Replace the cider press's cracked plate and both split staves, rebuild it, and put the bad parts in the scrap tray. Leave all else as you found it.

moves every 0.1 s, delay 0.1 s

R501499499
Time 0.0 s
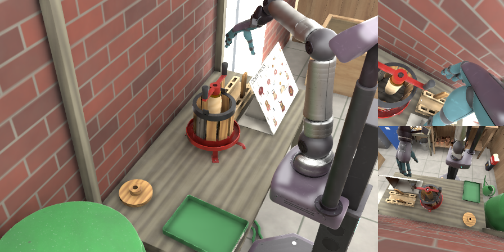C540 R553715636500600500416500554096t515488623i521606624m504606625r487607622l472604602e604658539

B498496502
B491487506
B483474511
B475462516
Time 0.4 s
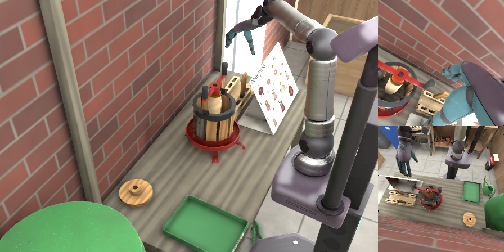C540 R556715636501600500415500553096t515488623i521606624m504606625r487607622l472604602e609658541

B470453519
B468449521
B468449521
B471454520
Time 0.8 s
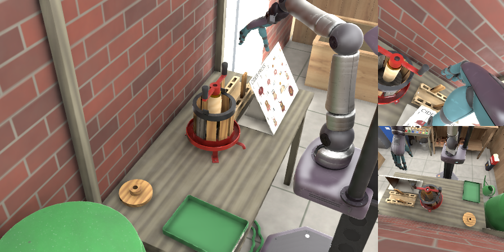C540 R572715643500600500412500548096t515488623i521606624m504606625r487607622l472604602e629658551

B476463516
B484474511
R498500498 B492488505
hold
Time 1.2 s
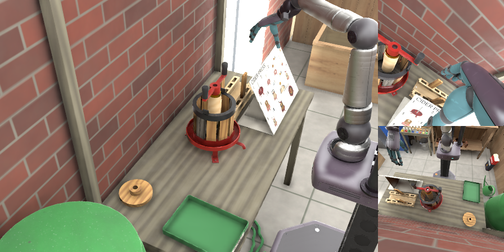C540 R581715648500600500411500545096t515488623i521606624m504606625r487607622l472604602e640658557

hold
hold
hold
hold
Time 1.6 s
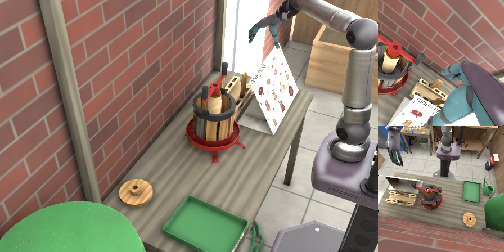C540 R580715647500600500411500545096t515488623i521606624m504606625r487607622l472604602e640658557

hold
hold
R494501497501498502500
R486503493502496505500
R472508487504492510500
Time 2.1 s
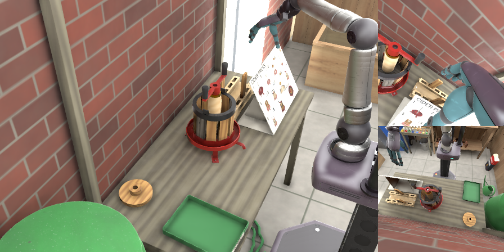C540 R579715647499600500410499544096t515488623i521606624m504606625r487607622l472604602e640658557

R459513482506489514500
R447517477507485518500
R441519475507484521500
R438519474506483522500
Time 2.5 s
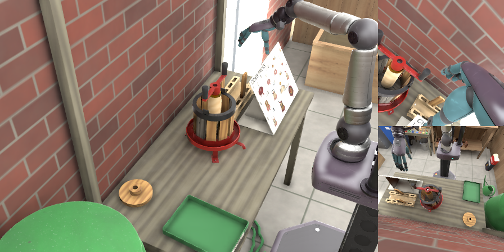C540 R563720641482598506407481530096t515488623i521606624m504606625r487607622l472604602e640658557

R437518474505483523500
R439516475504484522500
R443514478502485521500
R456512483501489516500
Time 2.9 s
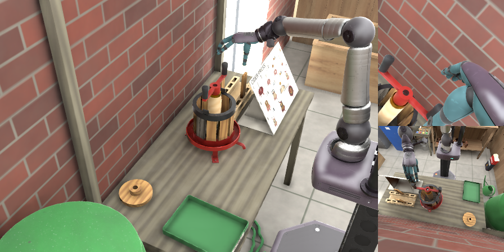C540 R540726632456590505411456510096t515488623i521606624m504606625r487607622l472604602e636661565

R469510488501492512500
R484506493
hold
hold
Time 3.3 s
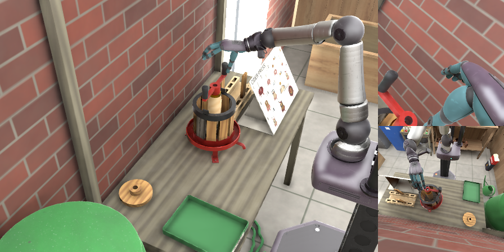C540 R529729628445583501417445501096t515488623i521606624m504606625r487607622l472604602e633663571

hold
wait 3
R502498499
hold
hold
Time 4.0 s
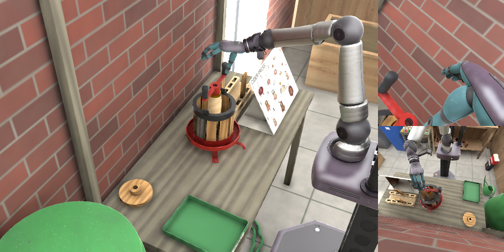C540 R529729628444583501417444501096t515488623i521606624m504606625r487607622l472604602e633663571

hold
hold
R492505498
R482510496
R471517494
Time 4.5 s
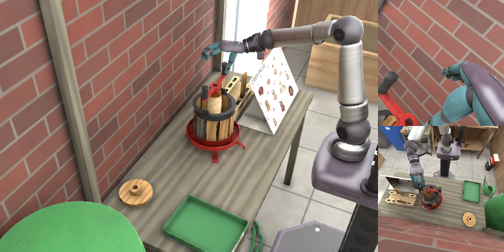C540 R526730627444583501417444501096t515488623i521606624m504606625r487607622l472604602e631663572

R466520494
R463521493
R463521493
R466523493
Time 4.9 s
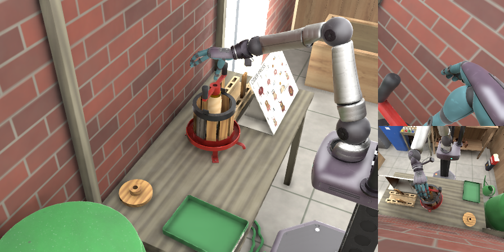C540 R514738625444583501417444501096t515488623i521606624m504606625r487607622l472604602e624668578

R471524493
R484522489
R498518484
R517512476
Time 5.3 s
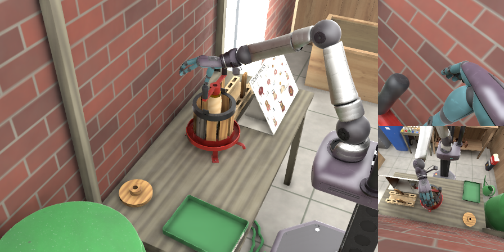C540 R506745622444583501417444501096t515488623i521606624m504606625r487607622l472604602e619671581

R532504472
R544500480
R551499494
R548499516t502495499
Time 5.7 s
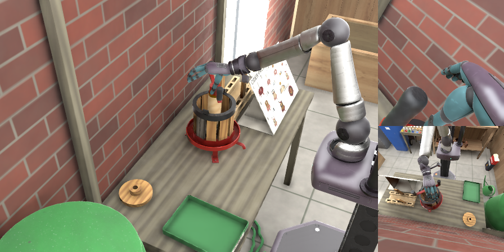C540 R519747615444583502417444501096t515490624i521606624m504606625r487607622l472604602e627666576

R538499533t501496499
R519500546t501497499
R501499551t499497499
R480499545
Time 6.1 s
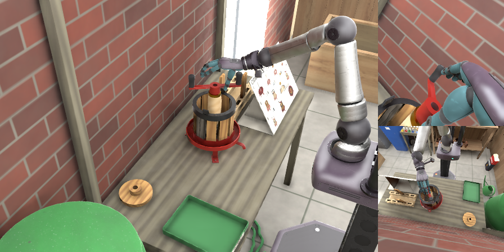C540 R527747628444583501417444501096t519486623i521606624m504606625r487607622l472604602e628667580

R465499533t496499499
R454499512t496501500
R452498493
R459497472t498503501
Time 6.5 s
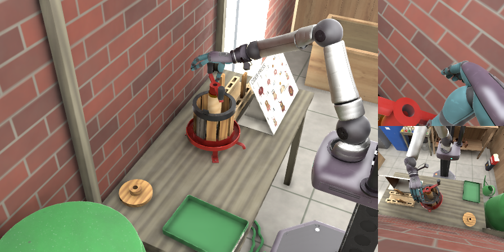C540 R514747636445583501417445501096t514483621i521606624m504606625r487607622l472604602e620674587

R471497458500500501500t499505502
R492498450t501506502
R512498450t503506502
R532498460t504503501
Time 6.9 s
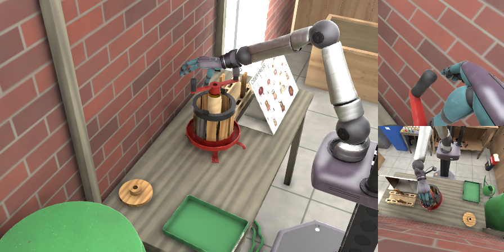C540 R508746620444583501417444501096t512489623i521606624m504606625r487607622l472604602e620671581

R545499475t504501501
R550499497
R548500517t502498500
R536499535t501496499
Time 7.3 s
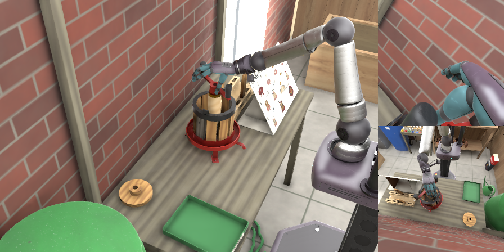C540 R523746616444583501417444501096t517492625i521606624m504606625r487607622l472604602e629665575

R521500546t499495498
R499499549t498495498
R481499545
R463499531t496498499
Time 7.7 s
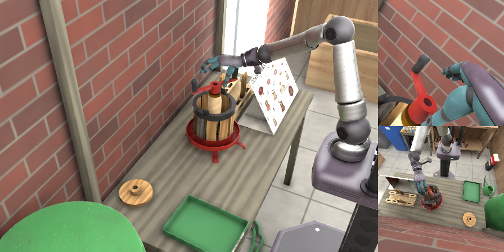C540 R526746632444583500417444501096t518486622i521606624m504606625r487607622l472604602e627669582

R453498514t496500500
R452498491t497502501
R458497473
R474497457t500504501
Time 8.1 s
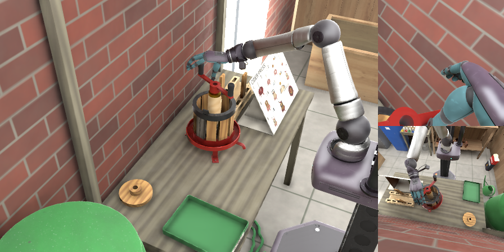C540 R511746635445583500417445501096t513484621i521606624m504606625r487607622l472604602e621674587

R492498450t501505502
R514498451t503504501
R531499459
R545499477t504500500
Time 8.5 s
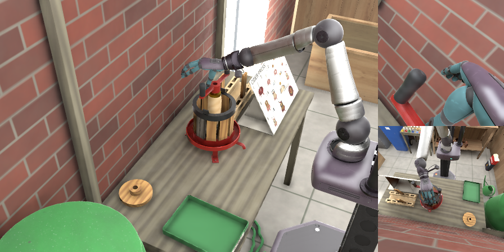C540 R509745618444583501417444501096t513490623i521606624m504606625r487607622l472604602e621670581

R551499497
R547499519t502498500
R537499535t500497499
R518499546t499497499
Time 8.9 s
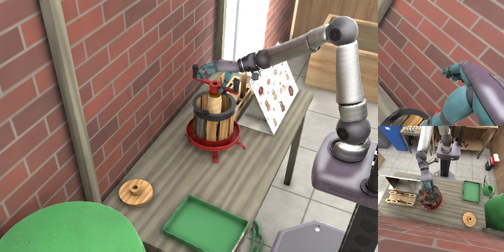C540 R527745619444583501417444501096t518490624i521606624m504606625r487607622l472604602e630665575

R500499550t498497499
R479499544
R464499533t496498499
R453499512t496501500
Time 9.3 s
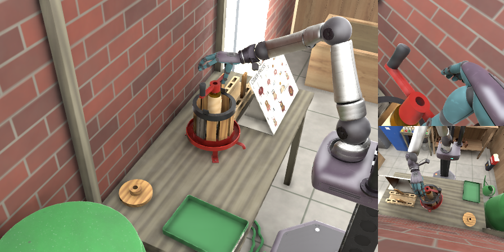C540 R522745635444583500417444501096t517486622i521606624m504606625r487607622l472604602e625671584

R451498492
R460497471t498504501e481503493
R473497457t500505501
R494498450t501506502
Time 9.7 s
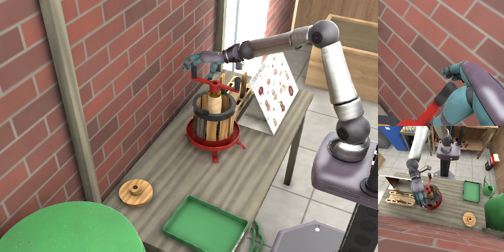C540 R507745629444583500417444501096t512487622i521606624m504606625r487607622l472604602e619673584

R513498450t503505502
R533499461t504504501
R545499476t504502500
R550499499t502497500
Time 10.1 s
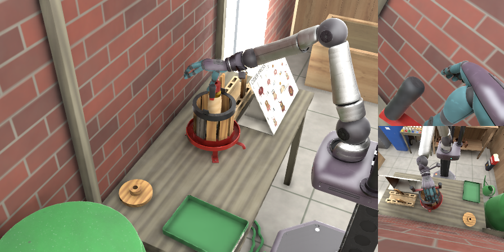C540 R513744615444583501417444501096t514494624i521606624m504606625r487607622l472604602e623668577

R547499517t501493499
R535499536t500493498
R520500547t499494498
R498500550t499496498
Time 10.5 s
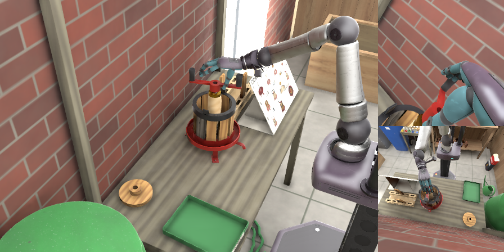C540 R528744624444583501417444501096t518489623i521606624m504606625r487607622l472604602e630665576

R479499545
R462498530t497500499
R453498512t497503500
R453498490t497506502
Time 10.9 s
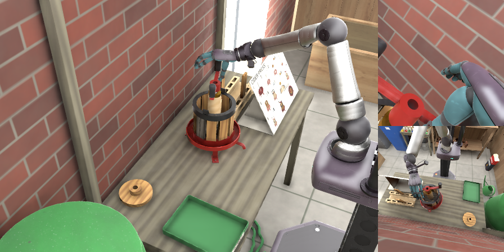C540 R520744636444583500417444501096t517485621i521606624m504606625r487607622l472604602e625670583

R459497471t499507502
R475498456t499507502
R493497449t501505501
R515498451
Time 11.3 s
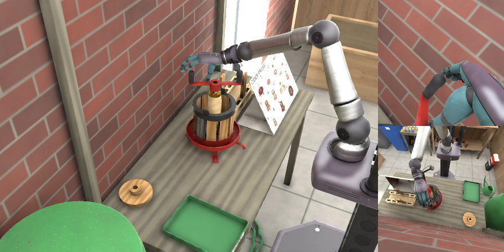C540 R507743627444583500417444501096t512492623i521606624m504606625r487607622l472604602e619673583

R533499460t504500501
R546500479
R551500498t503498500
R547501520t503494498
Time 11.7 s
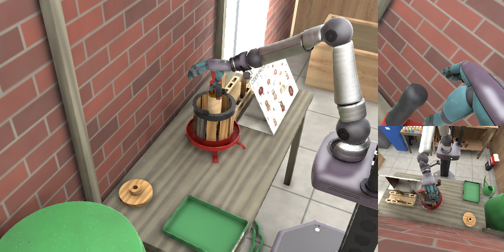C540 R517743614444583501417444501091t514500625i521606624m504606625r487607622l472604602e626666575

R538501537t502491498
R519502549t500491498
R501502553
R486501546t494495499
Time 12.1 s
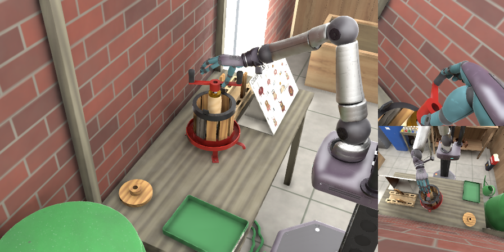C540 R527743627444583500417444502096t525494624i521606624m504606625r487607622l472604602e629666578

R480501534t491499500
R484501520
Rt489503500
Rt492503500
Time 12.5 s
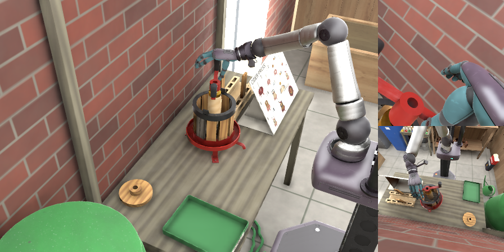C540 R522744636445583500417445502096t518490623i521606624m504606625r487607622l472604602e625670583

R500498500t493504500
hold
hold
Rt498503500
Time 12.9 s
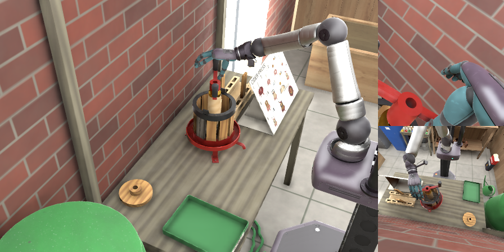C540 R522743636444583501417444501096t512491623i521606624m504606625r487607622l472604602e625671584

Rt499503501
Rt500503501
Rt501503501
Rt501503501
Rt502503501
hold
Rt502502500
hold
Rt502502501
Rt502503501
Rt502503501
Rt502503501
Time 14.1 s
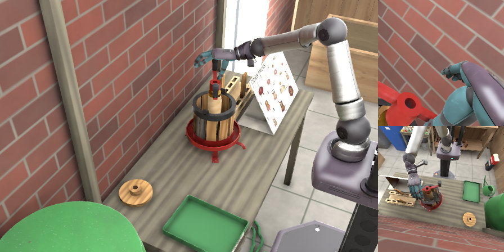C540 R522743637444583501417444501096t515490623i521606624m504606625r487607622l472604602e625671584

hold
Rt502502501
Rt502502500
Rt502502500
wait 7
Rt500502501
hold
hold
hold
Rt500503500
Rt500502500
Rt500503500
Rt500502500
hold
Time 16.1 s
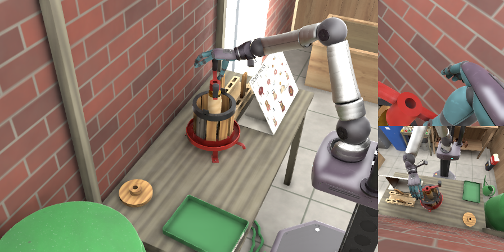C540 R522743637444583501417444501096t516491622i521606624m504606625r487607622l472604602e625671584

hold
hold
hold
Rt499502501
hold
hold
hold
hold
Rt500502500
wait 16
R506501496500500497500t499509503i500494501m500493500r500493500l500495503
R511502492500501494500t499508502i500488501m500488500r500488500l500491505
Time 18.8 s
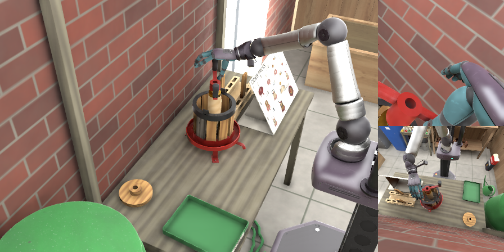C540 R522743636445583501417445501096t515491623i521604625m504605625r488605622l472603603e625670584

R515504486500501490500t500506502i500486501m500488500r500488500l501491504
R515505483500501487500t501500500i500488500m500488500r500488500l501490504
R512507481500501485500t500498500i500489500m500488500r500488500l500492503
R509507483500501483500i500490500m500488500r500489500l500490502
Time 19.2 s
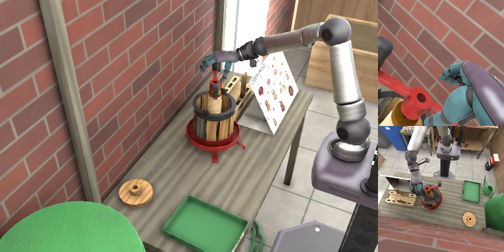C540 R527746631457590501410457503076t515496625i521586626m504588625r488588622l472591609e626667577

R505507485499500483500t500510501i500498500m500499500r500496500l500496501
R503506489499500483500t500504500i500497500m500496500r500497500l500497500
R501506493500500484500t500509500r500498500l500498500
R500505495500500485500t500507499
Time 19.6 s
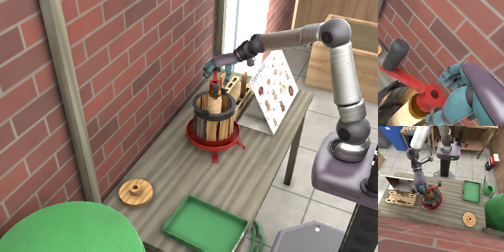C540 R529748627474596500404474503065t515502625i521582626m504583625r488582622l472585610e624666573

R499506496500500485500t500509499m500499500
R499506496500500485500t500503500i500495500m500495500r500495500l500497500
R498505496500500486500t500505500
R499504497500500489500t500505500i500495500m500495500r500495500l500497499
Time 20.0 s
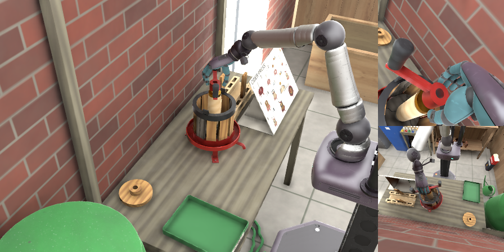C540 R529751626492600500400492503053t515510625i521578626m504578625r488578622l473581610e618667570

R500502498500500493500i500494500m500495500r500495500l500497500
Rt500505500i500494500m500495500r500495500l500496500
Rt500505500i500499500m500498500r500495500l500495500
Rt500505500m500501500r500495500
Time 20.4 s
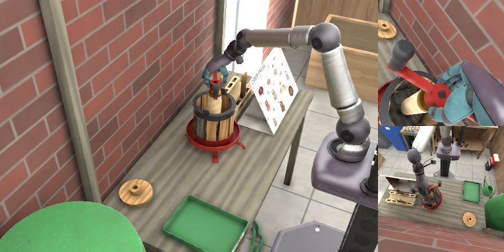C540 R529752625500600500400500503042t515516625i521573626m504573626r488571622l473576609e615668569

Ri500495499m500498499r500495500l500493500
R501499500t501516497i500487497m500493498r500496500l500494500
Rt502529492i499480495m500489497l500495500
R501498500t503534489i499478494m500488497
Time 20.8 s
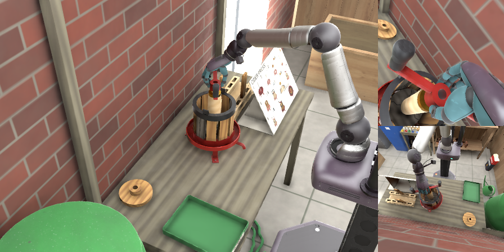C540 R529752625500600500400500503038t516520624i521572625m504572625r488566622l472568609e615668569

Rt501526493i499483496m500491498
R501497500t501522495i499484497m501492498
Rt501526493i499482496m501491497
Rt502530491i499480495m501490497
Rt502533489i499479493m500489496
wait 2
R501490500i500479494
R501480500
R501468499
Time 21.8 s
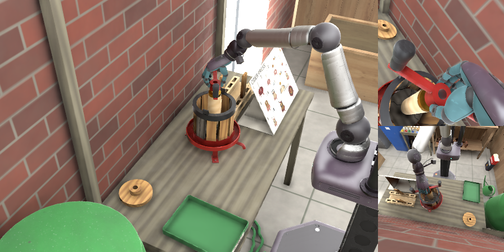C540 R529751625500600500400500503037t515520624i521573625m503572625r488566622l472568609e615668569

R502459497
R503450489500501500500
R504448478
R504452458500503500500
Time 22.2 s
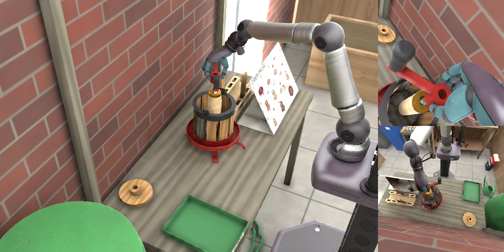C540 R529737623500600500400500504037t515520624i522572625m503573625r488566622l472568609e619664564

R505463441500505500500
R502479428500506500500
R498493423500507500500
R489511424500509500500
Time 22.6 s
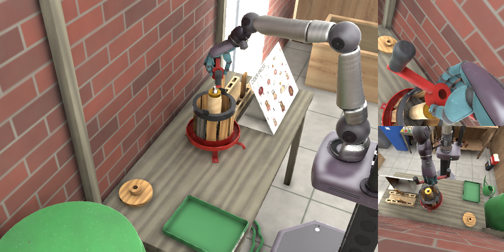C540 R530726603500600500400500509037t515520624i522572625m503573625r488566622l472568609e630659551

R481525430500510500500
R472539442500510500500
R464549455500510500500
R458556472499510500500e450514491
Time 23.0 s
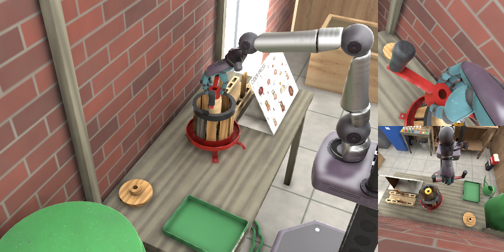C540 R523736580500600500402500521037t515520624i522572625m503573625r488566622l472568609e628659546

R454560486499510500500e439521491
R453561501500509501500e434528494
R453561511500509501500e434534500
R454560520500508501500
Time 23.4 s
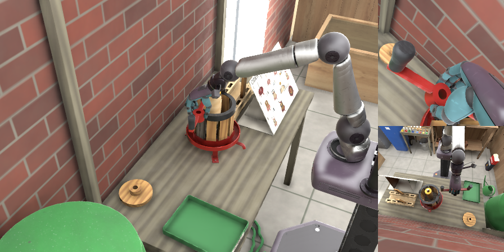C540 R508755574501600500405501531037t515520624i522572625m503573625r488566622l472568609e611665544

R454559525500507501500
R456559529500506501500
R458559532501505501500
R461560534500505501500
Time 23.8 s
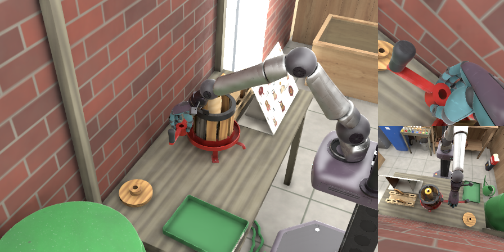C540 R490780583501600499408501539037t515520624i522572625m503573625r488566622l472568609e585684548

R463561535500505501500
R469563533500504501500
R475562528
R484555520501502501500
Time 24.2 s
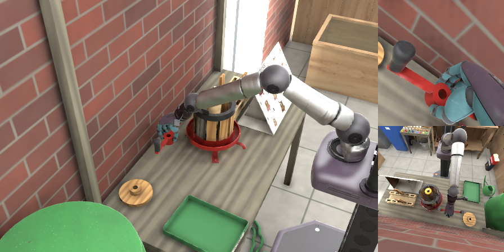C540 R478800592501600500410501544037t515520624i522572625m503573625r488566622l472568609e574701554

R492546512
R498537507t504532490m501488496
R501531504
R501524502
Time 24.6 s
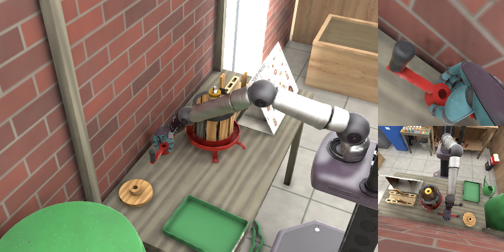C540 R473820597501600500411501545037t515520624i522572625m504573625r488566622l472568609e566719558

R501518501
R501512501
R502510501
hold
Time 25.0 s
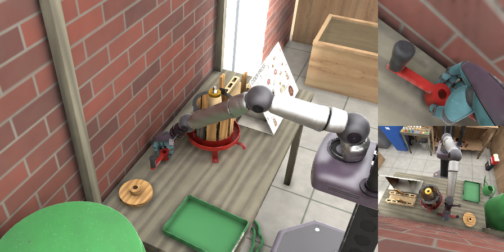C540 R473827597500600500411500545037t515520624i522572625m504573625r488566622l472568609e565724559

R501503500t502525493i498484496m501491497
Rt501509498i499494499m500497499
Rt500499500i500501500m500501500r500501500l500501500
Rt500497500i501503500m500503500r500504500l500504500
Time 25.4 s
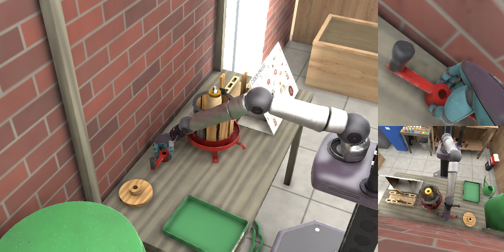C540 R473828597500600501411500545038t515519624i521573625m504573625r488566622l472568609e565724559

Rt500496500i501505500m500505500r500506500l500506500
Rt500494500i500508500m500508500r500511500l500511500
Rt500496500i499504500m500504500r500510500l500510500
Rt500499500
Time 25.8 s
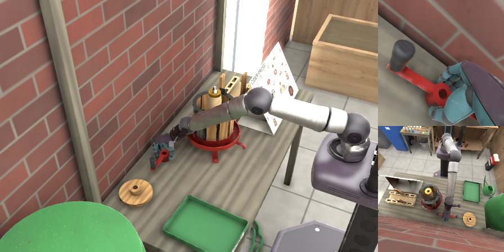C540 R473829597500600500411500545052t515513624i522580626m504580625r488575622l472577609e565725559

Rt500501500m500499500
Ri500499500
Rt500501500
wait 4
R501498501
hold
hold
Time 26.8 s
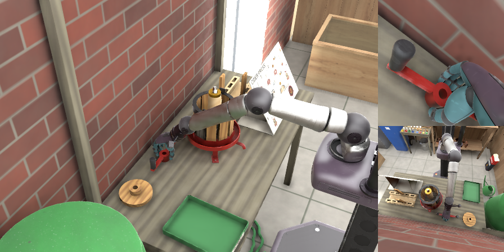C540 R473829598500600500411500545051t515514624i521579626m504580625r488579622l472581609e565725559

R502489501t500495500i500505500m500505500r500506500l501504500
R502479501
R502466501
R502458502499501500500t500506500i500494500m500493500r500493500l500494500
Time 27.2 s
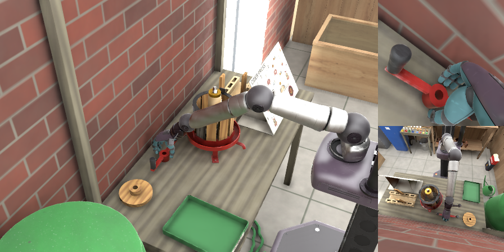C540 R473823598500600501411500545059t515510624i521584626m504584625r488585622l473585609e566720559

R506446509498506498500t500503500i500496500m500495500r500494500l499495500
R510435517497512496500t501511499i500496499m500498499r500494500
R518429527496518493500t500504500i500495500m500495500r500496500l500497500
R523430533494522491500t500504500i500495500m500495500r500495500l500496500
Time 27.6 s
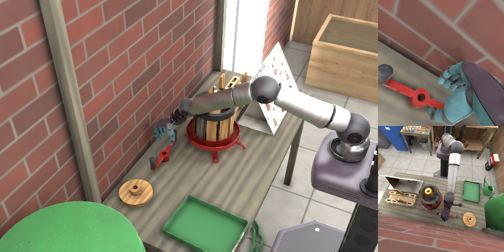C540 R476803602504600497417505555045t515518624i521578625m504579625r488577622l472580609e570709556

R530434538492526491500t500502500i500495500r500495500l500496500
R534438540491529491500t500504500m500499500l500497500
R539442541490531491500t501518497i500491499m500496499r500499500
R542447541488531491500t500503500i500498500m500498500
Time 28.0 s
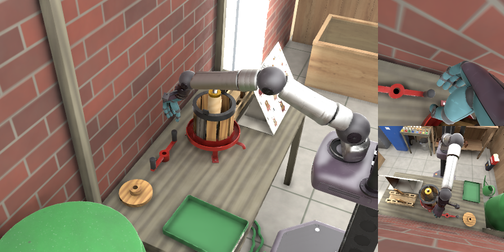C540 R487781615511598484440519578033t515524624i521571625m504574625r488573622l472575609e574701559

R546452541487532492500t501512497i500492498m500494499
R550457541486533493500t499492502i500504501m500500501
R554462540486534495500i500504501
R557467539485534496500t499491502
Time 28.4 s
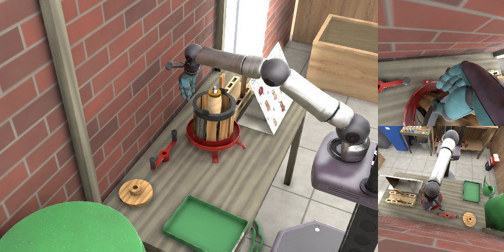C540 R503765628509593465476536590031t515525624i521571625m504571625r488573622l472575609e579698568

R561474537484534498500m500501500
R564481535484534499500
R567490532484534501500
R566499527486532502500e523483515
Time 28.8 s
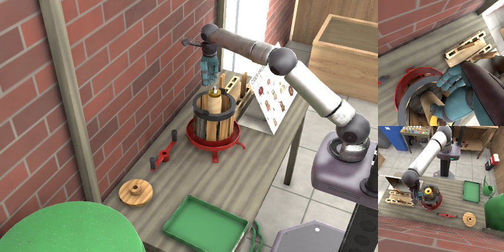C540 R524757640491585448513553584036t515521625i521572626m504572625r488573622l472575609e587692577

R555510520489525502500
R540519513493516502500
R522527507496508501500
R510532503
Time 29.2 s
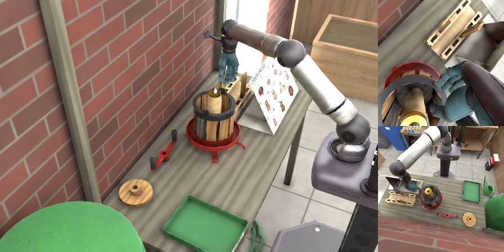C540 R539762646476578443531562572036t515521625i521572626m504572625r488573622l472575609e592689580

R503531500
R501527499t500507500i500493500m500494500r500494500l500495500
R501522499t500513500i500487500m500488500r500487500l500489500
R501518499t500505500i500495500m500497500r500493500l500493500
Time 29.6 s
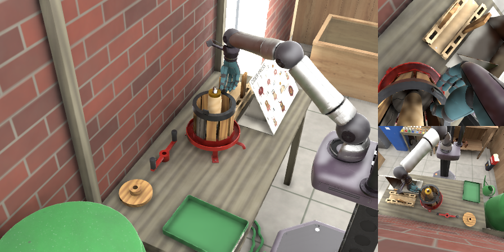C540 R539772646476578442531562572024t515527625i521566626m504566626r488567622l472570610e590691581

R501513500t501511497i500495498m500497499r500493500l500493500
Rt501506498i500498499m500500499
Rt501507498i500496499m500497499r500496500l500495500
Rt500506499
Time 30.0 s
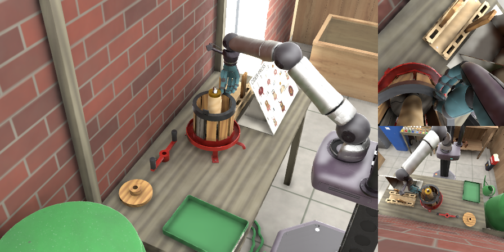C540 R539776646476578443531562572016t515533624i521563625m504564625r488560622l472562610e590692581

Rt500508498i499496499m500498500
Rt501509498
Rt501510497i500495499m500498500
Rt501511496i500494498m500498499r500499500
Rt501513496m500497499
hold
Rt501514496i500493498m500496499
hold
Rt501516495i500492498
hold
Rt502518494i499491497m501495498
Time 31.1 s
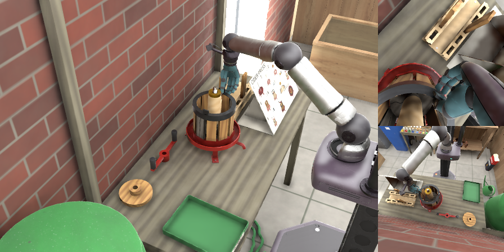C540 R539776646476579443531562572013t515534623i521562625m504563625r488558622l472560609e590692581

R501499499
R501493499t502519493i499489496m501494497
R501485499t502520492m500493497
R501477500
R501469500t501520492i499486495m500490496
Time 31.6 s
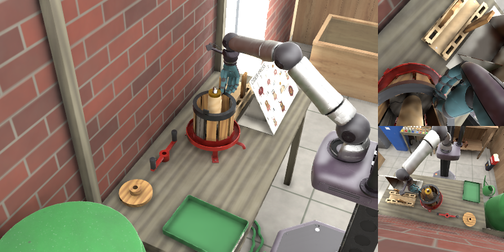C540 R539774646476579444532561572013t516535623i521563625m504564625r488558622l472560609e590691580

R501460499
R501451500t501521492i500484495
R501444500
R502443500t501522491i500483494m501489496
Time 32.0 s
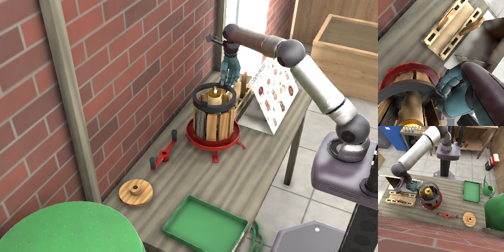C540 R539763646476579444532561573012t516536623i521563625m503564625r488558622l472560609e592688579

R502449499t501522490i499481493
R503456496t501522490i498481493m501488495
R505466483
R507474467498498501500
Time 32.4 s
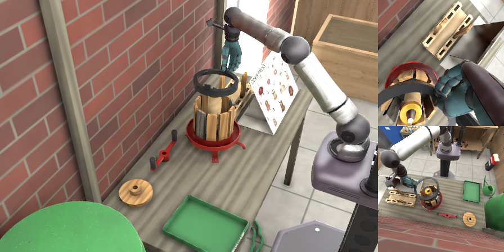C540 R540743645476579444532561573009t515539622i521563625m503563625r488558622l472560609e596684578

R511489447498497501500
R514503433499495501500e521464448
R516521427499495501500
R516534429499495501500t501520491
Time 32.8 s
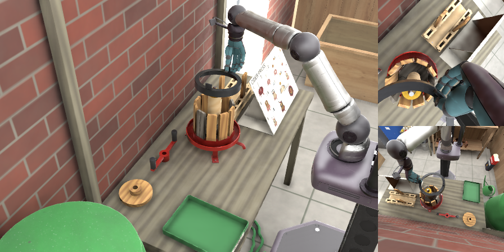C540 R543741627478579443529561574009t516538622i521563625m503562624r488558622l472560609e603672561

R515546435498495500500
R515552441498495500500
R513558445498495500500t501519492i500483494
R513561449498496501500
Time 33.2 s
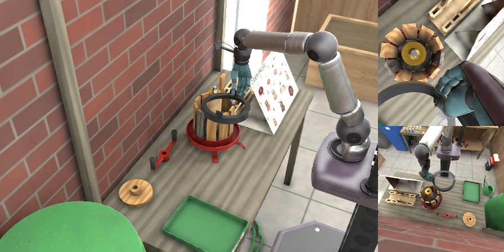C540 R548755607481579442525561575009t515538622i521562625m503562624r488558622l472560609e609667552

R512565453498496501500
R512567457499497501500i498484494m501490496
R511569461499497500500t500519493
R510570464499497500500t501518493
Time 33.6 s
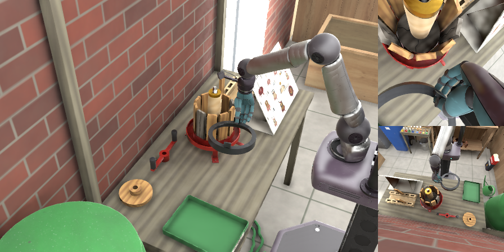C540 R552781588484579441521561576009t515537623i521562625m504562624r488558622l472560609e606668548

R509571469
R508569473498498501500
R507560482
R505549489
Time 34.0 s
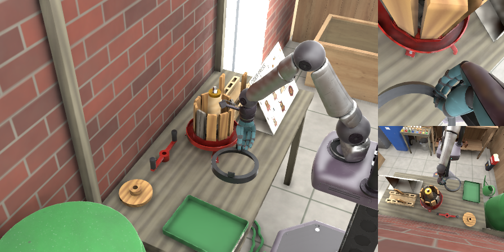C540 R554806577486579440518561577010t514537623i521562625m504562624r488558622l472560609e594677550

R504539496
R502533499
R501526500
R501520501
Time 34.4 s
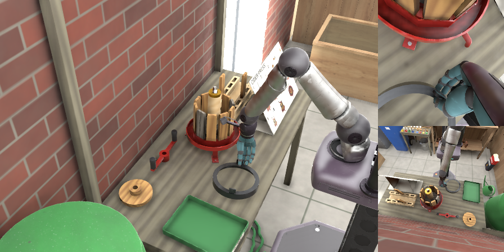C540 R555821575486579440518561577010t514537623i521562625m504562624r488558622l472560609e586684555

R502514501499500500500
R502510500
R501505500
R501503500t501514495i500489496m501492497
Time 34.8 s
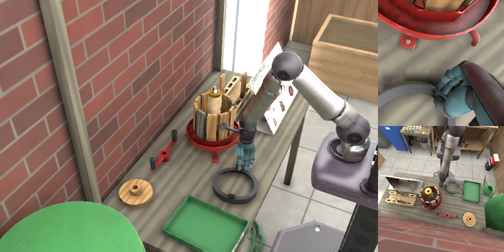C540 R555826575486579441518561577010t515536623i521561625m504562624r488558622l472560609e583688556

Rt500506498i500497499m500498499
Rt500500499i500502501m500502501r500501500l500501500
Rt499500499i500505500m500505501r500504500l500504500
Rt500499499i500507500m500507501r500506500l500506500
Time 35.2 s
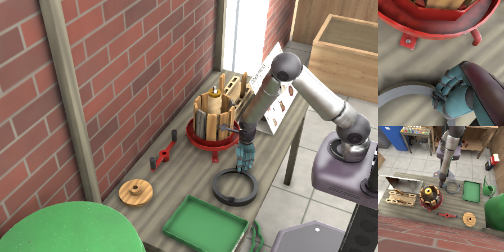C540 R555827575486579441518561577015t515532623i521562625m504562624r488559622l472561609e583688557

Rm500504500
Ri500502500m500501500
hold
hold
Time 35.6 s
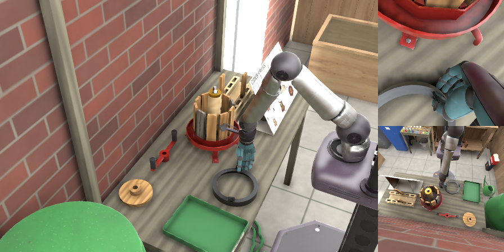C540 R555827575486579440518562576021t515530623i521567624m504567624r488564622l472567610e583688558

Rt499501500
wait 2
R501490500t500492501i500504501m500505501r500509500l500509500
R501480500t500490502i500505501
R501472500t501491501
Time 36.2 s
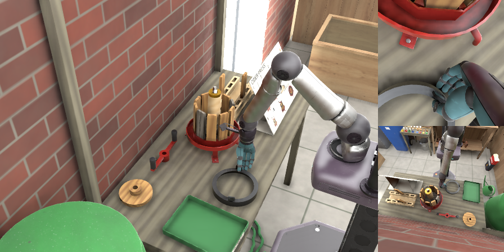C540 R555825575486578440518562576031t514525624i521570625m504570625r488571622l472573610e585686556

R501472500t501496500m500502500
R501481500t501499500l501500500
R501490500
hold
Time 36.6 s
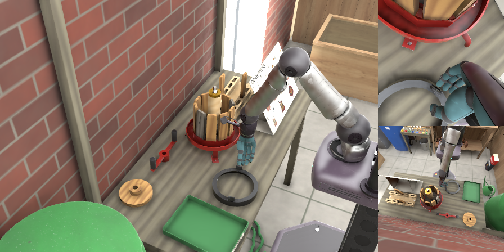C540 R555817574486579440518562576036t515521624i521572625m504572625r488573622l473575610e589681553

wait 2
Ri500502500
Rt500493501i501510502m500506501r500495498l500499499
Rt500481501i501520502m501517502r501480486l502485496
Rt500472499i502528499m502527501r502469467l505469482
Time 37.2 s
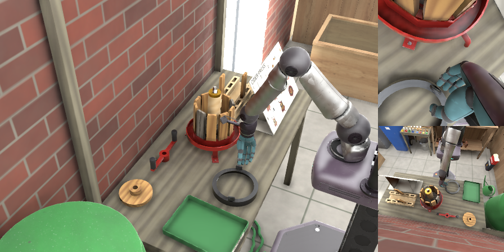C540 R555817574486578440518562576045t515517625i521579627m504576626r488569620l473573609e589681553

Rt500475498m502527499r502474454l506467460
Ri502513497r502489462l505481460
Rr501498482l501497472
Rl500501489
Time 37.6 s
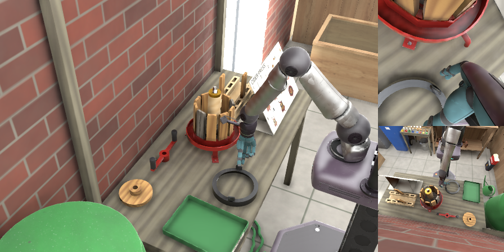C540 R555817574486578440518562576096t515489623i524604625m506605626r490539571l479538567e589681553

Rt500499500r500500498
Ri500501500r500501496l500500498
Rr500500498
R499496500t500511501i500488501m500488500r500500499
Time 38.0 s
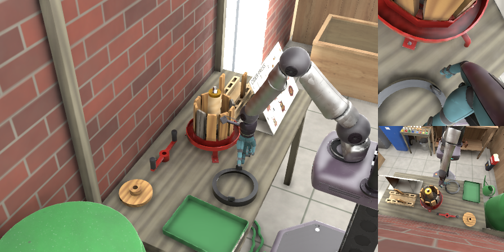C540 R555817574486578440518562576096t515488623i524605624m506606626r490540568l479539560e589681553

R496489500i500486501
R488480498502501500500t500513501i500487500m500489500
R479473496504503499500t500512500i500489500m501489500
R469468494507506498500t500513500i500488500m501488500
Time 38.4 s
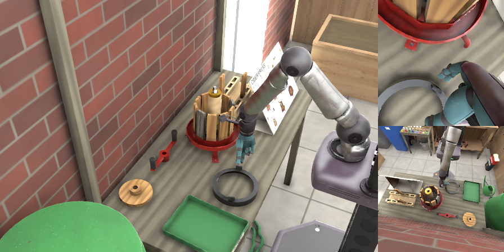C540 R554814575486579440519562577078t515500624i524591625m506594626r490540567l479539560e590680551

R463465495510508497500t500512500i500488500m500488500
R460464495512510497500t500511500i500488500m500488500
R460465496513511496500t500510500i500488500m500488500
R461467497513511495500t500509500i500494500m500489500
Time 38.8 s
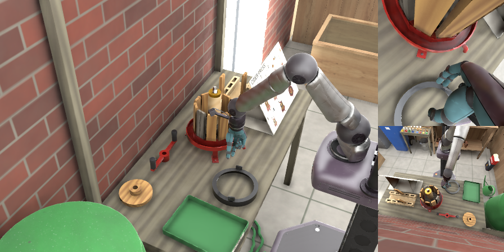C540 R540801573483586452529551581044t515516625i524574626m506577626r490540567l479539560e591679533

R463469499513511494500t500504500i500496500m500494500
R464469501514511494500t500503500m500497500
R465470502514512493500m500498499
R466470503513512493500t501509498i499495499m500495498r500501498l500500499
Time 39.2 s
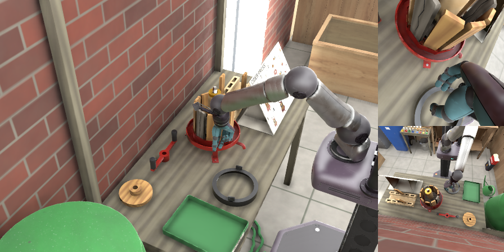C540 R528792573484593467541537583032t515522625i524569626m506569626r490540567l479539560e588684525

R467471505513512492500t500503499i500498499m500498499r500501499l500500499
R469472508512511492500t500501500i500501500m500501501l500500501
R471473511512511492500t499497501l500500501
R474474514511511492500
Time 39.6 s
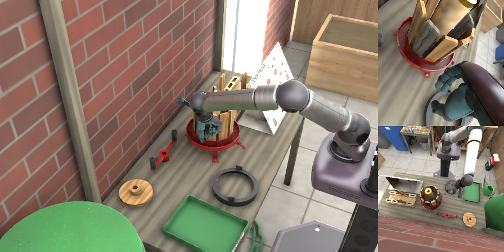C540 R515781576490599486557517580026t515526624i524567625m506567625r490541566l479539559e579696521

R477475517510510492500m500501500
R481476521508509492500
R485478525506507494500
R490480530504505495500
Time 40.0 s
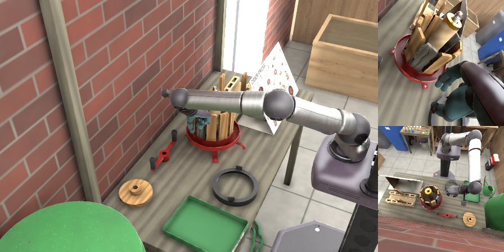C540 R507772582499600499568501574028t515525624i524568625m506568625r490541566l479539560e571707528

R496482534503503498500
R503485540
R512488546
R519495549
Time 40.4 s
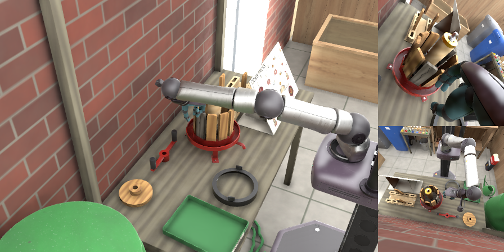C540 R505766594502600503570496571029t515525624i524568625m506568625r490541566l479539560e568710538

R525503547
R524512538500500500500
R518520525e499503501
R511526513
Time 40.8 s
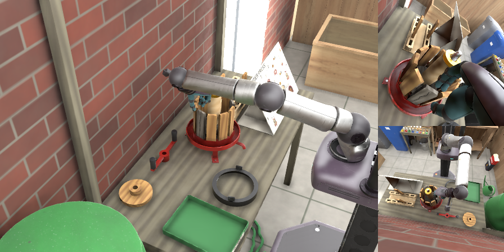C540 R512768609502600502570497571029t515525624i524568625m506568625r490541566l479539560e569707541

R505530505
R503529501t500506500i500495500m500495500
R502525500
R501517500t500505500i500495500m500495500
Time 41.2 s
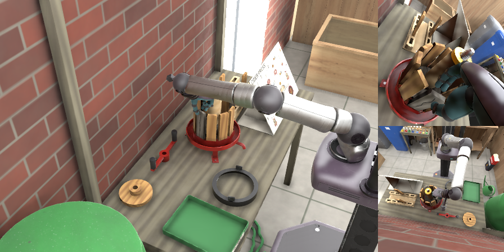C540 R514778611503600503570496571023t515528624i524566625m506566625r490541566l479539560e568711540

R501509500t500505500i500495500m500495500
Rt500504500i500495500m500495500
Rt500505500i500495500m500494500
Rt500501500i500494500m500494500
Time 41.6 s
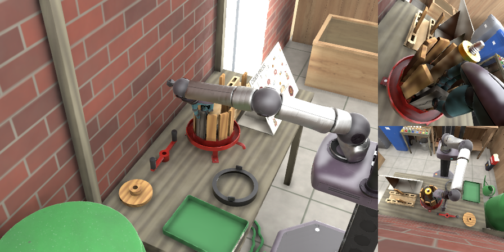C540 R514781611502600503570496571013t515533625i524560626m506560626r490541566l479539560e567712540

Rt501506498i499497499m500498498
Rt502516494i498494497m499495496r500500498l500500498
Rt503525490i498492496m499492495r500500497l501500497
R502494501t503524490i498489495m499489495
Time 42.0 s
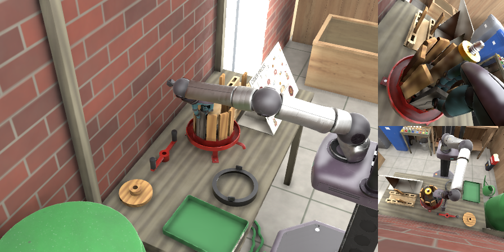C540 R514781611502600503570496571009t515534624i523559625m506559625r490541565l479539559e568712540

R502486501t502523491r500500497l501501497
R501475500r499500497
R501466500t502522491i498488496l500500498
R497463496r500500497l500500498
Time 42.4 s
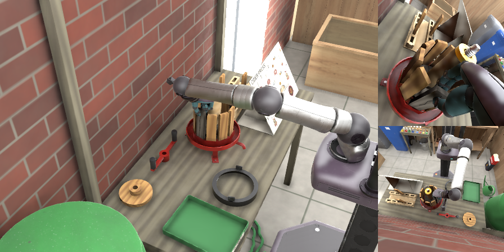C540 R514776611502600503570496571008t515535624i523559625m506559625r490541561l479540555e569709540

R491465490
R485472484r500501497l500501498
R482479480
R482486478500497501500
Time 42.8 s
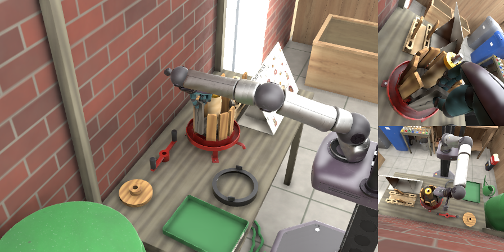C540 R510765607502600503570496571008t515535624i524559625m506559625r490541558l479540553e569709541

R484493476502492502500r500501499l500501498
R484498469504483505500
R484502460505475508500
R485506452506468511500r499501499
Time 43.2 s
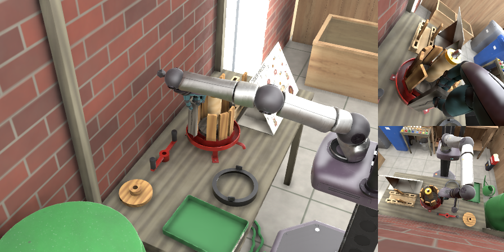C540 R503763598499600506561496579008t515535624i524559625m506559625r490542557l478542551e571705532

R487509447506464513500
R489511445505462514500
R491512445504461515500
R494514446502461515500
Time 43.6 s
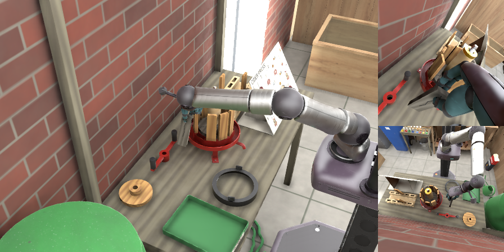C540 R497766580481598508523497597008t515535624i524559625m506559625r489543556l478542551e585693512

R496515445500461516500
R498516444498461515500
R500517444496461515500
R502518444495462514500
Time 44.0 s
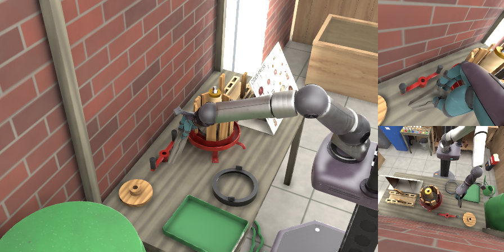C540 R495771563464593496483497598008t515535624i524559625m506559625r489543556l478542551e594686507

R503519443493462514500
R505520442492463513500
R507521440491464512500
R509521440490467510500
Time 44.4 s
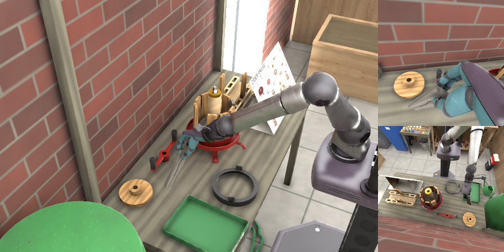C540 R495779539458585469437498578008t515535624i524559625m506559625r489543556l478542551e598677518

R511520442491471508500
R511518450493479506500e486506517
R510515462495488503500e490508498
R508511476e494507490
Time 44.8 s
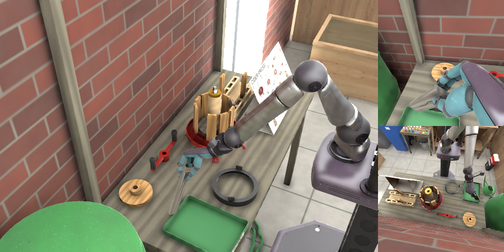C540 R499786519464578449416497555008t515535624i524559625m506559625r489543556l478542551e594678525

Re497504494
hold
hold
hold
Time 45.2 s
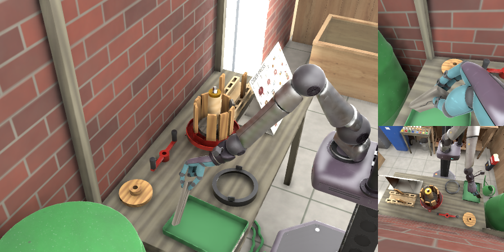C540 R500788515465577446415498553008t515535624i524559625m506559625r489543556l478542551e593679524

hold
R502505501t501518494i498490496m500491496
R502513501t501515495i499491497m500492497
R503525502t500513496i499492497m500493497
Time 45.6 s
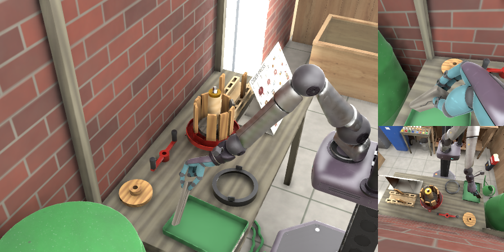C540 R500789515465577446415498553009t515535624i523558625m507559625r489543556l478542551e593679524

R503532503501500500500t501512496i499493497m499494497
R506535508503500499500t501512497i499494498m499494498
R508534512506500497500t501511497i499495498m499495498
R510533515508501496500
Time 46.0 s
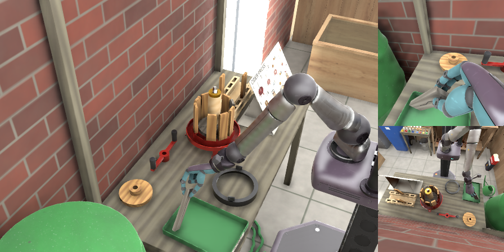C540 R501802517466579449415497553010t514534624i524558625m506559625r489543556l478542551e586687520

R510533515509501495500t501510497
R510534514509500495500
R508535513509500495500e489525481
R507536509509500495500i499496499m500495498
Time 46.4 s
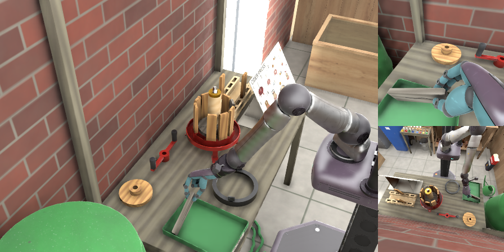C540 R504814522471586458415497552010t514534624i524558625m506559625r489543556l478542551e582694515

R505536506509500495500
R503530503508500496500
R502524502506500497500
R501513500503500498500
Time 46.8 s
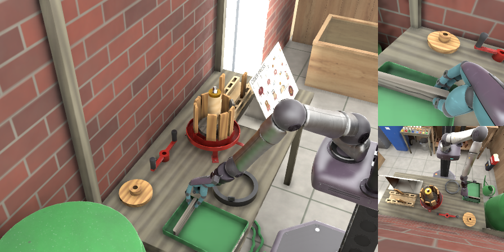C540 R506826524476591466415497552010t514534624i524558625m506559626r489543556l478542551e579704508

Rt501507498i499496499m500496498
R502501501t500502500i500499500m500499500
Rt500499500i500501500m500501500
Rt500497500i500503500m500503500
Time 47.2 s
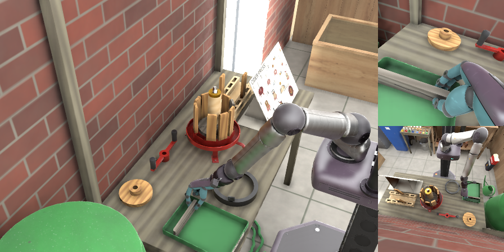C540 R506827524477591467415497552012t514533625i524559626m506560626r489543556l478542551e579705508

Rt500495500i500505500m500505500
hold
Rt500498500r500500503l500499503
Rr500499504
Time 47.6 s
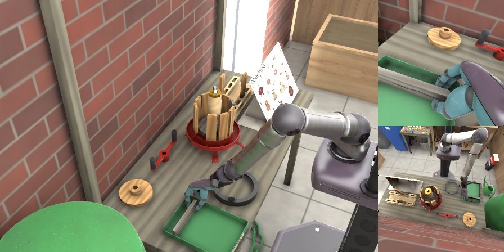C540 R506827524477591467415497552021t514529625i524564626m506565626r489542557l478541551e579705508

Rt501500500r500498507l501498506
Rl500500504
Rr500501503
Rr500500502l500500502
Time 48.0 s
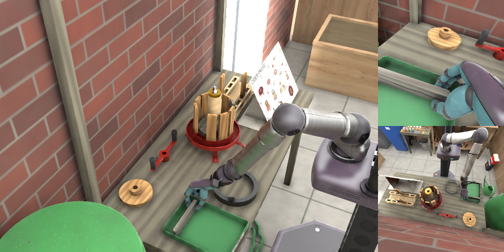C540 R506827524477591467415497552021t515529625i524564626m506565626r490541563l478540557e579705508

Rr500500502
Rr500499502
R501498500t500497500i500504500m500504500l501500501
R501490500
R501479501
R501467501l500499501
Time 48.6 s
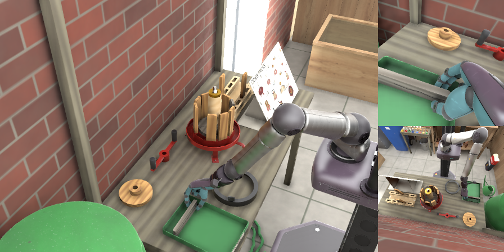C540 R506826524477591467415497552027t515526625i524568626m506568626r490540566l479540559e580702508

R503458502
R506445506501498500500
R512435513502495499500
R520430524504491498500
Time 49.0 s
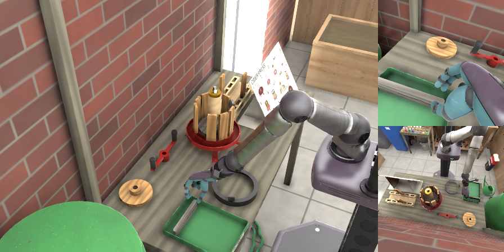C540 R507810525477592467414497551028t515526625i524568626m507569626r490540566l478539560e588687515

R527433533506488496500
R528445537507487496500e543453564
R527459535507487497500e538466561
R524470531507488497500
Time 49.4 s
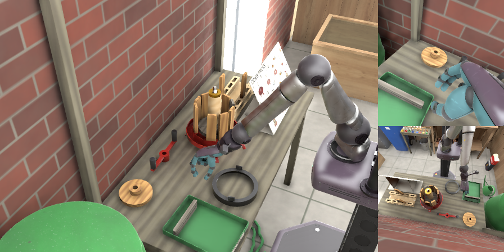C540 R515789536484594471408497539028t515526625i524568626m506569626r490540566l478539560e603670537

R522477528506489498500
R519481526505491498500
R518484524505491499500
R516486524505492499500
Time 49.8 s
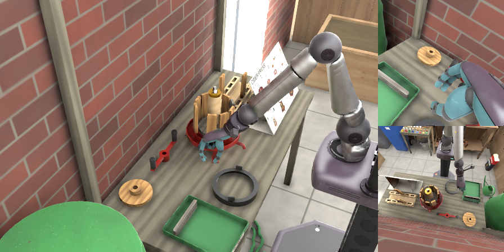C540 R523781546490597477404497527028t515526625i524568626m506569626r490540566l478539560e613665556

R517487525505491499500
R519487528505491499500e532506558
R521486531505490499500e537509557
R524485538506488499500e542512554
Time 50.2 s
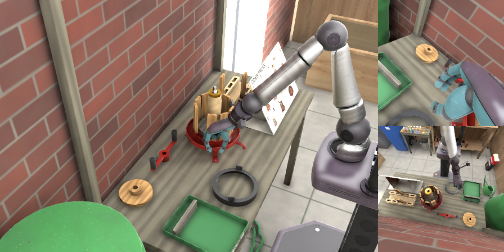C540 R529777555494598483401497517028t515526625i524568626m506569626r490540566l478539560e624666575

R527484545507486499500e548516553
R531484554508484500500
R534483563509483500500
R534484571509484501500
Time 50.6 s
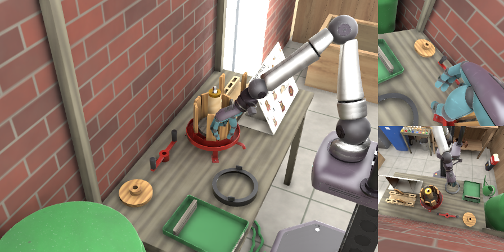C540 R536772569497599489400497502028t515526625i524568626m506569626r490540566l478539560e637670588

R532486577508487501500
R528490580506491501500
R523493582e542548536
R516497581
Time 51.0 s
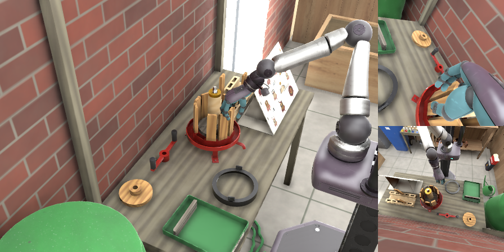C540 R547767595496600499401496485028t515526625i524568626m506569626r490540566l478539560e658685606

R506502576
R499508563
R495514542
R495520522
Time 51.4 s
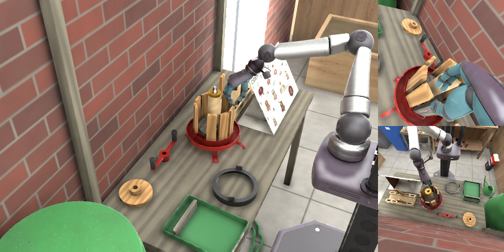C540 R550768624496600499401496484028t515526625i524568626m506569626r490540566l478539560e664702618

R498526508
R500529501t500506500i500494500m500494500
R501526499
R500519498t500506500i500494500m500494500
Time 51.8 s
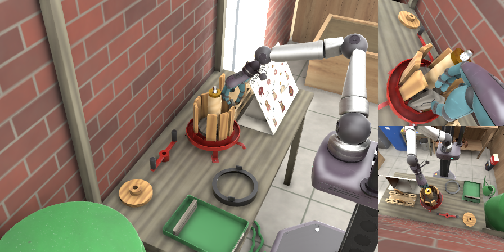C540 R550777628497600499401497484022t515529625i524565626m507566626r490540566l478539560e662706620

R500510499t500505500i500494500m500494500
Rt500505500i500494500m500494500
Rt500505500i500494500m500493500
Rt500505499i499497499m500497499
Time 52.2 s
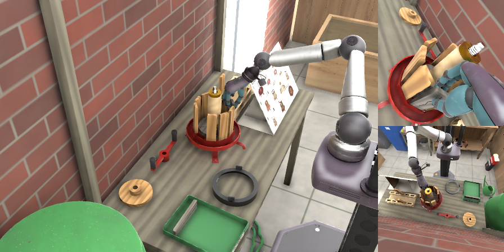C540 R549781628497600499401497484012t515533625i524559626m507560626r490540566l478539560e662707621

Rt501515495i498494497m499494496r500500498l501501498
Rt503524490i498490495m499491494r500500497
Rt503525489i498488495m499489494l501501497
Rt503524490m499488494r500500497
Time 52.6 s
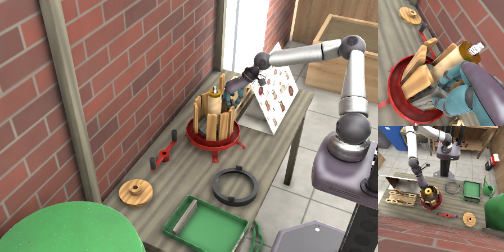C540 R549781628497600500401497484008t515535624i524558625m506559625r490540563l479540557e662707621

Rr500500497l501500498
R500499498l500500498
R500499497r500500497l500500498
hold
Rr500501497l500501498
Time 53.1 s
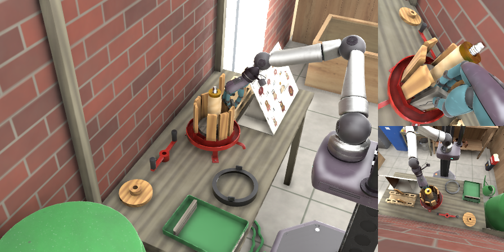C540 R549781627497600500401497484008t515535624i524558625m506558625r490540560l479540554e662707621

hold
hold
R501490499r500501498l500501498e502501500
R501481499e503497498
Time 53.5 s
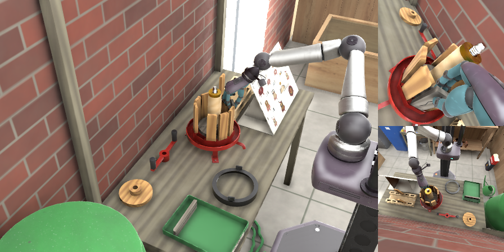C540 R549781627497600500401497484008t515535624i524558625m506558625r490541557l478541552e662707621

R501469500
R503463500r500502499
R510463501
R519468502
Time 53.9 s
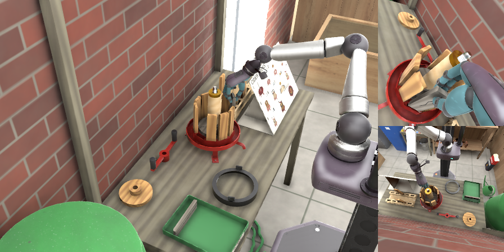C540 R550769628496600500401496484008t515535624i524558625m506558625r490543555l478542551e664703618

R526476503
R527483501
R519492494
R510500483499500500500
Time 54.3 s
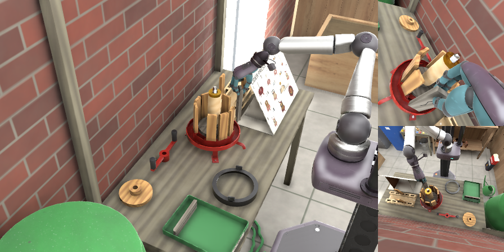C540 R559763628496600500401496484008t515535624i524558625m506558625r490543555l478542551e672700615

R500508466498501499500
R494515450496503499500e494484492
R488519435493507499500e485477489
R484521427490510499500e475472486
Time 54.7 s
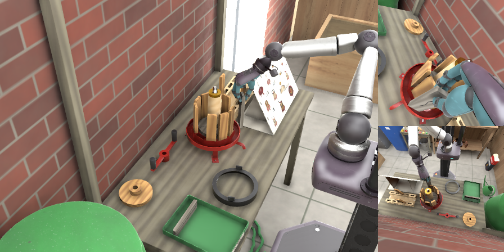C540 R558766616497600497401497486008t515535624i524558625m506558625r490543555l478542551e672697613

R480521423488513499500t502523491e464467482
R477520423486514500500e455464478
R475519424485515501500e447463473
R473517425485515501500e440463466
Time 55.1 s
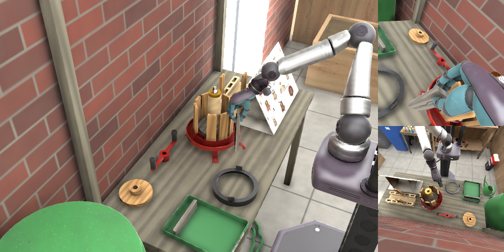C540 R549775586496598480400497504008t515535624i524558625m506558625r490543555l478542551e656683605

R473516428485515502500
R473514432486514502500
R473512436487514503500
R473510438487513503500e438481447
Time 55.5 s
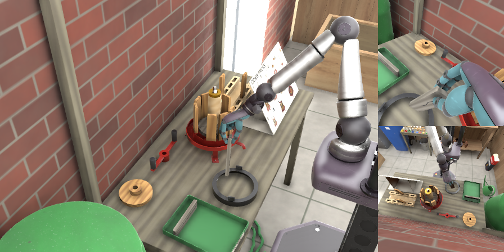C540 R539780561490593465402498522008t515535624i524558625m506558625r490543555l478542551e633672590

R471510437488513504500e442490450
R469510436488514505500e443498454
R466511434488514505500e443505453
R464510431488514506500e444510452
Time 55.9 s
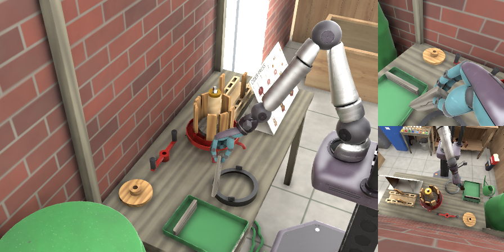C540 R528784539478586453408497538008t515535624i524558625m506558625r490543555l478542551e613670573

R463509431488513506500
R464508435490512505500
R468507444493509504500
R475505458496505503500
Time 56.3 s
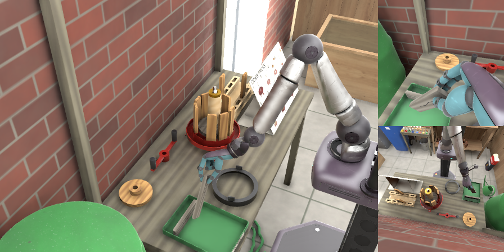C540 R514787516466578447414498551008t515535624i524558625m506558625r490543555l478542551e597675558

R484503473
R492501488
R498500495
hold
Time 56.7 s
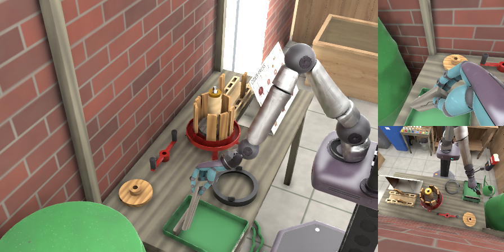C540 R509788509464577447415497553008t515535624i524558625m506558625r490543555l478542551e592678553

hold
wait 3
R502499502
R502499503
hold
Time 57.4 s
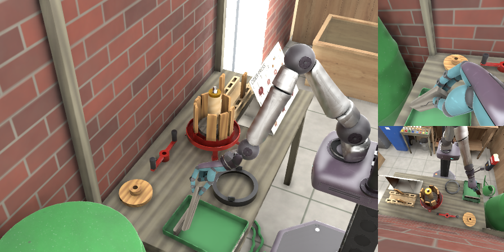C540 R510788509464577447415497553008t515535624i524558625m506558625r490543555l478542551e592678553

hold
hold
R502505500
R503513499t501519493i498489496m500491496
R506524499t501517494i498490497m500492497
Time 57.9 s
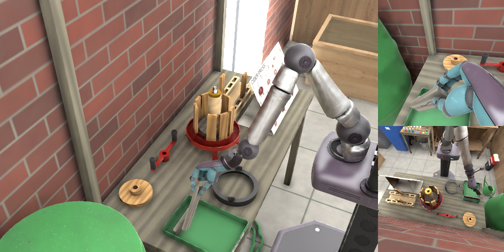C540 R510789509464577447415497553008t515535624i524558625m506558625r490543555l478542551e591679553

R508531500500500499500t501515495i498491497m500493497
R510534506503500498500t501513495i498492497m500494497
R511533511506500497500t501513496
R512532515508500496500t501512496i499493498m500495498
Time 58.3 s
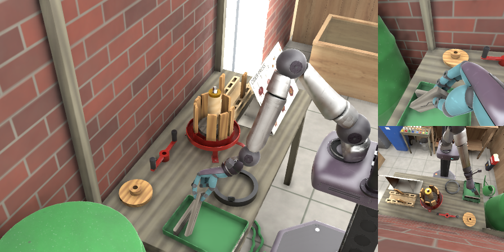C540 R512800510466578448415498553009t514534624i523558625m506559625r490543555l478542551e584686554

R511532516509500495500i499495498
R510534515509500494500t502512496
R508535512509500494500t502511497
R507536509509500495500
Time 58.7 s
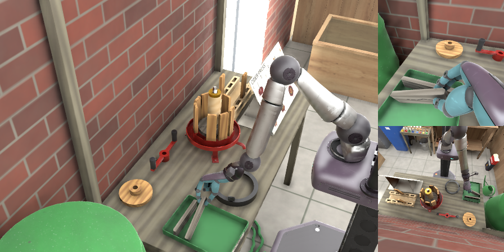C540 R515812515471585457415497552009t514534624i523558625m507559626r490543555l478542551e580691551

R505535506509500495500
R504531504507501496500m499495498
R502523503506501497500i500495499
R502513502
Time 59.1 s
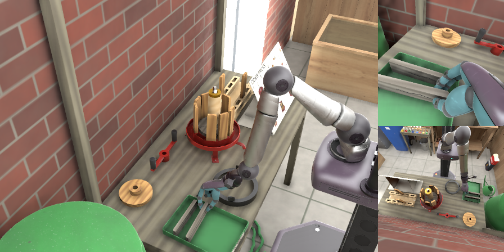C540 R517824518476590465415497552010t514534624i523558625m507559626r490543555l478542551e575698545

R501505501t501508498i500496499m500496498
Rt500503499i499499499m500499499
Rt500499500i499501500m500501500
Rt500497500i499503500m500503500
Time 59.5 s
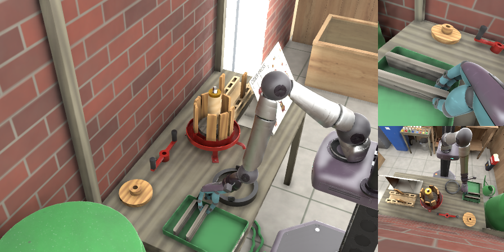C540 R517826518476591467415497552011t514533624i523559625m507560626r490543555l478542551e574699544

Rt500495500i500505500m500505500
hold
Rt500498500m500503500r500499502l500499501
Rl500500502
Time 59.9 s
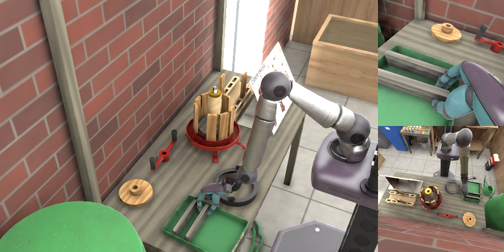C540 R517827518476591467415497552020t514529624i523563625m507564626r490543556l478542551e574699544

Rm500501500l500500502
Rr500499502l500500501
Rl500500501
hold
Rr500500501l501499501
hold
R501498500t500497500i500504500m500503500r500500502l500500501
R501490500r500498503l500500502
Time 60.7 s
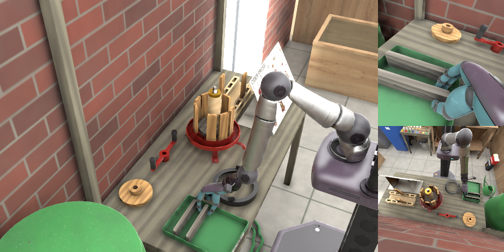C540 R517827518476591467415497552021t514529624i523564625m507566626r490542559l478541554e574699544

R501480500t501497500r500498503
R501465501r500499503l501498504
R501454501
R501448501r500500502l501499503
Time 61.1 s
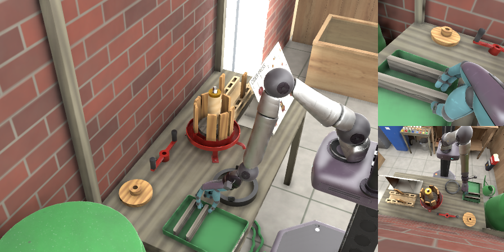C540 R517821518476591467415497553028t515525624i523568625m507568626r490540563l478540557e577694544

R501446500r500500502
R501446500i501500500
R501447500
R501455500
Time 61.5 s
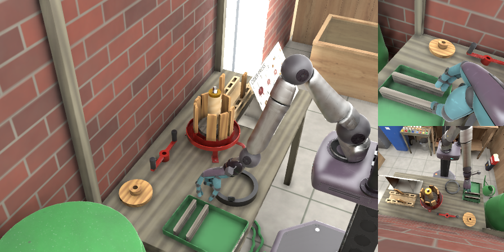C540 R517801518476591467415497553028t515525624i524568625m507568626r490540565l479539559e594676540

R501465500
R501479500
hold
hold
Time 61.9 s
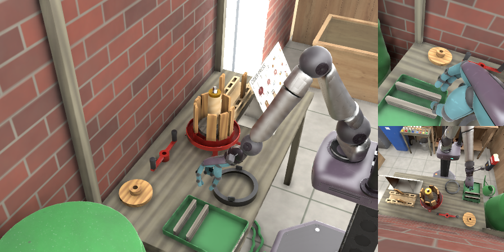C540 R517789518476591467415497552028t515525624i524568625m507568626r490540566l479539560e601671537

hold
hold
R501499502
R500497505500499500500
R498494509
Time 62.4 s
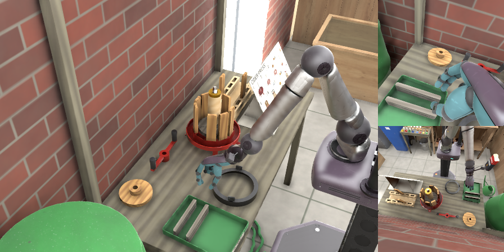C540 R517789518476591467415497552028t515525624i524568625m507568626r490540566l479539560e601671537

R496491515499499501500
R495488521499498501500
R494485527
R494482533500498500500
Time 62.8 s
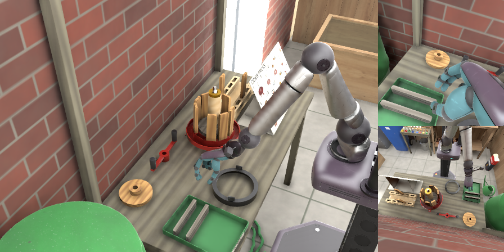C540 R515786525477591466414497551028t515525624i524568625m507568626r490540566l479539560e603669542

R494480539501497501500
R496478545502497501500
R498476551503497501500
R502475556503497500500
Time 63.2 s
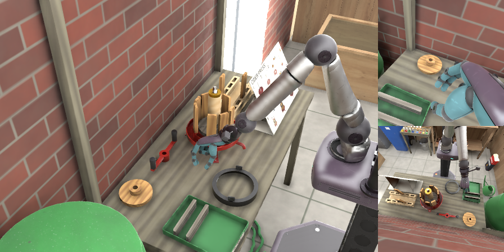C540 R513779540477592467412495548028t515525624i524568625m507568626r490540566l479539560e608667551

R505474561505497500500
R510474565506498499500
R515473567507498499500
R520474568508499498500
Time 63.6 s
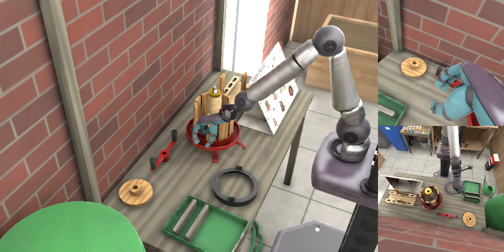C540 R515771559478593472411493545028t515525624i524568625m507568626r490540566l479539560e614665558

R525475569509499497500
R529477567510499496500e529494510
R532478565510500495500e529494509
R535479562510501494500e527495506
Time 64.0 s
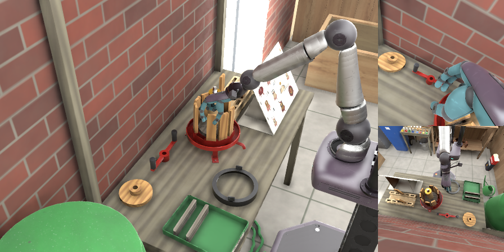C540 R524762586483597483410492543028t515525624i524568625m507568626r490540566l479539560e628662565

R537481558509501494500e525495502
R537484552509501494500e522496499
R535486545508502494500e519496498
R532487538507502494500e516497497
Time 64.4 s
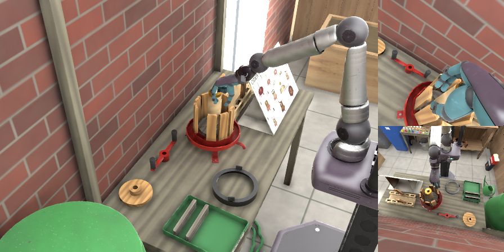C540 R536757603489599493410493543028t515525624i524568625m507568626r490540566l479539560e634661565

R529489532506502494500e513497497
R524492525505501495500e510498497
R518494517504501496500e507498498
R511496510
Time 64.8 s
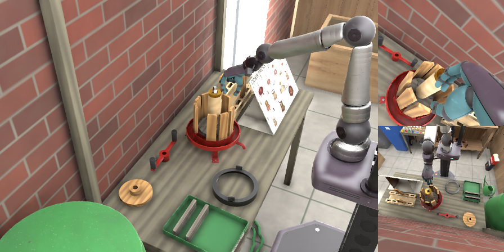C540 R546753615496600501411496545028t515525624i524568625m507568626r490540566l479539560e640660564

R506498504
hold
hold
hold
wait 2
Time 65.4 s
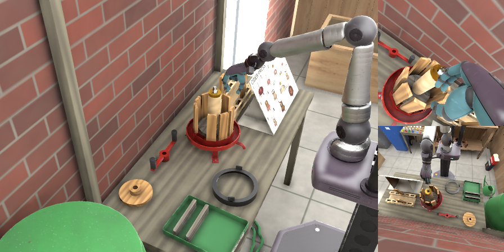C540 R547753616497600501411497545028t515525624i524568625m507568626r490540566l479539560e640660564

hold
R501500499
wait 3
R500506499
R500514499
R500531498
R501543499
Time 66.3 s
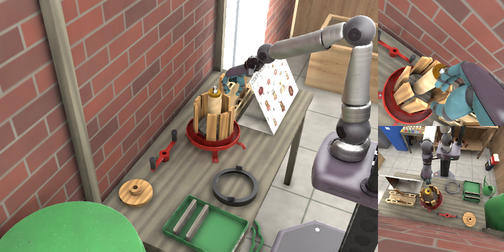C540 R547757616497600501411497545028t515525624i524568625m507568626r490540566l479539560e639660566

R501548500
R502545501
R502538501
R502532500t500505500i500495500m500494500
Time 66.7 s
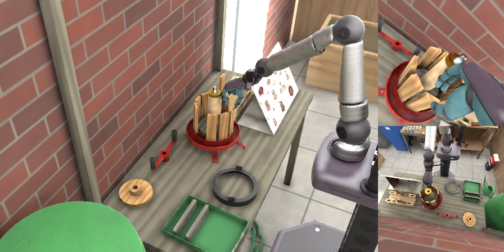C540 R547772616497600501411497545028t515525624i524568625m507568626r490540566l479539560e634663572

R502525499
R502520499t500505500i500495500m500494500
R501512499t500504500i500495500m500494500
Rt500504500i500495500m500494500
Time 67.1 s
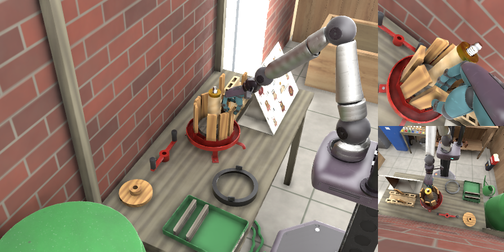C540 R547781616497600501411497545017t515530624i524562625m507562626r490540566l479539560e629666577

Rt500504500i500495500m500494500
Rt499500500i500494500m500499499
Rt500502500i499499500m500498499
Rt501512496i498496498m499494497r500501499l500500499
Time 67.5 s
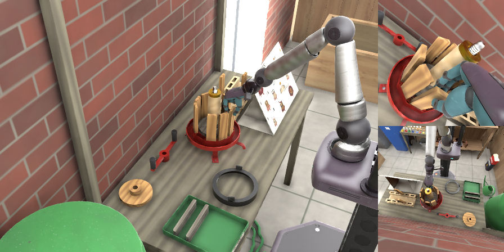C540 R547782616497600501411497545012t515531625i524557626m507558626r490540566l479539560e629666578

Rt502521493i498493497m499490496r500500497l500500497
R501498500t503526490i498489495m499488494
R501491500i498488495m499487494r500500497l501500497
R501482500r500500497l501501498
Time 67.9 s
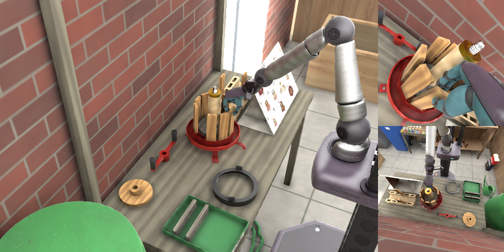C540 R547781616497600501411497545008t515534624i524557625m507557625r490540562l479539556e629666578

R501471500r500500497l501501498
R502464499r500500497l500500498
R508464496
R516468492t502524490r499501497l500500498
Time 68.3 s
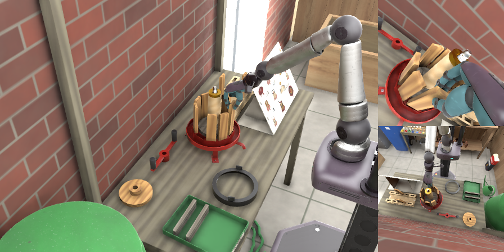C540 R547772616497600502411496545008t515534624i524557625m506557625r491540559l479540554e633664574

R523476489
R525482489
R520490496r500501499l500501499
R513497507
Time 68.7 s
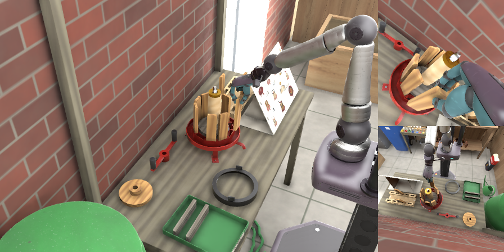C540 R555763612497600502411496545008t515534624i524557625m506557626r490541557l479540552e643660565

R508504525
R505509543t502524491r500502499l500501499
R503514561
R500516572
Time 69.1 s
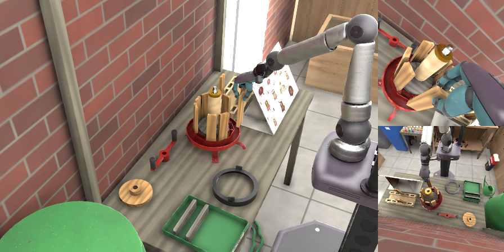C540 R557766625497600501411497545008t515534624i524557625m506557626r490543556l478542551e644663575

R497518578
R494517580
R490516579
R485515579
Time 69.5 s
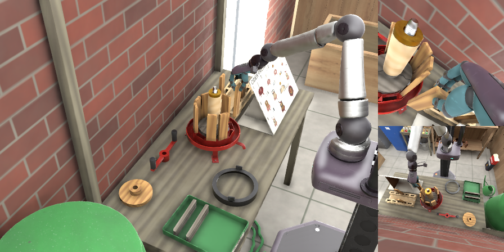C540 R555772653497600501411497545008t515534624i524557625m506557626r490543556l478542551e641674595

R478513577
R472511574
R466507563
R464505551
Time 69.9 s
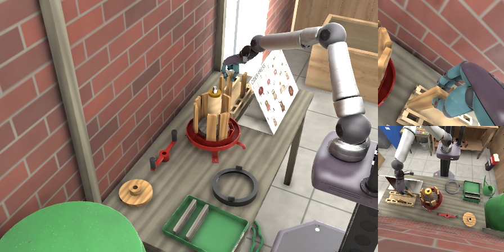C540 R546777679497600501411497545008t515534624i524557625m506557626r490543556l478542551e631692611

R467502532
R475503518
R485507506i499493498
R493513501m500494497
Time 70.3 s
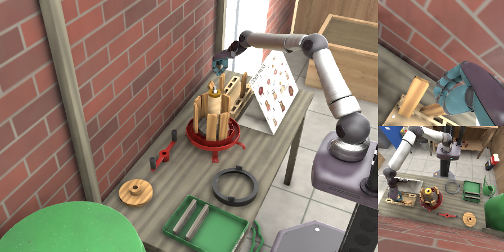C540 R537779688497600501411497545000t516545621i523552624m506550622r490543556l478542551e622703615

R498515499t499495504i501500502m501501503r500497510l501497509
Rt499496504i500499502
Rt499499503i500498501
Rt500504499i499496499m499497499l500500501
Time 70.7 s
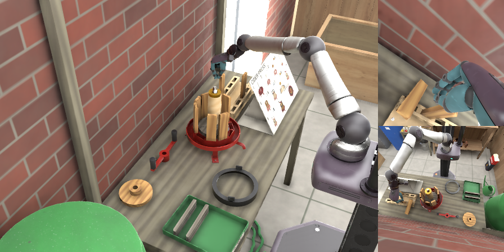C540 R536783688497600501411497545000t515541625i524552626m507551626r490540565l479539559e621705616

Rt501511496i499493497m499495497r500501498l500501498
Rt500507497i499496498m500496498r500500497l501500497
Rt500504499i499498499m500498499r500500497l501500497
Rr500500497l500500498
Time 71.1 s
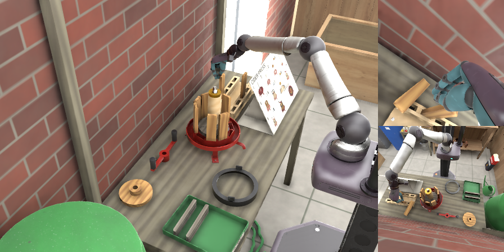C540 R536783688497600501411497545000t515542624i524551625m506550625r490540562l479539556e621705616

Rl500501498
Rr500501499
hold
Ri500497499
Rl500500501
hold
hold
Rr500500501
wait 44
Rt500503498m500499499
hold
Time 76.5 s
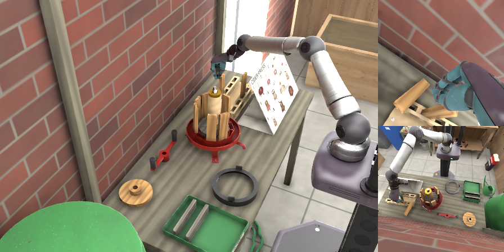C540 R536783688497600501411497545000t515542624i524551625m506550625r490541562l479540556e621705616

Rt500504498m500498499
R501498500t500504499i499498499
R501495502t500498500i500503500m500504500r500500501l500500501
R502491505t500489501i501511501m500513501r500500502l500500502
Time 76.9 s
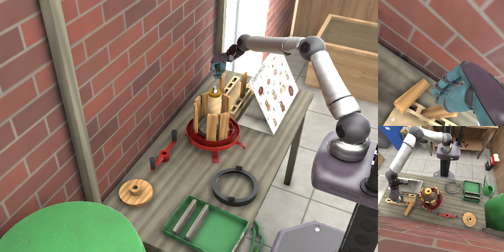C540 R536782689497600501411497545000t515542624i524551625m506551625r490541562l479540556e621705616

R505489510t500484500i500511500m500516501
R507490516t500486500i500514500m500513500r499500502l500500502
R511493521i499509500r499500502
R513497524m500503500
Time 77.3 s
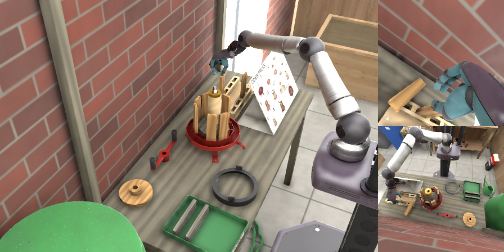C540 R538779694497600501411497545026t515526624i524566626m506567625r490541565l478540559e621708618

R514501522r500499501l501499501
R513507518
R509516512
R506523507
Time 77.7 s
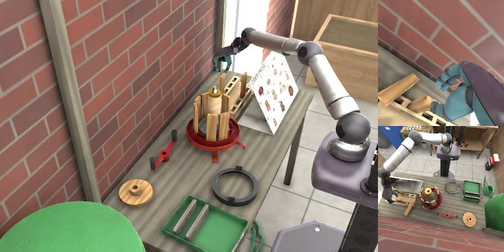C540 R542781700497600501411497545028t515525624i524568626m506568625r490540566l479539560e621713620

R503529503
R502530500t500505500i500494500m500495500
R501527499
R501521499i500493500m500495500
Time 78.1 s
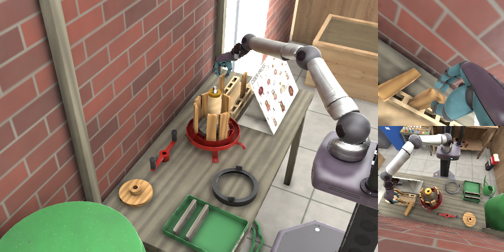C540 R543792702497600501411497545020t515529624i524564626m506565625r490540566l479539560e621720622

R501511499t500504500i500493500m500495500
Ri500494500m500495500
R500500498t499503500i500493499m500495499
Rt499499500i500498499m500494500
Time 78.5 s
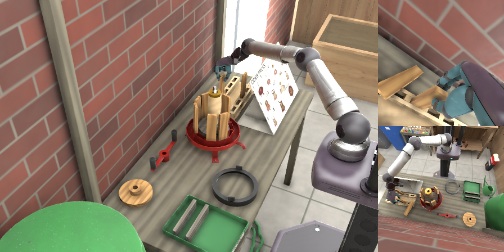C540 R543795702497600501411497545012t515531624i524557626m506559625r490540566l479539560e621721623

Rm500495500
Rt500503500i499498500m500501500
Rt501514496i499493498m500498497r500500499l500500499
Rt502522493i498489496m499494496r500500497l500500497
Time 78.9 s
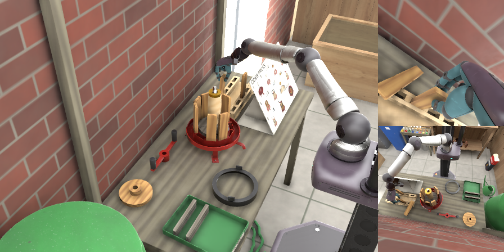C540 R543795702497600501411497545011t515531625i524556626m506557625r490540566l479539559e621721623

Rt503525490i497487494m499489494l501500497
Rt503524491i497486494r500500497
Rr500500497l501501497
Rm499490495
Rr500500497l500500498
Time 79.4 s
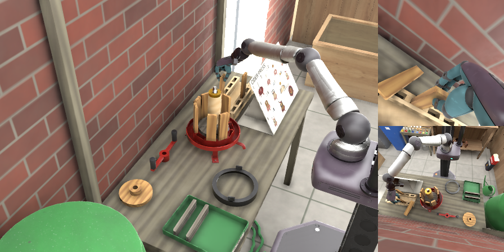C540 R543795702497600501411497545008t515533624i525555625m506557624r490540561l479540555e621721623

Rr500501497l500500498
hold
hold
R501493498r500501498l500501498
R501485498
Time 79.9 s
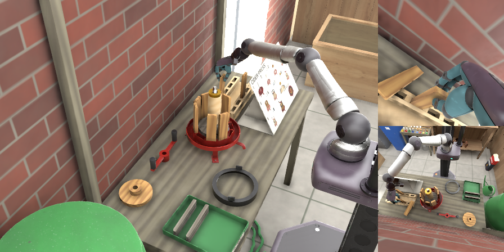C540 R543795702497600501411497545008t515533624i525555625m505557624r490541558l479540553e621721623

R501473499
R500465499m500490496r500501499l500501499
R499464498
R498471496
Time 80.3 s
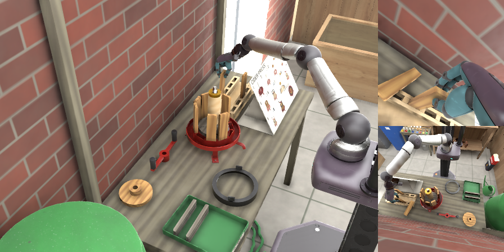C540 R543786702497600502411496545008t515533624i525555625m506557625r490542556l478541551e621716621

R491477490
R481481482500501500500
R466479469500504500500
R455477458500508500500
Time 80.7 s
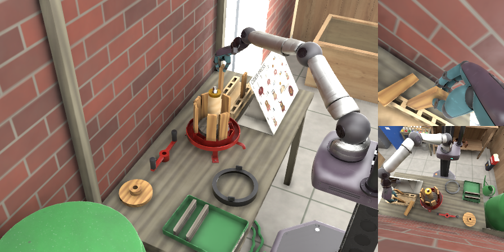C540 R539779698497600501411497546008t515533624i525555625m506557625r490542556l478542551e619711618

R449474448500514500500
R447474443500519499500
R449475441501523500500t504524491i496486494m500490495r499501500
R453477441501525500500
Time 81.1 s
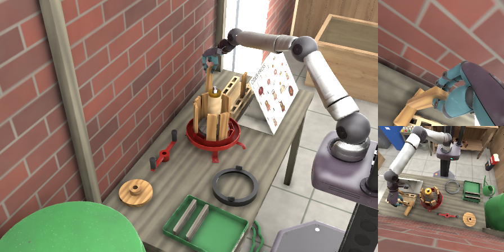C540 R521771681498600501420497560008t515533624i525555625m506557625r490542556l478542551e606697603

R458479441501527500500
R461481441500529500500
R465482440500531500500
R468484438500534500500
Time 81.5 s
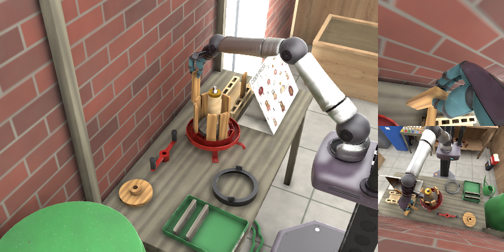C540 R506764660498600503444497583008t515532624i525555625m507557625r490543556l478542551e591691581

R473486436500536500500
R477489435500538499500e465521453
R484493436500540499500e468527462
R491496437500541499500
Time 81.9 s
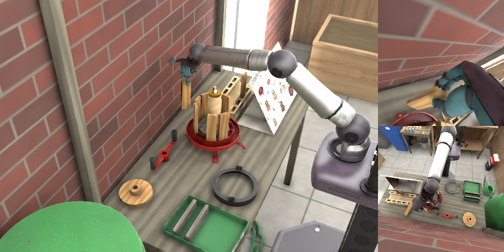C540 R496759638499600503483497599008t515532624i525555625m507557625r489543556l478542551e579696563

R499500439500541499500
R507504441500541499500
R516508446500541499500
R525512450499540499500
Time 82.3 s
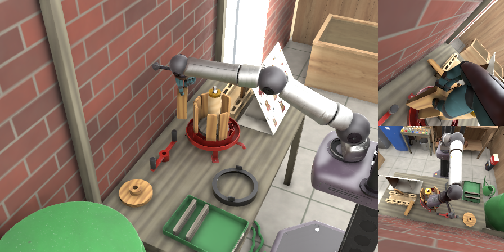C540 R495759617500600504532496595008t515532624i525555625m507557625r489543556l478542551e571705554

R531514461499535499500
R534515474499528499500t505524491i495485494
R532514491499519499500
R527512505
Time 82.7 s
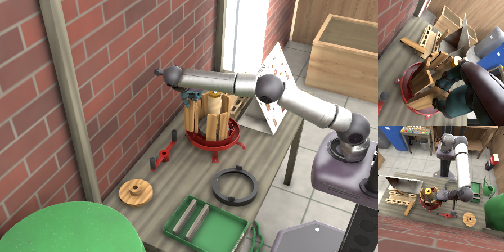C540 R503763605501600504564496577008t515532624i524555625m507557625r489543556l478542551e571705550

R523511514
R521512518
R517513515
R511515509
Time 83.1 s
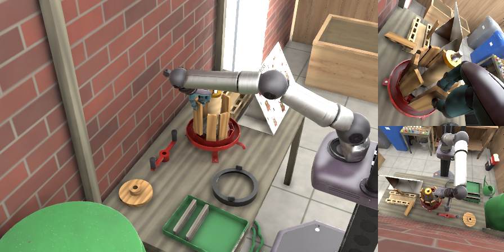C540 R513768609502600503570496571008t516532624i522556626m506556625r489543556l478542551e574700550

R505513504
hold
Rt502524491m499492496
hold
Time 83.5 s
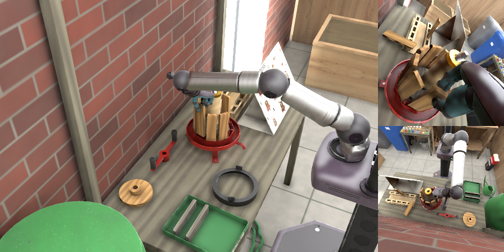C540 R514772610503600503570496571008t516532624i522556626m506556625r489543556l478542551e573700550

hold
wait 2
R502499501
R502499502
hold
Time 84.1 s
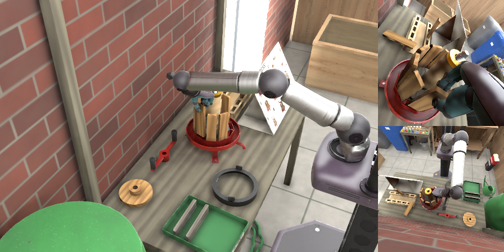C540 R514772610503600503570496571008t515532624i522556626m506556625r489543556l478542551e573700550

R502499501
hold
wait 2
R502499502500499501500
R504500503500498503500
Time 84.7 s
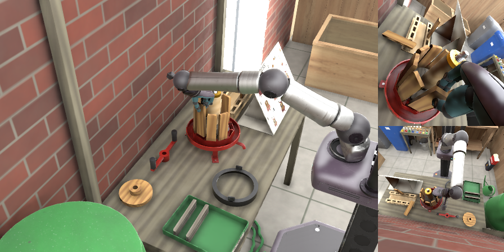C540 R514772611503600503570496571008t515532624i522556626m506556625r489543556l478542551e573700550

R504501503t501524491
R504503502500499503500
R502504501
R502506500
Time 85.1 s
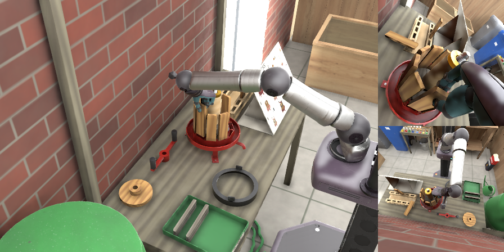C540 R515773611499600503569498572008t514532624i522555626m506556625r489543556l478542551e575698550

R501505500
R502506500
R501506501
R502506501
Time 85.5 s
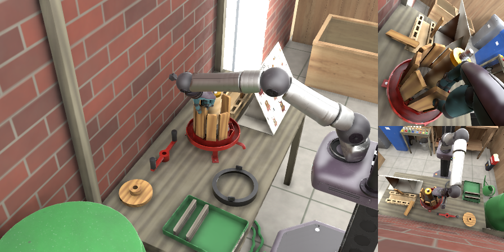C540 R515776611499600503569498572008t514532624i522555626m506556625r489543556l478542551e574699550

R501506500
R501505500
R501507500
R501506501
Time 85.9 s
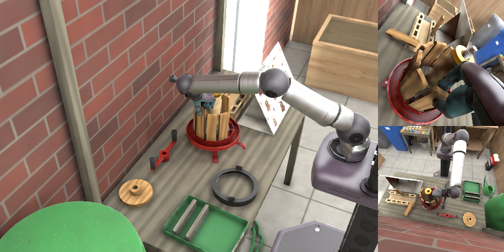C540 R515778611499600503569498572008t514532624i522556626m506556625r489543556l478542551e574700550

R502506500
R502506500
R502506500
R501506500
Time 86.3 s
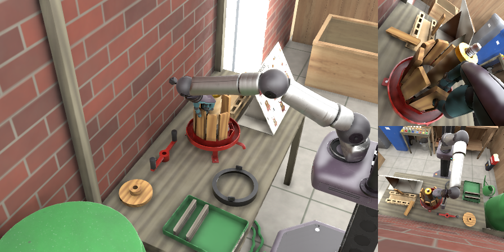C540 R515780611499600503569498572008t514532624i522556626m506556625r489543556l478542551e573700550

R501506501
R501506501
R501504501
hold
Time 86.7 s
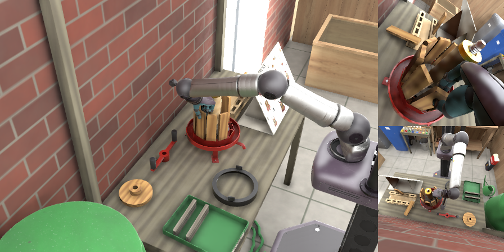C540 R515782611499600503569498572008t514532624i522556626m506556625r489543556l478542551e573701550

R501499500
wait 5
Rt501517495i499489496m500494498
Rt500505499i500497499m500498499
Rt500499500i500501500m500501500
Rt500497500i499503500m500503500
Rt500495500i500506500m500506500
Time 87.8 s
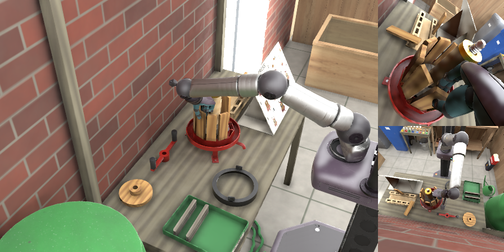C540 R515782611499600503569498572011t514531625i522557626m506557625r489543556l478542551e573701550

Rt501495500i500510500m500507500r500500503l500499501
Rt501499499i501506499r500499504l501498505
Rt501502499i501503499r500498507l501499504
Rt500502500i501500500r500499504l501499506
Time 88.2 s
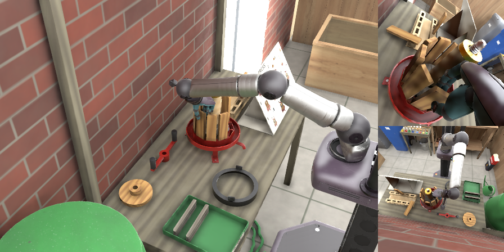C540 R515782611499600503569498572023t515527624i522565625m506564625r490542559l478540554e573701550

Ri501500500r500501503
Rr500500502l500499504
Rm500501501l500500502
hold
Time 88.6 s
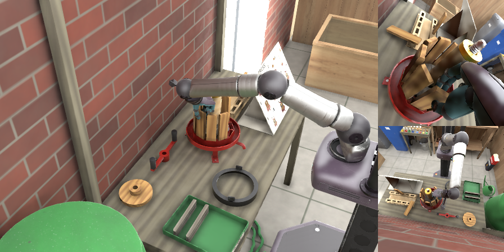C540 R515782611499600503569498572022t515528624i523565625m506565626r490541564l478539559e573701550

Rr500499501
R502497500t500497500i500503500m500505500
R502489501r500499501
R502479501m501505499
R502469502500499500500m501504500r500500501
R502465502499497500500m501504500
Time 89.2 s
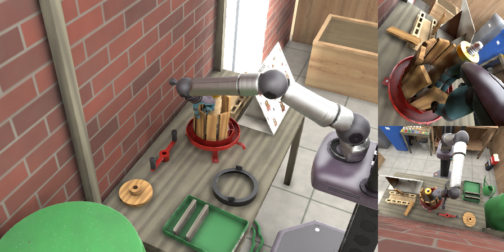C540 R515778611499600503569499572027t515525624i523568625m506567625r490540566l478539559e574699549

R500465502499490499500m500505501
R497469502499481499500
R494474502499470498500
R491478501499462498500m500501500
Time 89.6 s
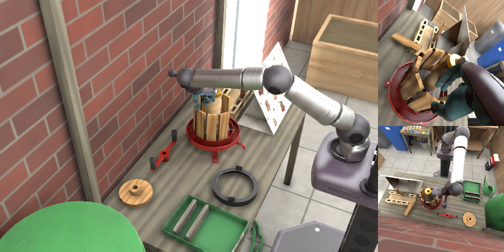C540 R514767612500600502558499581029t515525624i523568625m507571626r490540566l478539559e578692548

R490481500499457498500m500497500
R490483499499455498500
R491484498499455498500
R491485499500455497500
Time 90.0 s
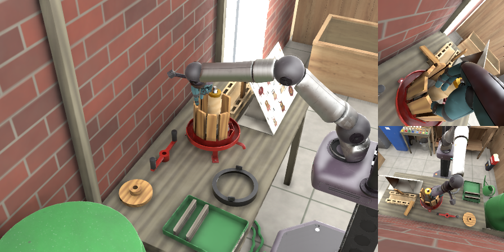C540 R510761612502600501510499599028t515525624i523568625m507569626r490540566l478539559e587682547

R491486498501456498500
R491488499501455498500
R492488498501455498500
R493488498501455498500
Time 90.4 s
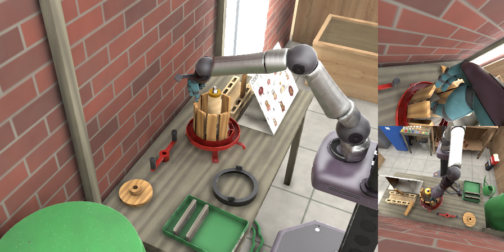C540 R506756611505600503457499590028t515525624i523568625m507569626r490540566l478539559e596675552

R493489498501456498500
R494490498501457499500
R494490498502459499500
R494490498502460499500
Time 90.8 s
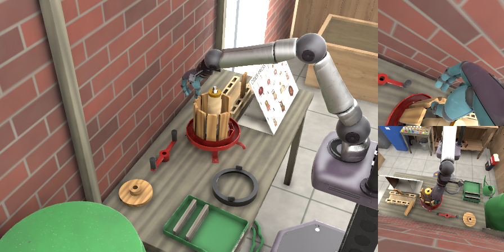C540 R504753610505600507421500561028t515525624i523568625m507569626r490540566l478539559e602672560

R495490498502460499500
R495491498501459500500
R496492498501458500500
R496491498501457500500e509524552
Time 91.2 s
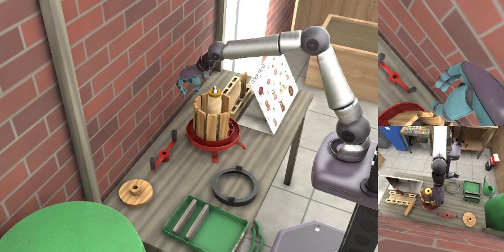C540 R501750609502599513401500511028t515525624i523568625m507569626r490540566l478539559e610674578

R496491498502456501500
R496491498501456501500
R497493498501457501500
R497495497501460501500
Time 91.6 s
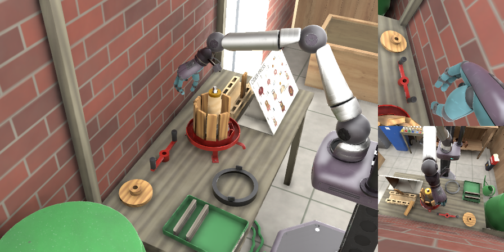C540 R499747608494599514409500459028t515525624i523568625m507569626r490540566l478539559e610684594

R499498498501468501500
R500500498500478501500
R501500499500488501500
hold
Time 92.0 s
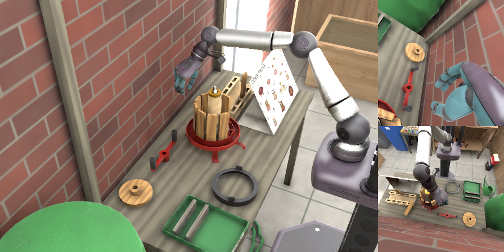C540 R498746608488598512429500429028t515525624i523568625m507569626r490540566l478539559e606692599

R501499499500499500500
hold
hold
hold
hold
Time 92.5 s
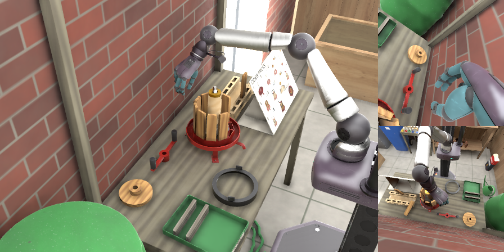C540 R498746608488598512431500428028t515525624i523568625m507569626r490540566l478539559e605692599

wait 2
R501499499 B500499500
B500494500
B500485500
B499473500
B499462500
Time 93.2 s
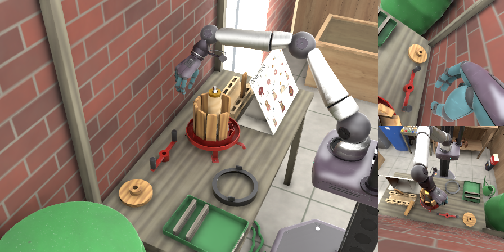C540 R500746612488598512431500428028t515525624i523568625m507569626r490540566l478539559e608692604

B499452501
B499445501
R501500500 B499439501
B498434500
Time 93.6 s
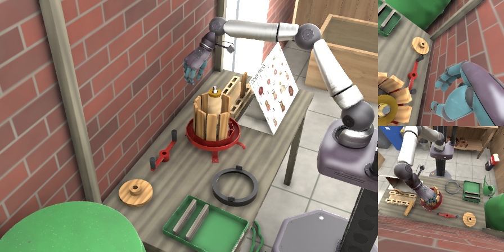C540 R510746631488598512431500428028t515525624i523568625m507569626r490540566l478539559e618692623

B498431500
B498429500
R501499500 B499429501
B499431501
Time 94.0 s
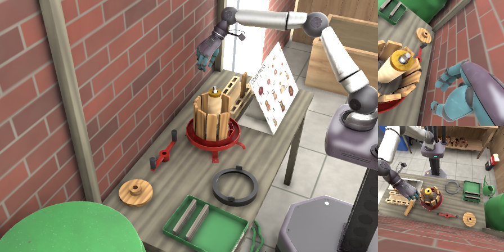C540 R524746657487598512431500428028t515525624i523568625m507569626r490540566l478539559e632692649

B499436501
B499441500
B499448500
B499456500
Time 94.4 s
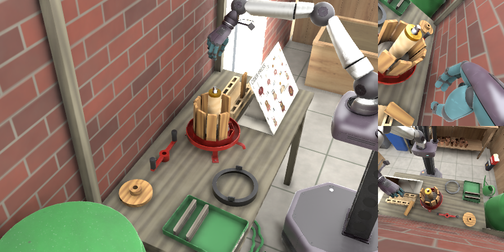C540 R535746680487599512431500428028t515525624i523568625m507569626r490540566l478539559e643693671

B499466501
B500476501
B500487500
B503493500
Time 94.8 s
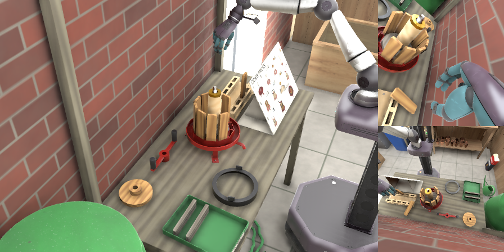C540 R540746689487599512431500427028t515525624i523568625m507569626r490540566l478539559e648693681

B511488500
B523477500
B532467500
B534463500
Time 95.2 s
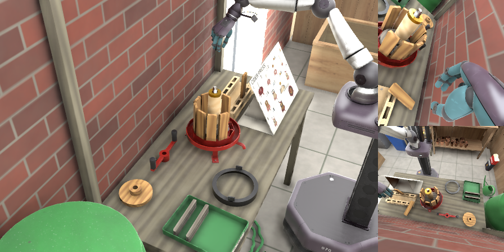C540 R538746696487598512431500427028t515525624i523568625m507569626r490540566l478539559e646693686

B530467500
B521477500
hold
hold
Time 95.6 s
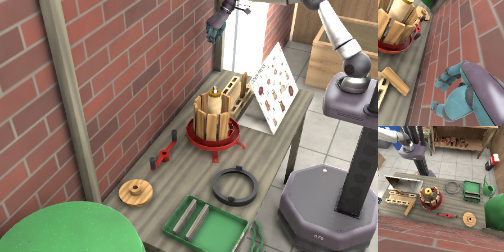C540 R533746714487599511431500427028t515525624i523568625m507569626r490540566l478539559e641692705

hold
hold
hold
hold
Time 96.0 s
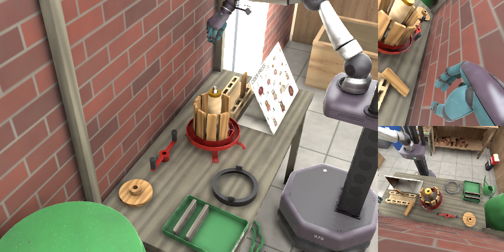C540 R533746712487598512431500428028t515525624i523568625m507569626r490540566l478539559e641693704

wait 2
Ri500501500
Rt500495501i500507502m499495497
Rt500483502i497519502m498482484
Rt500472501i496530500m499475465
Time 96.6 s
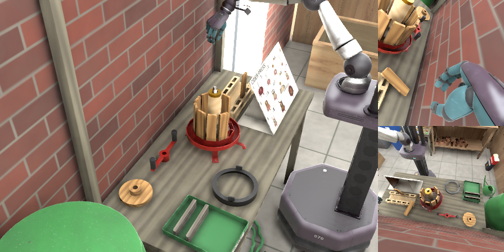C540 R533746712487598512431500428031t515522625i523573627m506565623r490540566l478539559e641692704

Rt500469498i495529497m501482457
Ri494518496m501493471
Rm501500485
Rm500501494
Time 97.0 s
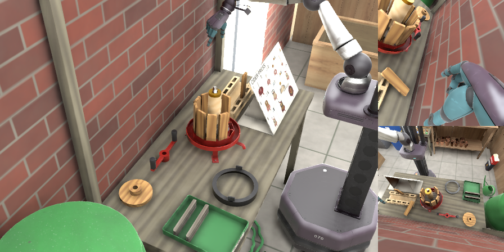C540 R533746712487598512431500428069t515490624i517605624m506543579r490540566l478539559e641692704

hold
R501501499t501511501i500494502
R498508499501500500500t501516501i500488502
R496517497502500501500t500514500i500488501
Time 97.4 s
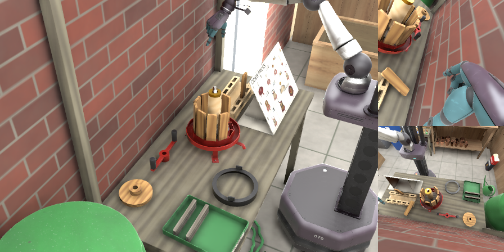C540 R533746712487598512431500428063t515495624i515602625m506544574r490540566l478539559e641693704

R491531495503500502500t500512500i500489500
R489543493505500503500i500490499
R487553492507500503500t500506500i500498500
R486557491508500504500t500513499i500491500m500500498r500500498l501500499
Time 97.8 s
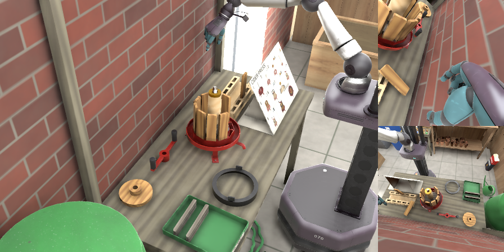C540 R529758711485598516431502428040t515509624i515586625m506544574r490540566l478539559e638696705

R485558490508501504500t500503500i500496500m501500500r501500500l501500500
R485559490508501504500t501510499i501486499m500500498r500500498l500500499
R485558489508500504500t500495501i499500500m500500501r500500501l500500501
R485558490508500504500i499503500
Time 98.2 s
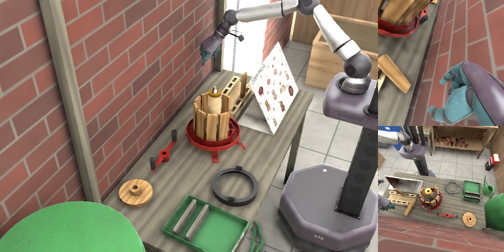C540 R524778708482595525430506429027t516519624i516577625m506544573r490540565l479539559e633701704

R485558489508500504500
R485559489508501504500i500502500
R486557489508500504500
R487553490507500504500
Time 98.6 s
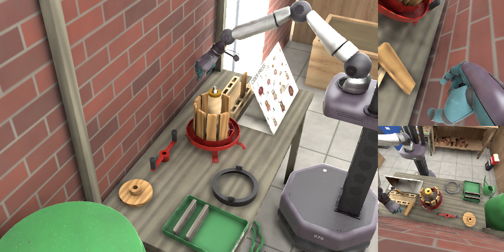C540 R518797705478592533430509429036t515512625i515582625m506544574r490540566l479539560e627708703

R490542492
R494530494
R497516497
hold
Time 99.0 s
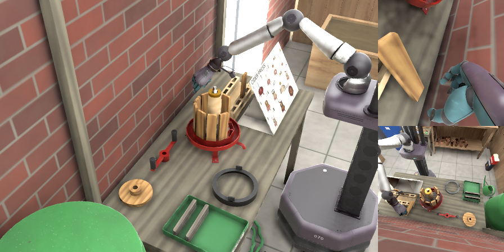C540 R514813702476589539430511430036t515512625i515582625m506544574r490540566l479539560e620717701

hold
hold
R501505500
R501513500
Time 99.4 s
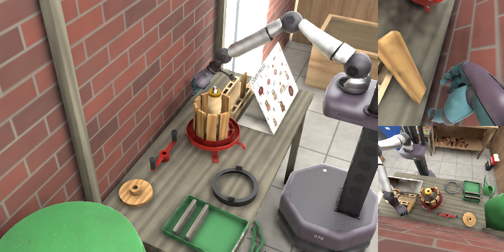C540 R514815702475589539430511430036t515512625i515582625m506544574r490540566l479539560e619718700

R502522500
R502526500
R501525500
R501522500t500505499i500495500
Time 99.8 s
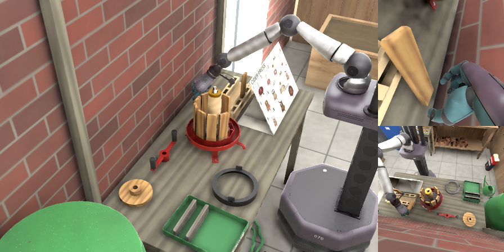C540 R514823702475589539430511430036t515512625i515582625m506544574r490540566l479539560e618724701

R501518500
R501514500t500505500i500495500
R501509500t500504500i500495500
Ri500495500
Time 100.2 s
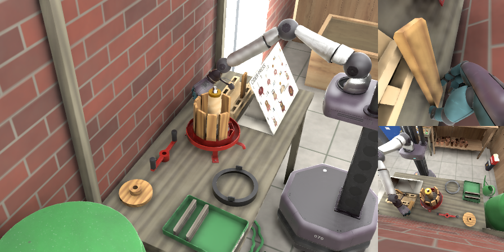C540 R514829702475589539430511430027t515518624i515576625m506544574r490540566l479539560e617729701

Rt499504500i500495500
Ri500495500
Rt500501500i500498500
Rt501505499i501494499m500500498r500500498l500500498
Rt501506499i501493499m500500497r500500497
Rt501508499i501491499m500500497r500500497l501500497
Rm500500497r500500497
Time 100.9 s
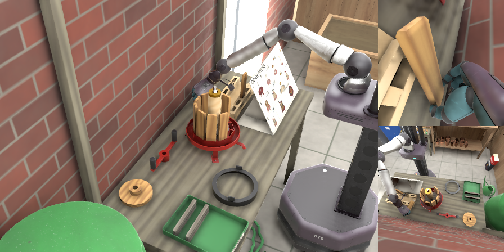C540 R514829702475589539430511430023t515520624i515573626m506544571r490540563l479539558e617729701

Rm500500497r500500497l501501498
Rm500500497r500500497l500500498
R501499500i501492498m500500497r500500497l500500498
R501494500
R501488500m500500497r500501498l500501498
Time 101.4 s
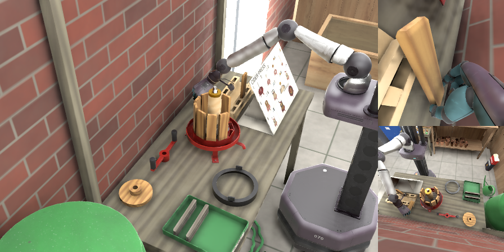C540 R514829702475589539430511430023t515520624i515572626m506544567r490540560l479540555e617729701

R501479500499501499500
R501472501497501498500
R501466500496500498500m500501499r500501499l500501499
R501464500496500498500
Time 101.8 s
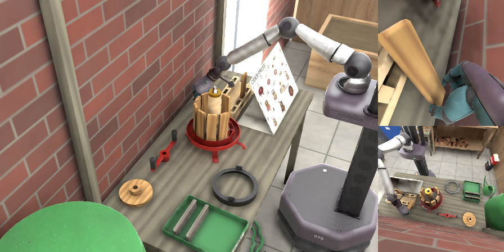C540 R514823702477590537429511430023t516520624i515572625m506544564r490541558l479541553e618723701

R502463499495500497500
R503463497495500496500
R505464496494500496500
R506465495493501496500
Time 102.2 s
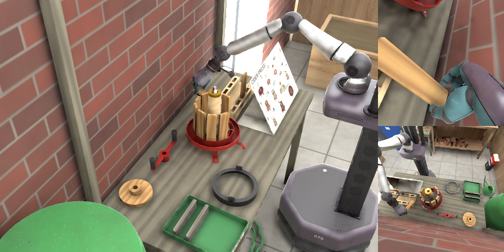C540 R515810701480593532430509429024t516520624i515572625m506545564r490542558l478541552e621717701

R508466493492501496500
R510468491492501495500
R512469488492500495500
R514471486491500494500
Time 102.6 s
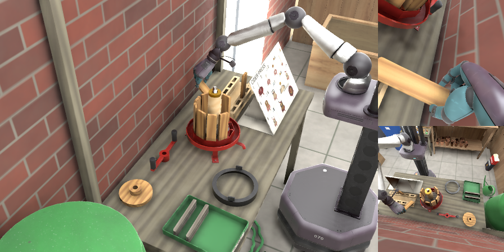C540 R517799698485596524429507430024t516520625i515572625m506545564r490542558l478541552e624711702

R515473484491500494500
R517476484490501494500
R519479482490501494500
R520482480490501494500
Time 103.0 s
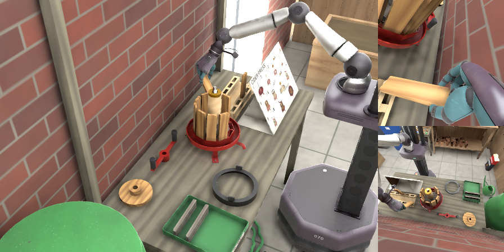C540 R523790692492599513429504429024t516520625i515572625m506545564r490542558l478541552e627706702

R520486479491500495500
R519488480492500495500
R516486484494500496500
R512484489496500497500
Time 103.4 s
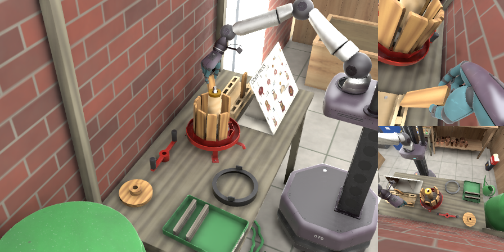C540 R529785685498600503429501429024t516520624i515572625m506545564r490542558l478541552e631702703

R507483495
R504485498
R502489499
hold
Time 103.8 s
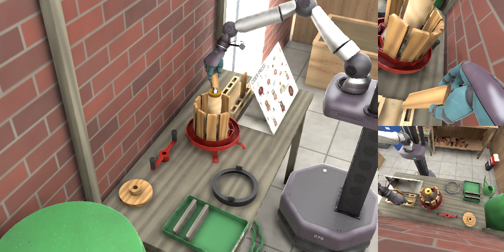C540 R532780683500600500429500429023t516520624i515572625m506545564r490542558l478541552e632699702

hold
hold
Rt501510498i501492499m500500501r499501500
Rt501515497i501486497
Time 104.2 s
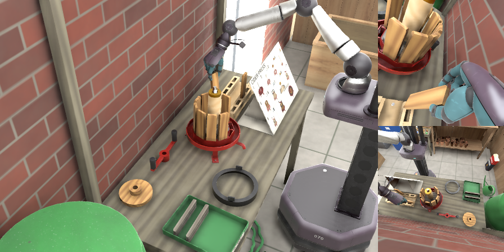C540 R532779683500600500429500429023t516520624i515572625m506545564r490542558l478541552e632699702

Rt501518496i502484496m500500499r500501499
Ri502482496l500500499
hold
hold
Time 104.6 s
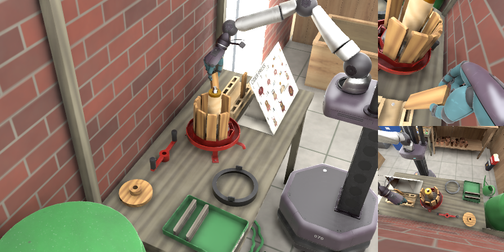C540 R532779683500600500429500429022t516521624i515572625m506545563r490543557l478541552e632699702

R501496499501498501500r499500499
R503492499502495503500
R506490501504488506500
R510491504506483509500
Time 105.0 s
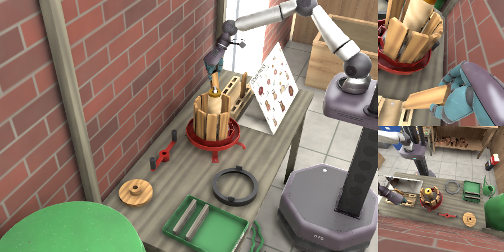C540 R532778682498600502432500427022t516521624i515572625m506545563r489543556l478541551e633698702

R513494509507480510500
R514497512507481510500
R512502511505486507500
R508506508503491504500
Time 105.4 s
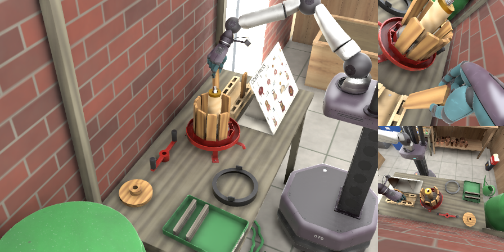C540 R535776686485599508450500413023t516521624i515572625m506545563r489543556l478541551e638698707

R505512504
R502515501500498501500
R501517500
R501515500
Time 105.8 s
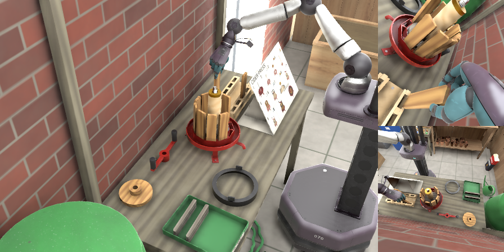C540 R536781687482598509455500411023t516521624i515572625m506545563r489543556l478541551e638701709

R502510500
hold
R501500500
hold
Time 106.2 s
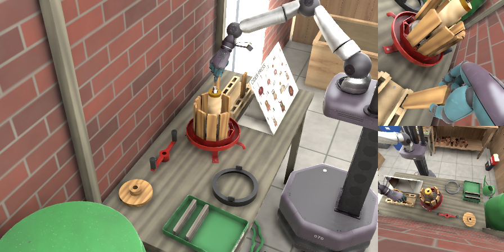C540 R537784687482598508455500411023t516521624i515572625m506545563r489543556l478541551e638702709

hold
R501499500
R502500501499498499500
R502501502
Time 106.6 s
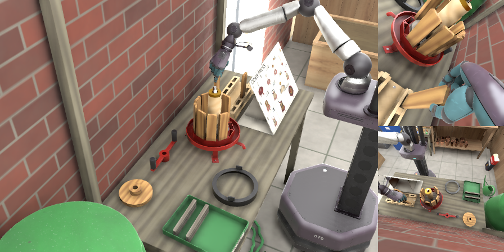C540 R537784687482598508455500411023t516521624i515572625m506545563r489543556l478541551e638702709

R501503501
R501504500
R501505499
R501505500
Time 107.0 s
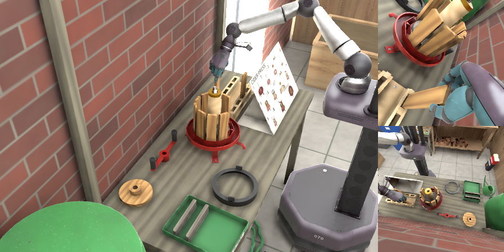C540 R537786688483598507457499410023t516521624i515572625m506545563r489543556l478541551e637704710

R501505500
R501505500
R502505500
R502506500
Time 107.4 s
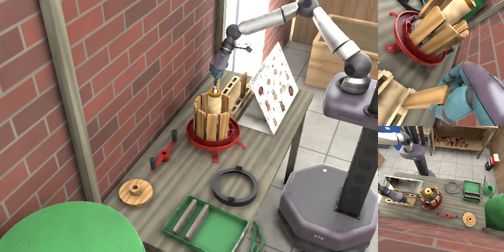C540 R537788688483598507457499410023t516521624i515572625m506545563r489543556l478541551e637705710

R501506500
R501506500
R501505499
R501505499
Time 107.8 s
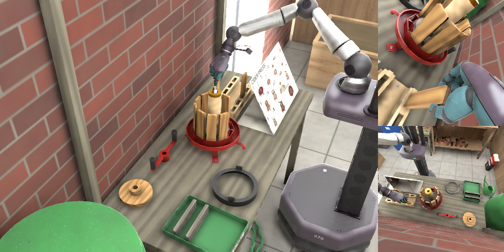C540 R537790688483598507457499410023t516521624i515572625m506545563r489543556l478541551e636706711

R501505500
R501506500
R501506500
R501505500
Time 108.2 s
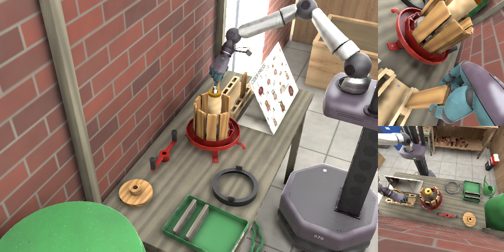C540 R537792688483598507457499410023t516521624i515572625m506545563r489543556l478541551e636707711

R501505499
R501504500
hold
R501499500
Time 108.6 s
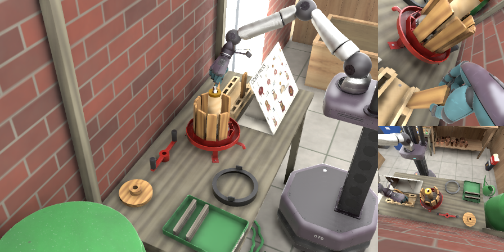C540 R537794687483598507457499410022t516521624i515572625m506545563r489543556l478541551e635708711

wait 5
Rt500515497i502484497
Rt500506499i501493499
Rt500499500i500501500
Rt500497500i500503500
Rt500496500i500505500
Rt500493500i500508500m500499504r500500503l500500501
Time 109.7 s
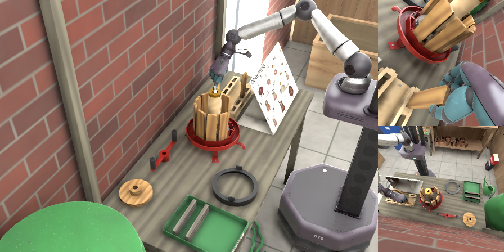C540 R537794687483598507457499410026t515518624i515575626m506545563r489543556l478541551e635708711

Rt500495500i500505500m500500506r500499504l501498505
Rm500500506r500498507l500499504
Rm500500506
Rm500499505r500501503l501499503
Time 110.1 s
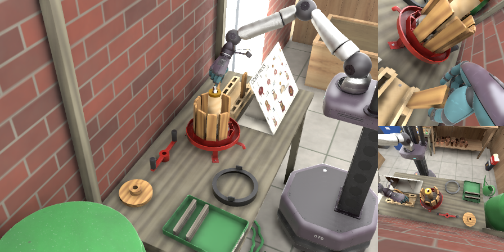C540 R537794687483598507457499410034t515513624i515581626m506544569r490541562l478540555e635708711

Rr500500502
Rt500501500m500500502r500500502l501499503
hold
Rr500499501
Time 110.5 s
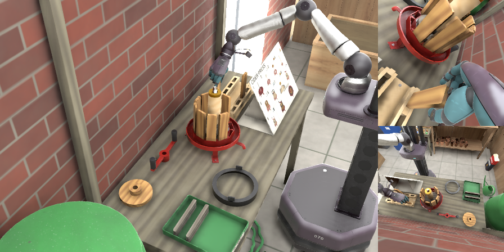C540 R537794687483598507457499410034t515513624i515581626m506543574r490541565l479539558e635708711

Rl500500501
hold
Rt500497500i501503500
R501492500
R501483500i500502500
R501472500
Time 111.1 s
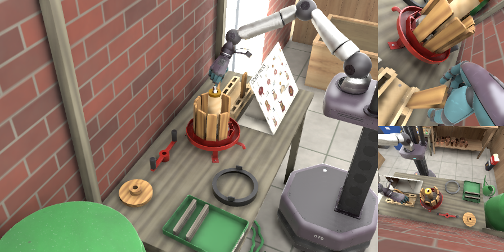C540 R537792688483598507457499410037t515511624i515583626m506544574r490540566l478539560e636707711

R502466500
R502464502500506500500
R504465505499514499500
R507468509499525498500
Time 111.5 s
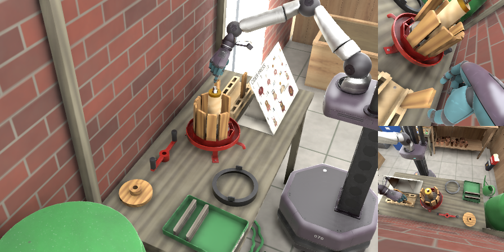C540 R537780688484598508451499413038t515511624i515583626m506544574r490540566l478539560e639700708

R509471512498534497500
R511473513497540497500
R512474514497542497500
R513475515497542498500
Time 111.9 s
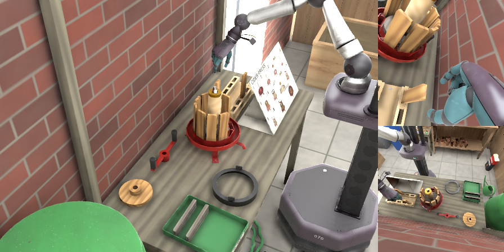C540 R541771693492599511418500442038t515511624i515583626m506544574r490540566l478539560e646685700

R513476514497542498500
R514477514497542499500
R514476514496542499500
R515475514496542500500
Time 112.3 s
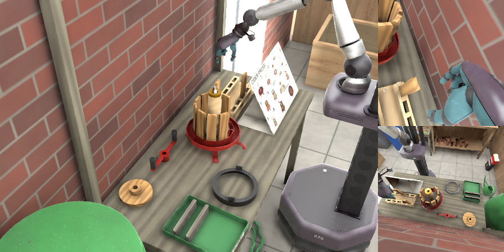C540 R545763698499600508401500489038t515511624i515583626m506544574r490540566l478539560e650671683

R516475515496541500500
R516475514497540501500
R516475514497539501500
R517475513497538501500
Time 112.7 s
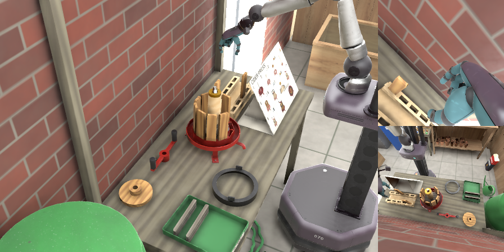C540 R550754703501600503407500537038t515511624i515583626m506544574r490540566l478539560e652665665

R517477512498536501500
R515481510498530501500
R511487508499522500500
R507494505500513500500
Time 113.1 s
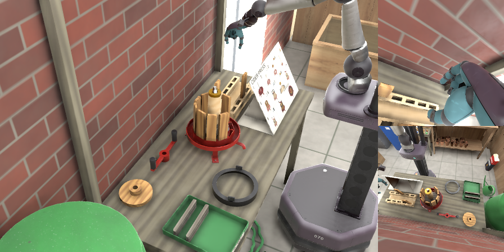C540 R555748706500600500426500567038t515511624i515583626m506544574r490540566l478539560e653663657

hold
hold
R502499500
hold
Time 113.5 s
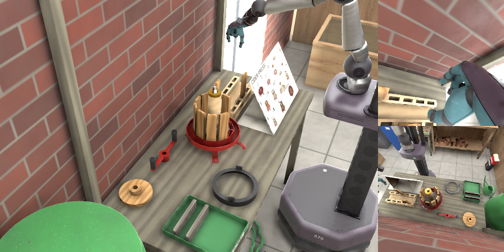C540 R556747707500600500431500573038t515511624i515583626m506544574r490540566l478539560e653663655

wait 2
B498502500
B490510500
B479521500
B469531499
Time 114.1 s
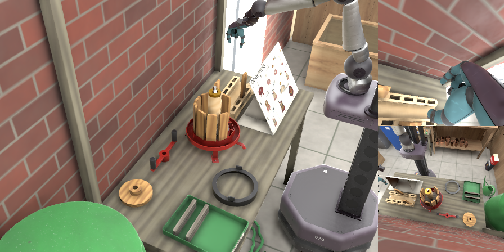C540 R558747703500600500431500573038t515511624i515583626m506544574r490540566l478539560e655663649

R502498496500500500500 B466535499
B469532499
B478522500
B490510500
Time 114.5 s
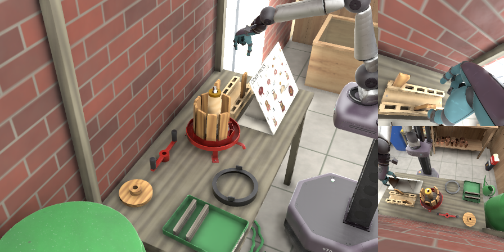C540 R564747684500600500431500573038t515511624i515583626m506544574r490540566l478539560e660663633

B498507500
B502513500
B501525500
R499499495 B501537500
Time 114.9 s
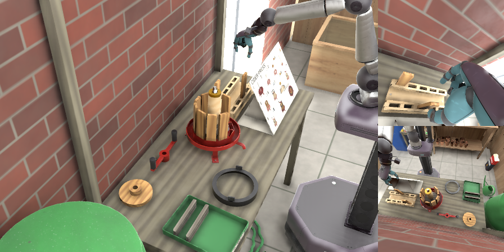C540 R561747681500600500432500573038t515511624i515583626m506544574r490540566l478539560e658663628

B500547500
B500555500
B500561499
B501566499
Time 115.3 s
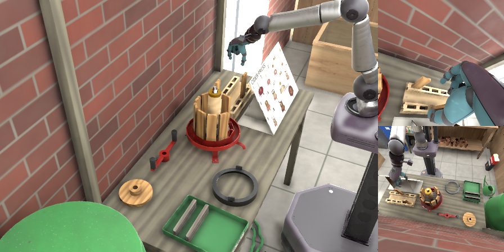C540 R552747661500600500432500573038t515511624i515583626m506544574r490540566l478539560e648663608

B501569500
B501571500
B501570500
B501568500
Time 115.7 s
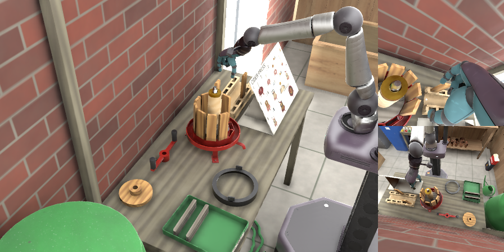C540 R538747634500600500432500573038t515511624i515583626m506544574r490540566l478539560e635663582

B500564500
B500558499
B501550499
B501542500
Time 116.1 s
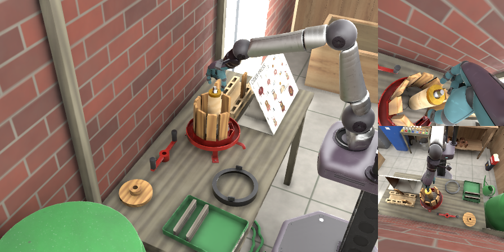C540 R527747613500600500432500573038t515511624i515583626m506544574r490540566l478539560e624663561

B500533500
B500522500
B500511500
hold
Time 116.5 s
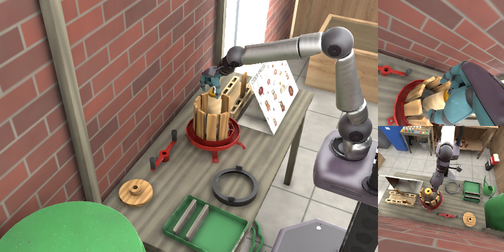C540 R522747603500600500432500573038t515511624i515583626m506544574r490540566l478539560e619663552

hold
hold
hold
hold
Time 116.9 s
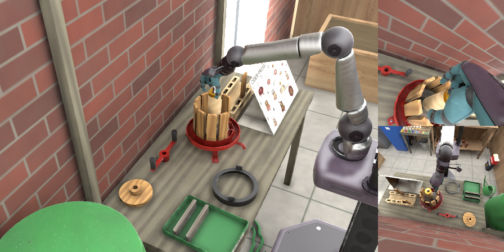C540 R523747604500600500432500573038t515511624i515583626m506544574r490540566l478539560e619663552

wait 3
Rt500496501i501505501m500500507
Rt500489501i504512501m499504525
Rt500482499i505518499m498528544
Rt500482498i506516498m498552541
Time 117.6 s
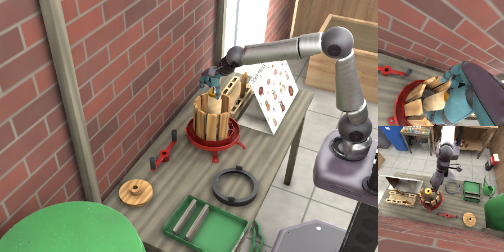C540 R523747604500600500432500573051t515503625i517593627m506545593r490540566l478539560e619663552

Ri505510498m500550523
Rm503532505
Rm502517500
hold
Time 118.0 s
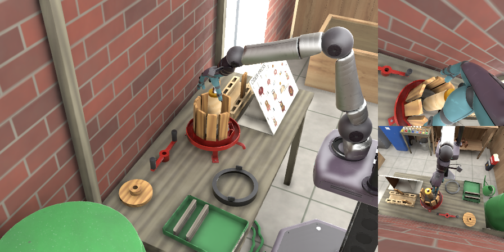C540 R523747604500600500432500573096t515488623i523605624m505597626r490540566l478539560e619663552

hold
hold
R504499507499502502500t500513501i500492501m500492500
R508499515497505504500t500516501i500488501m500488500
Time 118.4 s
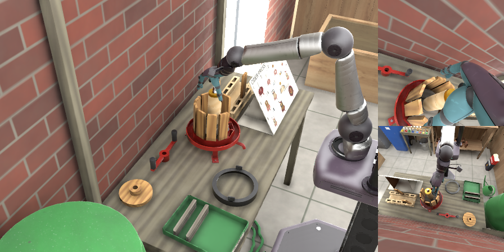C540 R523747604500600500432500573096t515491624i523603625m506604626r490540566l478539560e619663552

R515505529495511508500t500514501i501487501m500489500
R521512541492516512500t500505500i501490500m500489500
R527518548490522517500t500503500i500496500m500495500
R531521549490526521500i500497500m500495500
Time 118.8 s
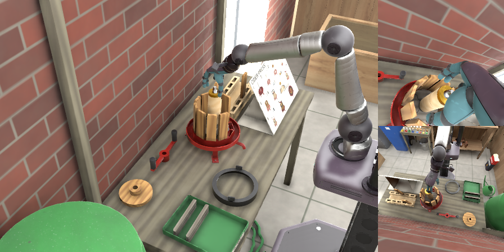C540 R528751616487599493445499584070t515504624i524589626m506590626r490540566l478539560e620663555

R532521543491528523500t500507500i500499500m500499500
R530519534493530525500t500501500i500501500
R527514522495530526500t500499500i500500499m500499500
R523510509497528525500
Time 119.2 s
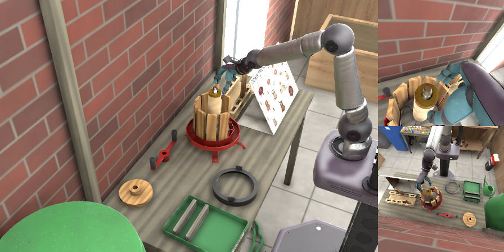C540 R537757629456589493479497598066t515507624i524589625m506589626r490540566l478539560e620663555

R518503496499523520500i500499500
R512498488500516515500
R503497486500509508500
R497500489500504504500
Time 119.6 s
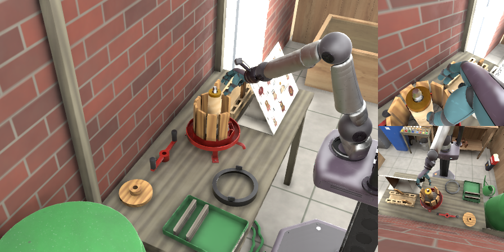C540 R541757627438578504502496600067t515506624i524588625m506588626r490540566l478539560e615664542

R487510494
R480519497
R474525499
R475529500
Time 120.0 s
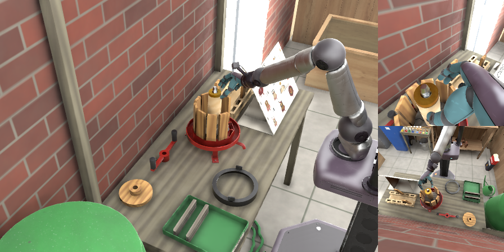C540 R534763625438578505503496600067t515506624i524588625m506588626r490540566l478539560e607668540

R482534500
R491541500
R498545500
R501546500
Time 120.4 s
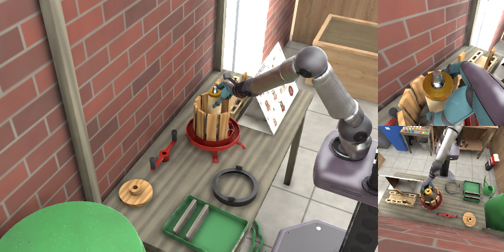C540 R529776625438578505503496600067t515506624i524588625m506588626r490540566l478539560e596676542

R502539500
R502532500t500505500i500495500m500495500
R501524500
R501519500t500505500i500495500m500495500
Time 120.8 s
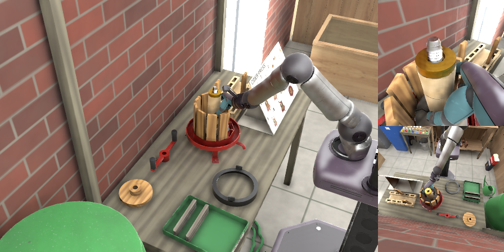C540 R529788625438578505503496600060t515509624i524584625m506584626r490540566l478539560e588683545

R501512500t500504500i500495500m500495500
Rt500504500i500495500m500495500
Rt500504500i500495500m500495500
Rt500504500i500495500m500500499
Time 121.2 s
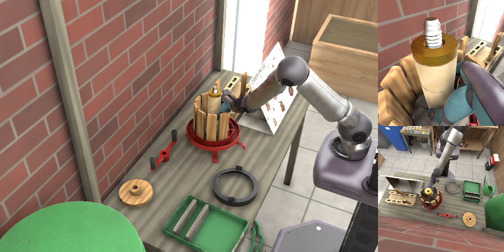C540 R529792625438578505503496600051t515513625i524579626m506580625r490540566l478539560e586685546

Rt500506500i500497500m500497499
Rt501518498i499492499m500490498r500501498l501501498
Rt502530493i498485497m500484496r500500497
Rt502532492i498483497m500483496l501501497
Rt502533491i498482496m500481495r500500497
Rr500500497l501500498
Rr500500497l500500498
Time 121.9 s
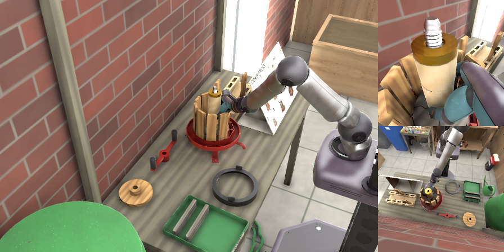C540 R529792625438578505503496600047t516516625i524577625m506578625r490540561l479540556e586685546

R502499501r500500497l500500498
hold
Rr500501497l500501498
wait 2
R502493501i498483497m499482495r500501499l500501498
R502487501
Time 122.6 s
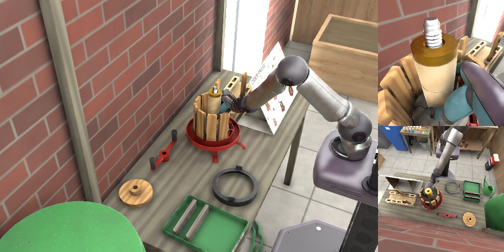C540 R529792625438578505503496600047t516516625i524577625m506578625r490541557l478541552e586685546

R501478501
R502470501r500501499
R502460501
R502453500
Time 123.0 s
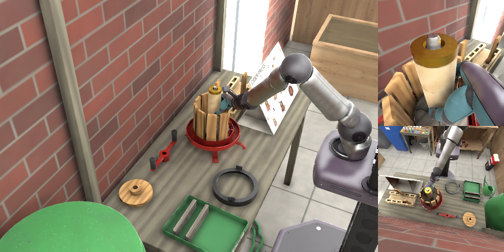C540 R529785625438578505503496600047t515515625i524577625m505578625r490542556l478542551e592680544

R502448500500500500500
R502447500500500499500
R502447501
R502447501500500499500
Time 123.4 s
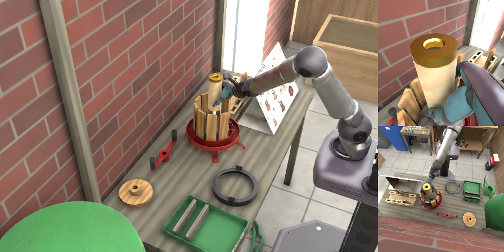C540 R529768625438579505503496600047t515515625i524577625m505578625r490542556l478542551e602671540

R502448500
R502448500
R502450500
R502454501
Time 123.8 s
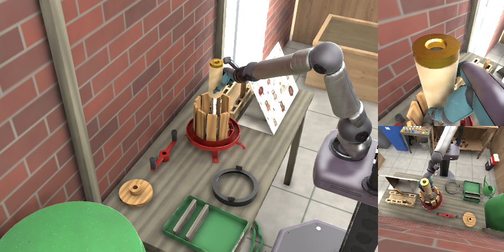C540 R529750625439579505503496600047t515515625i524577625m505578625r490542556l478542551e612666536

R501464500
R500474499
R496487494
R492497488e497503492
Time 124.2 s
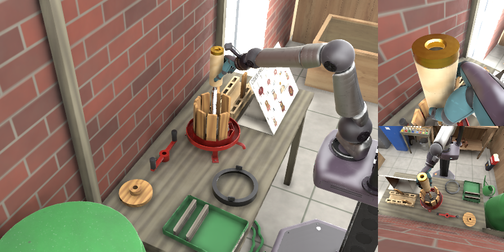C540 R529738625439579505503496600047t515515625i524577625m505578625r490542556l478542551e616665534

R485508478e489508485
R480515470e483513478
R475521463e477518471
R472525459500499500500e475522468
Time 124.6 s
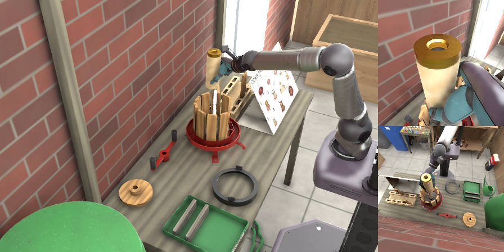C540 R524741618439579505503496600047t515515625i524577625m505578625r490542556l478542551e611668527

R471528457e476524468
R472530457500498500500
R473531457500497500500
R474532458500496500500
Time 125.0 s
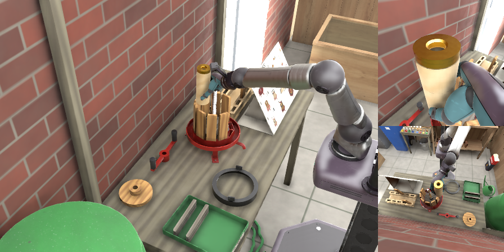C540 R513752602439579504501496600047t514515625i524577625m505578625r490542556l478542551e603677516

R474533459500495500500
R475535460500495500500
R476536460500495500500
R477537460500495500500
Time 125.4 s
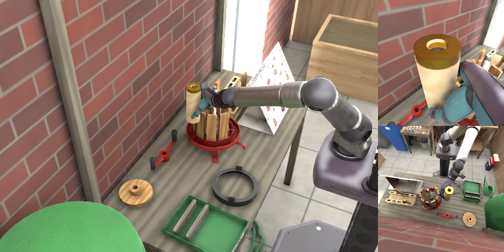C540 R503764588439579501496496600047t514515625i524577625m505578625r490542556l478542551e597687507

R478538461500494500500
R479540463500494501500
R481542464500494500500
R483544465500494500500
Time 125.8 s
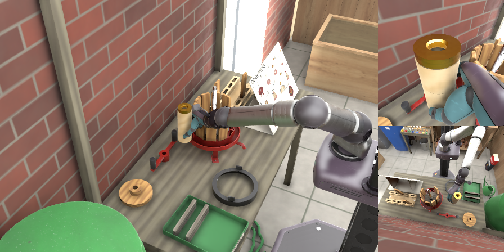C540 R495779574439579497489495599047t514515625i524577625m505578625r490542556l478542551e592698500

R485546467500494500500
R487548469499495501500
R490549472499496501500
R493550476500497500500
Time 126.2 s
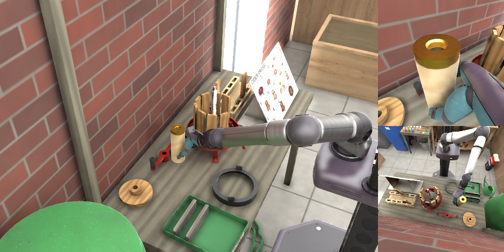C540 R490793563439579493483495598047t514515625i524577625m505578625r490542556l478542551e588708496

R497546484500498500500
R499541490
R501536496
R501532498
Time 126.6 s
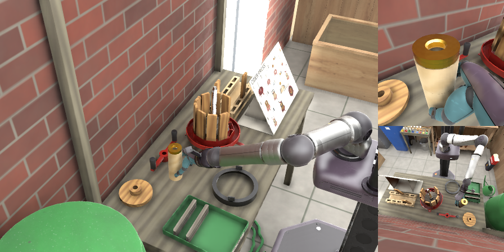C540 R487810557440579491481496598047t514515625i524577625m505578625r490542556l478542551e585723491

R502525500
R502518501
R502513501
R502510501
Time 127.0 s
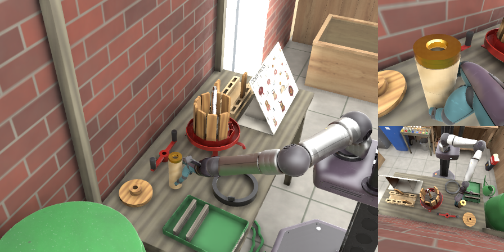C540 R487821556440579491480496598047t514515625i524577625m505578625r490542556l478542551e584733490

R501505500
R501502501t503526494i499487498m501487497r500501500
Rt501509499i500496499m500496499r500501500
Rt500499500i500501500m500501500r500499500
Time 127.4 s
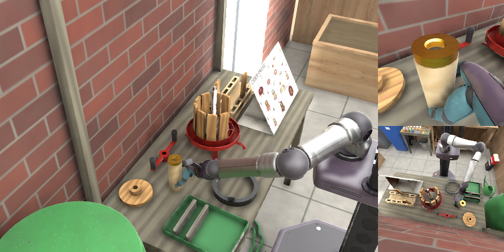C540 R487824556439579491480496598047t515515625i524577625m506578625r490543556l478542551e583735490

Rt499497500i500503500m499503500r500499500
Rt499496500i499505500m500505500
Rt500493500i500508500m500508500r500499504l501498504
Rt500496500i500504500m501504500l500499503
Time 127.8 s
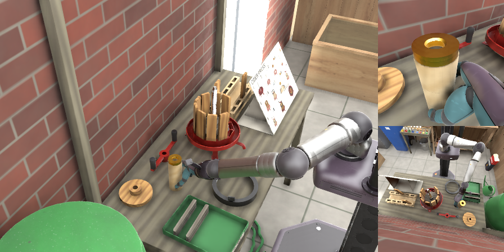C540 R487824556440579491480496598056t514511625i524582625m505583625r490542556l478542551e583735490

R501499500t501499500m501500500r500499507l501498506
Rl500499503
Rr500499504l500500503
Rt500501500r500500502l500500502
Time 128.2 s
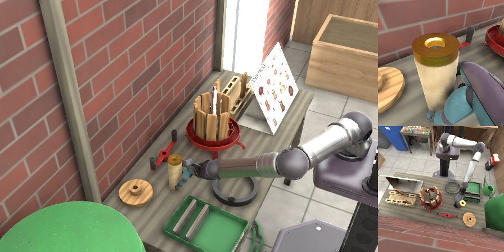C540 R487824556440579491480496598061t515509625i524585625m506584625r490540565l478540558e584735490

Rr500500502
hold
Rl501500501
R502498501t500497500i500503500m500504500
R509494502
R516488504m500503500
R523481505
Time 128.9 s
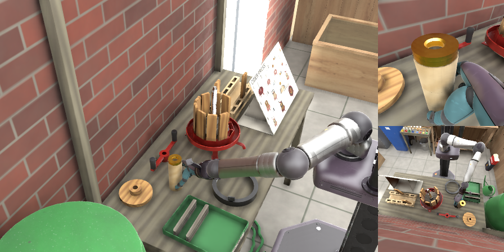C540 R489823556440579491480496598066t515507625i524587625m506588626r490540566l479539559e584733490

R526474506
R526466506
R526459507
R531451511500501500500t500507500i500497500m500496500r500500499
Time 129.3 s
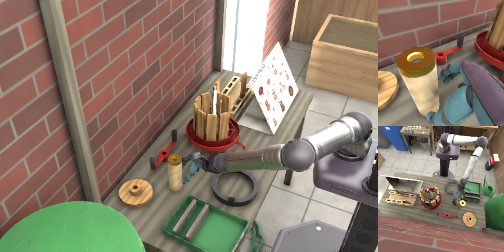C540 R497814558439579491480496598066t515506625i524587625m506588625r490540566l479539559e588719490

R539446517500502500500t500501500i500499500m500499500r499500500
R546443525500503501500t500509500i500495500m500495499r500500499l500500499
R550443533500504501500t500499500i500499500m500499500r500500501l500500501
R550445540500505501500t500498500
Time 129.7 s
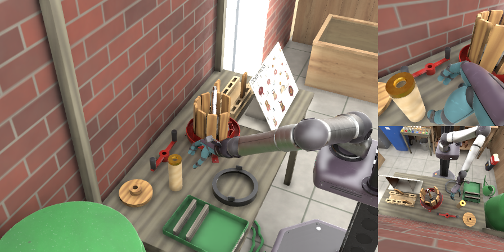C540 R510795565439579493483496598057t515512625i524584625m506584625r490540565l479539559e597698494

R549447545500506501500i500502500m500502500
R546450551500506501500m500501500
R543452556499506501500e527453540
R539455562499506501500e525458546
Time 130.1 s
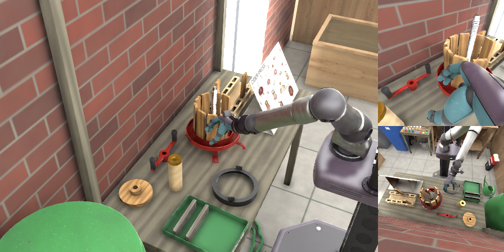C540 R525779578438578496488495599061t515509625i524585625m506585625r490540567l479539560e605683502

R535458566500507501500e523463549
R530463571500507501500e519469554
R524467573500507501500e515475556
R516474570500506501500
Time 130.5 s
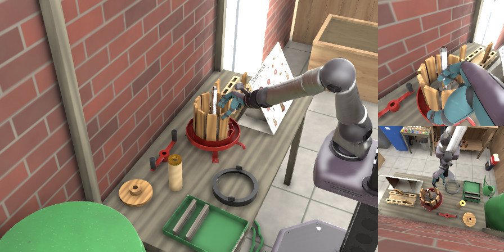C540 R538763604437577501497496600062t515509625i524585625m506585625r490540567l479539560e614667525

R509482561500505501500
R501491543
R495500526501502501500
R486512511
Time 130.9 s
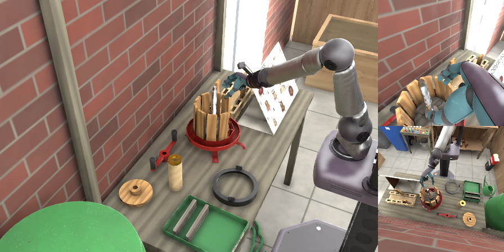C540 R541757624436577504502496600062t515509625i524585625m506585625r490540567l479539560e614665539

R478521503
R474528500
R475532500
R484538500
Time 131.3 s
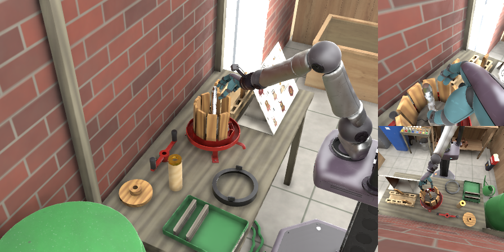C540 R533765626436577505503496600062t515509625i524585625m506585625r490540567l479539560e602672539

R493544500
R499548500
R501550500
R501551500e465536504
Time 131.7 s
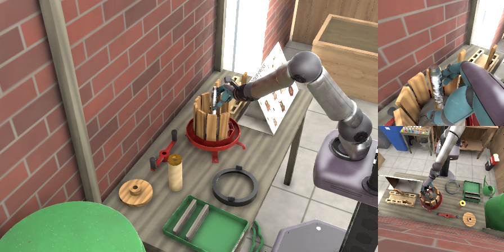C540 R529780625436577505503496600062t515509625i524585625m506585625r490540567l479539560e589682540

R502549501e467538504
R501543500e472535503
R502536501t500504500i500495500m500495500e478530502
R501528500e483524502
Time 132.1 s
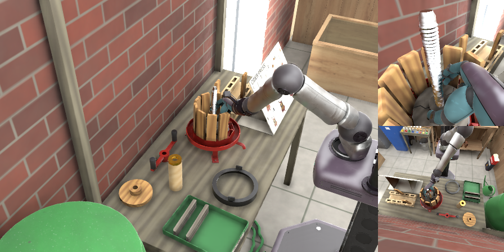C540 R529797626436576505503496600062t515509625i524585625m506585625r490540567l479539560e579694541

R502522500t500504500i500495500m500495500e487519502
R501512500t500504500i500495500m500495500e492512501
Ri500495500m500495500e496506500
Rt500504500i500495500m500495500
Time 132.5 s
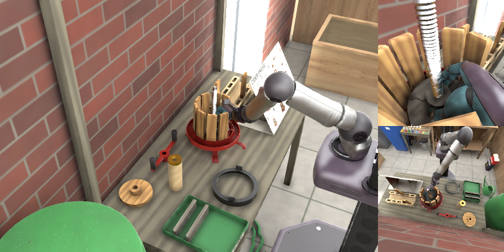C540 R530804626436576505503496600049t515514625i524578625m506578625r490540567l479539560e576699542

R501499501t500504500i500495500m500495500
Rt500500499i500498500m500499500
Rt501510498i499495499m500495498r500500498l500500499
Rt501522496i499491498m500491497r500500497l500500497
Rt502530493i499487497m500487496r500500497
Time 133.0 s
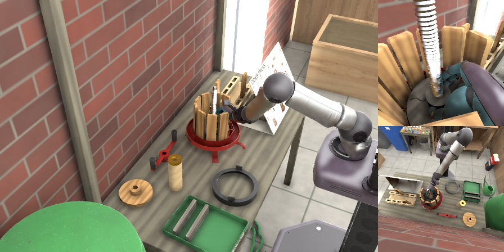C540 R529804626436576505503496600043t515516624i523574625m506574625r490540565l479539559e576699542

Rr500500497l501500497
R501498500t502529493i499485497m499485496r500500497
R501493500i498485497r500500497l501501498
R501486500r500500497l500500498
R501475501
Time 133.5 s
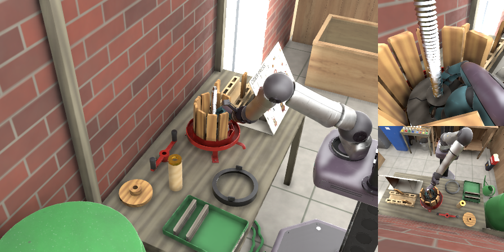C540 R529803626436577505503496600042t514517624i524573625m506574625r490540561l479540555e577698542

R502465501r500501497l500500498
R502456500
R502451500
R502449500r499501498l500501498
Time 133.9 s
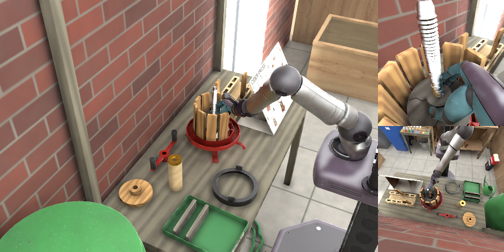C540 R529791626436576505503496600042t514517624i523573625m506574625r490541558l479540553e585687541

R502448500
R502449500
R502449500r500502499l500501499
R501448500
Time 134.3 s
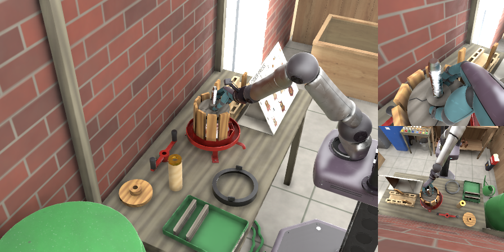C540 R529776626436577505503496600042t515517624i523573625m506574625r490542556l478541551e594678540

R501448500
R502448501
R502449500
R502448500
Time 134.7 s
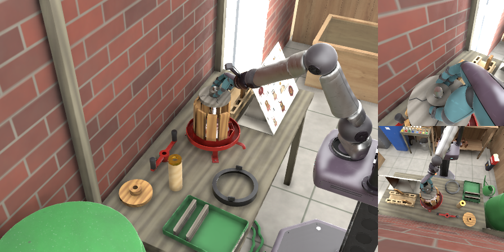C540 R529756626436577505503496600042t515517624i523573625m506574625r490543556l478542551e609667538

R501449500e533485501
R501455498500498500500e531487504
R500463494500497500500e528489505
R499477483500492500500e527490506
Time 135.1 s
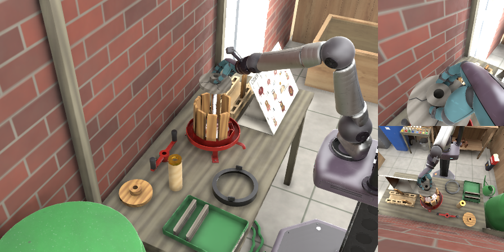C540 R530740625436577505502496600042t514517624i523573625m506574625r490543556l478542551e620662538

R497492469500486501500
R496509454500480501500
R496521442500476500500
R496530434500474500500
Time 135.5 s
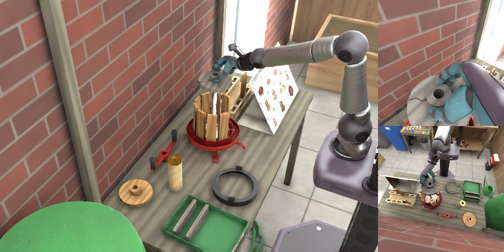C540 R528738613436576494485496599042t514517624i523573625m506574625r490543556l478542551e629659542

R497535432500474500500
R498538431500475500500
R499539431499477500500
R499540430499478500500
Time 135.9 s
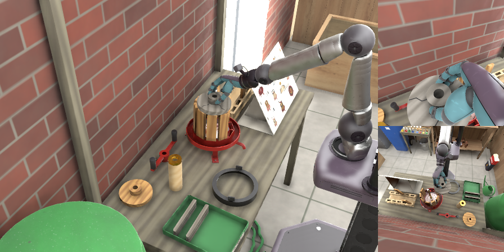C540 R527749592440577477459495591042t514517624i523573625m506574625r490543556l478542551e633658548

R499541430499478500500
R500543430500479500500t504530492
R500543430499480500500
R501544431499481500500
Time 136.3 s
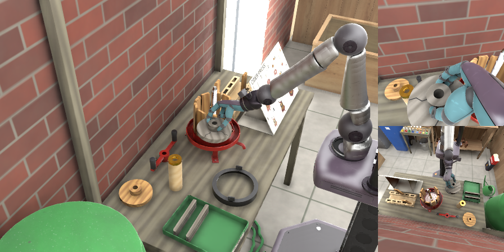C540 R526765564450577461435496575042t515517624i523573625m506574625r490543556l478542551e624661551

R501543432499481500500
R502544432500482501500e455520487
R502543432500482501500e453523482
R503544431500483500500e453527478
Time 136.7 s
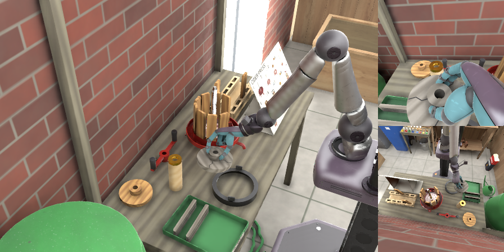C540 R526781540459577450419496559041t516518624i524573625m505574625r490543556l478542551e609668547

R503543432500484500500
R503544432500485500500
R503543433500486500500t502529493
R504541437500488500500
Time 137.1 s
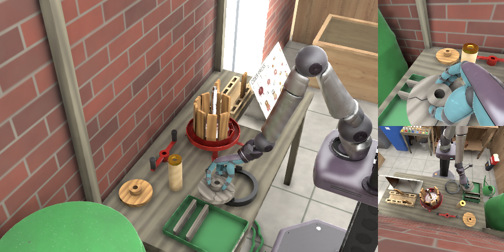C540 R527797515470577443409496542041t516518624i524573625m505574625r490543556l478542551e593679538

R504537444499491500500
R504528457
R503520471500497500500
R502510486
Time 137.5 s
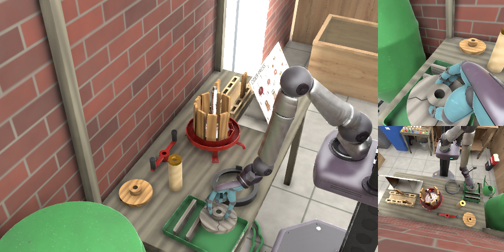C540 R528810496476576440406496533041t515517624i524573625m505574625r490543556l478542551e585689529

hold
hold
hold
hold
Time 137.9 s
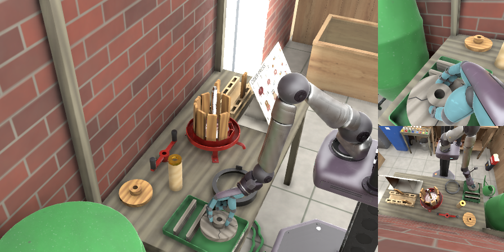C540 R529812494477577440405496532041t515517624i524573625m505574625r490543556l478542551e584690528

hold
R501504500501500500500
R501510500503500500500
R501518499505500499500e495513483
R500522499506500498500t501529492m501485495
R501521500505500498500
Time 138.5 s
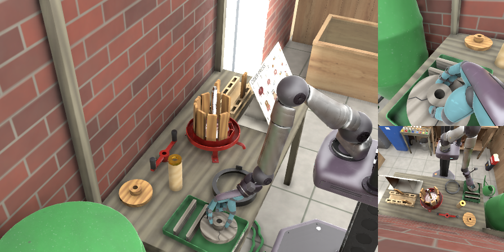C540 R528816494477579443405495532041t515517624i524573625m505574625r490543556l478542551e583693524

R501517501
R501512501502500500500
R501509500
R501505500
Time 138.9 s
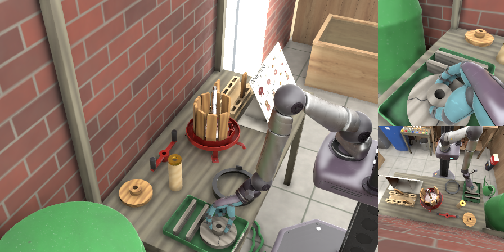C540 R528822494479582446405496531041t514517624i524572625m507574625r490543556l478542551e581697522

R501502500t502522496i499490498m500488497
Rt500507499i499496499m500496499
Rt500499500i500501500m500501500
Rt499497500i500503500m500503500
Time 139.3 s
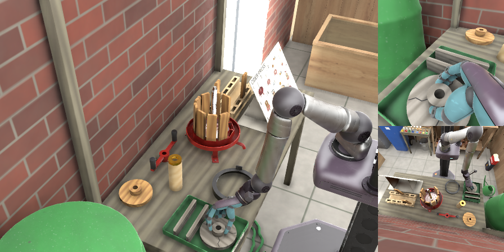C540 R528824494479582447405496531043t515516624i524573626m507575626r490543556l478542551e580698521

Rt499495500i500505500m500505500
Rt500494500i500508500m500507500r500498504l500498504
Rt501497500i500506500m500504500l500499503
Rt501500500i500503500r500498507l501498505
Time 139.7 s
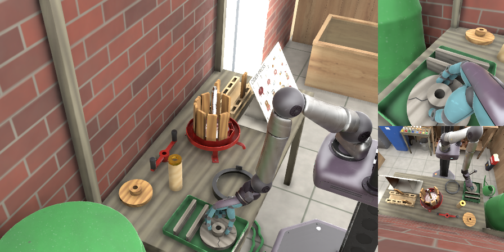C540 R528824494479582447405496531055t514511624i524580626m507582626r490542558l478540553e580698521

Rr500500504
Rr500500504l500500502
Rt500501500r500500502l500500502
Rr500500502
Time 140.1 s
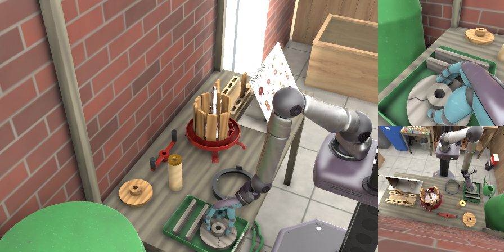C540 R528824494478582447405496531055t515512624i524582626m507582626r490541563l478540556e580698521

Rr500500502
Rl500500502
R501498501t500496500i500503500m500503500r500499501
R501490501l501500501
R501482501
R501474500
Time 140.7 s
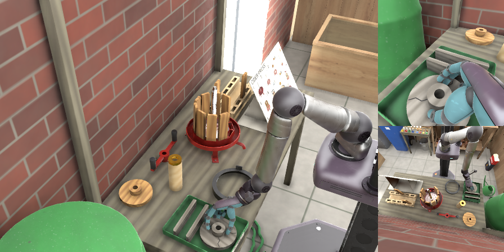C540 R528822494478582447405495531060t515509624i524584626m507584626r490540566l479539559e582696521

R500471501
R494473503
R485476507500501500500
R470475514500503500500
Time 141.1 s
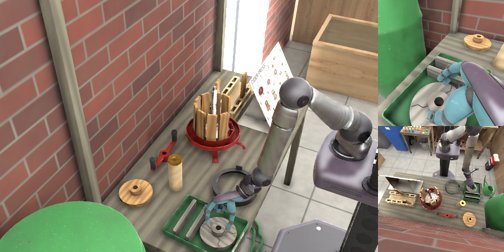C540 R528814494478582447405495532061t515508624i524585626m507585626r490540566l479539559e586690523

R456470521499505500500
R445467527499509500500
R440467531499512501500e504494508
R438469533499515501500e501500497
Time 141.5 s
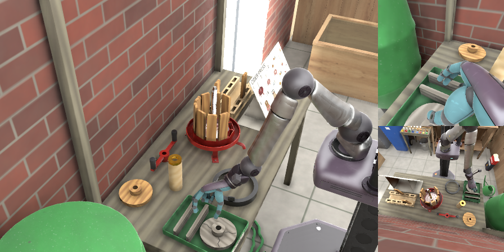C540 R511804502475581448408496538061t515508624i524585626m507585626r490540566l479539559e588685530

R437472533499517501500
R437477535499519501500
R437482536499521501500
R437487538499523502500
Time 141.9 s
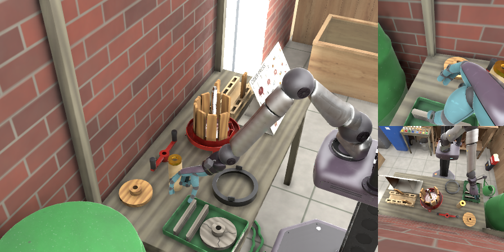C540 R488795514464581453418496557061t515508624i524585626m507585626r490540566l479539559e586688526

R438493539499525502500
R441501539499527502500
R444507538499528503500
R450515534499528503500
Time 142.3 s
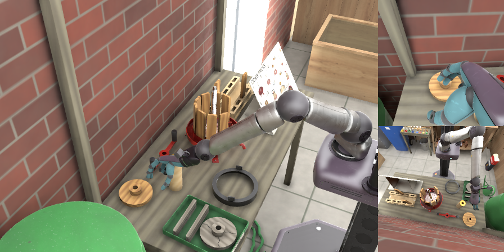C540 R466793529451580465438497579061t515508624i524585626m507585626r490540566l479539559e580709507

R457522530499527504500e482607473
R467531527500526503500
R475537525500524503500
R485536520501518502500
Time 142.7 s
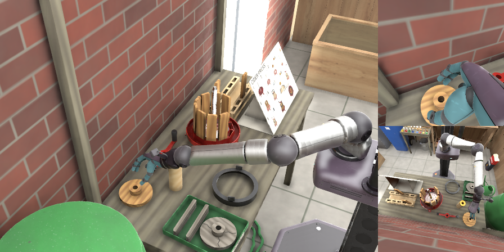C540 R450801540440578481466497594061t515508624i524585626m507585626r490540566l479539559e574742503

R493530513500512502500
R498517507
R500507503500503501500
R501500502
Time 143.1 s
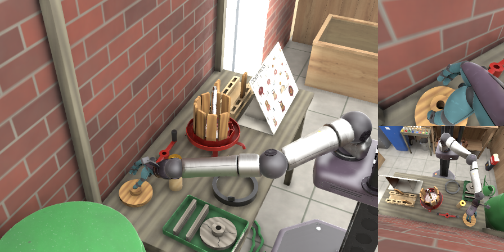C540 R447811544436577490480496598061t515508624i524585626m507585626r490540566l479539559e572753508

hold
hold
R501504500
R501511500
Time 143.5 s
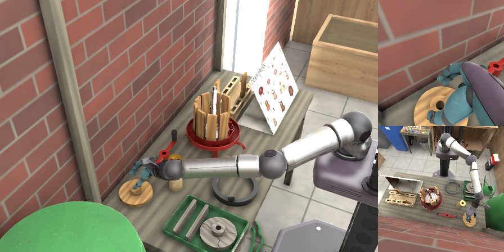C540 R447811545436577491481496598061t515508624i524585626m507585626r490540566l479539559e572754508

R502519501
R502522501
R502522501
R501520501t500506500i500495500m500495500
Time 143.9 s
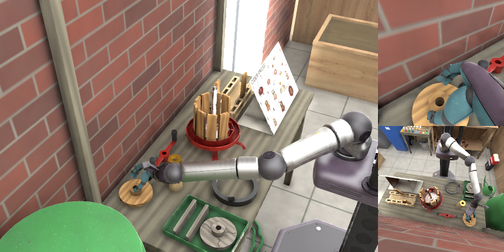C540 R447818545436577491481496598061t515508624i524585626m507585626r490540566l479539559e572759510

R501518501
R501515500i500495500m500495500
R502509500t500504500i500495500m500494500
Rt500504500i500495500m500494500
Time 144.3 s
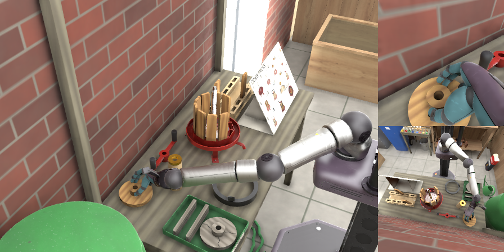C540 R447825545436577491481496598051t515514624i524579626m507579626r490540566l479539559e572763513

Rt500499500i500494500m500494500
Ri500494500m500499500
Rt500505500i499498500m500497499
R501499500t501518498i499494499m499493498r500500498l500500499
Rt502528494i499490497m499488496r500500497l500500497
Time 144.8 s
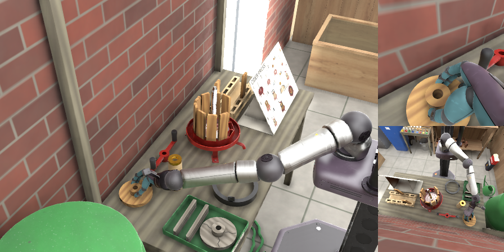C540 R447825545436577491481496598046t515514625i524574626m507575626r490540566l479539559e572763513

Rt502530492i499487496m499486495r500500497
Rt503530492i498485496m500484495r500500497l501500497
Rr500500497
Rr500500497l501501498
R501498501i499485497r500500497l500500498
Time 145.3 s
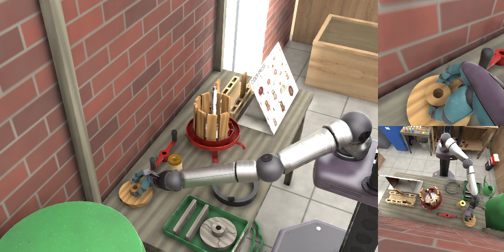C540 R447825545436577491481496598043t515516624i524574625m506574625r490540560l479540554e572763513

R501497501
Rr500501497l500500498
hold
hold
R502490500r499501499l500501499
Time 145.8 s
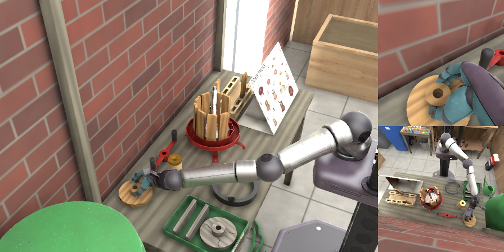C540 R447825545436577491481496598043t515516624i524573625m507574625r491541557l479540552e572763513

R502480501
R502467502
R504457505r500502499l500501499
R508444511
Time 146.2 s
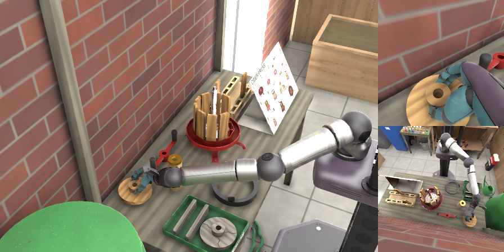C540 R447818545436576491481496598042t515516624i524573625m507574625r490541557l478541551e572757509

R514435518e505450479
R521429527e507443482
R527430533
R533433538
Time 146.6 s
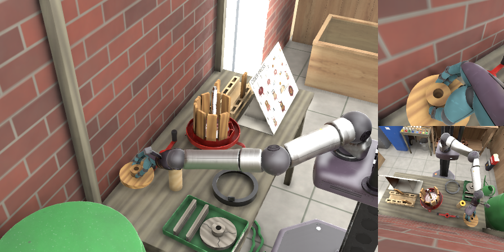C540 R450799550436576491480496598042t515516624i524573625m507574625r490543556l478542551e574743504

R537437541
R541440544
R543443546
R546447547500501500500
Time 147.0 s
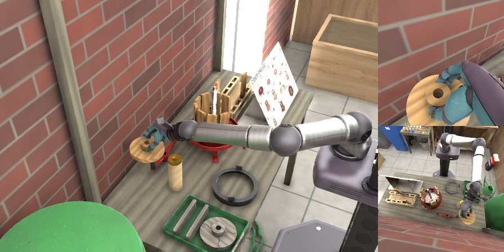C540 R464775566436576491480496598042t515516624i524573625m507574625r490543556l478542551e581712504

R548451548500502500500
R551455549500505500500
R553458549500507500500
R555461549500509500500
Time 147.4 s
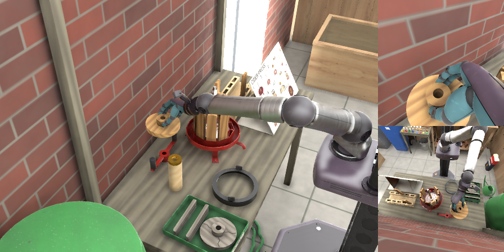C540 R480758583436576493484496599042t515516624i524573625m507574625r490543556l478542551e589692511

R556464549500511500500
R558468551500512500500
R559472551500511499500
R561476552500509500500
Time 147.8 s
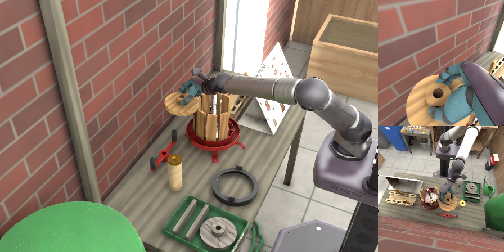C540 R500746601435576501496496600042t515516624i524573625m507574625r490543556l478542551e598681515

R562480552500506500500
R559486549
R553492543
R540499532
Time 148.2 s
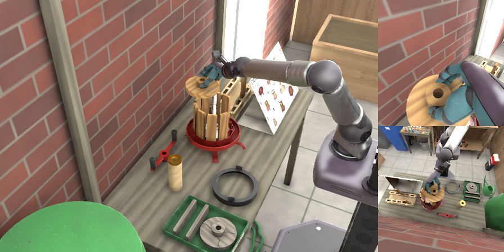C540 R520740618436576505503496600042t515516624i524573625m507574625r490543556l478542551e608670526

R528503521
R515503510
R507501504
hold
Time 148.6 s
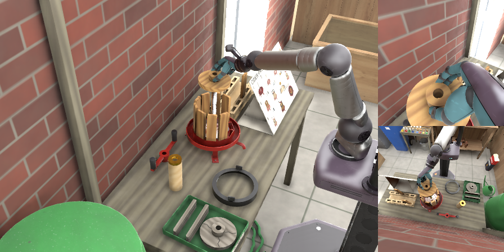C540 R529741626436576505503496600042t515516624i524573625m507574625r490543556l478542551e613666532

hold
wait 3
R502500500
hold
hold
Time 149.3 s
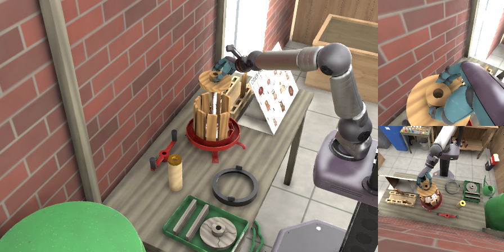C540 R529741626436576505503496600042t515516624i524573625m507574625r490543556l478542551e612666532

hold
R501504501499499499500
R501508501499498498500
R501512501
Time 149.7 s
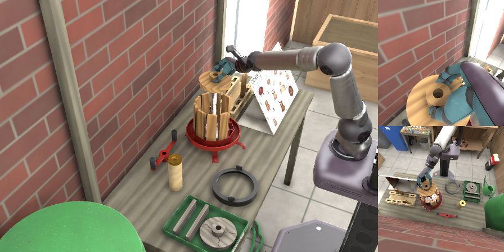C540 R529743626437577504502497600042t515516624i524573625m507574625r490543556l478542551e612666533

R502512501500499498500
R502512500
R502512501
R501513500
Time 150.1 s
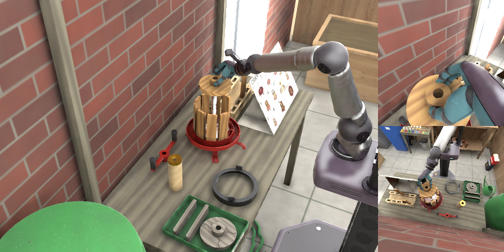C540 R529748626438578503501496600042t515516624i524573625m507574625r490543556l478542551e611667535

R502514501
R501521500
R502528501
R502534500
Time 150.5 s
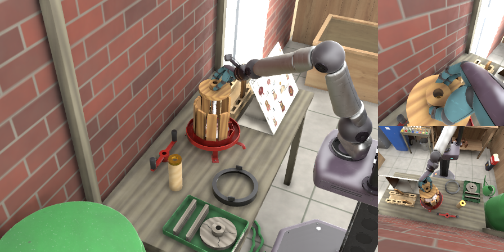C540 R529753626438578504501496600042t515516624i524573625m507574625r490543556l478542551e609667537

R502535500
R502532500t504530492m499485496
R502527500
R501524500
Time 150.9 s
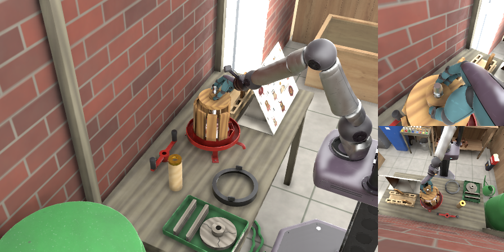C540 R529766626438578504501496600042t515517624i524574625m506574625r490543556l478542551e605669544

R501525500
R501532500
R502540500
R502546500
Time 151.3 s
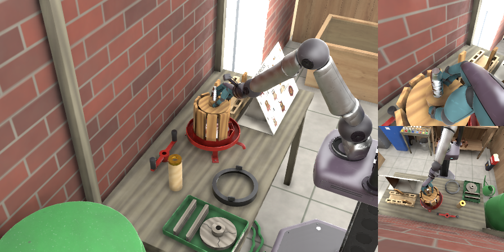C540 R529778626438578504501496600042t516516624i524574625m506574626r490543556l478542551e600673552

R502548500
R501547500
R501544500
R501536500
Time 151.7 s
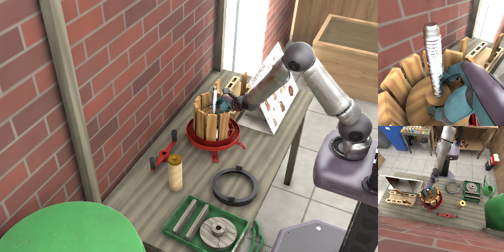C540 R529795626438578504501496600042t516516624i524574625m506574626r490543556l478542551e591682560

R502527500
R501519500t502530492i498484496
R502514500
R501509500
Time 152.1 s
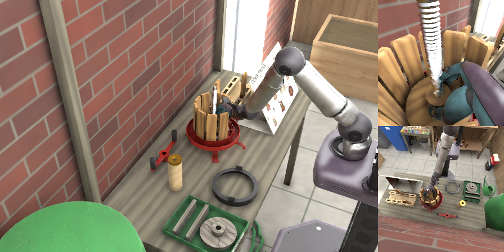C540 R529803626438578504501496600042t515516624i524574625m506574626r490543556l478542551e587688563

hold
R501500500
hold
R501500500499500500500
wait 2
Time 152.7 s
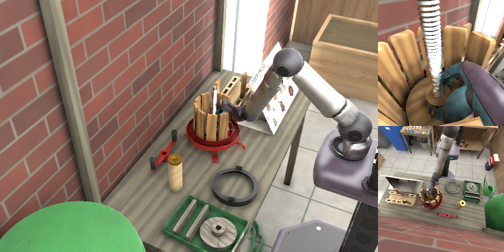C540 R529804626438578504501496600042t515516624i524574625m506574626r490543556l478542551e586688564

R501499500500500500500
hold
hold
hold
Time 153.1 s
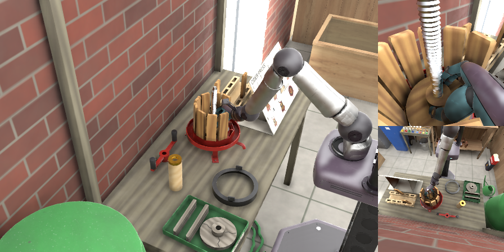C540 R529804626438578503501497600042t515516624i524574625m506574626r490543556l478542551e586688564

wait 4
Rt502529493i498485497m500486496
Rt501514498i499493499m500493499
Rt500499500i500501500m500501500
Rt500498500i500502500m500502500
Rt500496500i500504500m500504500
Rt500495500i500507500m500507500r500498502l500499502
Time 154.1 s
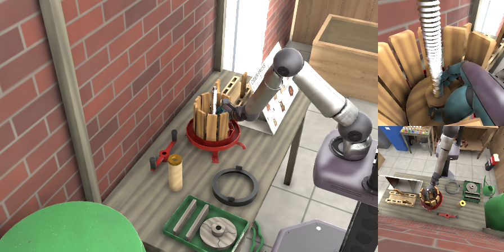C540 R529804626438578503501497600047t515514624i524576625m506576626r490543556l478542551e586688564

Rt500497500i500505500r500499504l500499503
Rt501500500m500503500r500497505l501498506
Rt500502500r500499506l500500504
Rr500500504l500500502
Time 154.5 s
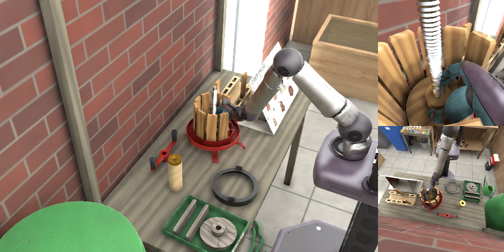C540 R529804626438578503501497600055t515511624i524581625m506582626r490540562l478540556e586688564

Rr500501503l500500502
Rr500500502
Rr500500502
Rl501500501
Rt500499500i500502500r500500501
R501494500t500496500i500504500m500503500l500500501
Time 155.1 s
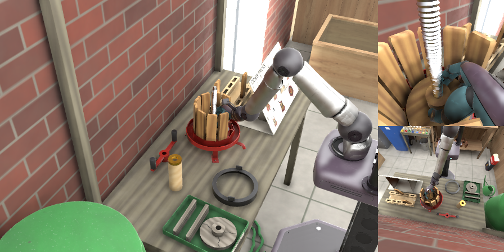C540 R529804626438578503501497600054t515512624i524581625m506582626r490541565l479540558e586688564

R501485500l500499501
R501470500
R502458500
R502448501
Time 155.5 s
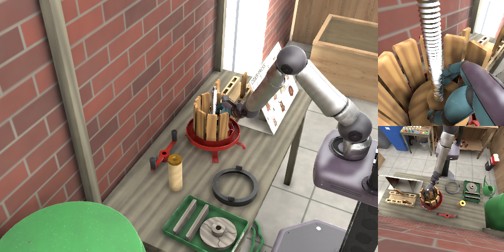C540 R529796626438578503501497600061t515508624i524585625m506585626r490541566l478539559e591683561

R501445501
R501444500
R501444500
R507447500
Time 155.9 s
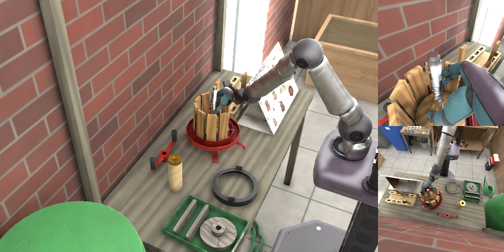C540 R530777626438578503501497600061t515508624i524585625m506585626r490541566l478539559e601673552

R515453500
R525460500
R533464500t500499500i500501500m500501500
R532470495500499500500t500497500i500503500m500503500
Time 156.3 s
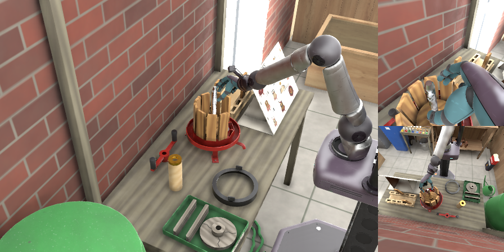C540 R535763626438578503501497600061t515508624i524585625m506585626r490541566l479539559e609667546

R525477485500498500500
R510488468500494500500
R496499450500489500500
R484512438500485500500
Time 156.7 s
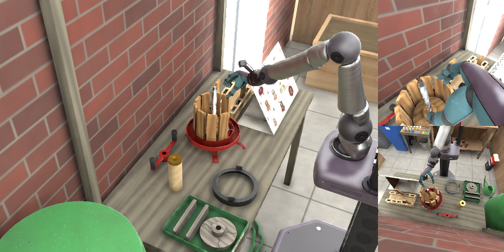C540 R541756616438578500495497600067t515506624i524588625m506588626r490541566l478539559e623661540

R476523434500483500500
R470533436500482500500
R467540441500481500500e472510514
R465547446500482501500
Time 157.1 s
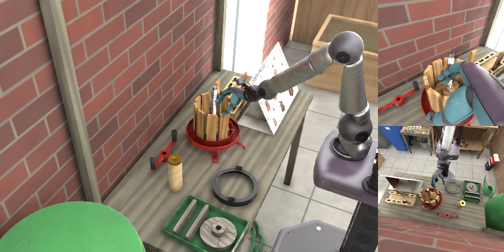C540 R533764596439579489477496597067t515506624i524588625m506588626r490541566l479539559e623661541

R463553451500483501500
R462558457500484501500
R462561462499485501500
R463563469499488501500
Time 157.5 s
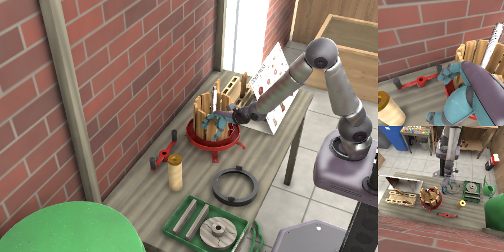C540 R518786577443578476456495590067t515506624i524588625m506588626r490541566l479539559e601672546

R465563475499491500500
R472555482500494500500
R480542489
R489526495
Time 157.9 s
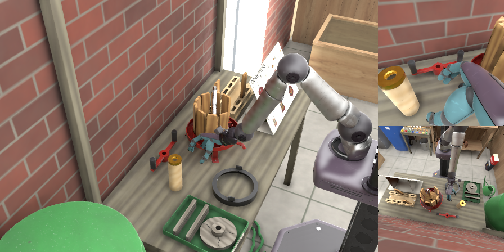C540 R508806569446578470448496585067t515506624i524588625m506588626r490541566l479539559e584687548

hold
hold
hold
R501499501
hold
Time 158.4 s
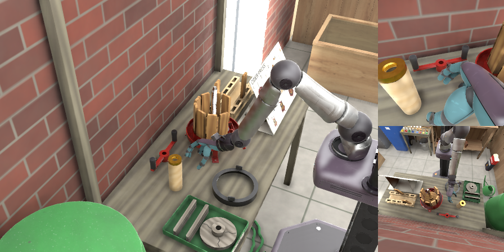C540 R506809569445578470448496585067t515506624i524588625m506588626r490541566l479539559e582690548

R500500500
R497504498
R493509495
R488517491
R484522488
R480524486e482528484
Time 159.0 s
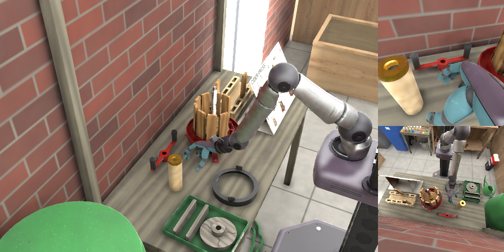C540 R504812567445578470448496585067t515506624i524588625m506588626r490541566l478539559e579693547

R479523486
R480518486
R481513488
R481508488
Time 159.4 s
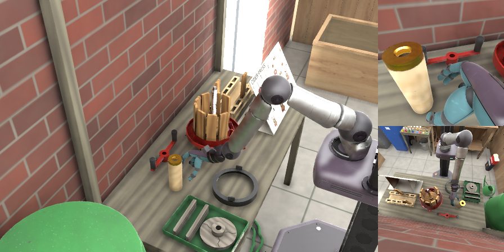C540 R496820562446578470448496585067t515506624i524588625m506588626r490541566l479539559e574702541

R482507488t500505500i500495500m500495500
R484505488
R487504491t500505500i500495500m500495500
R492501494t500504500i500495500m500495500
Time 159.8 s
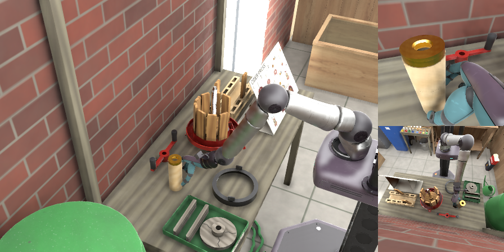C540 R489823557445578470448496585059t515510624i524583625m506583626r490541566l479539559e571708536

Rt500504500i500495500m500494500
Rt500504500i500495500m500494500
Rt500499500i500495500m500499500
Rt501508499m500496498
Rt501521497i499491499m500490497r500500497l501501498
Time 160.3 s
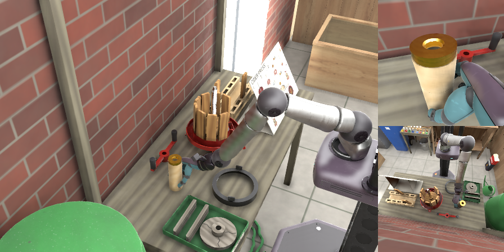C540 R487824556445578470448496585051t515512624i524578626m506578626r490541566l478539559e571709535

Rt503533492i498486497m500485495
Rt503533492i498485496m499484495r500500497l501500497
Rt503534491i498482496m499481495r500500497l500500498
Rr500500497l500500498
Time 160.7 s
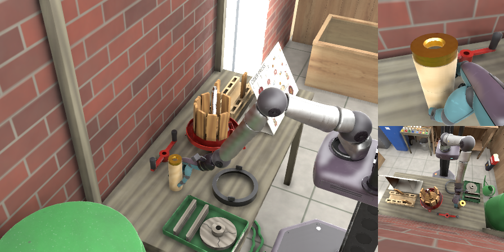C540 R487824556445578470448496585047t515515624i524577625m506578625r490540562l479539556e571709535

Rm500482495r500500497l500500498
R501498501i498483497r500500497l500501498
hold
Rt502534491r500501497l500501498
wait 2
R501493501r499501499l500501498
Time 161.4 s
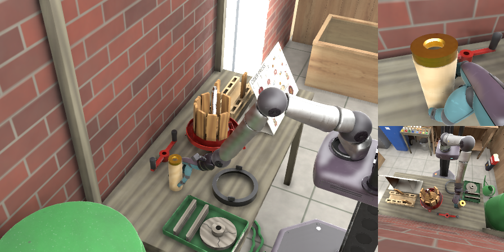C540 R487824556446578470448496585047t515515624i524577625m506577625r490541557l478541552e571709535

R501488501
R501479501
R501474500
R501467500501500500500
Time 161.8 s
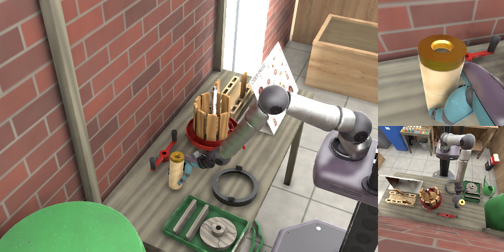C540 R487819557445578470448496585047t514515624i524576625m506577625r490542556l478542551e573705535

R502465500501500499500
R503463501
R506463502500501499500
R513459506500505500500
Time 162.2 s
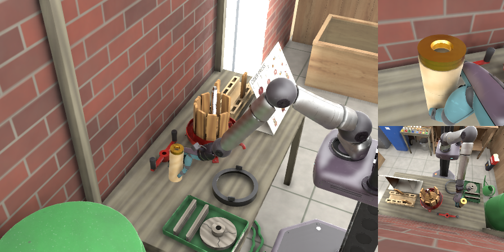C540 R488807557446579471448496585047t514515624i524576625m506577625r490542556l478542551e579696533

R519453510500508500500
R525449516500511500500
R528448522500513500500
R529450527500514500500
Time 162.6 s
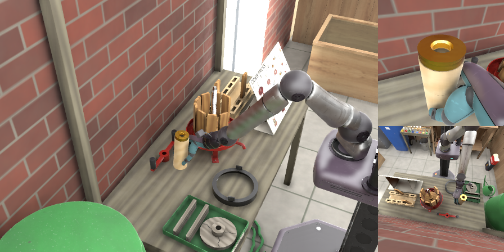C540 R494793560444579476456496590047t514515624i524576625m506577625r490542556l478542551e586687528

R529451530500514500500
R528453534500513500500
R527454537500513500500
R527456539500512500500
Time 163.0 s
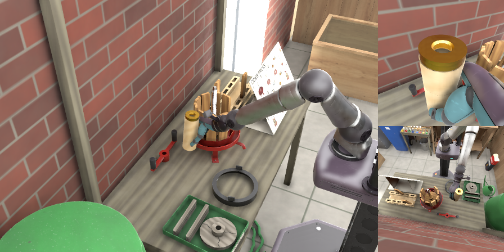C540 R505775573440579487473496596047t514515624i524576625m506577625r490542556l478542551e600679515

R526456540500512500500
R526458542500511500500
R525459544501511500500
R525461546501510500500
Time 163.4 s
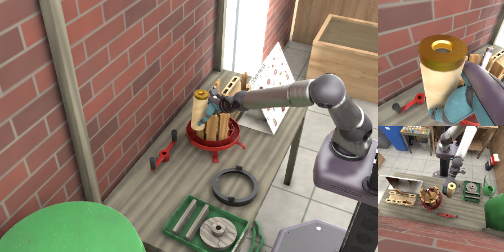C540 R512762585439579494485496599047t514515624i524576625m506577625r490542556l478542551e604679509

R524462546500510500500e504496504
R524463548500509500500e503492512
R524465549500508500500e501492516
R523467551501506500500
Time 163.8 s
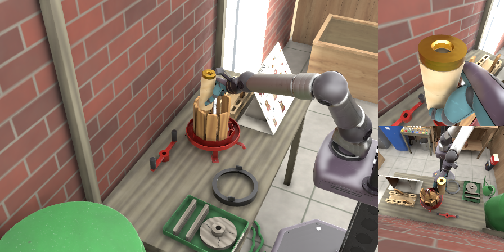C540 R521748604439579502498496600047t514515624i524576625m506577625r490542556l478542551e606676511

R522470550500505500500
R520475547500504500500
R517482541
R513493530
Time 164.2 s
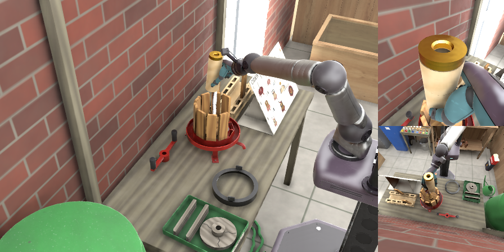C540 R527739621439579505503496600047t514515624i524576625m506577625r490542556l478542551e607672521

R508499519
R505502509
hold
hold
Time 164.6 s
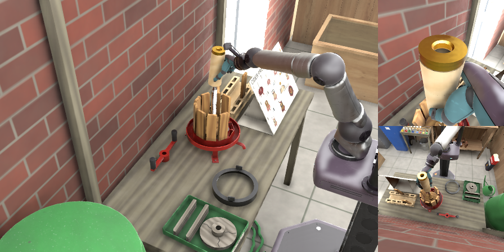C540 R529740626439579505503496600047t514515624i524576625m506577625r490542556l478542551e607671525

hold
hold
hold
R502499500
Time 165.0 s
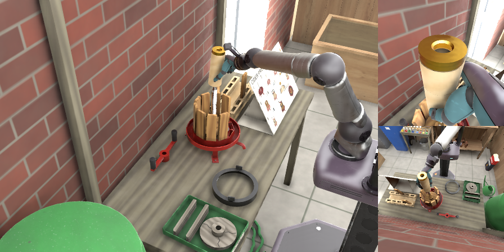C540 R529740626439579505503496600047t514515624i524576625m506577625r490542556l478542551e607671525

R502500500
hold
hold
Rt504534491m500483496r500501499
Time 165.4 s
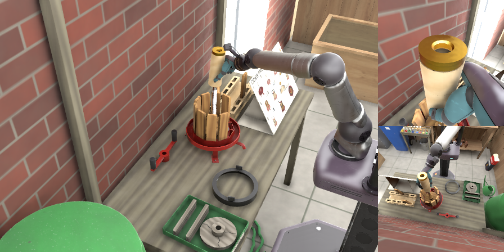C540 R529740625439579505503496600047t514515624i524576625m506577625r490542556l478542551e607671525

hold
hold
R501502501499500498500
R501506501499500496500
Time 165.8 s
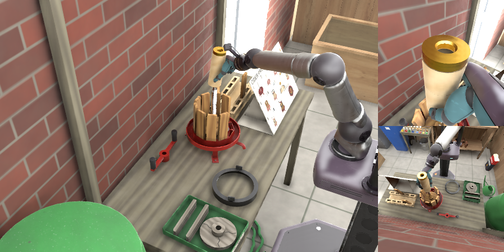C540 R529740625440580505503496600047t514515624i524576625m506578626r490543556l478542550e607671525

R500510501499501495500
R500511501499501495500
R501511501
R502510501
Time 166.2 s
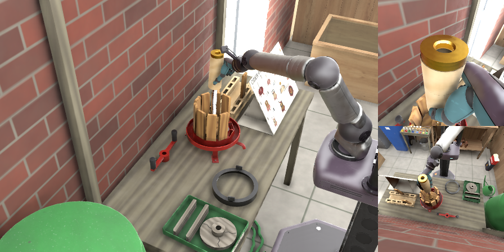C540 R529745626444583505504497600047t514515624i524576625m506578626r490543556l478542550e602674525

R502511500
R502512500
R502518500
R502525500
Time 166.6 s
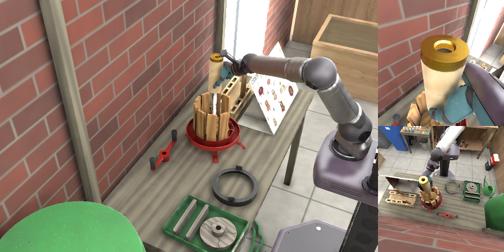C540 R529749626445583505504497600047t514515624i524576625m506578626r490543556l478542550e601674525

R502533501500500501500
R502538501500500502500
R503541501500500504500
R503542501500500506500
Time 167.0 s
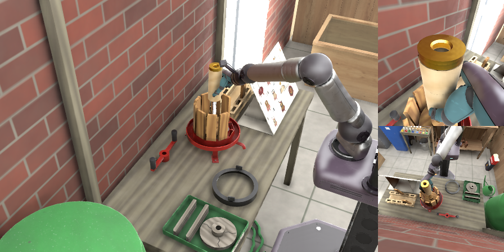C540 R529763626443582504504497600047t514515624i524576625m506577626r490543556l478542550e600674534

R503542501
R502542501500500504500
R502542500
R501541500
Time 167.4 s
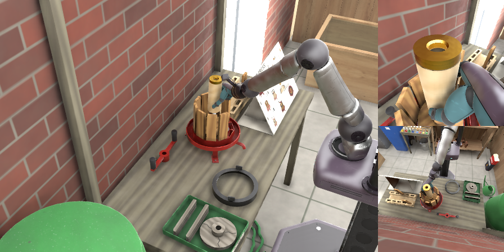C540 R529778626439579505504497600047t515514624i524576625m506577626r490543556l478542550e600673553

R501533500
R502526500
R502518500
R502514500
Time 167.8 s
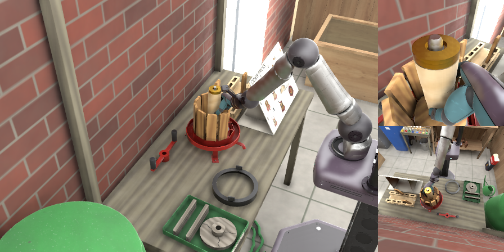C540 R529789626439579505504497600047t515514624i524576625m505577626r490543556l478542550e596678560

R501508500
hold
hold
R501500500t503526495i498487498m501487497
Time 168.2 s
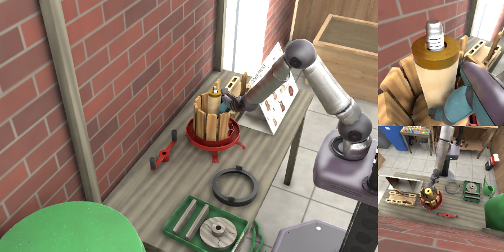C540 R529791626439579505504497600047t515515624i524576625m506577626r490543556l478542550e595679562

Rt501509499i499496499m500495499
Rt500499500i500501500m500501500
Rt500497500i500503500m499503500
Rt500496500i500505500m500505500
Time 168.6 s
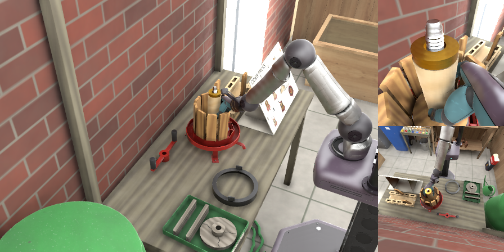C540 R529791626439579505504497600052t515512624i524578625m506579626r490543556l478542550e595679562

Rt500494500i500508500m500508500r500498504l500498504
Rt500496500i500505500m501505500r500499503l500499503
Rt500499500m501501500r500498506l501498505
Rt500502500r500499504
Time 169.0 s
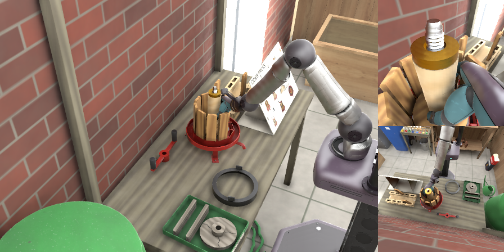C540 R529792626439579504504497600063t515507625i524585625m506585626r490541560l478540554e595679562

hold
Rr500500502l500500502
Rr500500502
Rr500500502l500500502
Rr500500502
R502498500t500497500i500503500m500504500r500500502l501500502
R502489500
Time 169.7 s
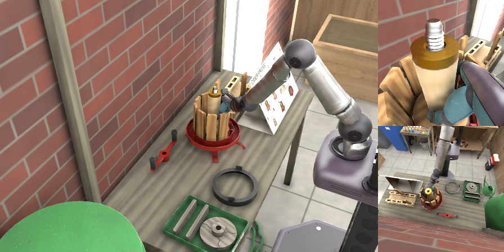C540 R529792626439579504504497600061t515509625i524585625m506584626r490540565l478539558e595679562

R501477500
R501462500
R501451500
R503446500
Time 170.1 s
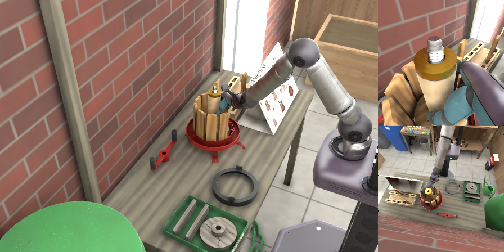C540 R529783626439579505504497600066t515506625i524587625m506588626r490540566l479539560e600674556

R506446500
R517452500
R528459500
R532468501
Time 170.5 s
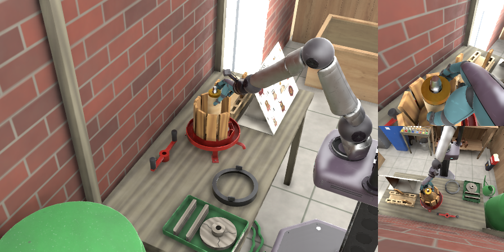C540 R531767626439579504504497600066t515506625i524587625m506588626r490540566l479539560e605669546

R527475504500498500500t500506500i500494500m500494500
R513481514500493496500t500512500i500488500m500488500
R502485528500487493500i500488500m500488500
R493488541501481489500t500510500i500488500m500487500
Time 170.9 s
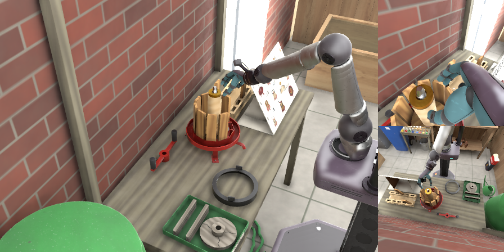C540 R540757628441580502499497600050t515514625i524579626m506580626r490540566l479539560e616664547

R489491549502477487500t500509500i500495500m500494500e497507550
R488495555504474485500t500503500i500495500m500494500e489514554
R487501560506470484500t500504500i500497500
R489508564508468483500t500502499m500497499
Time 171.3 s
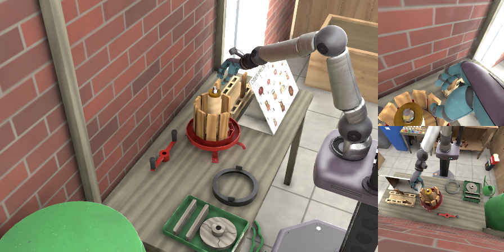C540 R536755644456589490471497596033t515522625i524570626m506570626r490540566l479539560e614667565

R491516566509467483500t501510498i499494499m500494498r500500498l500500498
R494524564511467484500t500501500i500499500m500500499r500499500l500499500
R497531562512467486500i500501500r500500501l500500501
R501539559514469488500m500503501r500500501l500500501
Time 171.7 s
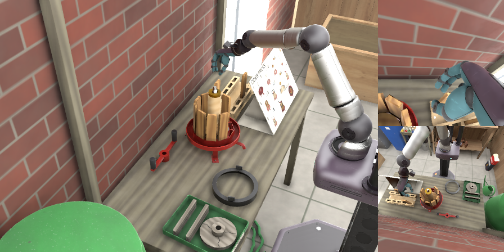C540 R534761667481597487436497577024t515528624i524566625m506567624r490540565l479539559e608681588

R505547555514471490500
R506551544512476493500
R506550531509483495500
R504545516506490498500
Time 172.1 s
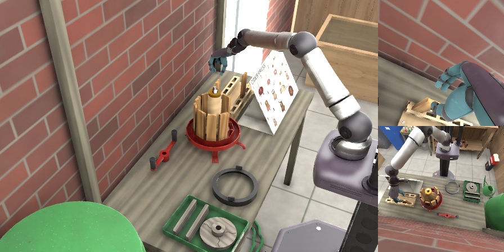C540 R536777686496600498414497550028t515525624i524568625m506569625r490540566l479539560e607698606

R502540506
R501534501t500506500i500495500m500495500
R500527499
R500519499t500506500i500495500m500495500
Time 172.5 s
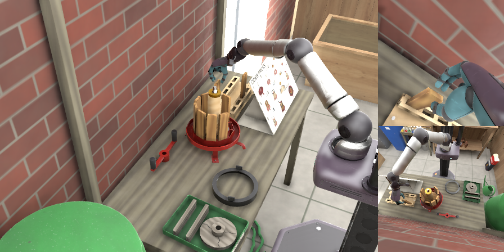C540 R536791689497600502411496545023t515528625i524566625m506566625r490540566l479539560e607705610

Rt500505500i500495500m500495500
Rt500504500i500495500m500495500
R501499499500500500500t500505500i500495500m500495500
Rt500500499i500494500m500494500
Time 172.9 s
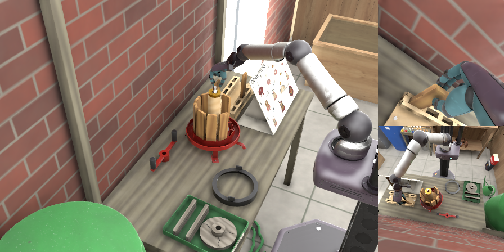C540 R536795689497600502411496545013t515533625i524560626m506561626r490540566l479539560e607706611

Rt501506498i499497499m500497499
Rt502516494i498494497m499495496r500500497l500500498
Rt503526491i498492496m499492495l501500497
Rt503525490i498490496m499490495r500500497
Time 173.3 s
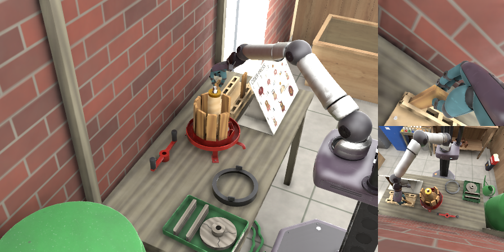C540 R536795689497600502411496545009t515534624i523559625m506558625r490540565l478539559e607706611

Rt502523491i498488495r500500497l501501497
R500498498r500500497
R500497498r500500497l501500498e495500497
Rr500500497l500500498
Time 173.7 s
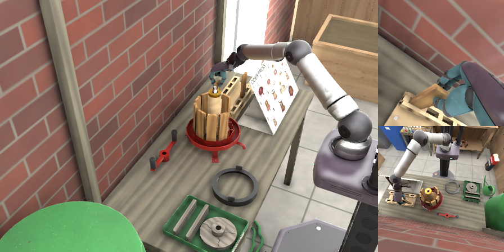C540 R536795689497600502411496545008t515535624i523559625m506559625r490540561l479540555e607706611

hold
Rr500501497l500500498
hold
R500498499l500501498
R500491499
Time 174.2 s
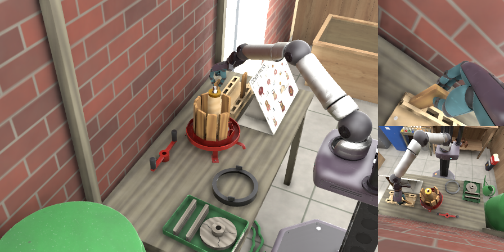C540 R536794688497600502411496545008t515535624i523559625m506559625r490541557l479540552e606706610

R501482499r500501499
R501471499
R502464498r499502499l500501500
R503461497
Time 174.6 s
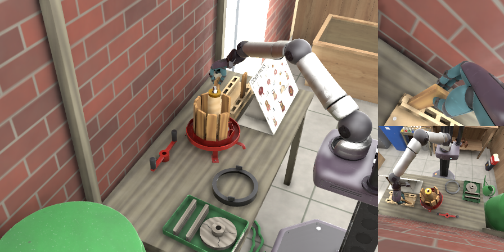C540 R536788688497600502411496545008t515535624i523559625m506559625r490542556l478541551e607702608

R507462492
R517463480
R527464466
R535467450
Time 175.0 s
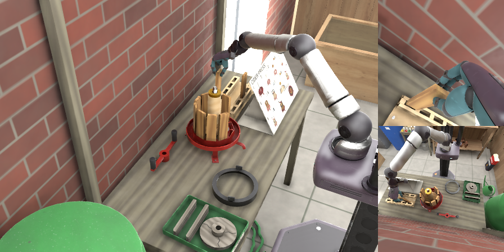C540 R539775685497600502411496545008t515535624i523559625m506559625r490543556l478542551e611690602

R536473438
R533479429
R528484424
R523488421
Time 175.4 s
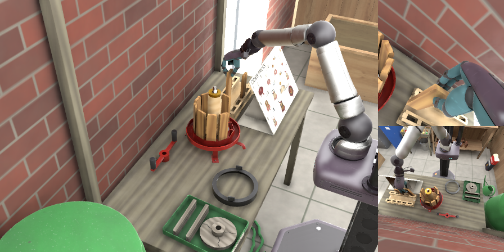C540 R551766664496600502411496545008t515535624i523559625m506559625r490543556l478542551e623672586

R517491419
R511495418
R506498419
R501500425
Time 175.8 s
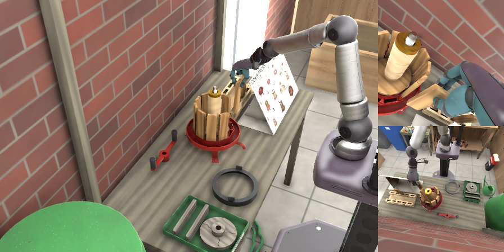C540 R557763636496600502411496545008t515535624i523559625m506559625r490543556l478542551e632661568

R497502436
R495502454
R493503471
R489504489
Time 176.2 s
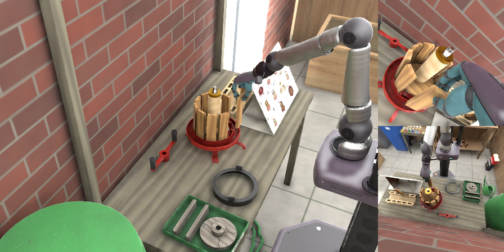C540 R556764616497600502411496545008t515535624i523558625m506559625r490543556l478542551e636659559

R484507501
R481509509
R481511510
R487514507
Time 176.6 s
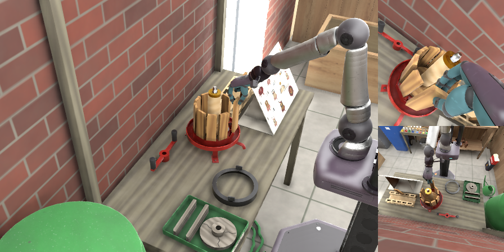C540 R550767615497600502411497545008t515535624i523558625m506559625r490543556l478542551e630661562

R494514504
R499510502
hold
hold
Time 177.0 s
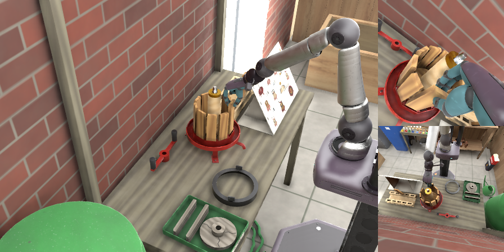C540 R547771616497600502411497545008t515535624i523558625m506559625r490543556l478542551e627662565

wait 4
R501500500
hold
hold
hold
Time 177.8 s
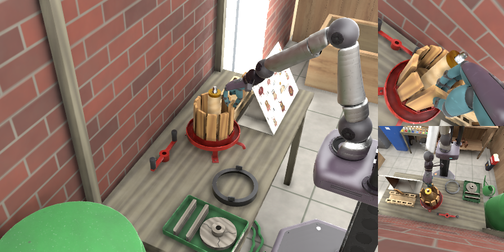C540 R547772616497600502411496545008t515535624i523558625m506559625r490543556l478542551e627662566

hold
R501500501t501522491i498489496m500489495
R501500502500501501500
R501501503
R502501502
R502502501
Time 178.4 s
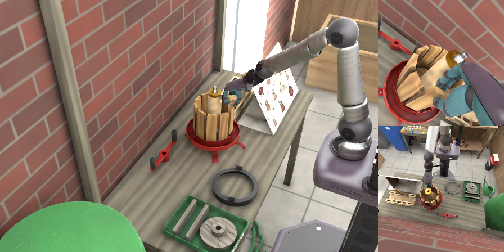C540 R547772617496600502411496546008t514535624i523558625m507559625r490543556l478542551e627662567

R501504499
R501505499
R501506500
R502506500
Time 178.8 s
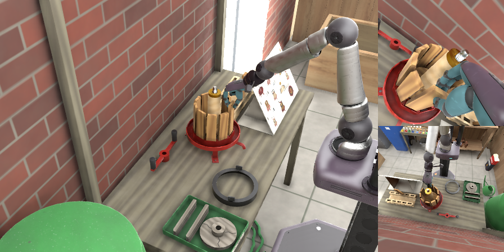C540 R547774617496600502411496546008t514535624i523558625m507559625r490543556l478542551e627663568

R501506500
R501506499
R501506500
R501506500
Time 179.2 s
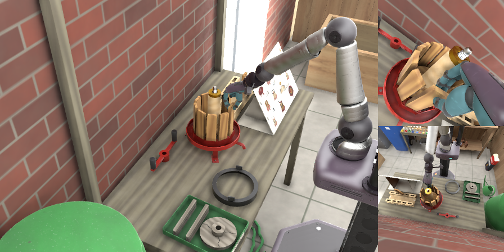C540 R547776617496600502411496546008t514535624i523558625m507559625r490543556l478542551e627663570

R501506500
R501506500
R501506499
R501505500
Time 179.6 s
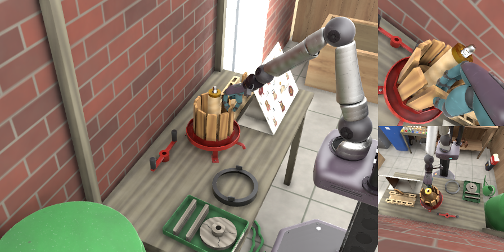C540 R547778617496600502411496546008t514535624i523558625m507559625r490543556l478542551e626665573

R501505500
R501505500
R501506500
hold
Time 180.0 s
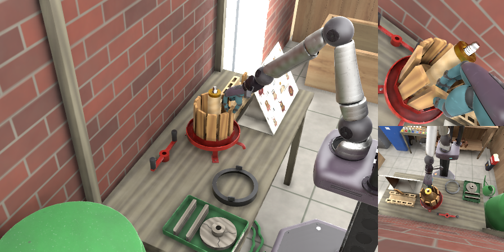C540 R547780617496600502411496546008t514535624i523558625m507559625r490543556l478542551e626665575

R501499500
hold
hold
hold
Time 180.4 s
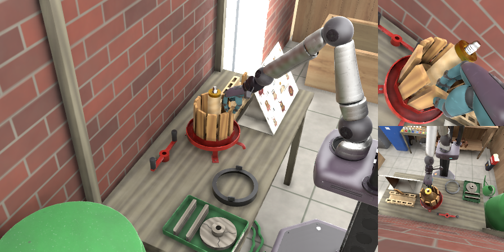C540 R547780617496600502411496546008t514535624i523558625m507559625r490543556l478542551e626665575

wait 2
Rt502518493i499491497m499490495
Rt501507498i500497499m499496498
Rt500499500i500501500m500501500
Rt500497500i500503500m500503500
Rt500496500i500505500m501505500
hold
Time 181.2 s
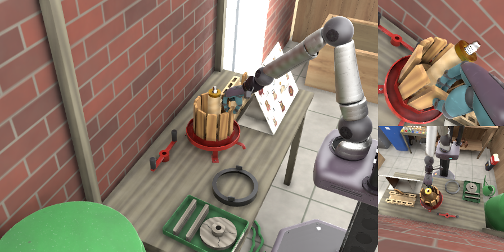C540 R547780617496600502411496546014t514532624i523561625m507561625r490543556l478542551e626665575

Rm500503500r500499502l500500501
Rt500499500r501497503l500500503
Rt500499500r500498506l500499503
Rr500499504l501498505
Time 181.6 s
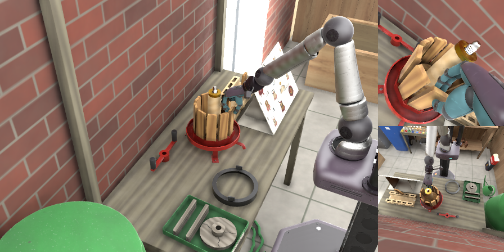C540 R547780617496600502411496546020t514530624i523564625m507565625r490540559l478541554e626665575

Rt501499500r500500503l501499503
Rr500500502l500500503
Rr500500502l500500502
Rr500500502
R501499499t500496500i500504500m499503500r500500502
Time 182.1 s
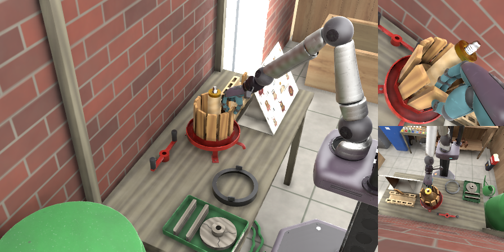C540 R547780617496600502411496546021t515529624i523564625m507565625r490540564l478540558e626665575

R501491499r500500502l501500501
R501482499m500503500
R501472500l500499501
R502468502
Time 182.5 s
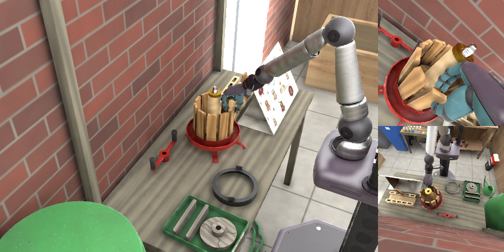C540 R547777617496600502411496546028t515525624i523568625m506568625r490540566l479540559e627664572

R506467514
R511470529
R517475549499500499500l501500500
R521480564499500498500
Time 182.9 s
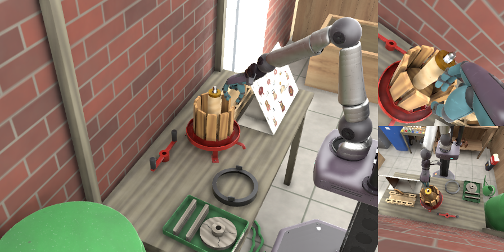C540 R550765625496600502411496546028t515525624i523568625m507569625r490540566l478539560e630662567

R523486574
R524492578499500498500
R523498579
R523503579499499499500
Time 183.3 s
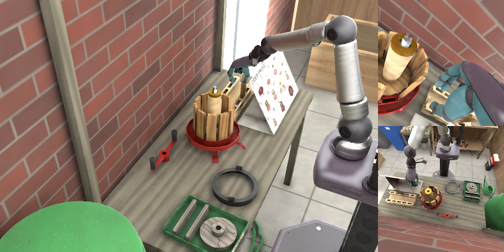C540 R558762652499600500411499546028t515525624i523568625m507569625r490540566l479539560e628667579

R522509578500499499500e491530549
R522513577
R521519575500500499500
R520524574500500499500
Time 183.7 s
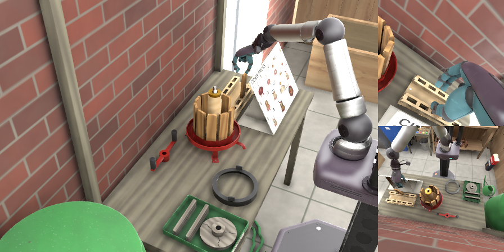C540 R565766679500600499411501545028t515525624i523568625m507569625r490540566l479539560e625678597

R518532570500500499500
R516538563
R512541546
R508541528
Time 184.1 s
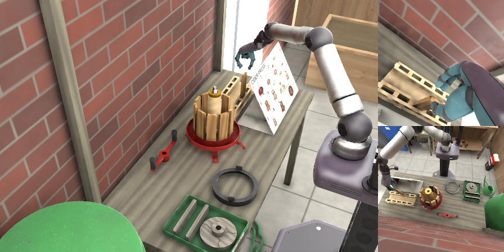C540 R571779702502600498411502545028t515525624i523568625m507569625r490540566l479539560e625698615

R503537512
R501534503t500504500i500496500m500495500
R500528500
R500522499t500504500i500495500m500495500
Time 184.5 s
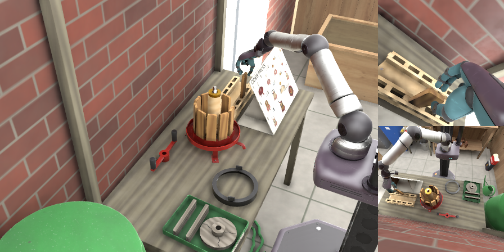C540 R571790705501600499411502545024t515527624i523566625m507566625r490540566l479539560e625705619

R500513499t500503500i500495500m500495500
Rt500503500i500495500m500495500
Rt500503500i500495500m500495500
R501499498t500503500i500495500m500495500
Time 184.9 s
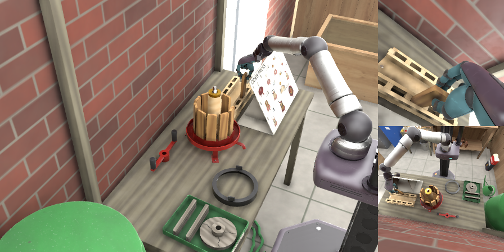C540 R571795705501600499411502545014t515531624i523560625m507560625r490540566l479539560e625707620

Rt500501500i500495500m500495500
Rt500502499i500498499m500498499
Rt501513496i499496498m499496497r500500498l500500498
Rt502522492i498492496m499492495r500500497l500500497
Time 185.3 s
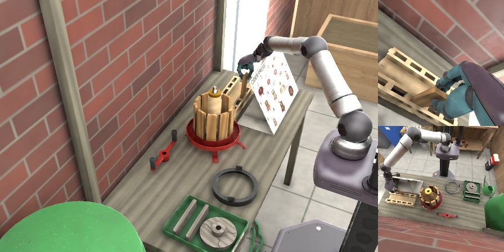C540 R571795705501600499411502545011t515531624i524557625m506557625r490540565l479539559e625707620

Rt502525491i498490496m499490495r500500497l501500497
Rt502523492i498489496m499489495r500500497l501501497
R500498498r500500497
Rr500500497l500500498
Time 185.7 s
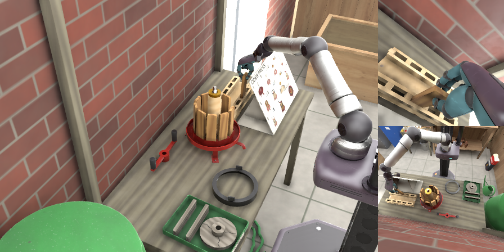C540 R571795705501600499411501545009t515533624i523557625m506557625r490540562l479540556e625707620

R500498498r500500497l500500498
hold
Rr500501498l500501498
hold
R501495499
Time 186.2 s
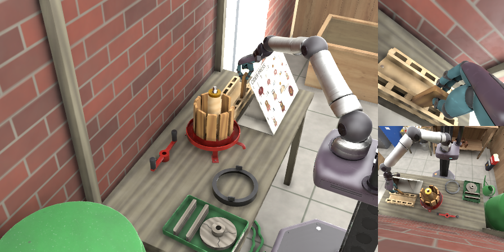C540 R571795705501600499411501545009t515534624i523557625m506557625r490541558l479541552e625707620

R501487499500500501500r500501499l500501499
R501477499501500502500
R501467498502500503500
R501465497502500503500r499501499
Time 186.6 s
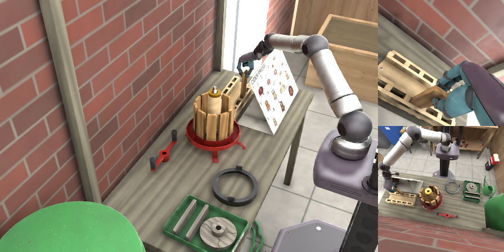C540 R571790705500600500411500545009t515534624i523557625m506557625r490541557l478541552e625705619

R500468497
R498474491500499502500
R495476481500496501500
R492474467500492501500
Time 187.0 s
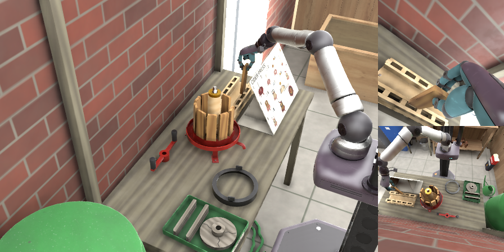C540 R571779703497600501410497544009t515534624i523557625m506557625r490542556l478542551e628697615

R488470451500486500500e503465474
R486469438500482500500e504461469
R485470429500479500500
R486475425500478500500
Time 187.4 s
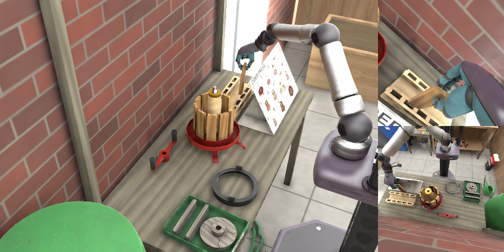C540 R566769684497600501403496526008t515534624i523557625m506557625r490542556l478542551e630684605

R487479422500477500500
R488485421499477500500
R490489420499478500500
R491495421499481500500
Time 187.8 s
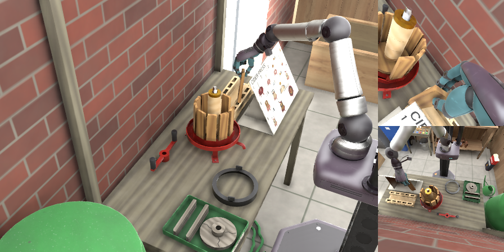C540 R561763657496600500400496499008t515534624i523557625m506557625r490542556l478542551e634673594

R492499425499485500500
R493503436500490500500
R493505453500494500500
R491506469t502521492i498488495r500501499l500500499
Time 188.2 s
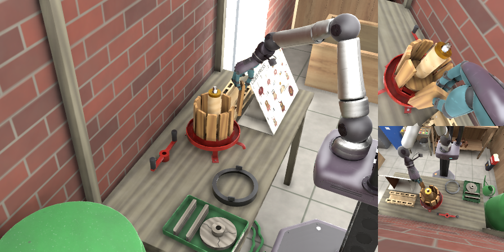C540 R559764633496600500401496485009t515534624i523557625m506557625r490542556l478542551e636667584

R486507483
R481508491499500500500
R478510494
R481512497
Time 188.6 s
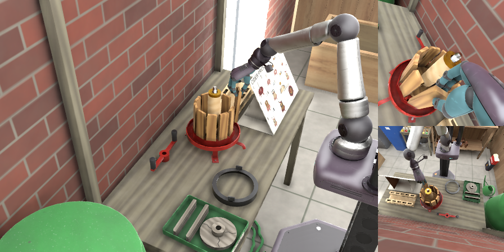C540 R554766629497600499401496484008t515533624i524557625m506557625r490543556l478542551e634667584

R488515498
R495513499
R499508499
hold
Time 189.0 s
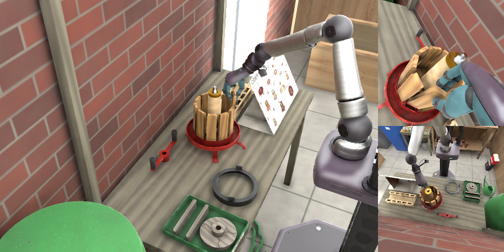C540 R549771628497600499401496484008t515533624i524557625m506557625r490543556l478542551e631670588

R501500499
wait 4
R501499501
hold
hold
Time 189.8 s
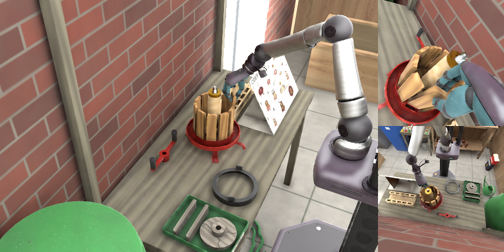C540 R549772629496600499401496484008t515533624i524557625m506557625r490543556l478542551e631670588

hold
R501500499
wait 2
R500500500501500498500
R499500500501500495500
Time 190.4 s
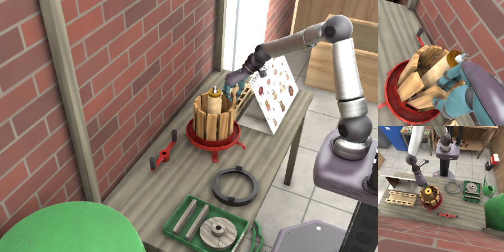C540 R549772629496600499401496484008t515533624i524557625m506557625r490543556l478542551e630670588

R499502500
R499504499
R501505500
R501506500
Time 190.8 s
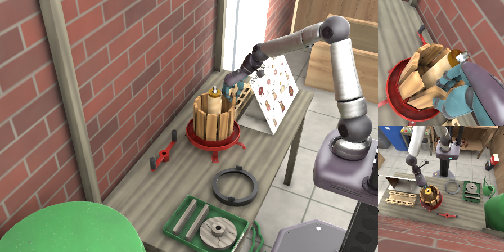C540 R549773629501600500401501484008t515533624i524557625m506557625r490543556l478542551e628671588

R501505500
R501506499
R501505499
R501506499
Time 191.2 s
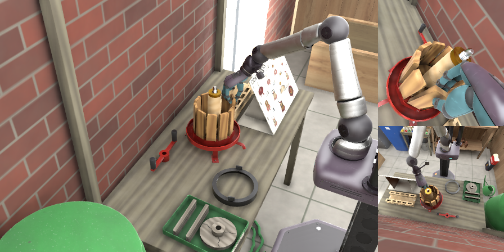C540 R549775629501600500401501484008t515533624i524557625m506557625r490543556l478542551e628672589

R501505500
R501506499
R501506499
R501506499
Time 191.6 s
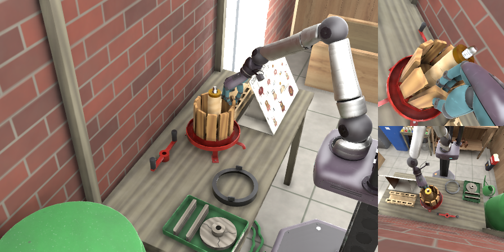C540 R549777629501600500401501484008t515533624i524557625m506557625r490543556l478542551e628672590

R501506500
R501505500
R501505499
R501505499
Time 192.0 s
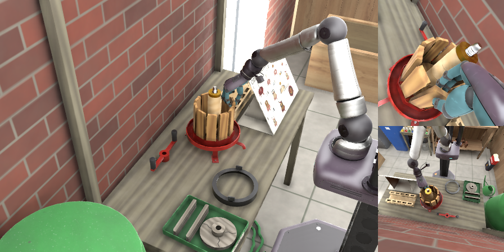C540 R549780629501600500401501484008t515533624i524557625m506557625r490543556l478542551e627673591

R501506499
R501506500
hold
hold
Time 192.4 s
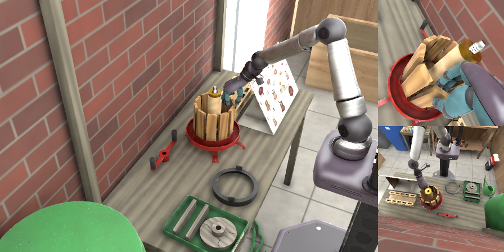C540 R549782629501600500401501484008t515533624i524557625m506557625r490543556l478542551e627674593

R501499499
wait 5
Rt500511497i498494498m500494498
Rt500501500i500499500m500499500
Rt500498500i500502500m500502500
Rt500496500i501504500m500504500
Rt500496500i500505500m500505500
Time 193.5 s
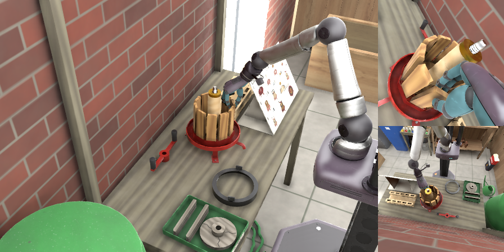C540 R549782629501600500401501484012t515531624i524558625m506558626r490543556l478542551e627674592

Rt500497500
Rt501500500i500503500m500504500r500498504l501499504
Ri500502500r500499503l500499503
Rt500501500r500498506l501498505
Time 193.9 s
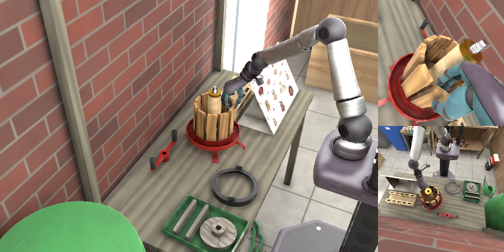C540 R549782629501600500401501484020t515528624i524563625m506564626r490541558l478541553e627674592

Ri500501500r500499504l500499503
hold
Rm501500500r500500502l500500502
Rr500500502
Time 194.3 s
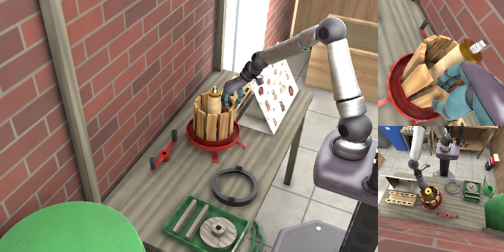C540 R549782629501600500401501484021t515529624i524565625m507565626r490540564l478539558e627674592

Rr500500502l501500502
R501495500t500496500i500504500m500503500r500500502l501500502
R501488500r500500502
R500477500
R500465499
R500456499
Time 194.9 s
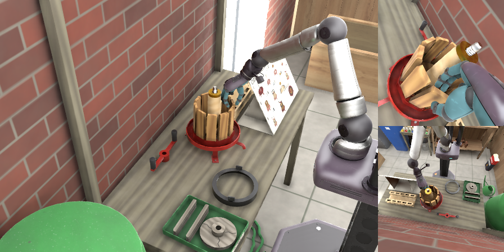C540 R549779629501600500401501484028t515525624i524568625m507568626r490540566l479539559e628673591

R501452499
R501452500
R501452500
R500456500
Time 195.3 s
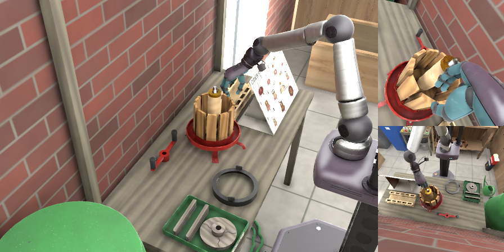C540 R549761629501600500401501484028t515525624i524569625m507568626r490540566l479539559e631667582

R501465499
R501477499
R501488500
R501495500
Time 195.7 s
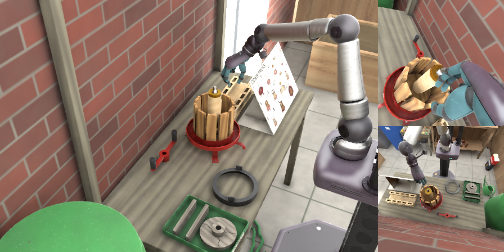C540 R549749629501600500401501484028t515525624i524569625m507568626r490540566l479539559e633665578

hold
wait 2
Rt500496501i500505501m500503500r500500501
Rt500485502i499517502m500512501r500497512l501498505
Rt500473501i498526501m499524502r498512541l501499525
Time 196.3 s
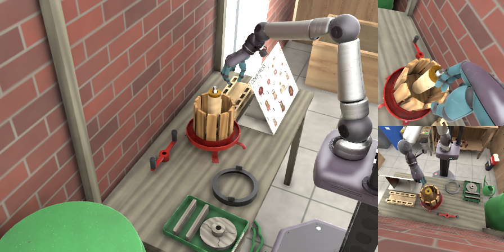C540 R549749629501600500401501484030t515524624i524570626m507569626r490540566l479539559e633665578

Rt501470498i497530498m498529501r496540553l497523545
Rt501477497m498522500r497565539l491557539
Rt500488497m498515497r500547515l493559517
Ri500503499r501524500l496541496
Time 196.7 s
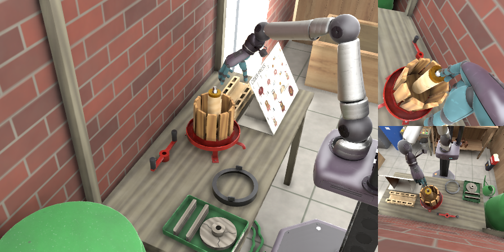C540 R549749629501600500401501484096t515490624i521604625m505601627r486589624l473577610e633665578

Rm500504499r501512498l500515494
Rl500507497
Rr500505499
Rl500501500
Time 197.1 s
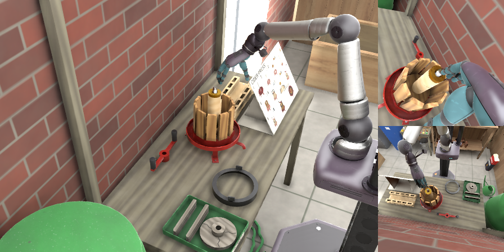C540 R549749629501600500401501484096t515488623i521606624m504607626r488607622l472604602e633665578

Rl500501500
R501500499t500508502i500494502m500495500r500495500l500497502
R505501496501503499500t500518502i500484502m500488500r500488500l501492504
R510503493501507497500i500485501r500489500
R518508486501515495500t500511500i500490499m500489500r500489500l500492504
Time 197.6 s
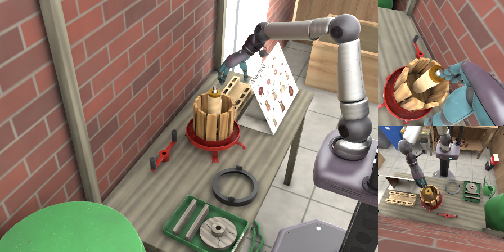C540 R550750628502600500401502487076t515503625i521591626m504596626r488596622l473597606e633664577

R523514480500523492500t500509499i500492499m500489499r500489500l500493503
R525521475499529491500t500511500i500489500m500488500r500489500l500492503
R524524474499531490500t500512500i500488500m500488500r500489500l500490501
R520525475498530490500t500510500i500489500m500488500r500488500l500488500
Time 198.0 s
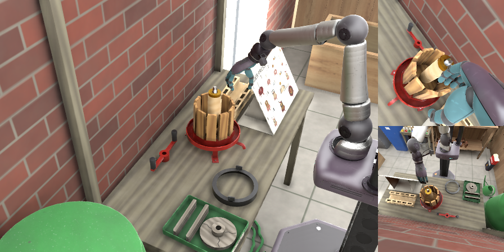C540 R558756620512599497402512518050t515515625i521579626m504582625r488583622l472587610e635660566

R516525476498529490500t500502500i500495500m500493500r500493500l500490499
R513525476497528491500t500502500i500497500m500495500r500495500l500496500
R511525477496527492500i500498500m500499500r500497500l500496500
R510526477495527493500t501509498i500494499m500498499
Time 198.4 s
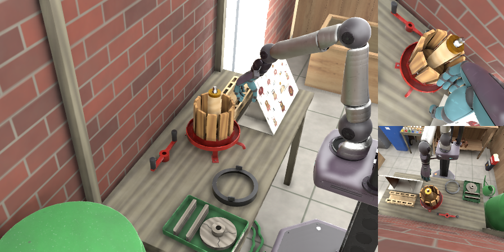C540 R563765612521597488416524549039t515520625i521573625m504574625r488574622l472577609e633659559

R508528476494528493500t500503500i500498500m500499500l500498500
R506531474493530492500t500499500i500501500m500499500
R504534472492532492500
R503537470491533493500t500498500
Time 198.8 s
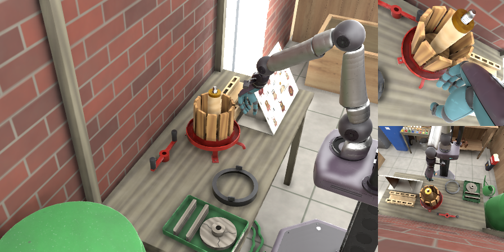C540 R566776602522593472440536572035t515522624i521571625m504573625r488573622l472575609e627661557

R501539469491534494500
R498540469490534495500
R495542468490534496500
R492544467489534497500
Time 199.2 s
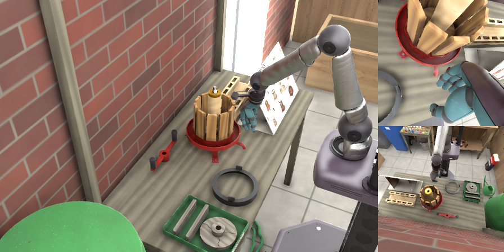C540 R564790591513588454476548584036t515521624i521572625m504573625r488573622l472575609e615665556

R490545466489533499500
R488546467490532500500
R487545469490529501500
R488538476493522501500
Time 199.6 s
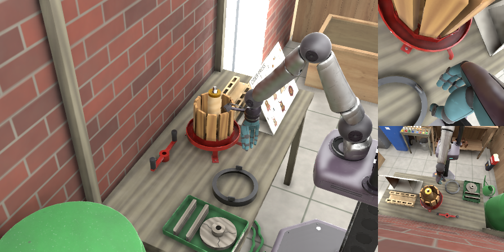C540 R559806578494581442509559581036t515521624i521572625m504573625r488573622l472575609e601673557

R490529484495515501500
R495517492
hold
R501501500500501500500
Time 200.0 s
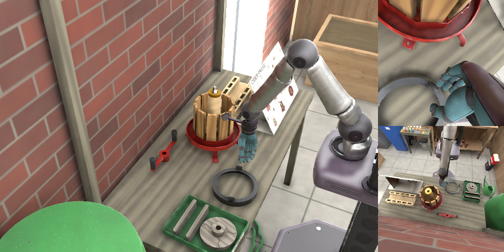C540 R556813574485578440519562576036t515521624i521572625m504573625r488573622l472575609e595678559

R501499500
hold
R500500500
R500505501
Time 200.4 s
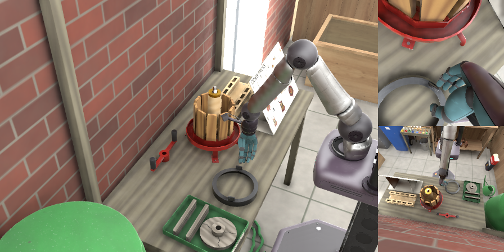C540 R556813574485579440519562576036t515521624i521572625m504573625r488573622l472575609e595678559

R500511501500499501500
R500517501499498501500
R499521500
R499523500500498500500
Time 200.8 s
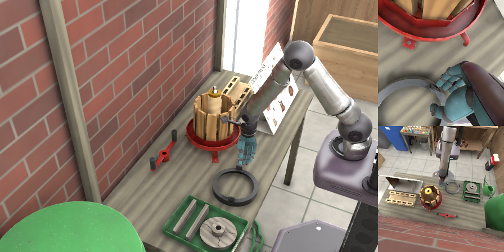C540 R556819574486578439518563576036t515521624i521572625m504573625r488573622l472575609e592681562

R500522500t500504500i500496500m500496500r500495500l500495500
R501519500t500511500i500488500m500488500r500487500l500488500
R501515500t500511500l500488500
R501510501t500502500i500499500m500499500r500495500l500495500
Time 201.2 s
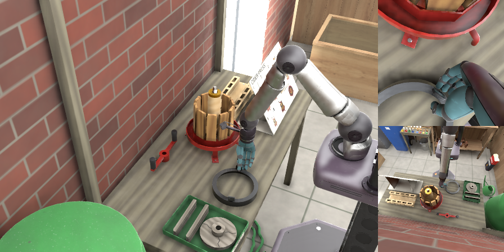C540 R556826574486578439517562576018t515530624i521563626m504563625r488562622l472565609e588686564

R501505500t501502499i500500499
Rt501502498m500503499
Rt501509498i500494499m500496499r500498500l500498500
Rr500496500l500496500
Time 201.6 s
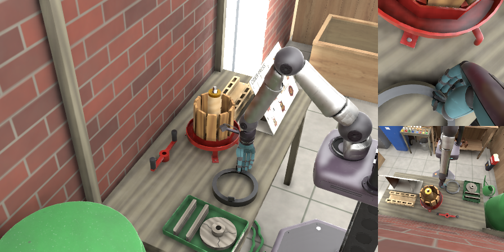C540 R555827574486578439517562577017t516532623i521563625m504565624r488562622l472564609e587687564

Rt500508499i500494499m500496500
Rt500509498i499494498
Rt500510497i499493498m500498499
Rt501512496i499492498m500497499
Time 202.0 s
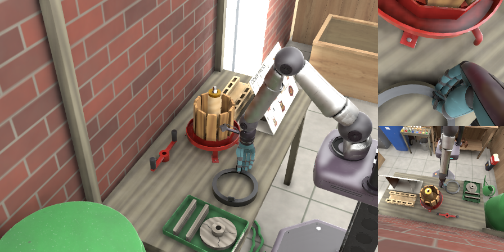C540 R555827574486579440517562577015t516533624i521562625m504562625r488558622l472560609e587687564

Rt501513496i500492498
Rt501513496
Rt501514496i500491497m500496499
Rt501515495
Rt501516495i499490497
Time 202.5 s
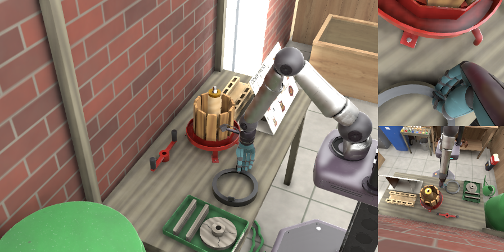C540 R555827574486579440517561577014t516533623i521562625m504562625r488558622l472560609e587687563

Rt501518494m500495498
R501499500i499489496
R501493500t501520493
R501487500
R501479500t502520492i500486495m500493497
R500474501
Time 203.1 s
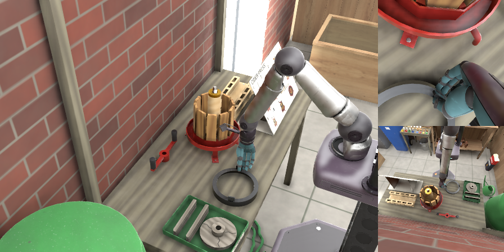C540 R556826574487579440517561577013t515535623i520563625m504564625r488558622l472560609e587686562

R500468505t502520492i500483494m501491496
R500463509
R499452516t501520491i499482493m501490496
R498441522498501500500t501521491
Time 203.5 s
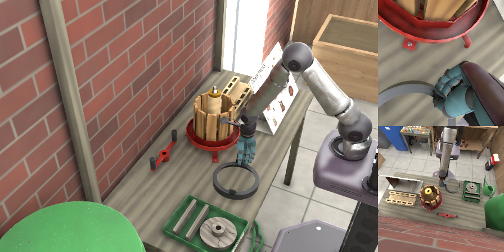C540 R555816575487579441517561578012t516537622i522563625m504564625r488558622l472560609e593680559

R496431528498502501500t502522491i498482493m500489496
R495426531498503501500t502522491i498481493
R495425535498504501500t503523490m501488495r500495498
R494425537498504500500
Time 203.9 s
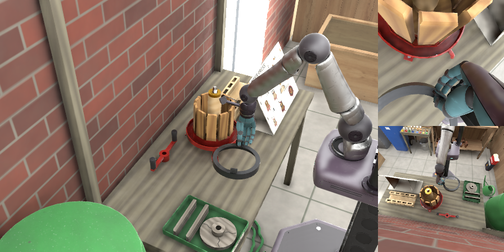C540 R554795584485579441519561577010t515538622i522562625m504563625r488559622l472560609e606670557

R494427540498504500500
R493429542498504500500i498481492r500499500
R492431545498505501500
R491434548498505501500t502522491r500501500
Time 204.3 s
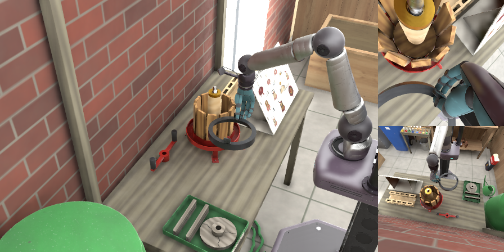C540 R551766599482580442524561576010t516537622i521562625m505562624r487556621l472560609e615665557

R490438553498505501500
R489443557498505501500i499482493m500490496r500501500
R487453563498506501500t502521491i499483493m500491496r500498499
R486463567498505501500t502520491
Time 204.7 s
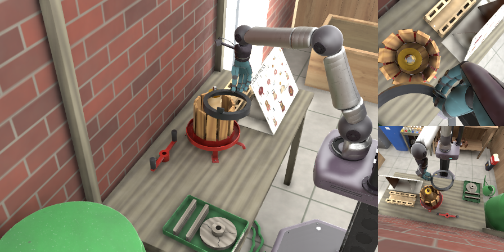C540 R547746618479580443529561574010t516537623i521561625m504562624r487556621l472560609e611668564

R485481566498504501500t502520492i499484494
R486496561i500483494
R489509546
R493515530
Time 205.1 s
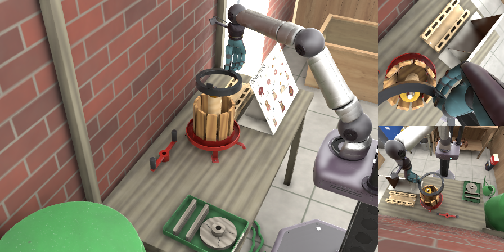C540 R541740640477579444532561572010t516537623i521562625m504562624r487554620l472560609e602680580

R497523514
R499530505t500519492m500492497r500501500
R500539501
R500542500
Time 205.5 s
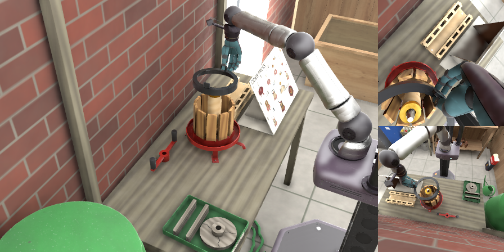C540 R540749646476579444532561572009t516537623i522561625m504561624r487555620l472560609e599684583

R501538499t501518493i498484494m500493498
R502530499t501517493i498485494
R502516499
R501506499
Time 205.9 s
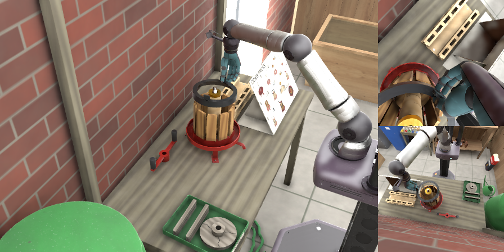C540 R539763646476579444532561573009t516537623i521561625m504561624r487555620l472560609e598686584

hold
hold
R501498500498500502500
hold
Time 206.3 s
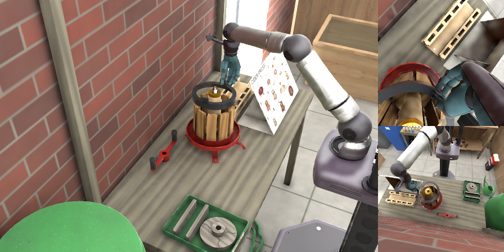C540 R539764646476579444532561573009t516537623i521561625m504561624r487555620l472560609e598686584

hold
R502500499500499500500
R502502499502498499500
R501505498504498499500
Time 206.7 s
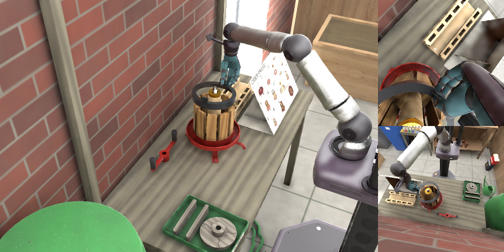C540 R539764646476579444531561573009t516537623i521561625m504561624r487555620l472560609e598686584

R501508498504498499500
R501510499
R502513500
R501513500
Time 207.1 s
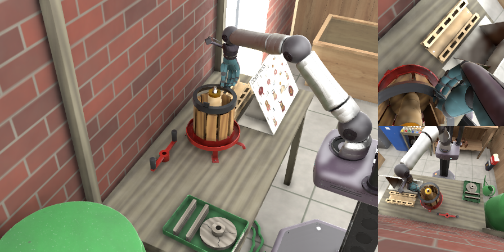C540 R539768646479583448531556577010t516536623i521561625m504561624r487555620l472560609e596686582

R501511499
R501506499
R501502499
hold
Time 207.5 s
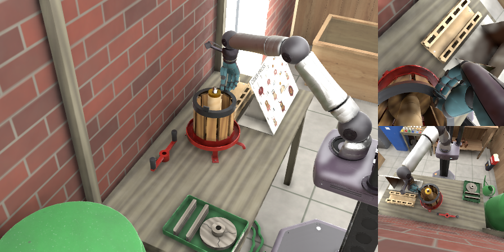C540 R539772646479583448531556577009t516536623i521561625m504561624r487555620l472560609e596687582

hold
Rt500518493i499484494
hold
R501501500
R501504500499500500500
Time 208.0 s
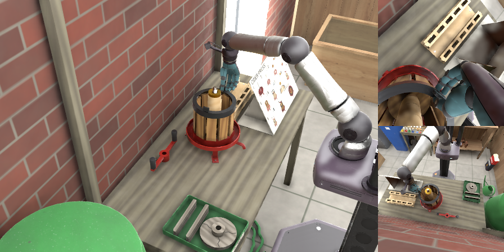C540 R539772646479583448531556577009t515537623i521561625m504561624r487555620l472560609e595687582

R501506500
R501506500500501500500
R501503500
R501502499501500500500t500513495i500488496m501495498
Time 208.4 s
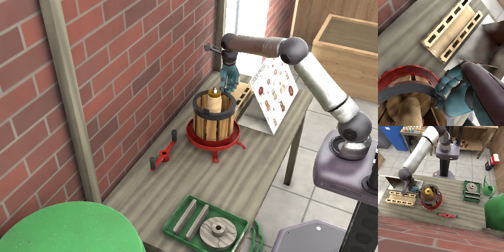C540 R539775646480584449532555577009t515537623i520561625m504561624r487555620l472560609e594688582

R501500499500500500500t500504499i500496499m500498500
Rt500499500i500501500m500501500r500501500l500501500
Rt500497500i499503500m500504500r500504500l500504500
Rt500495500i500505500m500506500r500506500l500506500
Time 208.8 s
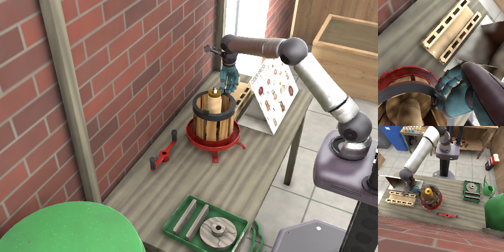C540 R539775646480584450532554578012t515535623i521563625m504561624r487556620l472561609e594688582

R502500500t500492501i500506500m500505501r500510501l500509500
Rt500493501m500504501r500509501
Ri500501500
Rr500503501
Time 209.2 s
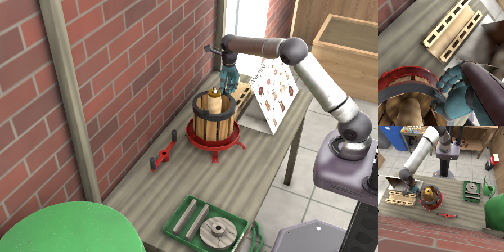C540 R539775646480584449532555577026t515527624i521569625m504567625r487567621l472570609e594688582

Rt500499500
hold
Rl501500500
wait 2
R501489500t500495500i500504500m500504500r500504500l500504500
R501479500
R500466499
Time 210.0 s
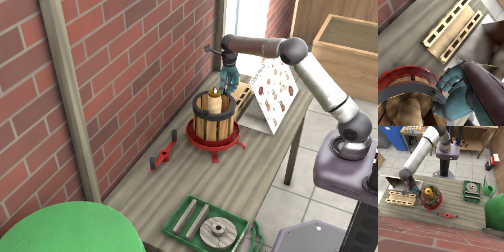C540 R539774646480584449532555577031t515524624i521570625m504570625r487571622l473573609e595687582

R498459498501498500500t500494500i500506500m500506500r500506500l500506500
R489456493503493499500t500487500i500513500m500513500r500512500l500511500
R477458487505486498500r500512500
R462470478508477498500
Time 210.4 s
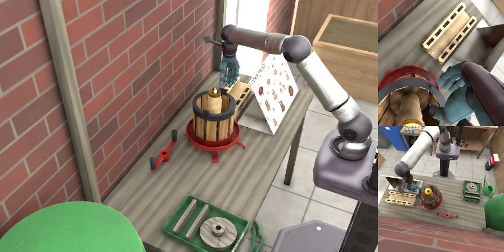C540 R537760645482585450529553580052t515513624i521580625m504581625r487581622l472582610e596685579

R450483470511470498500l500503500
R443499464513465499500
R442510461514464500500l500502500
R444521460513464502500
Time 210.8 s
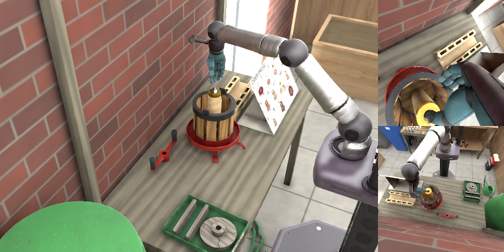C540 R521755635501591459499541591061t515509624i521584625m504585625r487585622l472587609e590687572

R446528460513465504500
R449535461512466505500
R451541460512467506500
R453546461511468507500
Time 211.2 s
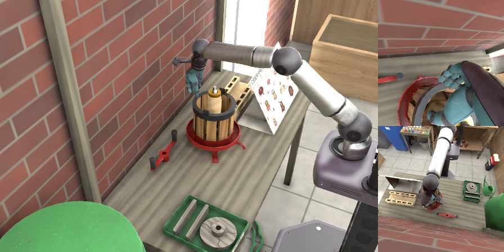C540 R502766622512596476459526587061t515508624i521584625m504585625r487585622l472588609e584691566

R455550461510469508500
R458553462508470509500
R460557463507471509500
R464558465506473509500
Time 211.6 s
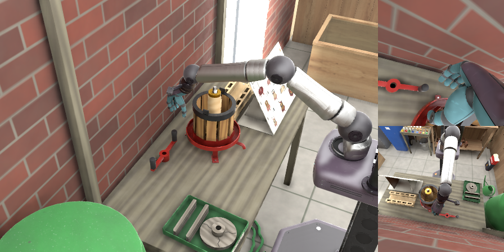C540 R486783609509599492427512567061t515508624i521584625m504585625r487585622l472588609e578698563

R469558469505476509500
R478549477503483507500
R487537486502489505500
R495520494
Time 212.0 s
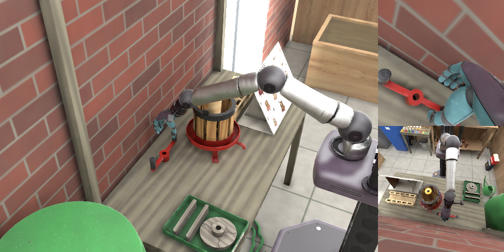C540 R475802599502600500411502546061t515508624i521584625m504585625r487585622l472588609e573708564

R499509498500498502500
hold
hold
hold
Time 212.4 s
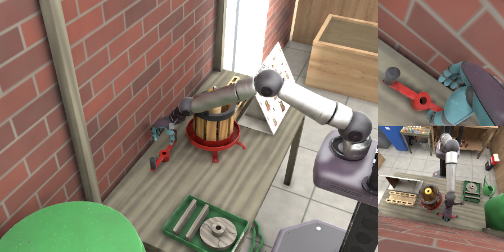C540 R473806598500600500410500543061t515508624i521584625m504585625r487585622l472588609e573710564

hold
hold
hold
R502498501
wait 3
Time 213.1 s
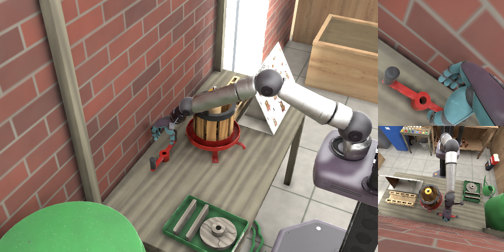C540 R474806598500600500410500543061t515508624i521584625m504585625r487585622l472588609e573709565

R501505500
R501512500
R501524500
R501531500
R501534500
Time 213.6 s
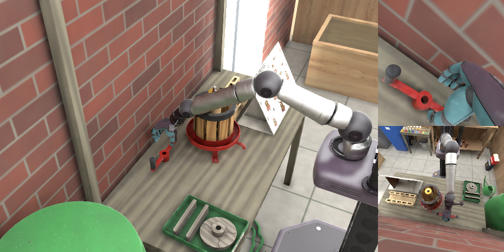C540 R474811598500600500410500543061t515508624i521584625m504585625r487585622l472588609e571714565

R501532500
R501528501
R501525501t500506500i500495500m500495500r500495500l500495500
R502521501
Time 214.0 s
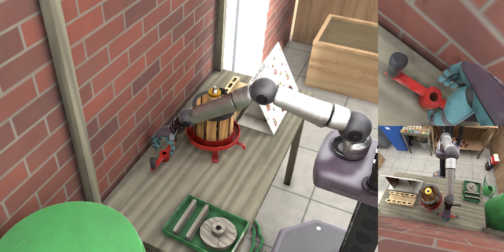C540 R473822598500600500410500543061t515509624i521584625m504584625r487585622l472587609e569721565

R502517500t500506500i500495500m500495500r500495500l500496500
R501510500t500504500i500495500m500495500r500495500l500496500
R501505500500501500500t500504500i500495500r500495500l500496500
Rt500504500i500495500m500496500r500495500l500496500
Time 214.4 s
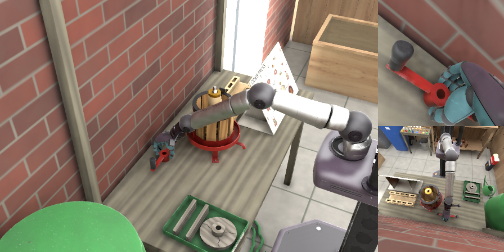C540 R474828598500600500410500543047t515516624i521577625m504577625r487578622l472581609e568725565

Rt500504500i500496500m500496500r500494500l500496500
Rt500499500i500501500m500496500r500494500l500496500
Rm500496500r500494500l500496500
Rt500506500i500496500m500499500r500498500l500495500
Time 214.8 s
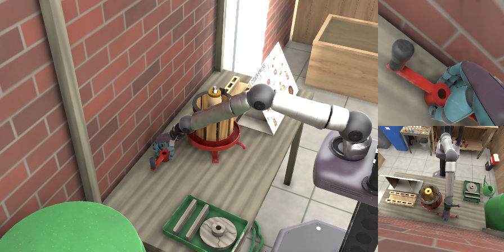C540 R473828598500600500410500544043t515517624i521576625m504574625r487571622l472575609e568725565

R502498500t501520497i500489499m501496499
Rt503532491i500483496m501492497
R501497500t503534489i500481495m500490497
Rt503534488i499479494m500488496r500497500l500498500
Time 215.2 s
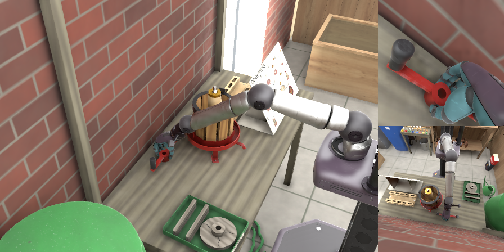C540 R474828598500600500410500544038t515521624i521574625m504574625r487570622l472571609e568725565

Rt503534489
Rm501487497
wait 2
R501489501
R501479501
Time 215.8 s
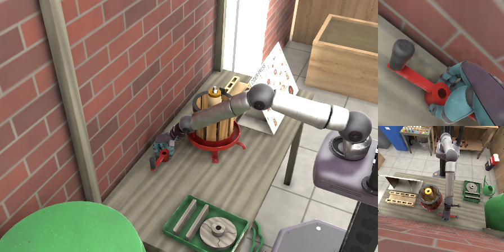C540 R474828598501600500410501544038t515521624i521574625m504573626r487567622l472569609e568724565

R502463502
R504451504
R509436511
R515427518500499500500
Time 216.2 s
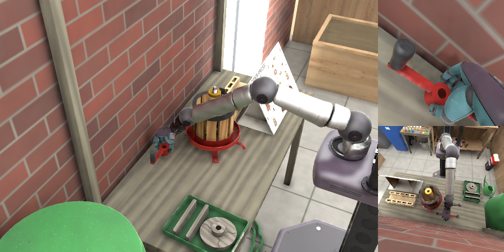C540 R474814599500600500410500544038t515521624i521574625m504573626r487567622l472569609e571714565

R523422525500498500500
R529423527500498500500
R535425528500497500500
R540427527500496500500
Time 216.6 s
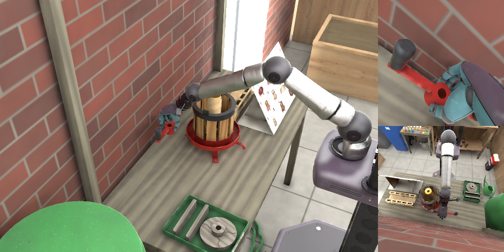C540 R483788608500600500409500542038t515521624i521574625m504573626r487567622l472569609e583695571

R545429526500496500500
R549432525499496500500
R552434523499495500500
R555436522499495500500
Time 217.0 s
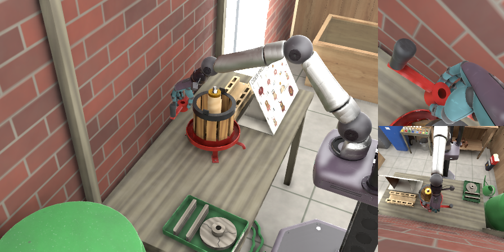C540 R497768616500600500407500538038t515521624i521574625m504573626r487567622l472569609e596682575

R558440520500495500500
R560445519500495499500
R557456515500495499500
R550469512
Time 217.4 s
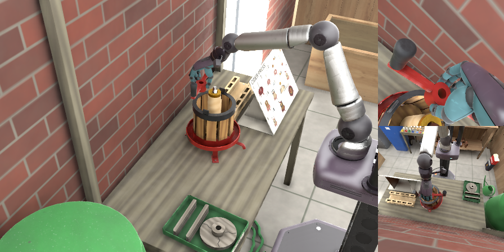C540 R519746623500600501405500531038t515521624i521574625m504573626r487567622l472569609e620668576

R536487507499497500500
R522500504
R510504502
R504502501
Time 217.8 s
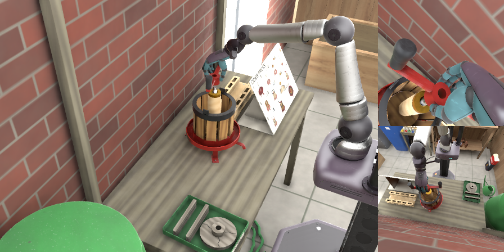C540 R529744625500600500404500529038t515521624i521574625m504573626r487567622l472569609e627665575

hold
hold
hold
R502501499501500499500
R502505499502500499500
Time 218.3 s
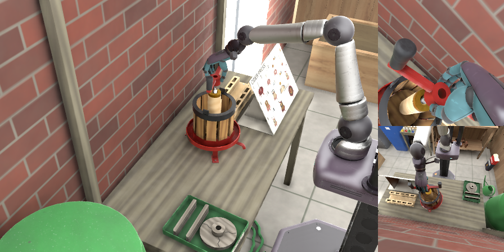C540 R529745626500600500404500529038t515521624i521574625m504573626r487567622l472569609e627665575

R502508498503501499500
R501509499
R501508499
R501508500
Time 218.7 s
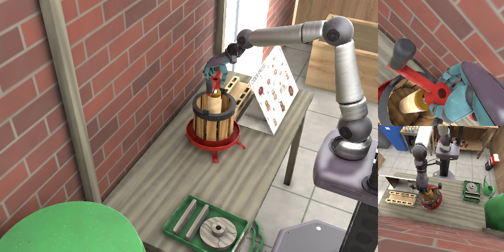C540 R529749625501600502405500530038t515521624i521574625m504573626r487567622l472569609e626665575

R501506499
R502505499
R502502499
hold
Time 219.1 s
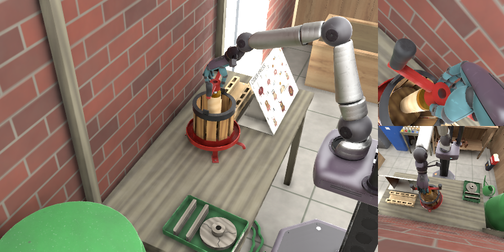C540 R529751625501600503405500530038t515521624i521574625m504573626r487567622l472569609e626666576

hold
R501501500t501526493i500484497m500490497
Rt500509498i500494499m500497499
Rt500499500i500501500m500501500r500501500l500501500
Rt500497500i499503500m500503500r500504500l500504500
Rt500496500i500505500m500505500r500506500l500506500
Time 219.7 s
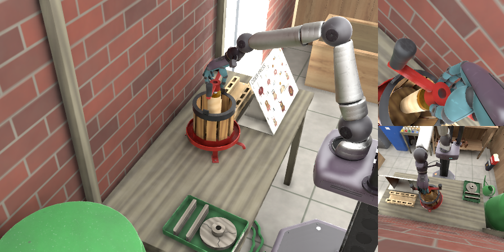C540 R529752625501600503405500530041t515519624i521576626m504575626r487567622l472570609e626666576

Rt500493500i500507500m500507500r500511500l500511500
Rt500495500i500504500m500503500r500510500
Rt500498500i500499500
Rt500495500i500503500m500504499r500508500l501507500
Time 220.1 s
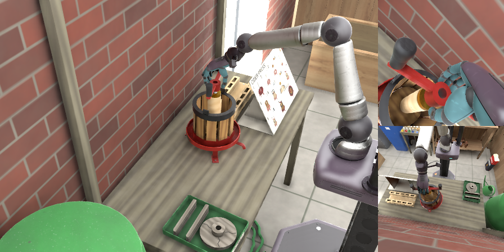C540 R529752625501600503405500530053t515513624i521582626m504580626r487579622l472581610e625666576

R502498499501500503500t500484500i500515500m500517499r500517500l500516496
R502496499501500506500t500478499i500522499m500523500r500524500l500520493
R503494500502500510500t500481498m500520500
R504493501502500512500r500510499l500508496
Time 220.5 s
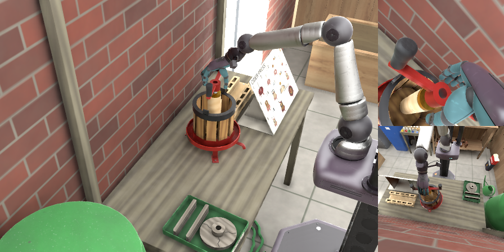C540 R529751625497600503405496530090t515495624i521599625m504600626r487601623l472600605e628665576

R504494500502499513500i500504499
R503494500502499513500t500498500
R503494499503500513500r500501500
R503493500503500513500i500501500
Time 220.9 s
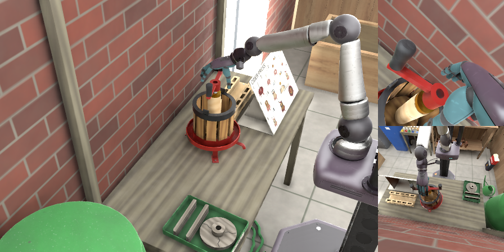C540 R529749625482598506406481529096t515488623i521605624m503606625r487606622l472604602e636665579

R503493499504500513500
R503493500504500513500
R503494499504500513500
R503493499503500513500
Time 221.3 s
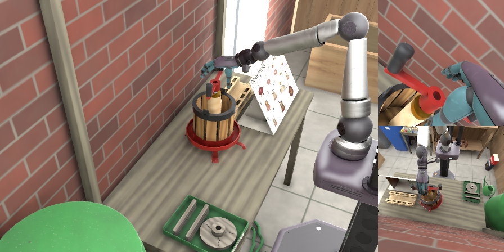C540 R529747625467594511410465527096t515488623i521606624m503606625r487607622l472604602e646667587

R503493499503500513500
R502492499504500513500
R502494499504500512500
R502494499503500510500
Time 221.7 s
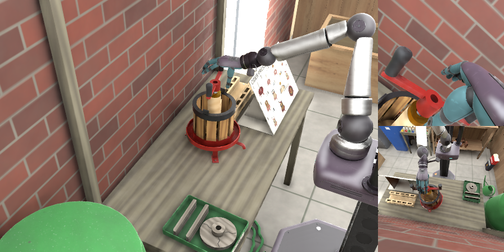C540 R530744625453587515417451526096t515488623i521606624m503606625r487607622l472604602e657676599

hold
R501497499501500503500
hold
hold
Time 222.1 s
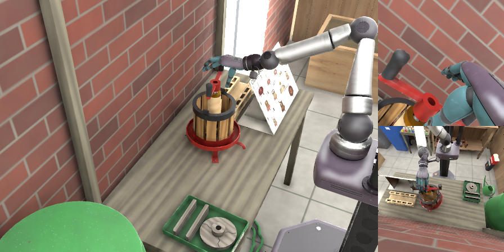C540 R530743626447583517421444525096t515488623i521606624m503606625r487607622l472604602e660680604

hold
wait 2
R500500498
hold
hold
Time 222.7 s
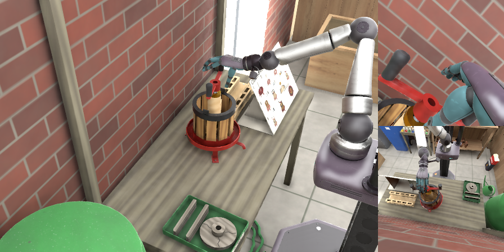C540 R529743625447583517421444524096t515488623i521606624m503606625r487607622l472604602e660680604

R501499499
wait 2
R496499491
R489499482
R475499476
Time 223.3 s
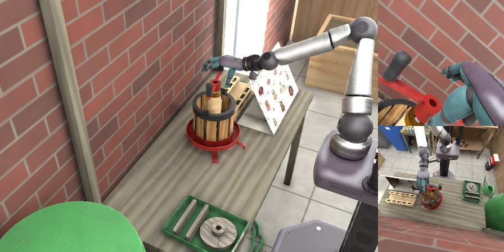C540 R528743623447583517421444525096t515488623i521606624m503606625r487607622l472604602e658679603

R464499478
R455499490e456501501
R454500505e457508505
R462500524e465513510
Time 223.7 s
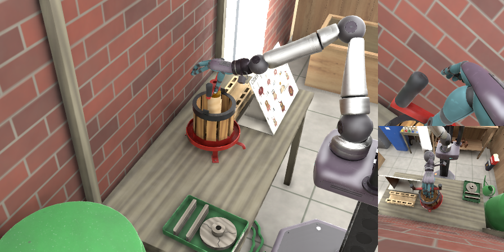C540 R514743619447583517420445525096t514483621i521606624m504606625r487607622l472604602e644678602

R472501538500500501500t501506502e476516513
R491500546t500506502e493517517
R509500547
R528499539
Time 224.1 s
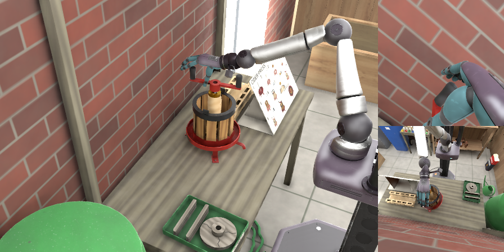C540 R508744632447583516421444525096t517489623i521606624m504606625r487607622l472604602e639683607

R540499529
R548500510t497499500
R548500492
R540500473t498498499
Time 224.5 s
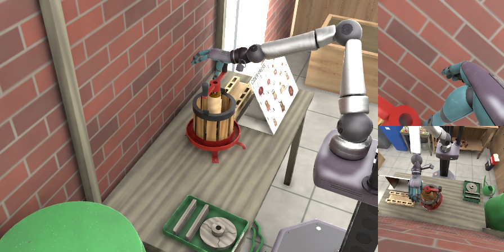C540 R522744639446583517421444525096t515491624i521606624m503606625r487607622l472604602e654685610

R528500460t499497499
R509501453
R492501452t502497499e489487488
R474501459e470489492
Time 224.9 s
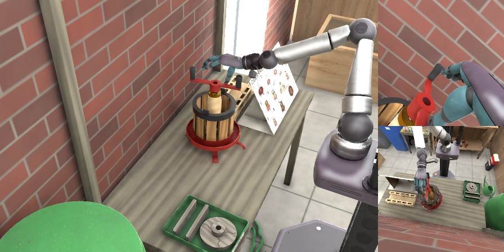C540 R529744627446583517421444525096t512489623i521606624m503606625r487607622l472604602e660682607

R461500471t504498500e459493495
R454500490
R454500508
R463500526t503502501
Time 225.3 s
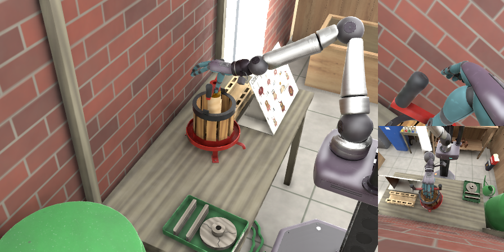C540 R515744618447583516421444524096t515484622i521606624m504606625r487607622l472604602e648680604

R474499539t502503501
R493499546t500504501
R510499547
R529500539t497503501
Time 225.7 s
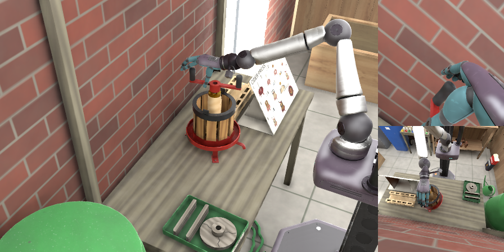C540 R508745633447583516421444525096t519488623i521606624m504606625r487607622l472604602e639684608

R542500528
R549500508t496500500
R548500490t497499499
R538500470
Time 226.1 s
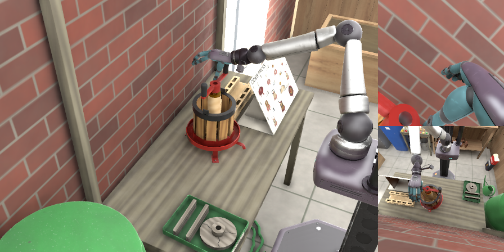C540 R523745639446583517421444525096t515491624i521606624m504606625r487607622l472604602e654686611

R526501459t499497499e525492490
R507501452e506490489
R490501452t501498499e488489490
R472500460e469489492
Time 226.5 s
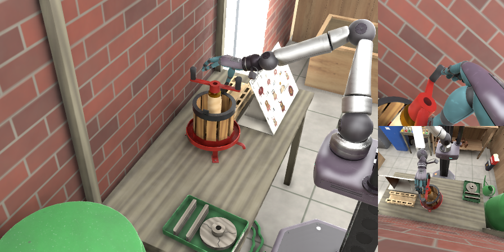C540 R528745624446583517421444525096t512488623i521606624m504606625r487607622l472604602e659683607

R460500472t503499500e457493495
R454499492t504501501e453499499
R455500510t504503501e456505502
R464500528t503504501e467510506
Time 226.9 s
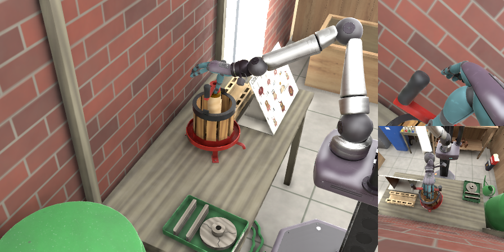C540 R513745619447583516421444525096t515486622i521606624m504606625r487607622l472604602e644682606

R476500540t502505501e479513509
R496499547t501504501e496514512
R513499547t499504501e512513514
R531499537t498502500e529510514
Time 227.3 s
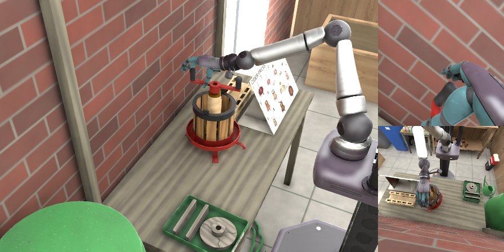C540 R508746633447583516421444525096t520491623i521606624m504606625r487607622l472604602e640686609

R542500525t496501500
R548500506t496499499
R547501488t496499500
R537500470t498500500
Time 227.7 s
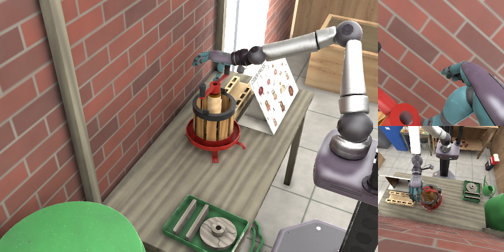C540 R523746638446583517421444525096t515493623i521606624m504606625r487607622l472604602e655687612

R525500457
R505501452
R488501452t502499500e485490492
R470500461
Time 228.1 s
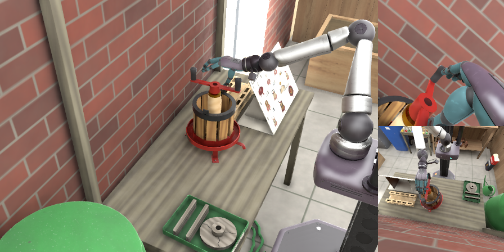C540 R528746626446583517421444525096t512494624i521606624m504606625r487607622l472604602e661685609

R459500474t505499500
R453500494t505499500
R455500512
R465500530
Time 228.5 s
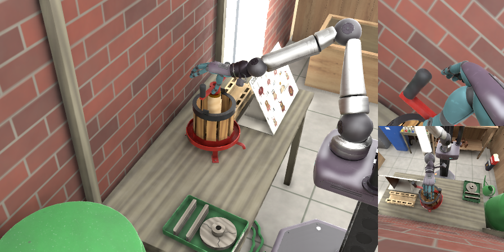C540 R512746619447583516421444525096t517491623i521606624m504606625r487607622l472604602e644683608

R479499541
R498499547t499501500
R515500546
R532500537t497501500
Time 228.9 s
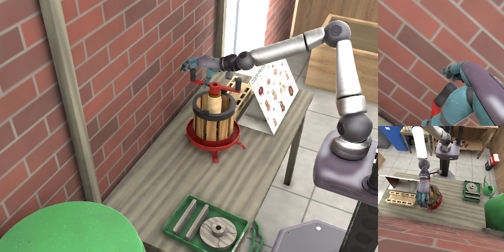C540 R508747634447583516421444525096t520492623i521606624m504606625r487607622l472604602e640687610

R544500524
R549500504t495499500
R547500485
R535500467t499497500e536497495
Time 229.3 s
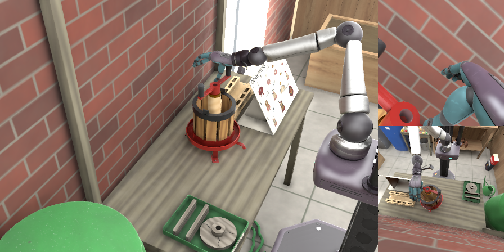C540 R524747638446583517421444525096t514492624i521606624m504606625r487607622l472604602e656688612

R522500456t501496500e522495493
R504501452t502495499
R489501455t502496499
R478500464t502497499
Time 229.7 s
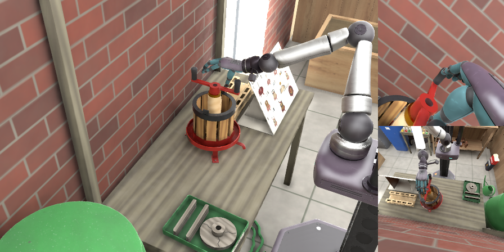C540 R528747625446583517421444525096t514488623i521606624m504606625r487607622l472604602e661687611

R473500475
R472499487
R473500495t500501501
R478499500t501502501
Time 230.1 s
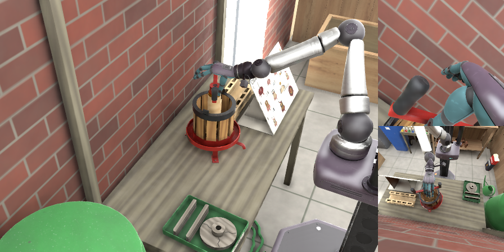C540 R518747617447583516421444525096t515484622i521606624m504606625r487607622l472604602e649684609

R482499502t501504501
R486499504t501504501
R489498505t500504501
R492499504t500506502
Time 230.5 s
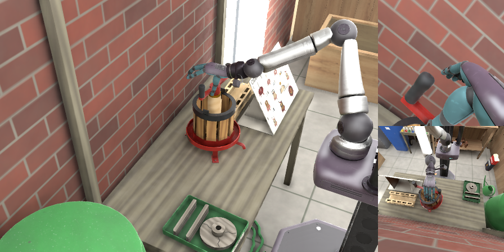C540 R512747618447583516421444525096t516483621i521606624m504606625r487607622l472604602e643685609

Rt500507503
Rt499509503
Rt499512504
Rt499513504
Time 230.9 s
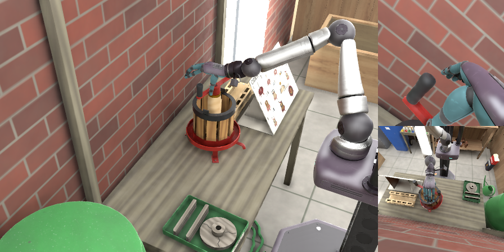C540 R511747618447583516421445525096t516482621i521606624m504606625r487607622l472604602e642684609

Rt499513504
Rt499513504
Rt499514504
Rt499514504
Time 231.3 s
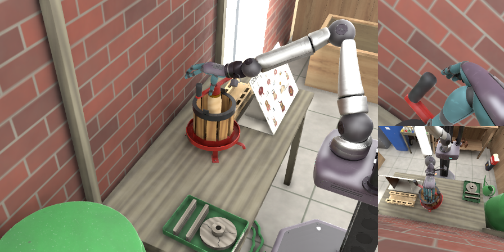C540 R511747618447583516421445525096t515484622i521606624m504606625r487607622l472604602e642684609

Rt499514504
Rt499515504
R502498500t499515504
R508497498t499515504e509502502
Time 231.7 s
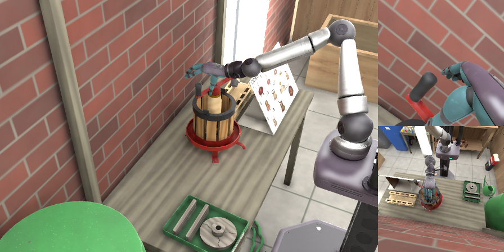C540 R511747618447583516421445525096t515486622i521606624m504606625r487607622l472604602e642684609

R514492495t499515504e515497499
R515482495e516488490
R513471495
R508460496t498502500
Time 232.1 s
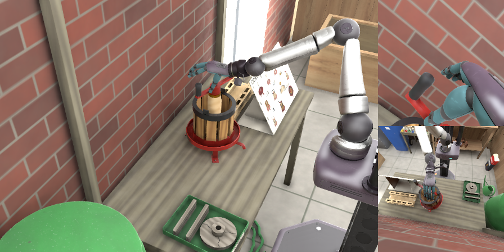C540 R515742617447583517421444525091t515500626i521606624m504606625r487607622l472604602e647681606

R506453494t500491498
R507450487t501488497
R511452476
R517461463t501495499
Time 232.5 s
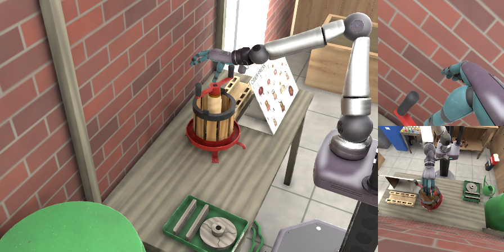C540 R518726613446583517421444525096t515490624i521606624m504606625r487607622l472604602e650667587

R519470456
R518481461
R513488471
R507495485
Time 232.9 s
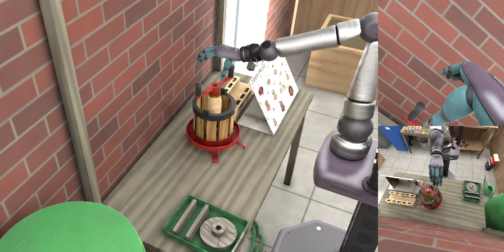C540 R523718601446583517421444525096t516488623i521606624m504606625r487607622l472604602e654661572

hold
R501499499
hold
hold
hold
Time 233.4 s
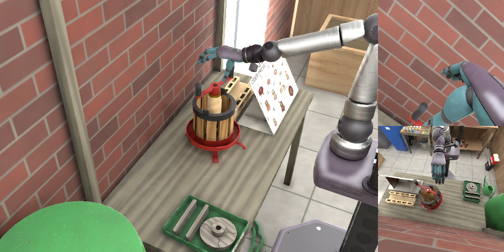C540 R524717598447583517421444525096t516488623i521606624m504606625r487607622l472604602e655659567

hold
R502499501
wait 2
R501500500
hold
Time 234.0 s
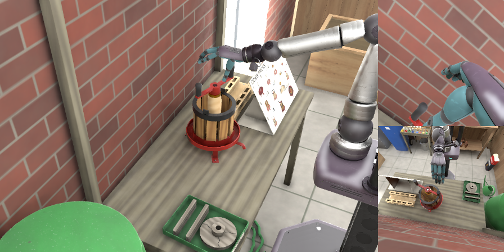C540 R524717598447583517421444525096t516488623i521606624m504606625r487607622l472604602e655659567

hold
hold
hold
hold
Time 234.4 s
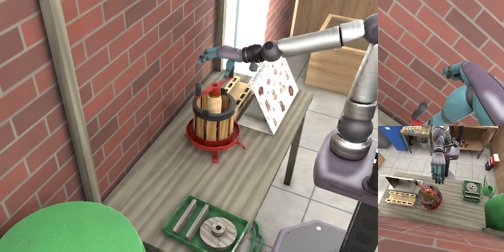C540 R524717599447583517421444525096t516488623i521606624m504606625r487607622l472604602e655659568

hold
hold
hold
hold
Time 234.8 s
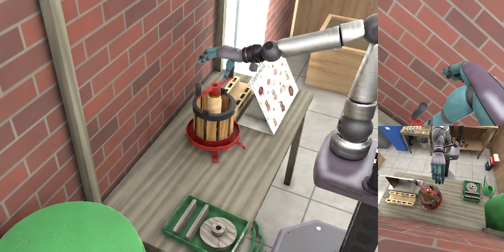C540 R524717599447583517421444525096t516488623i521606624m504606625r487607622l472604602e655659568

done
